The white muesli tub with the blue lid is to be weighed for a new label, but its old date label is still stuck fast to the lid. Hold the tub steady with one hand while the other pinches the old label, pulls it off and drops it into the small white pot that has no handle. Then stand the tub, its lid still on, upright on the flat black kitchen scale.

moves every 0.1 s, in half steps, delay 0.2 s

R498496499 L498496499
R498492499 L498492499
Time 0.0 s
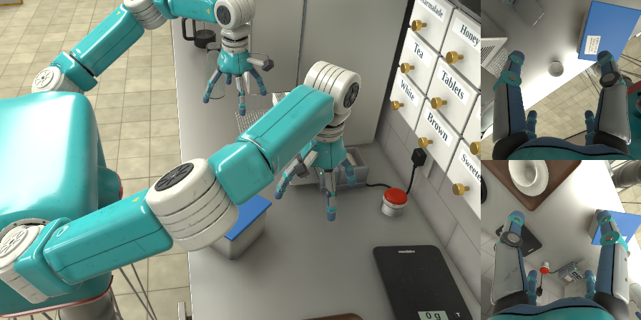C540 R534645401499600499476500597126t500427623i572500623m500572623r428500623e483605352 L495649488499600500525501403126t500573623i573500623m500427623r427500623e439608532

R498480499e503490497 L496480499e507500505
R496464499e506478496 L496466499e512492507
R496452499e503468497 L498454499e511482504
R496446499e504466501 L498446499e509476499
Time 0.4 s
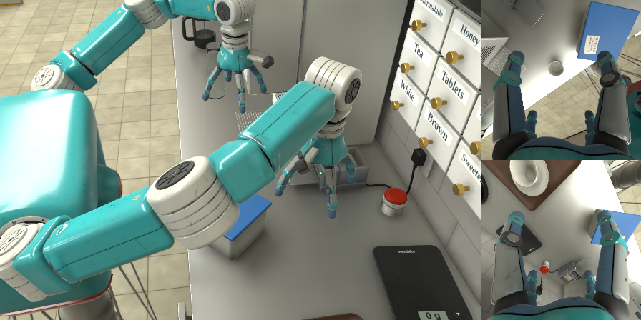C540 R534642401499600499476500597126t500427623i572500623m500572623r428500623e483604352 L495646488499600500525500403126t500573623i573500623m500427623r427500623e440608532

R498448499e503466503 L498448499e506472500
R497456501e502466501 L498456499e504472501
R498458499e502466501 L497458501e504472501
R498460499e503468499 L498460499e504472501
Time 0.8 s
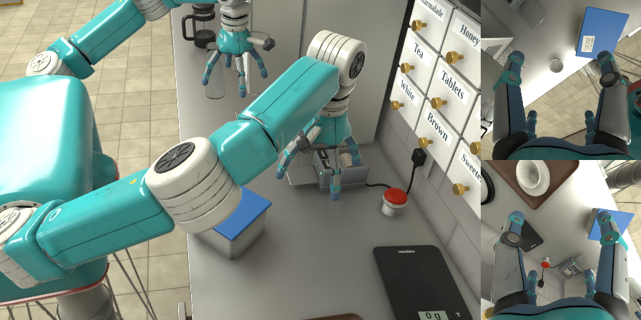C540 R534631401499600500476500597126t500427623i572500623m500572623r428500623e484597352 L495635488499600500525500403126t500573623i573500623m500427623r427500623e442602532

R498460499e503466499 L498458499e504472501
R498460499e503466499 L498458499e506472502
R497462501e505468498 L496464499e506474502
R497474501e507476494 L498474499e505482504
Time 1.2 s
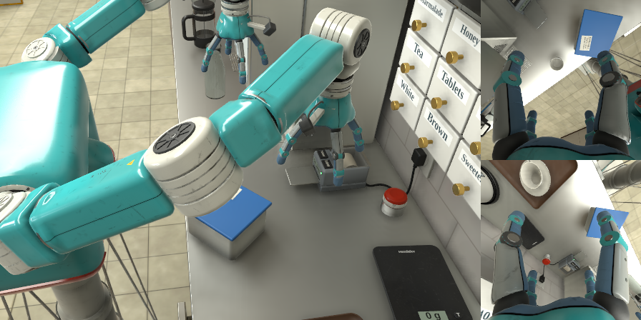C540 R534623401499600499476500597126t500427623i572500623m500572623r428500623e484589352 L495626488499600500525501403126t500573623i573500623m500427623r427500623e443596532

R498488499e504492495 Le505496504
hold
hold
hold
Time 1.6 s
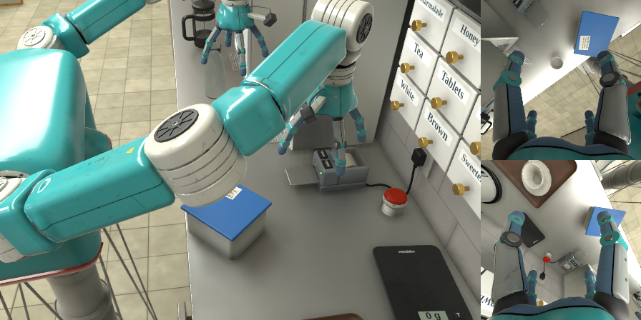C540 R534619401499600499476500597126t500427623i572500623m500572623r428500623e485584351 L495622488499600500525501403126t500573623i573500623m500427623r427500623e444592533

hold
hold
Lt500507497i507500497m500493497r493500497
Lt500518490i518500490m500482490r482500490
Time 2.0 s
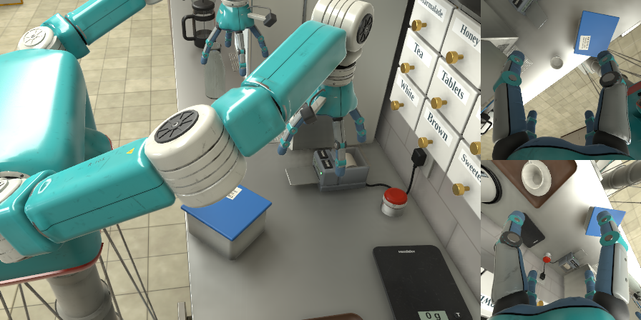C540 R534619401499600499476500597126t500427623i572500623m500572623r428500623e485584352 L495622488499600500525501403126t500573623i573500623m500427623r427500623e444592533

Lt500526482i527500481m500473481r473500481
Lt500524480i526500479m500474479r474500479
Lt500516485
hold
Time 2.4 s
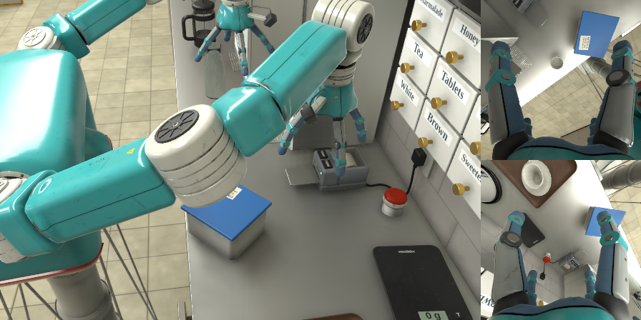C540 R534619401499600499476500597126t500427623i572500623m500572623r428500623e485584352 L496622488499600500525501403126t500594611i592500612m500408612r408500612e444592533

hold
hold
L494514487500494500500e500498500
L493536472500488500500e501498498
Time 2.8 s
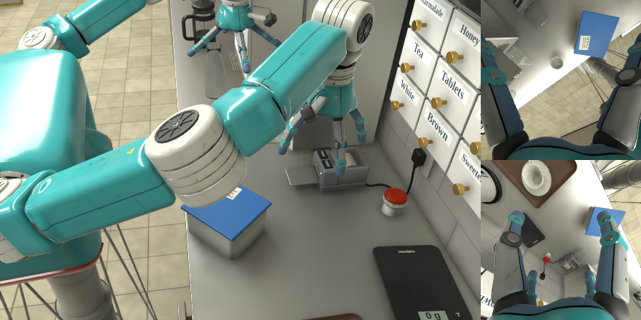C540 R534619401499600499476500597126t500427623i572500623m500572623r428500623e485584352 L496622488499600500525501403126t500604601i604500601m500396601r396500601e444592533

L494556457500482500500e510508491
L494572447500478500500
L492582442500476500500
L492582442498476499500
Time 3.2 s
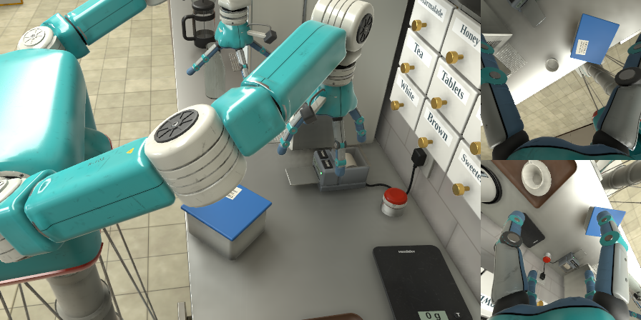C540 R534619401499600499476500597126t500427623i572500623m500572623r428500623e485584352 L495632481499600501535501406126t500604600i604500601m500396601r396500601e445593532

L491580443499476497500
L491580443500474500500
L492580442500474500500
L494580442500476500500
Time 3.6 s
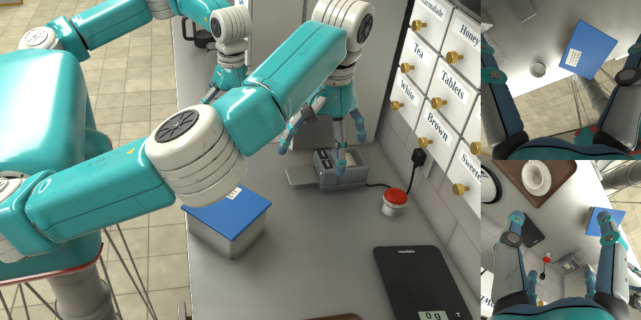C540 R534619401499600499476500597126t500427623i572500623m500572623r428500623e485584352 L493651469500600500552500414126t500604600i604500601m500396601r396500601e450600528

L492580442500476500500
L491580443499476497500
L493576444499476497500
L493570449500478500500
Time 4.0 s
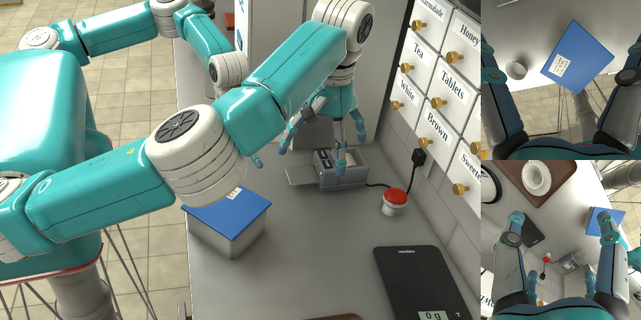C540 R534619401499600499476500597126t500427623i572500623m500572623r428500623e485584352 L492669456500600500567501426126t500604600i604500601m500396601r396500601e456608519

L495554462500484500500
L496532477500490500500
L495512490
hold
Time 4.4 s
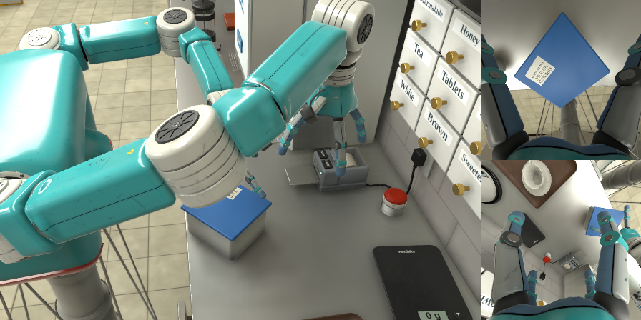C540 R534619401499600499476500597126t500427623i572500623m500572623r428500623e485584352 L491684446500600500577501436126t500605600i604500601m500396601r396500601e460617510

L498496499
hold
hold
hold
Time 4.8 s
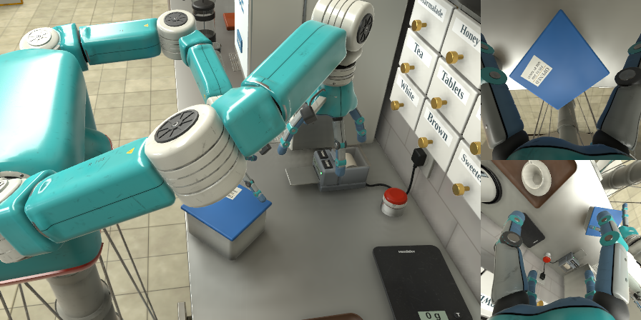C540 R534619401499600499476500597126t500427623i572500623m500572623r428500623e485584352 L491685445500600500578501437126t500605600i604500601m500396601r396500601e460618509

hold
L496494499
hold
hold
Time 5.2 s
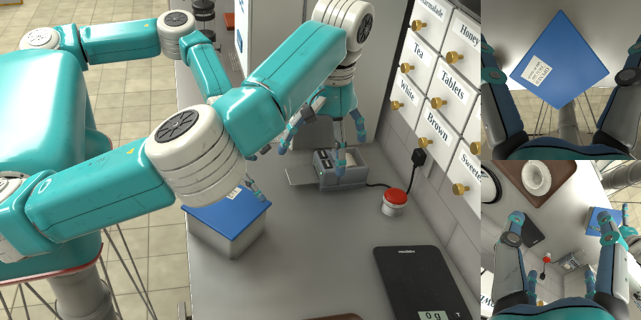C540 R534619401499600499476500597126t500427623i572500623m500572623r428500623e485584352 L491685445500600500578501437126t500605599i604500601m500396601r396500601e460618509

hold
L497516503t500499502i499500502m500501502r501500502
L497536508t500497503i495500505m500505505r505500505
L497556508499500497500t500499501i498500502m500502502r502500502
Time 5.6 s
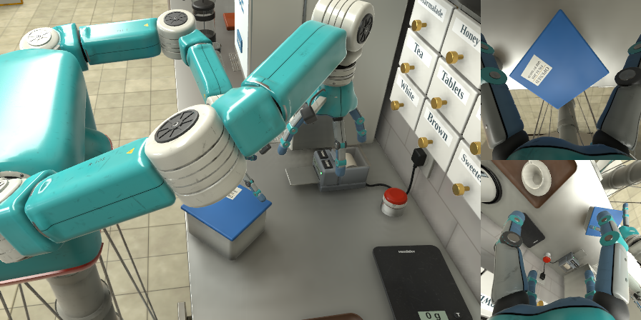C540 R534619401499600499476500597126t500427623i572500623m500572623r428500623e485584352 L491685445500600500578500437126t500605600i604500601m500396601r396500601e460617509

L497566508i503500497m500497497r497500497
L498558506
L499544502
L498528499t500502498
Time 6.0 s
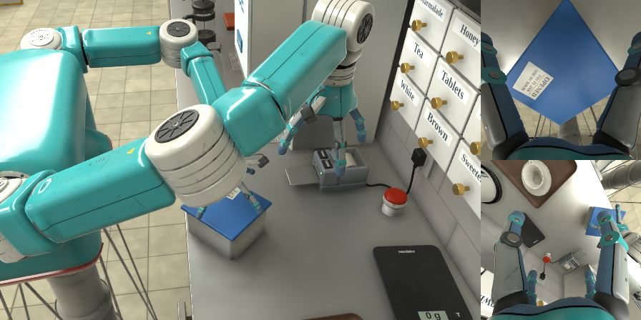C540 R534619401499600499476500597126t500427623i572500623m500572623r428500623e485584352 L490698447500600500578500437126t500601603i601500603m500399603r399500603e460624510

L498516499
L498506499
hold
hold
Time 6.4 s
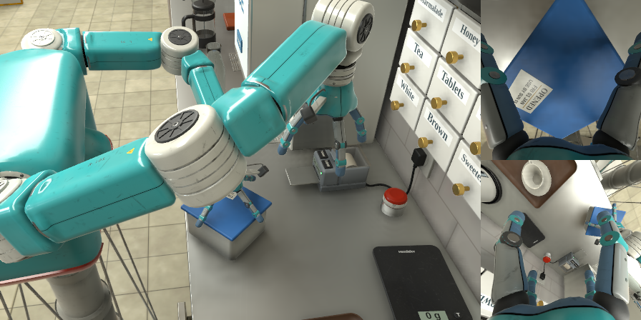C540 R534619401499600499476500597126t500427623i572500623m500572623r428500623e485584352 L490704447501600500578499437126t500603601i604500601m500396601r396500601e460629509

hold
Lt500491507i491500508m500509508r509500508
Lt500487510i487500510m500513510r513500510
Lt500488509i490500508m500510508r510500508
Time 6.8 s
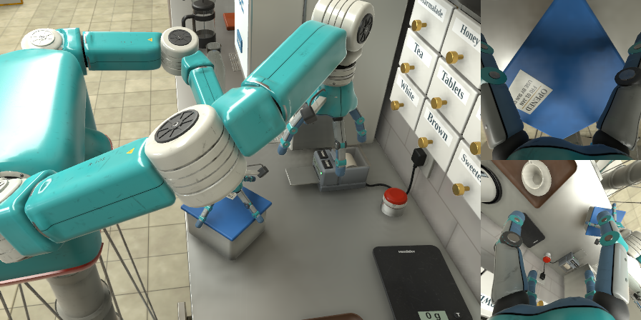C540 R534619401499600499476500597126t500427623i572500623m500572623r428500623e485584352 L490704447501600500578499437126t500603601i603500601m500397601r397500601e460629509

Lt500490507i493500504m500507504r507500504
Lt500493505i490500506m500496497r510500506
Lt500506495i489500508r511500508
Li488500508r502500501
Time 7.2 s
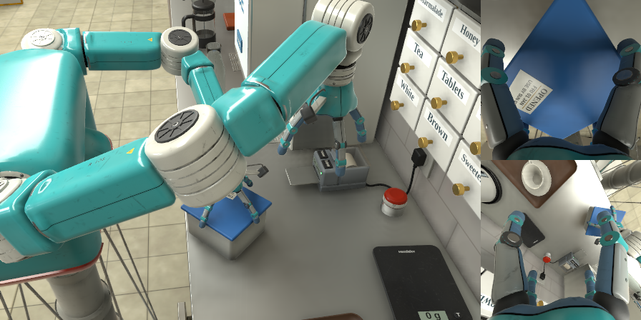C540 R534619401499600499476500597126t500427623i572500623m500572623r428500623e485584352 L490704447501600500578499437126t500591611i591500612m500408610r409500612e460629509

Lt500495503i497500501m500506504r504500502
Lt500486509i489500504m500515510r514500507
Lt500480512i479500507m500523513r525500511
Lt500483509i476500508m500522511r527500511
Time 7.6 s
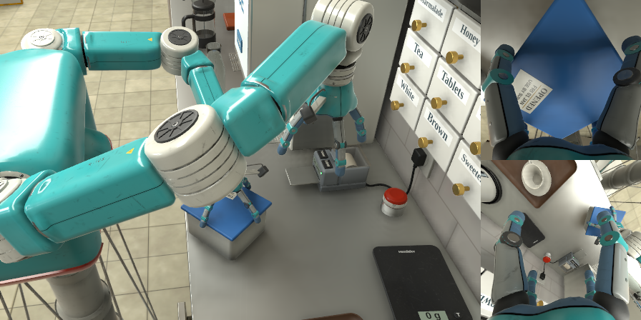C540 R534619401499600499476500597126t500427623i572500623m500572623r428500623e485584352 L490704447501600500578499437126t500592610i583500617m500407610r411500613e460629509

hold
L497500501
hold
hold
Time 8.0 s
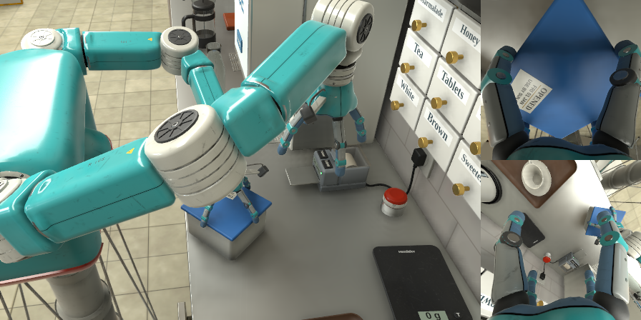C540 R534619401499600499476500597126t500427623i572500623m500572623r428500623e485584352 L490704447501600499578499437126t500589612i581500617m500410612r413500614e460629509

L496500500502506501500
L494500500502516501500
L492500499500526500500
L491500497500534500500
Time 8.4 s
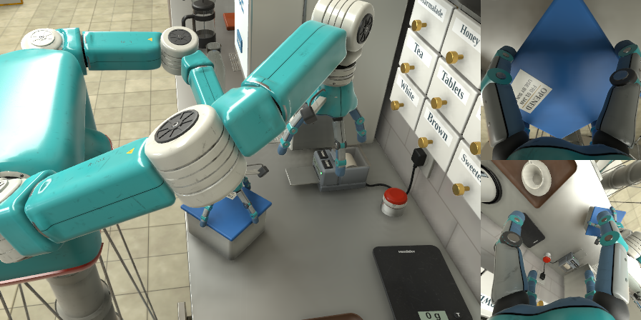C540 R534619401499600499476500597126t500427623i572500623m500572623r428500623e485584352 L490704447500600500576500435126t500589612i581500617m500410612r413500614e460629509

L491500497502538501500
L489500496503540499500
L489500496501540498500
L488500498500540500500t500485508i476500508m500519510
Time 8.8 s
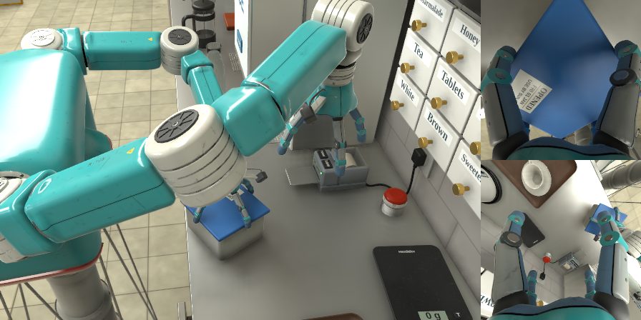C540 R534619401499600499476500597126t500427623i572500623m500572623r428500623e485584352 L489704447500600500559499419126t500589612i581500617m500410612r413500614e460629509

L490500498502540501500
L491500497503542499500
L491500497501542498500
L489500496500542500500
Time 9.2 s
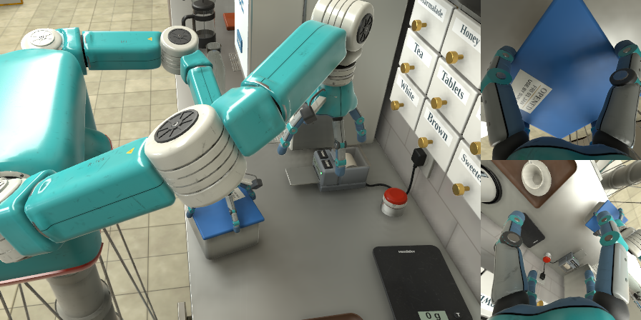C540 R534619401499600499476500597126t500427623i572500623m500572623r428500623e485584352 L488704446500600499536499407126t500589612i581500617m500410612r413500614e460628510

L490500498503540499500
L491502497501540498500
L491502497501540498500
L490500498503540499500
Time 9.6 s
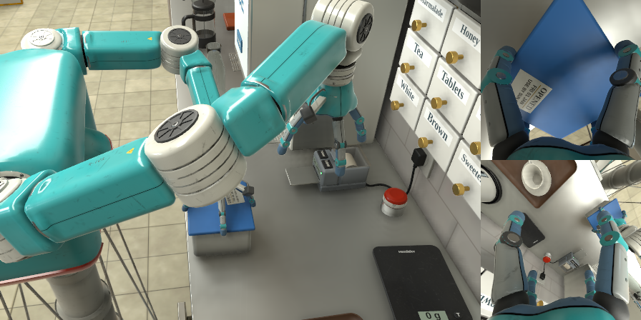C540 R534619401499600499476500597126t500427623i572500623m500572623r428500623e485584352 L486704445500600499508499400126t500589612i581500617m500410612r413500614e460628509

L490500498503540499500t500486507i475501508m500518510r527501511
L491502497501538498500
L491502497501538498500
L490500498501540498500
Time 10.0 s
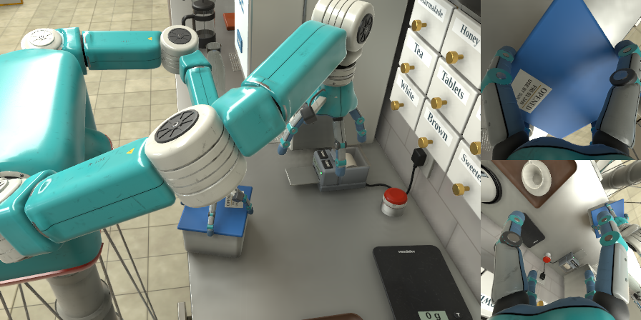C540 R534619401499600499476500597126t500427623i572500623m500572623r428500623e485584352 L484704445500600499481499402126t500589612i581500617m500410612r413500614e460628509

L492502499501540498500
L492502497501538498500
L491500497501538498500
L490502498501540498500
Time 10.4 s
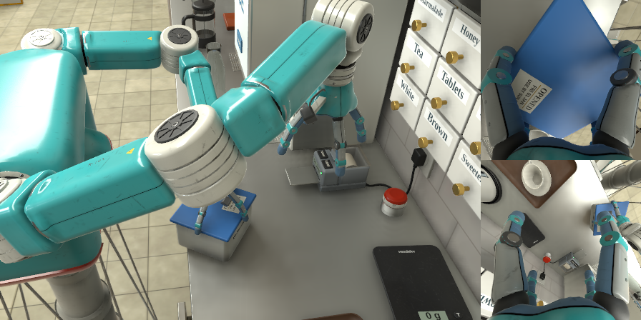C540 R534619401499600499476500597126t500427623i572500623m500572623r428500623e485584352 L483704444500600499455499411126t500589612i581500617m500409612r413500614e460628509

L492502499501540498500
L492502499501538498500i474501508r527501511
L491502497501538498500
L491502497501540498500
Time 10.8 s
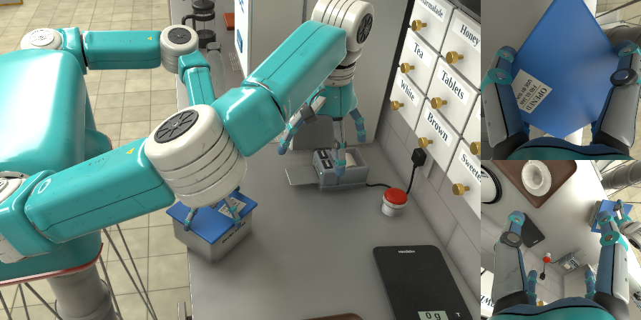C540 R534619401499600499476500597126t500427623i572500623m500572623r428500623e485584352 L481704443499600500433499426126t500589612i581500617m500410612r413500614e460627509

L491502497501540498500
L490502498499540497500
L490502498499542497500
L492502499501542498500t500487507i474501508m499517509r527501511
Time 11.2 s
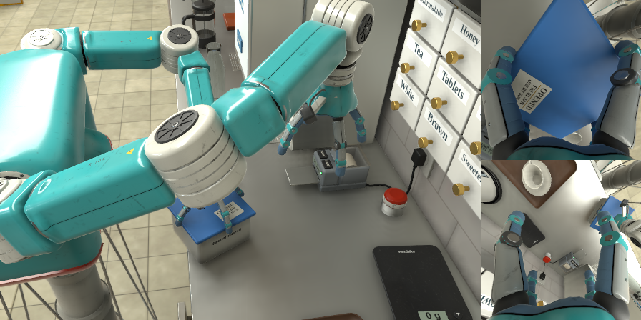C540 R534619401499600499476500597126t500427623i572500623m500572623r428500623e485584352 L480704443499600500416499446126t500589612i581500617m500410612r413500614e460627508

L492502497501542498500i473501508r527501511
L492502497499542497500i473501508r527501511
L490502498498542499500i473501508r528501511
L490502498500542500500i473501508m499516509r527501511
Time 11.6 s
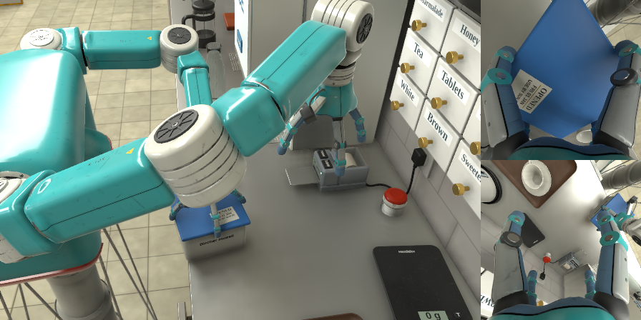C540 R534619401499600499476500597126t500427623i572500623m500572623r428500623e485584352 L479704442499600500404499471126t500589612i581500617m500410612r413500614e460627508

L491502497501540498500i473501508m499516509r527501511
L491502497499538497500i473501508m499516509r528501511
L492502497498530499500i473501508m499516509r528501511
L496502499498522499500i473501509m499516509r527501511
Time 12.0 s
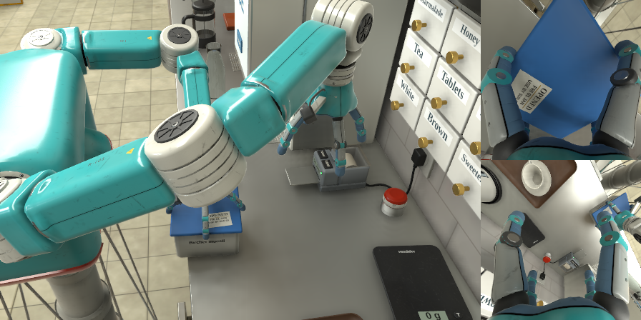C540 R534619401499600499476500597126t500427623i572500623m500572623r428500623e485584352 L477704442499600500400499496126t500589612i581500617m500410612r413500614e460626508

L496502499i473501509m499516509r528501511
Li473501509m499516509r528501511
Li472501508m499516509r528501511
Li472501508m499516509r528501511
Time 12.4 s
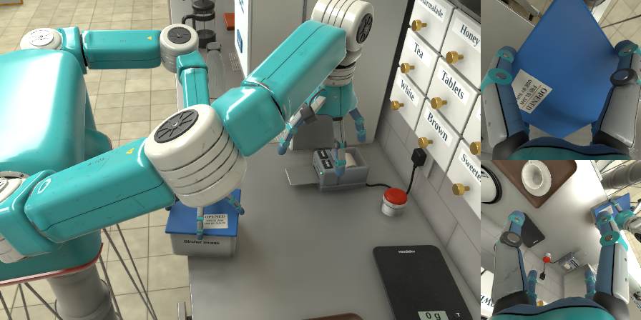C540 R534619401499600499476500597126t500427623i572500623m500572623r428500623e485584352 L477704441499600500400499507126t500589612i581500617m500410612r413500614e460626508

L498498499500500500500i472502508m499516509r528501511
Lt499488507i472502508m499516509r528501511
Li472502508m499516509r528501511
Li472502509m499515509r528501512
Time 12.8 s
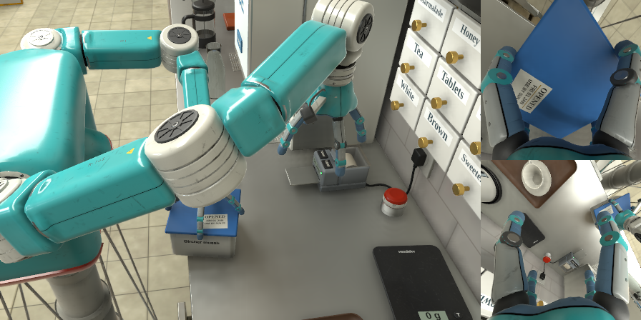C540 R534619401499600499476500597126t500427623i572500623m500572623r428500623e485584352 L476704441498600500400498506126t500589612i580500617m500410612r413500614e461626507

L498498499500500500500i472502508m499515508r528502511
Li472502508m499515508r529502511
Lt499488506i472502508m499515508r529502511
Lt499488506i472502508m499515508r529502511
Lt499489506i473502508m499514508r527501511
Lt500495503i488501505m499507504r512501506
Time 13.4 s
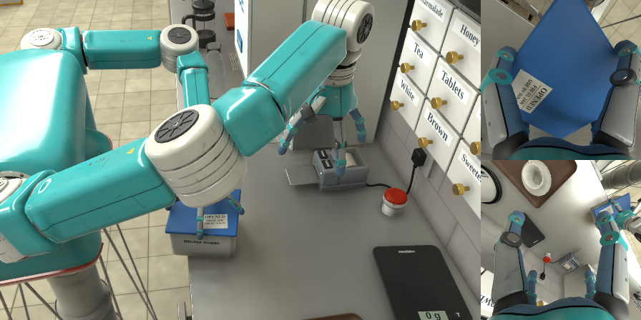C540 R534619401499600499476500597126t500427623i572500623m500572623r428500623e485584352 L476704441498600500400498507126t500589612i580500617m500410612r413500614e461626507

Lt500501500i501500500m500499500r499500500
Lt500502499i502500499m500498499r498500499
Lt500503497i502500498m500497498r497500498
Lt500503497i503500498m500496498r497500498
Lt500508494i515500490m500491493r490500493
Lt500510493i518500487m500491492r488500490
Li515500489m500495495r491500492
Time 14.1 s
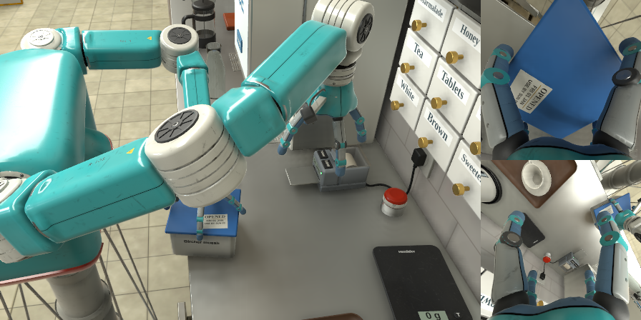C540 R534619401499600499476500597126t500427623i572500623m500572623r428500623e485584352 L476704441498600500400498507126t500593609i585500615m500404608r408500611e461626507

hold
hold
hold
Li501500499
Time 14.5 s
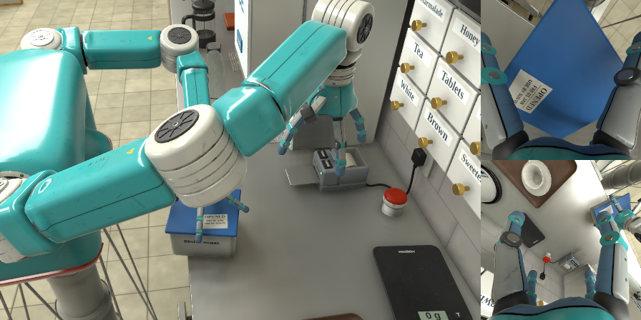C540 R534619401499600499476500597126t500427623i572500623m500572623r428500623e485584352 L476704441498600500400498507126t500602603i602500603m500398602r398500603e461626507

L498490499500502500500
L498482499499504497500
L497466501499504497500
L497448501
L498436499
L496430499
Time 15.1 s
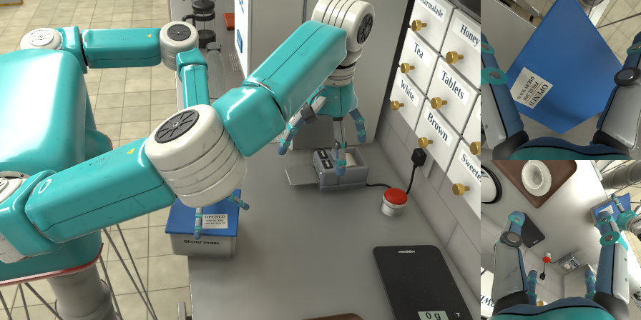C540 R534619401499600499476500597126t500427623i572500623m500572623r428500623e485584352 L477700441500600500400500509126t500602602i603500602m500398602r398500603e460624508

L496440499
L498454499
L498470499
hold
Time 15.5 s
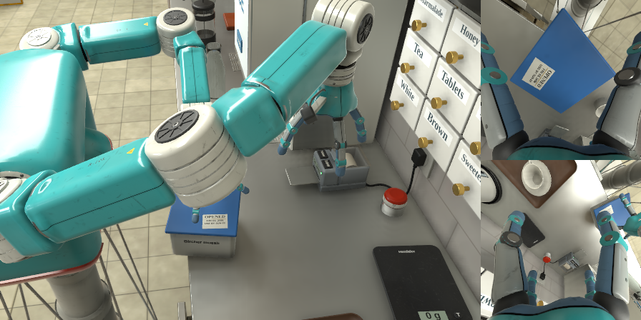C540 R534619401499600499476500597126t500427623i572500623m500572623r428500623e485584352 L476686441500600500400500509126t500602602i603500602m500398602r398500603e460616510

hold
hold
hold
hold
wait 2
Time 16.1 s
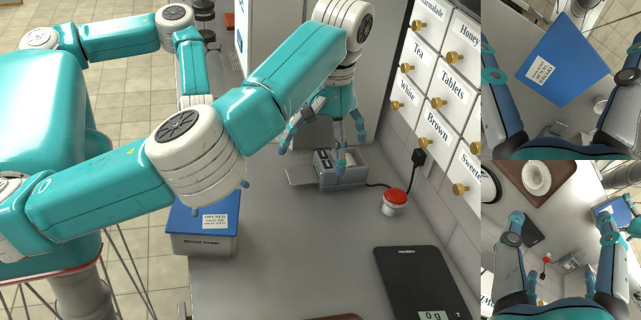C540 R534619401499600499476500597126t500427623i572500623m500572623r428500623e485584352 L476683441499600500400499509126t500602602i603500602m500398602r398500603e460614510

L498498499
Ri505500498r495500498
Ri512500494r488500494
Ri517500491r483500491 L498498499
Ri512500493r488500493
Ri511500492r489500492
Ri507500494r493500494
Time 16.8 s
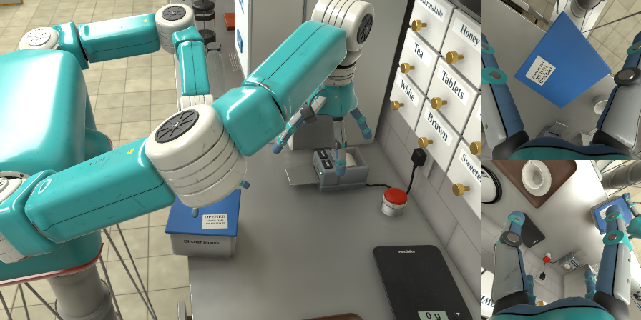C540 R534619401499600499476500597126t500427623i585500617m500572623r415500617e485584352 L477683441499600500400499509126t500602602i603500602m500398602r398500603e460614510

Ri508500494r492500494
hold
hold
Lt500496504i499500501m500504504r501500500
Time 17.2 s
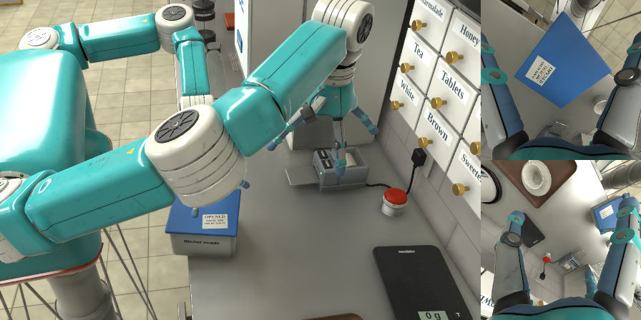C540 R534619401499600499476500597126t500427623i594500610m500572623r406500610e485584352 L477683441499600500400499509126t500602602i603500602m500398602r398500603e460614510

Lt500486512i497500504m500514512r502500502
Lt500477518i495500505m500524518r504500504
Lt500475516i494500506m500525516
Li497500503m500518511
Lm500510505
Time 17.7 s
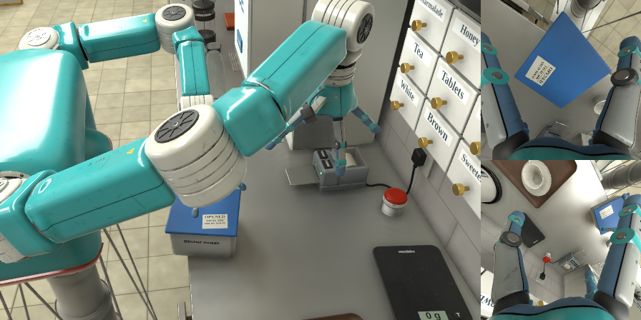C540 R534619401499600499476500597126t500427623i596500608m500572623r404500608e485584352 L477683441499600500400499509126t500590613i600500605m500409612r402500607e460614510

hold
hold
R493504495500506504500t500504500m500496500 L498498499502494501500t500495500i501500499m500506500r499500499
R488514491501514513500t500508503i498500501m500488504r502500501 L498498499502486501500t500488500m500513500
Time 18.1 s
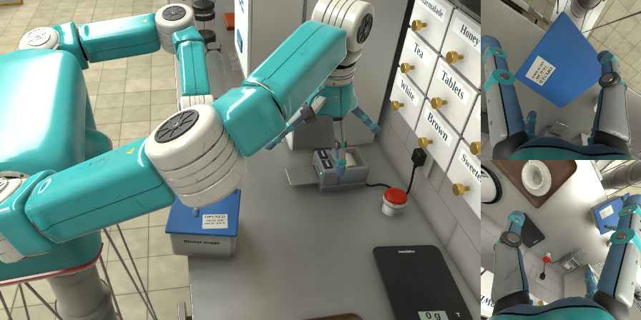C540 R534619401499600499476500597126t500427623i596500608m500572623r404500608e485584352 L477683441499600500400499509126t500573623i595500609m500427623r405500609e460614510

R481528482504524525500t500503500i499500500m500498500r501500500 L499498497501480503500t500488500m500512500
R474538478505534534500t500508502i499500501m500488503r501500501 L499498497503474503500t500490500m500511500
R466546477507540539500t500517502i498500502m500474502r502500502 L501498496505470504500t500493500m500511500
R462550477506540541500t500501500i501500500m500498500r499500500e506530462 L501498496505470504500t500495500m500512500
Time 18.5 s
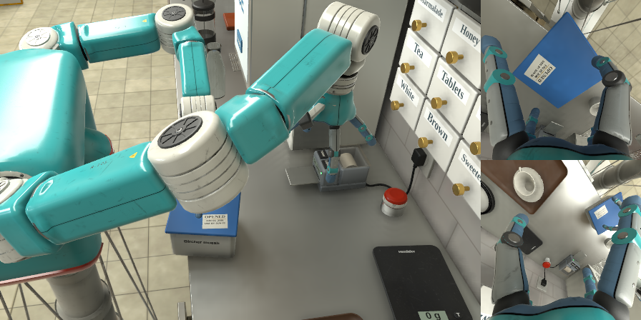C540 R531622400489599501486497599119t500433625i595500609m500566625r405500609e486587350 L477683441498600501400498500111t500562623i595500610m500438623r405500610e460614509

R459550478506542543500t500492497i501500499m500511496r499500499e502524460 L499498497503472503500t500495500m500511500
R455550483506542543500t500488497m500518496e500528455 L498496499503472503500t500495500m500511499
R454552485506542541500 L500498500505470504500t500493500m500512495
R452552484506542541500 L499498497505470504500t500492500m500512492
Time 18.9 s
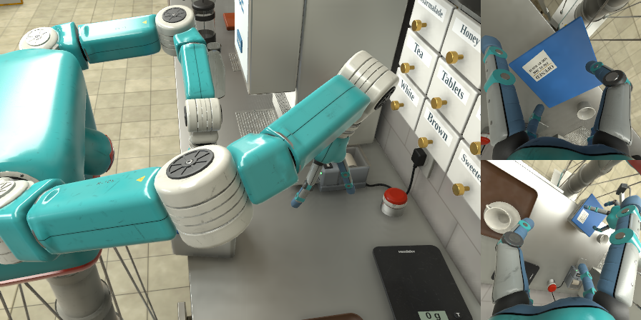C540 R523633395462591513519494598107t500437625i595500609m500558626r405500609e488593342 L477683441495600503403496477091t500554623i595500610m500451623r405500610e460614507

R452550486506540541500 L500498496503470503500t500492499m500509492
R450550490506540541500 L501498498504470501500t500492497
R447552493506540541500 L498498499503472503500t500491495m500503496
R447552493507538539500e478520449 L498496499503472503500t500490492
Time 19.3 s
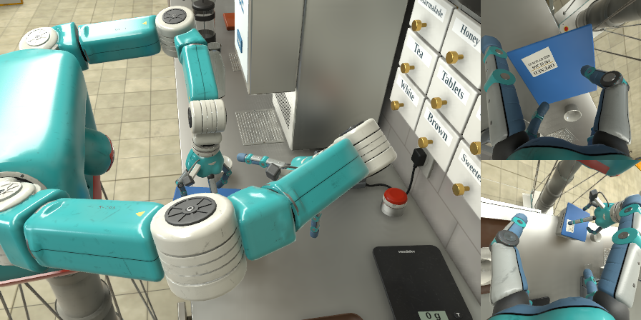C540 R513645392442575533550501586124t500431623i596500609m500568623r404500609e486601330 L477683440491599505411494455068t500546623i595500610m500465616r405500610e460614505

R446550495505538538500e477502459 L501498498505470504500t500495495
R445548499505538538500e478498466 L501498498505470504500t500496495
R444548501505538538500e477508464 L498498499503472503500t500498497
R446550501506538536500e478520462 L498498499503472503500t500497498
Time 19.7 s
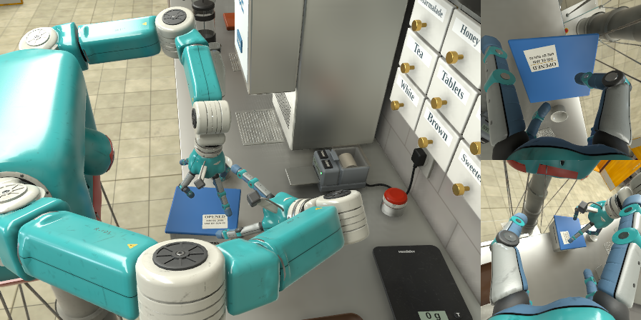C540 R501657392436554554571517568124t500431623i596500608m500568623r404500608e482605319 L478683440487599505423494436053t500534616i595500610m500468613r405500610e461614504

R446550501506538536500e479524464 L501498498503470503500t500499501i501500499m500505498r499500499
R445548503506536536500e483522472 L501498498503470503500t500501502m500501500
R445546505506536536500e483528472 L499498497505472504500t500500499m500501500
R446546508504536536500 L501498498505472504500i502500498m500498501r498500498
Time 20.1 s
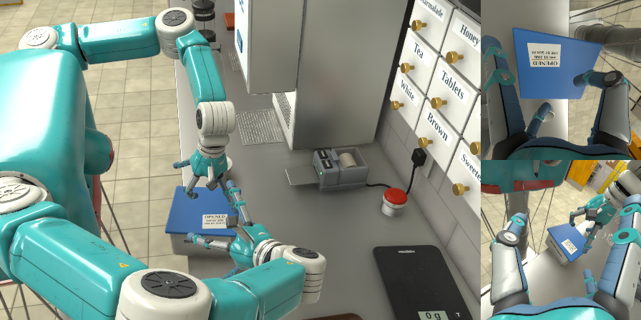C540 R489668393442534575581537546124t500431623i596500608m500568623r404500608e477609311 L478684440484599505440494421050t500532614i595500610m500469612r405500610e461614503

R446544508505534534500 L501498498504470501500
R447544510505534534500 L498498499503470503500
R448542513505534534500 L500498500503472503500r497500497
R451542512505534534500 L500498500503470503500
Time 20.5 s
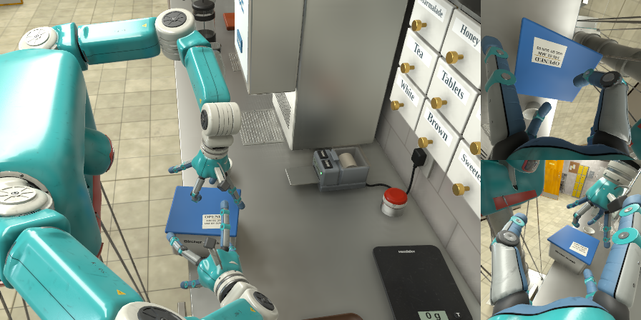C540 R478678395458517589578557526124t500431623i596500608m500568623r404500608e473616305 L478684440480598504459495409050t500532613i595500610m500469612r406500610e461614502

R453540512505534532500 L501498498505470504500
R454538515505532532500 L501498498505472504500r498500498
R456536516503530531500 L499498497503472503500
R458536516504532529500 L501498498503472503500
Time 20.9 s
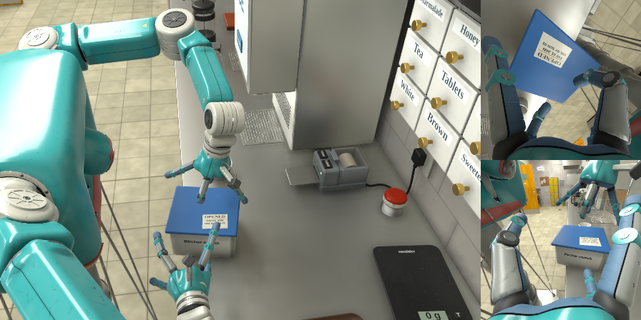C540 R468688398481505598565576509124t500431623i596500608m500568623r404500608e469629300 L478684440477597502481497402050t500532613i594500610m500469612r406500610e461615502

R461534518504530529500 L503498497504478501500
R464534517504530529500 L507500492502488501500
R468532518505530527500 L509502488
R470530517505528527500 L510502489500498500500
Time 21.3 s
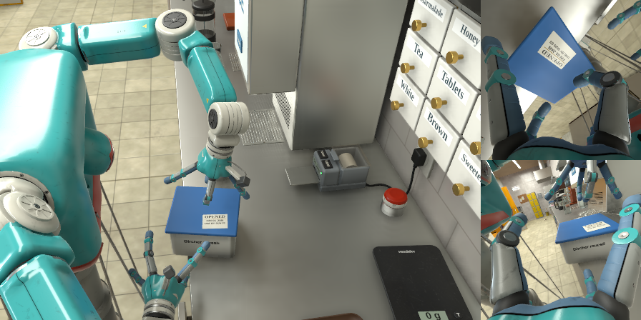C540 R459696402504500600546589498124t500431623i596500608m500568623r404500608e464644298 L479684439474597500501500400050t500532613i594500610m500469612r406500611e461615502

R474528518503526527500 L510502489
R478526520503526527500 L511502487
R482524519504524525500 L511502487
R485524518502524522500 L511502487
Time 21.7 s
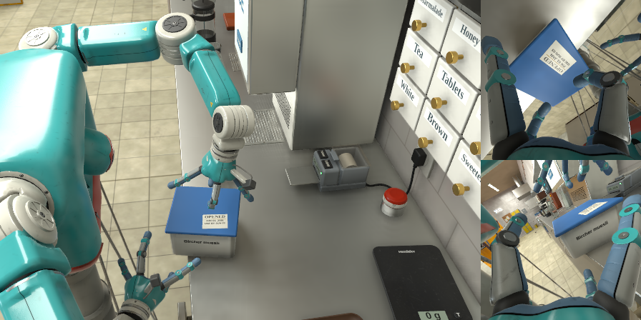C540 R453703406525500597525596493124t500431623i596500608m500568623r404500608e456659298 L481685437474597499503500400050t500532613i594500610m500469612r406500611e461616499

R489522519503522520500 L511502487
R493518519504520518500 L513502488
R498514516501514515500 L511502487
R502512511500510511500 L510502489
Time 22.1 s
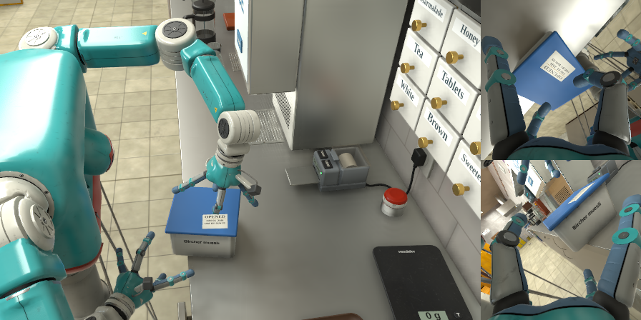C540 R451709410542504591506600493124t500431623i596500608m500568623r404500608e448671301 L484686434474597499503500400050t500532613i594500610m500469612r406500611e462618494

R502506507502506507500 L507502492
R500502506501504503500 L504500495
hold
hold
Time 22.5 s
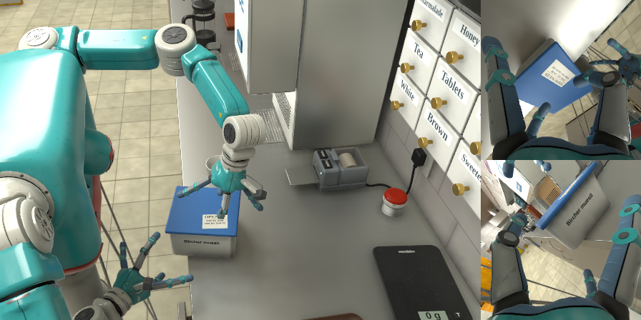C540 R451712413549507587497600494124t500431623i596500608m500568623r404500608e445677304 L487687431474597499503500400050t500532613i594500610m500469612r406500611e462619491

hold
hold
hold
R498496499
hold
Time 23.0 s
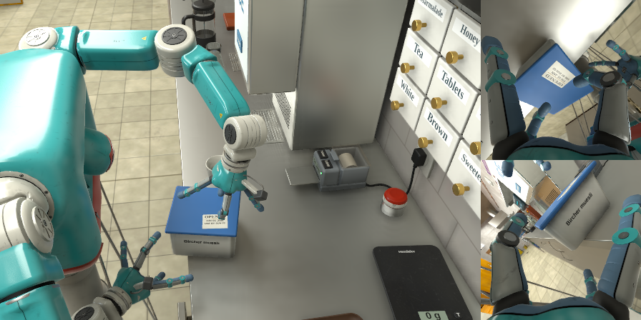C540 R451713413550507586497600494124t500431623i596500608m500568623r404500608e444677305 L487687431474597499503500400050t500532613i594500610m500469612r406500611e462619490

R498496499
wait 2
R505500510 L498500499
R511502521 L498504499
R518502532 L499510502
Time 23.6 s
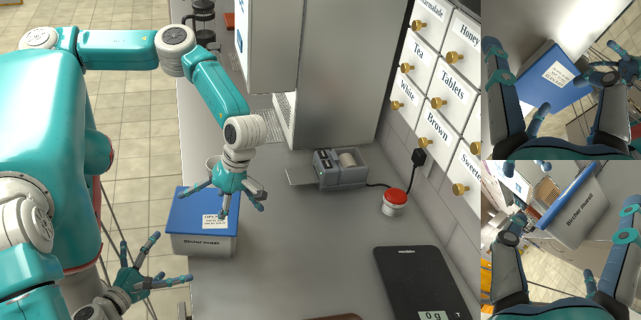C540 R451712413550507586497600494124t500431623i596500608m500568623r404500608e444677304 L487687431474597499503500400050t500532613i594500610m500469612r406500611e462619490

R522502538 L499512504
R521502540 L497514503
R521500536 L497512503
R520498533 L497512501
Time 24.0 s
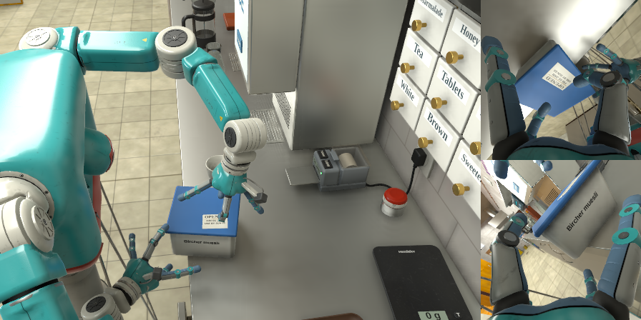C540 R455713421550507587497600494124t500431623i596500608m500568623r404500608e447681309 L487690432474597499503500400050t500532613i594500610m500469612r406500611e462620491

R516498532499500502500 L497512501
R512498524 L497512503
R507496515500500500500 L497512503
R502496507 L497508501
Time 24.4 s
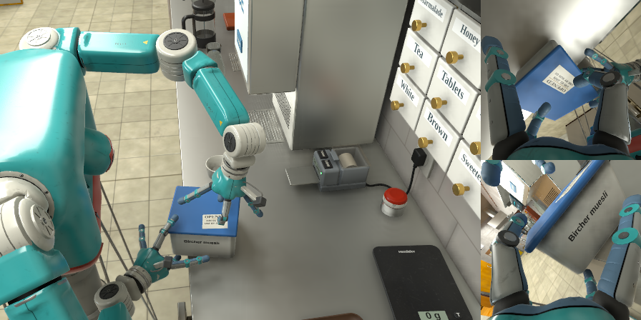C540 R460714428550507586496600494124t500431623i596500608m500568623r404500608e449684315 L487693432474597499503500400050t500532613i594500610m500469612r406500611e462622491

L498504499
hold
hold
Rt500505500m500496500
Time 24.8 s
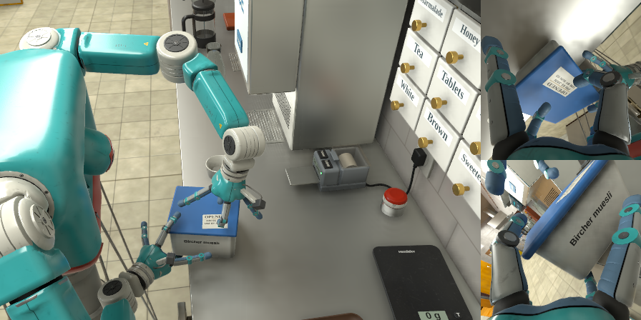C540 R460713429550507587496600494124t500431623i596500608m500568623r404500608e450685317 L487695432474597499503500400050t500532613i594500610m500469612r406500611e462624491

Rt500506500
Rm500496500
Rt500503500m500496500
Rm500496500
Rt500502500m500496500
Rt500502500m500496500
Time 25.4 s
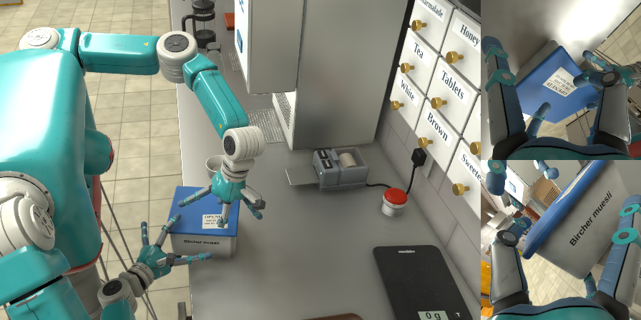C540 R460713429550507587496600494111t500438623i596500608m500563624r404500608e450685317 L487695432474597499503500400050t500532613i594500610m500469612r406500611e462624491

Rt500503500m500496500
Rt500503500m500496500
Rt500503500m500496500
Rt500503500m500501500
Rt500503500
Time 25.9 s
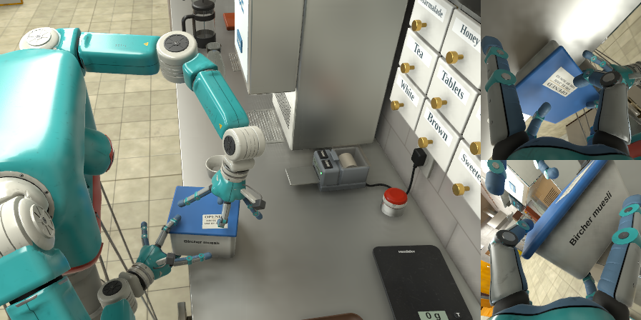C540 R460714429550507586496600494103t500442623i596500608m500558623r404500608e450685317 L487695432474597499503500400050t500532613i594500610m500469612r406500611e462624491

Rt500503500
Rt500503500
hold
Rt500502500
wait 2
Rm500494501
Rt500511500i497500503m500479501r503500503
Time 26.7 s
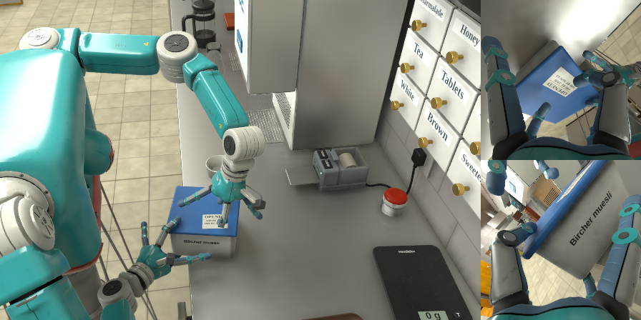C540 R460713429550507587496600494099t500447623i596500608m500559623r404500608e450685317 L487695432474597499503500400050t500532613i594500610m500469612r406500611e462624491

Rt500524497i495500504m500462496r505500504
Rt500532494i495500504m500452490r505500504
Ri495500504r505500504
Rt500532493i495500504m500452488r505500504
Ri495500504r505500504
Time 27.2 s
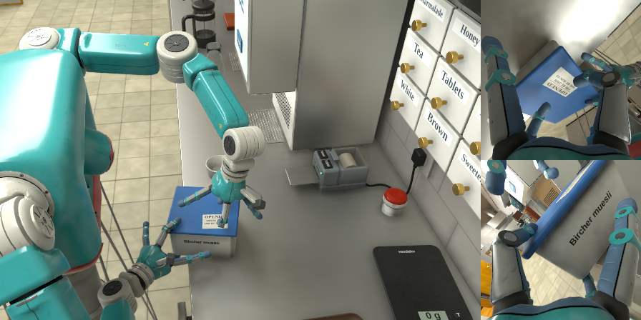C540 R460714429550507587496600494094t500449623i591500612m500556624r409500612e450685317 L487695432474597499503500400050t500532613i594500610m500469612r406500611e462624491

Ri494500504r506500504
Ri494500504r506500504
Ri494500504r506500504
Ri495500503r506500503
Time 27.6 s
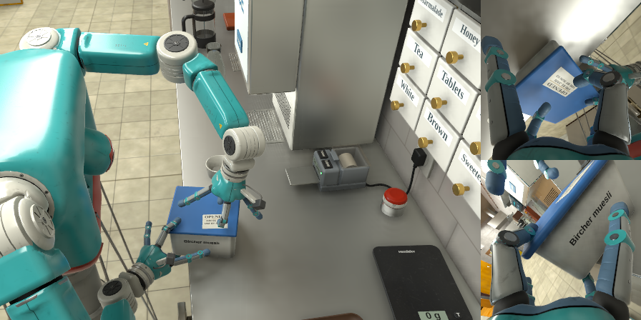C540 R460714429550507587496600494093t500449623i586500617m500556624r414500617e450685317 L487695432474597499503500400050t500532613i594500610m500469612r406500611e462624491

Rr503500502
Rr502500501
Ri498500501r502500501
Rr501500500
Rr501500500
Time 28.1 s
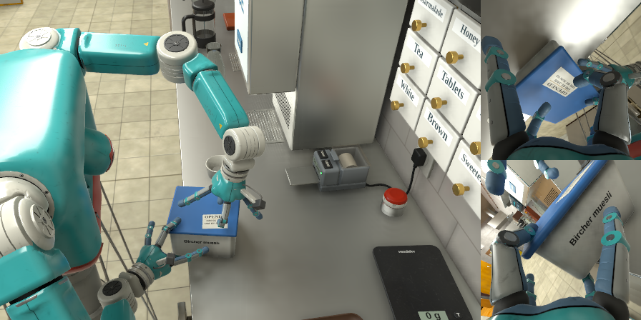C540 R460714429550507587496600494093t500449623i580500620m500556624r421500621e450685317 L487695432474597499503500400050t500532613i594500610m500469612r406500611e462624491

Rr502500501
Ri499500500r503500501
hold
Ri499500500
Ri498500501
Ri497500501
Ri498500501
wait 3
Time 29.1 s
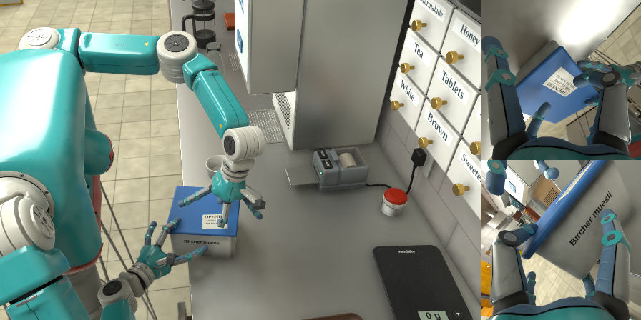C540 R460714429550507587496600494093t500449623i576500622m500556624r425500622e450685317 L487695432474597499503500400050t500532613i594500610m500469612r406500611e462624491

hold
hold
hold
hold
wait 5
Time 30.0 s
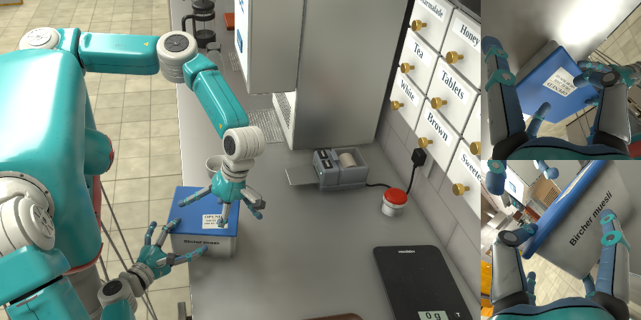C540 R460714429550507587496600494093t500449623i576500622m500556624r425500622e450685317 L487695432474597499503500400050t500532613i594500610m500469612r406500611e462624491

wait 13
L498502499
L498508499
L498512499
L499514497501500498500
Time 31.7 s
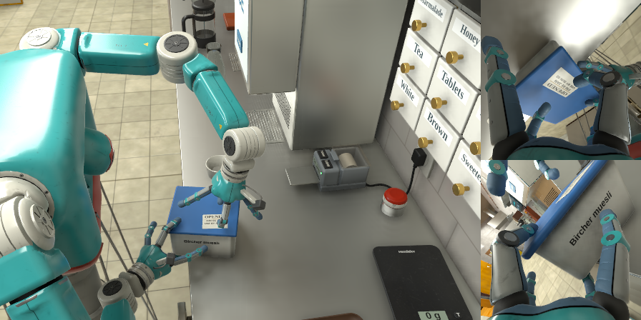C540 R460714429550507587496600494093t500449623i576500622m500556624r425500622e450685317 L486696432474597499503500400050t500532613i594500610m500469612r406500611e462624491

L501512498
L501506498499500497500
hold
L498498499
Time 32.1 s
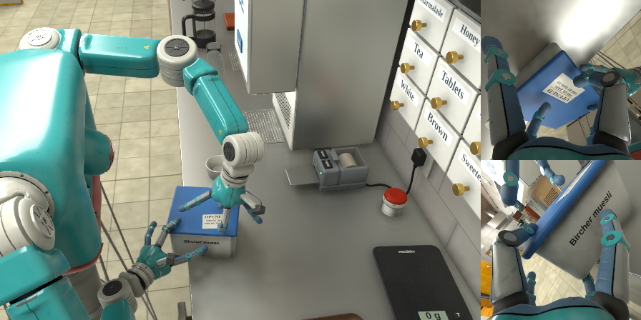C540 R460714429550507587496600494093t500449623i576500622m500556624r425500622e450685317 L487699432475597499503500400050t500532613i594500610m500469612r406500611e462626490

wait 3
L497500501
L497504501
L500508500
L501508498
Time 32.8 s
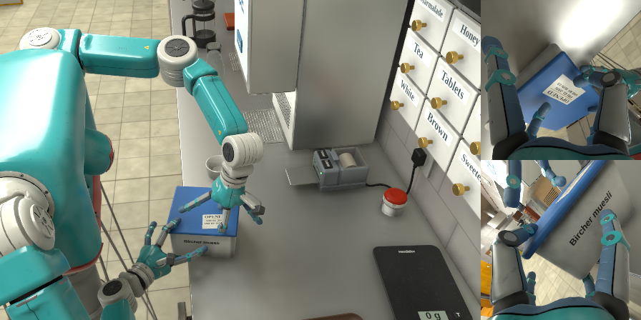C540 R460714429550507587496600494093t500449623i576500622m500556624r425500622e450685317 L487700432476597499503500400050t500532613i594500610m500469612r406500611e462626491

L498506499
L498506499
L498498499
hold
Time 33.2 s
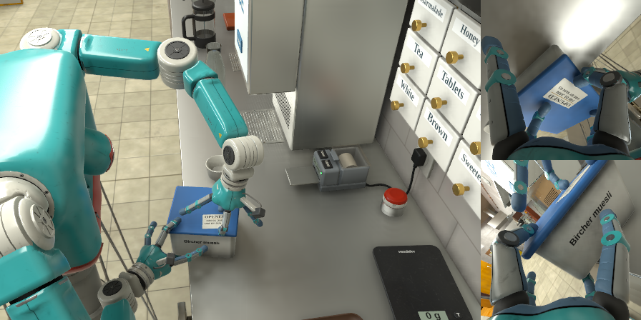C540 R460714429550507586496600494093t500449623i576500622m500556624r425500622e450685317 L487701432476597499503500400050t500532612i594500610m500469612r406500611e462627490

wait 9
Lm500499500
hold
L496504500
L496508500
L496510500
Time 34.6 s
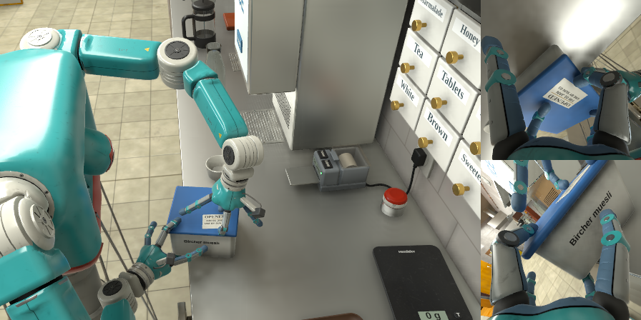C540 R460714429550507587496600494093t500449623i576500622m500556624r425500622e450685317 L487701432476597499503500400050t500532612i594500610m500468612r406500611e462627490

L496510500t500495499m500506500
L496510500
hold
L496510499
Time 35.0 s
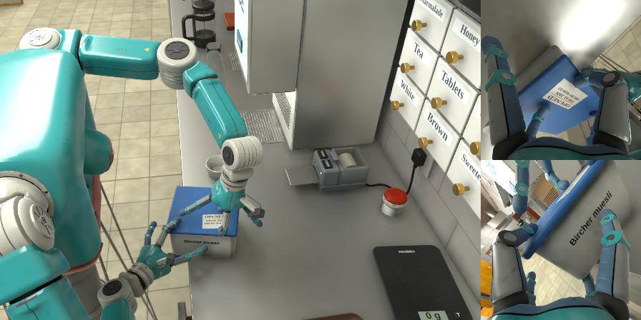C540 R460714429550507586496600494093t500449623i576500622m500556624r425500622e450685317 L487702432476597499503500400048t500530611i594500610m500469610r406500611e462628490

L496510499m500504501
L496510500
Lt500504502
L496510500m500504502
Lt500497500m500502500
L494512498t500493499i499500500m500506498r500500499
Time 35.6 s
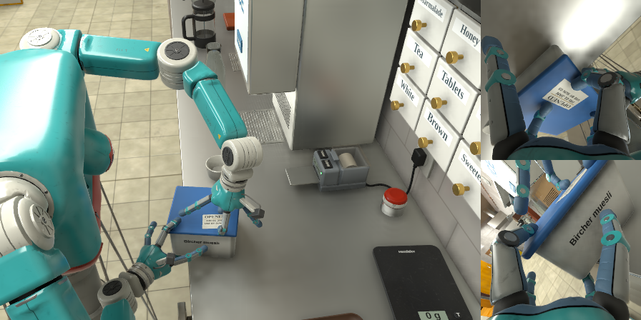C540 R460714429550507586496600494093t500449623i576500622m500556624r425500622e450685317 L487702432476597499503500400042t500528610i594500610m500473610r406500611e462628490

Lt500490497i497500503m500510496r503500502
L496510500i495500504m500511496r505500504
Li495500504r504500503
L496510500502500501500i495500504r503500502
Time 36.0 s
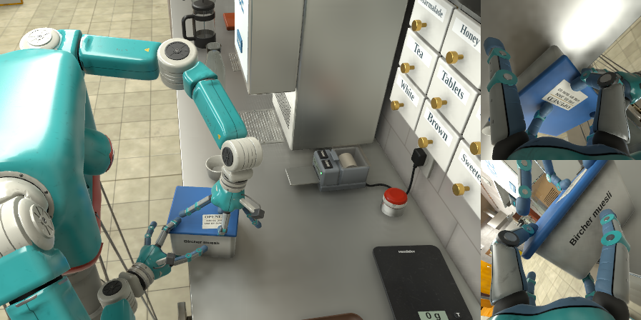C540 R460714429550507587496600494093t500449623i576500622m500556624r425500622e450685317 L486702432476597498504499400040t500527609i592500612m500473609r409500613e462628490

Li495500503
Rm500453489
L495512502
Li496500502r498500499
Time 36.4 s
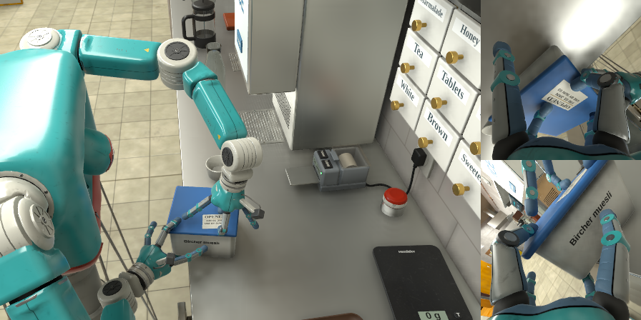C540 R460714429550507586496600494093t500449623i576500622m500556624r425500622e450685317 L486702432476597499504500400040t500527609i586500616m500473609r416500618e462628490

Li494500503
hold
Li495500503
Li496500502
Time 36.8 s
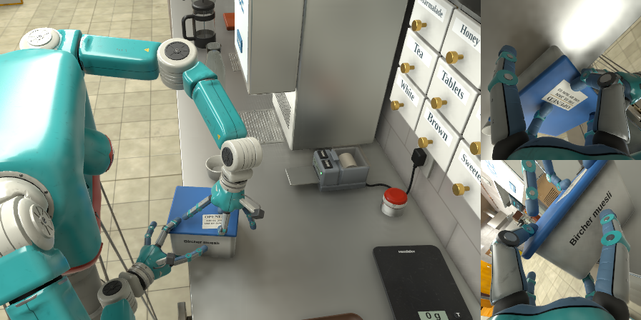C540 R460714429550507586496600494093t500449623i576500622m500556624r425500622e450685317 L486702432476597499504499400040t500527609i581500619m500473609r416500618e462628490

L495508502
L495504502
L495500502
L495494502
L496492500
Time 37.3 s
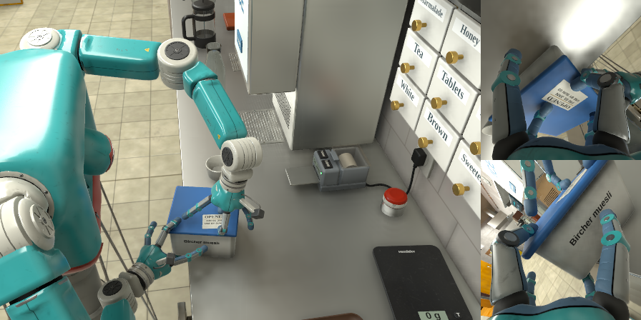C540 R460714429550507587496600494093t500449623i576500622m500556624r425500622e450685317 L486702432476597499504500400040t500527610i576500622m500473609r415500618e462628490

L496488500m500512494
L496488500
L496492500t500490496m500513495
L497496501m500508498
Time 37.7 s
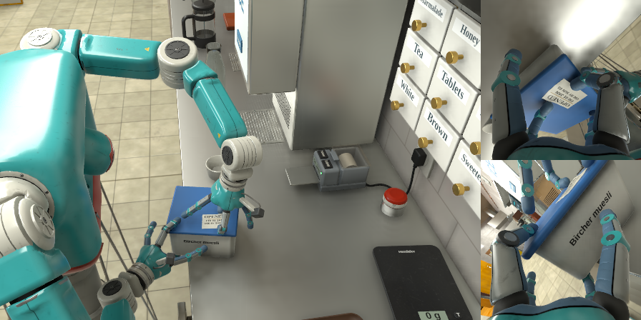C540 R460714429550507587496600494093t500449623i576500622m500556624r425500622e450685317 L486701432476597499504500400039t500526611i576500622m500474610r415500618e462627490

Lt500496500i499500500m500501502
Lt500498501m500500502
L498500499t500502502m500497502r501500500
Lt500500502i501500500m500499502r500500499
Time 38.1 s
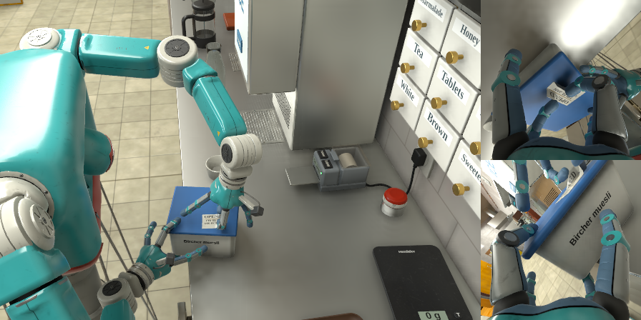C540 R460714429550507587496600494093t500449623i576500622m500556624r425500622e450685317 L486700432476597499503500400018t500517607i576500622m500485606r415500618e462626491

L500502500t500499501i503500499m500500501r499500499
L500502500r503500501
L498502499t500498500m500502500r505500503
L498502499t500498500m500502500
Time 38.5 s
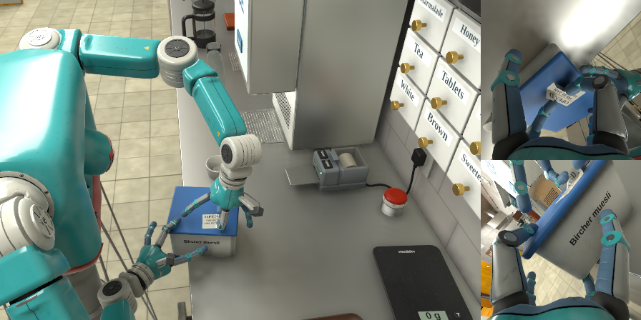C540 R460714429550507586496600494093t500449623i576500622m500556624r425500622e450685317 L486701432476597499504500400020t500517609i576500622m500484608r416500618e462627491

L498502499m500502500r504500502
Lt500498500m500502500
Lm500502500
Lt500498500m500502500
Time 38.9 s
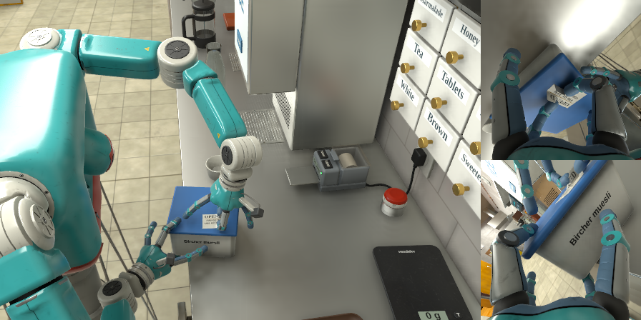C540 R460714429550507587496600494093t500449623i576500622m500556624r425500622e450685317 L486701432476597499504500400016t500515609i577500621m500485608r420500620e462627490

Lm500502500
Lt500498500m500502500
Lm500502500
Lt500498500m500502500
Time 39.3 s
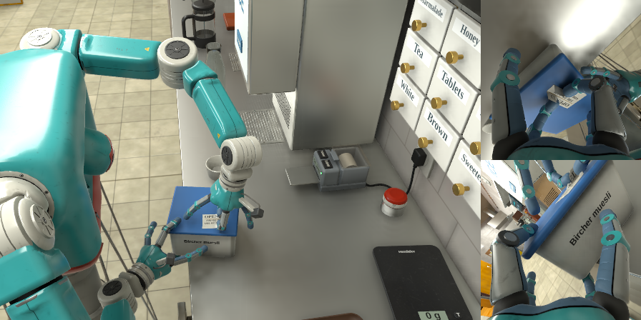C540 R460714429550507587496600494093t500449623i576500622m500556624r425500622e450685317 L486702432476597499504500400013t500513609i577500621m500487608r422500621e462627490

Lm500502500
hold
Li502500499r498500499
Lt500499500i504500498m500501500r496500498
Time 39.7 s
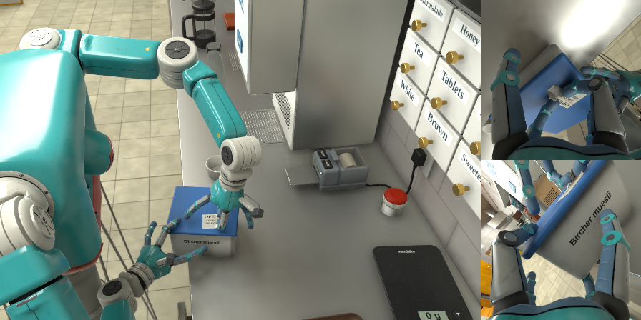C540 R460714429550507587496600494093t500449623i576500622m500556624r425500622e450685317 L486701432476597499503500400011t500512610i577500621m500488609r422500621e462627490

Li506500497r495500497
Li506500497r495500497
Li505500497r496500497
Lr496500498
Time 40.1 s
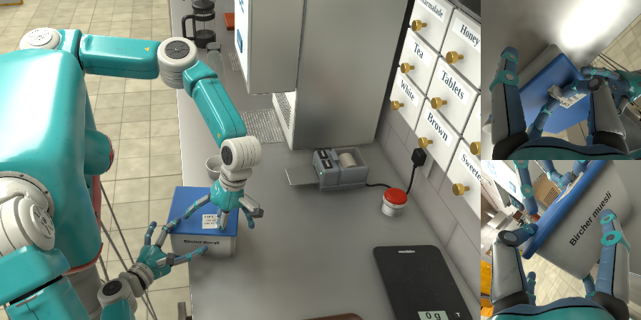C540 R460714429550507587496600494093t500449623i576500622m500556624r425500622e450685317 L486701432476597499503500400010t500511610i581500620m500488609r419500619e462627490

Li503500498m500500501
Lt500500501i503500498m500499501r496500498
Li504500497r496500498
Lt500501501i504500497r496500497
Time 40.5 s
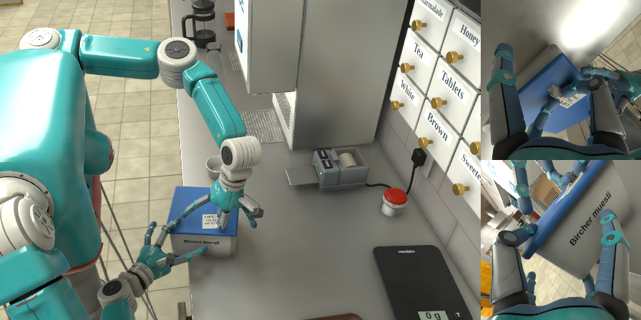C540 R460714429550507587496600494093t500449623i576500622m500556624r425500622e450685317 L486701432476597499503500400010t500511610i585500617m500488609r414500616e462627490

Li504500497m500499501r497500497
Li504500497r497500498
Rt500532494 Lm500499501r497500498
Li503500498r498500498
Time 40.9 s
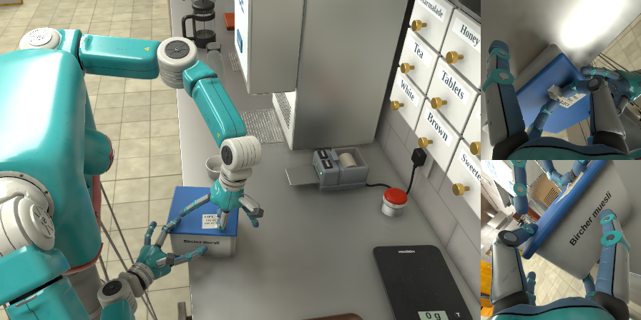C540 R460714429550507587496600494093t500449623i576500622m500556624r425500622e450685317 L486701432476597499504500400010t500512610i590500614m500488609r410500614e462627490

Lr499500499
Lr498500498
Li501500499
Rt500532493
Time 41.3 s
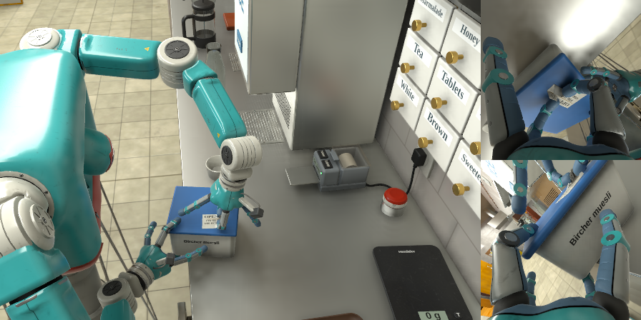C540 R460714429550507587496600494093t500449624i576500622m500556624r425500622e450685317 L486701432476597499504500400011t500512610i594500611m500488609r408500613e462627490

Li501500499
hold
hold
Lm500499501
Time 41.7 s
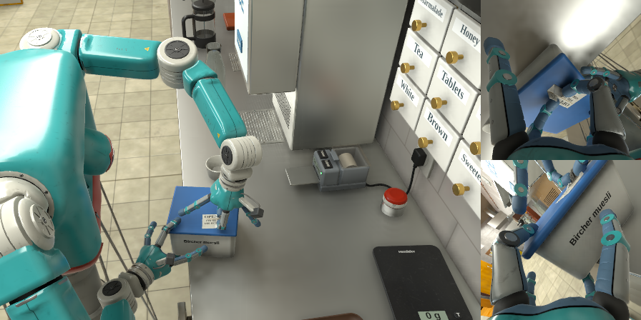C540 R460714429550507587496600494093t500449624i576500622m500556624r425500622e450685317 L486701432476597499504500400011t500512610i593500611m500488610r408500612e462627490

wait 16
L498502499
hold
L500504500t500498499i501500499m500503499r499500499
Lt500495497i498500501m500507496r501500501
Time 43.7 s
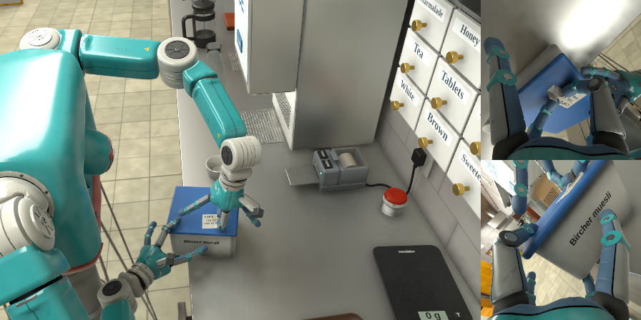C540 R460714429550507587496600494093t500449624i576500622m500556624r425500622e450685317 L486701432476597499504500400011t500512610i593500611m500488609r408500612e462627490

L499504502t500490493i497500502m500514490r502500501
Lt500492495i498500502m500512492r502500501
Lt500495497m500508495
Lt500498499i502500498m500504498r503500502
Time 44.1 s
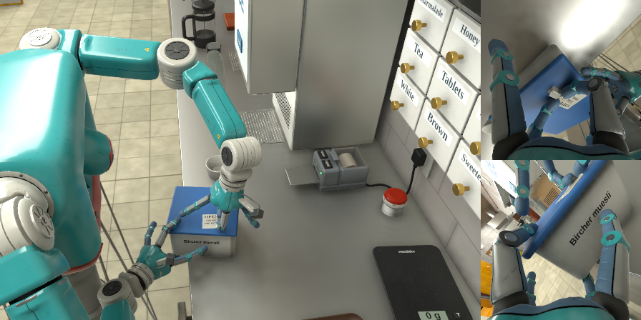C540 R460714429550507587496600494093t500449624i576500622m500556624r425500622e450685317 L486702432476597499503500400008t500510609i589500614m500489609r409500613e462628490

Lt500499500i503500498m500502499r502500501
Lr500500501
Li500500499r498500499
Li501500499
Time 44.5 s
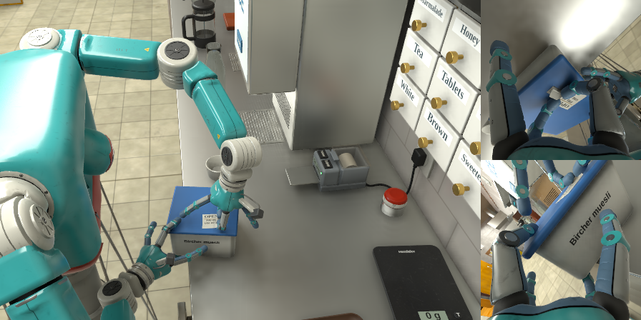C540 R460714429550507587496600494093t500449624i576500622m500556624r425500622e450685317 L486702432476597499503500400007t500510609i589500614m500490608r412500615e462628490

hold
Li501500500r499500499
hold
hold
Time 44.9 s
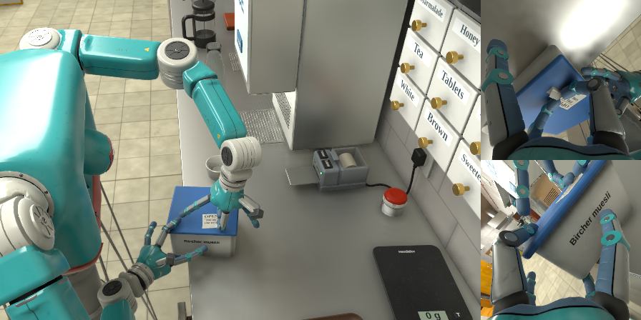C540 R460714429550507587496600494093t500449624i576500622m500556624r425500622e450685317 L486702432476597499503500400007t500510609i591500613m500490608r410500614e462628490

Li501500499
hold
hold
Li499500500
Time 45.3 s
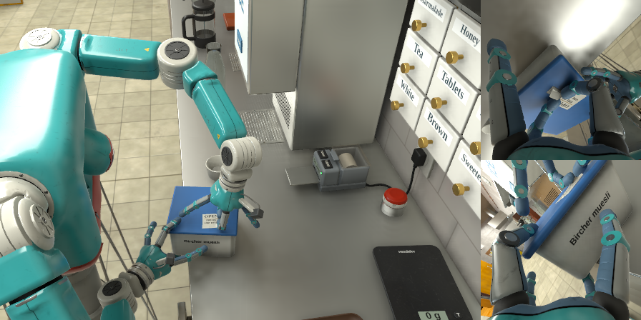C540 R460714429550507587496600494093t500449624i576500622m500556624r425500622e450685317 L486702432476597499503500400007t500510609i591500613m500490608r410500613e462628490

hold
hold
hold
hold
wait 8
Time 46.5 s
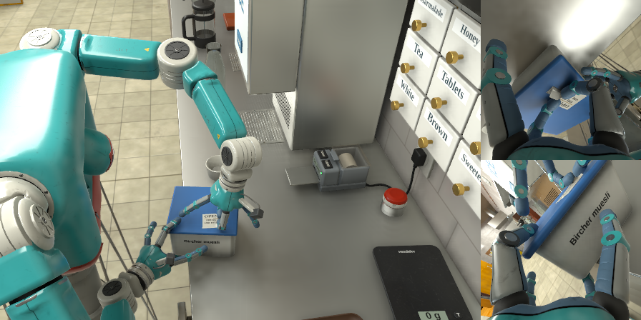C540 R460714429550507587496600494093t500449624i576500622m500556624r425500622e450685317 L486702432476597499504500400006t500510609i590500613m500490608r409500613e462628490

hold
hold
hold
hold
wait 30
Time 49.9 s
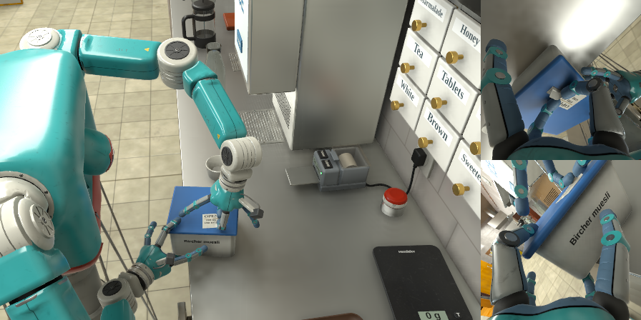C540 R460714429550507587496600494093t500449624i576500622m500556624r425500622e450685317 L486702432476597499504500400006t500510609i590500613m500490608r409500613e462628490

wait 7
L501500496
L504500495t500500501i501500500m500501501r499500499
L507500494t500502502i503500498m500499502r497500497
L509498493t500504502i504500497m500498502r495500496
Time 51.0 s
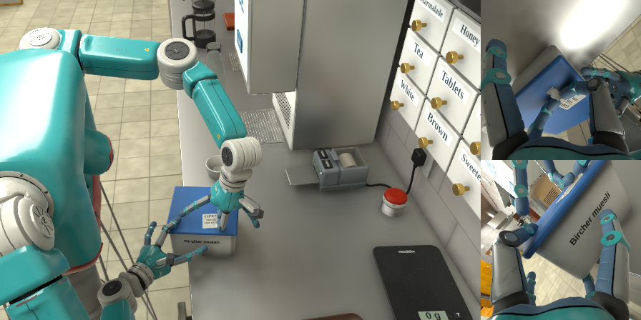C540 R460714429550507586496600494093t500449624i576500622m500556624r425500622e450685317 L486702432476597499503500400007t500509609i591500613m500489608r409500613e462628490

L511500493t500504502i504500496m500498502r495500496
L512500496t500501501m500501502
L509502499t500496498i501500499m500504498r500500501
Lt500491494i498500502m500511493r505500504
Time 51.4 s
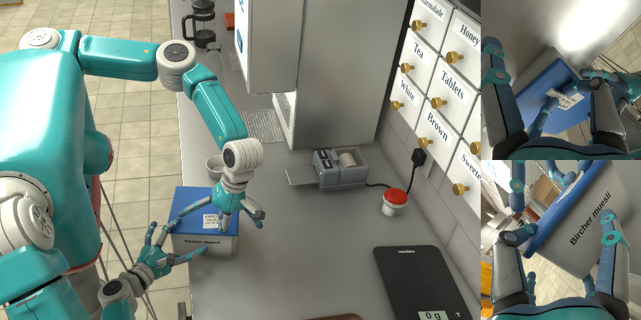C540 R461713429550507586496600494093t500449624i576500622m500556624r425500622e450685317 L487702431475597499503500400013t500513611i595500610m500487609r405500609e461628488

L506504500t500486489i497500503m500519486
Lt500486488i495500504m500522482r506500505
Lt500489491i495500504m500519485r504500503
Lt500491493i495500504m500516489
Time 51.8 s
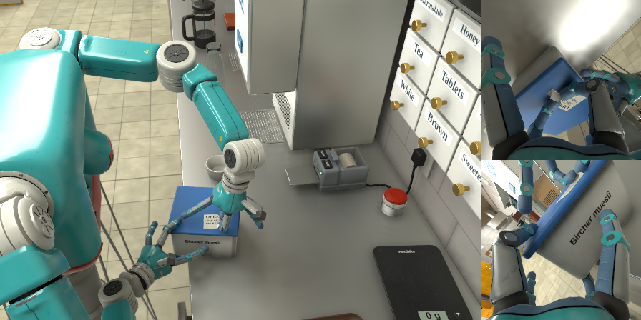C540 R461713429550507586496600494093t500449624i576500622m500556624r425500622e450685317 L487702431475597499503500400005t500508608i593500611m500490608r411500614e461628488

Lt500493495i495500504m500512492
Lt500495497i494500504m500508496
hold
Lt500494496m500509495r499500499
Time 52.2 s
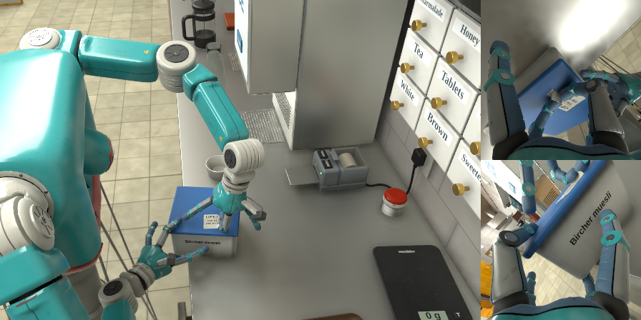C540 R461714429550507586496600494093t500449624i576500622m500556624r425500622e450685317 L487702431475597499503500400001t500507608i588500615m500493607r413500616e461628488

Lt500493495i498500501m500510494
Lt500492495i498500501m500510494r500500499
Lt500492494m500511493r502500501
Lt500491493i498500501m500511492r504500502
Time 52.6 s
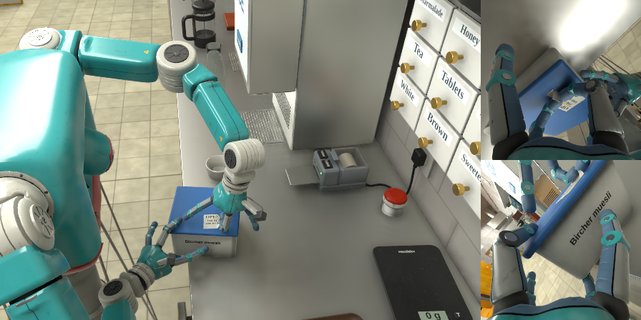C540 R461714429550507586496600494093t500449624i576500622m500556624r425500622e450685317 L488702430475597499503500400000t500506608i584500618m500494607r413500616e461628488

Lt500490493m500512492r505500503
Lt500490492i498500501m500512491
Lt500489492i498500501m500513491r503500502
Lt500489491m500514490r503500501
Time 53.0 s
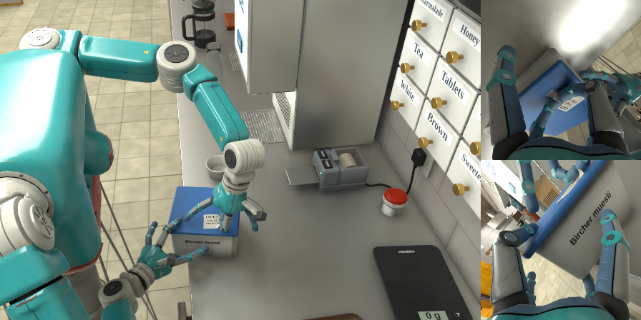C540 R461714429550507586496600494093t500449624i576500622m500556624r425500622e450685317 L488702430476597499503500400000t500505608i582500618m500495607r417500618e461628488

Lt500488490i498500501m500515489r502500501
Lt500487489i498500501m500516487r502500501
hold
Lt500486488i498500501m500517486r502500501
hold
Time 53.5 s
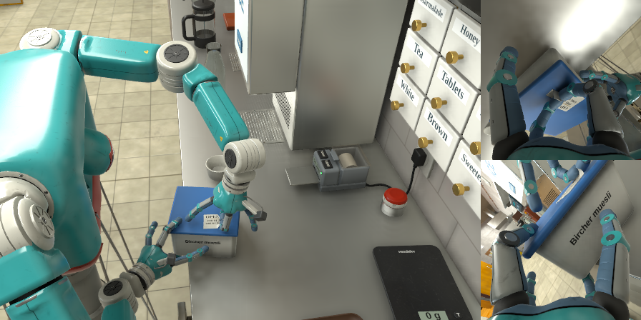C540 R461714429550507586496600494093t500449624i576500622m500556624r425500622e450685317 L488702430476597499503500400000t500505609i579500620m500495608r421500620e461628488

Lt500485486i497500502m500518484r502500501
hold
Lr502500501
hold
L507502505
L509500505
L511500504
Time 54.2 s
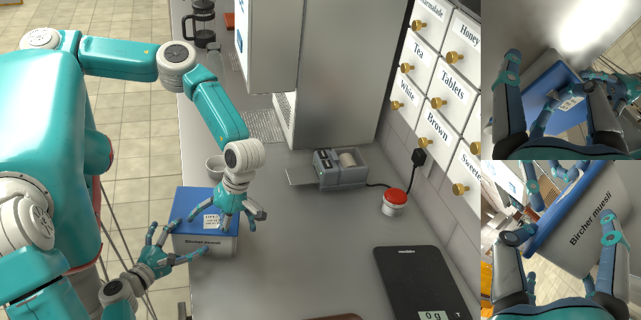C540 R461714429550507586496600494093t500449624i576500622m500556624r425500622e450685317 L488702430476597499503500400000t500505609i576500622m500495608r423500621e461628488

L515498506
hold
hold
hold
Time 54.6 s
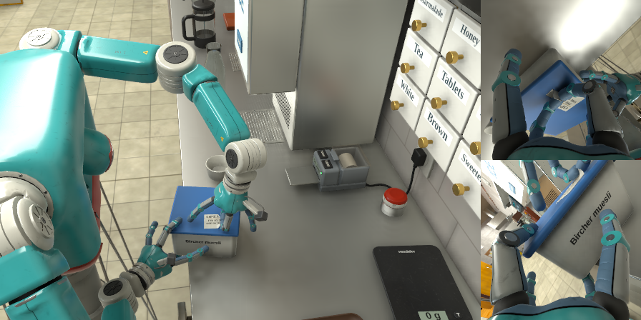C540 R461713429550507586496600494093t500449624i576500622m500556624r425500622e450685317 L488702430475597499503500400000t500505610i576500622m500495608r424500621e461628487

L515498506
L518498504
L519498505
L521498506t500486484i499500500r501500501
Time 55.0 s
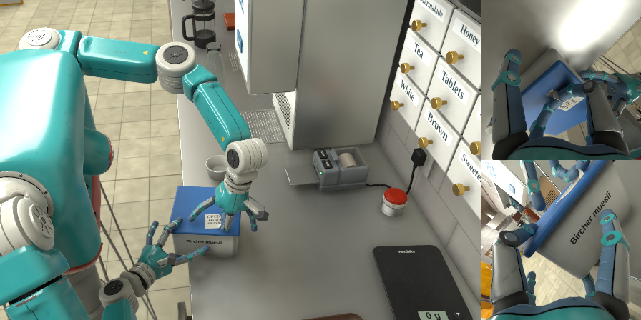C540 R462713429550507586496600494093t500449624i576500622m500556624r425500622e450685317 L489702430475597499503500400000t500504610i576500622m500495608r424500621e461629487

Lt500486487m500520481
Rm500454489 L518498504
hold
hold
L519498505
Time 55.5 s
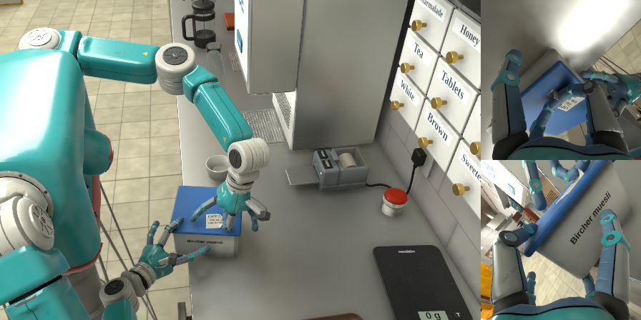C540 R462713429551507586496600494093t500449624i576500622m500556624r425500622e450685317 L489701430475597499503500400000t500504610i575500622m500495609r424500622e461629486

L522498504
L524498505
Rt500533493 L526498505
Rt500532493m500452488
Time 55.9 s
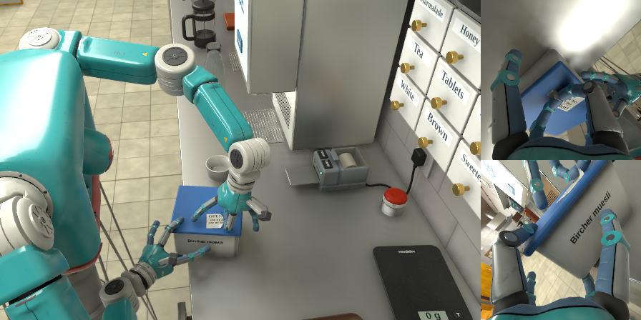C540 R462713429551507586496600494093t500448624i576500622m500555624r425500622e450685317 L490701430475597499503500400000t500504610i575500622m500494609r425500622e461629485

hold
hold
hold
L521498506
L526498505
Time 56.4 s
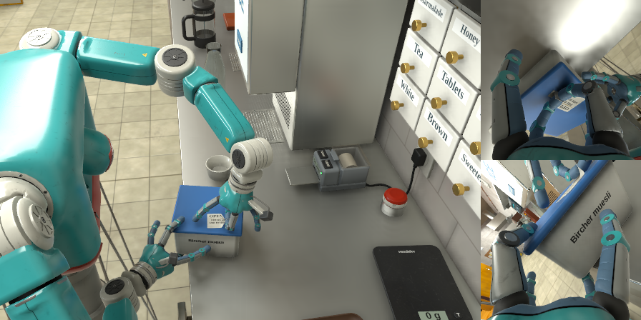C540 R462713429551507586496600494093t500448624i576500622m500555624r425500622e450684317 L491701430475597499503500400000t500504610i575500622m500494609r425500622e461629485

L528496506
Rm500453488 L528496506
hold
hold
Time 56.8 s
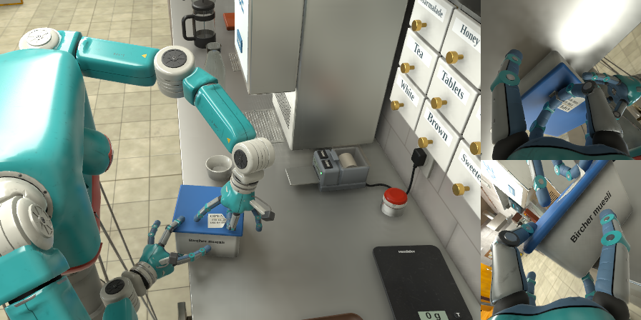C540 R463713429551507586496600495093t500447624i576500622m500554624r425500622e451684317 L492701430474597499503500400000t500504610i575500622m500495609r425500622e461630484

hold
L521498506
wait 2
L523496506
L526496505
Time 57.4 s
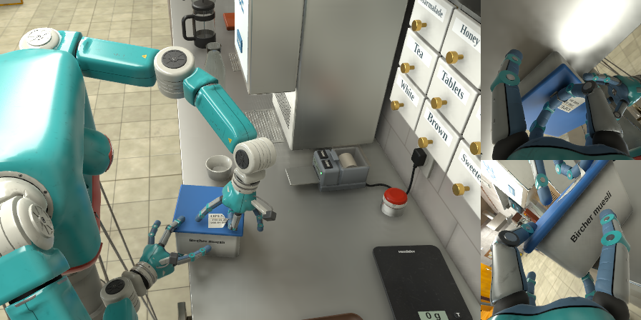C540 R463713429551507586496600494093t500447624i576500622m500554624r425500622e451684317 L493701430474597499503500400000t500504610i575500622m500495609r425500622e461630483

L528496506
L528496506
L528496506
hold
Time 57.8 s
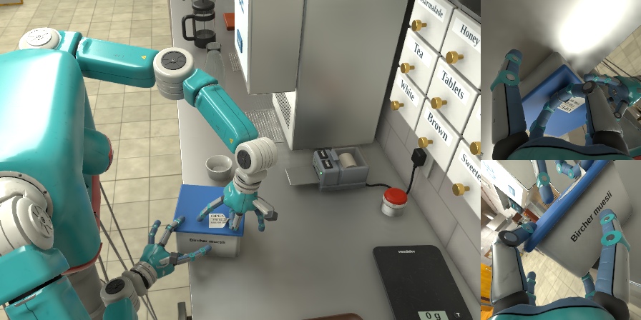C540 R463713429551507586496600495093t500447624i576500622m500554624r425500622e451684317 L493701430474597499503500400000t500504610i575500622m500494609r425500622e461630482

hold
hold
hold
hold
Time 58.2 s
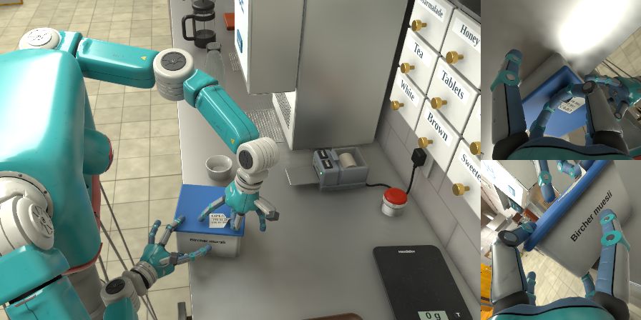C540 R463713429551507586496600495093t500447624i576500622m500553624r425500622e451684317 L494701430474597499503500400000t500504610i575500622m500494609r425500622e461630482

hold
hold
hold
hold
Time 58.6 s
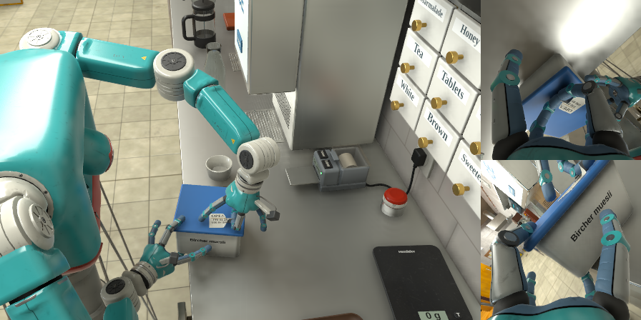C540 R463713429551507586496600495093t500447624i576500622m500553624r425500622e451684317 L494701430474597499503500400000t500504610i575500622m500495609r425500622e461630482

hold
hold
hold
hold
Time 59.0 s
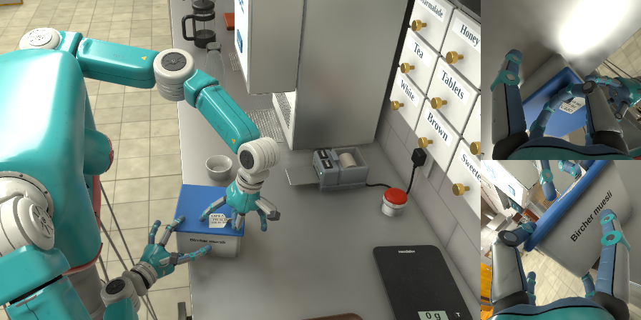C540 R463713429551507586496600495093t500447624i576500622m500553624r425500622e451684317 L495701430474597499503500400000t500504610i575500622m500495609r425500622e461630481

R472504500 L528494506
R466504500 L528494506t500485485m500522478
R467506498 L525494507
hold
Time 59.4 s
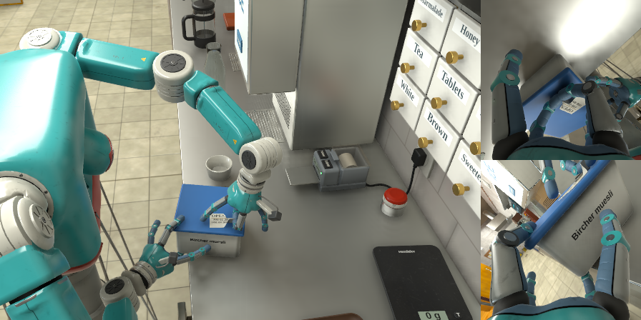C540 R462713429551506586497600495093t500446624i576500622m500553624r425500622e450685317 L496701430474597499503500400000t500504611i575500622m500495610r425500622e460631480

R477504500
hold
hold
Lt500485485m500522477
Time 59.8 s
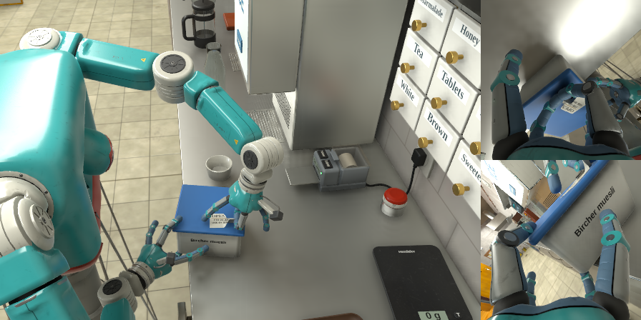C540 R461713429551506586497600495093t500446624i576500622m500553624r425500622e450685317 L496701430474597499503500400000t500504611i575500622m500495610r425500622e460631480

hold
hold
Lt500485485
hold
hold
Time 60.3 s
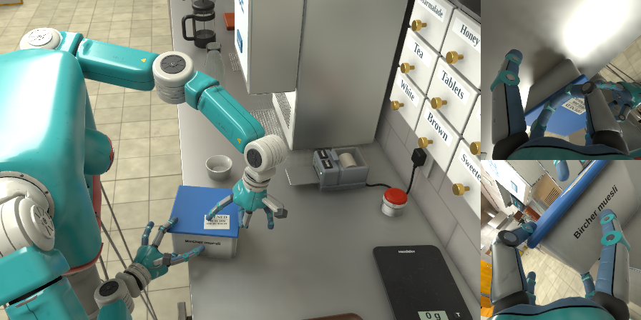C540 R459714429550506587497600494093t500447624i576500622m500553624r424500622e449686317 L499701431476597499504500400000t500503610i575500622m500496610r425500622e460631479

Lm500522477
Lt500488488i496500502m500518481r502500501
Lt500492492i494500502m500513488r504500502
Lt500497495i494500502m500507493r506500502
Lt500501499i494500502m500500498r504500501
Lt500502499i504500499m500499499r498500499
Lt500501500i510500496m500499500r491500496
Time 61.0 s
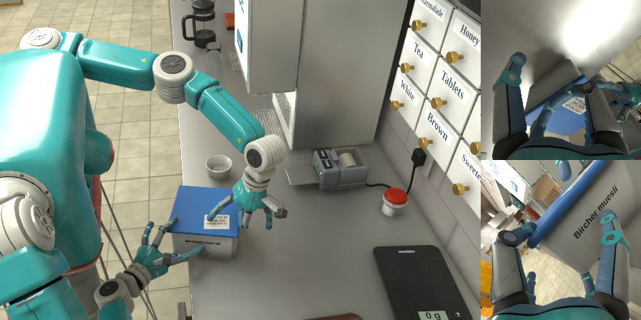C540 R459713429550506587497600494093t500447624i576500622m500553624r424500622e449686317 L499701431476597499503500400000t500504610i570500624m500495609r429500624e460631479

Li513500494r489500495
Lt500497498i512500494m500504497r489500494
Lt500491492m500513488
Lt500501501i516500489m500499502r484500489
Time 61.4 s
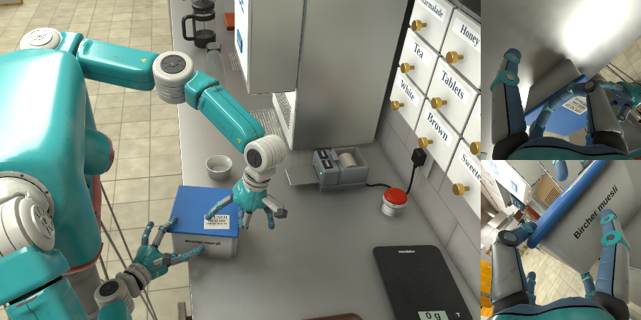C540 R459713429550506587497600494093t500447624i576500622m500553624r424500622e449686317 L499701431476597499504500400000t500506610i579500620m500494609r421500621e460631479

Lr486500490
hold
Lt500503499i503500498m500498499r497500498
Lt500496494i497500502m500508491r502500501
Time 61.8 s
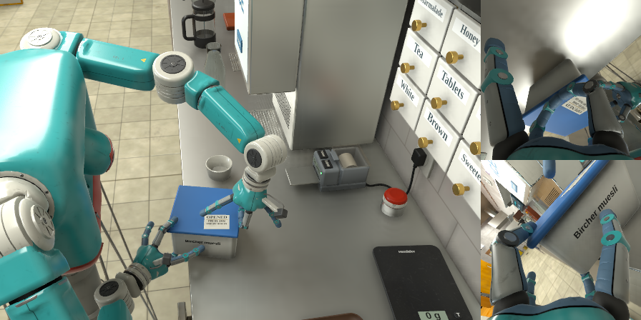C540 R459714429550506587497600494093t500447624i576500622m500553624r424500622e449686317 L499701431476597499504500400000t500506610i594500611m500494611r406500611e460631479

Lt500489489i495500504m500517482r504500504
Lt500486488i495500504m500520480r506500505
Lt500491493i495500504m500514488r508500506
Lt500495497i495500504m500509494
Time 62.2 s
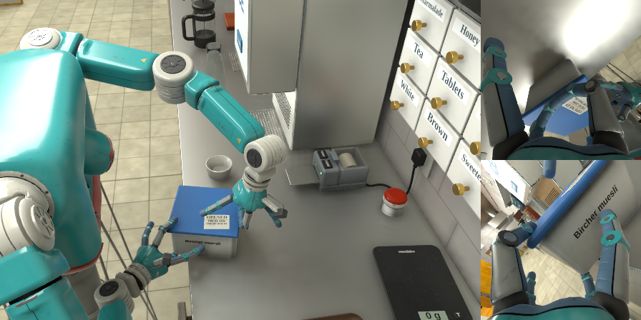C540 R459714429550506587497600494093t500447624i576500622m500553624r424500622e449686317 L499701431476597499504500400000t500505607i592500612m500496607r408500613e460631479

Lt500499500i494500504m500503498r507500505
Lt500503502i494500504m500497502r506500504
Lt500503502i494500504r501500500
Li497500502m500497501r496500497
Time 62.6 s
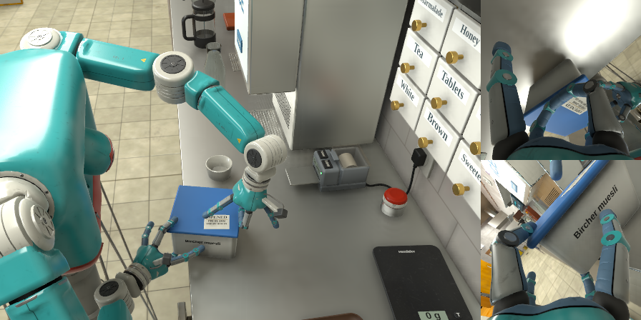C540 R459714429550506587497600494093t500447624i576500622m500553624r424500622e449686317 L499701431476597499504500400000t500505608i586500616m500496608r416500618e460631479

Lt500498499i500500499m500503498r493500495
Lt500491493i502500498m500513489
Lt500485487i500500499m500520480r495500496
Lt500488490i494500503m500517484r499500500
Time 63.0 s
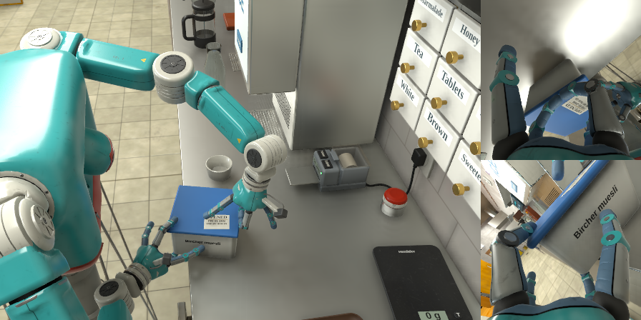C540 R459714429550506587497600494093t500447624i576500622m500553624r424500622e449686317 L499701431476597499504500400000t500506609i582500619m500494608r416500618e460631479

Lt500493495i494500503m500512491r503500502
Lt500498498i494500503m500506495r505500503
Lt500502501i494500503m500500499r506500503
Lt500504502m500497502r501500500
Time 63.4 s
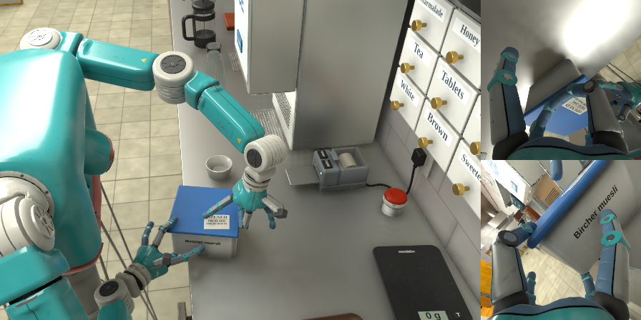C540 R459714429550506587497600494093t500447624i576500622m500553624r424500622e449686317 L499701431476597499504500400000t500504608i578500620m500496608r416500618e460631479

Li502500500r497500498
R496498499 L498496499i505500498m500497502
R492498499 L496492499t500507502i510500495m500492502r494500496
R487498500 L494488500t500518503i511500493m500481503r491500494
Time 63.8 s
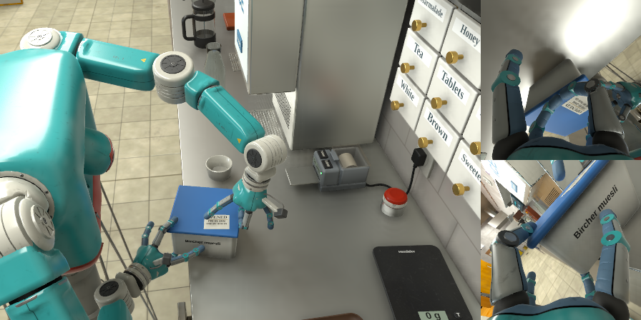C540 R459714429550506587497600494093t500447624i576500622m500553624r424500622e449686317 L499701431476597499504500400001t500508610i576500622m500493609r418500619e460631479

R485496501 L492484499t500524503i511500493m500476502r490500493
R487496500 L490482498i511500492r491500493
R492498499 L487480500t500509499i509500493
Rt500524497m500466495 L487480500i507500495r497500497
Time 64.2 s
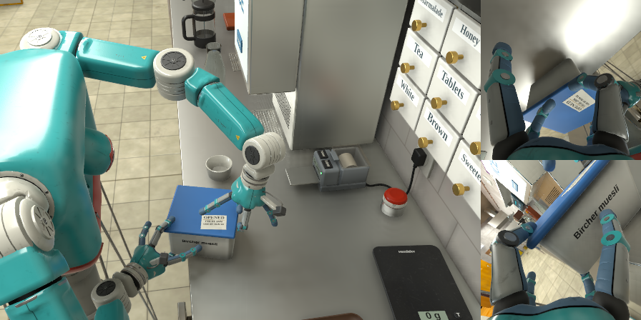C540 R457714429550506587497600494093t500447624i576500622m500554624r424500622e448686317 L498699431476597499504500400039t500527613i588500615m500475612r409500613e461629481

Rt500507500m500490500 L487482500t500500499r497500497
Rt500499500m500501500 L485484501
Rt500497500m500501500 L483484500499500497500m500501500
R500496500499502502500t500496500m500501500 L481486499499502497500m500501500
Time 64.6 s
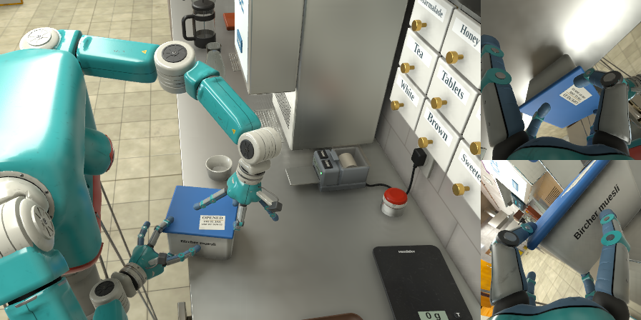C540 R456714429550506587498600494095t500447624i576500622m500556624r424500622e447687317 L495695431476597499504500400051t500532612i596500609m500468612r407500611e461626484

R506496500499512502500t500495500i501500499m500503500r499500499 L480488501501502498500
R513498499499518504500t500494500i511500494m500505500r490500495 L480490501501502498500
R515498499499512502500t500495500i514500492m500506500r486500492 L482492502
R515498499t500500499i519500488m500497500r481500488 L483492500499500497500
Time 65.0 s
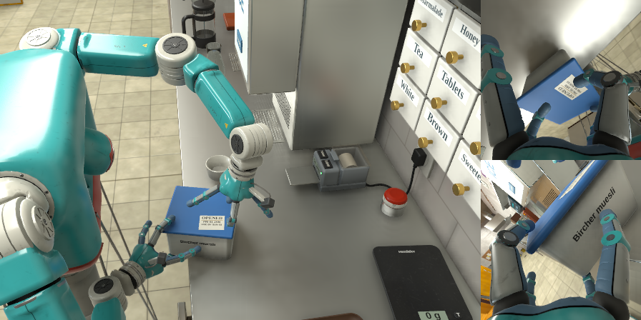C540 R457714429554507584496600494104t500442624i576500622m500559624r424500621e446688318 L491693431477597499502500400050t500532612i596500609m500468612r407500611e462623488

R511498500t500501499m500497499 L487494500
Rt500501500 L492494499501502498500
Rm500496499
Rm500495500 L498496499500500500500
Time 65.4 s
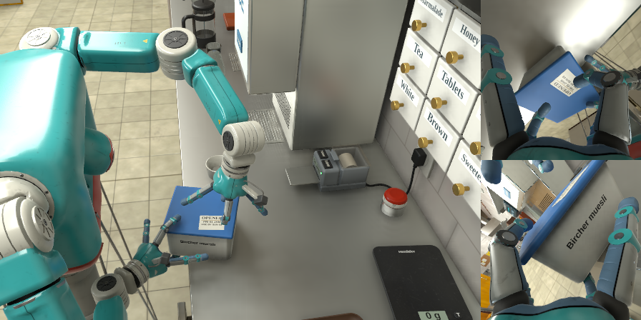C540 R460714429557508582495600494105t500440623i594500610m500559623r405500610e445688318 L489692432479598499502499400050t500532612i596500609m500468612r407500611e462621491

Rt500502500m500499500
Rt500504500
Rt500505500
Rt500504500
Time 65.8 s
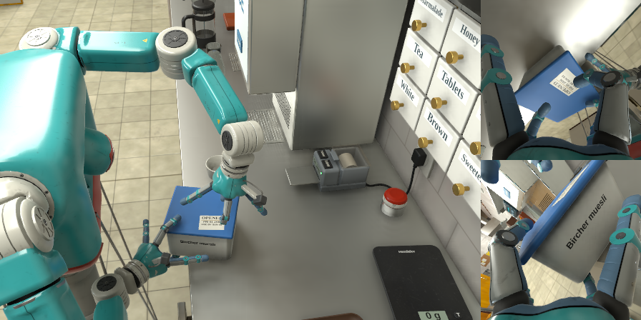C540 R460714429557508582495600494103t500441623i596500609m500558623r404500609e445688318 L488692431479598499501500400050t500532612i596500609m500468612r407500611e462621491

Rt500503500
Rt500502500
Rt500502500
Rt500502500 L498498499
Rt500503500i499500500m500491501
Rt500513500i497500503m500475500r502500502
Rt500525497i495500504m500459494r505500504
Rt500532494i495500504m500451488r507500505
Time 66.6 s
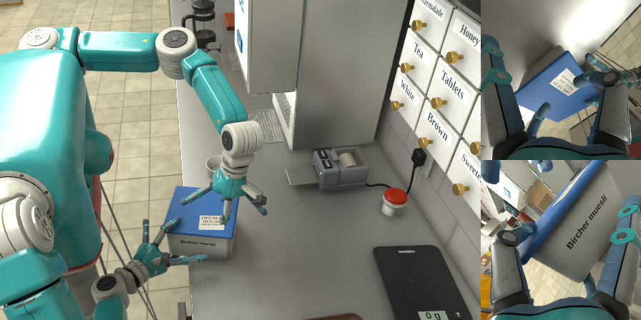C540 R460714429557508582495600494097t500447623i595500609m500557623r404500609e445688318 L488692431479598499501500400050t500532612i596500609m500468612r407500611e462621491

Ri495500504m500452488r506500505
Rt500533493i495500504m500451487r505500504
Ri494500504r506500504
Ri494500504
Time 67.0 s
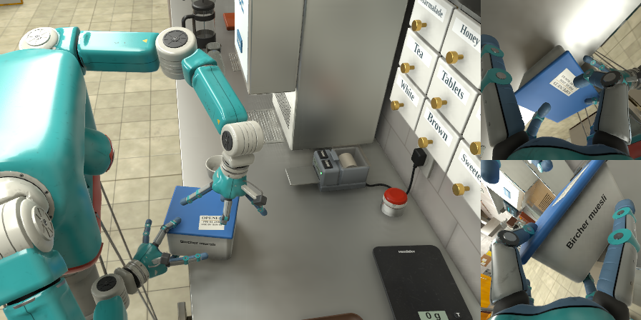C540 R460714429557508582495600494094t500448623i590500613m500555623r410500614e445688318 L488692431479598499501500400050t500532612i596500609m500468612r407500611e462621491

Rt500532494i494500504r504500503
Ri494500503r505500503
Ri495500503
Rr501500501
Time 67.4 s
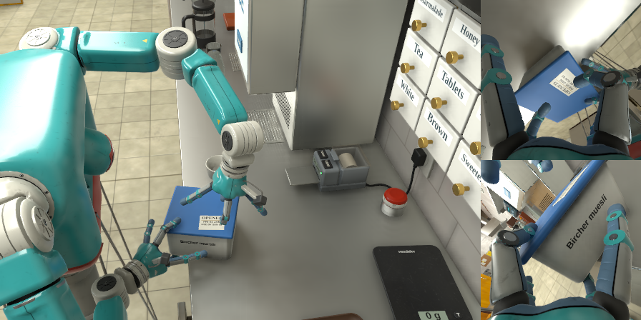C540 R460714429557508582495600494093t500448623i584500618m500555623r416500618e445688318 L488692431479598499501500400050t500532612i596500609m500468612r407500611e462621491

Ri496500502r501500500
Ri497500501 L498500499
Rr500500499 L496508499
Ri498500501r502500501 L496516499500502500500
Rr504500502 L494524498
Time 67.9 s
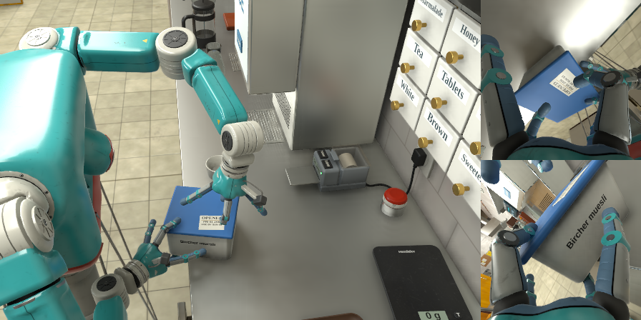C540 R460714429557508582495600494093t500448623i578500621m500555623r420500620e445688318 L488692431479598499501500400050t500532612i596500609m500468612r407500611e462621491

Rr505500502 L494528498500502500500
Rr503500501 L494526498
Rr502500501 L496520499501502498500
L496514499
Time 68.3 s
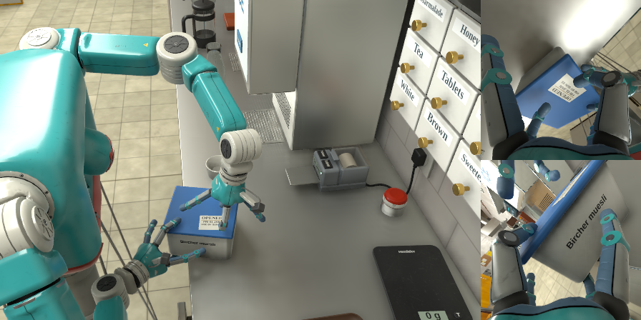C540 R460714429557508582495600494093t500448623i576500622m500555623r423500621e445688318 L487697431479598500500500400050t500532612i596500609m500469612r407500611e462624490

L498508499
hold
L497500501
hold
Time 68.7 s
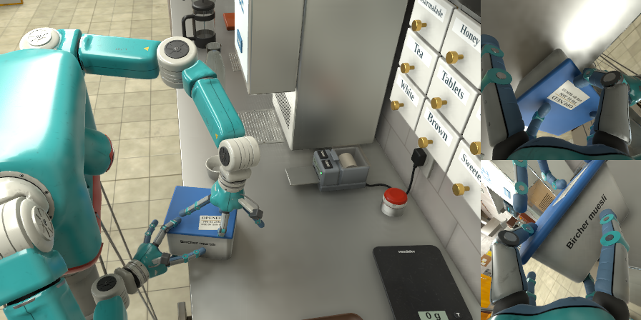C540 R460714429557508582495600494093t500448623i576500622m500555623r424500622e445688318 L487701431480598500499500400050t500532612i596500609m500469612r407500611e462627489

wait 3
L498502499m500499501
L498508499
L496512499
L496512500t500499500m500502500
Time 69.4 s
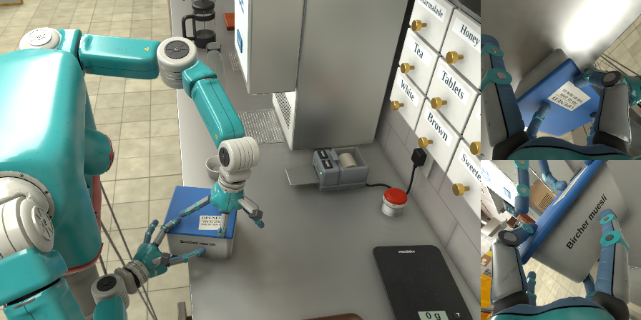C540 R460714429557508582495600494093t500448623i576500622m500555623r425500622e445688318 L487702431480598500499500400050t500532612i596500609m500469611r407500611e462627490

L496512500t500495500m500506500
Lm500506501
hold
hold
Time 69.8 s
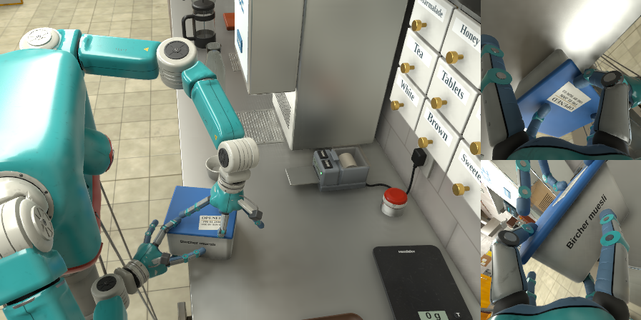C540 R460714429557508582495600494093t500448623i576500622m500555623r425500622e445688318 L487702431480598500499500400049t500531611i596500609m500469610r407500611e462627490

Lm500504501
Lt500504502
L496512500t500497500m500502500
Lt500493499i497500503m500506498r499500499
Lt500490497i495500504m500510496r502500502
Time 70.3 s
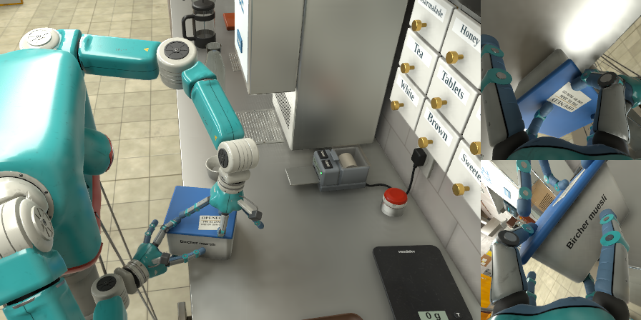C540 R460714429557508582495600494093t500448623i576500622m500555623r425500622e445688318 L487702431480598500499500400040t500528610i596500609m500474609r407500611e462627490

Li495500504m500512496r505500504
Li495500504m500512496r505500504
L500512500i495500504r505500504
Rm500451487 Li495500504
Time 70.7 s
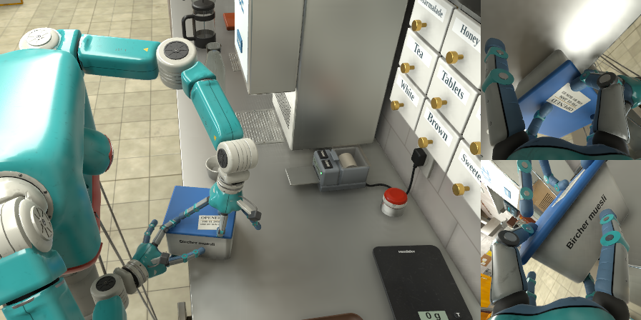C540 R460714429557508582495600494093t500448623i576500622m500555623r425500622e445688318 L486702431480598500499500400040t500526610i591500612m500473609r410500614e462627490

Li494500504r503500502
L502512501
hold
Li496500502r501500501
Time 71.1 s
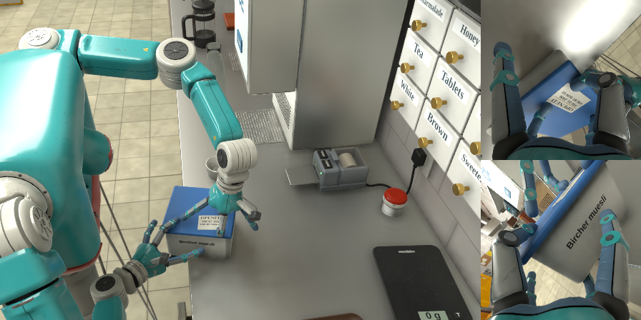C540 R459714429557508582495600494093t500448623i576500622m500555623r425500622e445688318 L486702431480598500500500400040t500526609i586500617m500473609r415500617e462627490

hold
Li496500502
Li496500502
L502506501
L502502501i496500502r499500499
L500498500
L499494502
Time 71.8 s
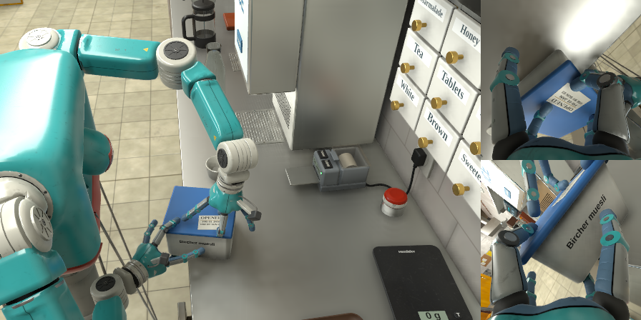C540 R460714429557508582495600494093t500448623i576500622m500555623r425500622e445688318 L486702431480598500500500400040t500526610i579500621m500473609r416500618e462627490

L497490501
L498488499i499500500m500513494
L498490499
L498494499t500491496m500513493
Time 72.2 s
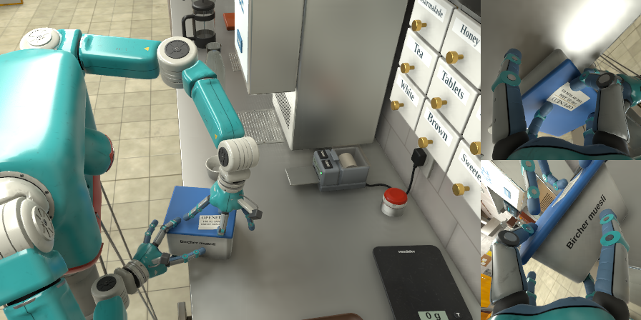C540 R460714429557508582495600494093t500448623i576500622m500555623r425500622e445688318 L487701431480598500500500400039t500526611i576500622m500474610r419500620e462627490

L497498501m500510496
Lt500495500m500504500
Lt500499502m500499503
L498500499t500501504m500497504
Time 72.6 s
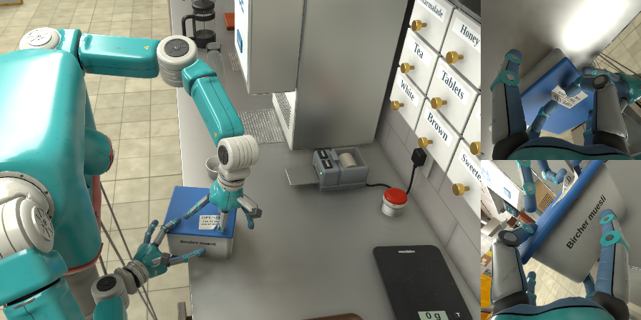C540 R460714429557508582495600494093t500448623i576500622m500555623r425500622e445688318 L487700431480598500499500400018t500517606i575500622m500485605r419500620e462626490

L498504499t500501503m500499503
L498506499t500499500m500501500
L498504499t500495499m500505499
Lt500497500m500502500
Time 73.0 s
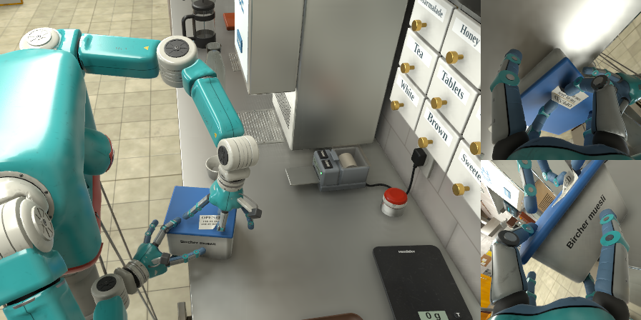C540 R460714429557508582495600494093t500448623i576500622m500555623r425500622e445688318 L486701431480598500499500400019t500517609i575500622m500484608r419500620e462626490

L498500499i501500500
L500500500t500499501m500501501
Lt500498500i501500499r495500497
Li501500499
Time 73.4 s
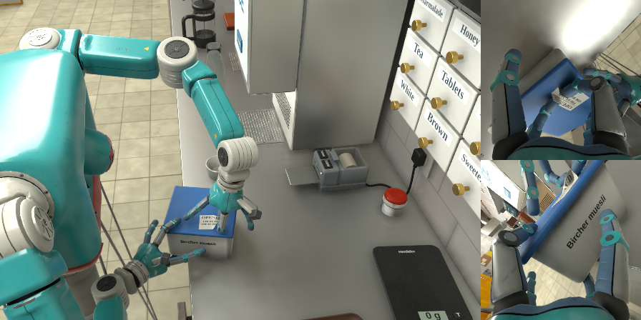C540 R460714429557508582495600494093t500448623i576500622m500555623r425500622e445688318 L486701431480598500499500400013t500513609i576500622m500487608r419500620e462627490

L498498499t500499500i503500499r495500496
Li505500498m500500501r496500497
Lt500500501i506500497r496500497
Li505500497r495500496
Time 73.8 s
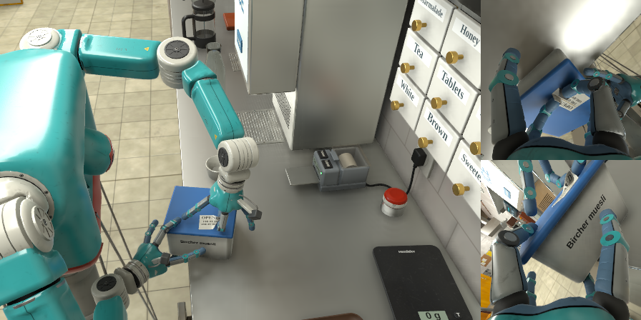C540 R460714429557508582495600494093t500448623i576500622m500555623r425500622e445688318 L486702431480598500499500400011t500512609i579500620m500487608r416500618e462627490

Li505500497r494500496
Lr494500496
Li504500497m500499502r494500496
Li504500497r495500496
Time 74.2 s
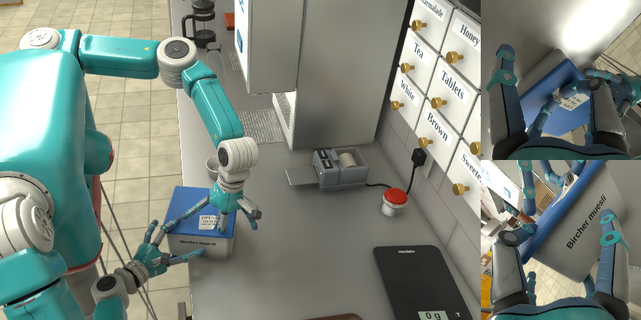C540 R460714429557508582495600494093t500448623i576500622m500555623r425500622e445688318 L486701431480598500499500400011t500512610i584500617m500487609r414500617e462627490

Li505500497
Lt500501501i505500497m500498502r497500497
Rm500452487 Li504500497
Lr499500499
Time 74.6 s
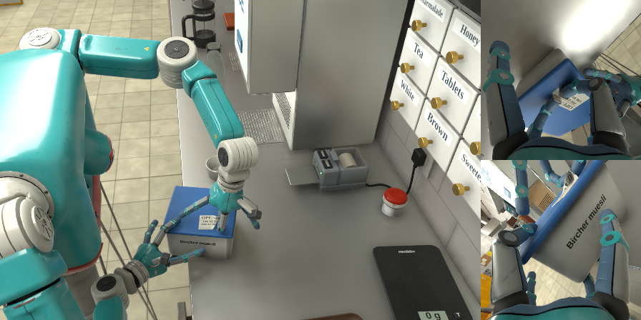C540 R460714429557508582495600494093t500448623i576500622m500555623r425500622e445688318 L486701431480598500499500400011t500512610i590500614m500487609r408500612e462627490

Li502500498
hold
Lr499500500
Li501500499
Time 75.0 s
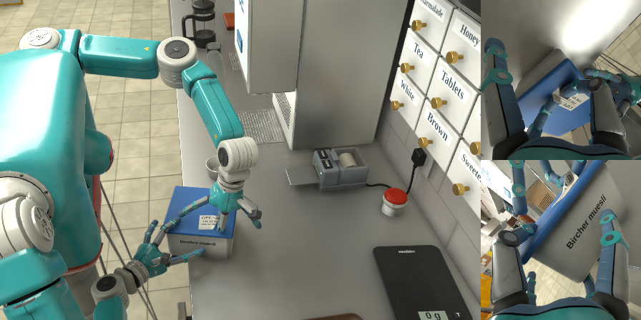C540 R460714429557508582495600494093t500448623i576500622m500555623r425500622e445688318 L486701431480598500499500400012t500512610i592500612m500487610r407500611e462627490

hold
Li501500499r499500499
hold
hold
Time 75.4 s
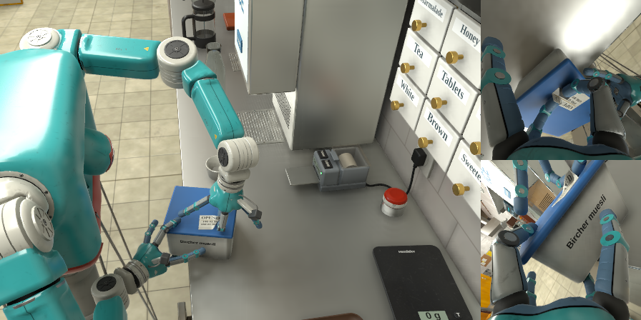C540 R460714429557508582495600494093t500448623i576500622m500555623r425500622e445688318 L486701431480598500499500400012t500512610i594500611m500486610r407500611e462627490

hold
hold
hold
hold
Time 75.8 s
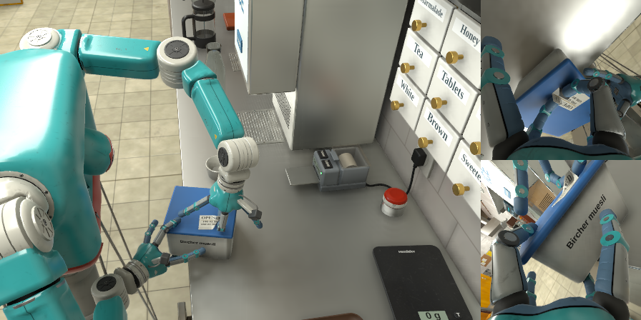C540 R460714429557508582495600494093t500448623i576500622m500555623r425500622e445688318 L486701431480598500499500400013t500512610i594500610m500486610r407500611e462627490

hold
hold
hold
hold
hold
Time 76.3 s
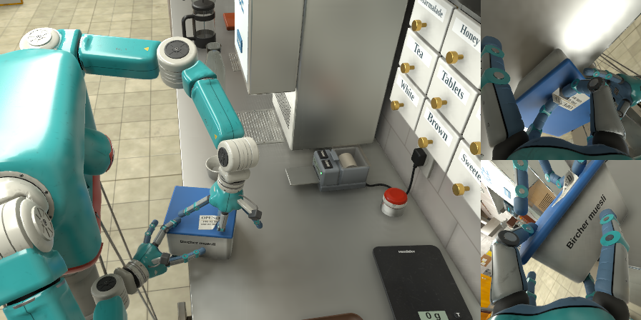C540 R460714429557508582495600494093t500448623i576500622m500555623r425500622e445688318 L486702431480598500499500400013t500512610i594500610m500486610r407500611e462627490

hold
hold
hold
R500500500 L499500497
R500504500 L498502495500498500500i502500498r497500497
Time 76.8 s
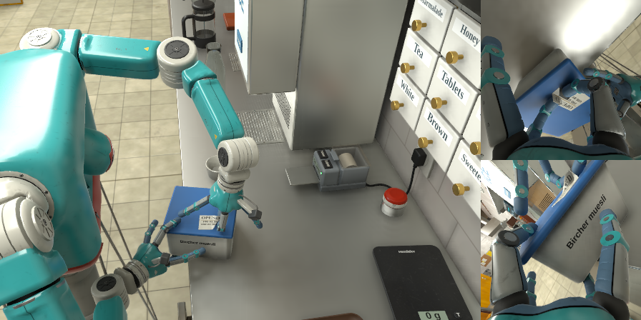C540 R460714429557508582495600494093t500448623i576500622m500555623r425500622e445688318 L486701431480598500499500400013t500512610i594500610m500486610r407500611e462627490

R500506500 L498502493500486500500t500501501m500501501
R500508500m500453488 L496502494501474498500t500499500i501500499m500502499
R500512500m500454488 L494502493500468496500t500497498i499500501m500507497r499500499
R500514500m500456489 L492500493500464496500t500495497i498500502m500509495r501500501
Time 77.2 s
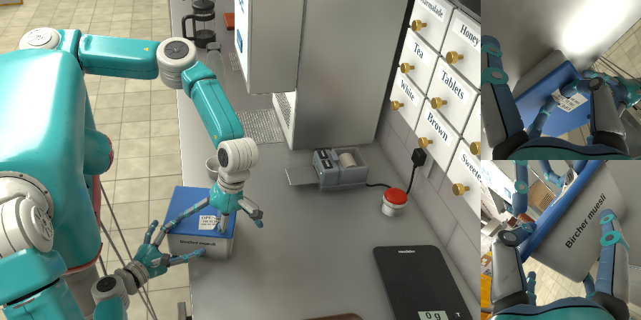C540 R460714429557507582495600494093t500446623i576500622m500553623r425500622e445688318 L487702430480598499506500400014t500513610i596500609m500485611r407500611e462627489

R500514500m500458489 L492500493501462496500t500498499i497500502m500505498
R498514499m500460490 L491500495501462496500t500498499i497500503m500505498
Rt500539493m500462490 L489500494501462496500t500499500m500504499
Rm500463491 L491500497501466498500i498500502
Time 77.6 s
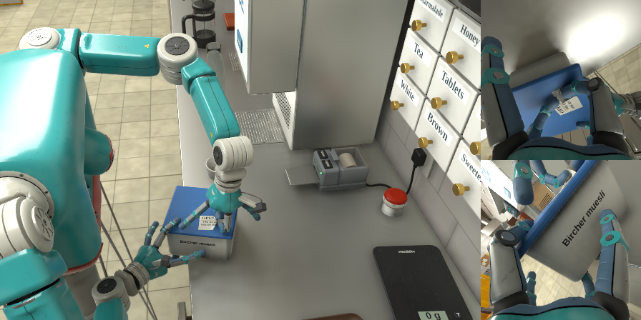C540 R460715429557507582496600495093t500442623i576500622m500548623r425500622e445689319 L486702430485599495533500405010t500510609i593500611m500487609r408500612e462625492

L492500497500480500500i497500502
L492500497500492500500
Lt500498499r499500499
hold
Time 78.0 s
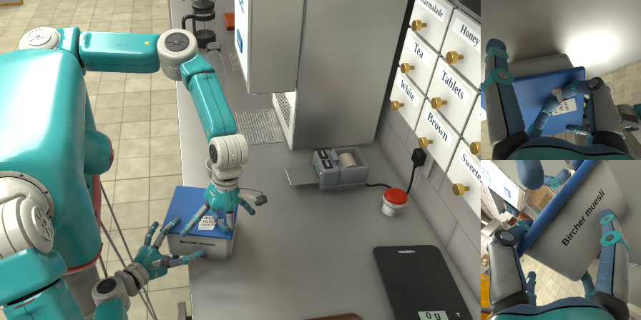C540 R460716429557507582496600495093t500441623i576500622m500548623r425500622e445689319 L486702429488599493550500414009t500511610i591500613m500489609r408500612e462624494

Lt500497498m500504498
Lt500496498i499500501m500505498r500500499
Lm500506497
Lt500495497i498500501r499500499
Lt500494497i498500501m500507496
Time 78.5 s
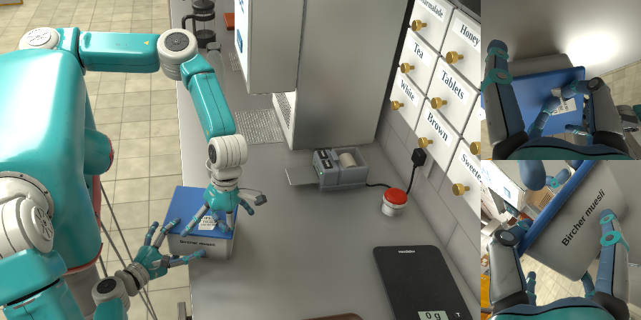C540 R460716429557507582496600495093t500441623i576500622m500548623r425500622e445689319 L486702429488599493551500414008t500511610i590500613m500490609r409500613e462623494

Lt500494496i498500501m500508495r498500498
Lt500493496i499500501m500508495
Lt500493495i499500501m500509494r498500499
Lt500492495i498500502m500510494
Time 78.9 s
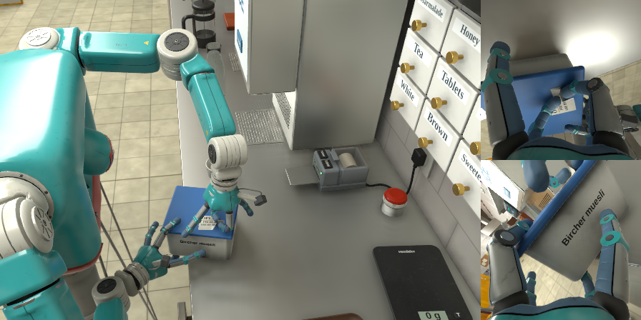C540 R460716429557507582496600495093t500441623i576500622m500548623r425500622e445689319 L486702429488599493551500414006t500510610i587500615m500491609r411500615e462623494

Lt500492494m500510493r498500498
L496500499t500491494i498500502m500511493
Li498500501m500511492r501500501
Lt500490493i499500500m500512491r504500503
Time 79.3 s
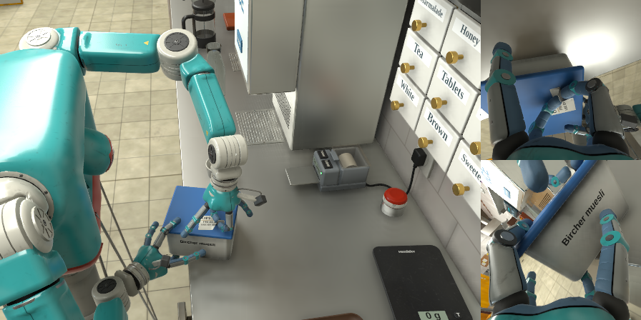C540 R460716429557507582496600495093t500441623i576500622m500548623r425500622e445689319 L486702429488599493551500414003t500509610i586500616m500492608r411500614e462623494

Lm500512491
Lt500489492i498500501m500513491r502500501
Lm500513490r501500500
Lt500488491i497500502m500514489r501500501
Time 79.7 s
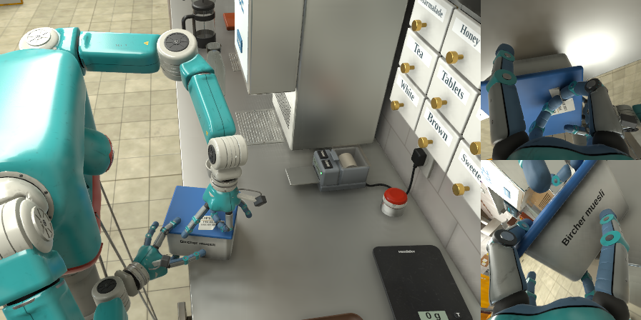C540 R460716429557507582496600495093t500441623i576500622m500548623r425500622e445689319 L486702429488599493550500414001t500508610i584500617m500494608r413500616e462624493

Lt500487490m500515488r504500502
Lt500487489i498500501m500515487
L499500502t500486488i498500501m500516486r501500501
L504502501i497500501m500517486r503500501
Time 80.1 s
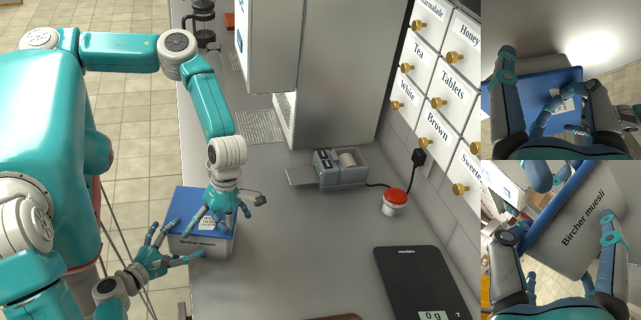C540 R460716429557507582496600495093t500441623i576500622m500548623r425500622e445689319 L486702429488599493550500414000t500508610i582500619m500494608r415500617e462623493

L509502499
L515502499t500486487i498500501m500518484r501500500
L517502500t500485486i498500501m500519483r503500501
L517502500
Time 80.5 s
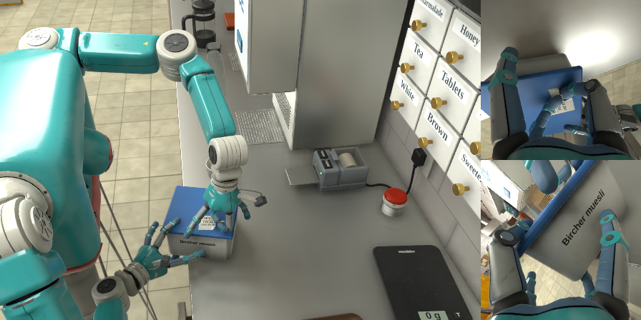C540 R460716429557507582496600495093t500441623i576500622m500548623r425500622e445689319 L486702429488599493550500413000t500507610i579500620m500493608r420500620e462624493

R498510499 Li498500501m500521482r504500502
hold
hold
hold
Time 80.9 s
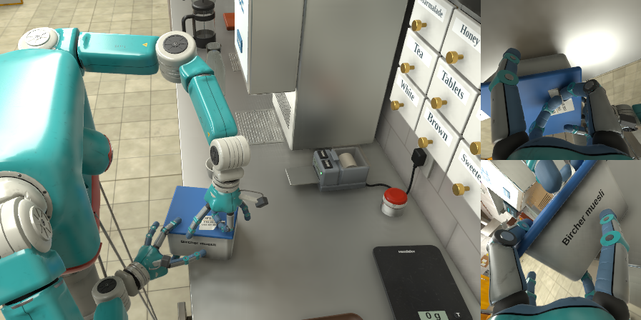C540 R460716429558507581496600495093t500441623i576500622m500548623r425500622e445689319 L486702428487599493550501413000t500506610i577500621m500492608r423500621e462624492

hold
hold
hold
Li499500501m500521482r501500501
hold
hold
Rm500464490
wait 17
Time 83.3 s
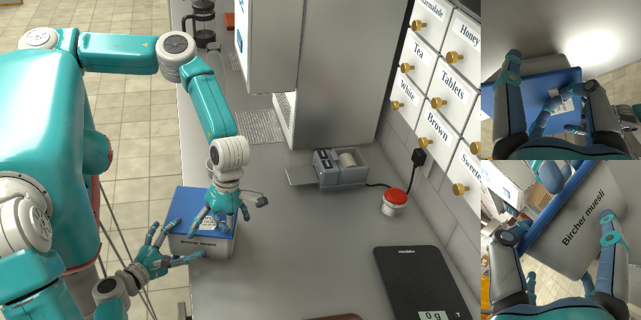C540 R460716429558507581496600495093t500441623i576500622m500548623r425500622e445689319 L486702428487599493550501413000t500506610i576500622m500492608r424500622e462624492

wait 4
L516502502
L526502499
L537500499
L544498497
Rt500539494m500459488 L548498497
L551496500
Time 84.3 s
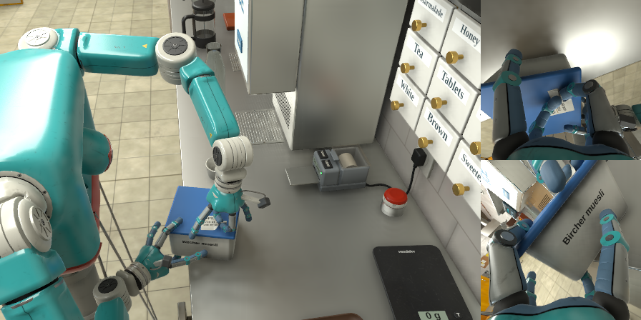C540 R461716429558507581496600495093t500441623i576500622m500548623r425500622e445689319 L488702428487599494549501413000t500505610i576500622m500492608r424500622e462625491

Rm500459488 L551492500
Rm500459488 L547488500
L540484502
R478510502497496501500 L535484502m500524479
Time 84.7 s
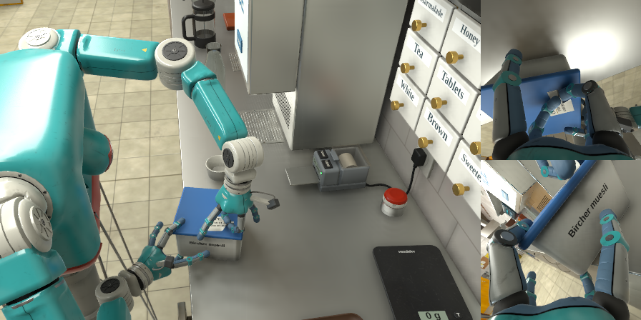C540 R463716429559507581496600495093t500441623i576500622m500547623r425500622e445689319 L493702427486599494549502413000t500504610i576500622m500490609r424500622e461627487

hold
hold
hold
hold
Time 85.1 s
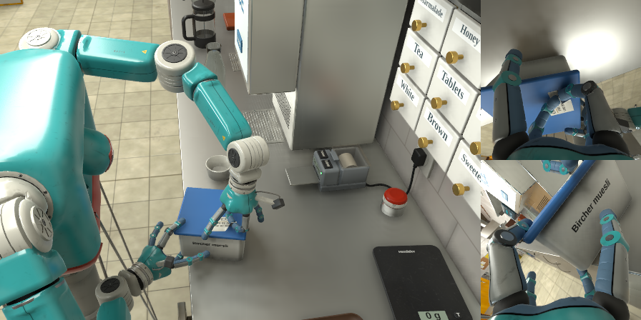C540 R463716429559507580495600495093t500441623i576500622m500547623r425500622e445689319 L495701427486599494549502413000t500503610i576500622m500490611r424500622e461627486

Lm500525476
hold
hold
hold
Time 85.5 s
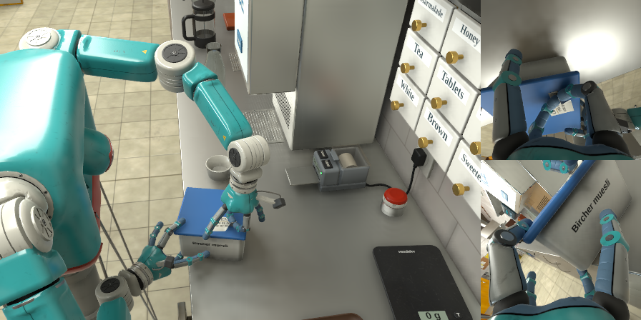C540 R463716429559507580495600495093t500441623i576500622m500547623r425500622e445689319 L496701427486599494550501413000t500503610i576500622m500490612r424500622e461627486

hold
L520490503t500487486m500527474
hold
Lt500488487m500527475
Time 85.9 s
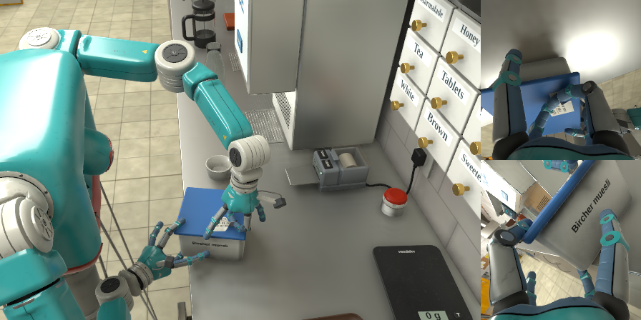C540 R463716429559507580495600495093t500441623i576500622m500547623r425500622e445689319 L496701427486599494550501413000t500503609i576500622m500490612r424500622e461627486

hold
Lm500527474
hold
hold
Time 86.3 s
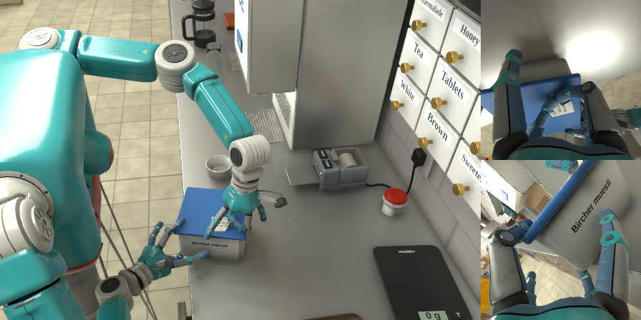C540 R463716429559507580495600495093t500441623i576500622m500547623r425500622e445689319 L496701427487599494550501413000t500501609i576500622m500490612r424500622e461627485

hold
Lt500488488m500527473
hold
hold
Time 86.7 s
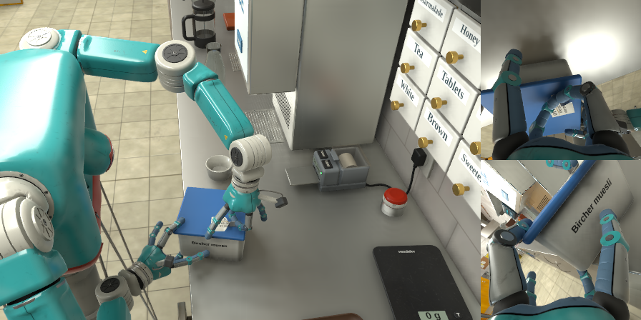C540 R462716429559507581495600495093t500441623i576500622m500547623r425500622e445689319 L497701427487599494550501413000t500501608i576500622m500491612r424500622e461627485

Lm500527472
hold
Lt500490489
hold
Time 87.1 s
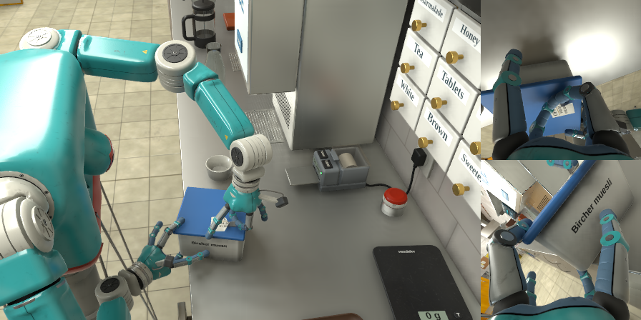C540 R462716429559507581495600495093t500440623i576500622m500547623r425500622e445689319 L497701427487599494550501414000t500499608i576500622m500491613r424500622e461627485

hold
Lt500488488m500524476
hold
hold
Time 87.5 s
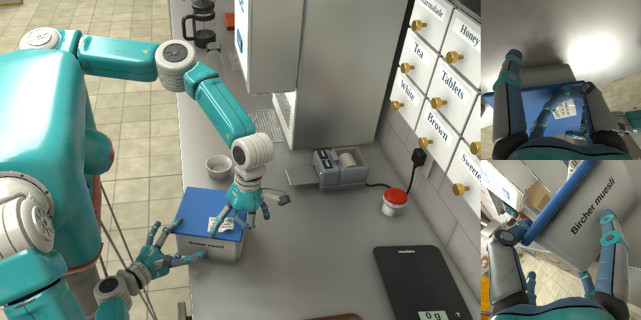C540 R461716430558507581495600495093t500440623i576500622m500547623r425500622e445689319 L499700428488599493551500414000t500501608i576500622m500495610r424500622e461627485

hold
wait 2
Lt500490491i497500501m500520482r503500501
Lt500495495i495500502m500514488r505500502
Lt500499498i494500502m500508494r506500502
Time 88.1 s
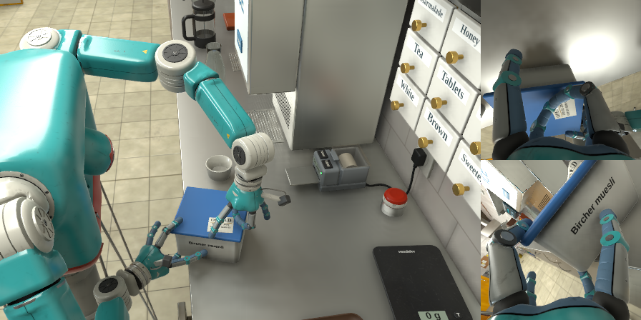C540 R461716430558507581495600495093t500440623i576500622m500547623r425500622e445689319 L499700427488599493551500414000t500501609i576500622m500494611r424500622e461627485

R491506497 L491498501t500503500m500501498
R491504497 L485500501i504500498r496500498
L487500501t500502501i510500496r490500496
L496500500i512500495r488500495
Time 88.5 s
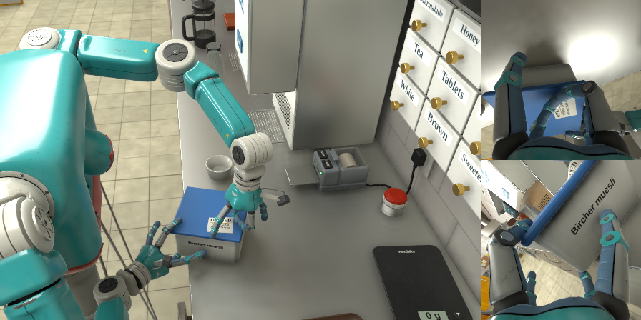C540 R461716430558507581495600495093t500441623i576500622m500547623r425500622e445689319 L498700428488599493551500414000t500503608i570500624m500494611r430500624e461626486

Li510500495r490500495
Li507500496r494500496
R498498499500500500500 Lr496500497
Li503500498r497500498
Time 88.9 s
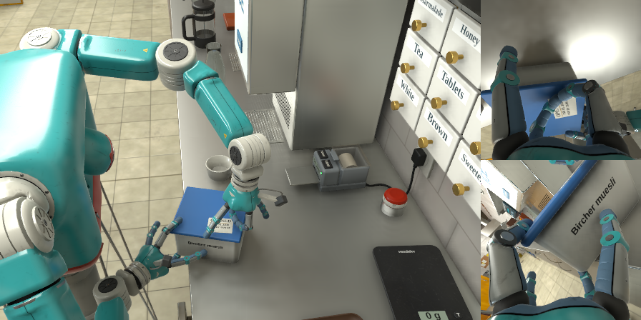C540 R461716430558507581495600495093t500441623i576500622m500548623r425500622e445689319 L497701428488599493551500414000t500504609i582500619m500493611r418500619e461626487

Rm500458487 Lt500499500
Rm500457487
Lm500503498
hold
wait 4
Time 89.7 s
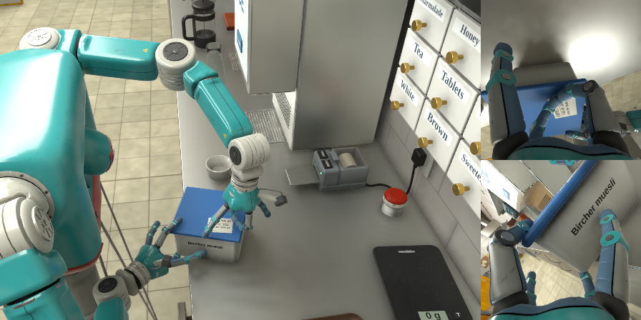C540 R461715430558507581495600495093t500442623i576500622m500548623r425500622e445689319 L497701428488599493551500414000t500504609i586500616m500494611r414500616e461626487

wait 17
Lt500499500
hold
hold
Lm500504498
hold
hold
Lt500499500
Lm500503498
Lt500499500
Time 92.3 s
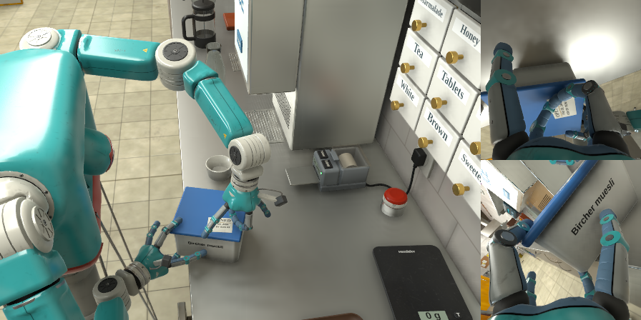C540 R461715430558507581495600495093t500442623i576500622m500548623r425500622e445689319 L497701428488599493551500414000t500504609i586500616m500494611r414500616e461626487

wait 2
R494498498 L497494501t500503501i502500499m500500499r498500499
R489496494 L494488500t500514503i506500496m500488501r494500496
R485494490 L490482498t500524503i509500493m500477501r491500493
R480492486 L487476500t500524502m500475501r492500493
R479492488t500537494 L485474501500502500500t500517500i505500495
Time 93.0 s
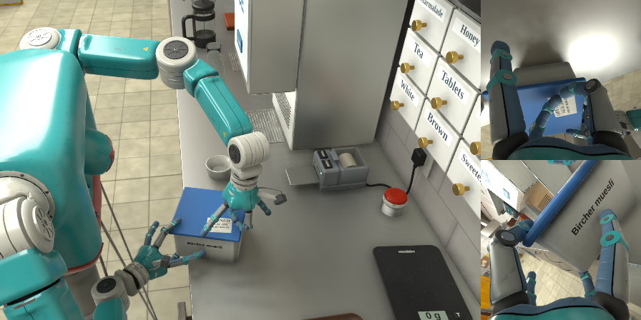C540 R460715429558507581495600495093t500442623i576500622m500549624r425500622e444689319 L496699428488599493551500414009t500512612i590500614m500489611r411500614e462626487

R486494493m500456487 L485476499500506500500t500508499i503500497m500491500
R493494495t500535494 L486484497499512502500
Rt500533495m500457488 L491490497499518502500t500499500m500499500
Rt500516500m500478498 L492492497499522502500t500499500
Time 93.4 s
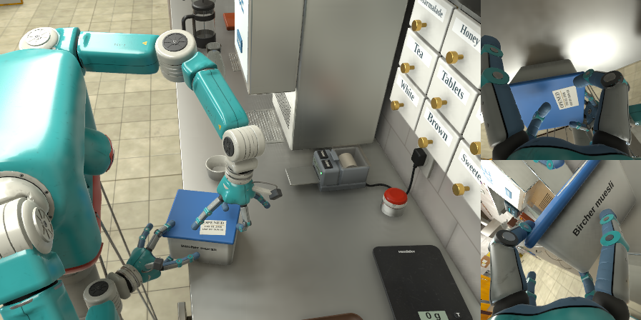C540 R457715427558507581495600495093t500444623i576500622m500551624r425500622e442689316 L494695428488599493548500412051t500532612i595500609m500468612r404500609e462622489

Rt500499500m500499500 L492492499499524502500
Rt500498500m500501500 L490494498500524504500m500501500
Rt500496500m500501500 L491494497500522504500
R503498499498506499500t500496500m500502501 L491494495499522502500
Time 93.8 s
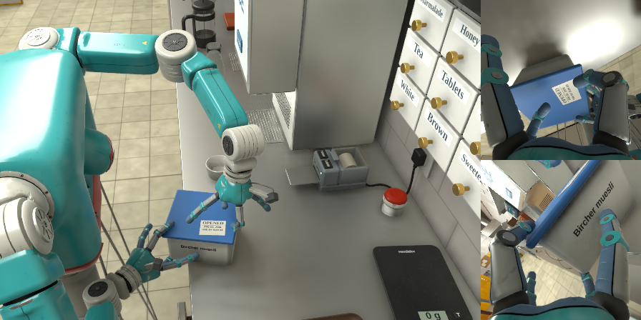C540 R457714427558507581495600495097t500444623i576500622m500554623r425500622e442689316 L492693427485599495532500405050t500531612i596500608m500468612r404500608e462622489

R512498496499516497500t500493500i507500496m500509500r493500496 L491494497499522502500
R517498495499516497500t500496500i512500493m500510500r488500494 L490494498499522502500
R519498494i519500487m500504500r484500490 L492494497499524502500
R515498495t500503500i516500489m500497500r484500489 L492494497499524502500
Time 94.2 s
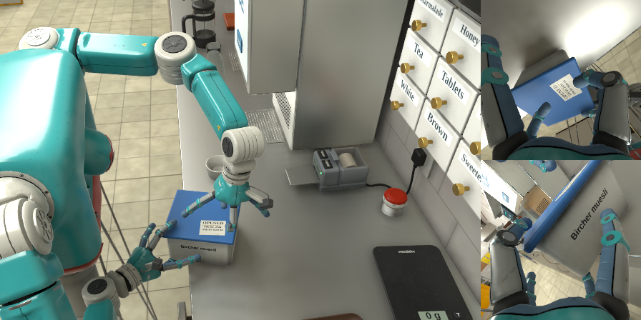C540 R458714426564507577496600495109t500437623i578500621m500560624r422500621e440690317 L490693427482598498516501401050t500531612i596500608m500469612r404500608e462622487

R507498498m500497500 L492494497499520502500
Rt500502500m500497500 L492494497499516502500
Rm500497500 L494496498499512502500
Rt500501500m500497500
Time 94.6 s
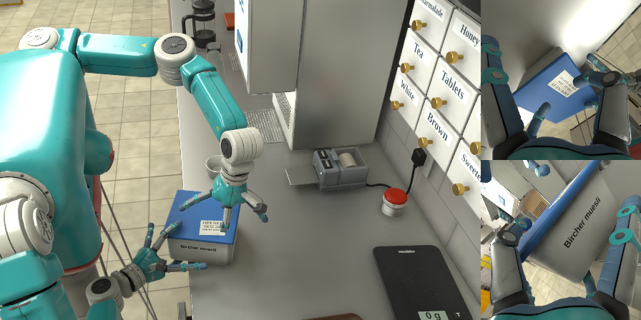C540 R461714425565507576496600494108t500439623i596500609m500560624r406500611e440690317 L489692426480598500499500400050t500531612i596500608m500469612r404500608e461622486

R498498499t500503500m500497500 L498498499500502500500
Rt500504500m500496500
Rt500504500
Rt500503500m500496500
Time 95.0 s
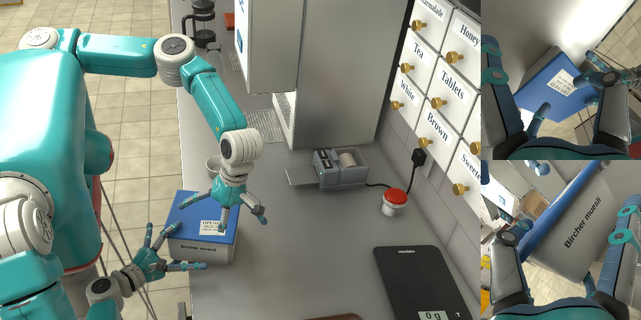C540 R461714425565507576496600494103t500441623i597500608m500557624r405500609e440690317 L488692426479598501495500400050t500531612i596500608m500469612r404500608e461623485

Rt500503500m500496500
Rt500502500m500496500r499500499
Rt500513500i498500502m500480499r501500501
Rt500525498i495500504m500463494r503500503
Rt500533495i493500505m500453488r506500505
Ri494500505r507500505
Rt500535494i495500504m500452486r506500505
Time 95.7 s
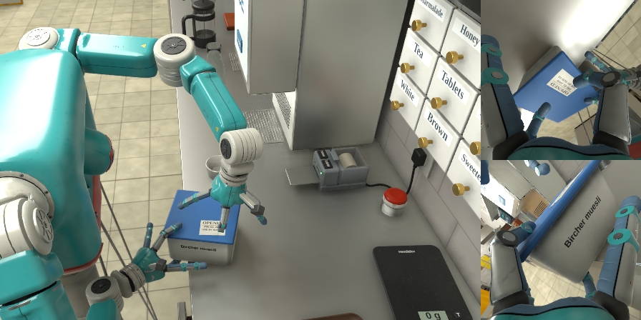C540 R461714425565507576496600494094t500445623i593500611m500553623r406500611e440690317 L488692426480598501495500400050t500531612i596500608m500469612r404500608e461623485

Ri494500504r505500504
Rr506500504
Ri495500503r503500502
Ri494500503
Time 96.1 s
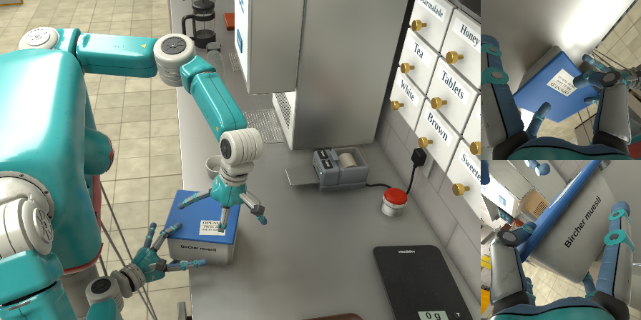C540 R461714425565507576496600494093t500446623i586500616m500553623r413500616e440690317 L488692426480598501495500400050t500531612i596500608m500469612r404500608e461623485

Ri494500503
Ri494500503
Ri495500503
Ri496500502
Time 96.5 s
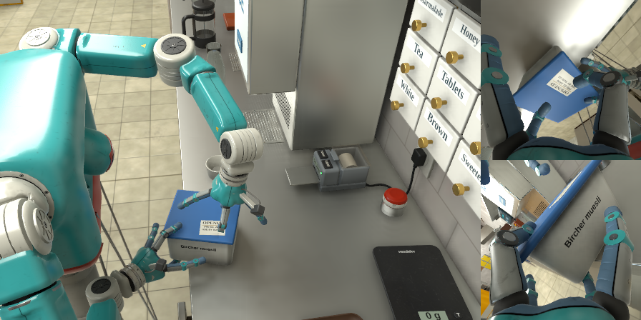C540 R461714425565507576496600494093t500446623i580500620m500553623r418500619e440690317 L488692426480598501495500400050t500531612i596500608m500469612r404500608e461623485

hold
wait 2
Rt500534493
hold
hold
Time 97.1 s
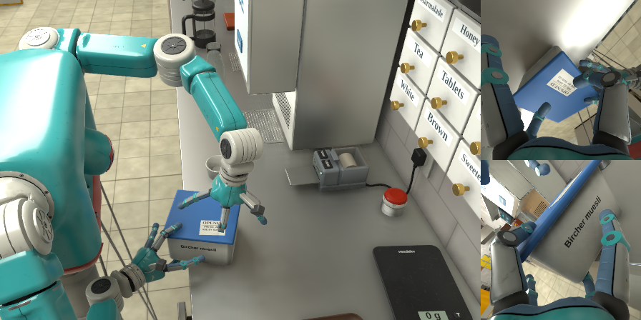C540 R461714425565507576496600494093t500446623i575500622m500553623r417500619e440690317 L488692426480598501495500400050t500531612i596500608m500469612r404500608e461623485

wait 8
L497504501
L497512501500498500500
L499522502
L499528502500498500500
L497528503502496501500
L497522501
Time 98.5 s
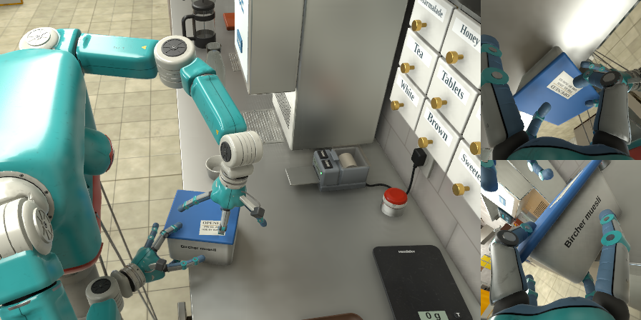C540 R461714425565507576496600494093t500446623i575500622m500553623r417500619e440690317 L488695426480598501496500400050t500531612i596500608m500469612r404500608e461624485

L498514499
L498508499
L499504502
L499502502
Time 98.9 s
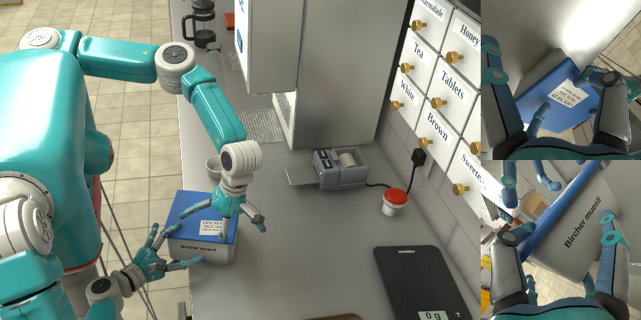C540 R461714425565507576496600494093t500446623i575500622m500553623r417500619e440690317 L488700427479598501497501400050t500531612i596500608m500469612r404500608e461628484

hold
L498498499
hold
hold
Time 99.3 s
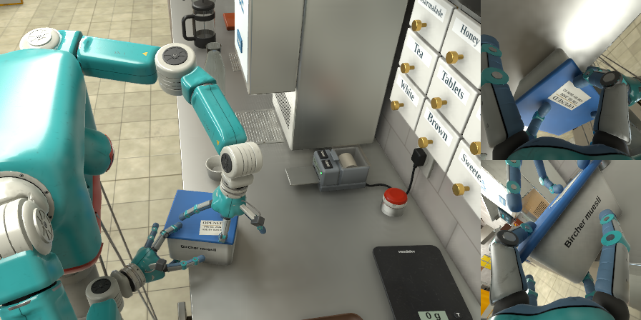C540 R461714425565507576496600494093t500446623i575500622m500553623r417500619e440690317 L488701427479598501497501400050t500531612i596500608m500469612r404500608e461628484

L498498499
L498502499
L496508499
L496512499
L496512500t500497500m500504500
Lt500496500m500506500
hold
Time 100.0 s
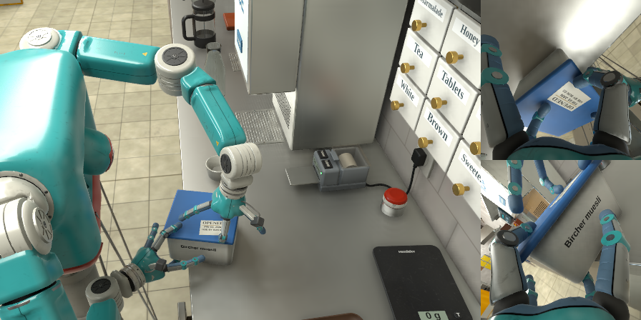C540 R461714425565507576496600494093t500446623i575500622m500553623r417500619e440690317 L488702427479598501497501400050t500531611i596500608m500468611r404500608e461628484

hold
L496510499m500504501
Lt500499501m500504501
L496510500t500504502
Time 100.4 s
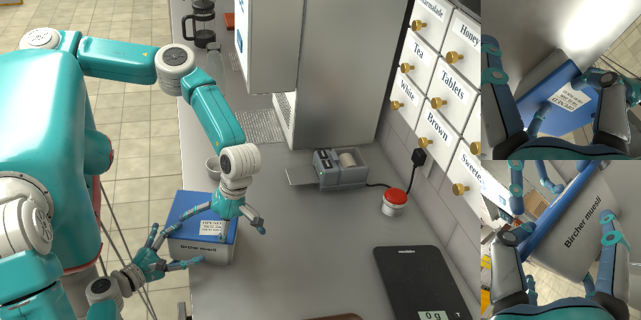C540 R461714425565507576496600494093t500446623i575500622m500553623r417500619e440690317 L488702427480598501497501400043t500528610i596500608m500472610r404500608e461629484

L496512500
Lt500497500i499500501m500503500r500500501
L496510499t500493499i497500503m500507498r502500502
L496510499499500502500t500490498i495500504m500511496r505500504
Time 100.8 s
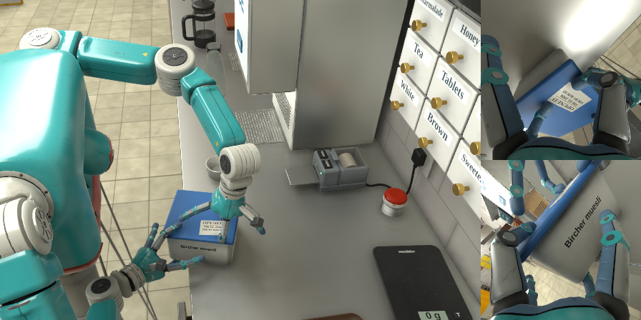C540 R461714425565507576496600494093t500446623i575500622m500553623r417500619e440690317 L488702427480598501497501400041t500529609i596500608m500474609r404500608e461629484

Li495500504r505500504
Li495500504r505500504
L497512501i495500504r505500504
Li494500504r505500504
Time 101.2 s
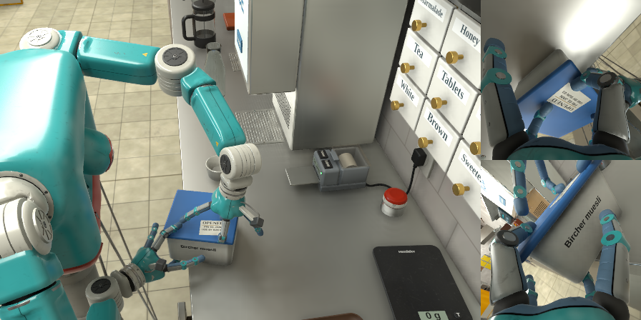C540 R461714425565507576496600494093t500446623i575500622m500553623r417500619e440690317 L488702427479598500497500400040t500527610i591500612m500473609r408500612e461629485

Li494500504r506500504
Li494500504r506500504
Li494500503r506500504
Li494500503r506500503
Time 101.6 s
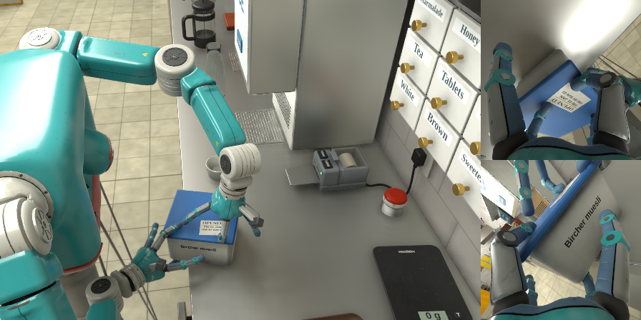C540 R461714425565507576496600494093t500446623i575500622m500553623r417500619e440690317 L488702427479598500497500400040t500527610i585500617m500473609r414500616e461629484

Li494500503r506500503
L497510501i495500503
L497506501r505500502
L496500500
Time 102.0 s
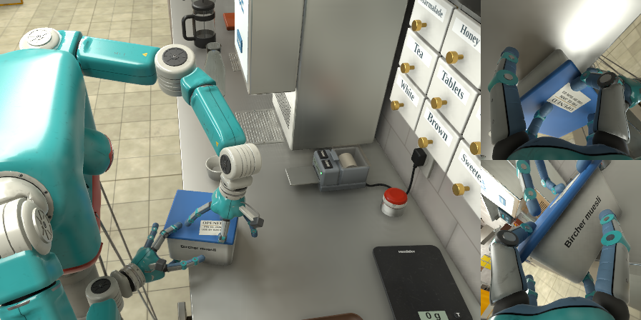C540 R461714425565507576496600494093t500446623i575500622m500553623r417500619e440690317 L488702427479598500497500400040t500527610i578500620m500473609r421500620e461629484

L496496500
L497492501t500491496m500513494
L497490501
L497488501
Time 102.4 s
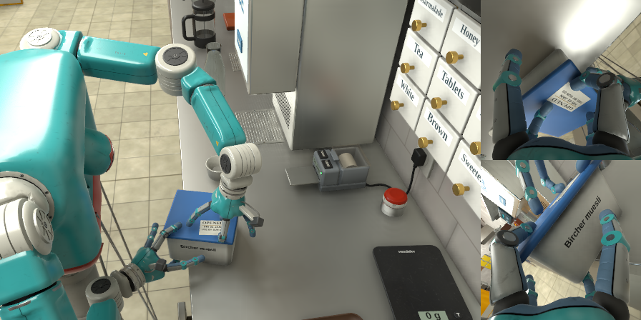C540 R461714425565507576496600495093t500446623i575500622m500553623r417500619e440690317 L487702427479598501497500400039t500527611i576500622m500474611r425500622e461629485

L497490501t500492497m500510496
hold
Lm500502500
L498500499t500499500m500501501
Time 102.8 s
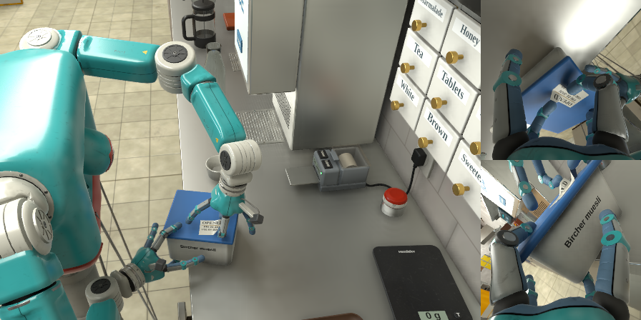C540 R461714425565507576496600494093t500446623i575500622m500553623r417500619e440690317 L487700427479598501498500400024t500519608i576500622m500482606r425500622e461627485

hold
L498502499t500495499m500506498
L498504499t500497501m500504500
L500504500t500500502i503500498m500499502r496500499
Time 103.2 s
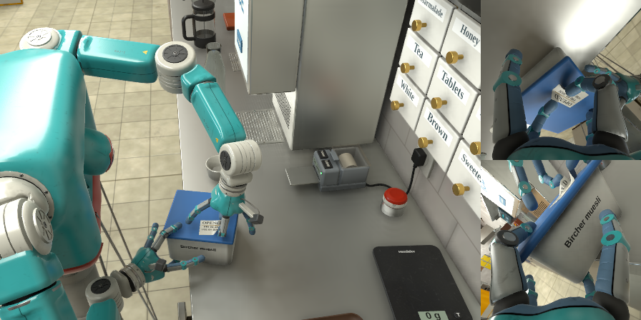C540 R461714425565507576496600494093t500446623i575500622m500553623r417500619e440690317 L487700427479598501498500400020t500518607i576500622m500484607r425500622e461627485

L500502500t500499502i505500497m500500502r495500498
L498502499i503500498r497500499
hold
Lt500498500i499500501m500502500r501500500
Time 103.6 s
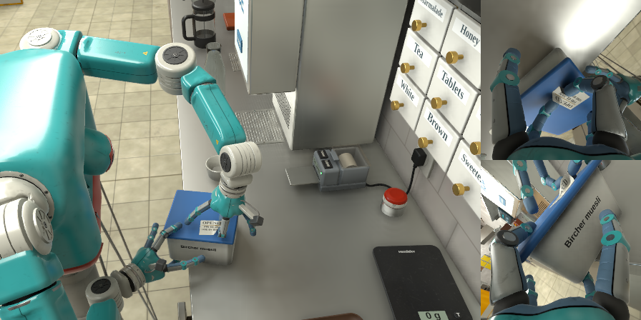C540 R461714425565507576496600494093t500446623i575500622m500553623r417500619e440690317 L487701427479598501497500400016t500515609i578500620m500486608r421500620e461628485

hold
Lm500502500
Lt500499500
Li501500499m500501501r499500500
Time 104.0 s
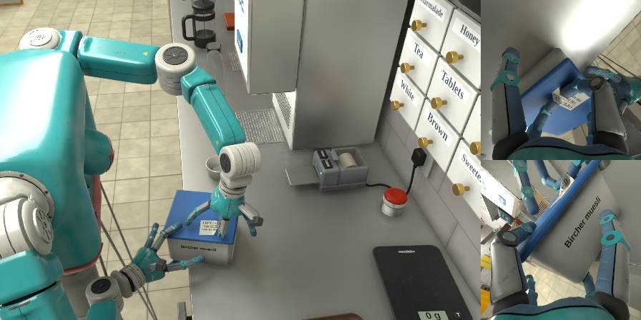C540 R461714425565507576496600494093t500446623i575500622m500553623r417500619e440690317 L487701427479598501497500400013t500513609i578500621m500487608r422500621e461628485

Lt500499501i503500498m500500501r497500499
Lt500500501i505500497r495500498
L500500500t500499501i505500497r495500497
Li505500497r496500497
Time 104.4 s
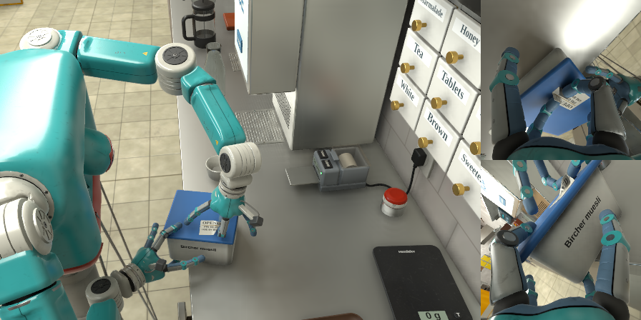C540 R461714425565507576496600494093t500446623i575500622m500553623r417500619e440690317 L487701427479598501497500400011t500512609i579500620m500488608r420500620e461628485

Li504500498r497500498
Li504500498m500499502r496500498
Lt500501501i504500498r496500497
Li504500497r496500497
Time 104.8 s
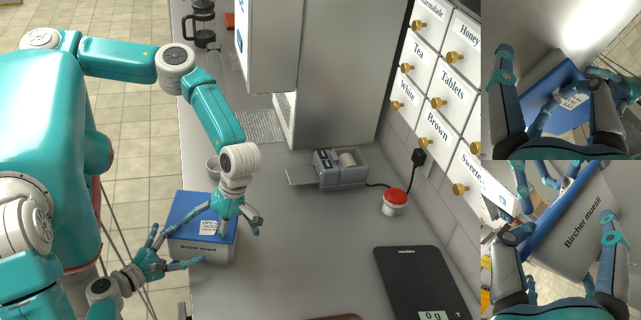C540 R461714425565507576496600494093t500446623i575500622m500553623r417500619e440690317 L487701427479598501497500400010t500511609i585500617m500488609r415500617e461628485

Li503500497r496500497
Li504500497r496500497
Lr497500498
R498500499 L498500499i501500500m500499500r499500500
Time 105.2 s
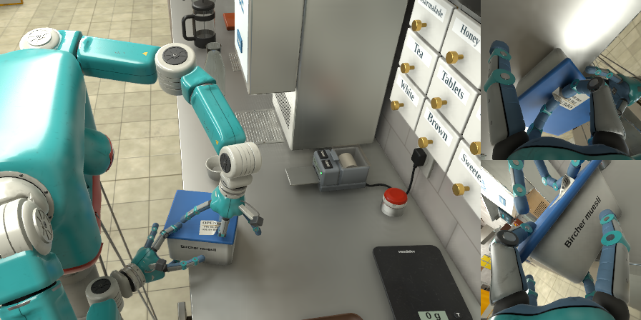C540 R461714425565507576496600494093t500446623i575500622m500553623r417500619e440690317 L487701427479598501497500400010t500512610i589500614m500488609r410500614e461628485

R498502499 L499502497t500502502i501500499m500498502r498500498
R498506499 L498504495500490500500i504500496m500499502r495500496
R500508500 L498502493500476500500m500499503
R500510500499500502500 L498502495500466500500
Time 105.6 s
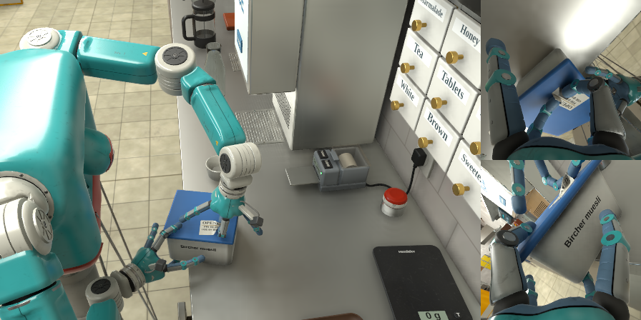C540 R461714425565506576496600495093t500446623i575500622m500552623r417500619e440690317 L487701426479598500498500400011t500512610i592500612m500488609r408500612e461628484

R498510499m500455487 L495502496501462498500t500502502m500499502r499500499
R498512499t500537494m500457488 L493502495501462496500
R498512499m500458488 L493502495502462494500
R498514499m500460488 L491502495502464494500
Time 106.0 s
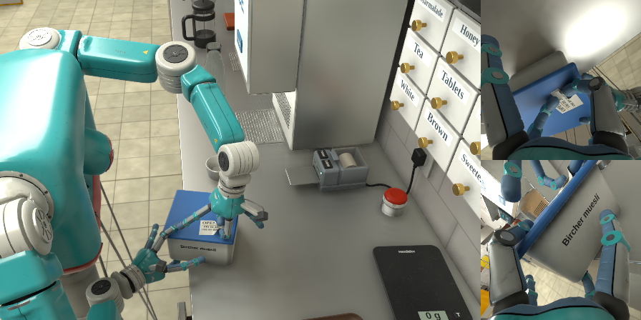C540 R461715425565506576496600495093t500442623i575500622m500548623r417500619e440690317 L487701425481598496523500403013t500513611i596500608m500487611r404500608e461628486

R498516499m500461489 L489502494503464492500
R498516499m500462489 L489502496503464492500t500500501
R499518497m500464490 L489502496503466492500m500500501
R499520497m500460487 L489502494505468493500t500499500m500504501
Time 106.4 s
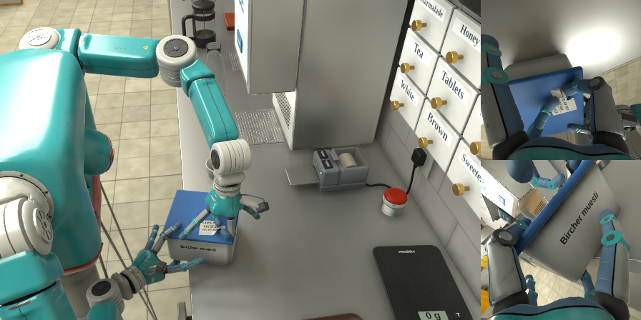C540 R461716426565506576496600495093t500438622i575500622m500545623r417500619e440690318 L487701425489599494549500413012t500513611i596500608m500488610r404500608e462625489

R501520498 L489504494507470494500
R501522498m500462487e504502506 L491504495504478495500m500504501
R499524497e504502506 Lm500504501
R499524497 Lt500499499m500505500
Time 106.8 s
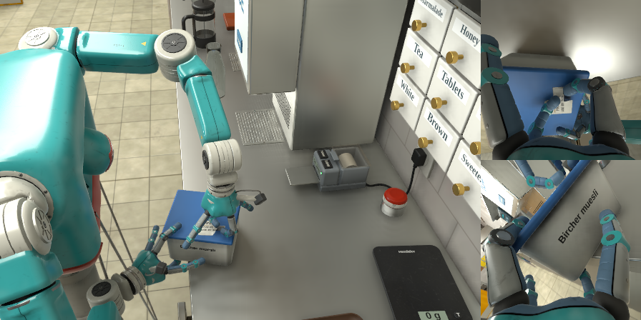C540 R461717426565506576497600495093t500436621i575500622m500542623r417500619e440691318 L486701425496600496567500426011t500514612i596500608m500490611r404500608e462622489

R499526497
R499526497 L498506495m500505500
hold
L500506496t500499500
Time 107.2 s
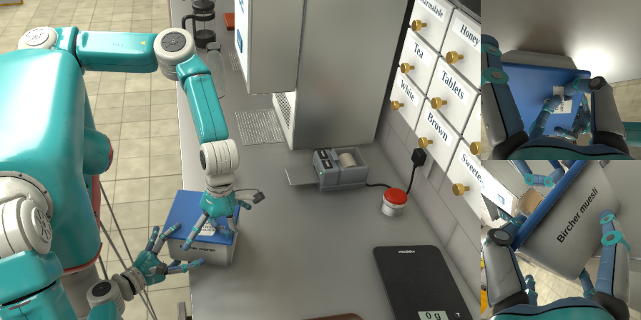C540 R461718426565506576497600495093t500433621i575500622m500540623r417500619e440691318 L486701425497600496569500427009t500514612i596500608m500492611r404500608e462621489

L501506496t500499499m500501500
L504504495t500492494i498500502m500510492r503500502
L504504495t500486489i496500503m500518484r505500504
Lt500483486i495500504m500523478r505500504
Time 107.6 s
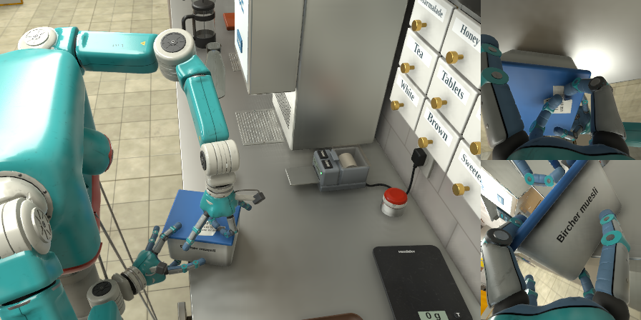C540 R461718426565506575496600495093t500433620i575500622m500540623r417500619e440691318 L486702425496600496569500427008t500514611i596500608m500493610r404500608e462621489

L506502496i495500504r505500504
L505502498i495500504r505500504
Lt500484487i495500504m500522480r505500504
Li494500504r506500504
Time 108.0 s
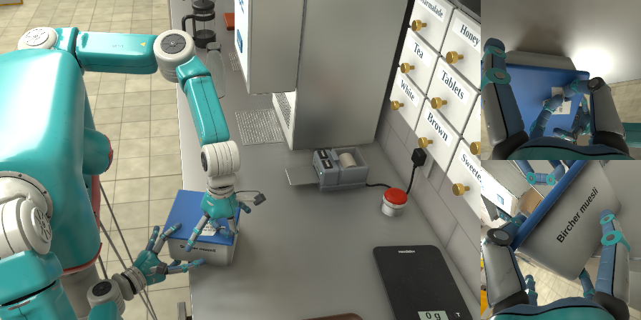C540 R461718426565506575496600495093t500433620i575500622m500540623r417500619e441691318 L486702425496600496568500427004t500512611i591500612m500494609r409500613e462622488

Lt500485486i494500504r506500504
Lt500485486i494500503r506500504
Li494500503m500522479r506500503
Li494500503r505500503
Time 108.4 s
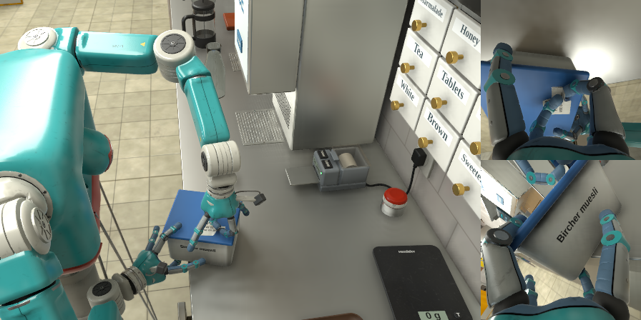C540 R461718426565507576496600495093t500433620i575500622m500540623r417500619e441691318 L486702425496600496568500427004t500511611i585500617m500494609r416500618e462622488

hold
Li497500502r503500502
Li497500502r502500501
hold
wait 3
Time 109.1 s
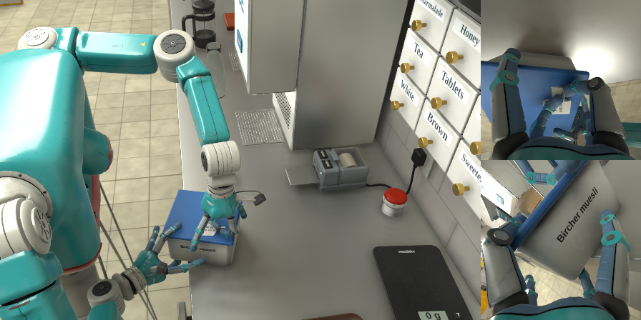C540 R461718426565507576496600495093t500433620i575500622m500540623r417500619e441691318 L486702425496600496568500427004t500511611i577500621m500494609r423500622e462622488

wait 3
L514502497
L525500496
L534496495
L544496497
R495526496 L550494497
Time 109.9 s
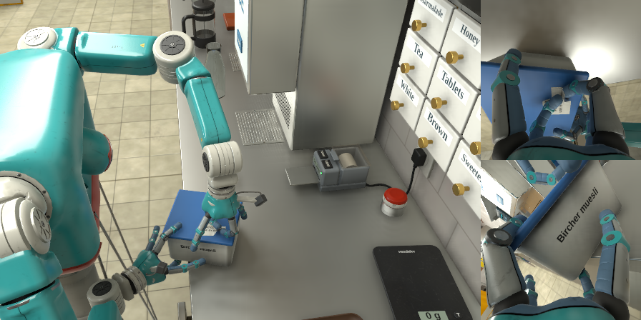C540 R461718426565507575496600495093t500433620i575500622m500540623r417500619e441691318 L487702424495600497568501426003t500510611i576500622m500494609r423500622e462623487

L551494500
L546494502
L544494503
hold
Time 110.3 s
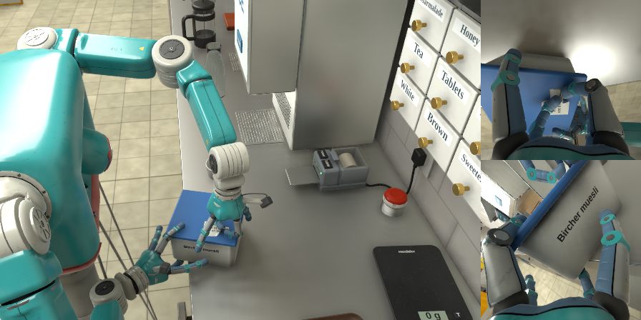C540 R463718426566507575495600495093t500433621i575500622m500540623r417500619e441690318 L490702423493600497567502426004t500507610i576500622m500490610r423500622e461624485

Li499500500m500527475
hold
L539494504
L545492504t500489488m500529474
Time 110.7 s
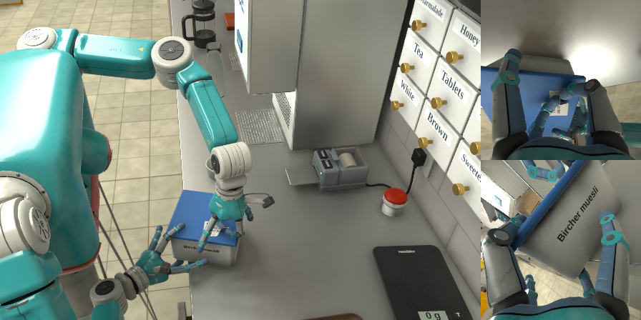C540 R463718426566507575495600495093t500433621i575500622m500540623r417500619e442690318 L491701423494600497567502426004t500506610i576500622m500489612r423500622e461624484

L548492503
hold
Lt500493491m500530473
hold
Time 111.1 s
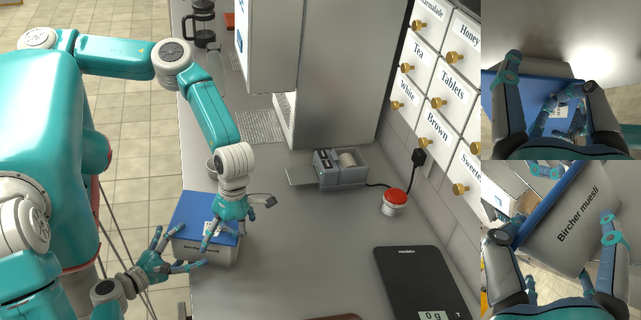C540 R463718426566508575494600495093t500433621i575500622m500540623r417500619e442690318 L492702423494600497568502427000t500502607i575500622m500489612r423500622e461625483

Lt500497498m500531470
Lt500499502m500530470
L500502500t500500505m500521478
L478500501m500519479
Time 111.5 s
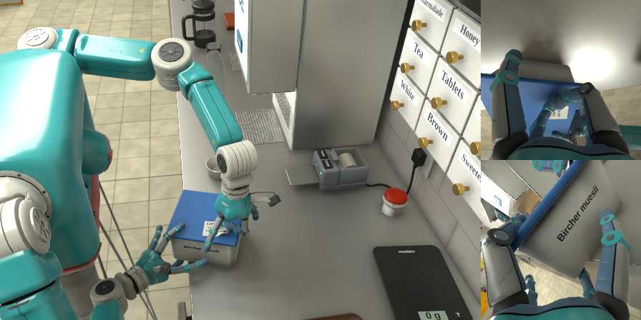C540 R463718426565507575495600495093t500433620i575500622m500540623r417500619e441690318 L496701424496600496569500427000t500495597i575500622m500499609r423500621e461624483

Lm500519478
L496500500t500499505
hold
Lt500502507i495500502m500515484r503500501
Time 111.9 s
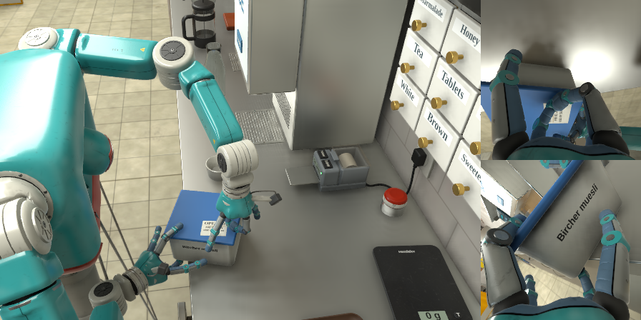C540 R462718426566505575497600495093t500433620i575500622m500540623r417500619e441691319 L495701424496600496569500427000t500496598i575500622m500501609r423500621e461624484

R500498500500500500500 L500498500t500505509i494500502m500511490r505500502
L500498500t500508511i494500502m500505495r506500503
Rt500545496m500463487 Lt500510512i496500502m500500499r505500502
Rt500542496m500461486 Li505500499r498500499
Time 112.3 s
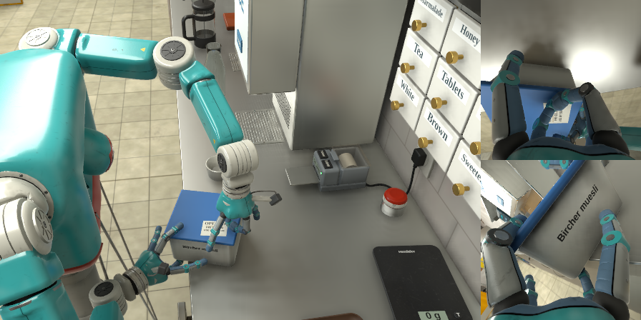C540 R463717426566506575497600495093t500435621i575500622m500541623r417500619e441691318 L495701424496600496569500427000t500496598i572500623m500501610r425500622e461624484

Li510500496m500501497r492500496
R496506500 Li512500494r489500494
Li510500495r490500495
Li508500496r493500496
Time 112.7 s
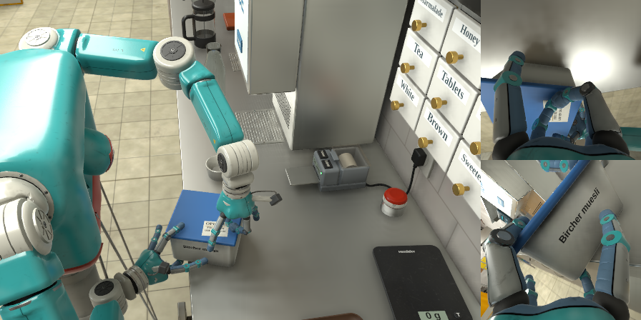C540 R463717426566505575497600496093t500436622i575500622m500543623r417500619e441691318 L495701424496600496569500427000t500498601i574500623m500499612r426500623e461624484

Lr495500497
Li503500498m500503496
hold
Lr499500499
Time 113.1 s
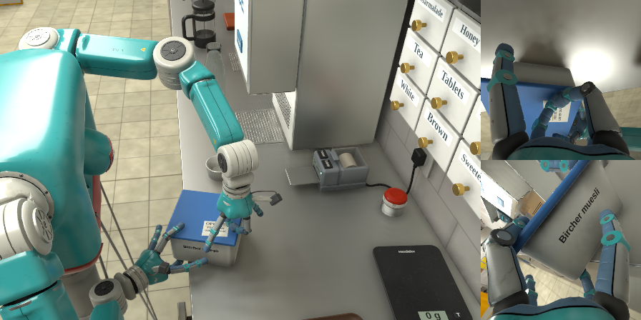C540 R463717426566505575496600496093t500436622i575500622m500543623r417500619e441691318 L495701424496600496569500427000t500498601i585500617m500498613r415500617e461624484

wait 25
Rt500541496
Rm500461487
hold
hold
hold
hold
hold
hold
hold
hold
hold
hold
hold
hold
hold
hold
hold
hold
hold
hold
hold
hold
hold
hold
R496500500 L497490501
R496496500t500531499m500469492 L497482501t500511510i502500499m500498498r498500499
R496492500t500510501m500489499r499500500 L498470499t500519511i506500496m500485500r495500497
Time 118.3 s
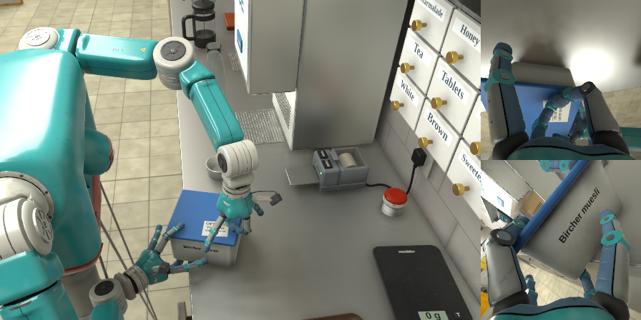C540 R463717426566506575496600496093t500436622i575500622m500543623r417500619e441691318 L495701424496600496569500427000t500498601i586500616m500498613r414500616e461624484

R496488500t500498500m500499500 L498464499t500527511i509500494m500477500r491500493
Rt500496500m500500499 L493464502500502500500t500523506i508500493m500475499r492500494
R500492500t500494500m500499500 L489468502500506500500t500517501r494500495
Rt500494499m500499500r501500501 L491478501499512502500
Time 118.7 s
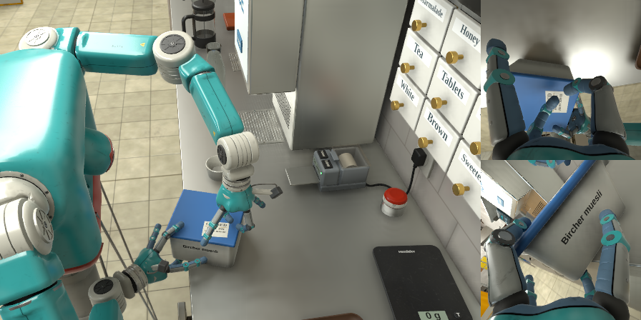C540 R462716426566506575496600495098t500437622i575500622m500548623r417500619e441690318 L495695424496600496569500427023t500519612i593500611m500483613r408500612e461621485

Rt500491500i510500495m500516500r494500496 L495488502499520504500i502500498
R503496499502500505500t500494501i512500494m500524500r492500494 L493492502498524506500i502500498
R503498499504502512500t500497501i514500491m500526497r494500495 L493494502498524506500i502500498
R505498498504502518500i512500491m500511498r496500497 L493494502499524504500
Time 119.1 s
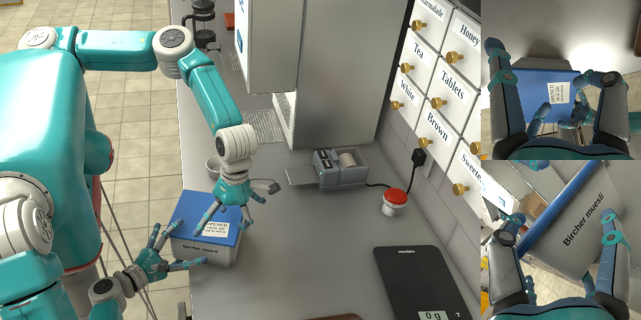C540 R463715426566505575497600496117t500427622i580500620m500557624r414500617e441690318 L493691424494600496560500420049t500531612i593500612m500469612r404500609e461618486

R505496498507502522500t500501501m500501500r491500493 L491494501499524504500i502500498
R508496496507502522500i507500495m500497501 L491494501499524504500i502500498
R508498496506502524500i504500497r494500495 L491494501499524504500i502500498
R508496496506502524500r497500497 L491494501499524504500
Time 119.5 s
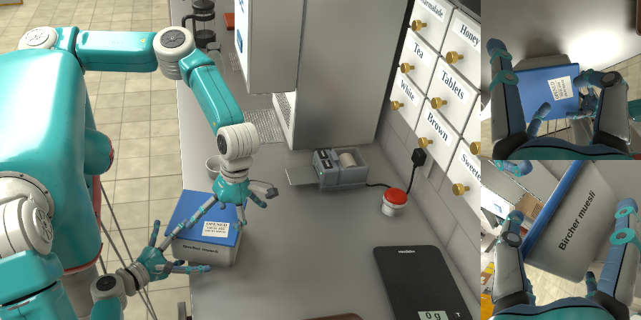C540 R464715425566512575482598500126t500426623i593500611m500574622r409500613e441690317 L492690425489599496544501410050t500532612i591500613m500468612r404500608e461619487

R505496498506502524500r498500498e512490496 L491496501499524504500
R505498498506502519500r498500498 L489496500500524504500i504500497
R504498500505500515500t500504500m500496500 L489494500500524504500
R501496498503500510500t500505500m500495500 L490494503499524504500
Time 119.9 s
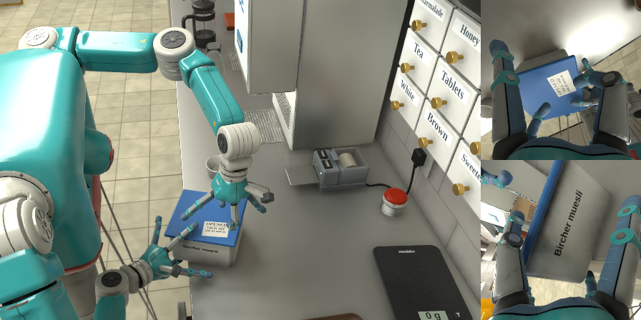C540 R466715425564520574465594505126t500427623i596500609m500573623r406500611e443688316 L490689425486599497526501404050t500532612i590500614m500468612r404500608e461620487

Rm500495500r498500498 L490494503498524506500i503500497
R500498500t500504500m500495500 L490496503498524506500i503500497
Rt500503500m500495500 L491496501499524504500i503500497
Rt500503500m500496500 L491500501499522502500
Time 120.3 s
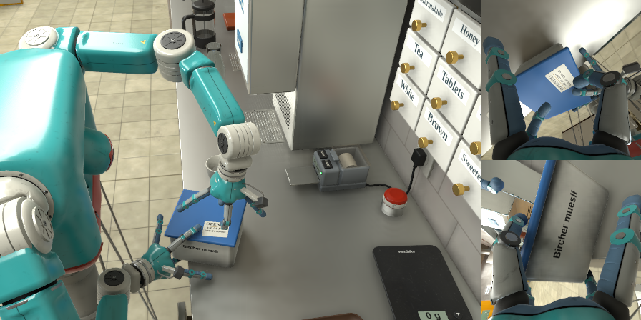C540 R466715425563522574459591507122t500432624i596500609m500567623r406500611e443687315 L488689425482598499508501400050t500532612i593500611m500468612r404500608e461620486

Rt500503500m500496500 L491504501499518502500
Rt500498500m500496500 L494508500499510502500
Rm500496500 L498508499
Rt500504501m500495501 L500504500
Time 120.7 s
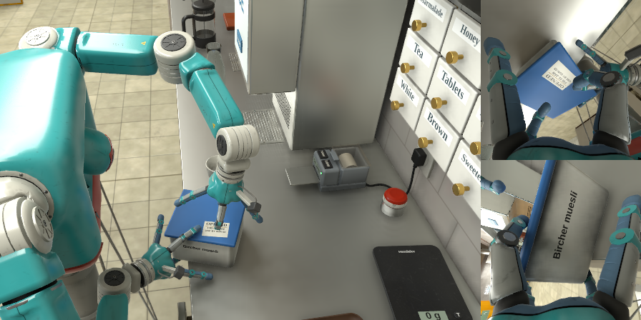C540 R466715425563522574460591507114t500435623i596500609m500562623r406500611e444687315 L486690426480598501493500400050t500532612i593500611m500468612r404500608e461621486

Rt500516502i497500502m500480501r499500499
Rt500529501i495500504m500463497r502500501
Rt500536499i495500504m500453492r504500503 L498498499
R498498499500500500500i495500504m500456492r505500504
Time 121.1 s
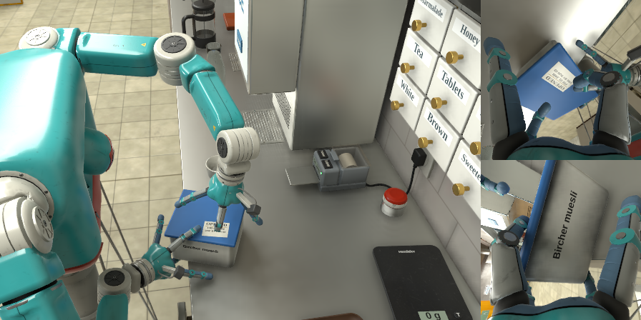C540 R466715425563522574460591507106t500436624i594500610m500556624r407500611e444687315 L486691426480598501492500400050t500532612i593500611m500468612r404500608e461622486

Rt500539495i495500504m500454489r503500502
Ri494500504r502500501
Ri494500504r502500501
Rt500538496i494500504r503500502
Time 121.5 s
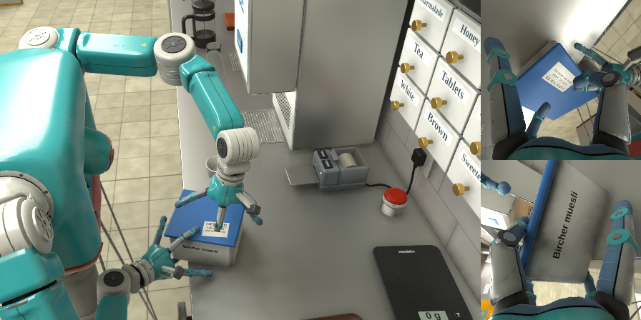C540 R466715424563521574461592507103t500438624i588500615m500554623r414500617e443687315 L486691426480598501492500400050t500532612i593500611m500468612r404500608e461622486

Ri494500503r505500503
Ri494500503
hold
Ri495500502r502500501
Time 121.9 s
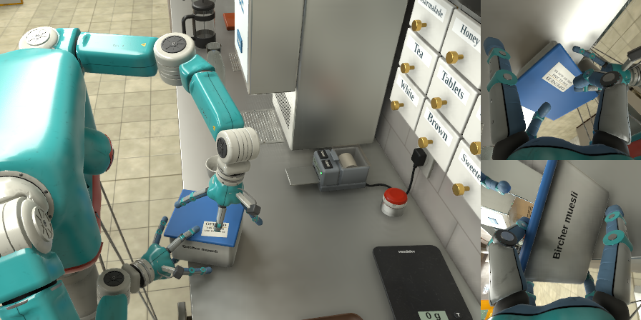C540 R466715425563522574461592506103t500438623i581500619m500554623r417500619e443687315 L486691426480598501492500400050t500532612i593500611m500468612r404500608e461622486

Rr502500501 L500500500
L498506499
Rr502500501 L496514499499502502500
L496524499
L496530500501502503500
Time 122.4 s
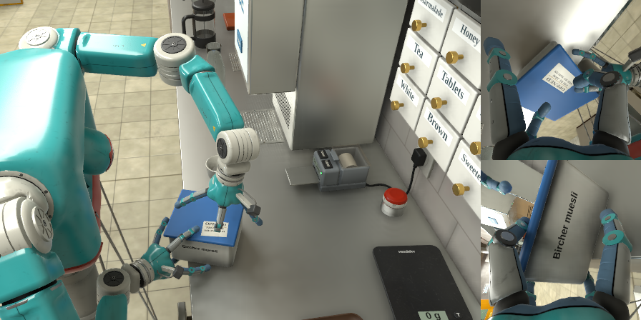C540 R466715425563522575461592506103t500438623i576500621m500554623r420500620e443687315 L486691426480598501492500400050t500532612i593500611m500468612r404500608e461623486

Rr501500500 L496530500
L496526499
Rr501500500 L498518499
Rr502500501 L500510500
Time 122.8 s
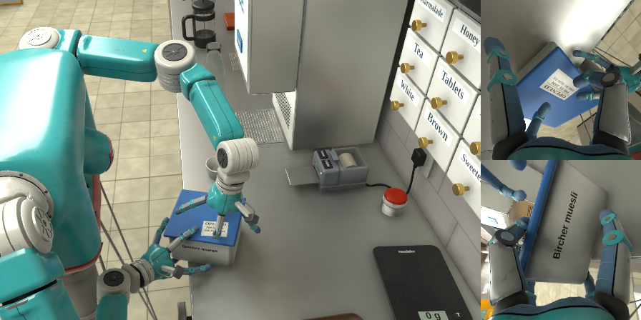C540 R466715425563522575461592506103t500438623i575500622m500554623r422500621e443687315 L485698426478597502491500400050t500532612i593500611m500468612r404500608e461627484

Rr502500501 L500506500499500502500
hold
hold
hold
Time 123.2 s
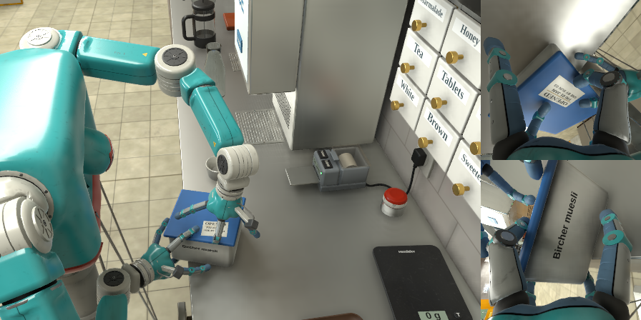C540 R466715425563522575461592506103t500438623i575500622m500554623r424500622e444687315 L485701426477597502491500400050t500532612i593500611m500468612r404500608e461629484

L498500499
L498504499
L496508499
L496510499
L498510499t500496500m500505500
L498510499m500506500
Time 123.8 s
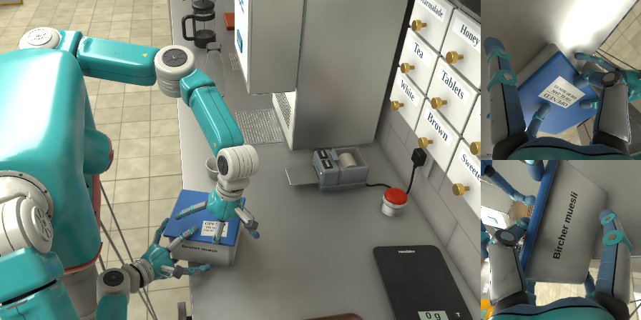C540 R466715425563522575461592506103t500438623i575500622m500554623r424500622e444687315 L485702426477597502491500400050t500531612i593500611m500468611r404500608e461629484

L498512499t500496500
hold
Lm500504502
Lt500496501
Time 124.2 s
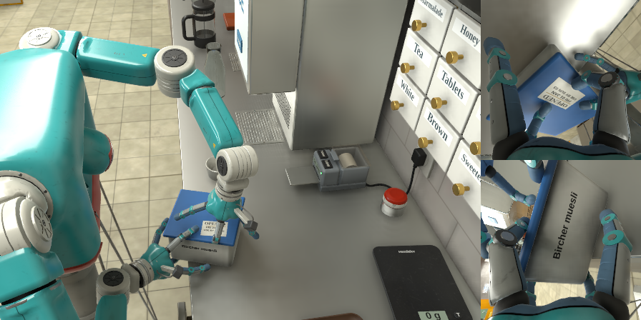C540 R466715425563522575461592506103t500438623i575500622m500554623r424500622e443687315 L485702426477597502491500400043t500528610i593500611m500472610r404500608e461629484

L498510499m500504502
Lt500498500m500501500
L498512499t500496498i501500499m500507498r503500503
Lt500493497i498500502m500512495r505500504
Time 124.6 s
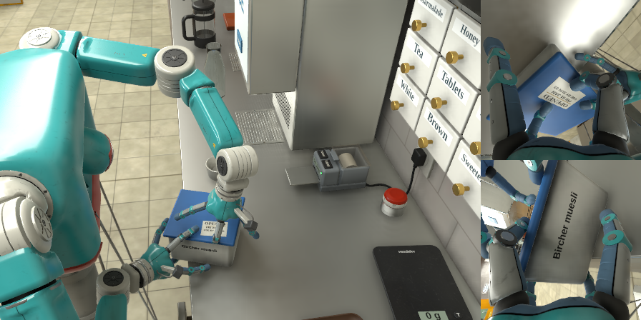C540 R466715425563522575461592506103t500438623i575500622m500554623r424500622e444687315 L485702426477597502491500400040t500526611i593500611m500472610r404500608e461629484

L498510499t500492497i495500504r505500504
L498510499i495500504r505500504
Li495500504r505500504
Li496500503r505500504
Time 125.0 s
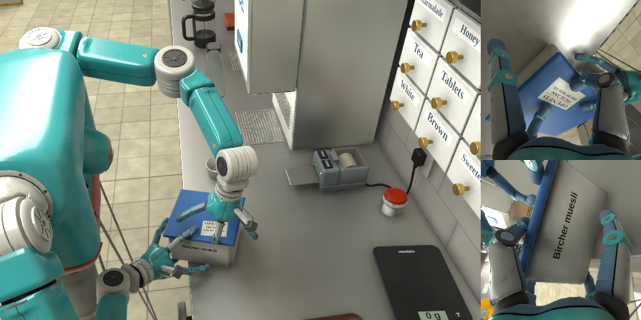C540 R466715425563522575461592506103t500438623i575500622m500554623r424500622e444687315 L485702426477597502491500400040t500526610i590500614m500472609r408500612e461630484

L498512499r506500504
Li498500501r506500504
Lr506500504
Lr506500503
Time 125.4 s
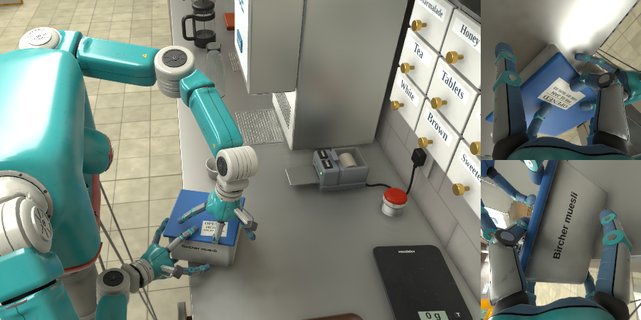C540 R466715425563522575461592506103t500438623i575500622m500554623r424500622e444687315 L485702426477597502491500400040t500526609i586500617m500472609r414500617e461630484

Li497500502r504500502
hold
L498510499i496500502r503500501
L498504499i499500501
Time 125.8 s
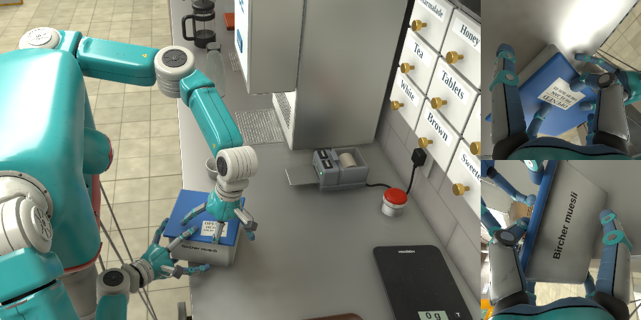C540 R466715425563522575461592506103t500438623i575500622m500554623r424500622e444687315 L485702426477597502491500400040t500526609i584500618m500472609r421500620e461630484

L498500499
L498496499i499500500r502500501
L498492499i502500499m500513495
L498488499
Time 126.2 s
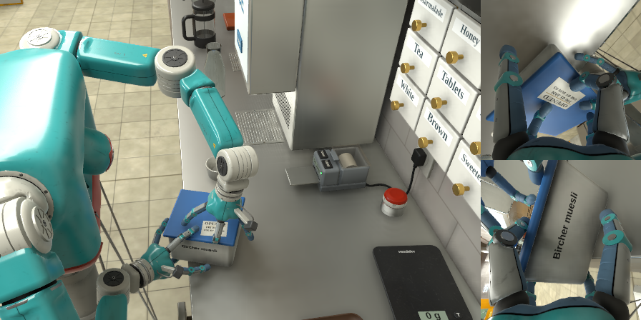C540 R466715425563522575461592506103t500438623i575500622m500554623r424500622e444687315 L485702426477597502491500400040t500525610i582500619m500472610r423500621e461629484

L496488499t500491496i499500500m500513494
L496490500i501500499m500513494
Lt500494498m500508497
Lt500505504i514500490m500494506r484500491
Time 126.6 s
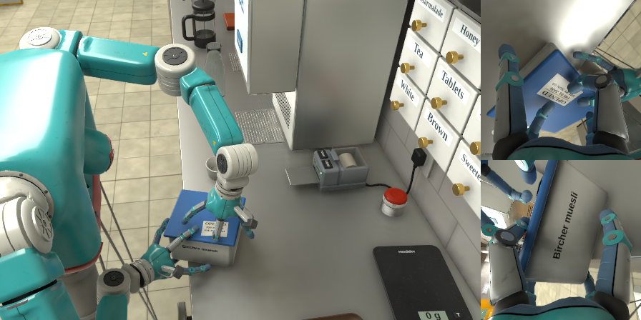C540 R466715425563522575461592506103t500438623i575500622m500554623r424500622e444687315 L484700425477597502491500400024t500519608i582500619m500481606r425500622e461628484

R500498500
Lm500492505r486500491
Rm500455489 Li505500496r493500495
R498498499500500500500 Li503500497
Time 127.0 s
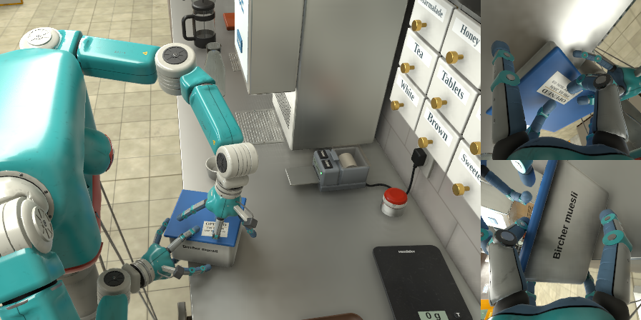C540 R466715424563522574461592506103t500438623i575500622m500554623r424500622e444687315 L485700426477597502491500400029t500522611i591500613m500479610r411500615e461628485

Li503500497r497500497
Rt500539496 Lr496500496
Li502500498
hold
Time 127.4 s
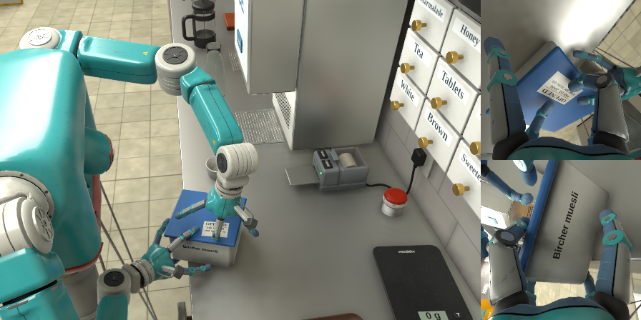C540 R466715424563522575462592506102t500438623i575500622m500554623r424500622e443687315 L485700426477597502491500400033t500523611i593500611m500477611r407500611e461628485

hold
Li502500498
hold
Li504500496
hold
Lt500505500m500495500
Lt500509501m500492501
hold
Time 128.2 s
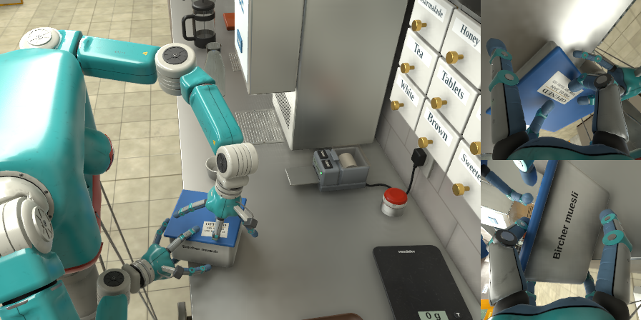C540 R466715424563522575461592506102t500438623i575500622m500554623r424500622e443687315 L485700426477597502491500400033t500523611i592500612m500477611r404500608e461628484

R500498500 Lm500495501
hold
hold
hold
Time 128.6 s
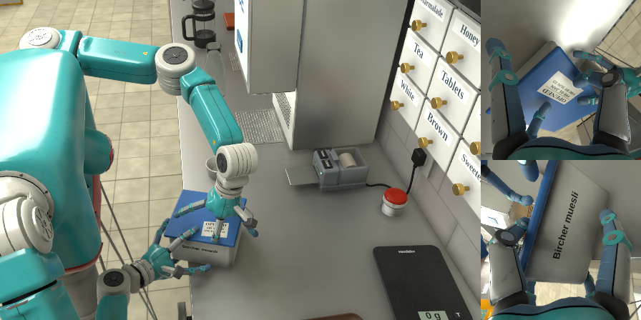C540 R466715424563522575461592506102t500438623i575500622m500554623r424500622e443687315 L485700426477597502491500400049t500532612i592500612m500469612r404500608e461628484

L503498499
L504500500
hold
L500500500
L500502500
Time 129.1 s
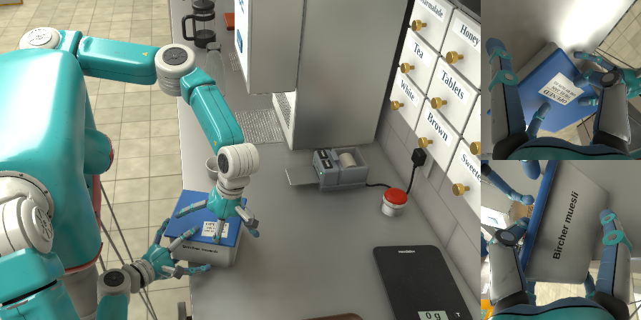C540 R466715424563522575461592506102t500438623i575500622m500554623r424500622e443687315 L485700426477597502491500400050t500532612i592500612m500469612r404500608e461628484

L498504499
L498502499
hold
hold
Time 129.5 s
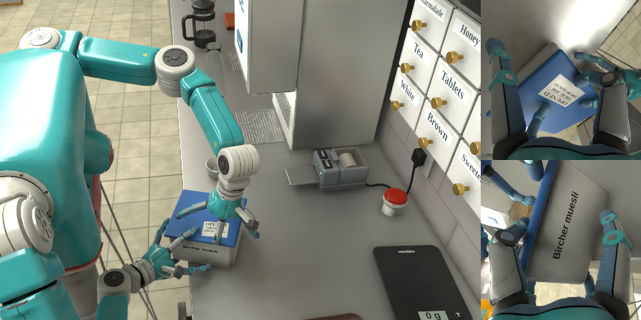C540 R466715424563522575461592506102t500438623i575500622m500554623r424500622e443687315 L485701426477597502491500400050t500532612i592500612m500469612r404500608e461629484

hold
L498502499
L498506499
L496510500
L496512500
Lt500495499m500506500
L496512500
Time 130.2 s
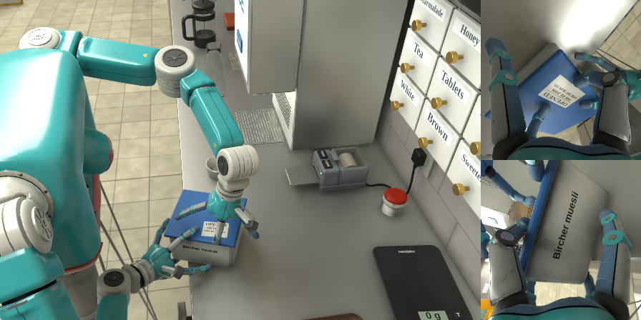C540 R466715424563522574462592506102t500438623i575500622m500554623r424500622e443687315 L485702426477597502491500400050t500532611i592500612m500468611r404500608e461629484

Lt500495500
L496512499500500500500
Lt500503502
Lm500503502
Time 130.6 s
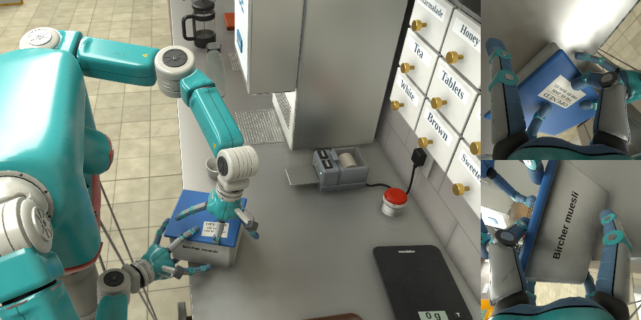C540 R466715424563522574462592506102t500438623i575500622m500554623r424500622e443687315 L485702426477597502491500400043t500528610i592500612m500472610r404500608e461629484

Lm500503502
L496512499m500503502
Lt500497501m500501501
L496514499t500494499i502500498m500506498r502500502
Lt500491498i499500501m500511496r504500504
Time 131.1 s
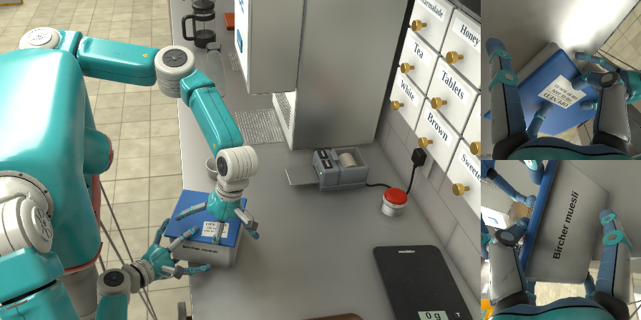C540 R466715424563522574462592506102t500438623i575500622m500554623r424500622e443687315 L485702426478597502491500400042t500529610i592500612m500473609r404500608e461629484

L497512501t500492498i497500503r505500504
Li496500503r505500504
Li496500503r505500504
Li496500503r505500504
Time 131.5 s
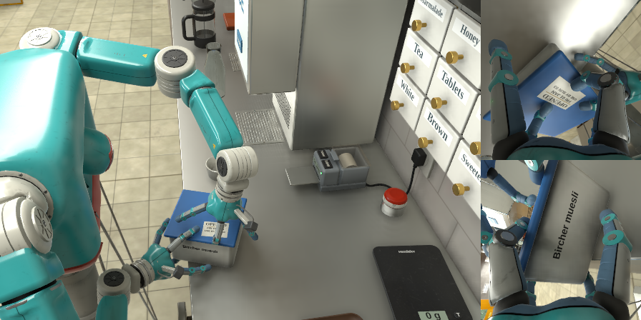C540 R466715424563521574462592506102t500438623i575500622m500554623r424500622e443687315 L485702425478597502491500400040t500527609i590500614m500473609r408500612e461630484

Lr506500504
L497514503
Lr506500504
Lr506500503
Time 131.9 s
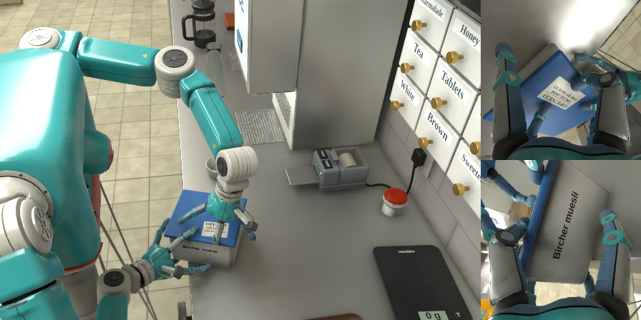C540 R466715424563521574462592506102t500438623i575500622m500554623r424500622e443687315 L485702425478597502491499400040t500527609i586500617m500473608r414500616e461630484

hold
hold
L497508503r504500502
L497504503
L497500501
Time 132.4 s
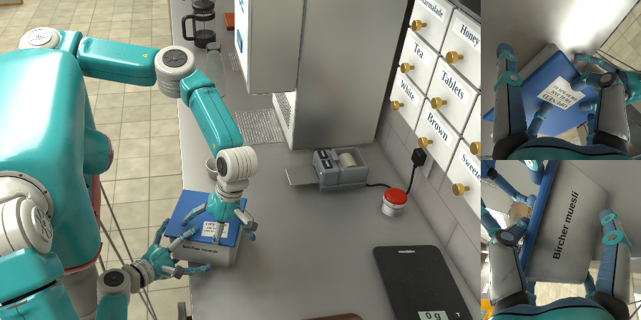C540 R466715424563521575462592506102t500438623i575500622m500554623r424500622e443687315 L485702425478598501491499400040t500527609i585500618m500473608r421500620e461630484

L496494500
L496492500t500491497m500512495r501500500
L497490501
L497488501t500490495m500513494r501500500
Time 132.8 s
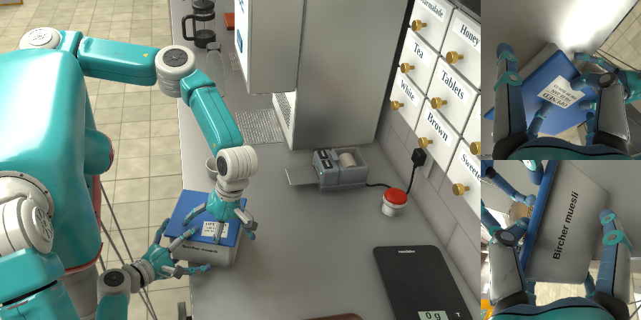C540 R466715425563521575461592506102t500438623i575500622m500554623r424500622e443687315 L485702426478597502491500400040t500527611i585500618m500474610r424500622e461629484

L497490501
hold
Lt500495499m500506499
Lt500499503i499500500m500499503
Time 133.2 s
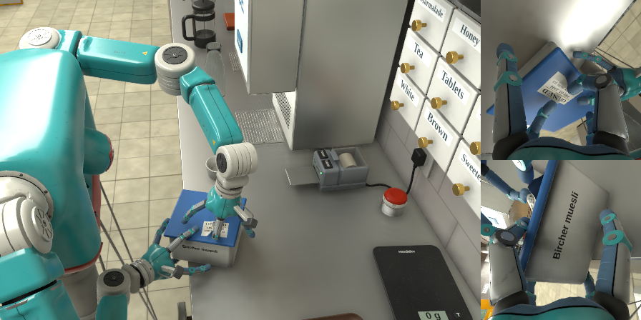C540 R466715425563521575462592506102t500438623i575500622m500554623r424500622e443687315 L485700426477597502491500400022t500519607i585500618m500484606r425500622e461628484

Lt500502504m500496504
Lt500501504i501500500m500497504r499500500
L498504499t500498500i497500502m500502501
Lt500498500i496500502m500502500
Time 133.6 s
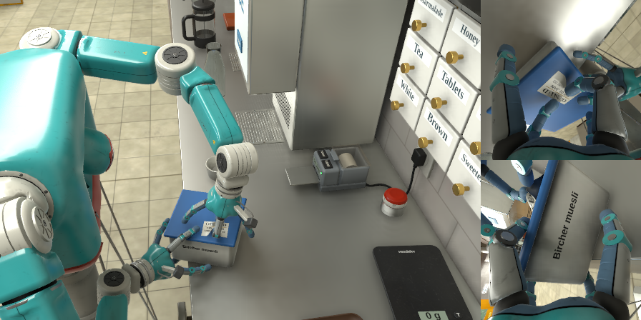C540 R466715424563522575462592506102t500438623i575500622m500554623r424500622e443687315 L485700426477597502491500400020t500517609i583500618m500484607r425500622e461628484

L498502499t500498500i497500501m500503500r499500500
L498502499t500498500i499500500m500502500
L498502499i498500501m500502500r499500499
Lt500498500i497500501m500502500
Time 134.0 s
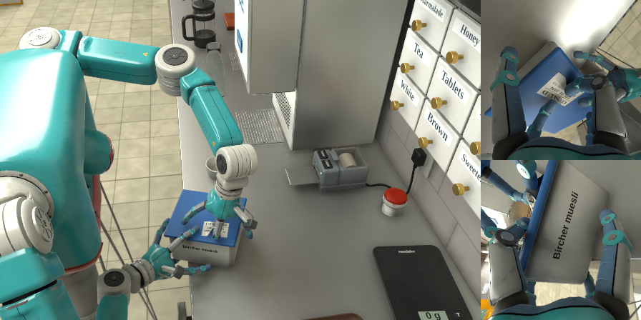C540 R466715424563522575462592506102t500438623i575500622m500554623r424500622e443687315 L485701426477597502491500400016t500515609i580500620m500486608r423500622e461629484

Lt500498500m500502500
L500498500
Li501500500r498500499
Li504500498m500500501r496500498
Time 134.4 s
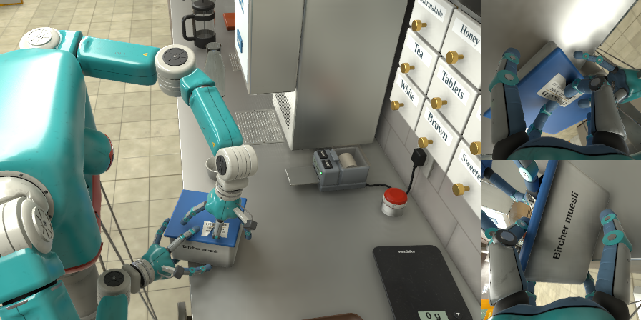C540 R466715424563522575462592506102t500438623i575500622m500554623r424500622e443687315 L485701426477597502491500400012t500513609i577500621m500488609r423500621e461629484

Lt500500501i505500497r494500497
Li506500497r494500497
Lr495500497
Li504500498r496500498
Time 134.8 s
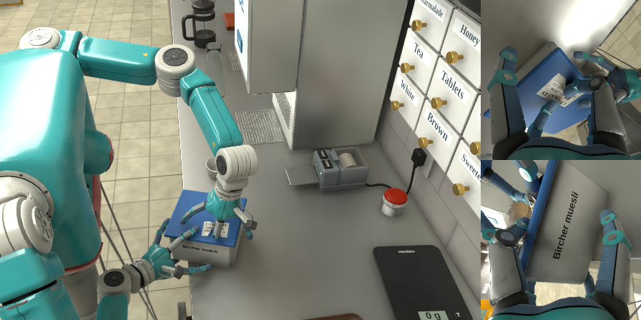C540 R466715424563522575462592506102t500438623i575500622m500554623r424500622e443687315 L485701426477597502491500400011t500513609i581500619m500488609r419500619e461629484

Li503500498m500499501r496500498
Li504500497r496500498
Li504500497r496500497
Li504500497r497500497
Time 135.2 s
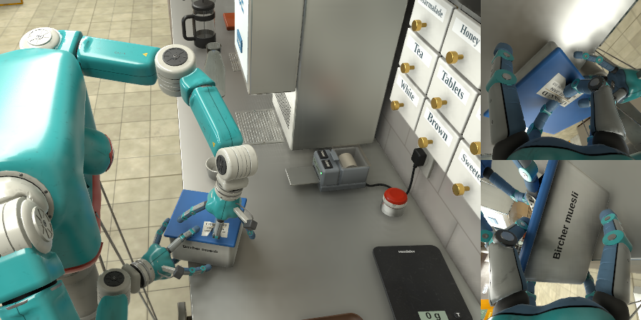C540 R466715424563522575462592506102t500438623i575500622m500554623r424500622e443687315 L485701426477597502491500400011t500513610i586500616m500488609r413500616e461629484

Lt500501501i504500497m500498501r497500497
Lr497500498
Li503500498r497500498
hold
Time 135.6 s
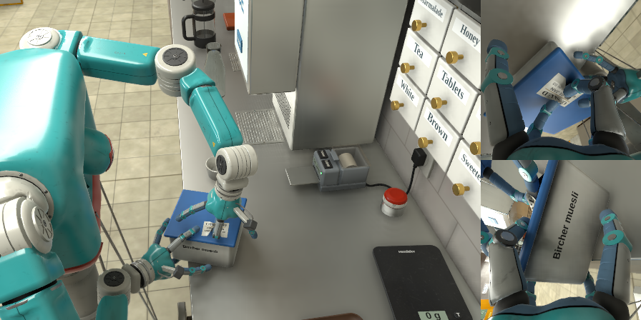C540 R466715424563522575462592506102t500438623i575500622m500554623r424500622e443687315 L485701426477597502491500400012t500513610i591500613m500488609r410500613e461629484

Lm500499501r499500499
Li501500499
Lr499500499
Lr499500499
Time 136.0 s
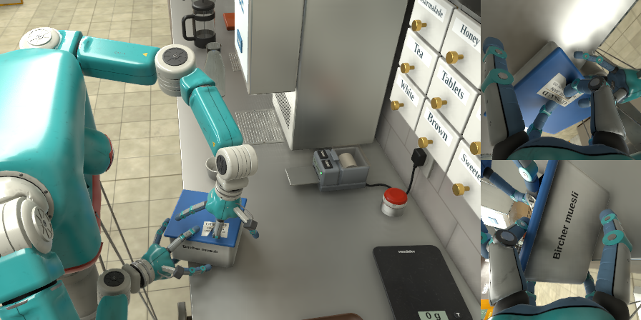C540 R466715424563521575462592506102t500438623i575500622m500554623r424500622e443687315 L485701426477597502491500400013t500513610i593500611m500487609r407500611e461629484

Lr499500499
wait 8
Li501500499
Rm500456489
hold
hold
hold
hold
hold
hold
hold
Lm500499501
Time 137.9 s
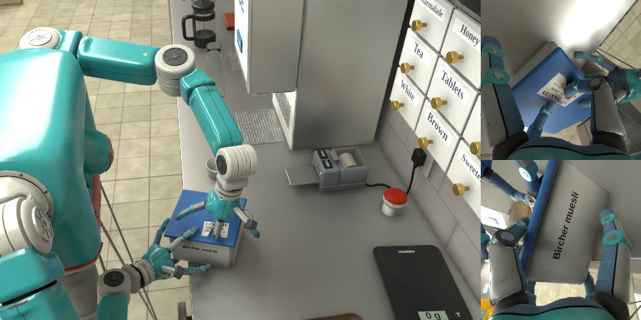C540 R466715424563521575462592506102t500438623i575500622m500554623r424500622e443687315 L485701426477597502491500400013t500513610i595500609m500487610r406500610e461629484

hold
hold
hold
hold
hold
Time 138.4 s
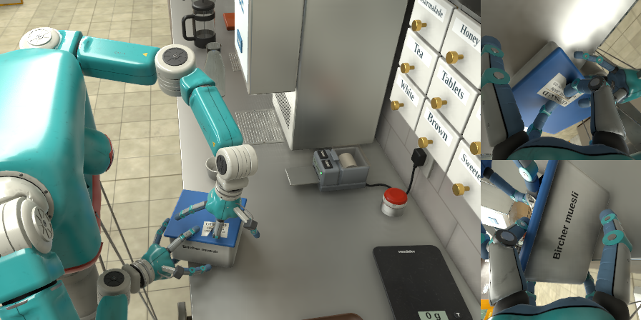C540 R466715424563521575462592506102t500438623i575500622m500554623r424500622e443687315 L485701426477597502491500400013t500513610i595500609m500486610r406500610e461629484

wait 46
Rt500540496
hold
hold
hold
hold
hold
hold
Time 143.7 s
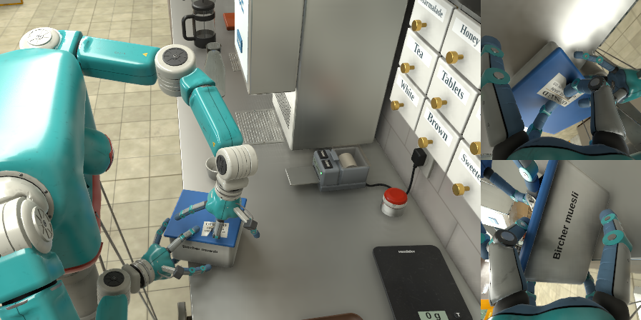C540 R466715424563521575462592506102t500438623i575500622m500554623r424500622e443687315 L485701426477597502491500400014t500513610i595500609m500486610r406500610e461629484

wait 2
L499500502500510500500m500501500
L499500504500522500500t500498499i498500502m500504499r501500501
L500498504500530500500t500495498i496500504m500507497r504500503
L500498506500534500500i495500504r505500504
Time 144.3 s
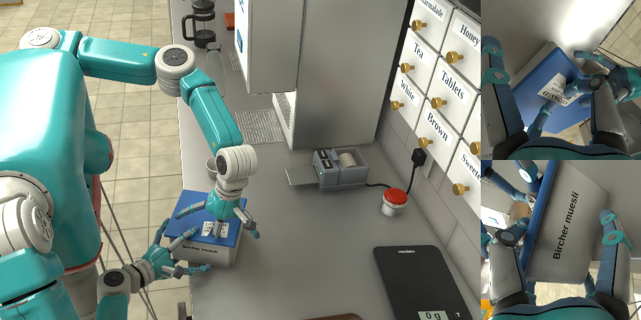C540 R466715424563521575462592506102t500438623i575500622m500554623r424500622e443687315 L485701426478597503486500401013t500513610i595500610m500487610r406500610e461629484

L500498506500536500500t500497499i495500504m500503499r505500504
L499498508503538499500t500497499i495500504r505500504
L497498508503538499500i494500504m500501500r506500504
L497500508500536500500t500498500i496500503m500499500
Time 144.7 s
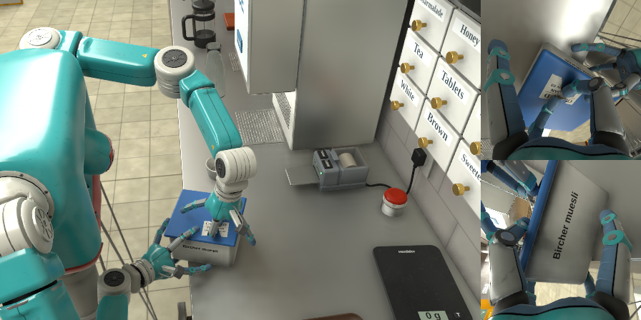C540 R466715425563521575462592506102t500438623i575500622m500554623r424500622e443687315 L485702427479597508461499408008t500512610i590500614m500491609r411500614e461629483

Rt500539496 L498502506500534500500t500499500i500500499r501500500
L498502506502532501500t500498501i510500492m500498502r489500492
L497502503502524501500t500498499i509500493m500503499r490500493
L497502503500514500500t500498499i504500497m500504498r495500496
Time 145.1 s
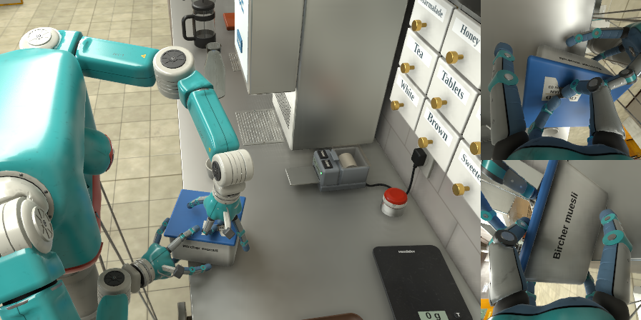C540 R466715425563522575462592506102t500438623i575500622m500554623r424500622e444687315 L485702428482597513438500421007t500511610i586500616m500491609r415500617e461628481

Lt500497498i498500502m500506497r502500501
Li495500503r504500503
L497502501t500496498i496500503m500507497r504500503
Lm500507496
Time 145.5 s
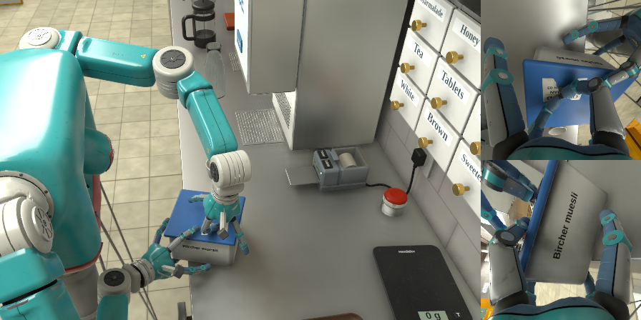C540 R466715425563522575462592505102t500438623i575500622m500554623r424500622e444687315 L485702428484598515432500427007t500511609i592500612m500491609r408500612e461628481

Lt500495497i498500502m500508495r503500503
Li497500502m500508495r503500502
R501502498 Lt500494497m500509494
R501506498 Lt500494496i499500500m500510493r501500500
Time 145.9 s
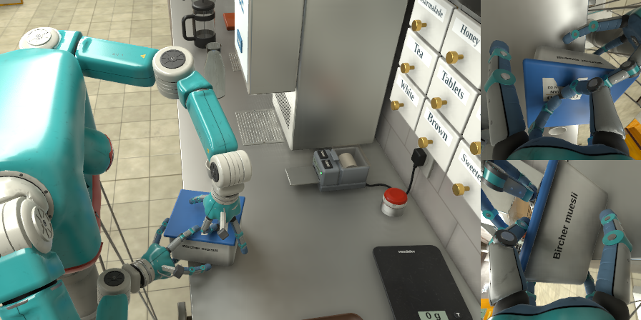C540 R466715425563522575462592505102t500438623i575500622m500554623r424500622e444687315 L485702428484598515431500427006t500510609i589500615m500491609r411500615e461628481

R501508498 Lt500493496i499500501m500511493r501500501
R501512498m500457490 Li499500501m500512492r501500501
R501514498 Lt500493495i498500501m500512491r502500501
R499518497m500459491 Lt500492495i499500501m500513490
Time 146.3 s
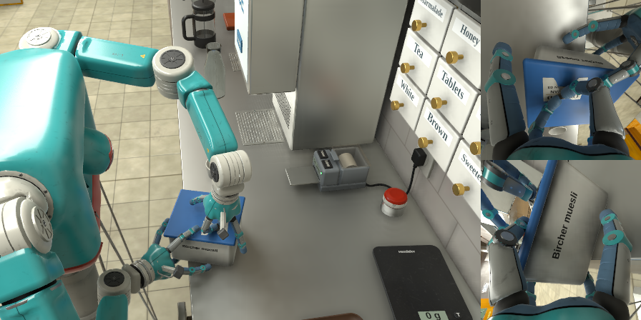C540 R466715425563521575462592506102t500437623i575500622m500552623r424500622e443687315 L485702428484598515432500427005t500510609i587500616m500492609r414500616e461628481

R500520496 L496502499i499500501m500514490r502500501
R501520496t500543497m500462491 Lt500492495i498500501m500514489r502500501
R501522496t500542498m500460490 Lt500492494i501500499m500515488
Lt500491494i501500499m500516487r502500501
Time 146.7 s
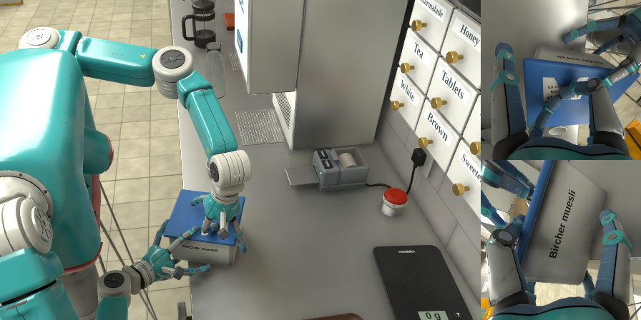C540 R466716425563520575463593506101t500433622i575500622m500548623r424500622e443687315 L485702428484598515432500427003t500509609i585500617m500492609r416500617e461628481

R500520496t500543498 Li499500500m500517487r502500501
Li497500502m500517486
Lt500491493i496500502m500518485r502500501
Li496500502m500519484r502500501
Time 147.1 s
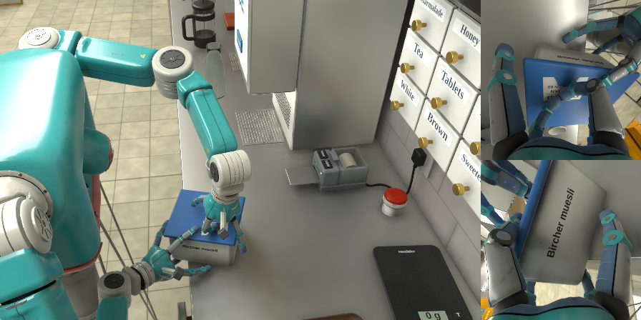C540 R466717425563520575464593505101t500430621i575500622m500544623r424500622e443688316 L485702428484598515432500427003t500508609i584500618m500492609r418500618e461628481

Lt500490492m500519483r503500502
Li497500501m500520482
hold
Lt500489491i498500501m500521480r502500501
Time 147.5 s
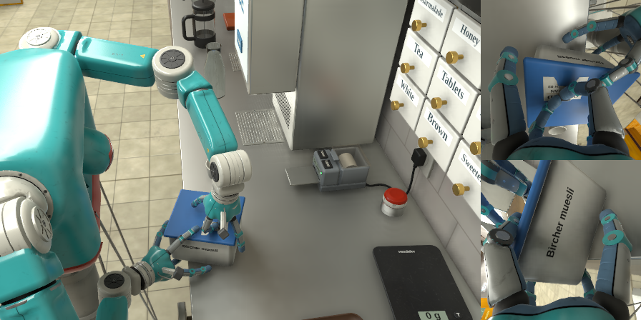C540 R466717425563521575463593505101t500430621i575500622m500544623r424500622e443688316 L485702428484598515432500427002t500508609i580500620m500492609r420500620e461628481

L497502497502502501500
L497492497502508501500t500488490i498500501m500522479r502500501
R502518494501502509500 L495482496500516500500
R502518494502502511500 L494470498499520502500t500487489i498500501m500523477r502500501
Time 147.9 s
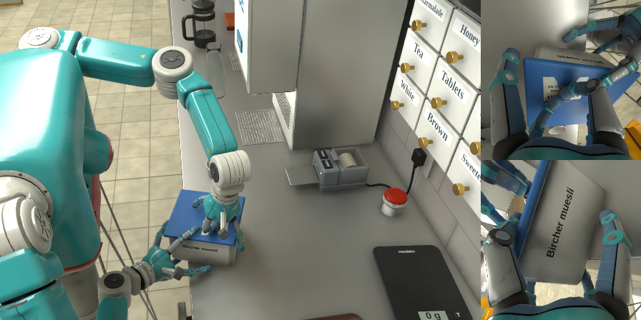C540 R466717425563521575463593505101t500430621i575500622m500544623r424500622e443688316 L485702428484597516431501427002t500508609i578500621m500492609r422500621e461628480

R502520494502502511500 L494460498499520502500t500486488m500524474
R502522494501502513500 L498454499500518500500t500485486m500526472
R502522494503502516500 L499452497500514500500t500485487m500528469
R500520496502502518500 L499454497500510500500t500492496m500527468
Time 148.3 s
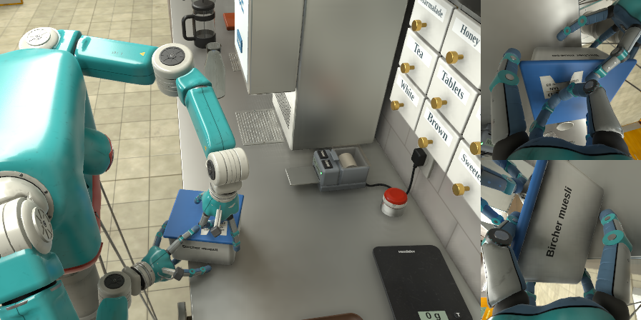C540 R466718425563521575463593505102t500428620i575500622m500543623r424500622e443688316 L485698428486597518422500437000t500504608i577500621m500491615r424500622e461626480

R498520495 L501470498500508500500t500498507m500518480
L501486498500504500500
Lt500500506m500519479
Lt500500505m500520479
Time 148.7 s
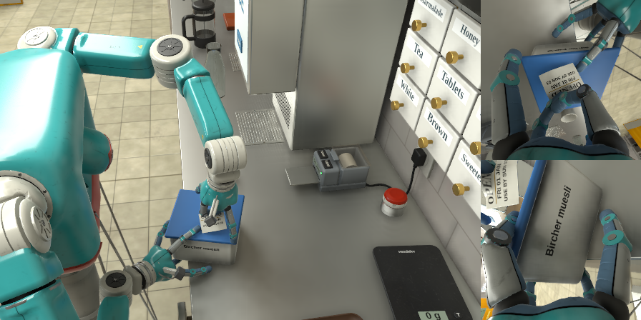C540 R466718425562523575461592504101t500427619i575500622m500541624r424500622e443687316 L485691428487597519418500443000t500492597i576500622m500501609r424500622e461621481

R501498498500500500500
Lt500499505
R500502500t500545500m500464489 Lm500520478
Rt500542500m500462488
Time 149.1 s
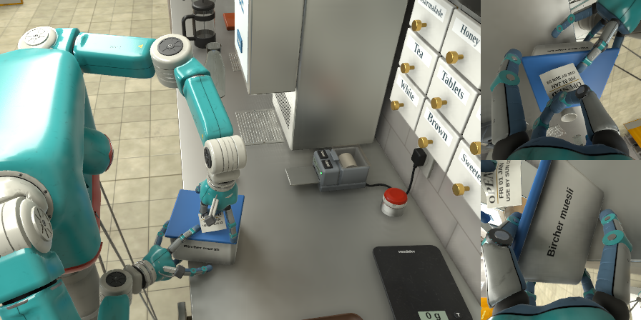C540 R467717425562523575464593502100t500430621i575500622m500544624r424500622e444687316 L485691428487597519418500443000t500491597i576500622m500502609r424500622e461621481

hold
Lt500501506i496500502m500518482r504500501
Lt500503508i494500502m500514488r506500502
Lt500506511i494500502m500509494r506500502
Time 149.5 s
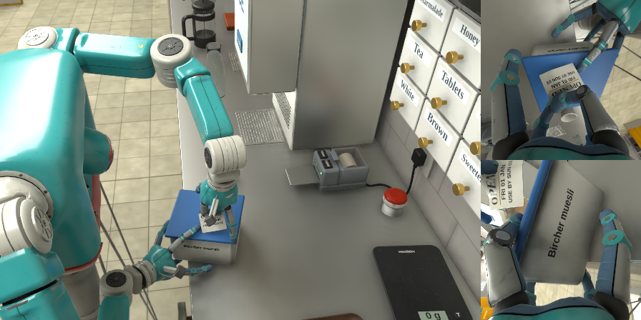C540 R467717425562522575463593503101t500431621i575500622m500545624r424500622e444687316 L485691428487597519418500443000t500491597i576500622m500502610r424500622e461621481

Lt500509512i494500502m500503498r506500502
Lt500509512i502500499m500502499r498500499
Li509500497r491500497
Li513500495m500504497r487500495
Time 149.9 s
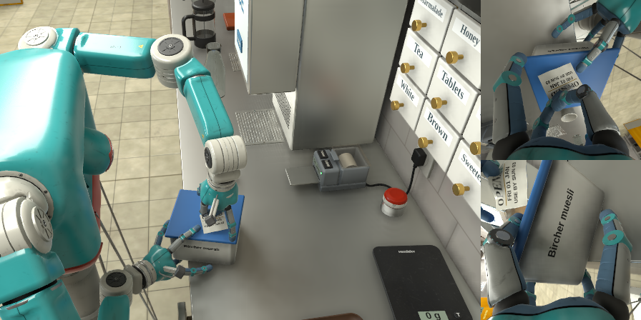C540 R467717425562522575463593503101t500431621i575500622m500545624r424500622e444687316 L485691428487597519418500443000t500493600i569500624m500500613r431500624e461621481

Li511500495r489500495
Li508500496r492500496
Lt500507509i505500497r495500497
hold
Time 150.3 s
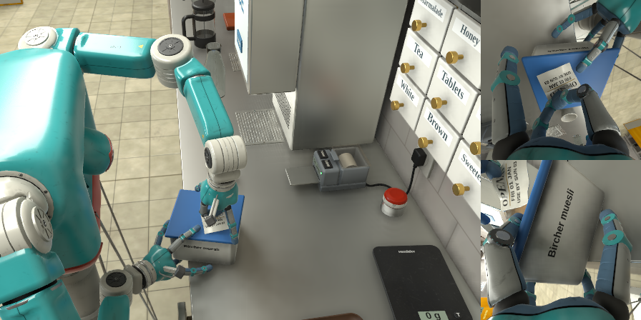C540 R467717425562522575463593503101t500431621i575500622m500545624r424500622e444687316 L485691428487597519418500443000t500494601i581500619m500499615r419500619e461621481

Li503500498r498500498
Li502500499
Li501500499
Li501500499
Li502500498
Li500500499
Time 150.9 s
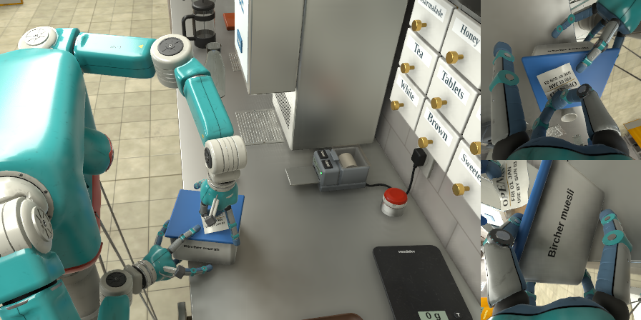C540 R467717425562522575463593503101t500431621i575500622m500545624r424500622e444687316 L485691428487597519418500443000t500494601i586500616m500498615r414500616e461621481

Li499500500
hold
hold
hold
hold
hold
Rt500542500
hold
hold
hold
hold
hold
Rt500541500
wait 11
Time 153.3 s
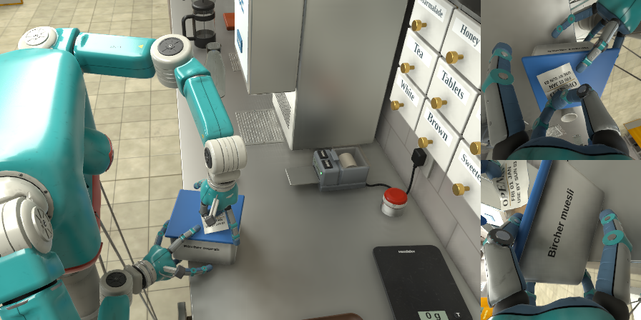C540 R467717425562522575463593503101t500431621i575500622m500545624r424500622e444687316 L485691428487597519418500443000t500494601i586500616m500498615r414500616e461621481

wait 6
L500492500
L499486502
L499480502
L499476502
L499474504
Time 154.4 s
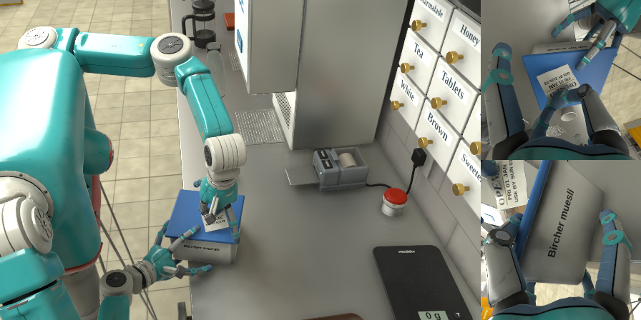C540 R467717425562522575463593503101t500431621i575500622m500545624r424500622e444687316 L484689428487597519418500443000t500494601i586500616m500498615r414500616e461620481

L500476504
L501482503
L500488500
hold
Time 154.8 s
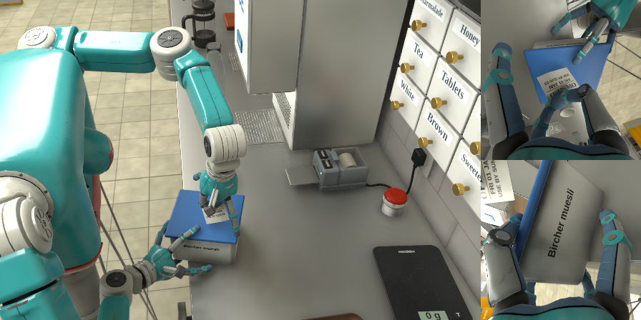C540 R467717425562522575463593503101t500431621i575500622m500545624r424500622e444687316 L485684429487597519418500443000t500494601i586500616m500498615r414500616e461617483

L500496500
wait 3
Rt500540500
hold
Rm500462489 L502498501
hold
hold
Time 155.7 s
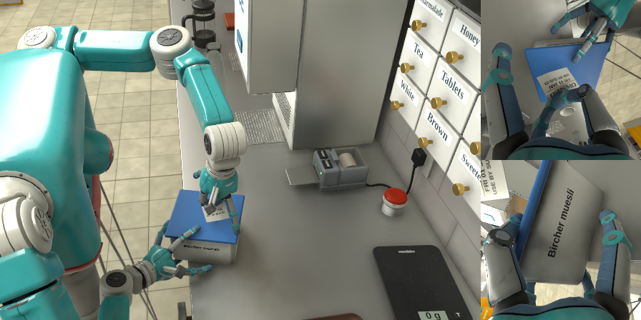C540 R467717425562522575463593503101t500430621i575500622m500544624r424500622e444687316 L485683429487597519418500443000t500494601i586500616m500498615r414500616e461617483

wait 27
Rt500539500
hold
hold
hold
hold
hold
hold
hold
hold
hold
hold
hold
hold
hold
hold
hold
hold
hold
hold
hold
hold
hold
hold
hold
hold
hold
L497498518500496500500
L499498538500492500500
L499498561500486500500
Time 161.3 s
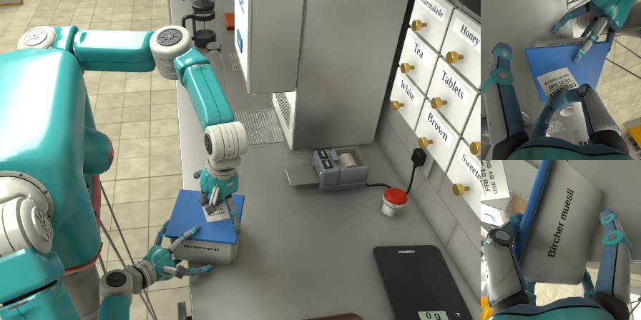C540 R467717425562522575463593503101t500430621i575500622m500544624r424500622e444687316 L485683429487597519418500443000t500494601i586500616m500498615r414500616e461617483

L496498575500482500500
L495498581500480500500
L497498584500480500500
L497498582500482500500
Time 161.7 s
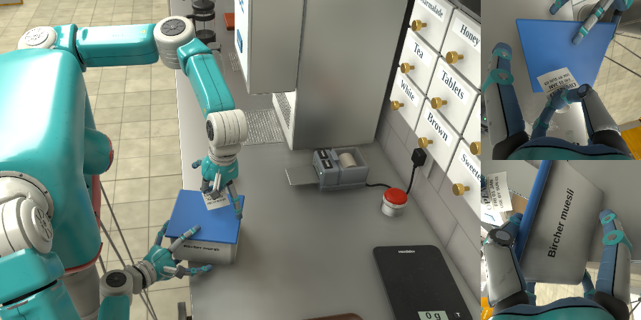C540 R467717425562522575463593503101t500430621i575500622m500544624r424500622e444687316 L484683441486597517424500435000t500494601i586500616m500498615r414500616e461615496

L495498581499482502500
L495498581499480502500
Rt500538500 L495500581502480501500
L497506582502480501500
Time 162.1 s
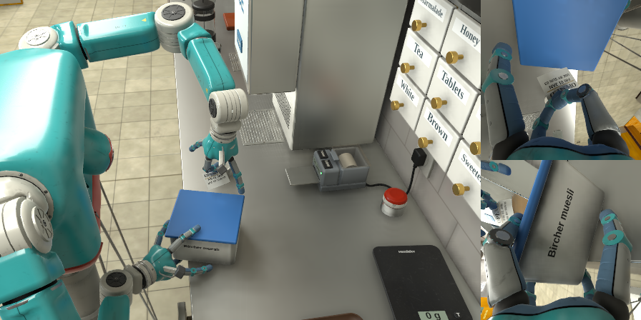C540 R467717425562522575463593503101t500430621i575500622m500545624r424500622e444687316 L483683459483598514434500425000t500494601i586500616m500498615r414500616e459614513

L496512580500482500500
L497516571500484500500
L498518563500486500500
L496522556500488500500
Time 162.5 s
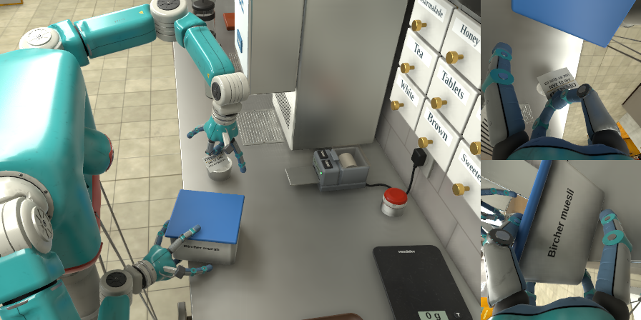C540 R467717425562522575463593503101t500430621i575500622m500544624r424500622e444687316 L482685477481597512446500416000t500494601i586500616m500498615r414500616e453614529

L497526554500488500500e479506533
L498530552500488500500
L498530551500488500500
L498530551502488501500
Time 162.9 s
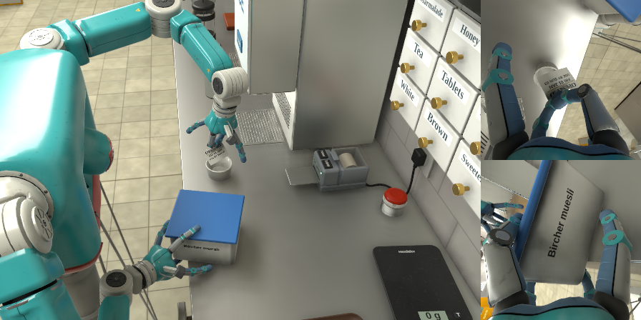C540 R467717425562522575463593503101t500430621i575500622m500544624r424500622e444687316 L482690491480597510455500411000t500494601i586500616m500498615r414500616e448616538

L500528547500490500500
L498520533500492500500
L499512521
L499504508500498500500
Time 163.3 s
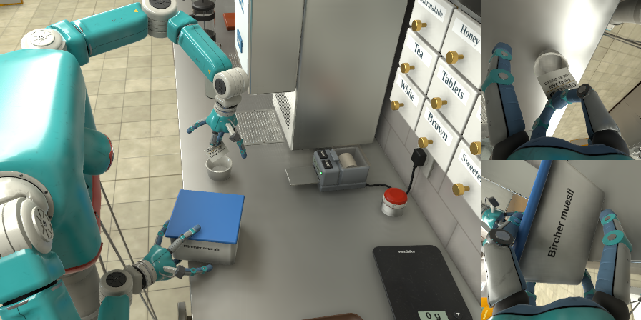C540 R467717425562522575463593503101t500430621i575500622m500544624r424500622e444687316 L481697501479597508463500407000t500494601i586500616m500498615r414500616e444619544

L499500502
hold
hold
hold
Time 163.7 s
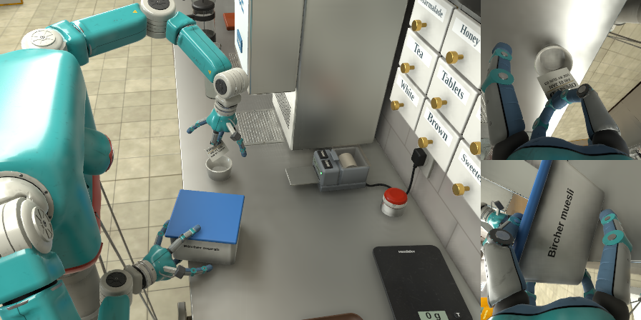C540 R467717425562522575463593503101t500430621i575500622m500544624r424500622e444687316 L481699504479597508465500406000t500494601i586500616m500498615r414500616e442620545

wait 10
L501508498500500504500
L504518495498500510500
L505528493496500516500
L504532495498500516500
L503534497498500510500
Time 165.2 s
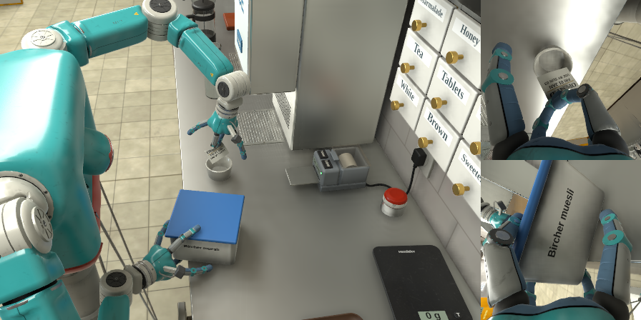C540 R467717425562522575463593503101t500430621i575500622m500544624r424500622e444687316 L481701504475597507465498406000t500494601i586500616m500498615r414500616e444622544

L503530499
L500528500
Rt500537500 L499524502
L500518500
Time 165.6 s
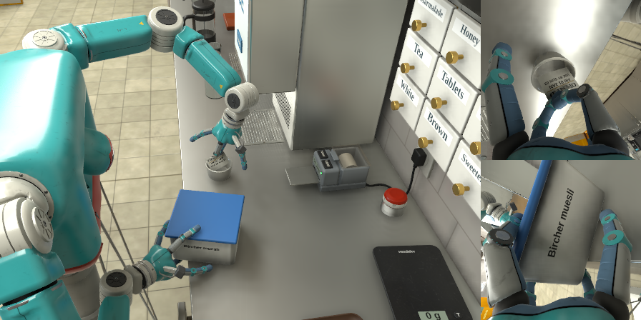C540 R467717425562522575463593503101t500430621i575500622m500544624r424500622e444687316 L482709503467594506465494406000t500494601i586500616m500498615r414500616e447628540

Rm500462490 L499510497t500507508
L498504499t500511509i503500499m500500496r497500498
Lt500518510i505500497m500491497r494500496
Lt500521510i508500494m500485497r492500495
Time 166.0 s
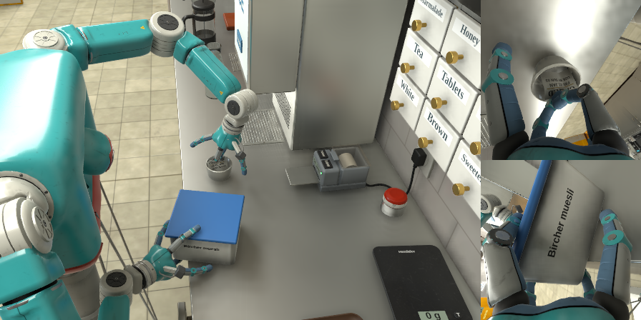C540 R467717425562522575463593503101t500430621i575500622m500544624r424500622e444687316 L482713503467594506465494406000t500494601i586500616m500498615r414500616e447631539

Rm500462489 Lm500487497r493500495
Lt500510502i504500497m500490498r495500496
Lm500493499
Lt500502500i503500497m500495499
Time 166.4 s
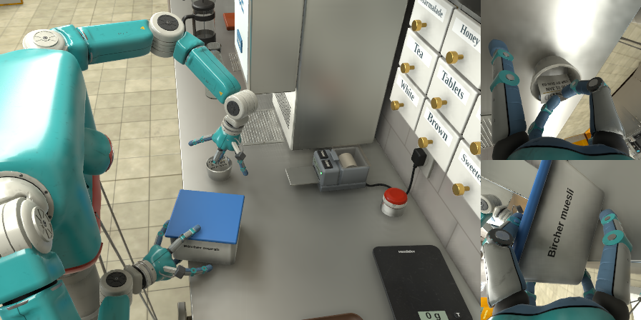C540 R467717425562522575463593503101t500430621i575500622m500544624r424500622e444687316 L482714503468594506465494406013t500513611i591500613m500487612r406500611e447631539

Li503500497
L501498498i503500497m500498500
L500498496
L498498495i503500497m500500501
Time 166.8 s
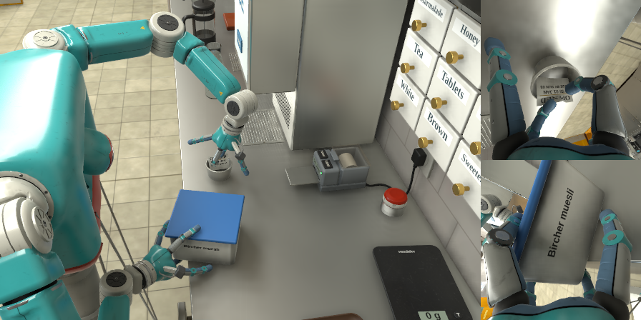C540 R467717425562522575463593503101t500430621i575500622m500544624r424500622e444687316 L482714503468594506465494406024t500517611i592500612m500480610r404500609e447631539

L498498495i503500497m500501501
L498498495
Lm500502500
Lm500502500
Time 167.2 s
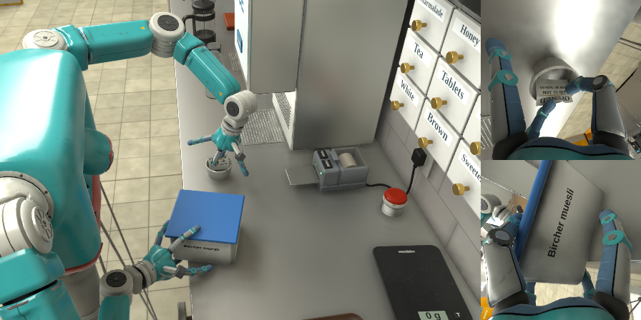C540 R467717425562522575463593503101t500430621i575500622m500544624r424500622e444687316 L481714502468594506465494406025t500518611i592500612m500480611r404500609e447631539

hold
hold
Lm500501500
hold
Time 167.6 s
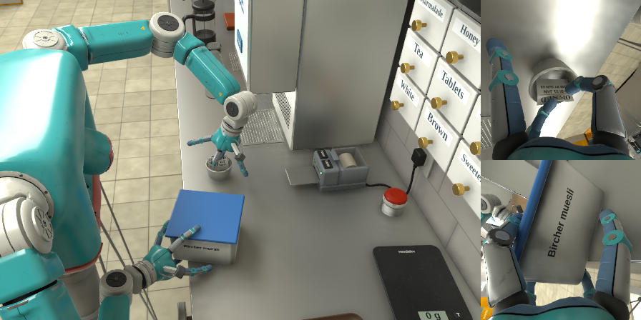C540 R467717425562522575463593503101t500430621i575500622m500544624r424500622e444687316 L481714502468594506465494406023t500518611i592500612m500482611r404500609e447631539

hold
hold
hold
hold
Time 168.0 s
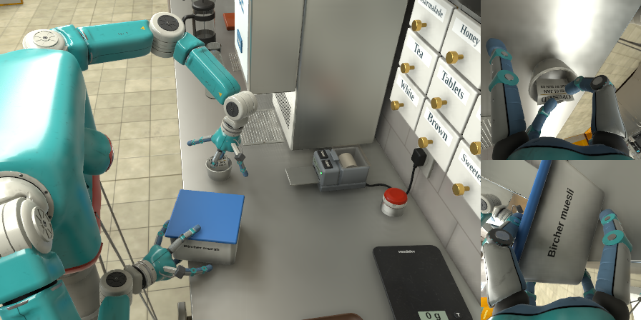C540 R467717425562522575463593503101t500430621i575500622m500544624r424500622e444687316 L481714502468594506465494406022t500518611i592500612m500482611r404500609e447631539

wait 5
Lm500500501
hold
hold
hold
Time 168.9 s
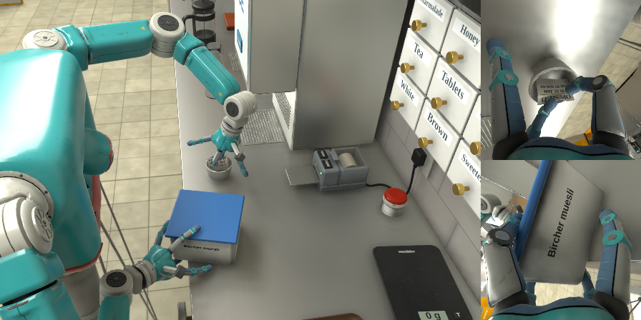C540 R467717425562522575463593503101t500430621i575500622m500544624r424500622e444687316 L481714502468594506465494406022t500518611i592500612m500482611r404500609e447631539

hold
Lm500500499
hold
hold
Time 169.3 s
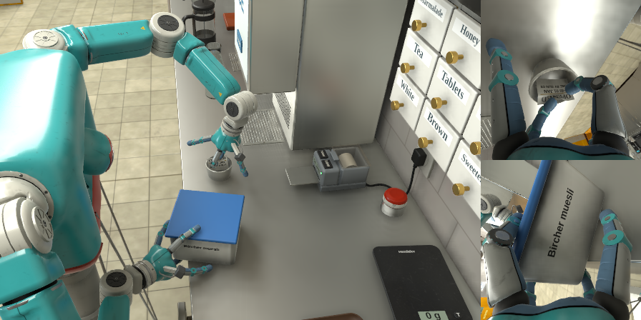C540 R467717425562522575463593503101t500430621i575500622m500544624r424500622e444687316 L481714502468594506465494406022t500517611i592500612m500482612r404500609e447631539

hold
hold
hold
hold
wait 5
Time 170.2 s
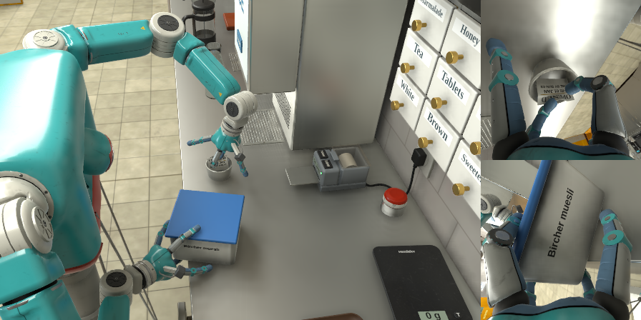C540 R467717425562522575463593503101t500430621i575500622m500544624r424500622e444687316 L481714502468594506465494406022t500517611i592500612m500482611r404500609e447631539

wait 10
L501500496
L504502495
L508504496
L511504498
L511500500
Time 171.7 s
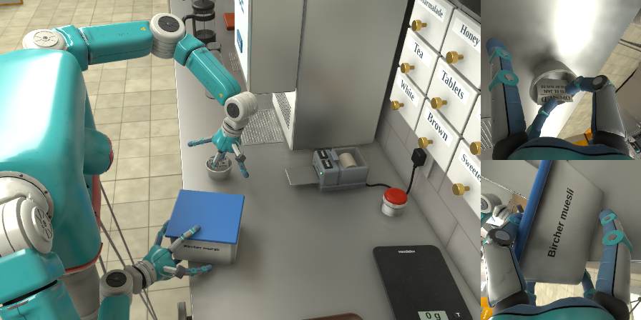C540 R467717425562522575463593503101t500430621i575500622m500544624r424500622e444687316 L482714501468594506465494406022t500517611i592500612m500482611r404500609e448632538

L511498500
L512498502m500500501
L510498502
hold
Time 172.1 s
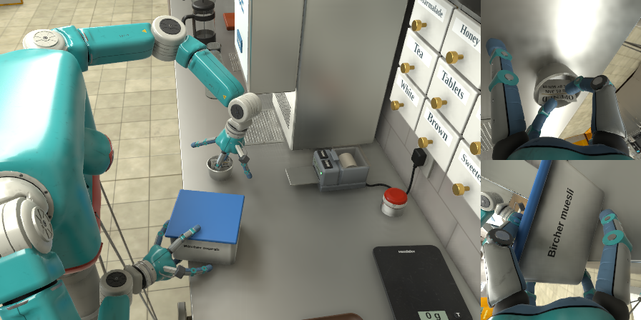C540 R467717425562522575463593503101t500430621i575500622m500544624r424500622e444687316 L484715501467594506465494406022t500517611i592500612m500482611r404500609e449633536

Lm500499500
hold
Rt500537501
hold
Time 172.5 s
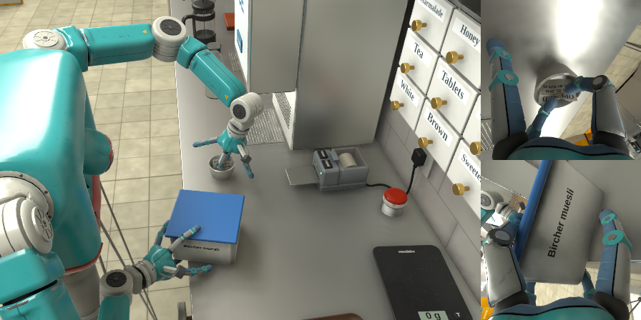C540 R467717425562522575463593503101t500430621i575500622m500544624r424500622e444687316 L485715501468594506465494406022t500517611i592500612m500482612r404500609e449633535

hold
hold
Rm500462490
hold
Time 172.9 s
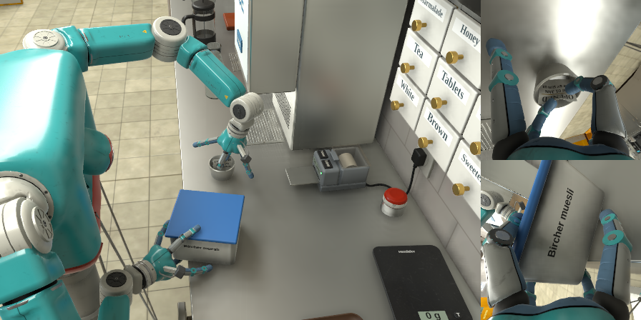C540 R467717425562522575463593503101t500430621i575500622m500544624r424500622e444687316 L485715501468594506465494406022t500517611i592500612m500482611r404500609e449633535

hold
Rm500462489
Lm500501499
hold
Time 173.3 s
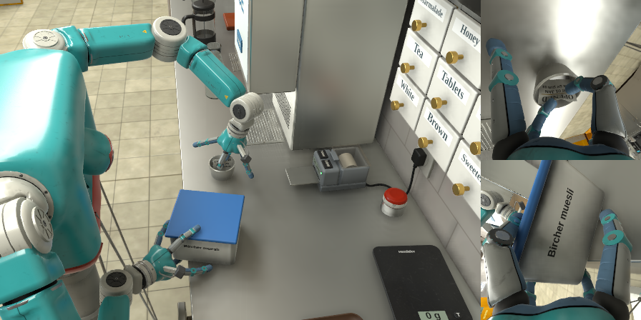C540 R467717425562523575463593503101t500430621i575500622m500544624r424500622e444687316 L485715501468594506465494406022t500517611i592500612m500482611r404500609e449633535

hold
Lt500499500i504500496
L499498502t500495500m500499500
L501498503
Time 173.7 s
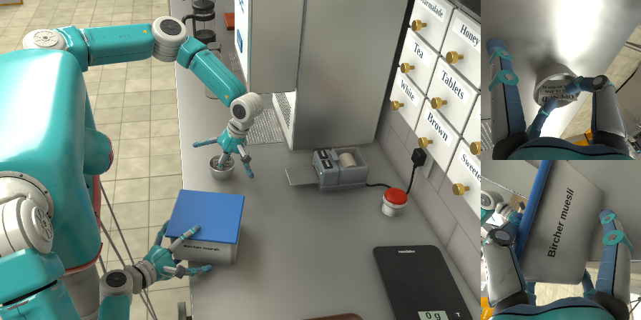C540 R467717425562523575463593503101t500430621i575500622m500544624r424500622e444687316 L485715501468594506465494406022t500517611i592500612m500482611r404500609e449633535

L502498505t500495500
L502498505t500496500
L502498507t500496500
L502498507t500495500
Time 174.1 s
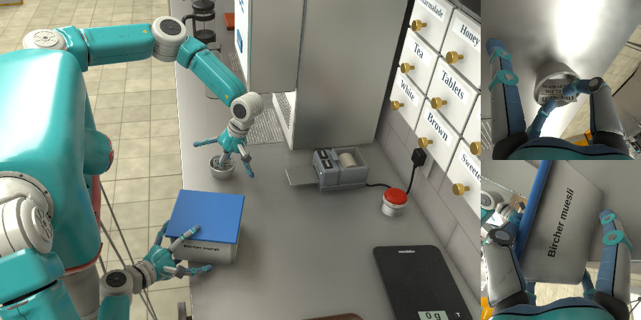C540 R467717425562523575463593503101t500430621i575500622m500544624r424500622e444687316 L486715502468594506465494406017t500512611i592500612m500482611r404500609e449633536

L502498507t500495500
L502498505t500495500
Lt500500499m500501500
Lt500499498i503500497m500504498r501500501
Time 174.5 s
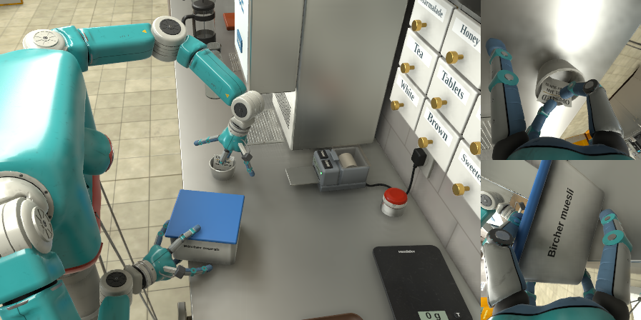C540 R467717425562523575463593503101t500430621i575500622m500544624r424500622e444687316 L486715504468594506465494406011t500506611i592500612m500482611r404500609e449633536

L500498500t500497497i501500499m500508496r504500503
Lt500495496i498500502m500510494r505500504
Li496500503m500507496r505500504
Lt500496498i496500503m500506498r505500504
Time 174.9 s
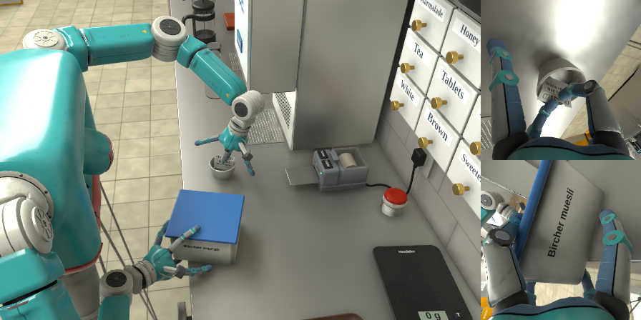C540 R467717425562523575463593503101t500430621i575500622m500544624r424500622e444687316 L486715504468594506465494406004t500504609i591500613m500486608r406500611e449633536

Lt500498500i496500503m500502500r505500504
Lt500498500i496500502m500502500r506500504
Lt500497499i498500501m500503499r506500504
Lt500496498i498500501m500504498r506500504
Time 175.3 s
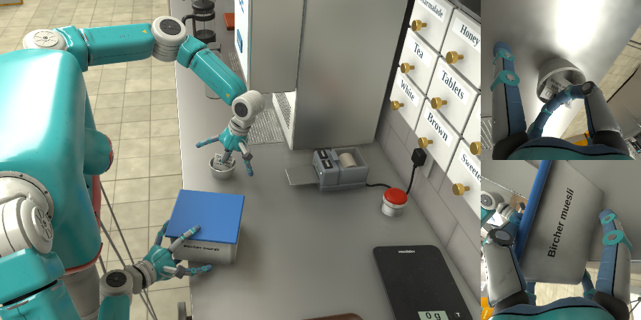C540 R467717425562523575463593503101t500430621i575500622m500544624r424500622e444687316 L486715504468594506465494406000t500501608i587500616m500490607r412500615e449633536

Li496500502m500505498r506500503
Lt500496498i495500503m500506497
hold
Lt500495497i496500502m500507496r504500502
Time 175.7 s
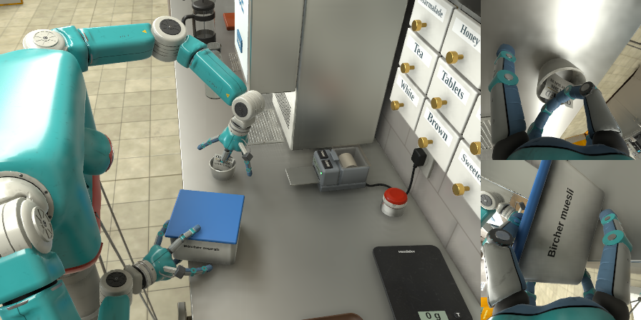C540 R467717425562523575463593503101t500430621i575500622m500544624r424500622e444687316 L486715504468594506465494406000t500500609i583500619m500490608r419500620e449633536

Lr504500502
Lm500508495
Lt500495496i498500501
hold
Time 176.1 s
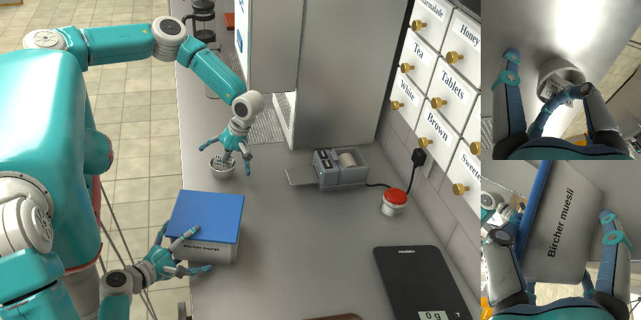C540 R467717425562523575463593503101t500430621i575500622m500544624r424500622e444687316 L486715504468594506465494406000t500500609i578500621m500490609r423500621e449633536

hold
Lt500497498m500504498
Lt500501500i501500500m500501500
Lt500502500m500499500
Lt500503500m500497500
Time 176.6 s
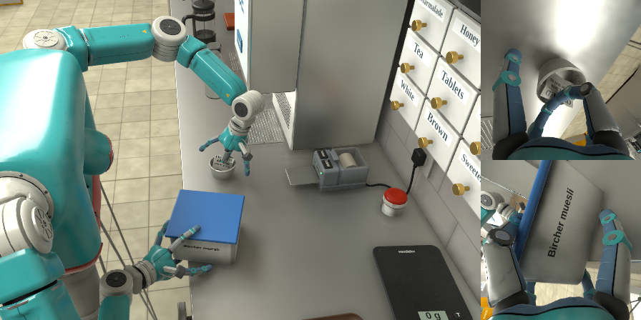C540 R467717425562523575463593503101t500430621i575500622m500544624r424500622e444687316 L486715504468594506465494406000t500500610i577500622m500490609r424500622e449633536

Lt500504500m500495500
Lt500512501i505500497m500490501r494500497
Lt500514501i511500493m500488502r488500493
Lm500488502r484500490
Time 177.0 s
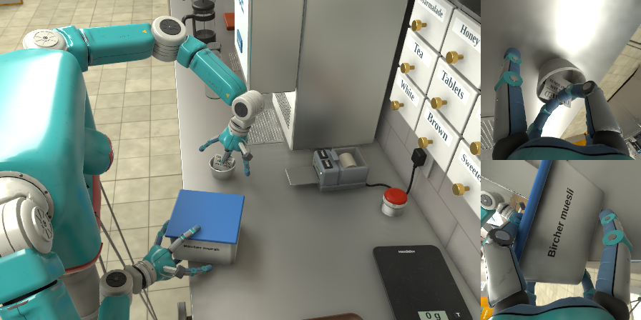C540 R467717425562523575463593503101t500430621i575500622m500544624r424500622e444687316 L486715504468594506465494406004t500504610i578500622m500487609r424500622e449633536

Li509500494m500490502r487500492
Rt500536501 Li509500493m500493501r491500494
Li508500494r494500495
L499498497i506500495m500498500
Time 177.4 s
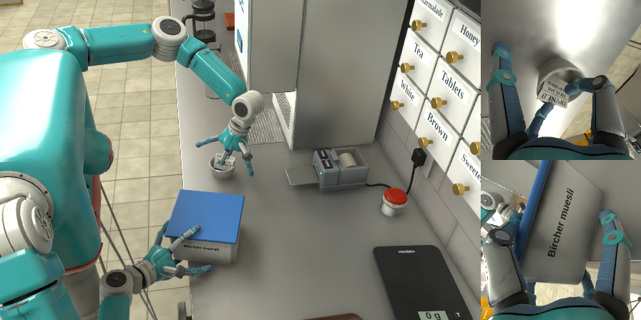C540 R467717425562523575463593503101t500430621i575500622m500544624r424500622e444687316 L486715504468594506465494406029t500517611i589500615m500474611r408500612e449633536

L498498495t500501500m500501500
L498498493m500502500r497500497
L498496495m500503500r497500497
L498496495m500503500
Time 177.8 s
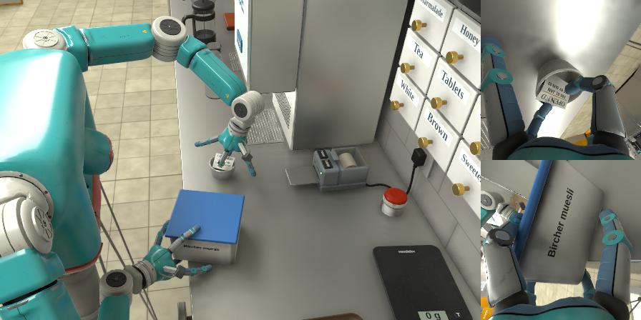C540 R467717425562523575463593503101t500430621i575500622m500544624r424500622e444687316 L486715503468594506465494406032t500517611i596500609m500472611r407500611e449633536

L498498495m500503500
Lm500503500
Lm500503500
hold
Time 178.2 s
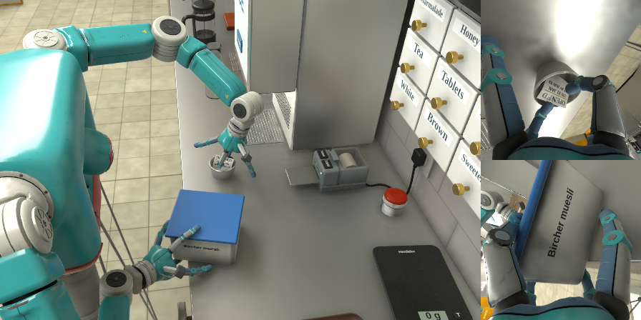C540 R467717425562523575463593503101t500430621i575500622m500544624r424500622e444687316 L486715502468594506465494406030t500518611i596500609m500475611r407500611e449633536

Lm500502500
hold
hold
hold
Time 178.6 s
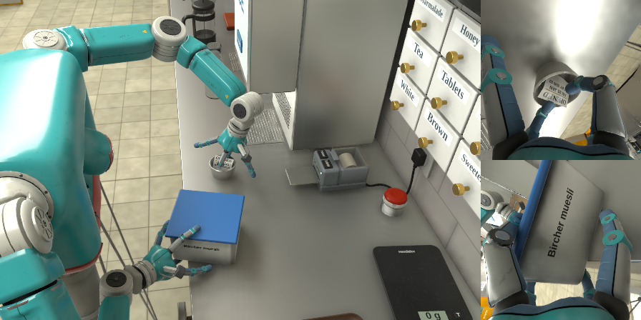C540 R467717425562523575463593503101t500430621i575500622m500544624r424500622e444687316 L486715502468594506465494406027t500518611i596500609m500478611r407500611e449633536

hold
Lm500500499
Lm500499499
hold
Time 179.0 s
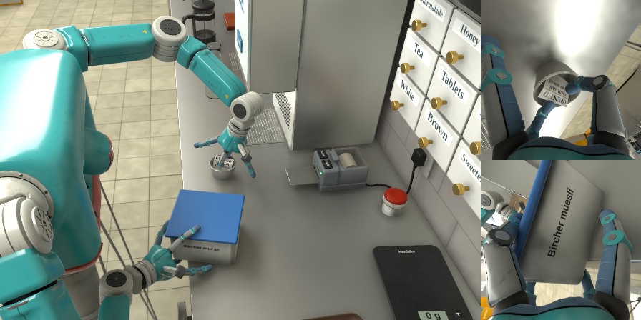C540 R467717425562523575463593503101t500430621i575500622m500544624r424500622e444687316 L486715502468594506465494406027t500518611i596500609m500478611r407500611e449633536

Lm500499500
hold
hold
L501496503t500499499m500502499r497500498
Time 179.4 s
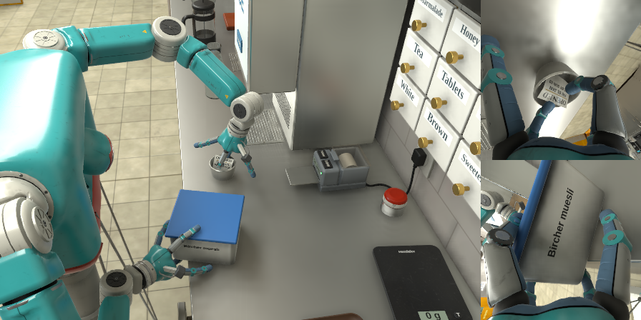C540 R467717425562523575463593503101t500430621i575500622m500544624r424500622e444687316 L486715502468594506465494406027t500518611i596500609m500477611r407500611e449633536

L501492503t500497498i497500502m500506497r499500499
L500488504t500494497i495500504m500510495r502500502
L500484504t500495497i495500504r505500504
L501482503t500505502i503500498m500498503r498500498
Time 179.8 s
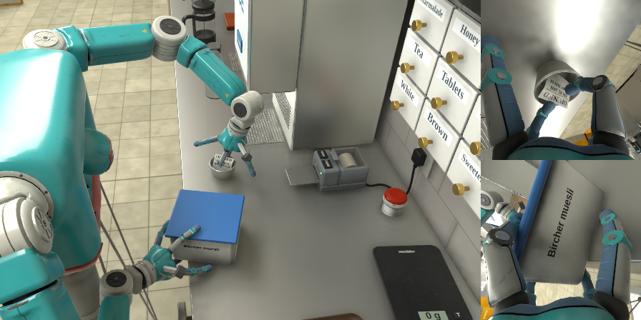C540 R467717425562523575463593503101t500430621i575500622m500544624r424500622e444687316 L486714503468594506465494406023t500516609i594500610m500480609r406500610e449633536

L500484500m500494505
L500490500t500506503m500493506r495500496
Lm500495503
Lm500497502
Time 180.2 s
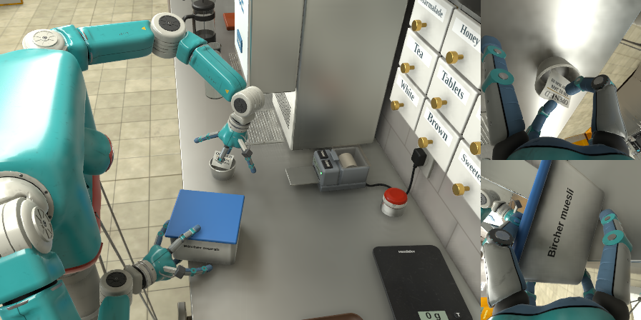C540 R467717425562523575463593503101t500430621i575500622m500544624r424500622e444687316 L486711503468594506465494406024t500519610i596500609m500481611r406500610e449631537

hold
hold
Lm500501500
Lm500501499
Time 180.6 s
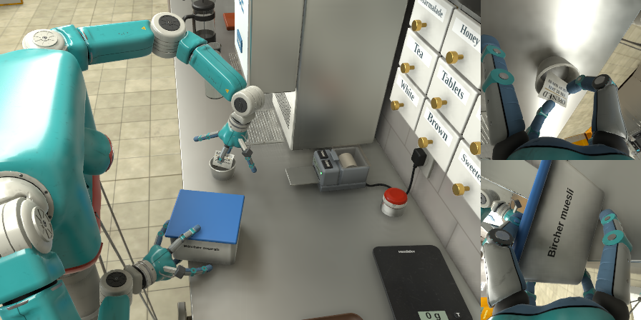C540 R467717425562523575463593503101t500430621i575500622m500544624r424500622e444687316 L486711503468594506465494406029t500520611i596500609m500478613r403500608e449631537

Lm500502499
hold
Lm500502499
hold
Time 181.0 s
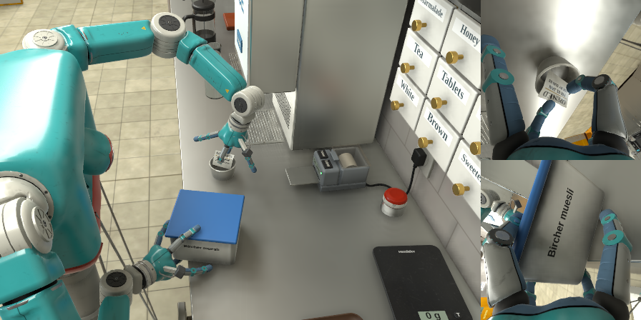C540 R467717425562523575463593503101t500430621i575500622m500544624r424500622e444687316 L486711503468594506465494406028t500520611i596500609m500479612r404500608e449631537

Lm500501498
hold
hold
L498490499
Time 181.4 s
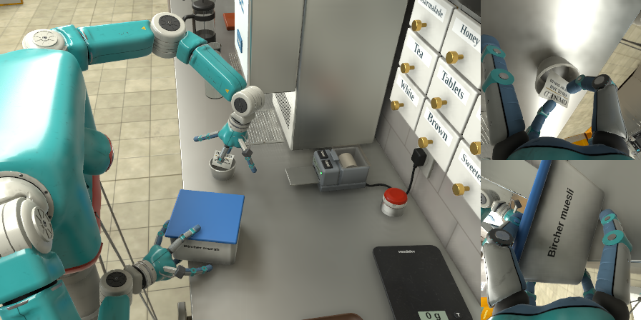C540 R467717425562523575463593503101t500430621i575500622m500544624r424500622e444687316 L486711503468594506465494406026t500520611i596500609m500480611r404500608e449631537

L498480495
L495472490503500499500
L491472484505500493500m500500501
L488478476508502484500
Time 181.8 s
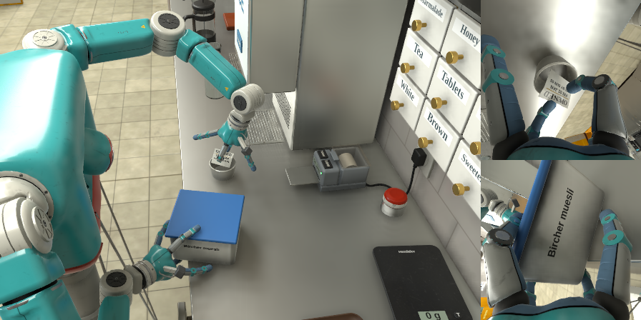C540 R467717425562523575463593503101t500430621i575500622m500544624r424500622e444687316 L486708502468594506465494406026t500520611i596500609m500481610r404500608e448630537

L485490471512502474500
L486500474509502476500e499478502
L490510481507502481500
L496516492
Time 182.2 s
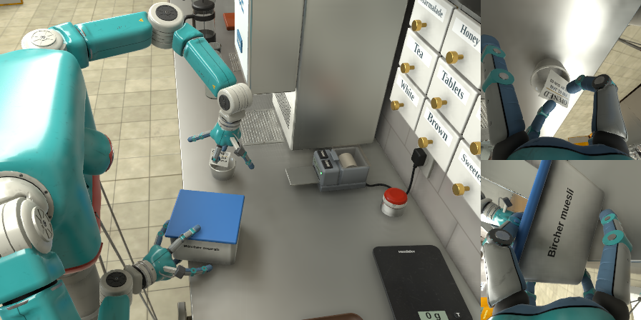C540 R467717425562523575463593503101t500430621i575500622m500544624r424500622e444687316 L483705497481597513464506407026t500520611i596500609m500480611r404500608e448625538

L498522499
L502522507500500500500
L503518510
L503516510
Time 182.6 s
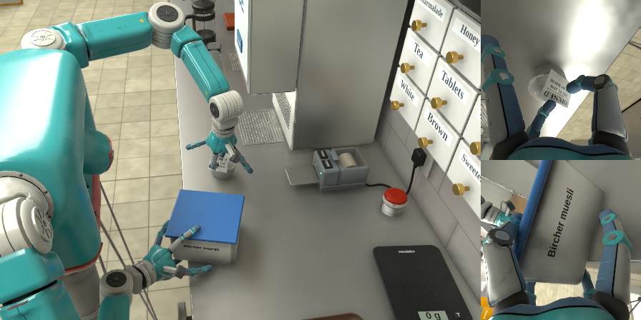C540 R467717425562523575463593503101t500430621i575500622m500544624r424500622e444687316 L483709496487598515464510407026t500520611i596500609m500480611r404500608e448624538

L504514508
L502510505
L500506504
hold
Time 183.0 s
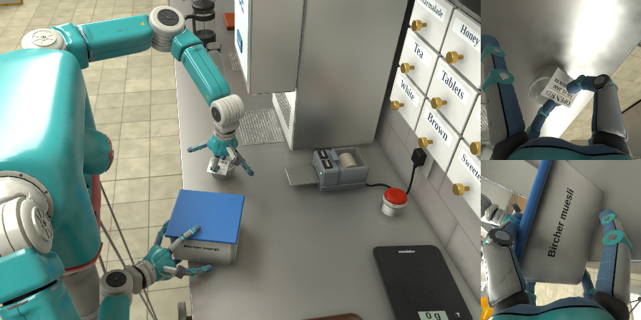C540 R467717425562523575463593503101t500430621i575500622m500544624r424500622e444687316 L484713498487598515464510407026t500520611i596500609m500480611r404500608e448627538

hold
hold
hold
hold
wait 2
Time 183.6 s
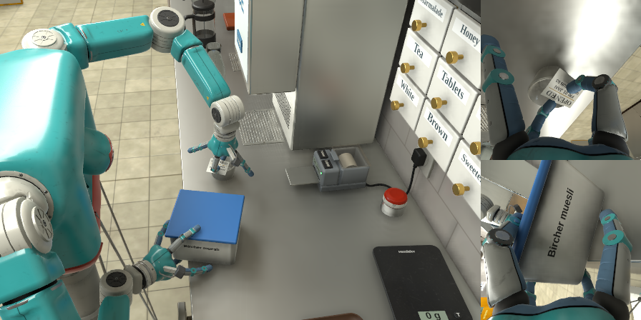C540 R467717425562523575463593503101t500430621i575500622m500544624r424500622e444687316 L483714498487598515464510407026t500520611i596500609m500480611r404500608e448627538

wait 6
L502500501m500499500
L502506501
L500510500
Rm500462490 L499508502
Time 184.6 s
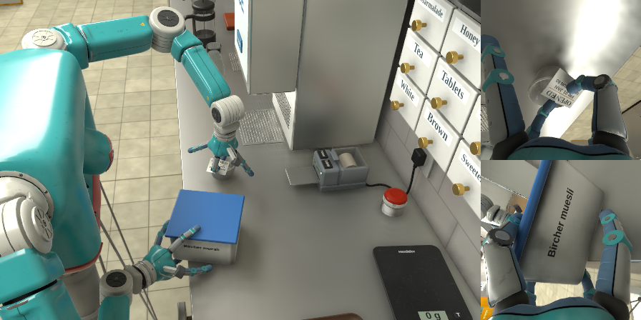C540 R467717425562523575463593503101t500430621i575500622m500544624r424500622e444687316 L484714498487598515464510407026t500520611i596500609m500480611r404500608e448628538

L499506502
L500506500m500501500
Lm500501500
hold
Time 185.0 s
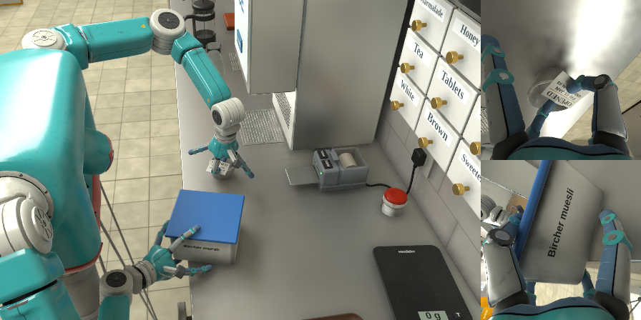C540 R467717425562523575463593503101t500430621i575500622m500544624r424500622e444687316 L484716499487598515464510407027t500519610i596500609m500479611r404500608e448629538

Rm500462489 Lt500501502
L499504502
Lt500502503
hold
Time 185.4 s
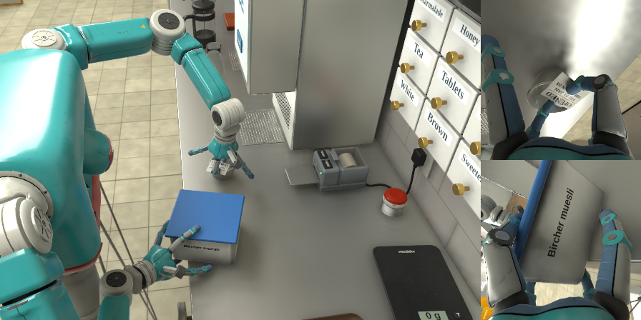C540 R467717425562523575463593503101t500430621i575500622m500544624r424500622e444687316 L484716498487598515464510407025t500519609i596500609m500480611r404500608e448629538

Lt500503504
hold
hold
Lt500504504
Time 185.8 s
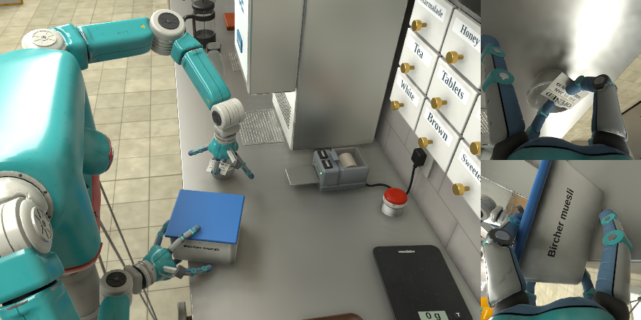C540 R467717425562523575463593503101t500430621i575500622m500544624r424500622e444687316 L484716498488598515464510407025t500518609i596500609m500480611r404500608e448629538

hold
Lt500504505
L499504502
Lt500505505
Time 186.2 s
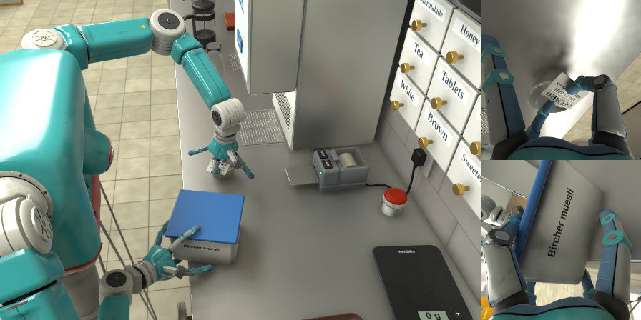C540 R467717425562523575463593503101t500430621i575500622m500544624r424500622e444687316 L484716498488598515464510407025t500518610i596500609m500480611r404500608e448629538

hold
Lt500508505m500498500
L500504504t500509505
L502504507t500512505m500495500
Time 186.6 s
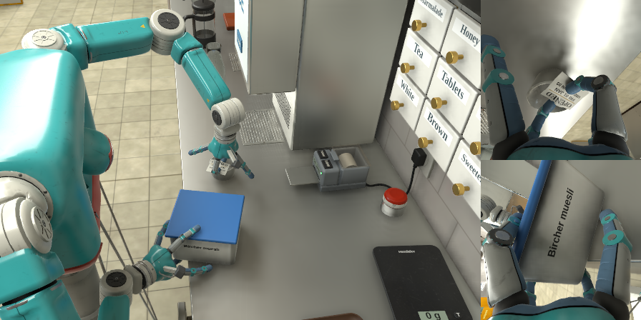C540 R467717425562523575463593503101t500430621i575500622m500544624r424500622e444687316 L484716498488598515464510407025t500518610i596500609m500480611r404500608e448629538

L500506506t500512504
L500506506t500514504m500495500
L500506506t500513504m500496500
L500504506t500513503m500495500
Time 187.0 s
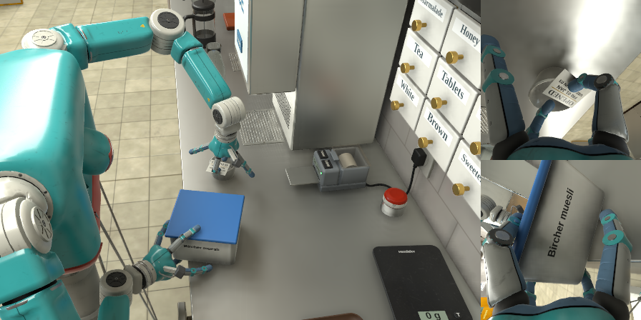C540 R467717425562523575463593503101t500430621i575500622m500544624r424500622e444687316 L484716499488598515464510407034t500524611i596500609m500477611r404500608e448629538

L499506508
L499506508t500508502m500497500
Lt500504502m500497500
L499504504t500502502
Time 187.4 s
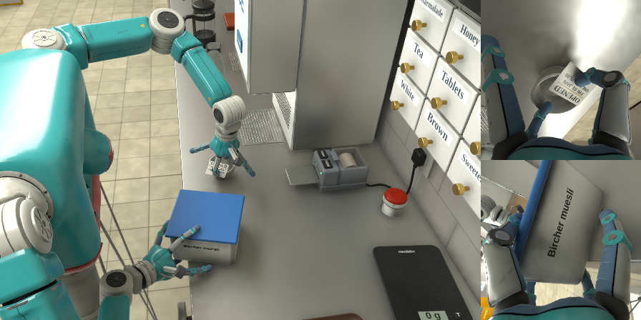C540 R467717425562523575463593503101t500430621i575500622m500544624r424500622e444687316 L485716500488598515464509407049t500535612i596500609m500472611r404500608e448629539

Lt500498501
Lt500493498
Lt500493498m500501500
L500498500m500501500
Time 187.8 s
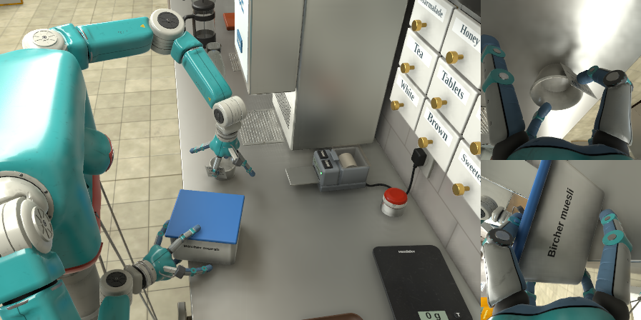C540 R467717425562523575463593503101t500430621i575500622m500544624r424500622e444687316 L485716501487598515464510407055t500538614i596500609m500469611r404500608e447629539

Lt500497499
hold
hold
hold
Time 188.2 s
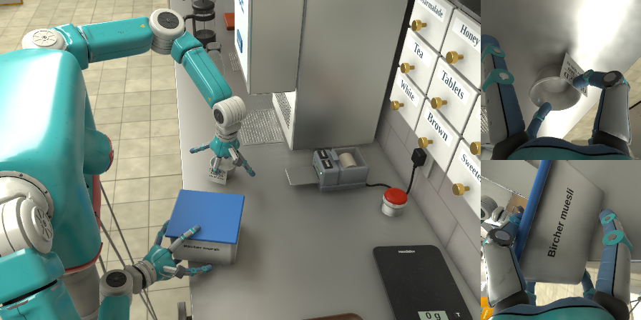C540 R467717425562523575463593503101t500430621i575500622m500544624r424500622e444687316 L485716501487598515464510407048t500531612i596500609m500470611r404500608e447629539

hold
hold
hold
hold
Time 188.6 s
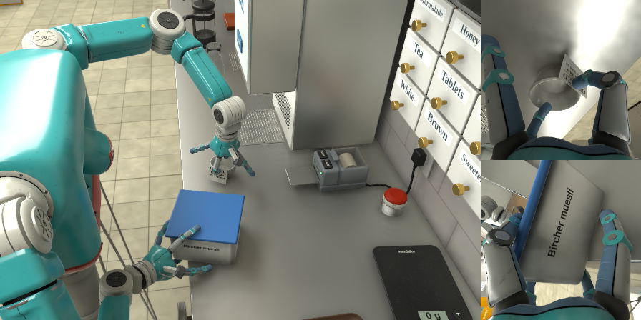C540 R467717425562523575463593503101t500430621i575500622m500544624r424500622e444687316 L485716501487598515464510407047t500530611i596500609m500470611r404500608e447629539

hold
hold
hold
hold
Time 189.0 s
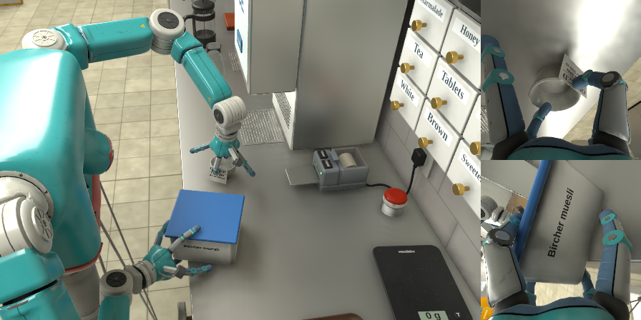C540 R467717425562523575463593503101t500430621i575500622m500544624r424500622e444687316 L485716501487598515464510407047t500530611i596500609m500470611r404500608e447629539

L499498497
hold
L499496497
L499496497
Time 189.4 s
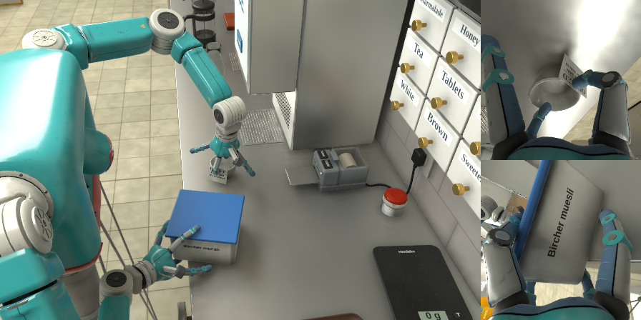C540 R467717425562523575463593503101t500430621i575500622m500544624r424500622e444687316 L485716501487598515464510407047t500530611i596500609m500470611r404500608e447629538

L499496497
L499496497
L498494495
L498488495
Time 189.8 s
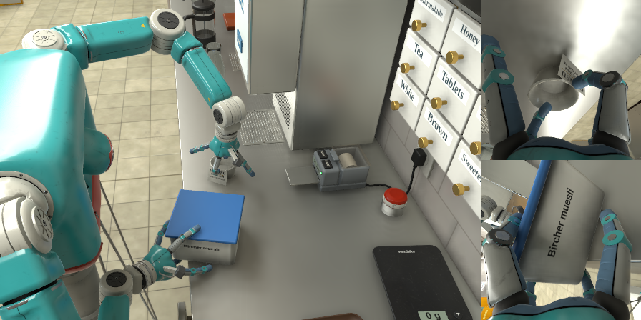C540 R467717425562523575463593503101t500430621i575500622m500544624r424500622e444687316 L484716500487598515464510407047t500530611i596500609m500470611r404500608e448629538

L499484497
L499478497
L499474497
L500474500
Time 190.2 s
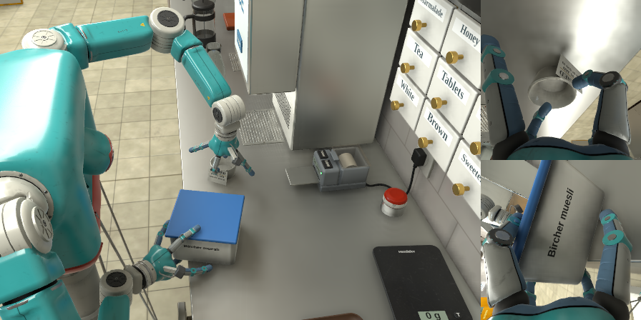C540 R467717425562523575463593503101t500430621i575500622m500544624r424500622e444687316 L484714500487598515464510407047t500530611i596500609m500470611r404500608e448628538

L500480500
L500488500
hold
hold
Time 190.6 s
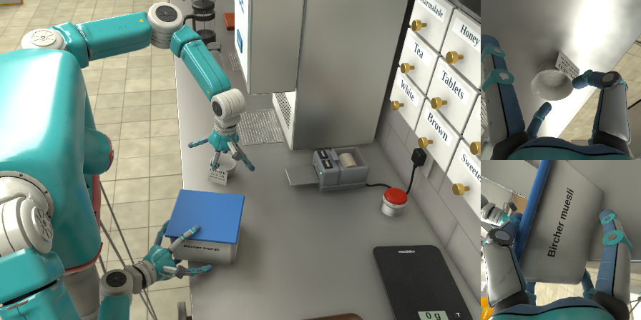C540 R467717425562523575463593503101t500430621i575500622m500544624r424500622e444687316 L484709499488598515464510407047t500530611i596500609m500470611r404500608e447625539

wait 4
L498498499
hold
hold
hold
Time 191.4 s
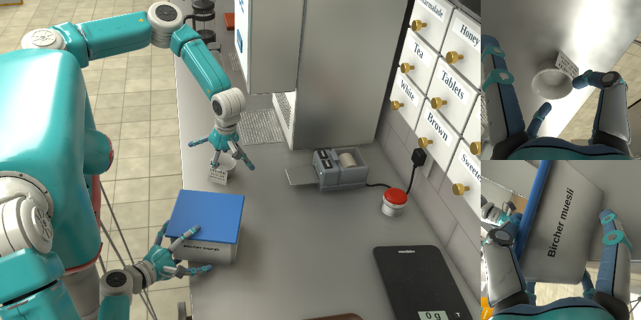C540 R467717425562523575463593503101t500430621i575500622m500544624r424500622e444687316 L484709499487598515464510407047t500530611i596500609m500470611r404500608e447625539

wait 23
Lt500504504m500496504
Lt500515510m500483511
Lt500530513m500468513
Lt500537508m500464508
Lt500527502m500476502
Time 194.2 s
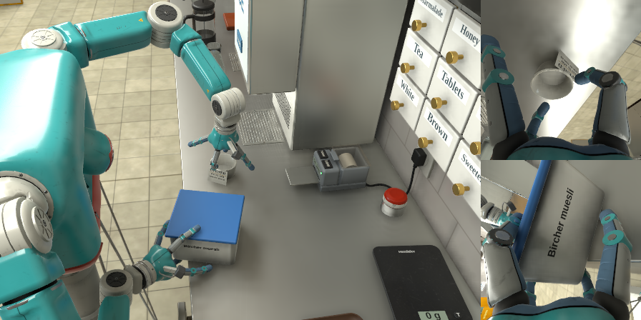C540 R467717425562523575463593503101t500430621i575500622m500544624r424500622e444687316 L484709499487598515464510407065t500539619i596500609m500460619r404500608e447625539

Lt500515498m500486498
hold
Lt500502499
hold
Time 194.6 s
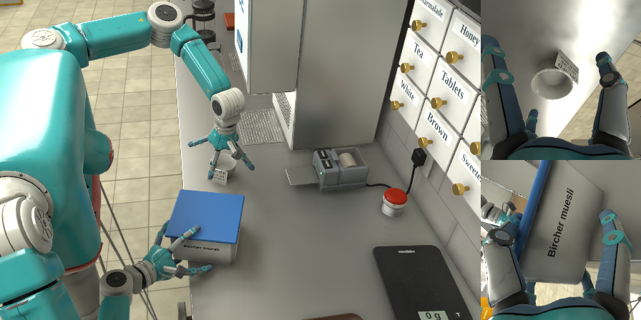C540 R467717425562523575463593503101t500430621i575500622m500544624r424500622e444687316 L484709499487598515464510407126t500572624i596500609m500429624r404500608e447625539

Lt500491500m500508500
L497498501501498498500t500487500m500512500
L494498500500496496500t500488500m500512500
L492496499498494495500t500491500m500511500
L492496499496492494500t500494500m500511500
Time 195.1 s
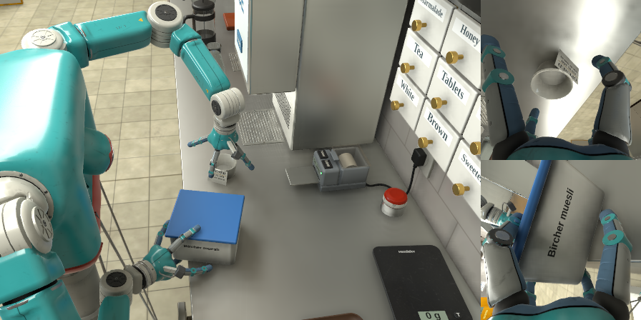C540 R467717425562523575463593503101t500430621i575500622m500544624r424500622e444687316 L484709499488598515465510407113t500563623i596500609m500437624r404500608e447624539

L492498499496492494500t500495500m500511500
L490498498496492494500t500495500m500511500
L490498498498494495500t500494500m500511500
L492496499498494495500t500493500m500511500
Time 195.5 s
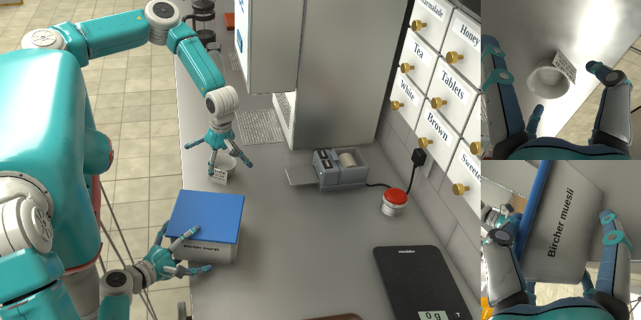C540 R467717425562523575463593503101t500430621i575500622m500544624r424500622e444687316 L482709499492599512471509405092t500555623i596500609m500449623r404500608e445624542

L492496499496492494500t500492500m500512500
L492498499496492494500t500492500m500512500
L490498498498492495500t500492500m500512500
L490496498498492495500t500489500m500513500
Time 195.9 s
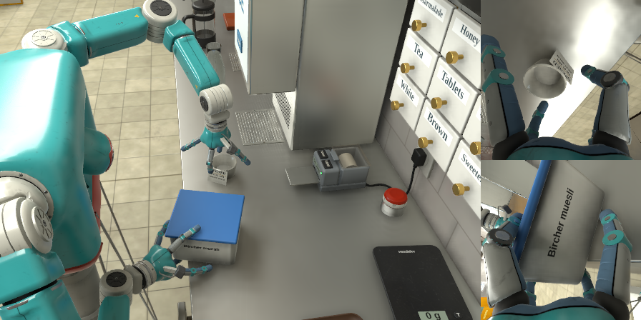C540 R467717425562523575463593503101t500430621i575500622m500544624r424500622e444687316 L480708499496599509476508403071t500546623i596500609m500462624r404500608e443623545

L492496499496494492500t500488500m500513500
L491498501496494492500t500488500m500513500
L489498500498492495500t500487499m500512499
L490498498498492495500t500487499m500507499
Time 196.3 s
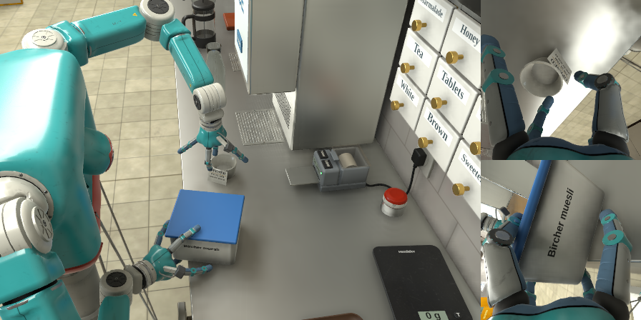C540 R467717425562523575463593503101t500430621i575500622m500544624r424500622e444687316 L478708498500600507482507402044t500533624i596500609m500476624r404500608e441623547

L492498499496492494500t500487500m500505500
L492498499496494494500t500493500m500502499
L490496498498494495500t500498499i499500500m500508497r501500501
L490496498498492495500t500498500i500500499m500501500r501500500
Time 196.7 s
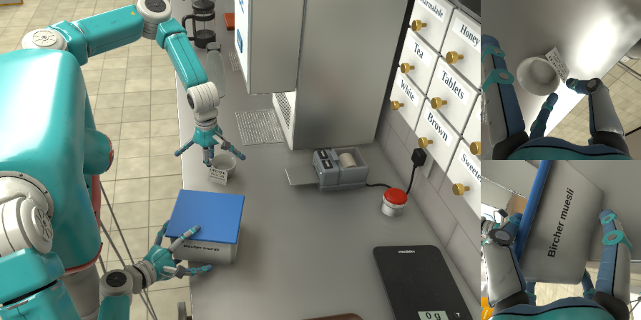C540 R467717425562523575463593503101t500430621i575500622m500544624r424500622e444687316 L476708498504600504488505401020t500518623i596500609m500485623r404500608e438623550

L492498499496492494500t500497499m500503499
L492498499496492494500t500493497i500500499m500507496r502500501
L490498498498492495500t500499501i503500497m500498501r498500498
L491498501498494495500t500499500m500502500
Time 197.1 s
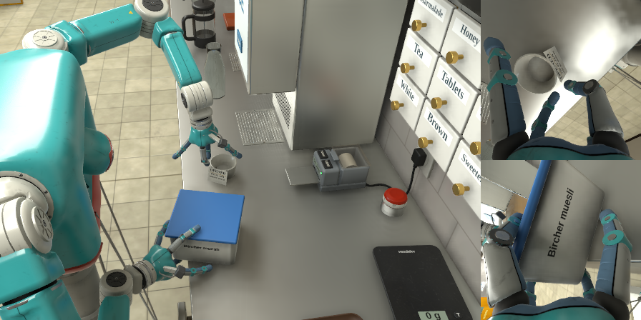C540 R467717425562523575463593503101t500430621i575500622m500544624r424500622e444687316 L474708498508600502494503400013t500515622i593500611m500489622r407500611e436623552

L491498501498494495500t500497499i502500498m500506498r498500498
L492498499498494495500t500500501i503500497m500497502r497500497
L494498498498496495500m500495502
L498498499499498497500i504500497r497500497
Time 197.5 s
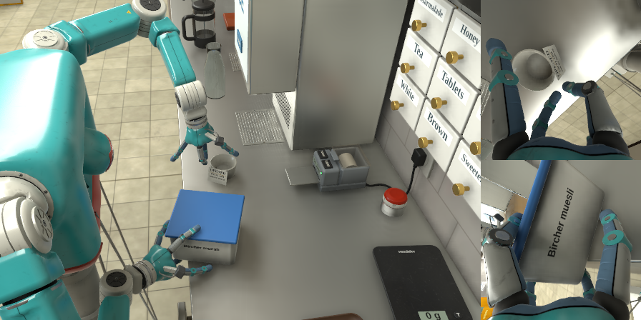C540 R467717425562523575463593503101t500430621i575500622m500544624r424500622e444687316 L472708498512599501499501400005t500511621i591500613m500493621r408500612e434624554

hold
L500502500
L500504500i503500497
L500506500i503500497
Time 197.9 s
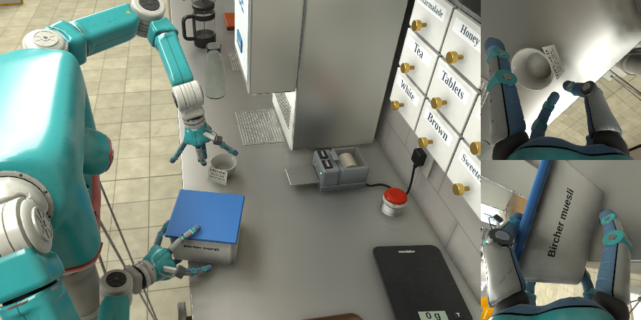C540 R467717425562523575463593503101t500430621i575500622m500544624r424500622e444687316 L472708498514599500501500400013t500513623i593500611m500487623r409500613e433624555

L500506500
L500506500i502500498
L500506500
L500506500
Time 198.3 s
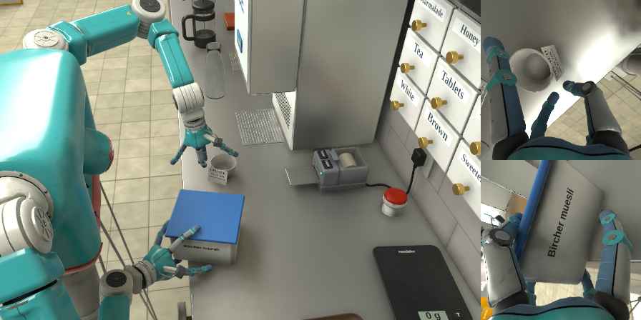C540 R467717425562523575463593503101t500430621i575500622m500544624r424500622e444687316 L472710498514599500501500400013t500514624i594500611m500487623r409500613e433625554

L500506500i502500498
L500504500
Li502500498
L498500499i502500498
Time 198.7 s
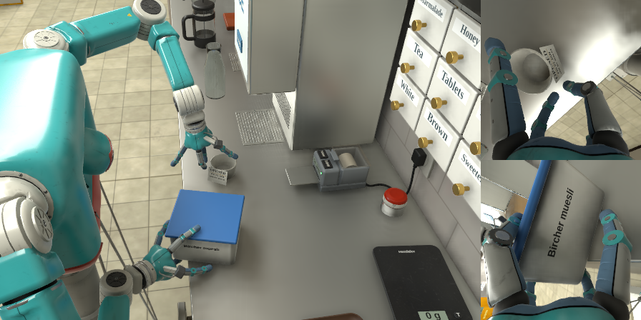C540 R467717425562523575463593503101t500430621i575500622m500544624r424500622e444687316 L472711498514599500501500400013t500514624i592500612m500487623r409500613e433626554

hold
L500498500i502500498
hold
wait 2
Li504500497
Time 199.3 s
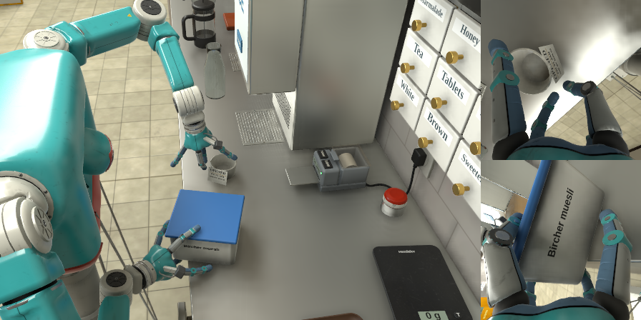C540 R467717425562523575463593503101t500430621i575500622m500544624r424500622e444687316 L472712498514599500501500400013t500514624i590500614m500487623r409500613e433627554

hold
hold
Li503500497
Li503500497
Li503500497
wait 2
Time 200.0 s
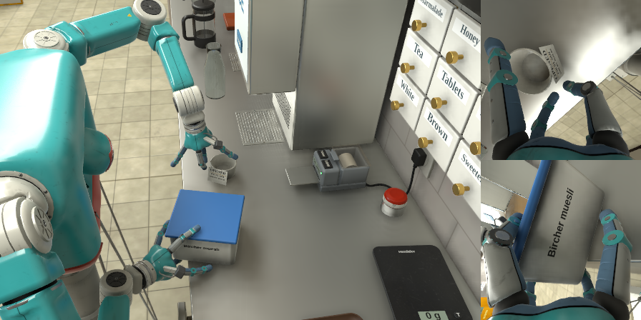C540 R467717425562523575463593503101t500430621i575500622m500544624r424500622e444687316 L472712498514599500501500400013t500514624i593500611m500487623r409500613e433627554

hold
L500504500
L501510498500498500500
L503518497
L506522496500496500500e509510493
L508518495500494500500
L512512492500492500500
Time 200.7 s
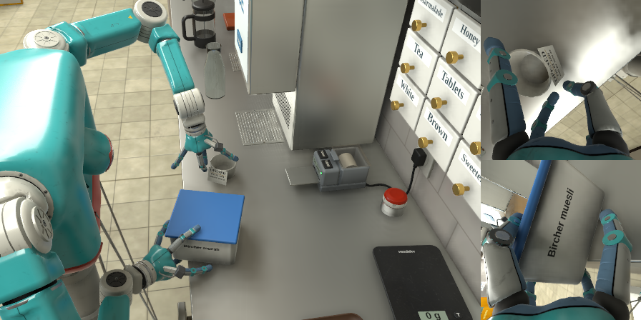C540 R467717425562523575463593503101t500430621i575500622m500544624r424500622e444687316 L472714497514599500501500400013t500514624i593500611m500487623r409500613e434628554

L512508492500492500500
L512506492500494500500
L511504493500496500500
L508502496500496500500
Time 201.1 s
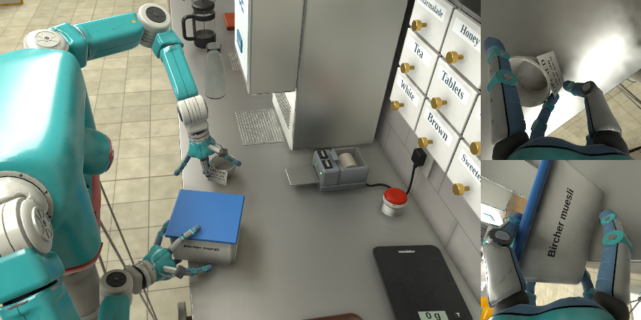C540 R467717425562523575463593503101t500430621i575500622m500544624r424500622e444687316 L475718496514599501507500400013t500514624i593500611m500487623r409500613e436631551

hold
L501498498
Lt500495500m500504500r495500495
Lt500494500m500505500
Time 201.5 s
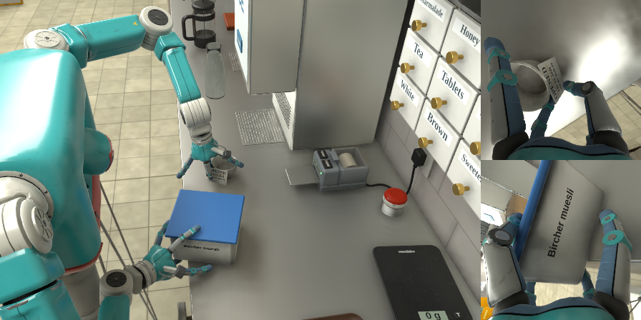C540 R467717425562523575463593503101t500430621i575500622m500544624r424500622e444687316 L476719495514599502510500400013t500514624i593500611m500487623r409500613e438632550

Lt500494500m500505500
Lt500494500m500506500
Lt500494500m500506500
Lt500498499m500503499
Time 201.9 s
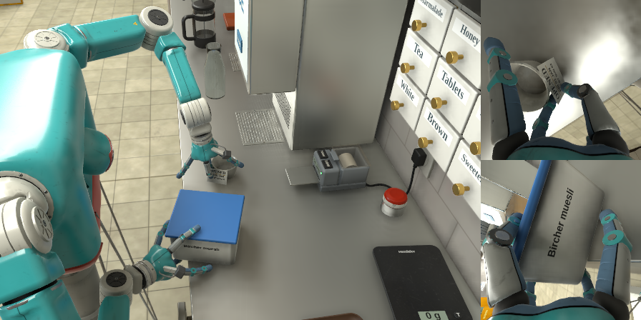C540 R467717425562523575463593503101t500430621i575500622m500544624r424500622e444687316 L476719495514599502510500400004t500508624i593500611m500491624r408500612e438632550

Lt500495497i502500498m500507496r497500497
Lt500495496i499500500m500508495r499500500
Lt500494497i498500502r501500501
Li498500502r502500501
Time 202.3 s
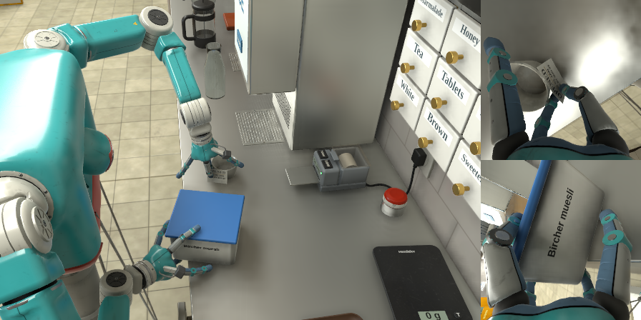C540 R467717425562523575463593503101t500430621i575500622m500544624r424500622e444687316 L476719495514599502510500400000t500505624i593500611m500494624r408500612e438632550

Lr502500502
Li499500501r503500502
Lr504500503
Lr503500502
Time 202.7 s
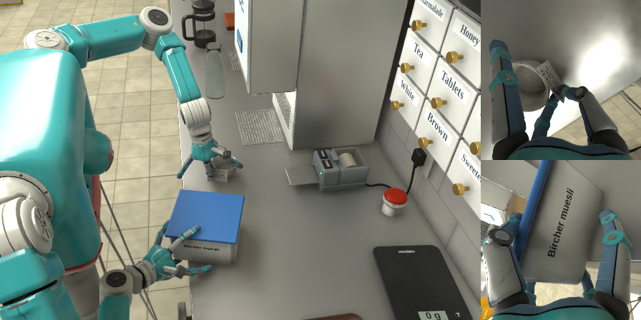C540 R467717425562523575463593503101t500430621i575500622m500544624r424500622e444687316 L476719495514599502510500400000t500504623i590500614m500494623r410500614e438632550

Lr503500502
hold
hold
L499496497r502500501
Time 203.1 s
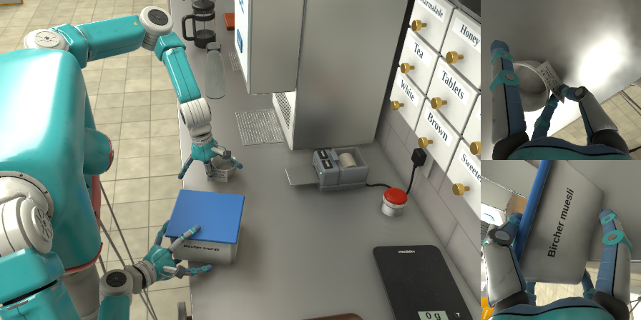C540 R467717425562523575463593503101t500430621i575500622m500544624r424500622e444687316 L476719495514599502510500400000t500504623i589500615m500494623r413500616e438632550

L498492495
L496486492
L496482492r502500501
L498472495
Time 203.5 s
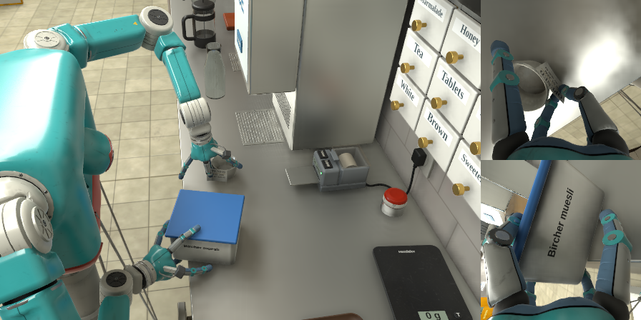C540 R467717425562523575463593503101t500430621i575500622m500544624r424500622e444687316 L476718494514599502510500400000t500504623i589500615m500494623r415500617e438631550

L499462497
L498458499
L498462499
L500472500
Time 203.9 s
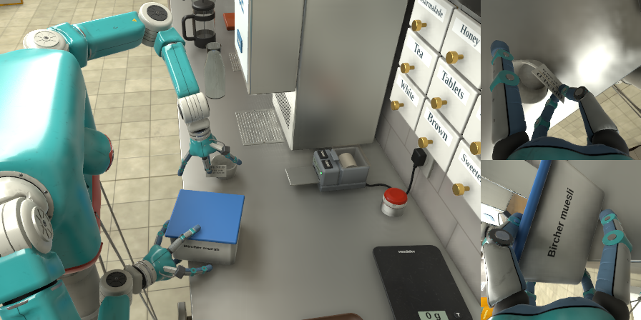C540 R467717425562523575463593503101t500430621i575500622m500544624r424500622e444687316 L476713493514599502510500400000t500504623i589500615m500494623r417500618e438628550

L501482498
L500490500
L500496500
hold
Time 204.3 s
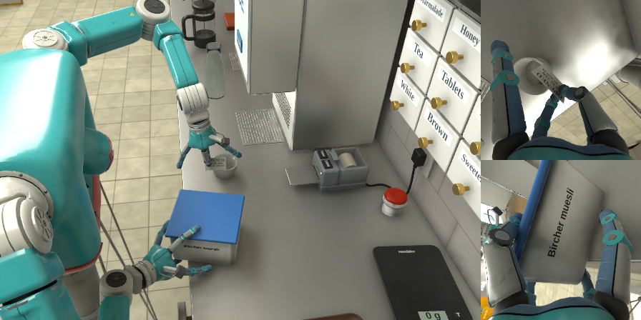C540 R467717425562523575463593503101t500430621i575500622m500544624r424500622e444687316 L476706493514599502510500400000t500504623i589500615m500494623r417500618e437625551

hold
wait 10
L504498508
L510496519499500497500
L516496532
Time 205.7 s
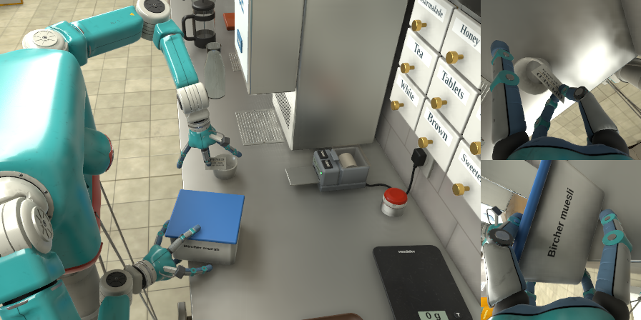C540 R467717425562523575463593503101t500430621i575500622m500544624r424500622e444687316 L476706493514599502510500400000t500504623i589500615m500494623r417500618e437624551

L518498537
L521500540501500498500
L521502536
L512512524501500498500
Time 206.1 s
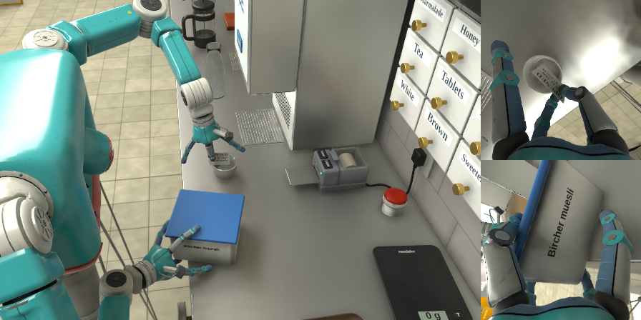C540 R467717425562523575463593503101t500430621i575500622m500544624r424500622e444687316 L479706499515599501510500400000t500504623i589500615m500494623r417500618e434624553

L503520510
L502524501
L501524498
L500524500e507512494
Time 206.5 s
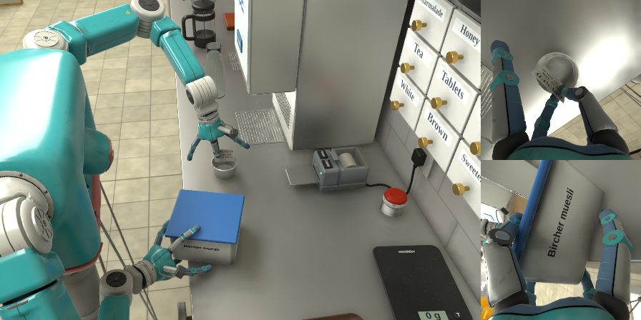C540 R467717425562523575463593503101t500430621i575500622m500544624r424500622e444687316 L482709504516599501510500400000t500504623i589500615m500494623r417500618e432625555

L500522500e507508494
L500516500
L500510500
hold
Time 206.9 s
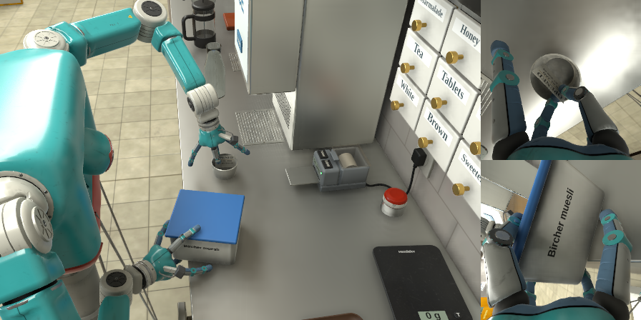C540 R467717425562523575463593503101t500430621i575500622m500544624r424500622e444687316 L482715504516599501509500400000t500504623i589500615m500494623r417500618e434628554

Lt500496498m500505497
Lt500499499m500502499
Lt500501500m500499500
Lt500502500m500498500
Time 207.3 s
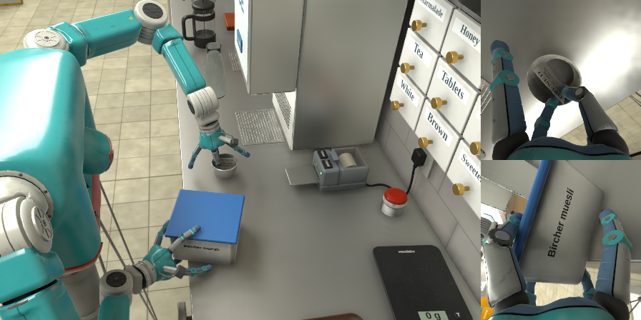C540 R467717425562523575463593503101t500430621i575500622m500544624r424500622e444687316 L482716504516599501509500400000t500504623i589500615m500494623r417500618e434629553

Lt500504500m500496500
Lt500505500m500495500
Lt500507500i503500497m500492500r494500496
Li505500496m500493500r491500494
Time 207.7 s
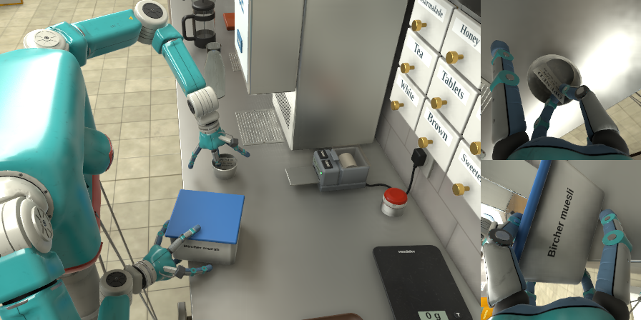C540 R467717425562523575463593503101t500430621i575500622m500544624r424500622e444687316 L482716504516599501509500400001t500506623i589500615m500492623r417500618e434629553

Li504500497m500493500r490500493
Lr492500494
Li503500497r494500496
Li504500497
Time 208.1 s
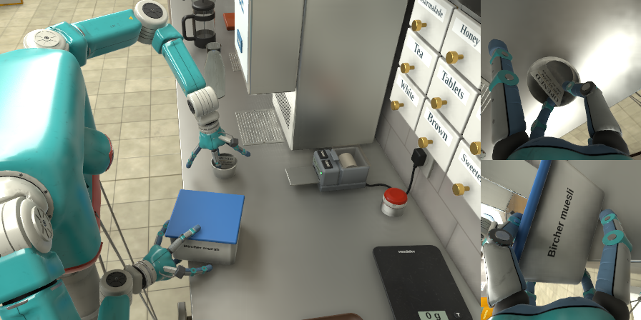C540 R467717425562523575463593503101t500430621i575500622m500544624r424500622e444687316 L482716504516599501509500400014t500513623i591500613m500486623r410500613e434629553

Lm500499501
Lm500500501
Li503500497m500501501r498500498
Li503500497
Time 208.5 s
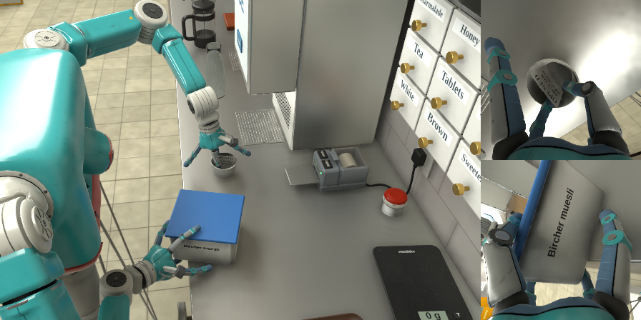C540 R467717425562523575463593503101t500430621i575500622m500544624r424500622e444687316 L482716504516599501509500400017t500513623i593500611m500483623r405500610e434629553

Lm500502500
hold
Lm500502500
hold
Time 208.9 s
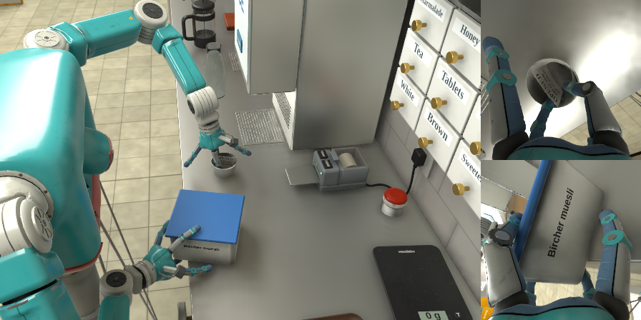C540 R467717425562523575463593503101t500430621i575500622m500544624r424500622e444687316 L482716504516599501509500400016t500513623i594500611m500484624r405500610e434629553

hold
Lm500501499
hold
hold
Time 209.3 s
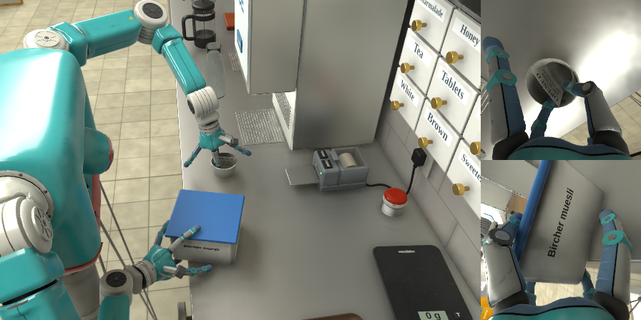C540 R467717425562523575463593503101t500430621i575500622m500544624r424500622e444687316 L482716504516599501510500400014t500513623i594500611m500486624r405500610e434629553

hold
hold
hold
hold
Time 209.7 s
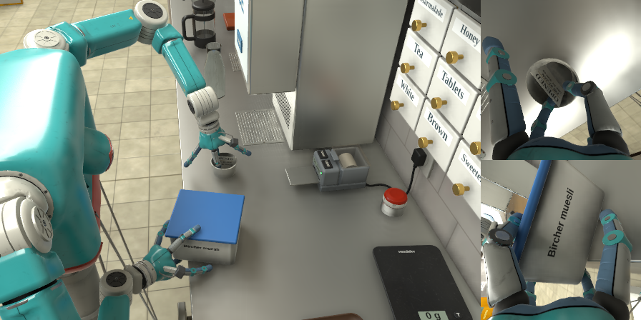C540 R467717425562523575463593503101t500430621i575500622m500544624r424500622e444687316 L482716504516599501510500400013t500513623i594500611m500487623r405500610e434629553

hold
hold
Lm500499501
hold
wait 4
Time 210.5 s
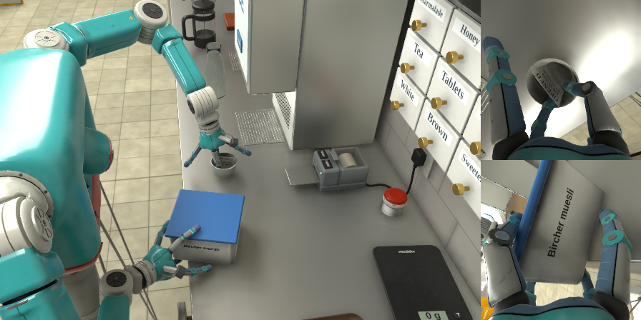C540 R467717425562523575463593503101t500430621i575500622m500544624r424500622e444687316 L482716504516599501510500400014t500513623i594500611m500486624r405500610e434629553

hold
hold
Lm500501499
hold
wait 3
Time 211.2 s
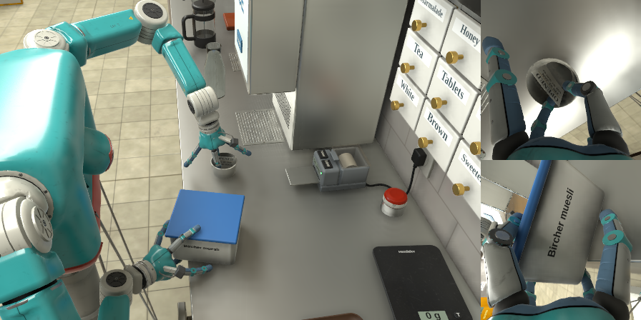C540 R467717425562523575463593503101t500430621i575500622m500544624r424500622e444687316 L482716504516599501510500400014t500513623i594500611m500486623r405500610e434629553

Lm500499500
hold
hold
hold
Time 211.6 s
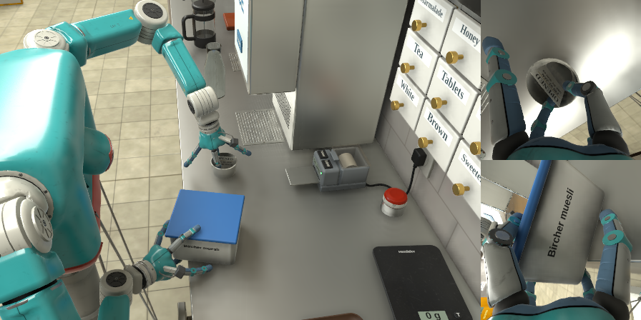C540 R467717425562523575463593503101t500430621i575500622m500544624r424500622e444687316 L482716504516599501510500400014t500513623i594500611m500486623r405500610e434629553

Lm500500501
hold
hold
hold
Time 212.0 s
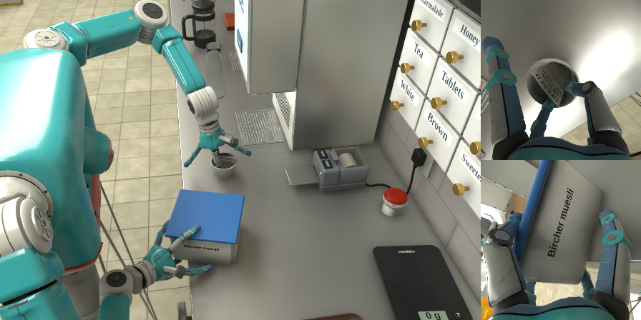C540 R467717425562523575463593503101t500430621i575500622m500544624r424500622e444687316 L482716504516599501510500400014t500513623i594500611m500486623r405500610e434629553

hold
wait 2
Lm500500499
hold
hold
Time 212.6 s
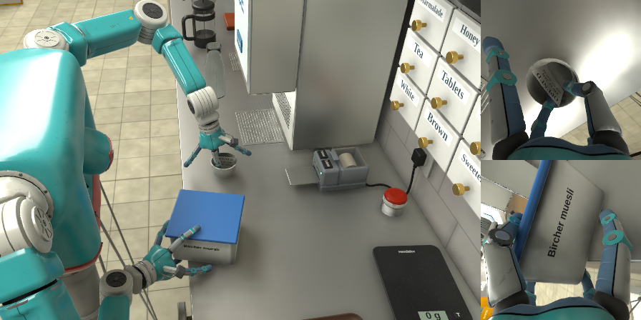C540 R467717425562523575463593503101t500430621i575500622m500544624r424500622e444687316 L482716504516599501510500400014t500513623i594500611m500486624r405500610e434629553

L500496500
L498492499
L500488500
L500486500
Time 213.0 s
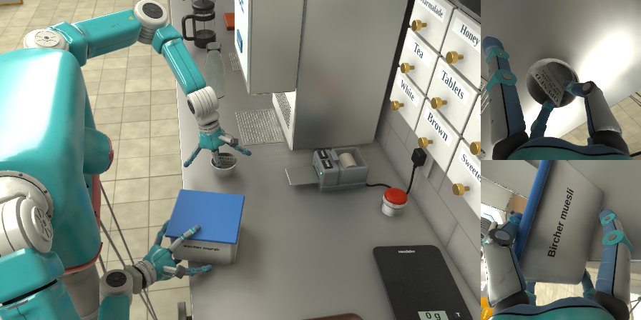C540 R467717425562523575463593503101t500430621i575500622m500544624r424500622e444687316 L482716504516599501510500400014t500513623i594500611m500486623r405500610e434629553

L500484500
L498484499
L498486499m500500501
L500488500
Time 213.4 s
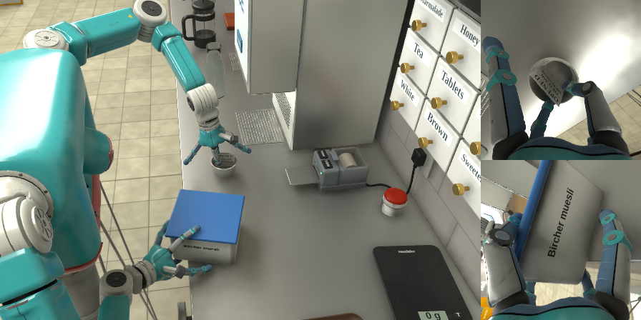C540 R467717425562523575463593503101t500430621i575500622m500544624r424500622e444687316 L482713504516599501510500400014t500513623i594500611m500486623r405500610e433627554

L500492500
hold
hold
hold
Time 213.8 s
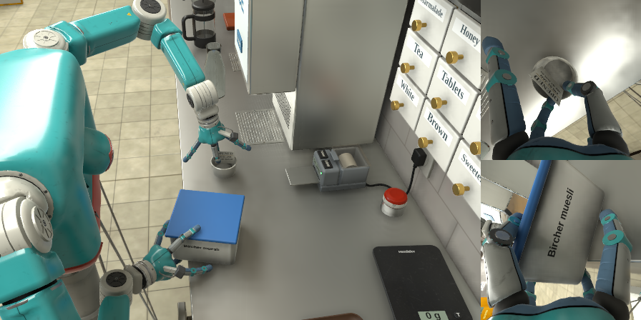C540 R467717425562523575463593503101t500430621i575500622m500544624r424500622e444687316 L482711504516599501509500400014t500513623i594500611m500486624r405500610e433626554

hold
Lm500501499
hold
hold
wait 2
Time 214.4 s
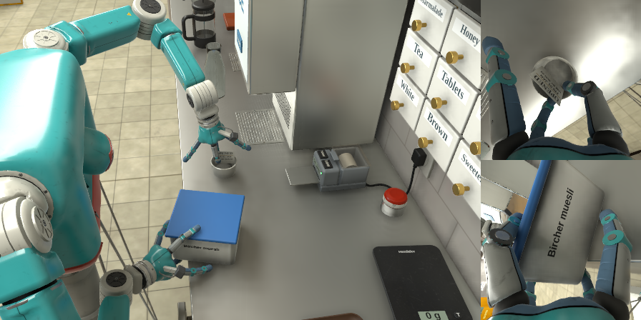C540 R467717425562523575463593503101t500430621i575500622m500544624r424500622e444687316 L482711504516599501510500400013t500513623i594500611m500487623r405500610e433626554

Lm500499500
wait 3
L500498496t500503500m500496501
L500498489t500505500m500494501
L500500487t500505500m500493501
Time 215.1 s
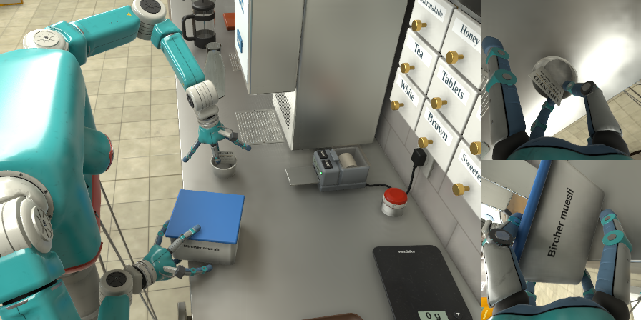C540 R467717425562523575463593503101t500430621i575500622m500544624r424500622e444687316 L482711504516599501510500400014t500513623i594500611m500486623r405500610e433626554

L500500489m500494500
L499500491t500504500m500492499
L498500489t500504500m500493499
L500500489t500505500i503500497m500492499
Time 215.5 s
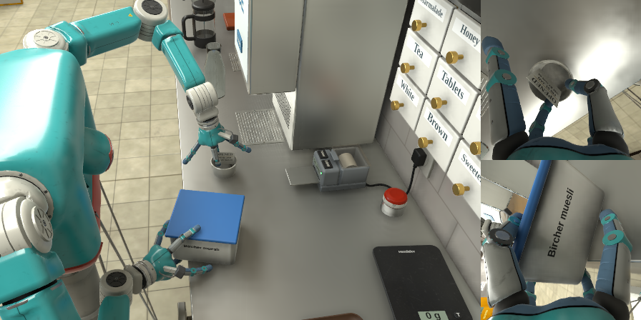C540 R467717425562523575463593503101t500430621i575500622m500544624r424500622e444687316 L482712502516599501510500400025t500518623i594500611m500480624r405500610e434626553

L501498492t500505500m500492500
L501498492t500505500m500493500
L501498492t500506500m500492500
L501498492
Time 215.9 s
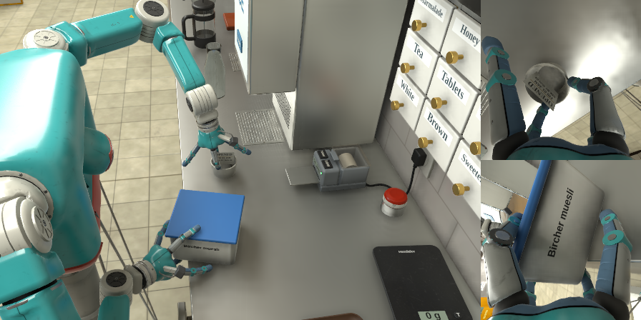C540 R467717425562523575463593503101t500430621i575500622m500544624r424500622e444687316 L482712500516599501510500400039t500524623i594500610m500471623r405500609e435627552

L500498494t500506500m500494500
L500498494
L501498492t500505500m500495500
L501498492t500504500
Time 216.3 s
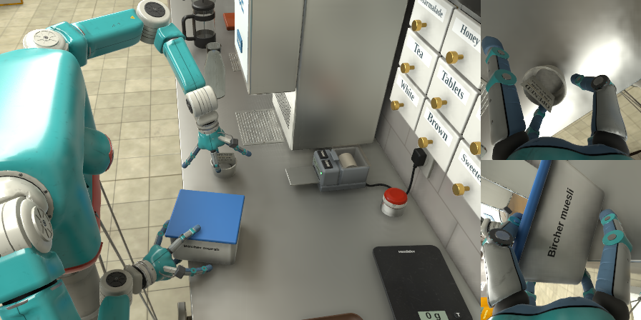C540 R467717425562523575463593503101t500430621i575500622m500544624r424500622e444687316 L482712498516599501510500400053t500530623i594500610m500464623r405500609e436627551

L501498492t500505500m500494500
L501498492m500496500
L501498492t500505500m500494500
L501498492m500496500
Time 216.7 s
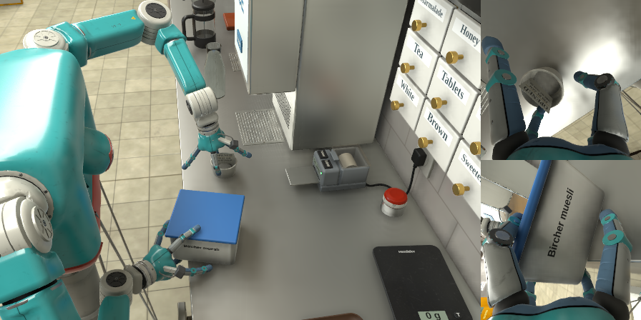C540 R467717425562523575463593503101t500430621i575500622m500544624r424500622e444687316 L482712497516599501510500400063t500535623i594500610m500459623r405500609e437628550

L500496494t500505500m500495500
L500496494m500497500
L500498494m500499500
hold
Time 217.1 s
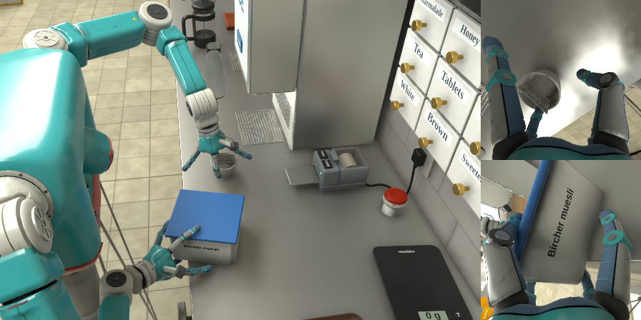C540 R467717425562523575463593503101t500430621i575500622m500544624r424500622e444687316 L482712495516599501510500400073t500540623i594500610m500454623r405500609e438628549

Lm500502500
hold
Lm500503500
Lm500503500
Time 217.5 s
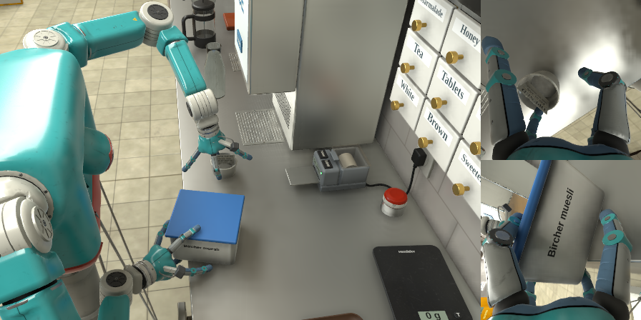C540 R467717425562523575463593503101t500430621i575500622m500544624r424500622e444687316 L482712494516599501510500400077t500543623i594500610m500453623r405500609e439628549

hold
Lm500502501
hold
Lm500502501
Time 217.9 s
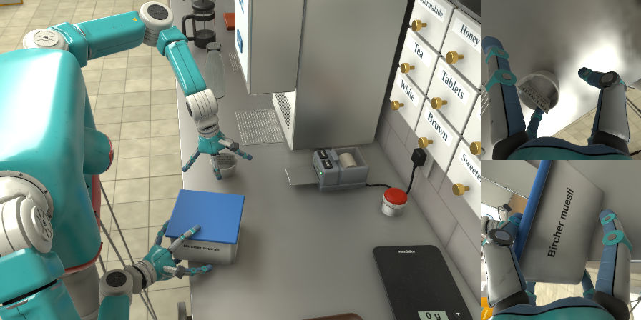C540 R467717425562523575463593503101t500430621i575500622m500544624r424500622e444687316 L482712494516599501510500400074t500543623i594500610m500456623r405500609e439628549

hold
Lm500501500
hold
Lm500500499
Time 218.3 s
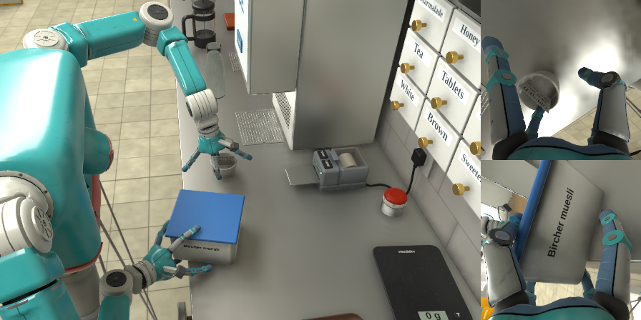C540 R467717425562523575463593503101t500430621i575500622m500544624r424500622e444687316 L482712494516599501510500400072t500543623i594500610m500457624r405500609e439628549

hold
Lm500499499
L498500499496500500500
L498500499490500498500
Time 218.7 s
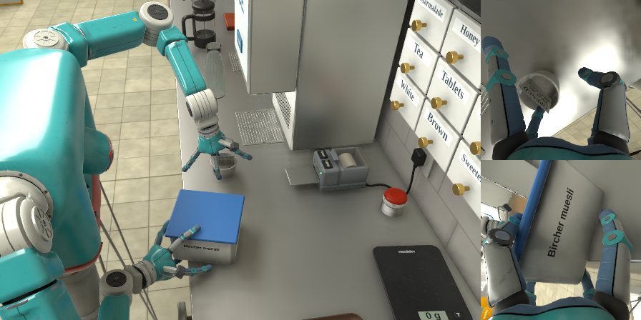C540 R467717425562523575463593503101t500430621i575500622m500544624r424500622e444687316 L482712494516599501510500400071t500543623i594500610m500458623r405500609e439628549

L500500500482500497500m500499500
L499502502473500498500
L499506502475500499500
L501508503482500497500
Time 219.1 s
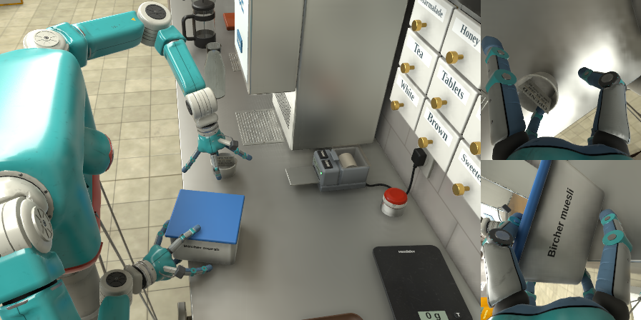C540 R467717425562523575463593503101t500430621i575500622m500544624r424500622e444687316 L482712494517598494509492401072t500543623i594500610m500457623r405500609e436629551

L500510500490500498500m500499501
L498510499
L501508498
L500508500
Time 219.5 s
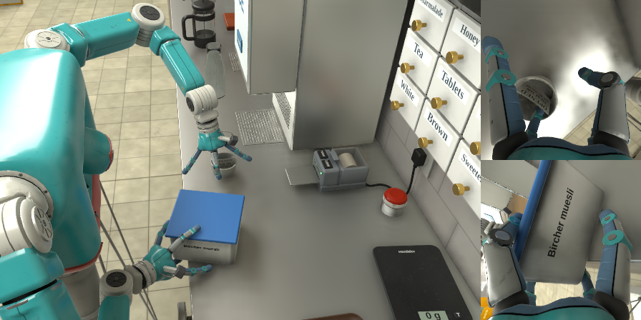C540 R467717425562523575463593503101t500430621i575500622m500544624r424500622e444687316 L482714494518596480510478403073t500543623i594500610m500456623r405500609e431632555

L498508499
L500508500
L500508500
L500508500
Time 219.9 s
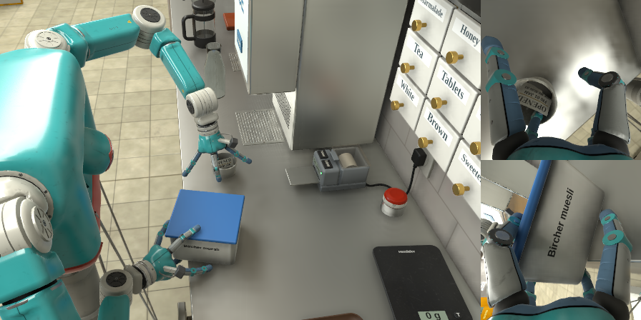C540 R467717425562523575463593503101t500430621i575500622m500544624r424500622e444687316 L482716494518596480509478403073t500543623i594500610m500456623r405500609e431633555

L500506500
hold
hold
hold
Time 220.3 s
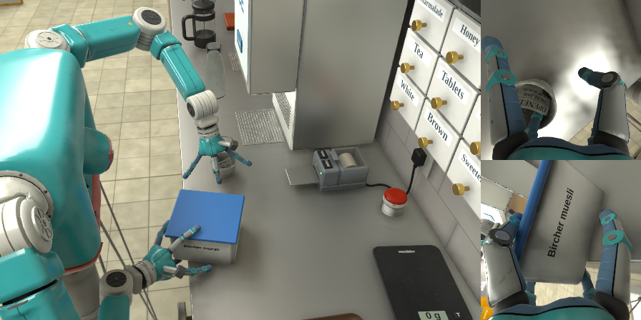C540 R467717425562523575463593503101t500430621i575500622m500544624r424500622e444687316 L482718494518596480509478403073t500543623i594500610m500456624r405500609e432634555

hold
Lm500500499
hold
hold
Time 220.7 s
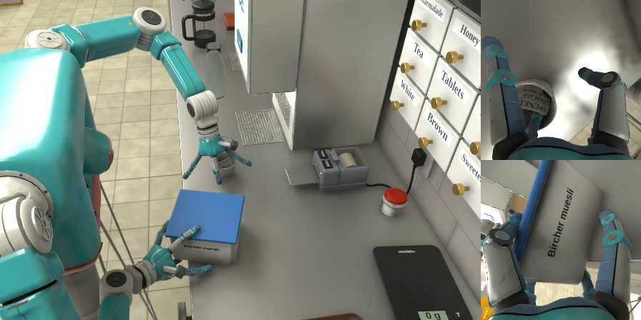C540 R467717425562523575463593503101t500430621i575500622m500544624r424500622e444687316 L482718494518596480509478403073t500543623i594500610m500456624r405500609e432634555

hold
hold
hold
hold
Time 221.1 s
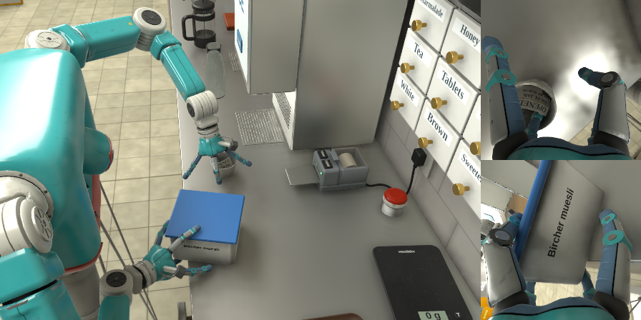C540 R467717425562523575463593503101t500430621i575500622m500544624r424500622e444687316 L482718494518596480509478403072t500543623i594500610m500457623r405500609e432634555

Lm500498501
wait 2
L499496502
L499494502
L500490504
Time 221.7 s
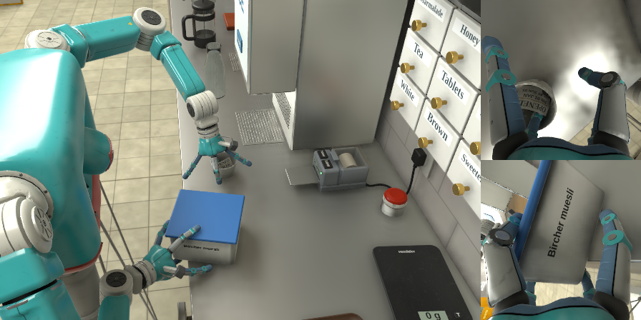C540 R467717425562523575463593503101t500430621i575500622m500544624r424500622e444687316 L482718494518596480509478403073t500543623i594500610m500456623r405500609e432634555

L502488507
L504486508
L504486508
L502486507
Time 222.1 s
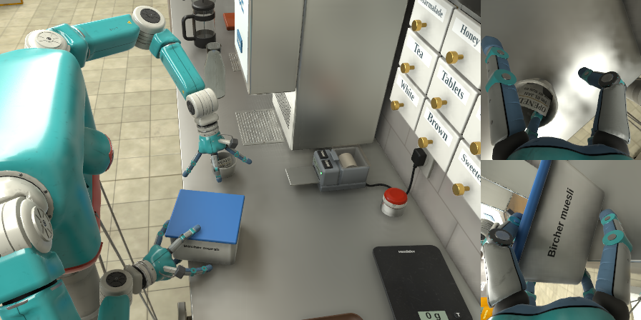C540 R467717425562523575463593503101t500430621i575500622m500544624r424500622e444687316 L482717495518596480509478403074t500543623i594500610m500456623r405500609e431633555

L502488507m500500499
L500492504
Lm500501500
hold
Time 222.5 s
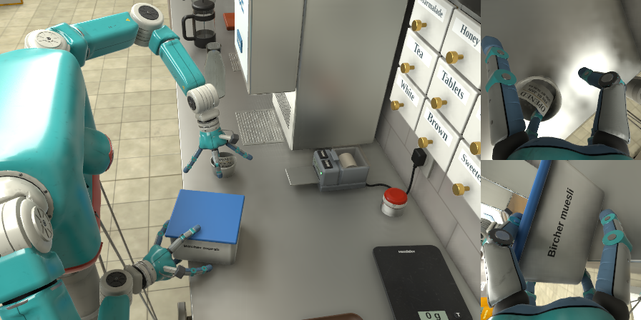C540 R467717425562523575463593503101t500430621i575500622m500544624r424500622e444687316 L483714496518596480509478403074t500543623i594500610m500456623r405500609e430632556

hold
hold
hold
hold
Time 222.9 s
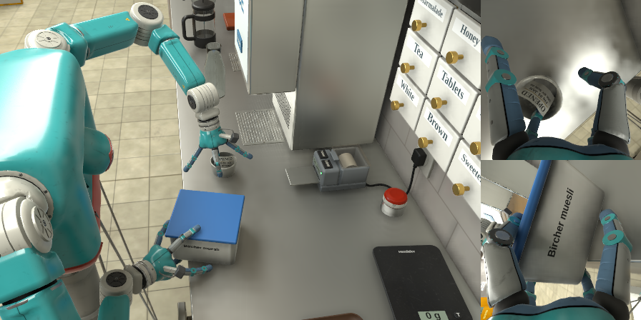C540 R467717425562523575463593503101t500430621i575500622m500544624r424500622e444687316 L483714497518596480509478403073t500543623i594500610m500456623r405500609e430631556

hold
hold
hold
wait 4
L499496504t500497500i502500498r499500499
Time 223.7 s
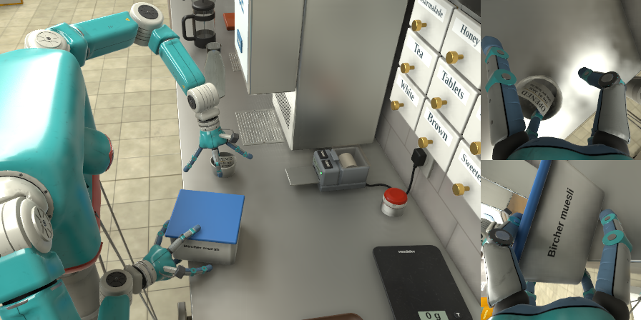C540 R467717425562523575463593503101t500430621i575500622m500544624r424500622e444687316 L483714497518596480509478403073t500543623i594500610m500457623r405500609e430631556

L500492506t500496499i501500499m500505499r500500499e496488505
L500488506t500495499i499500501m500508499r502500502
L500484506t500496499i497500502r503500503
L498480506t500495500i497500502m500507500r503500502
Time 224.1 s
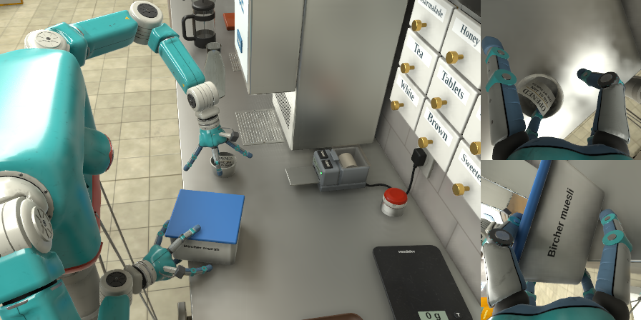C540 R467717425562523575463593503101t500430621i575500622m500544624r424500622e444687316 L483713498518596480509478403068t500540623i594500611m500459623r406500610e430630557

L498476506t500496500i497500502m500505500r503500502
L498474506t500495500i495500504m500505500r503500502
L500474506t500496500i494500504m500505500r505500503
L499478504502500501500t500495499i495500503m500505499r505500503
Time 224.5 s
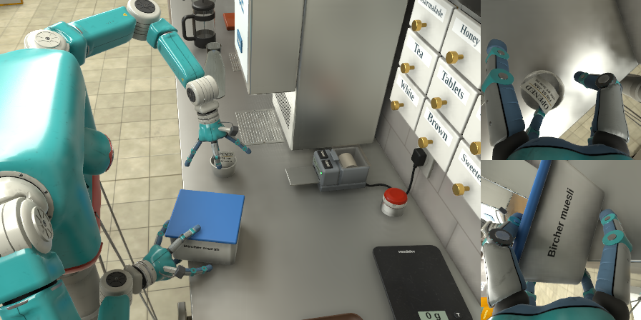C540 R467717425562523575463593503101t500430621i575500622m500544624r424500622e444687316 L482709499518596480509478403055t500534622i590500613m500466623r410500614e428628558

L497482501504500501500i499500501m500504499r505500503
L497488501507500505500t500496500i498500501m500505499
L497492503511500506500m500503500
L495498502514500507500t500497500i500500499m500503500
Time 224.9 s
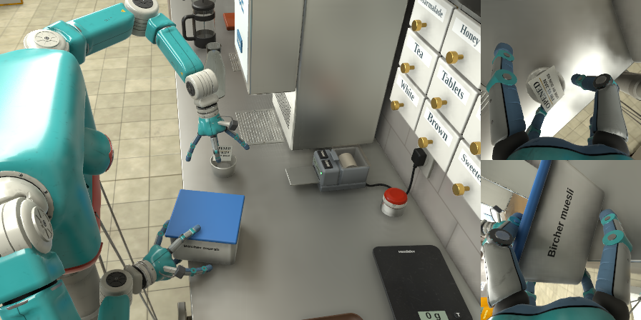C540 R467717425562523575463593503101t500430621i575500622m500544624r424500622e444687316 L482705500517597482510480403045t500529622i586500616m500471622r415500617e428625558

L494500500514502507500i499500500m500503500
L494502500515502510500t500497500m500504500
L492502499515500510500i499500501m500502500
L494502500516500508500t500497500m500503500
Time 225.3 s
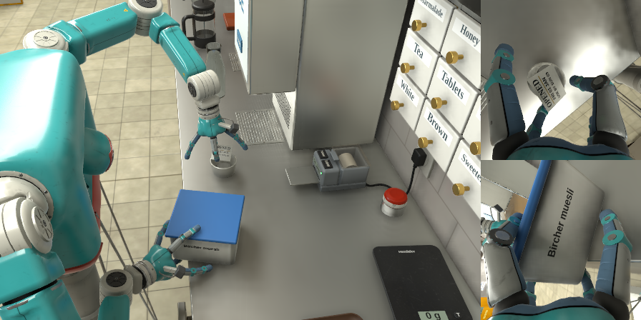C540 R467717425562523575463593503101t500430621i575500622m500544624r424500622e444687316 L481705500511599491510490401038t500526622i584500617m500475622r416500617e431623556

L494500500514500507500t500497500
L494500500512500507500m500503499
L495500502511500506500t500498500
L497500503509500505500t500497499m500503499
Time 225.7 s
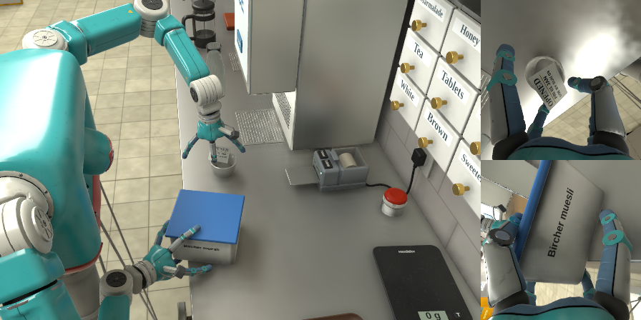C540 R467717425562523575463593503101t500430621i575500622m500544624r424500622e444687316 L479706501505600503510502401031t500523622i584500618m500478622r416500617e436623552

L497498503
L497498501502500501500t500498500m500502500r501500501
Lt500499500m500502500
L500498500
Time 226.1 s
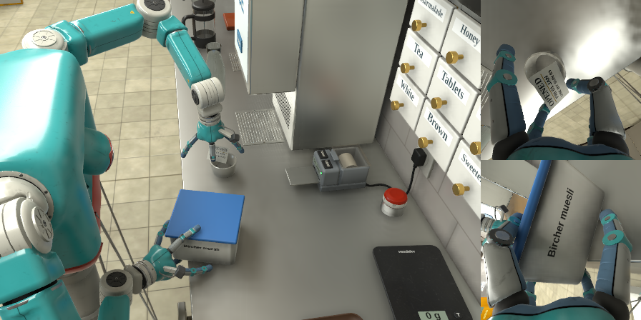C540 R467717425562523575463593503101t500430621i575500622m500544624r424500622e444687316 L478706501502600508510508401026t500520621i583500618m500481621r416500617e438622550

Lt500499500m500502500
Lt500498500i499500500
Lm500502500
hold
Lt500499500m500502500
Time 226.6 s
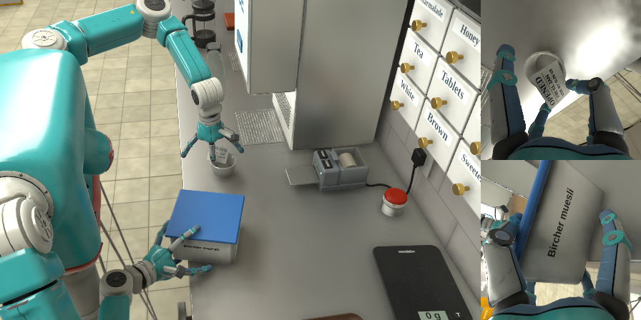C540 R467717425562523575463593503101t500430621i575500622m500544624r424500622e444687316 L478706501502600508510508401023t500518621i583500618m500483621r417500618e438622550

Lt500498500
Lm500502500
hold
Lt500499500m500502500
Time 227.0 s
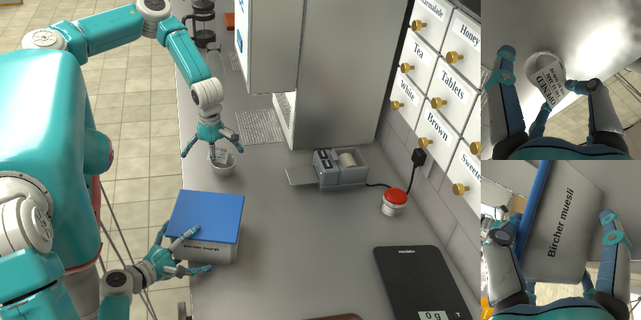C540 R467717425562523575463593503101t500430621i575500622m500544624r424500622e444687316 L478706501502600508510508401018t500516621i582500618m500485621r417500618e438622550

Lt500498500
Lm500502500
hold
Lt500494497i502500500m500508496r499500499
L500502504497500501500t500486492i501500500m500519488
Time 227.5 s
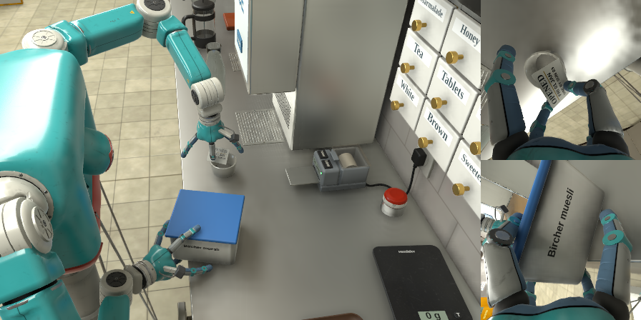C540 R467717425562523575463593503101t500430621i575500622m500544624r424500622e444687316 L478706501502600508510508401014t500514621i582500618m500487621r417500618e438622550

L501506509495500502500t500479485i498500501m500528477r502500501
L501508513490500503500t500487492m500518487r505500503
L501510513490500503500t500491495i496500502m500511493r506500503
L499514508i495500503r505500503
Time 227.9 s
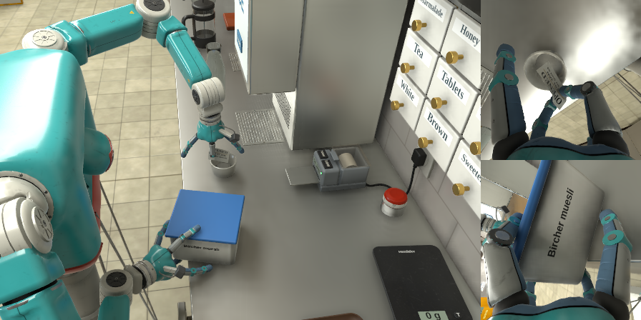C540 R467717425562523575463593503101t500430621i575500622m500544624r424500622e444687316 L478707502501600506510506401000t500506617i583500618m500497615r417500618e437623551

L499512504t500489494i495500503m500514492r504500502
L499508502t500488492i496500502m500515490
L500504500t500487492m500515491r502500501
Lt500488494m500512494
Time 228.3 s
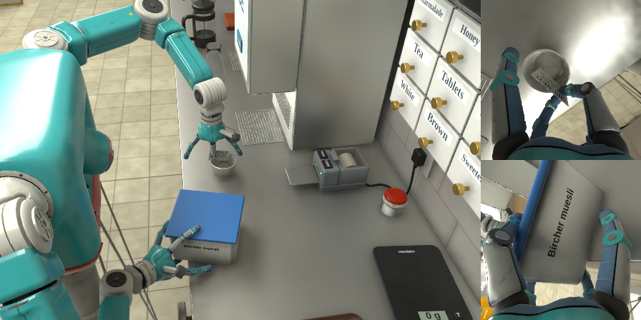C540 R467717425562523575463593503101t500430621i575500622m500544624r424500622e444687316 L478710504499600502510502400000t500506619i578500621m500497616r422500621e435625552

Lt500490495i499500500m500509496
Lt500492496m500507497
Lt500494496m500504498r501500500
Lt500497498m500500501
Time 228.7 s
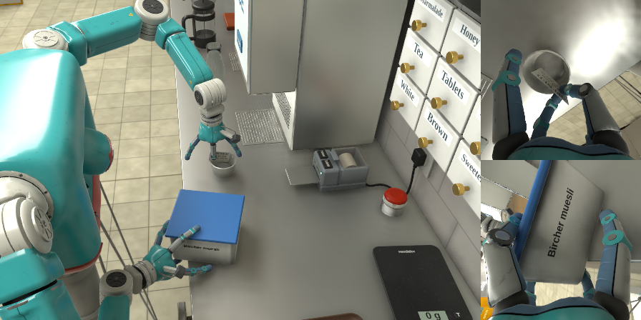C540 R467717425562523575463593503101t500430621i575500622m500544624r424500622e444687316 L478710504500600502509502400000t500506620i575500622m500498618r424500622e436625552

Lm500499501
Lt500499499i502500499m500497502r498500499
Li504500498m500496502r495500498
Li506500497r494500497
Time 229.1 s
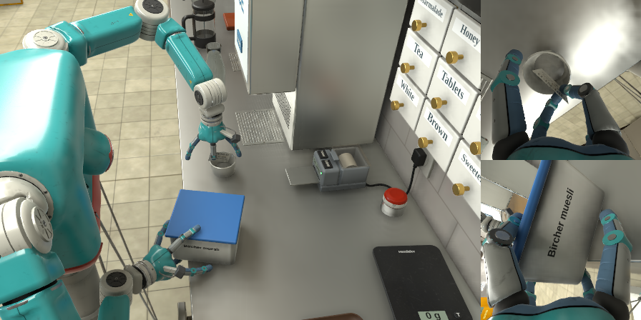C540 R467717425562523575463593503101t500430621i575500622m500544624r424500622e444687316 L478710504500600502509502400000t500506621i575500622m500497618r425500622e436625552

Li506500497m500500501r494500497
Li503500499m500503499r497500499
Lt500498499i499500501m500505497r501500501
Li496500502m500504498r504500502
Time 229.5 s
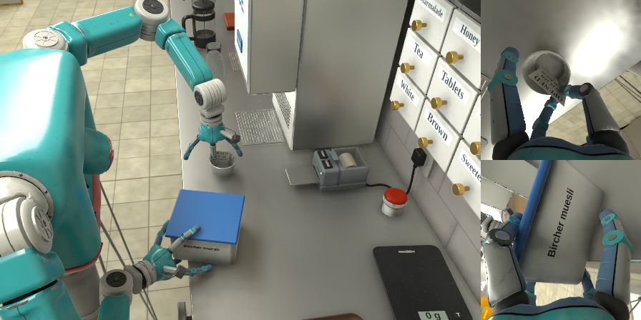C540 R467717425562523575463593503101t500430621i575500622m500544624r424500622e444687316 L478710504499600502510502400000t500506620i580500619m500494620r420500620e436626552

Lt500498500m500502499r502500501
Lr501500500
L500494500t500499500i501500500m500501500
L500490500m500501500
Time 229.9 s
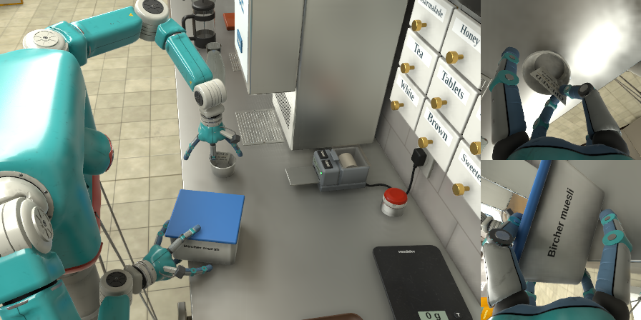C540 R467717425562523575463593503101t500430621i575500622m500544624r424500622e444687316 L478710504499600502510502400000t500506620i578500621m500495620r421500621e436626552

L500486496498500499500i501500500
L501484492494500500500t500501500i499500500m500500499
L502488488490500498500t500502500m500499500
L501494485486500497500i499500500e493496506
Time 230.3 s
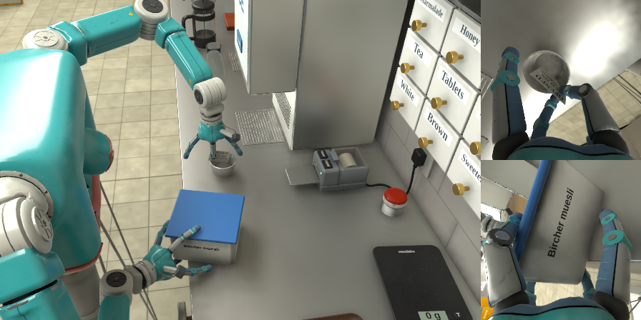C540 R467717425562523575463593503101t500430621i575500622m500544624r424500622e444687316 L478709504500600502509502400000t500506621i579500620m500494621r421500620e435625552

L501496485487500500500m500499500e497498503
L502496490492500499500
hold
L499498497m500499500
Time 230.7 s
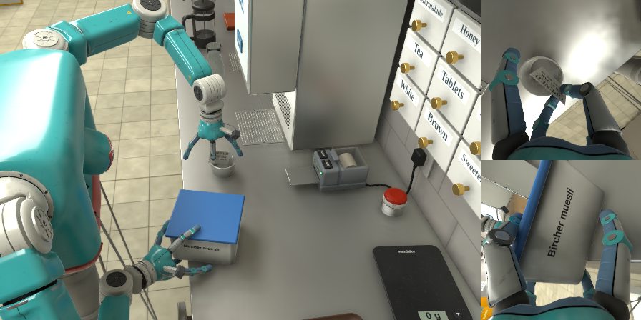C540 R467717425562523575463593503101t500430621i575500622m500544624r424500622e444687316 L479707501501600493510493401001t500508621i578500621m500493621r421500620e434624553

hold
hold
hold
hold
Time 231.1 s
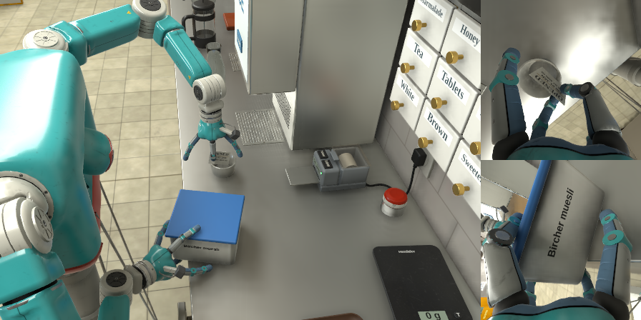C540 R467717425562523575463593503101t500430621i575500622m500544624r424500622e444687316 L479707500501600491510491401002t500508621i578500621m500493620r421500620e434624554

hold
hold
hold
hold
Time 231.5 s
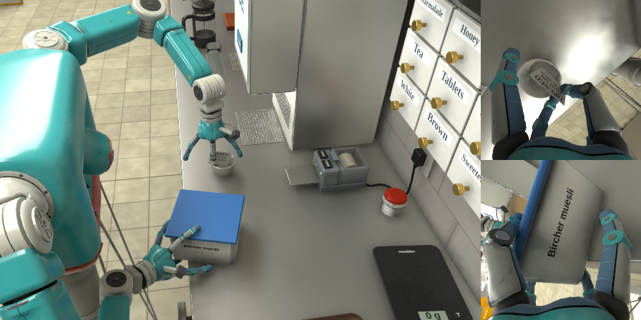C540 R467717425562523575463593503101t500430621i575500622m500544624r424500622e444687316 L479707500501600491510491401002t500508621i578500621m500492620r421500620e434624554

hold
hold
hold
Lm500501499
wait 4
Lm500500501
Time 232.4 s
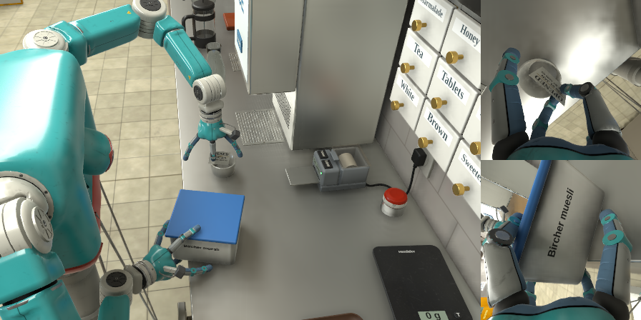C540 R467717425562523575463593503101t500430621i575500622m500544624r424500622e444687316 L479707500501600491510491401001t500508621i578500621m500493620r421500620e434624554

hold
hold
hold
hold
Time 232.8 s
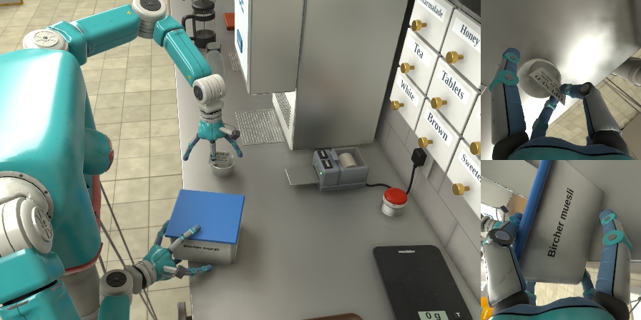C540 R467717425562523575463593503101t500430621i575500622m500544624r424500622e444687316 L479707500501600491510491401001t500508621i578500621m500493620r421500620e434624554

hold
Lm500499500
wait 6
Lm500501499
hold
hold
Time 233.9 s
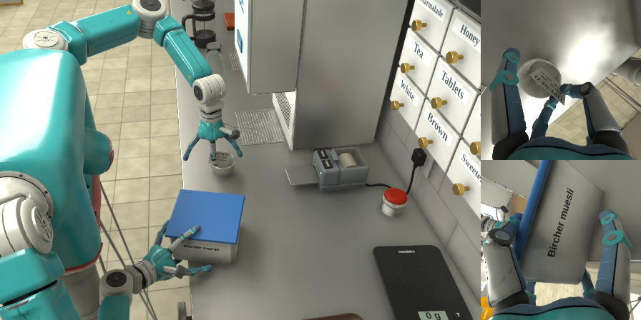C540 R467717425562523575463593503101t500430621i575500622m500544624r424500622e444687316 L479707500501600491510491401002t500508621i578500621m500492621r421500620e434624554

hold
hold
Lt500506501i505500497m500493502r495500498
L501498496t500507502i510500494m500490503r489500494
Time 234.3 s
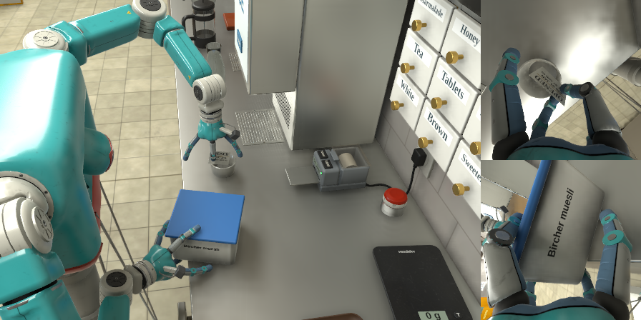C540 R467717425562523575463593503101t500430621i575500622m500544624r424500622e444687316 L479707500501600491510491401001t500508621i578500621m500493620r421500620e434624554

L500498494t500507502i511500493m500488503r487500492
Lt500504501i510500494m500490502
Li507500495m500492502r495500496
Li506500496r496500497
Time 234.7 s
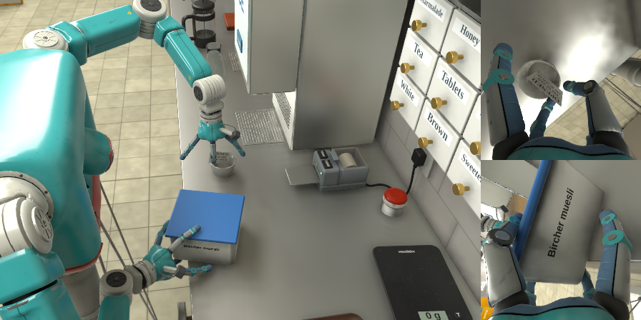C540 R467717425562523575463593503101t500430621i575500622m500544624r424500622e444687316 L479707499501600491510491401018t500515623i587500615m500484622r410500614e434624553

L501498498t500501500i505500496m500498501r497500497
Li504500497r497500497
Li502500498m500501500r497500497
Lm500503500r498500498
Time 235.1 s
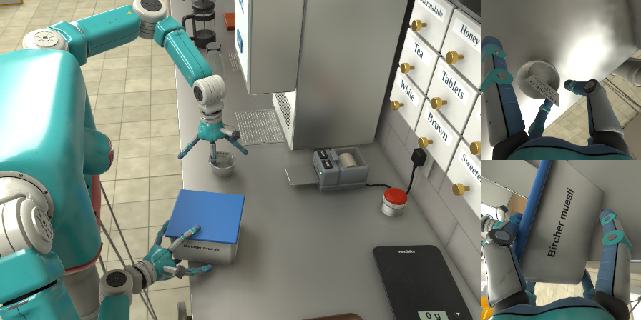C540 R467717425562523575463593503101t500430621i575500622m500544624r424500622e444687316 L479708499501600491509491401025t500516623i594500610m500478624r406500611e434625553

Lm500503500
Li502500498m500504499
hold
Lm500503499
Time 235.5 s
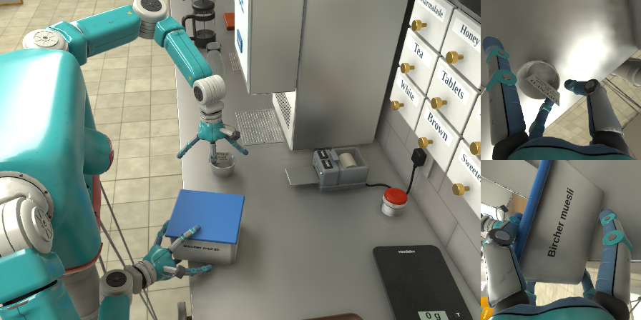C540 R467717425562523575463593503101t500430621i575500622m500544624r424500622e444687316 L479707499501600491510491401023t500517623i594500611m500480624r404500609e435625553

hold
Li503500497m500502500
hold
hold
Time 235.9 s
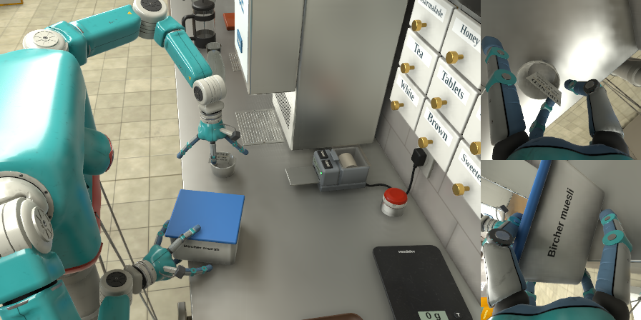C540 R467717425562523575463593503101t500430621i575500622m500544624r424500622e444687316 L479707499501600491510491401020t500517623i594500610m500483623r404500608e435625553

hold
L497494501496500500500t500496500i502500498
L496492500491500501500
L496492499487502500500t500501500m500502499
L499494497484502498500t500496497i501500499m500511495r502500502
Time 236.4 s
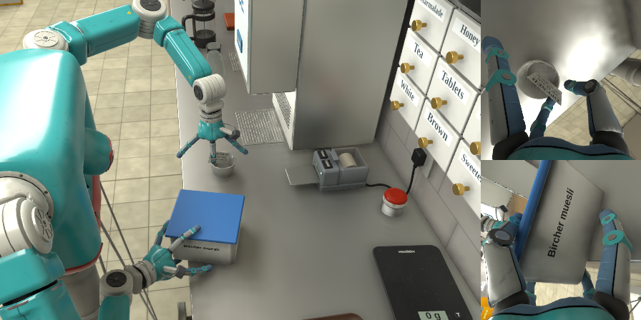C540 R467717425562523575463593503101t500430621i575500622m500544624r424500622e444687316 L478707499501599489510489401017t500515623i594500610m500484623r404500608e434624554

L501498498485500499500t500488492i499500501m500522487r504500503
L501500498490500498500t500481487i497500503m500528479r505500504
L501502498t500483488i495500504m500524480r505500504
L500504500t500487492i494500504m500516488r505500504
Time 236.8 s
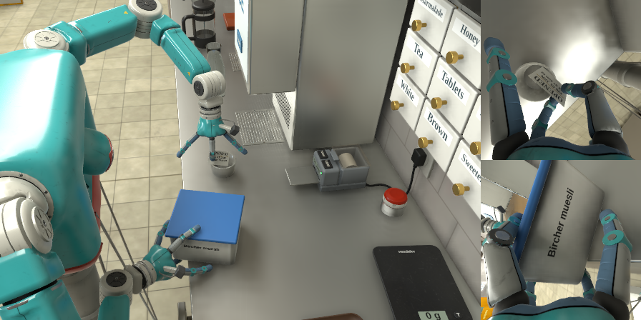C540 R467717425562523575463593503101t500430621i575500622m500544624r424500622e444687316 L478706498501598479509479403000t500507618i593500612m500497617r406500611e431626556

L499506502t500487492i495500504m500517488r505500504
L498504506t500487491i496500503m500517487r506500504
L499504508504500501500t500487491i495500503m500517488r506500504
L498504510508498501500t500489494i498500502m500513493r506500503
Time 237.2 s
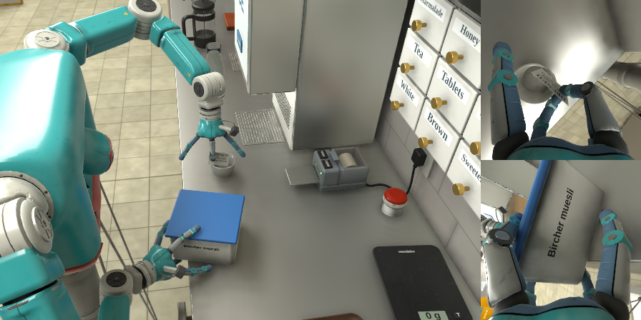C540 R467717425562523575463593503101t500430621i575500622m500544624r424500622e444687316 L478708498502597478508478403000t500506619i587500616m500498616r412500615e430627557

L499504508513500500500t500493497m500507497r506500503
L498504510516500502500t500496499i498500501m500502500r506500503
L500506511520500503500t500498499m500499501r505500503
L499506508523500502500t500500499m500497502
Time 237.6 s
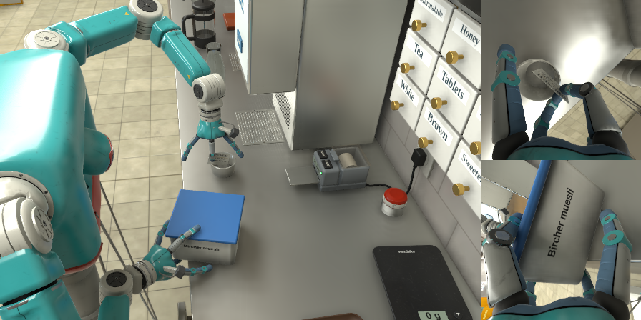C540 R467717425562523575463593503101t500430621i575500622m500544624r424500622e444687316 L478709501501599485509485402000t500507620i584500618m500498618r419500619e431626556

L500506506523500502500t500501500m500495503r500500501
L497510508521500501500t500501501i502500499m500494504r496500498
L498508506515500501500t500501501i503500498m500493504r493500496
Lt500502501i505500496r492500495
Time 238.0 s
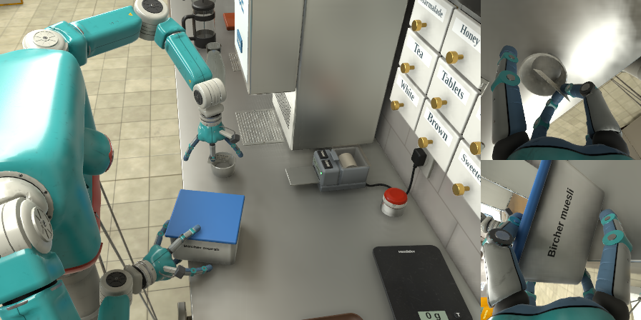C540 R467717425562523575463593503101t500430621i575500622m500544624r424500622e444687316 L478710503500600501509501400000t500509621i581500619m500497618r422500621e435625552

Li506500496m500498501r492500495
Lt500503502i513500490m500495502r489500492
Lt500502501i510500492m500494502r489500492
Li507500494m500494502
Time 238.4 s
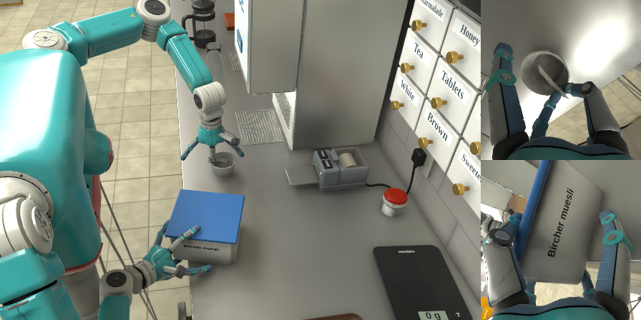C540 R467717425562523575463593503101t500430621i575500622m500544624r424500622e444687316 L478711504499600506509506401006t500511622i587500616m500492622r413500616e437625551

hold
hold
hold
hold
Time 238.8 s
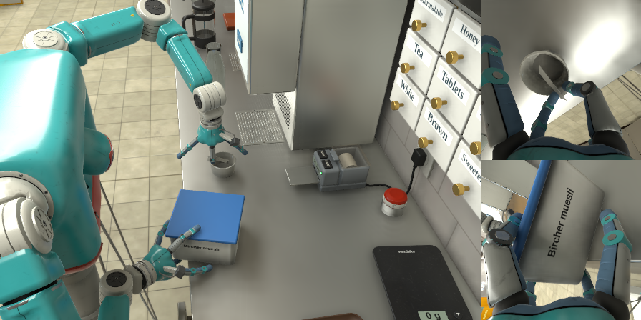C540 R467717425562523575463593503101t500430621i575500622m500544624r424500622e444687316 L478711504499600505509505401013t500512623i595500609m500486623r404500609e437625551

hold
Lm500500501
hold
Lm500501500
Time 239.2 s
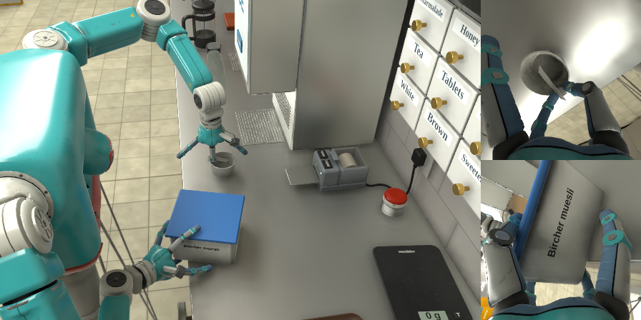C540 R467717425562523575463593503101t500430621i575500622m500544624r424500622e444687316 L478711504499600505509505401013t500512623i596500609m500486624r404500609e437625551

hold
hold
L499498502500504500500m500501499
L499500502502504501500m500502499
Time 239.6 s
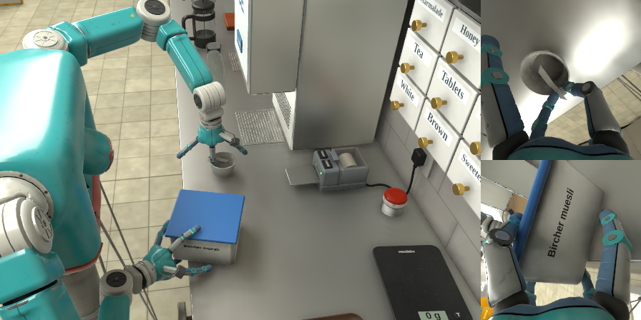C540 R467717425562523575463593503101t500430621i575500622m500544624r424500622e444687316 L478711504499600505509505401013t500512623i596500609m500486624r404500609e437625551

L499500502502502501500
hold
R500498500500500500500
hold
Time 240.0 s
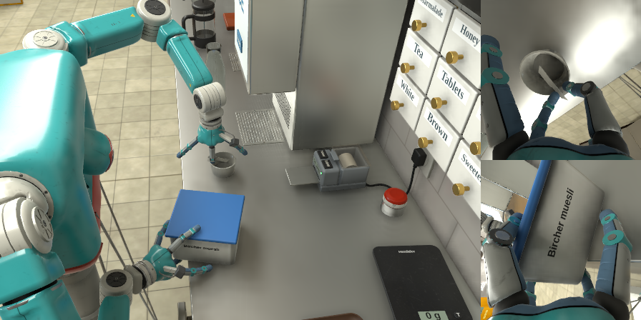C540 R467717425562523575463593503101t500430621i575500622m500544624r424500622e444687316 L478711504499600506507506400011t500512623i596500609m500488623r404500609e437625551

Rm500461489
hold
hold
Rm500460488
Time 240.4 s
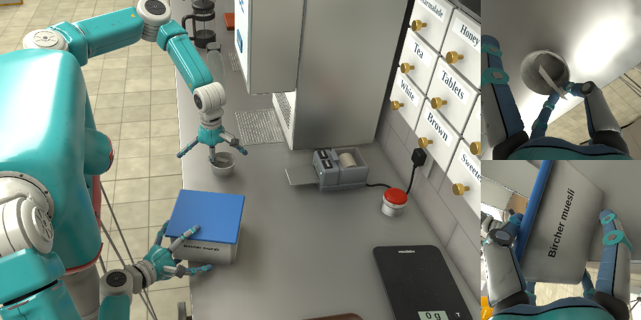C540 R467717425562523575463593502101t500431621i575500622m500545625r424500622e444687316 L478711504499600506507506400011t500512623i596500609m500488623r404500609e437625551

hold
hold
hold
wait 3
Lm500499500
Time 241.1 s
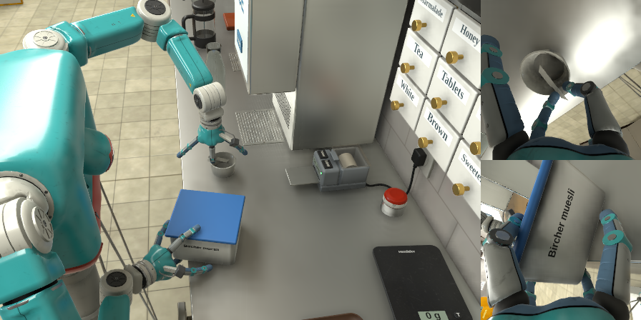C540 R467717425562523575463593502101t500431621i575500622m500545625r424500622e444687316 L478711504499600506507506400011t500512623i596500609m500488623r404500609e437625551

hold
hold
hold
L499498502503502499500
L498496506504506500500
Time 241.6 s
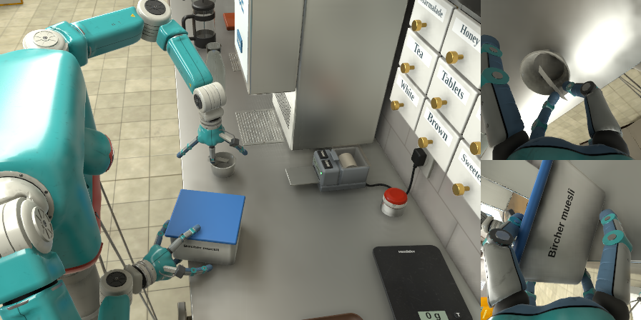C540 R467717425562523575463593503101t500431621i575500622m500545625r424500622e444687316 L478711504499600506507506400011t500512623i596500609m500488623r404500609e437625551

L497496508504512500500
L498498510506518500500m500500501
L498500510506520500500
L499500508506522500500
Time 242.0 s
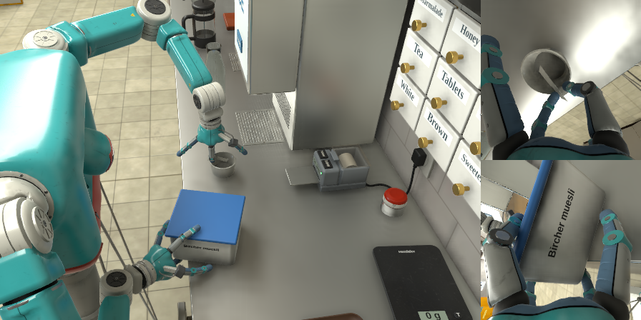C540 R467717425562523575463593503101t500431621i575500622m500545625r424500622e444687316 L478711505500600509502509400011t500512623i596500609m500488623r404500609e437625551

L500500506507520498500
L499498504505518498500
L499498504503516499500
L500500504503514499500
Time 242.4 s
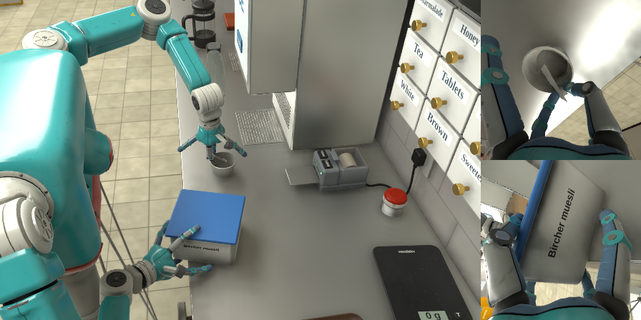C540 R467717425562523575463593503101t500431621i575500622m500545625r424500622e444687316 L478712507502599513487514402011t500512623i596500609m500488624r404500609e438624550

Lm500499500
hold
hold
Lm500499500
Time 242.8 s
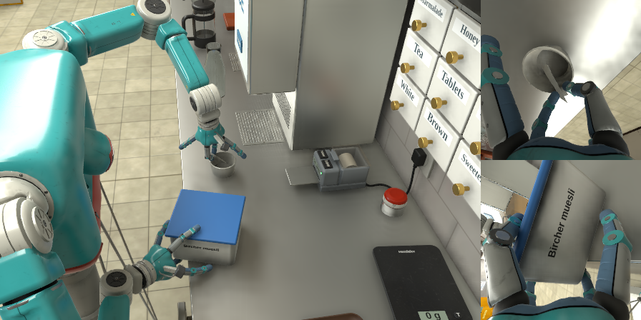C540 R467717425562523575463593503101t500431621i575500622m500545625r424500622e444687316 L478712508504599515477515404011t500512623i596500609m500488624r404500609e437624551

hold
hold
hold
hold
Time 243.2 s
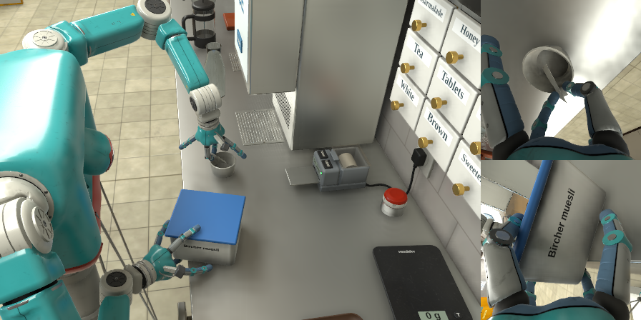C540 R467717425562523575463593503101t500431621i575500622m500545625r424500622e444687316 L478712508504599515477515404011t500512623i596500609m500488623r404500609e437624551

hold
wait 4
L497496497502502501500t500496500
L498496495504502501500
L498498493504500500500t500495500
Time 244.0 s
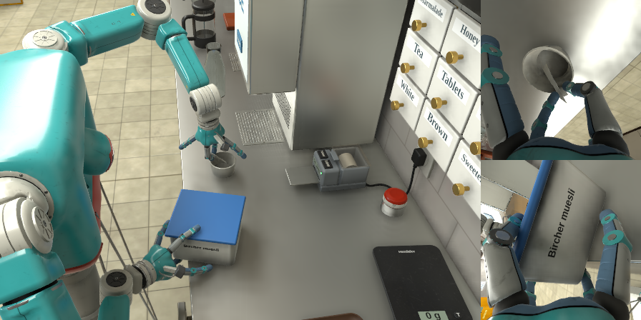C540 R467717425562523575463593503101t500431621i575500622m500545625r424500622e444687316 L478712508504599515477516404011t500512623i596500609m500488623r404500609e437624551

L497498490504500500500t500495500
L497498490504500500500t500495500
L498498493504500500500m500501500
L500498496503500499500t500498498i499500501m500506497r501500501
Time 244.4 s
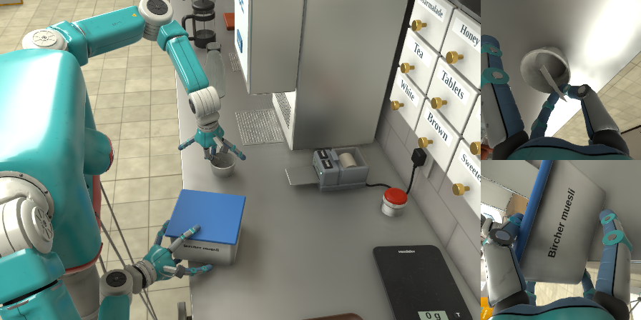C540 R467717425562523575463593503101t500431621i575500622m500545625r424500622e444687316 L477712506504598518477519405006t500506623i596500609m500487623r404500609e439624549

L500498496i497500502r503500502
Lt500499499i497500503m500507498r504500503
Li496500503m500504499r504500503
Lt500498499i497500503r505500504
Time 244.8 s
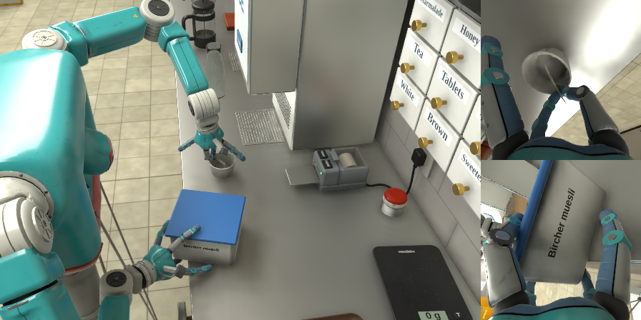C540 R467717425562523575463593503101t500431621i575500622m500545625r424500622e444687316 L477712505504598520477521405000t500504622i594500610m500490622r406500610e440624548

Li495500504m500502499
Lt500498499i496500503r505500503
Li496500503r503500502
Li497500502
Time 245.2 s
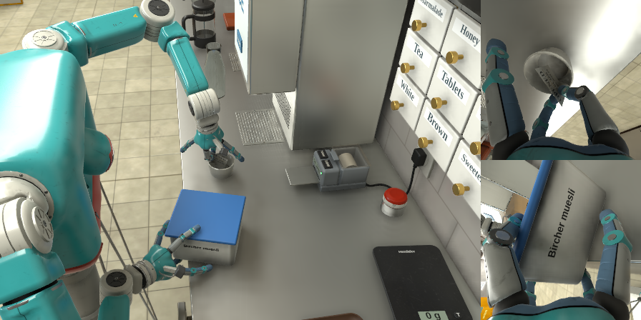C540 R467717425562523575463593503101t500431621i575500622m500545625r424500622e444687316 L477712505504598520477520405000t500503622i590500613m500492622r411500614e440624548

hold
hold
hold
hold
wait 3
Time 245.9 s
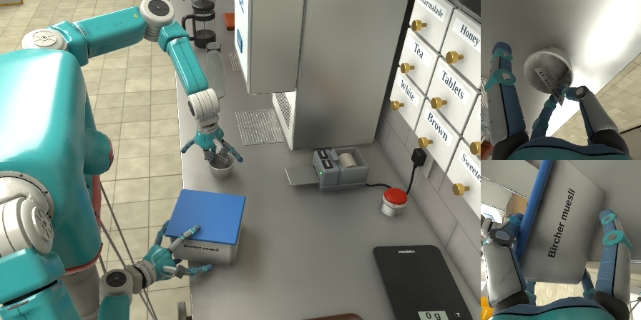C540 R467717425562523575463593503101t500431621i575500622m500545625r424500622e444687316 L477712505504598520477520405000t500503622i587500616m500492622r413500616e440624548

hold
L498500499
L498506499
L498510499
L500512500
L500512500
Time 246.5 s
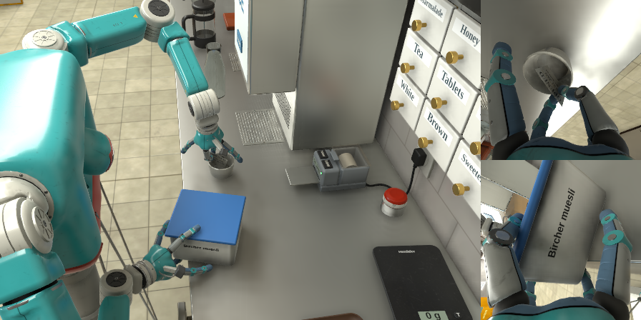C540 R467717425562523575463593503101t500431621i575500622m500545625r424500622e444687316 L477712505504598520477520405000t500503622i587500616m500492622r413500616e440625548

L497510501t500499500
hold
L499502502
L499502502
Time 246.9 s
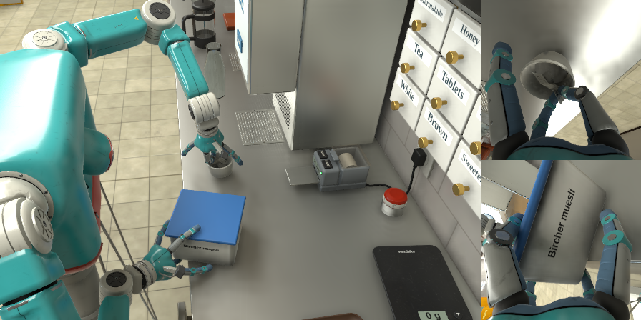C540 R467717425562523575463593503101t500431621i575500622m500545625r424500622e444687316 L477715505505598520477520405000t500503622i587500616m500492621r413500616e441626547

hold
L498502499
hold
hold
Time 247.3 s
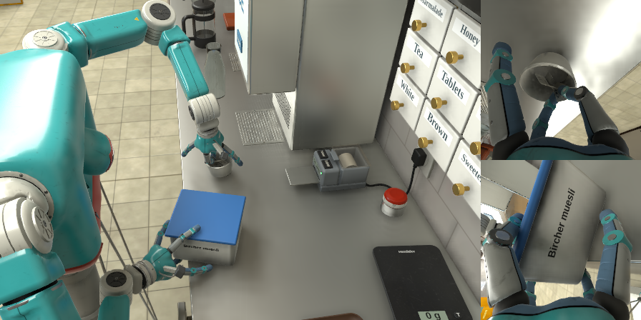C540 R467717425562523575463593503101t500431621i575500622m500545625r424500622e444687316 L477715505505598520477520405000t500503622i587500616m500492622r413500616e441626547

hold
hold
hold
Lt500498498m500501500
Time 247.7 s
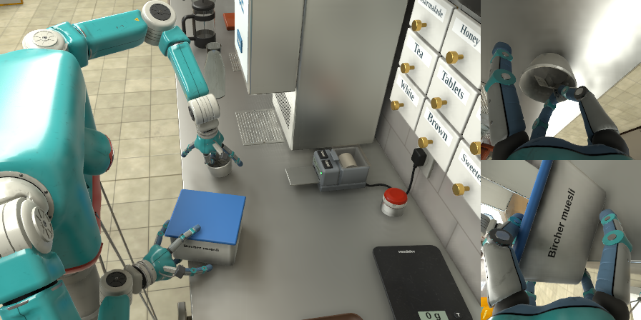C540 R467717425562523575463593503101t500431621i575500622m500545625r424500622e444687316 L477716505505598520477520405000t500503622i587500616m500492622r413500616e441627547

hold
hold
Lt500498499
hold
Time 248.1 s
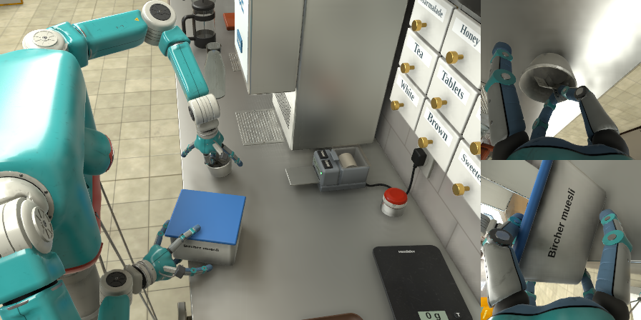C540 R467717425562523575463593503101t500431621i575500622m500545625r424500622e444687316 L477716505504598520477520405000t500503622i587500616m500492622r413500616e441627547

hold
hold
hold
hold
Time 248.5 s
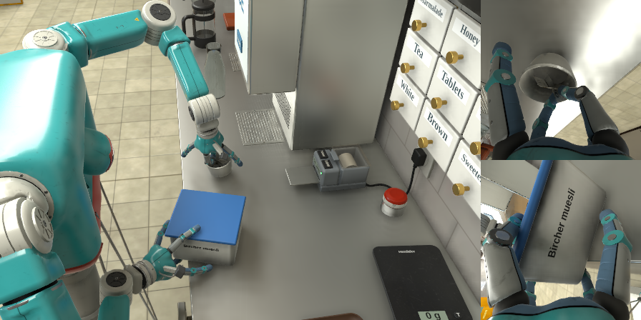C540 R467717425562523575463593503101t500431621i575500622m500545625r424500622e444687316 L477716505504598520477520405000t500503622i587500616m500491622r413500616e441627547

L499496502
L500494500
L502492501
L504492500m500502499
L504490500
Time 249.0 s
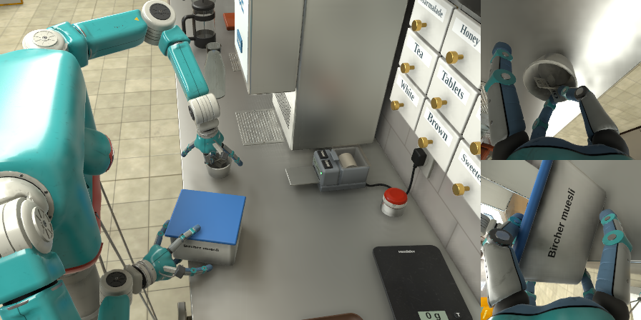C540 R467717425562523575463593503101t500431621i575500622m500545625r424500622e444687316 L477715505504598520477520405000t500503621i587500616m500491622r413500616e441626547

L504488500
L504488501
L502488501
L500484500
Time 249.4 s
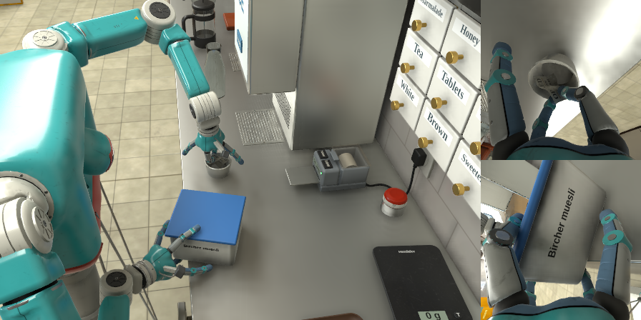C540 R467717425562523575463593503101t500431621i575500622m500545625r424500622e444687316 L478713505504598520477520405000t500503621i587500616m500491622r413500616e441625547

L498482499
L498482499
L498480499
L498482499
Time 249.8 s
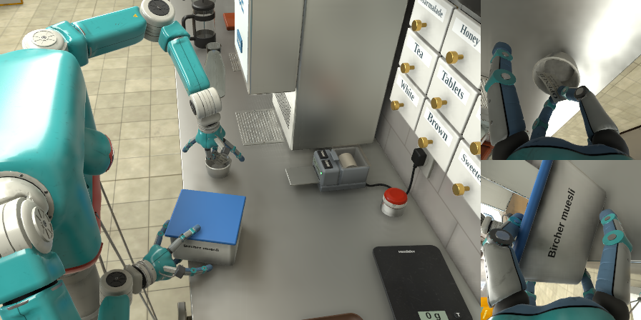C540 R467717425562523575463593503101t500431621i575500622m500545625r424500622e444687316 L478711505505598520477520405000t500503621i587500616m500491622r413500616e440624548

L498484499
hold
L498496499
hold
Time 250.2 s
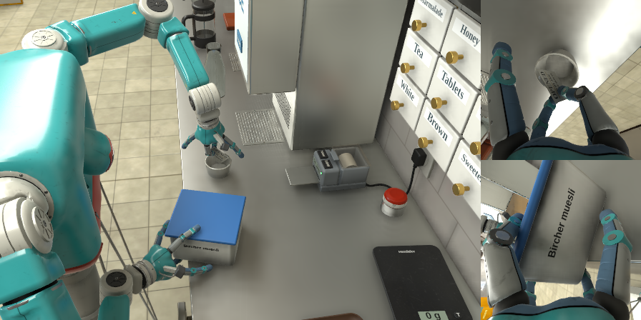C540 R467717425562523575463593503101t500431621i575500622m500545625r424500622e444687316 L478707505505598520477521405000t500503621i587500616m500491622r413500616e440622548

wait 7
Lt500499500
hold
hold
Lt500499499m500503499
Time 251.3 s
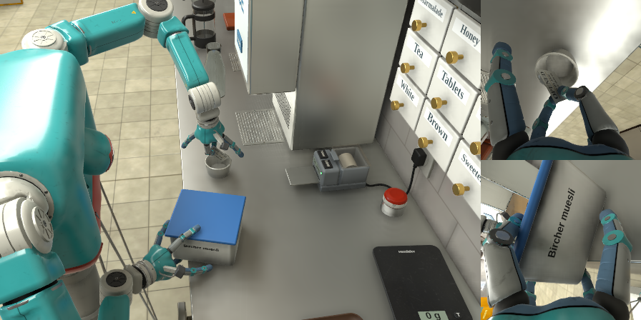C540 R467717425562523575463593503101t500431621i575500622m500545625r424500622e444687316 L478707505504598520477520405000t500503622i587500616m500491622r413500616e440621548

hold
hold
hold
Lm500502499
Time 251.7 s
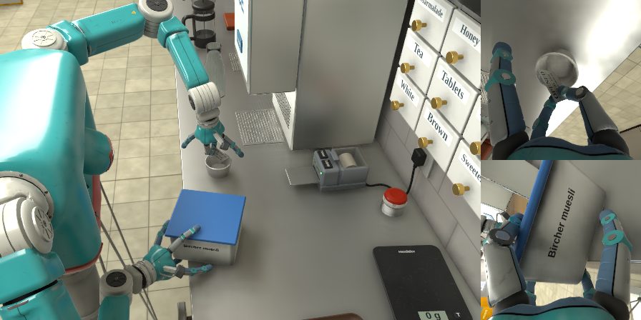C540 R467717425562523575463593503101t500431621i575500622m500545625r424500622e444687316 L478707505504598520477520405000t500503622i587500616m500492622r413500616e440621548

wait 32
Lm500503499
hold
hold
hold
hold
hold
hold
hold
hold
hold
hold
hold
hold
hold
hold
hold
hold
hold
L503494499499490508500
L505492498499482515500
L508492496499478519500
L508492496498476523500t500499500m500502499
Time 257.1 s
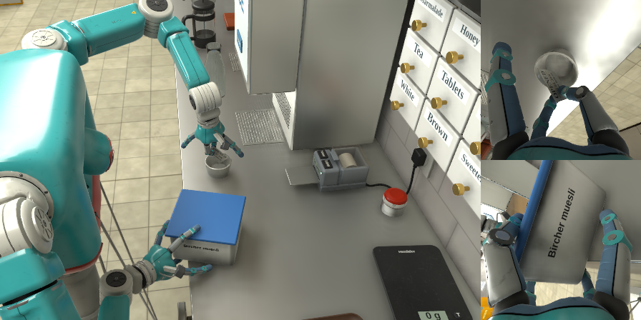C540 R467717425562523575463593503101t500431621i575500622m500545625r424500622e444687316 L478707505501598520479520404000t500503622i587500616m500492622r413500616e440622548

L508492496496474522500m500501500
L508492495496476522500t500501500m500499500
Rt500536500 L507494492497478520500t500502500m500498500
L507494492497480518500t500500499m500500499
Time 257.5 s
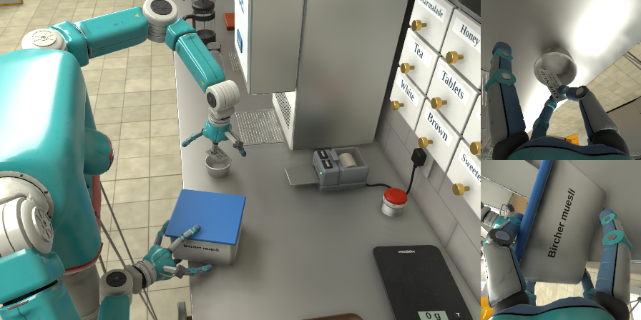C540 R467717425562523575463593503101t500431621i575500622m500545625r424500622e444687316 L479705505483597517494516401000t500503622i587500616m500492622r413500616e444623544

L505496491499484515500t500501500m500499500
L503496491498488510500t500504500m500496500
L503498492t500514501i504500497m500486501r496500497
L502498494t500507501i506500496m500491501r494500496
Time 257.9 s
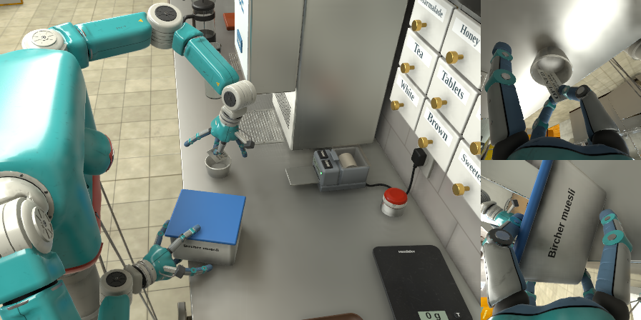C540 R467717425562523575463593503100t500431621i575500622m500545625r424500622e444687316 L481705503467594511507514401000t500504622i587500616m500491622r413500616e447626539

L500498494502500501500t500512501i507500495m500484500r493500495
L500498496i506500495m500487500r495500496
L499498497t500507500r497500497
L499498497i502500498m500493500r498500498
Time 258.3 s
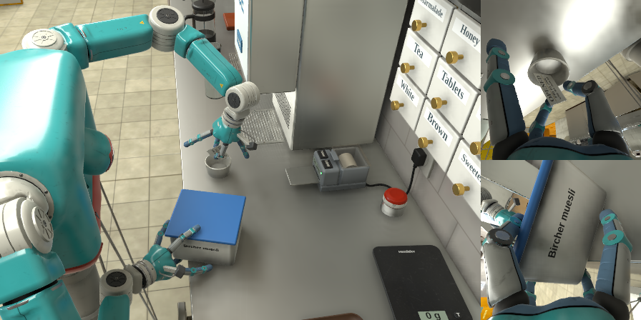C540 R467717425562523575463593503100t500431621i575500622m500545625r424500622e444687316 L481705501465593510509514401021t500515623i592500612m500480623r407500612e448627538

Li503500497m500497500r498500498
Lm500499500r498500498
Lm500502500
Lm500504500r498500498
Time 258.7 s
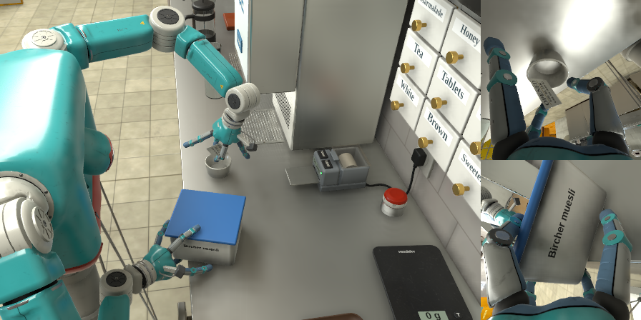C540 R467717425562523575463593503100t500431621i575500622m500545625r424500622e444687316 L481705501464593510509515402039t500522623i593500611m500470623r407500611e448627537

Lm500505500r498500498
Lm500505500r498500498
Lm500504500r498500498
Lm500504500
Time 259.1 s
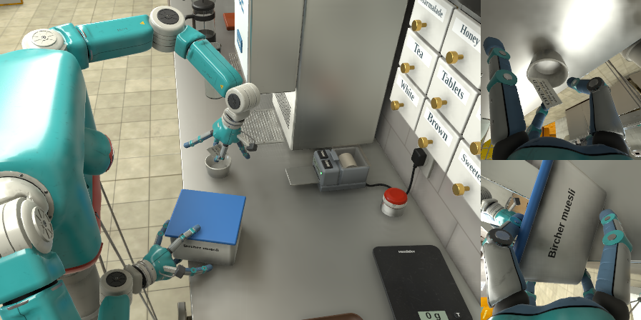C540 R467717425562523575463593503100t500431621i575500622m500545625r424500622e444687316 L481705501465593510509515402036t500522623i593500611m500472623r409500613e448627537

hold
Lm500502501r496500497
hold
hold
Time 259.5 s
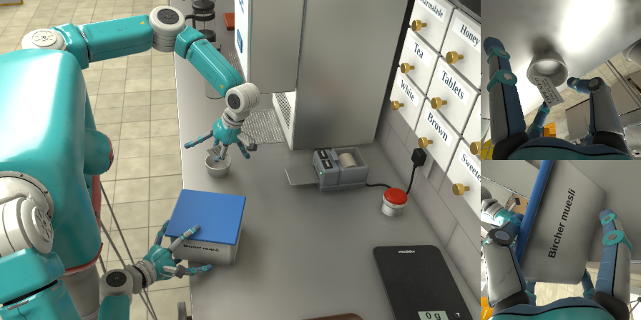C540 R467717425562523575463593503100t500431621i575500622m500545625r424500622e444687316 L481705501465593510509515402032t500522623i593500611m500477623r410500614e448627537

Lr497500497
Lr497500497
Lr497500497
hold
Lm500499499r497500497
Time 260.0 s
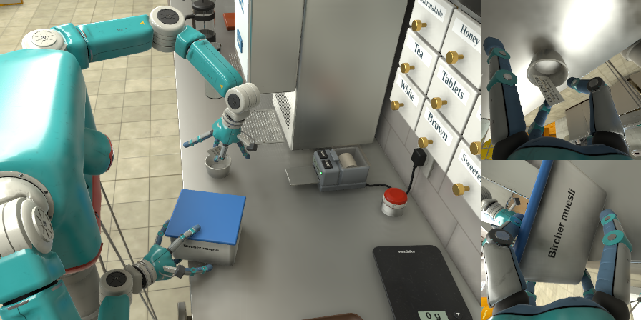C540 R467717425562523575463593503100t500431621i575500622m500545625r424500622e444687316 L481705501465593510509515402031t500522623i593500611m500478624r407500612e448627537

Lr497500497
hold
Lm500499500
Lm500499500r495500495
hold
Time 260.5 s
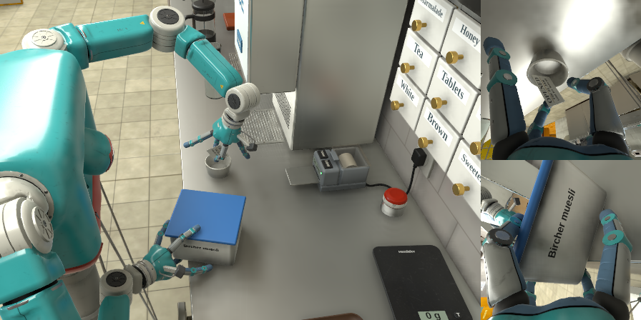C540 R467717425562523575463593503100t500431621i575500622m500545625r424500622e444687316 L481705501465593510509515402031t500522623i593500611m500477623r408500612e448627537

hold
Lr497500497
Lr497500497
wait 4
Lm500500501
hold
hold
hold
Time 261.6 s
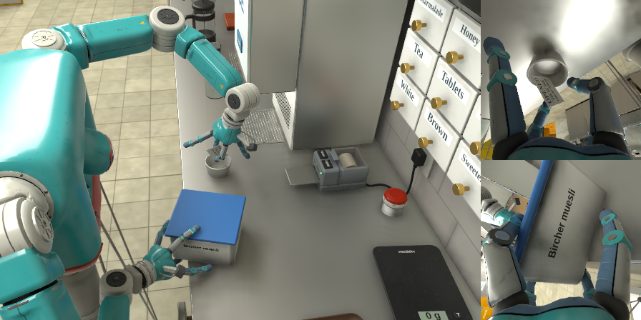C540 R467717425562523575463593503100t500431621i575500622m500545625r424500622e444687316 L481705501465593510509515402032t500522623i593500611m500476623r407500612e448627537

hold
hold
hold
Lm500501499
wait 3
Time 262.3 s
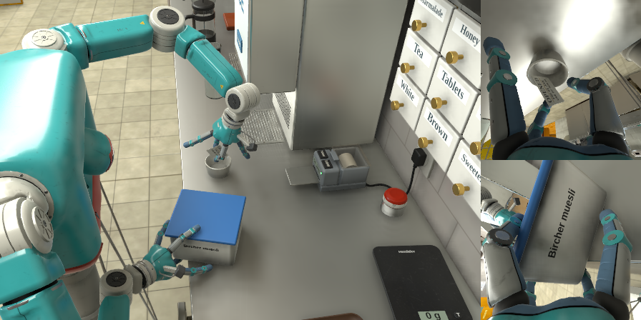C540 R467717425562523575463593503100t500431621i575500622m500545625r424500622e444687316 L481705501465593510509515402032t500522623i593500611m500477623r407500612e448627537

hold
Lm500499500
hold
hold
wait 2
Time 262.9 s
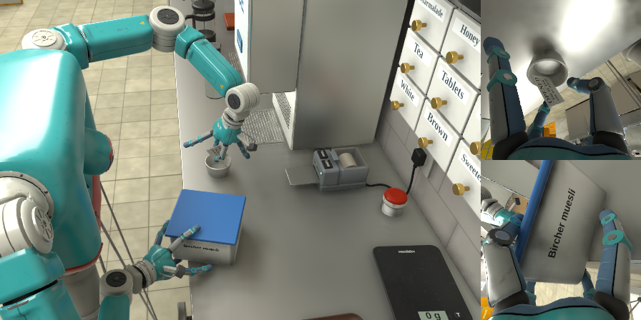C540 R467717425562523575463593503100t500431621i575500622m500545625r424500622e444687316 L481705501465593510509515402032t500522623i593500611m500477623r407500612e448627537

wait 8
Lm500500501
hold
hold
hold
hold
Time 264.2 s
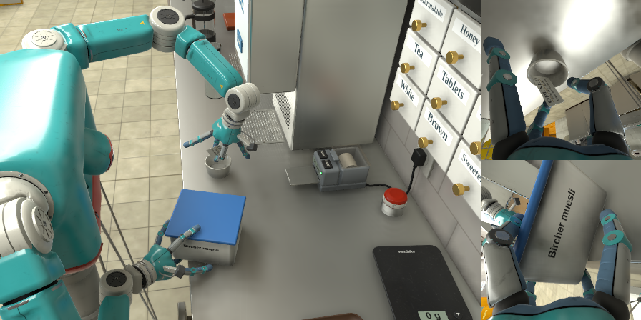C540 R467717425562523575463593503100t500431621i575500622m500545625r424500622e444687316 L481705501465593510509515402032t500522623i593500611m500476624r407500612e448627537

hold
Lm500501499
hold
hold
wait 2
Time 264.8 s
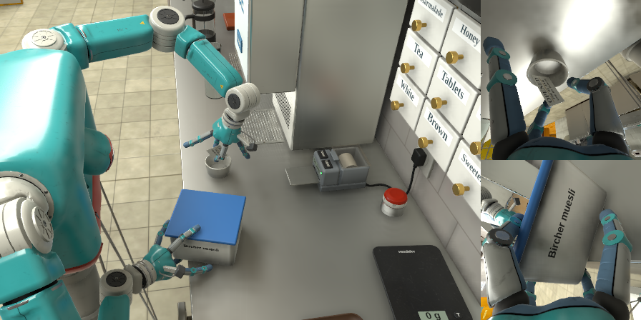C540 R467717425562523575463593503100t500431621i575500622m500545625r424500622e444687316 L481705501465593510509515402031t500522623i593500611m500477623r407500612e448627537

Lm500499500
L500496500498500499500
L501484496492500499500
L502476490485500499500
L505476481485500499500
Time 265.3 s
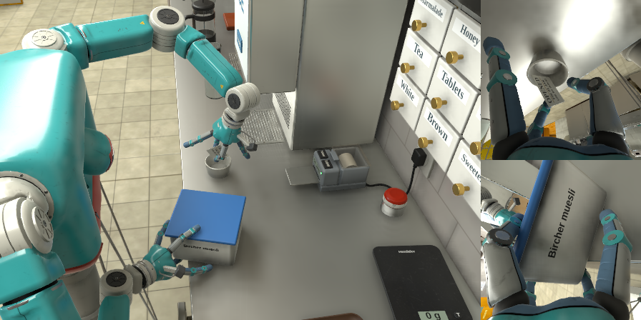C540 R467717425562523575463593503100t500431621i575500622m500545625r424500622e444687316 L481704501465593510509514401032t500522623i593500611m500477623r407500612e448627538

L507482470487500500500
L507488464488500498500
L507496464490500498500
L505504470
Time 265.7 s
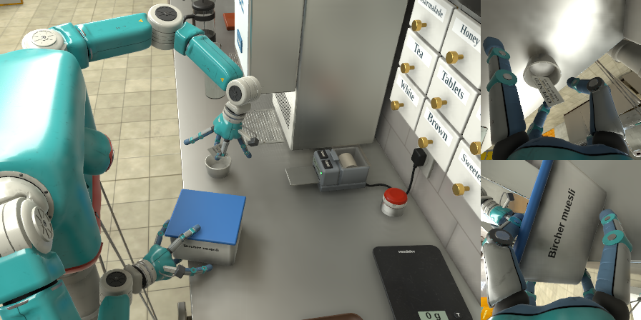C540 R467717425562523575463593503100t500431621i575500622m500545625r424500622e444687316 L482700496465594500510504401032t500522623i593500611m500476623r407500612e448626539

L504510478
L502516488502500501500
L501518498504500500500
L497514508506500500500
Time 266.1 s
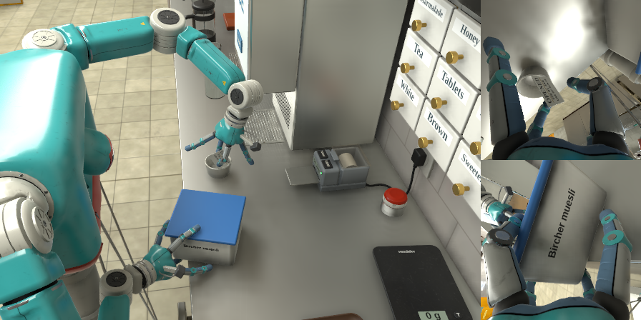C540 R467717425562522575463593503100t500431621i575500622m500545625r424500622e444687316 L484701490466594496510500400032t500522623i593500611m500476623r407500612e449628536

L497510514508500501500
L497510518513500500500
L499510521515500501500
L499510521515500501500
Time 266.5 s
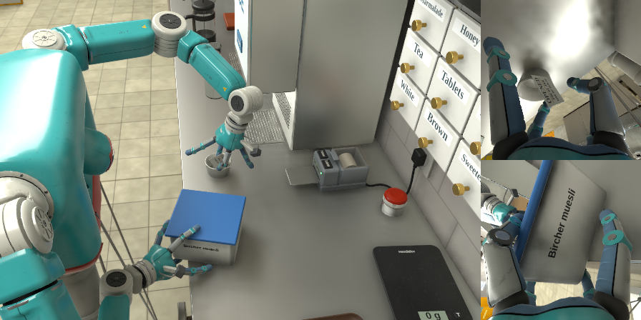C540 R467717425562522575463593503100t500431621i575500622m500545625r424500622e444687316 L484705491465594501510504401032t500522623i593500611m500476623r407500612e450629534

L497508520513500500500
L498508516510500502500
L497508514510500502500m500500501
L498506510508500501500
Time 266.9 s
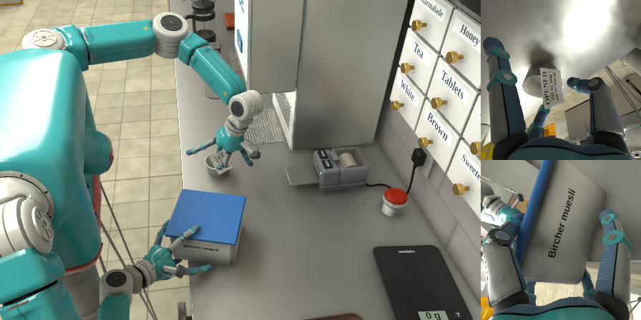C540 R467717425562522575463593503100t500431621i575500622m500545625r424500622e444687316 L483707496465593510510515402032t500522623i593500611m500476623r407500612e451629533

L500504506
L499502504
hold
hold
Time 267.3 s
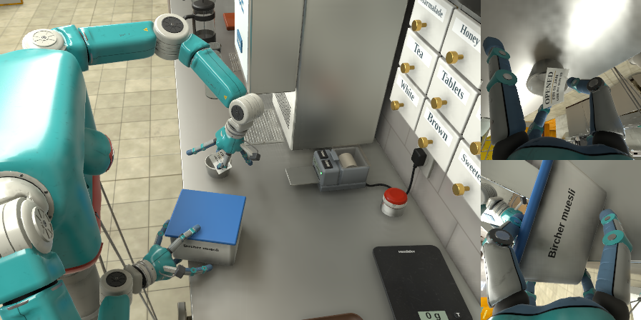C540 R467717425562522575463593503100t500431621i575500622m500545625r424500622e444687316 L483709498464592515509520402032t500522623i593500611m500476624r407500612e452630532

Lm500500499
hold
hold
hold
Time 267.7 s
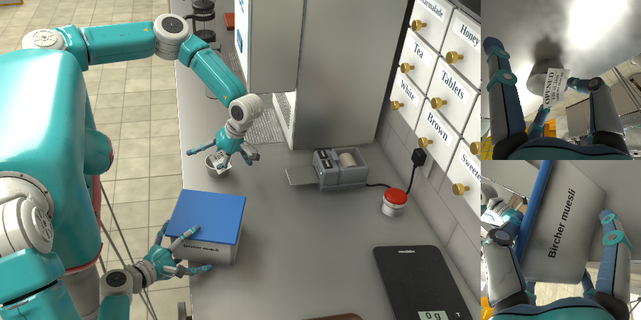C540 R467717425562522575463593503100t500431621i575500622m500545625r424500622e444687316 L483709499464592515509520402032t500522623i593500611m500477624r407500612e451630532

hold
hold
hold
hold
hold
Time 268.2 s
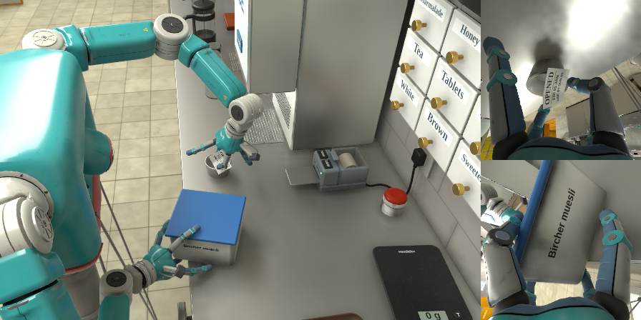C540 R467717425562522575463593503100t500431621i575500622m500545625r424500622e444687316 L483709499464592515509520402032t500522623i593500611m500477623r407500612e451630532

hold
Rt500536500
L499498502
L499500504
L497502508
L498504510498500499500
L498504510
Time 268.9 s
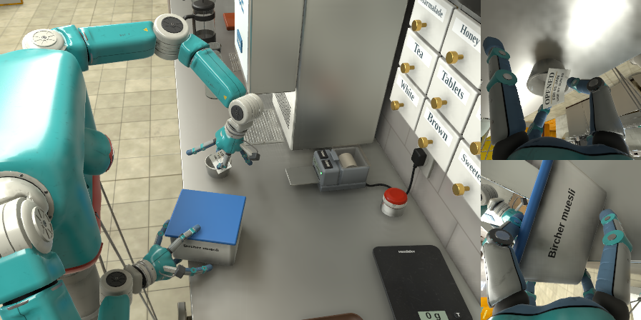C540 R467717425562522575463593503100t500431621i575500622m500545625r424500622e444687316 L483710499464592515509520402032t500522623i593500611m500477623r407500612e451630532

L498502510498500499500m500500501
L499500508498500499500
hold
hold
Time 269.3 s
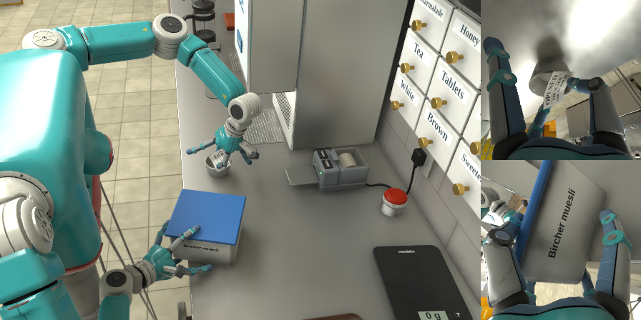C540 R467717425562522575463593503100t500431621i575500622m500545625r424500622e444687316 L483711501464592514509518402032t500522623i593500611m500476623r407500612e450630534

hold
hold
hold
Lm500500499
hold
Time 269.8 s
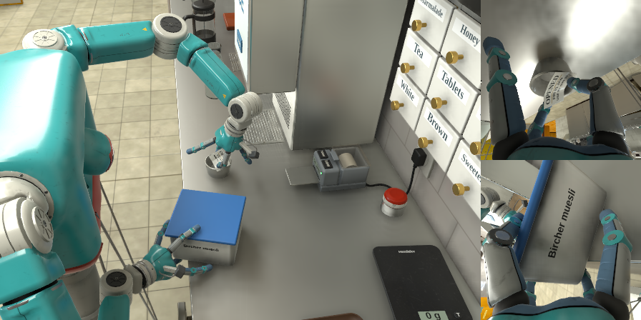C540 R467717425562522575463593503100t500431621i575500622m500545625r424500622e444687316 L483711502464592514510518402032t500522623i593500611m500477624r407500612e450631535

hold
Lm500499500
hold
hold
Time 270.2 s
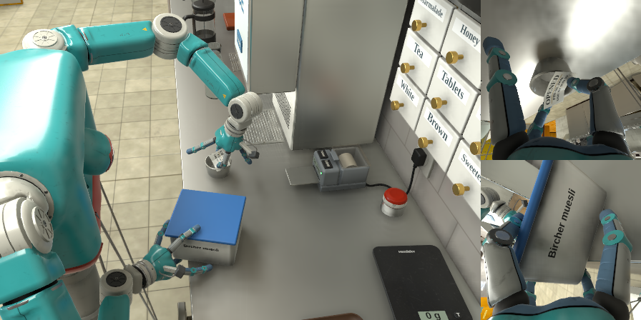C540 R467717425562522575463593503100t500431621i575500622m500545625r424500622e444687316 L483711502464592514510518402031t500522623i593500611m500477623r407500612e450631535

hold
hold
L498500499
hold
L500502500
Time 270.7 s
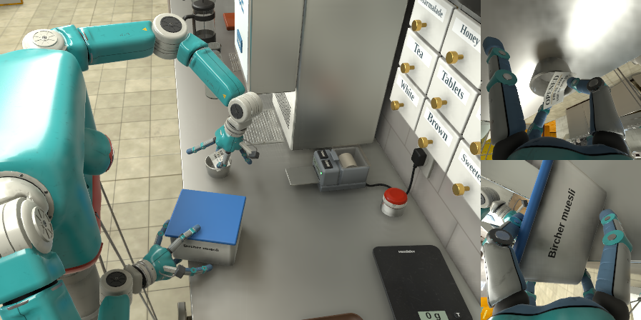C540 R467717425562522575463593503100t500431621i575500622m500545625r424500622e444687316 L483711502464592514510518402032t500522623i594500611m500476623r407500612e450631535

L500504500
L500504500
L498502499
L497504501t500498499i502500498m500504499r497500497
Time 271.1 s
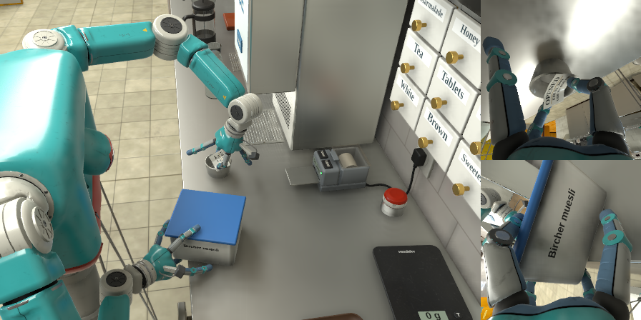C540 R467717425562522575463593503100t500431621i575500622m500545625r424500622e444687316 L483712501464592514509518402032t500522623i594500611m500476623r407500612e450631534

Lt500497499i500500499m500505498r499500499
L499502502i499500501r501500500
Lt500499500i499500501
hold
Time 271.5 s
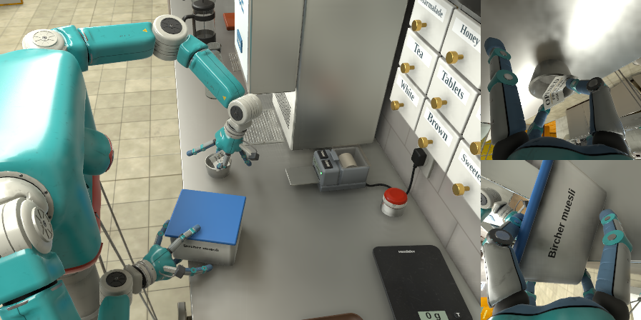C540 R467717425562522575463593503100t500431621i575500622m500545625r424500622e444687316 L483712501465593513509518402027t500519622i592500612m500478622r408500612e450631534

L498502499m500502500r498500499
Li499500500
Lt500501501r498500498
Lt500500501
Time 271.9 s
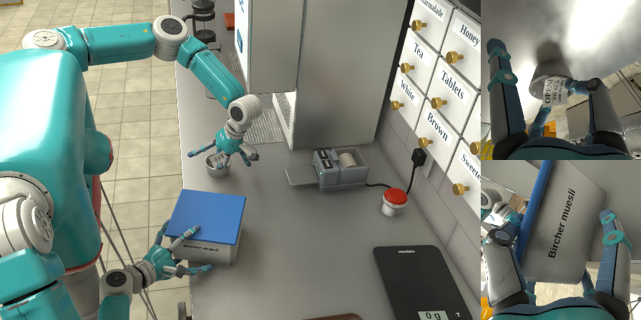C540 R467717425562522575463593503100t500431621i575500622m500545625r424500622e444687316 L483713501464592514509518402023t500517621i591500613m500481621r411500614e450632534

Li497500502r501500500
Lt500501501r503500502
Li499500501m500500501r502500501
Lt500502501i501500499m500499501r499500500
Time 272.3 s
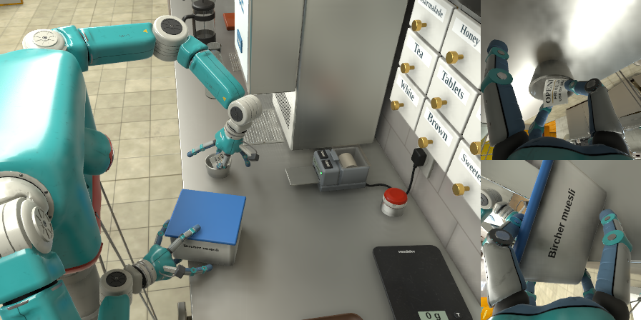C540 R467717425562522575463593503100t500431621i575500622m500545625r424500622e444687316 L482713502464592514510518402022t500516622i589500614m500481622r411500614e450632534

Li503500498r498500499
Li503500498r497500498
Li503500498m500499500r497500497
Li502500498r496500497
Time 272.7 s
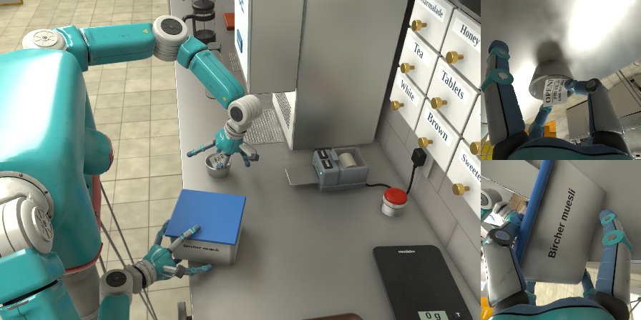C540 R467717425562522575463593503100t500431621i575500622m500545625r424500622e444687316 L482713501464592514510518402023t500517622i590500614m500481622r409500613e450632534

Li502500498r495500496
hold
Lt500503501i502500499
hold
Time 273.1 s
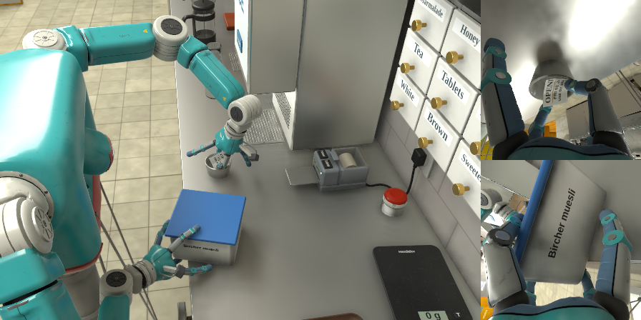C540 R467717425562522575463593503100t500431621i575500622m500545625r424500622e444687316 L482713501464592514510518402023t500517622i592500611m500480622r407500612e450632534

Lr499500499
hold
Li501500499
hold
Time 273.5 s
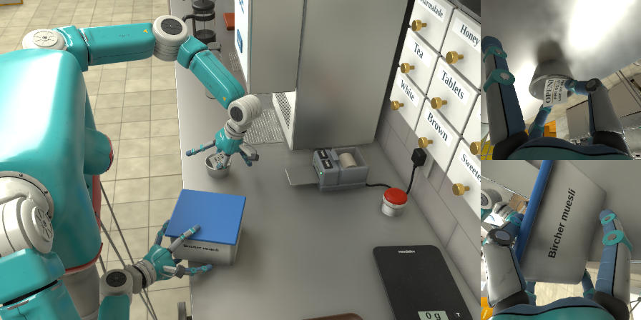C540 R467717425562522575463593503100t500431621i575500622m500545625r424500622e444687316 L482713501464592514509518402023t500517622i594500611m500480622r406500611e450632534

hold
hold
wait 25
L501500498
L501502496
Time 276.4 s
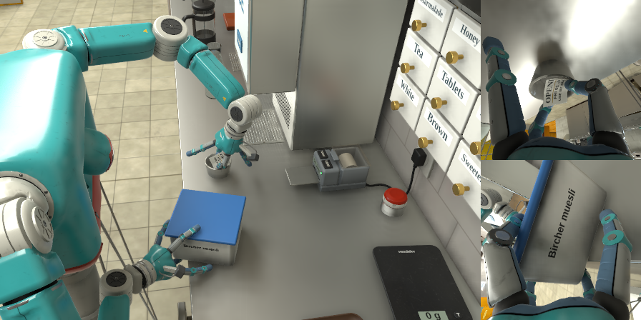C540 R467717425562522575463593503100t500431621i575500622m500545625r424500622e444687316 L482713501464592514510518402024t500517622i594500611m500480622r407500611e450632534

hold
L500502500
hold
Rt500537500 L498502499
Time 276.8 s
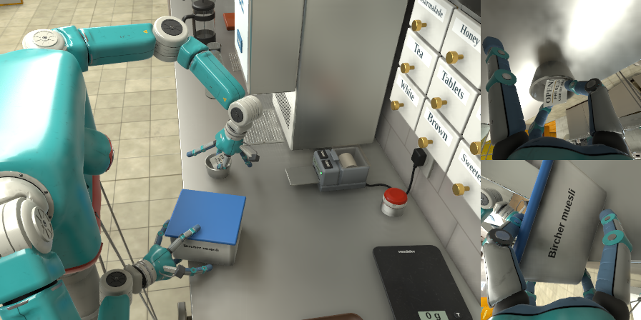C540 R467717425562522575463593503100t500431621i575500622m500545625r424500622e444687316 L483713501464592514509518402023t500517621i594500611m500480622r407500611e450632534

hold
hold
hold
L500502500
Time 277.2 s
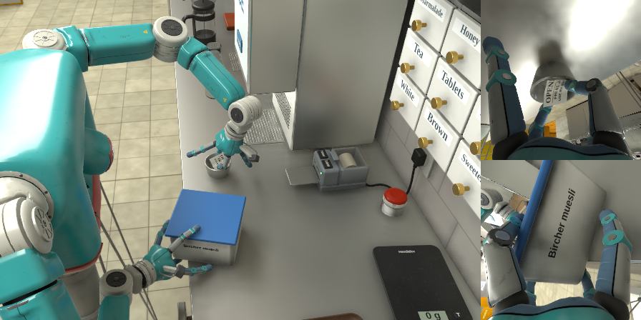C540 R467717425562522575463593503100t500431621i575500622m500545625r424500622e444687316 L483714501464593513510518402023t500517621i594500611m500480622r407500611e450632534

hold
hold
hold
hold
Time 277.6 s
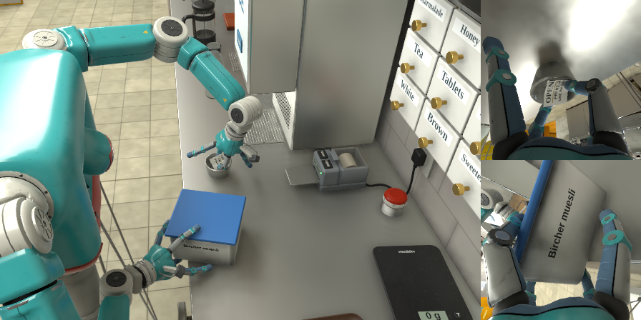C540 R467717425562522575463593503100t500431621i575500622m500545625r424500622e444687316 L483714501464593513509518402023t500516621i594500611m500480622r407500611e450632534

L498502499
hold
hold
L497502501
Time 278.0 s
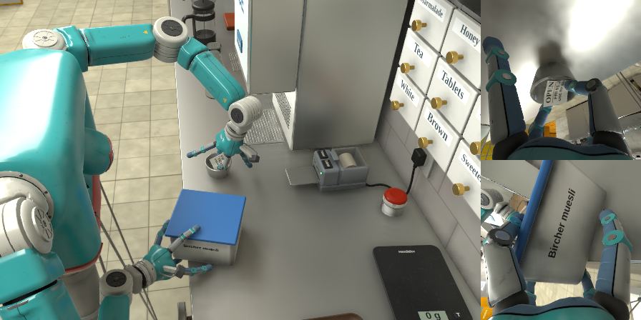C540 R467717425562522575463593503100t500431621i575500622m500545625r424500622e444687316 L483714501465593513510518402023t500516621i594500611m500480622r407500611e450633534

hold
L499502502
L500502500t500504502
hold
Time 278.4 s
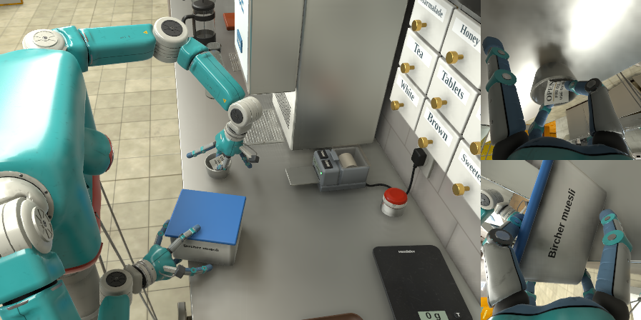C540 R467717425562522575463593503100t500431621i575500622m500545625r424500622e444687316 L483714501464593513509518402024t500517622i594500611m500480622r407500611e450633534

L498500499t500503501
L498500499
L500500500
L500502500
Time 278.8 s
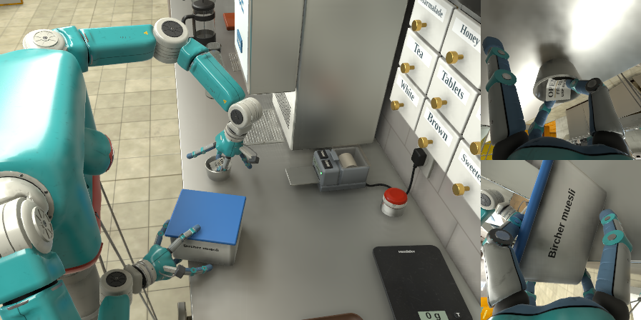C540 R467717425562522575463593503100t500431621i575500622m500545625r424500622e444687316 L483715501464592514509518402027t500520623i594500611m500480622r407500611e450633533

Rm500459487
hold
L501500498
L501502498
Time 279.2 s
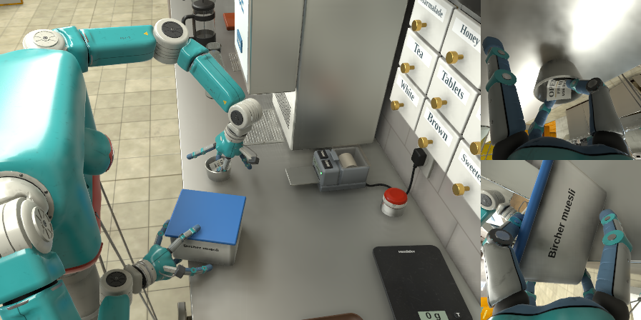C540 R467717425562522575463593503100t500431621i575500622m500545625r424500622e444687316 L483716501464592514509518402027t500520623i594500611m500480622r407500611e450634533

hold
hold
L497502501
hold
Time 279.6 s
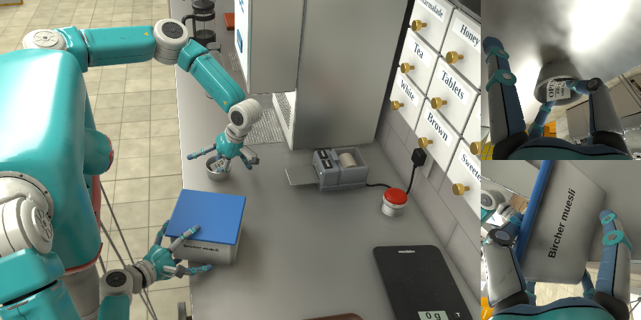C540 R467717425562522575463593503100t500431621i575500622m500545625r424500622e444687316 L483716501464593513509518402027t500520623i594500611m500480622r407500611e450634533

hold
L500502500
hold
hold
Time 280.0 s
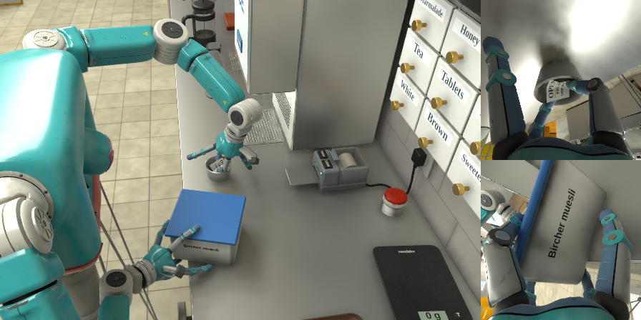C540 R467717425562522575463593503100t500431621i575500622m500545625r424500622e444687316 L483716501465593513509518402026t500519622i594500611m500480622r407500611e450634533

hold
hold
hold
hold
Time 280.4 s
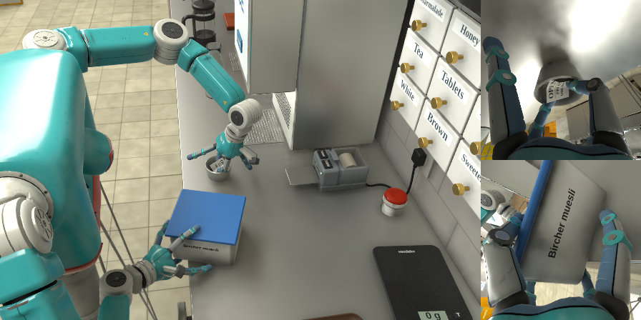C540 R467717425562522575463593503100t500431621i575500622m500545625r424500622e444687316 L483716501465593513509518402026t500519622i594500611m500480622r407500611e450634533

hold
hold
hold
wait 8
L497502503
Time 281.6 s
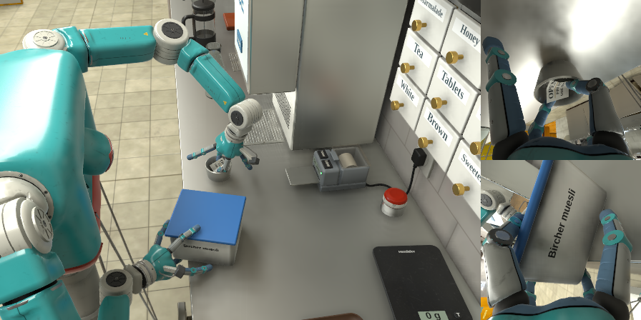C540 R467717425562522575463593503100t500431621i575500622m500545625r424500622e444687316 L483716501465593513509517402026t500519622i594500611m500480622r407500611e450634533

L497500503
L499498504504500500500
L499496504508500501500
L497494503512500502500
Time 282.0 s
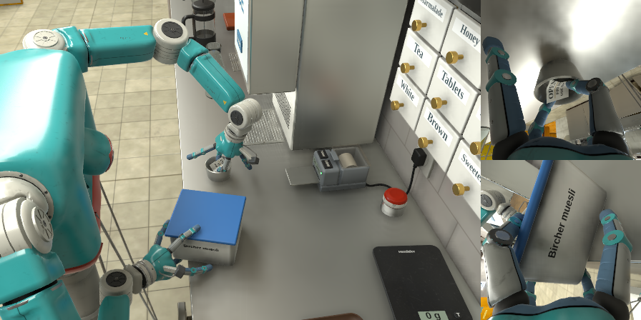C540 R467717425562522575463593503100t500431621i575500622m500545625r424500622e444687316 L483716501465593513509518402026t500519622i594500611m500480622r407500611e450634534

L497492503512500502500
L499492502511500500500
L499494502511500500500
L498494499508500501500
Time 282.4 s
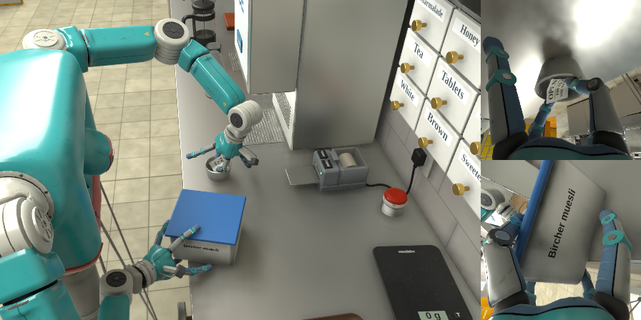C540 R467717425562522575463593503100t500431621i575500622m500545625r424500622e444687316 L482715502464591520509525404028t500521623i594500611m500480622r407500611e451633532

Lt500501500i503500497m500499501r497500497
L498496499502500501500
hold
L500498500i502500498
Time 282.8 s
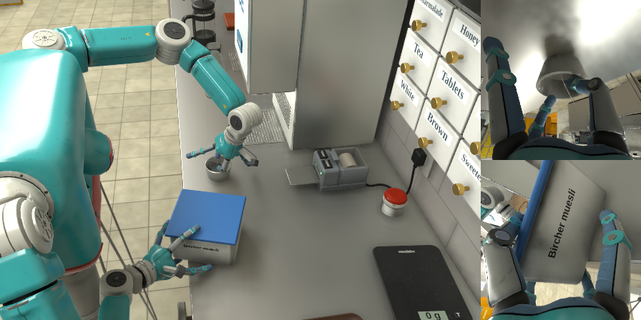C540 R467717425562522575463593503100t500431621i575500622m500545625r424500622e444687316 L482714502464590525509530405028t500521623i594500611m500479623r407500611e452632530

hold
hold
Li502500498
hold
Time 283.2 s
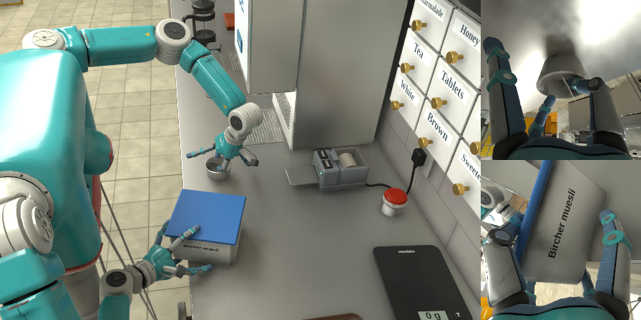C540 R467717425562522575463593503100t500431621i575500622m500545625r424500622e444687316 L482714503463589526509531405030t500522623i593500611m500479623r407500611e453632530

hold
Li502500498
hold
Li502500498
Li504500496
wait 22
L500494496
L498492493
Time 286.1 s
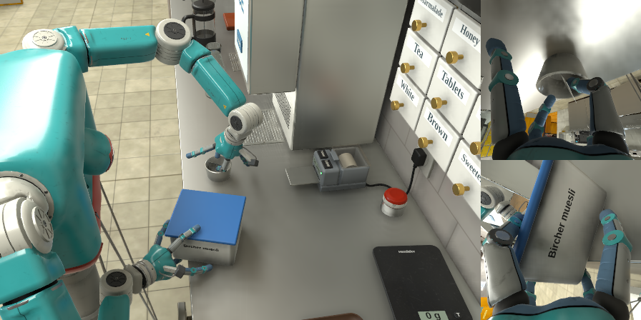C540 R467717425562522575463593503100t500431621i575500622m500545625r424500622e444687316 L482714502463589525509531405030t500522623i592500612m500479623r407500611e453632530

L500486489
L499482487
L499480485498502495500
L497476484494504487500
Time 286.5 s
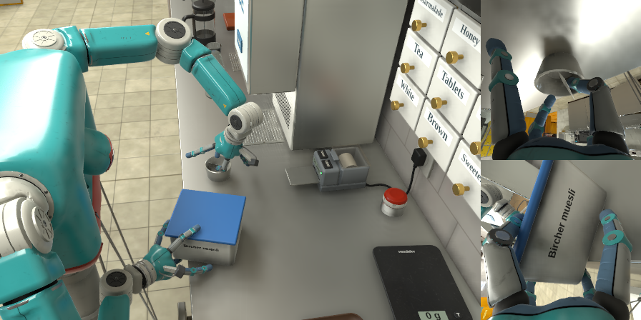C540 R467717425562522575463593503100t500431621i575500622m500545625r424500622e444687316 L482712501463589525509531405030t500522623i592500612m500479623r407500611e453631529

L495472490488504481500
L494470493485504477500
L494468498484504475500
L493468502484504473500
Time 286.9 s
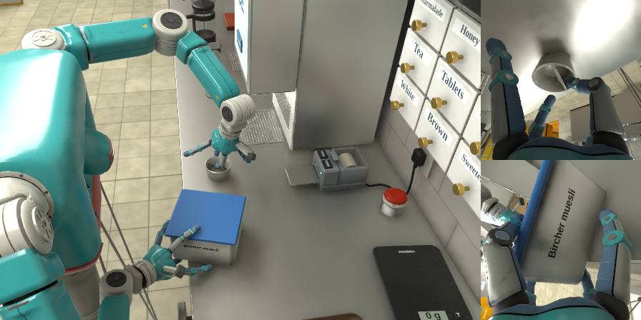C540 R467717425562522575463593503100t500431621i575500622m500545625r424500622e444687316 L482708498474594520509524403030t500522623i592500612m500479623r407500611e451627533

L491474507484504475500
L490480511485504477500
L490486511488502481500
L491490507491500484500
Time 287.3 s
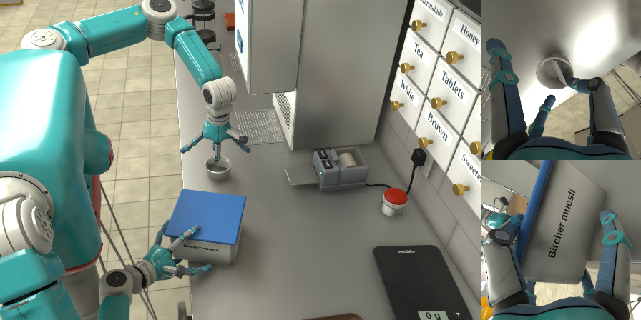C540 R467717425562522575463593503100t500431621i575500622m500545625r424500622e444687316 L481702498494599509510510401030t500522623i592500612m500479623r407500611e443621544

L495496502495500492500
hold
L500498500
hold
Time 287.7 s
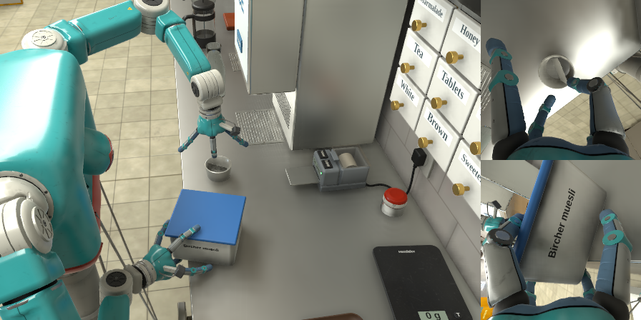C540 R467717425562522575463593503100t500431621i575500622m500545625r424500622e444687316 L479701499503600503510503401030t500522623i592500612m500479623r407500611e437620551

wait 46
Rm500460487
hold
hold
hold
hold
hold
hold
hold
hold
hold
hold
hold
hold
hold
hold
hold
hold
hold
hold
hold
hold
hold
hold
hold
hold
hold
hold
R500498500500500500500
hold
Rm500459487
hold
hold
hold
hold
hold
Rt500535501m500461488 L498496499t500501500m500499500
Rt500517502m500480497 L494488500t500509500m500491500
Rt500499500m500500501 L487478501t500515500m500485500
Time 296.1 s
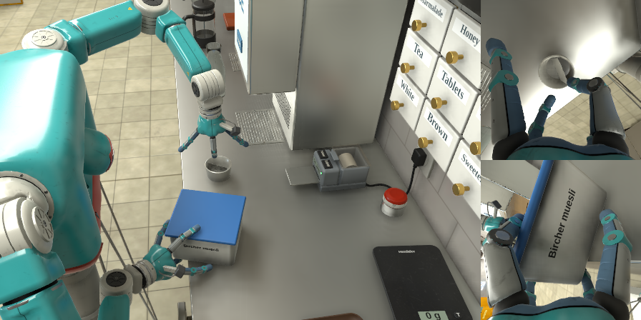C540 R467717425562522575463593503100t500432621i575500622m500545625r424500622e444687316 L479701500503600503509503401030t500522623i592500612m500479623r407500611e437620551

Rt500498500m500501500 L477466504
Rt500498500m500503500 L471456504
R498496499t500498500m500503500 L470452506
R498494499t500495500i507500497m500514499r493500497 L470454506
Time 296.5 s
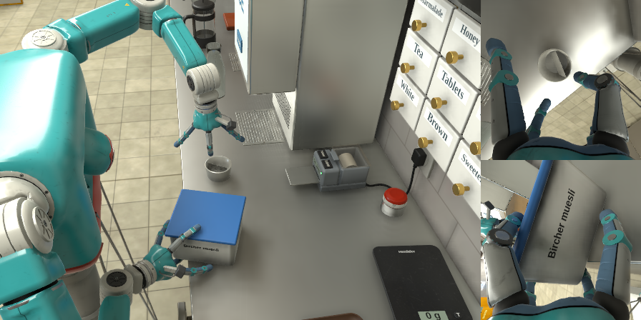C540 R467717425562523575463593503105t500428620i575500622m500547625r424500622e444687316 L476695500503600503509503400056t500535623i592500612m500466623r407500611e435617553

R498494499t500498502i514500493m500515499r488500493 L471454504
R497492501t500503502i512500493m500513498r486500491 L473458503
R496494500498498493500t500508502i511500493r487500491 L478468502
R491494501497496486500t500509501i508500494r490500493 L487478501
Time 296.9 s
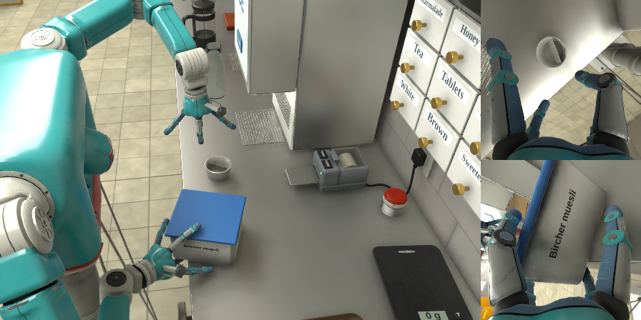C540 R467716425562523575463593503122t500425621i585500617m500560625r417500618e444687316 L470685501503600503510503401060t500537623i592500612m500464623r407500611e429611556

R485496501497496480500i508500494r494500495
R482496502496494475500m500501500 L498496499
R484494503495494475500r498500498
R485494501495494475500 L498498499
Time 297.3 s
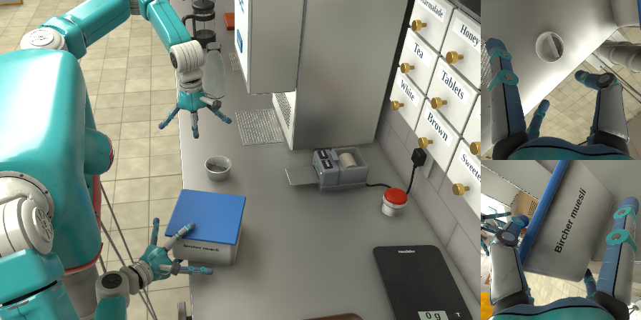C540 R464716425563517576474597500116t500434623i594500610m500564623r406500610e443688316 L468682502503600503510503401060t500537623i592500612m500464623r407500611e427609557

R485496499496494477500
R487496500496496482500
R494496500497498490500r497500497
hold
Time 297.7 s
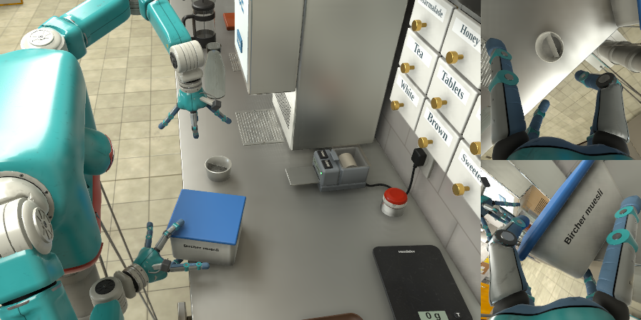C540 R461715426561508579492600495117t500435623i595500610m500565623r406500610e441689316 L467682501503600503510503401060t500537623i592500612m500464623r407500611e427609557

R500498500
Rt500505501m500496500r498500498
Rm500495500
Rt500505500
Rm500495500
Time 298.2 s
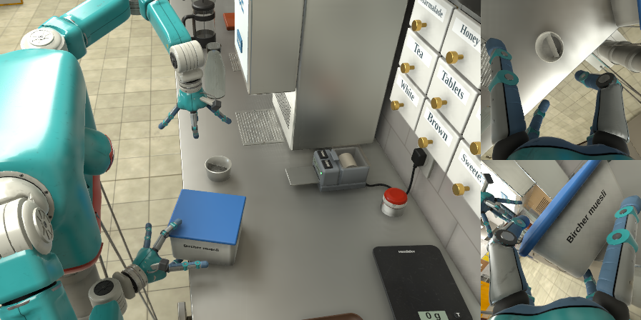C540 R461715426561508579495600494115t500436623i595500610m500564623r406500610e441689316 L467682501503600503510503401060t500537623i592500612m500464623r407500611e427609557

Rm500495500
Rt500502500m500495500
Rt500503500m500495500
Rt500503500m500495500
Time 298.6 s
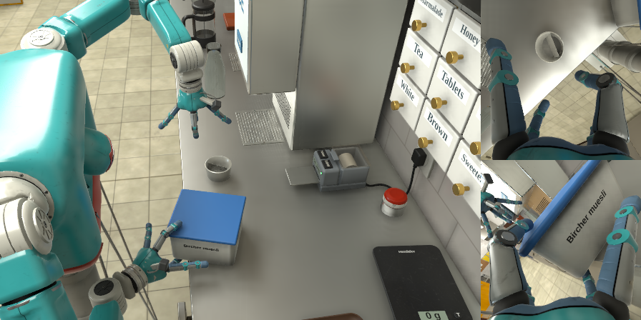C540 R461714426561508579495600494103t500441623i595500610m500557623r406500611e441689316 L467682501503600503510503401060t500537623i592500612m500464623r407500611e427609557

Rt500503500m500495500
Rr498500498
Rt500512501i499500500m500480500r500500499
Rt500525499i497500502m500464494r502500502
Rt500533495i495500504m500453487r504500503
Rt500533495i495500504r504500503
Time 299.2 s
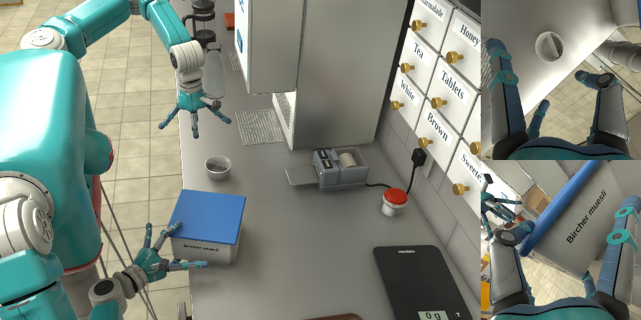C540 R461715426561508579495600494096t500444623i595500610m500553623r407500611e441689316 L467682502503600503510503401060t500537623i592500612m500464623r407500611e427609557

Rt500535493i496500503m500452485r505500503
Rt500534494r506500504
Ri498500501r506500504
Rr506500503
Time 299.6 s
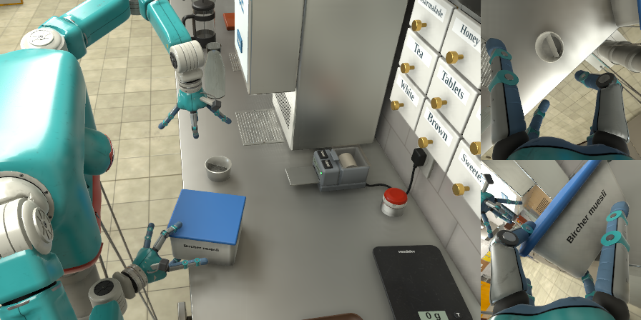C540 R461714426561507579495600495093t500445623i587500616m500552623r412500615e441689316 L467682501503600503510503401060t500537623i592500612m500464623r407500611e427609557

Rr505500503
Ri501500499r504500502
Rr504500502
hold
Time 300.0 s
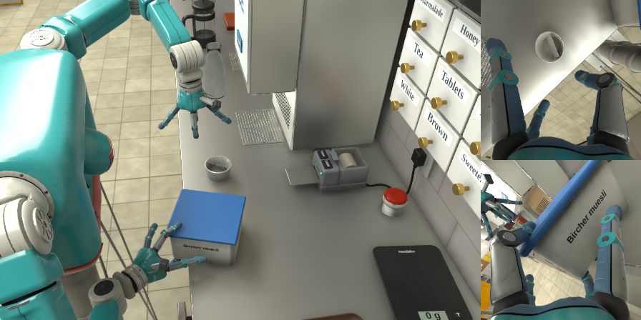C540 R461714426561507579495600495093t500446623i582500619m500552623r419500619e441689316 L467682502503600503510503401060t500537623i592500612m500464623r407500611e427609557

Rr503500501
Rr503500501
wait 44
R498490499501500498500
R498480499e509496499
R500466500501500498500m500451485
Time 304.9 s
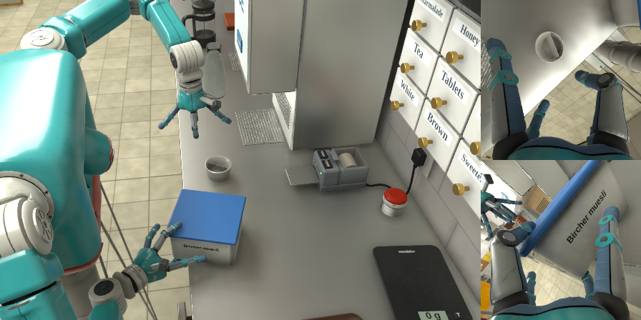C540 R461714426561507579495600495093t500445623i581500620m500552623r425500622e441689316 L467682502503600503510503401060t500537623i592500612m500464623r407500611e427609557

R499456502501500496500t500532494
R497452501504500495500t500530494
R498454499505500493500
R500464500
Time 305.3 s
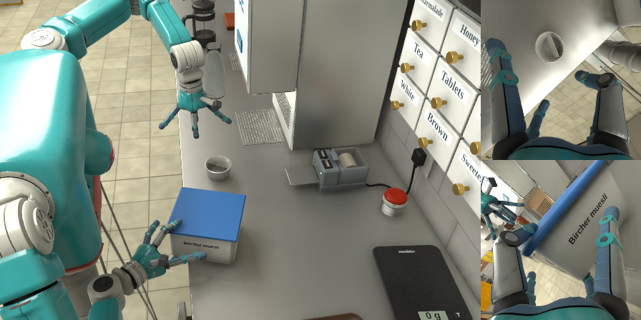C540 R461710426561508579495600494093t500449624i581500620m500556622r425500622e443688315 L468682502503600503510503401060t500537623i592500612m500464623r407500611e427609557

R499476502
R499486502504500495500
hold
R498492499
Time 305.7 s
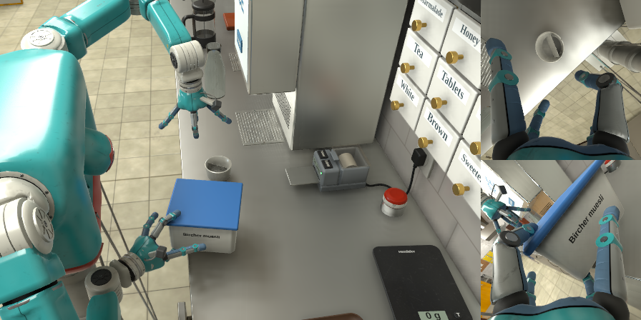C540 R461704426561507579496600494093t500449624i581500620m500555622r425500622e443687314 L468682502503600503510503401060t500537623i592500612m500464623r407500611e427609557

hold
hold
hold
hold
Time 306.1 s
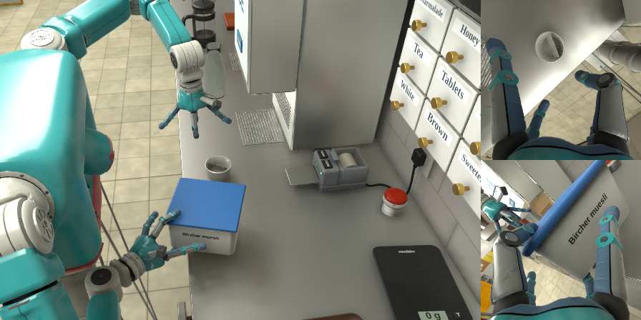C540 R461703426561506579496600495093t500449624i581500620m500555622r425500622e443686314 L468682502503600503510503401060t500537623i592500612m500464623r407500611e427609557

hold
hold
hold
hold
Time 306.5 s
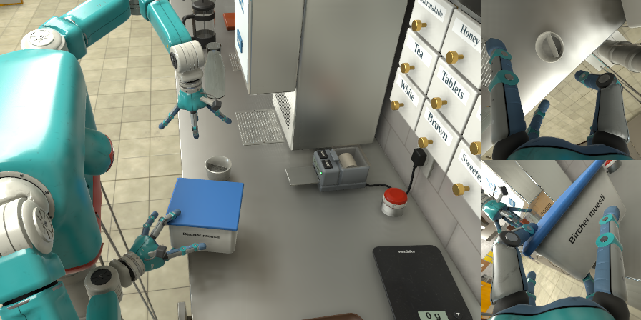C540 R461703426561506579496600495093t500449624i581500620m500555622r425500622e443686314 L468682502503600503510503401060t500537623i592500612m500464623r407500611e427609557

hold
hold
hold
Rm500448486
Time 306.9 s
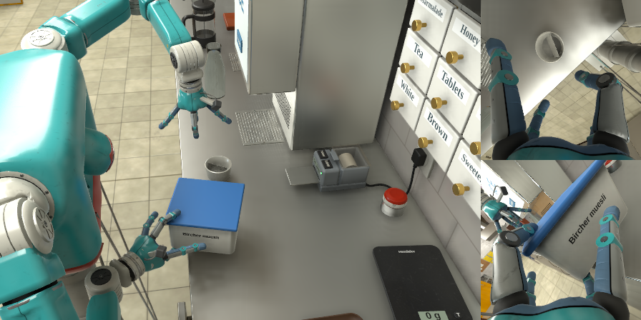C540 R461703426561506579496600495093t500449624i581500620m500555622r425500622e443686314 L468682502503600503510503401060t500537623i592500612m500464623r407500611e427609557

hold
hold
hold
hold
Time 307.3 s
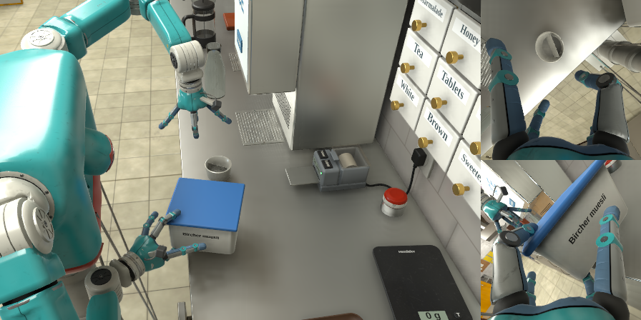C540 R461703426561506579496600495093t500449624i581500620m500555622r425500622e443686314 L468682502503600503510503401060t500537623i592500612m500464623r407500611e427609557

hold
hold
hold
hold
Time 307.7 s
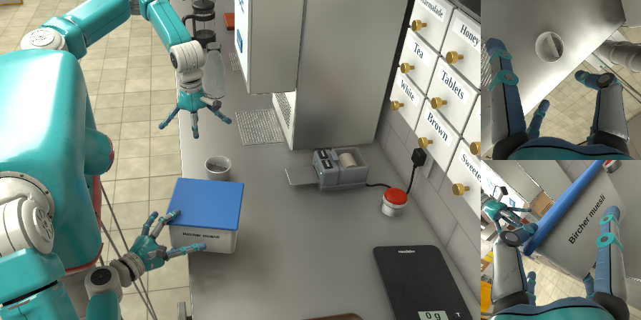C540 R461703426561506579496600495093t500449624i581500620m500555622r425500622e443686314 L468682502503600503510503401060t500537623i592500612m500464623r407500611e427609557

hold
hold
R516494497504504495500
R538492495504506495500
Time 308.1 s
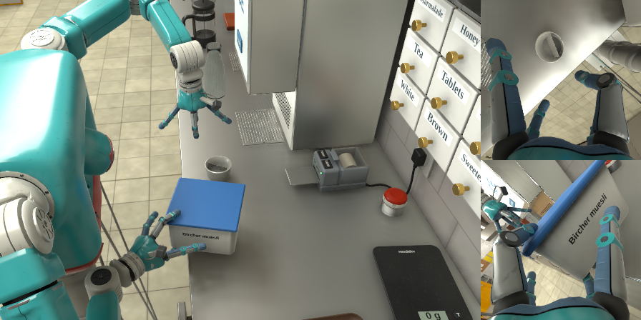C540 R461703426561506579496600495093t500449624i581500620m500555622r425500622e443686314 L468682502503600503510503401060t500537623i592500612m500464623r407500611e427609557

R561492491501510496500
R578494486501512496500m500447486e530482500
R585494484504514495500e533480502
R585492484504514495500
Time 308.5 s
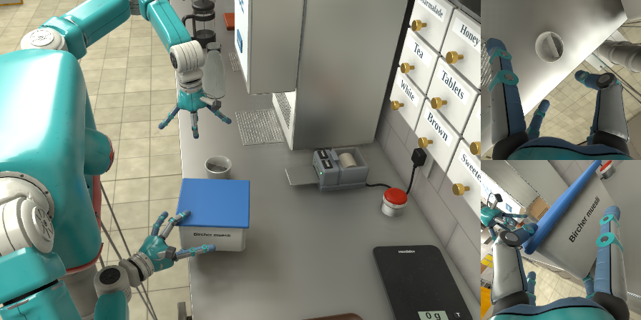C540 R469703425564506576496600495093t500449624i581500620m500555622r425500622e446685314 L468682502503600503510503401060t500537623i592500612m500464623r407500611e427609557

R584492486501514496500
R584492486501514496500
R582492486502514494500
R582490486502514494500
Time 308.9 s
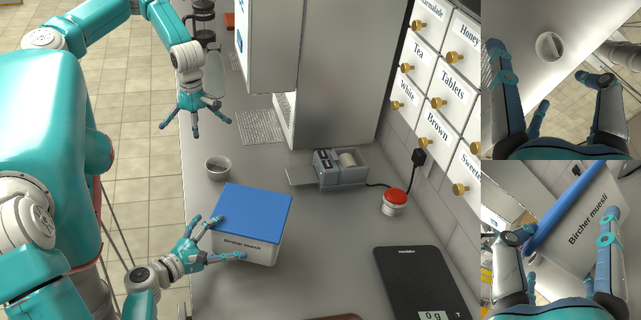C540 R489703421572507569495600495093t500449624i581500620m500555622r425500622e453681314 L468682502503600503510503401060t500537623i592500612m500464623r407500611e427609557

R584490486502514494500e527488512
R584490486502514494500e529488515
R585492484501514496500e524492515
R583492484501514496500e522494517
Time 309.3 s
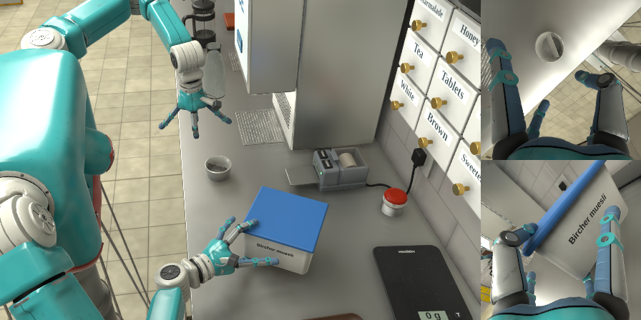C540 R508703418579506561495600496093t500449624i582500620m500556622r425500622e458678316 L468682501503600503510503401060t500537623i592500612m500464623r407500611e427609557

R582492486502514494500e522496521
R584492486502514494500e521496525
R584492486501514496500e523496525
R582490486501514496500e522496527
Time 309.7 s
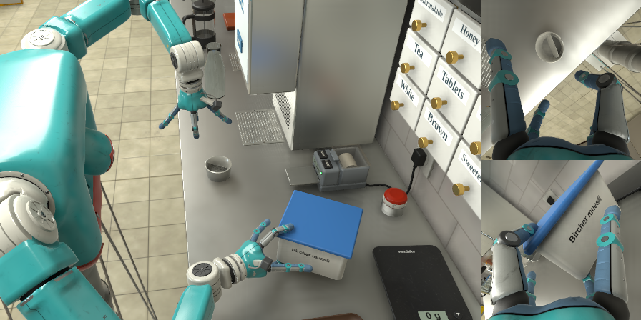C540 R527703414585506553495600496093t500449624i582500620m500555622r425500622e464676320 L468682501503600503510503401060t500537623i592500612m500464623r407500611e427609557

R582490486502514494500e522498532
R582490486500512494500e524496534
R582492486500514496500e522496538
R580490485500514496500e523496543
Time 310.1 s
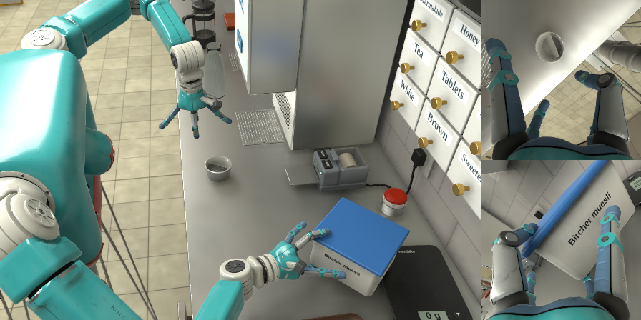C540 R547702411590506544494600497093t500449624i582500620m500555622r425500622e470674326 L468682501503600503510503401060t500537623i592500612m500464623r407500611e427609557

R573494487502510494500e521498542
R567498486502508494500e519498541
R555502489
R541502492500502496500
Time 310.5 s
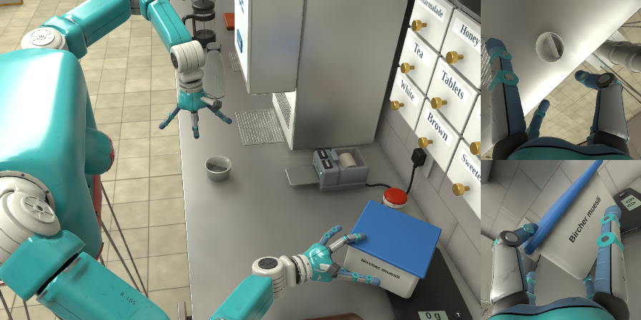C540 R565703408593506535494600498093t500449624i582500619m500555622r425500622e475673335 L468682502503600503510503401060t500537623i592500612m500464623r407500611e427609557

R527500495
R517496495
hold
hold
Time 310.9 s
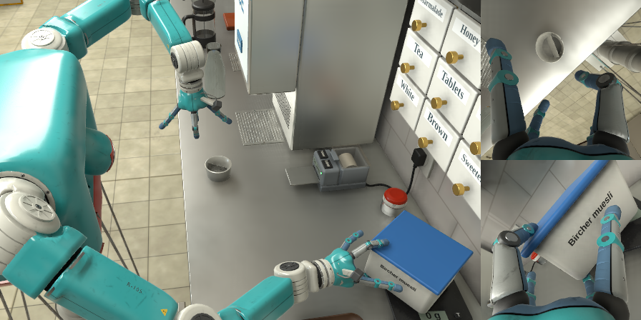C540 R576705406594506533494600498093t500449624i582500619m500556622r425500622e478672342 L468682501503600503510503401060t500537623i592500612m500464623r407500611e427609557

R496490500
hold
Rm500446486
Rt500529494
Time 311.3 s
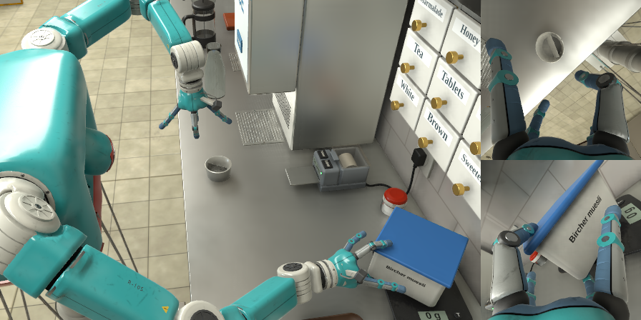C540 R577705406594506533494600498093t500449624i582500619m500556622r425500622e478672343 L468682502503600503510503401060t500537623i592500612m500464623r407500611e427609557

Rt500529493
hold
hold
R494492498
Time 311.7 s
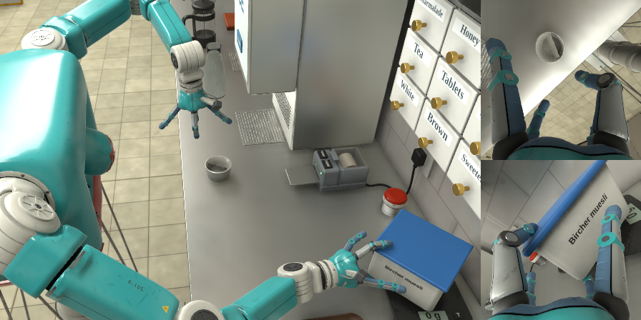C540 R577705406594507533494600498093t500449624i582500619m500556623r425500622e478672343 L468682502503600503510503401060t500537623i592500612m500464623r407500611e427609557

R494496498m500446485
R495500496
R493500495
R493500495
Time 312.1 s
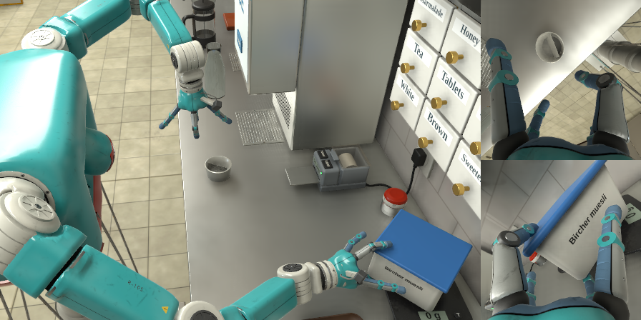C540 R577706406594506533494600498093t500449624i583500619m500556623r425500622e478672343 L468682502503600503510503401060t500537623i592500612m500464623r407500611e427609557

R494500493
R495500496
R494500498
R494502500
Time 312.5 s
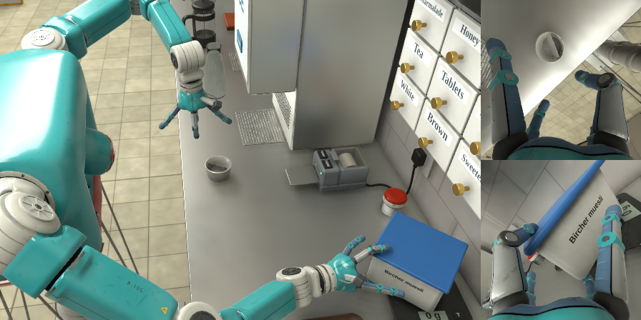C540 R577708405594506533494600498093t500449624i583500619m500556622r425500622e477673343 L468682502503600503510503401060t500537623i592500612m500464623r407500611e427609557

R496504500
R496504499m500446485
R496504499m500446485
R496508499m500446485
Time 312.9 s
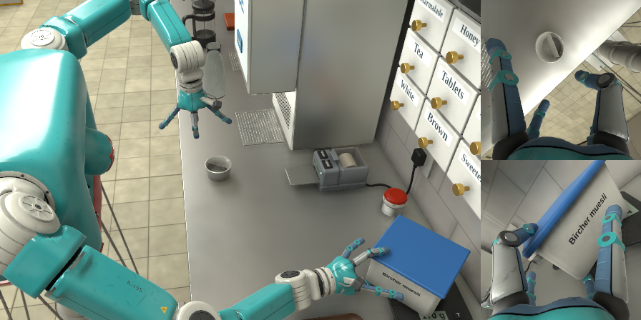C540 R577709404594505533495600498093t500449624i583500619m500555623r425500622e477674344 L468682502503600503510503401060t500537623i592500612m500464623r407500611e427609557

R496510499
R496510499m500450486
Rm500452486
R498496499m500453486
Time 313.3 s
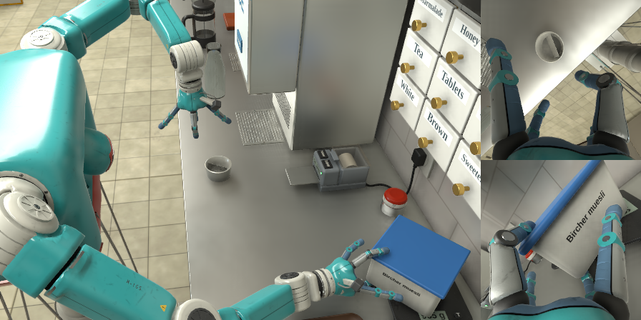C540 R577710404594505533495600498093t500444623i583500619m500551624r425500622e477675345 L467682502503600503510503401060t500537623i592500612m500464623r407500611e427609557

R498496499501500498500m500454486
Rt500535494
hold
hold
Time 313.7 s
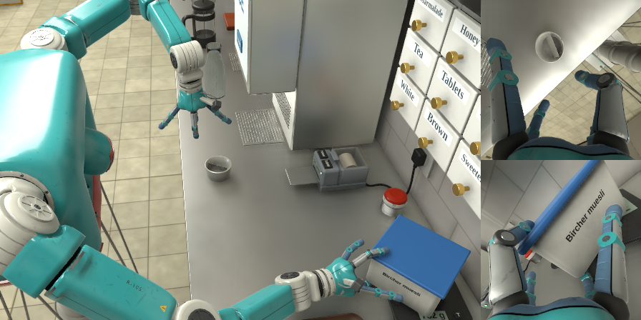C540 R577711404594506533494600498093t500444623i583500619m500550624r425500622e477675345 L468682502503600503510503401060t500537623i592500612m500464623r407500611e427609557

hold
hold
hold
hold
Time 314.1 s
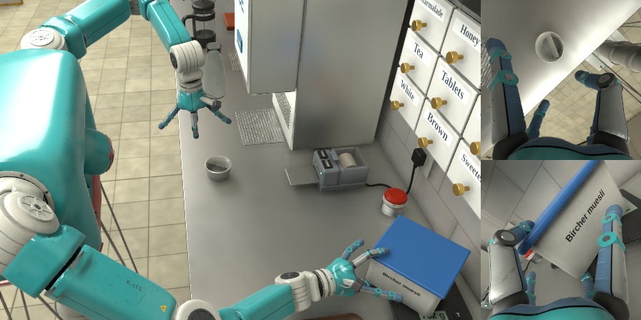C540 R577711404594506533495600498093t500444623i583500619m500550624r425500622e477675345 L467682502503600503510503401060t500537623i592500612m500464623r407500611e427609557

hold
hold
hold
hold
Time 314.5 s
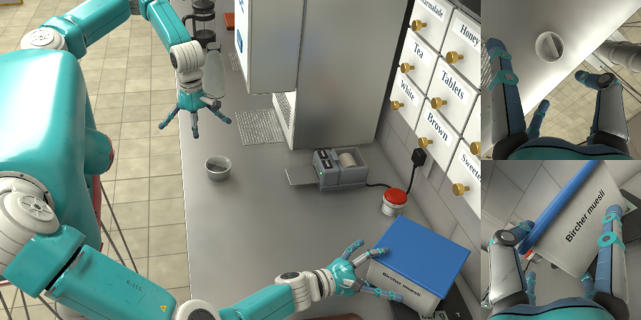C540 R577711404594506533495600498093t500444623i583500619m500550624r425500622e477675345 L467682502503600503510503401060t500537623i592500612m500464623r407500611e427609557

hold
hold
hold
hold
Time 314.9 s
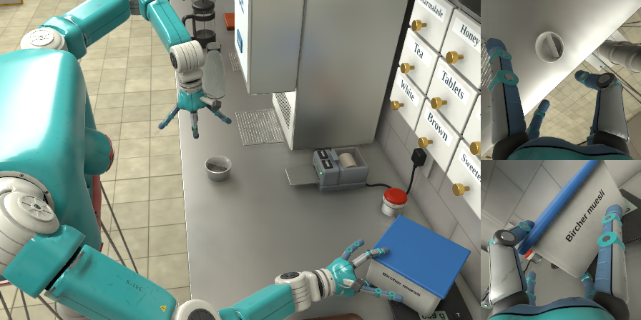C540 R577711404594506533495600498093t500444623i583500619m500550624r425500622e477675345 L467682502503600503510503401060t500537623i592500612m500464623r407500611e427609557

hold
hold
hold
hold
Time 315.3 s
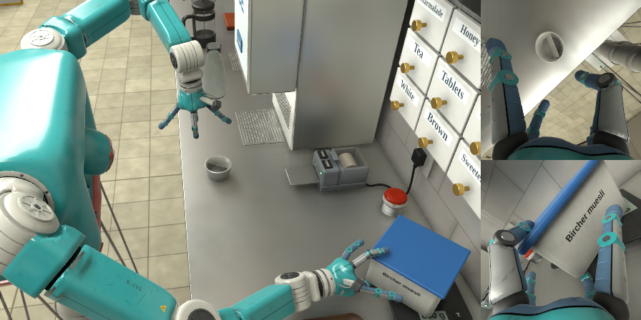C540 R577711404594506533495600498093t500444623i583500619m500550624r425500622e477675345 L467682502503600503510503401060t500537623i592500612m500464623r407500611e427609557

hold
hold
hold
hold
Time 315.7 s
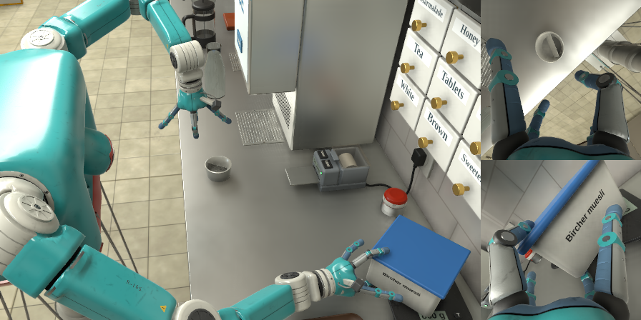C540 R577711404594506533495600498093t500444623i583500619m500550624r425500622e477675345 L467682502503600503510503401060t500537623i592500612m500464623r407500611e427609557

hold
hold
hold
hold
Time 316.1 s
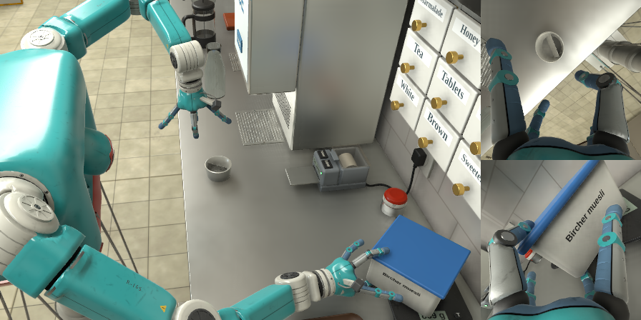C540 R577711404594506533495600498093t500444623i583500619m500550624r425500622e477675345 L467682502503600503510503401060t500537623i592500612m500464623r407500611e427609557

hold
hold
hold
hold
hold
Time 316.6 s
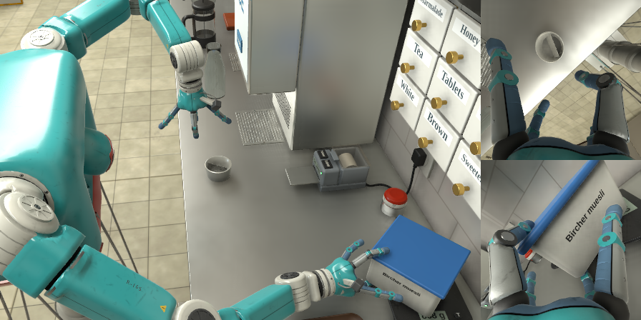C540 R577711404594506533495600498093t500444623i583500619m500550624r425500622e477675345 L467682502503600503510503401060t500537623i592500612m500464623r407500611e427609557

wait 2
R496496499t500522498i501500499m500470495
R496494499t500504500i501500500m500495500
R496490499t500499500m500501500
R496488499t500497500i501500499m500502500
R498488499501500498500t500496500m500502500
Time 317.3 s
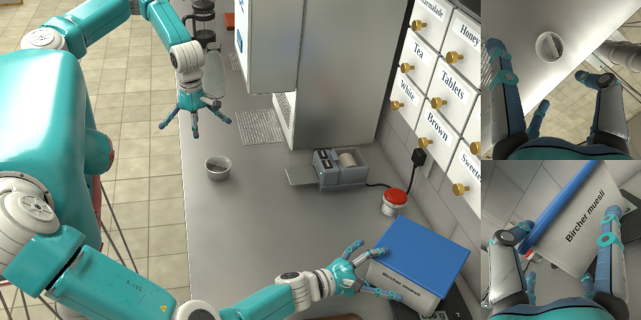C540 R577711404594506533495600498094t500443623i582500619m500551624r425500622e477675345 L468682502503600503510503401060t500537623i592500612m500464623r407500611e427609557

R498488499t500496500i502500499m500505500r496500498
Rt500499500i508500495m500505500r488500493
R496492499i510500493m500504500r486500492
R491494497i506500496m500503500r488500493
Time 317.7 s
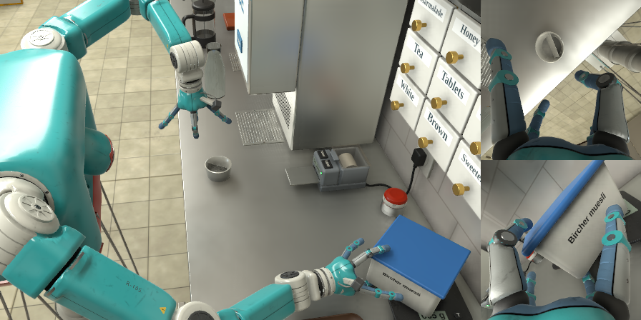C540 R576709404594505533495600498105t500439623i583500618m500558623r424500622e477674344 L468682502503600503510503401060t500537623i592500612m500464623r407500611e427609557

R483496494i504500497r492500494
R473498492i504500496m500500499r493500495
R464496489i505500496m500499500r494500495
R455492483m500498500r496500497
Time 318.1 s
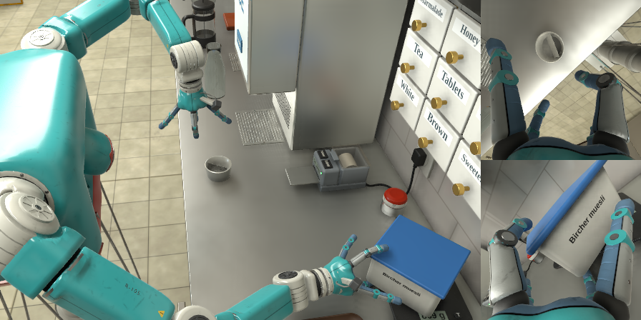C540 R575709404594505533495600498110t500439623i591500613m500562623r410500614e476675342 L468682502503600503510503401060t500537623i592500612m500464623r407500611e427609557

R447488481r498500498e480498450
R441476480i503500497m500499500
R439464480i502500498r499500499
R443452481
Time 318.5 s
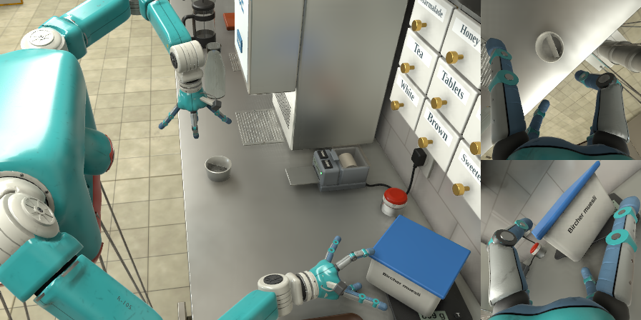C540 R565708400594505533495600498108t500440623i595500610m500561623r405500609e472675332 L468682502503600503510503401060t500537623i592500612m500464623r407500611e427609557

R452446484i503500498
R466450487
R476460491i501500498e499478474
R486478497
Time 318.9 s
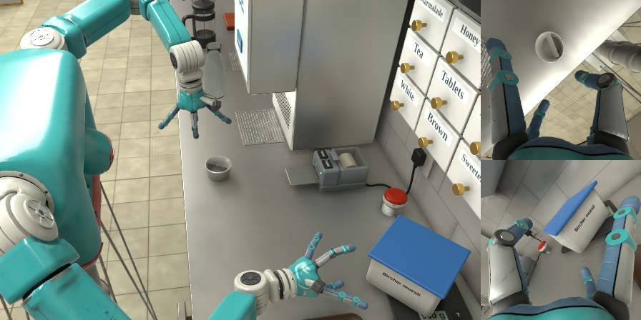C540 R553699396594506533495600498108t500440623i595500610m500561623r404500609e467672320 L467682501503600503510503401060t500537623i592500612m500464623r407500611e427609557

hold
Ri500500501
Ri499500501
Ri500500501
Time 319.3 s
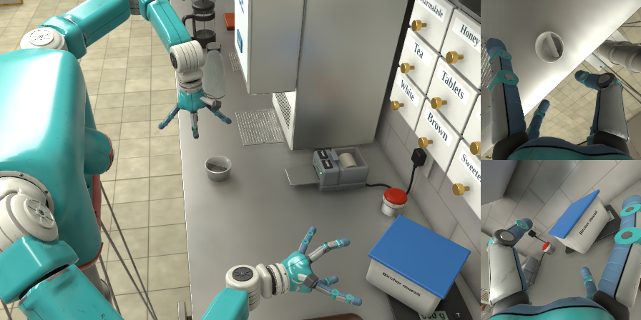C540 R550694395594505533495600498108t500440623i595500608m500561623r404500608e467669316 L467682502503600503510503401060t500537623i592500612m500464623r407500611e427609557

R498496499
Ri502500498
Ri502500498
hold
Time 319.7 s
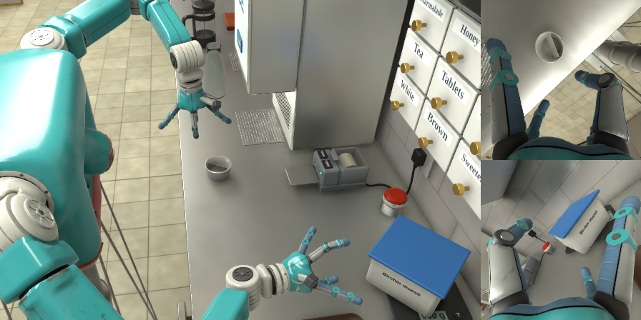C540 R550694395594505533495600498108t500440623i595500610m500561623r404500608e467669316 L467682501503600503510503401060t500537623i592500612m500464623r407500611e427609557

Ri502500498
hold
hold
hold
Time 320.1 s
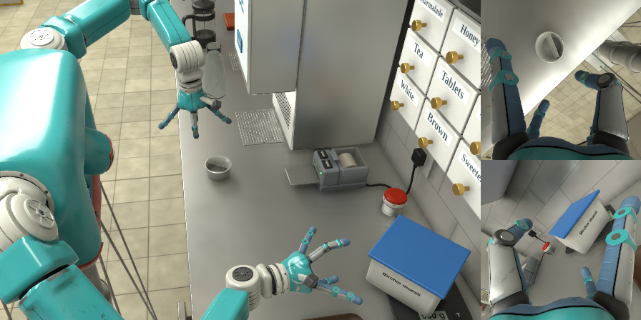C540 R550694395594505533495600498108t500440623i595500610m500561623r404500608e467669316 L467682502503600503510503401060t500537623i592500612m500464623r407500611e427609557

hold
hold
hold
hold
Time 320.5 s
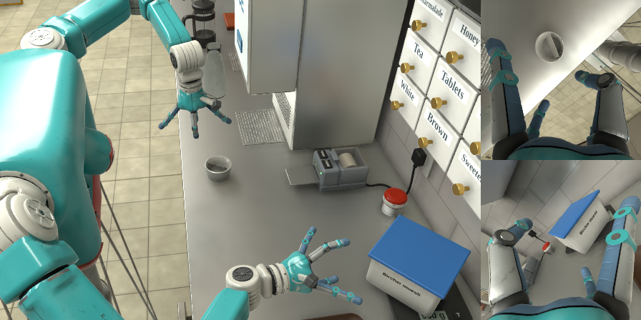C540 R550694395594505533495600498108t500440623i595500610m500561623r404500608e467669316 L467682502503600503510503401060t500537623i592500612m500464623r407500611e427609557

done
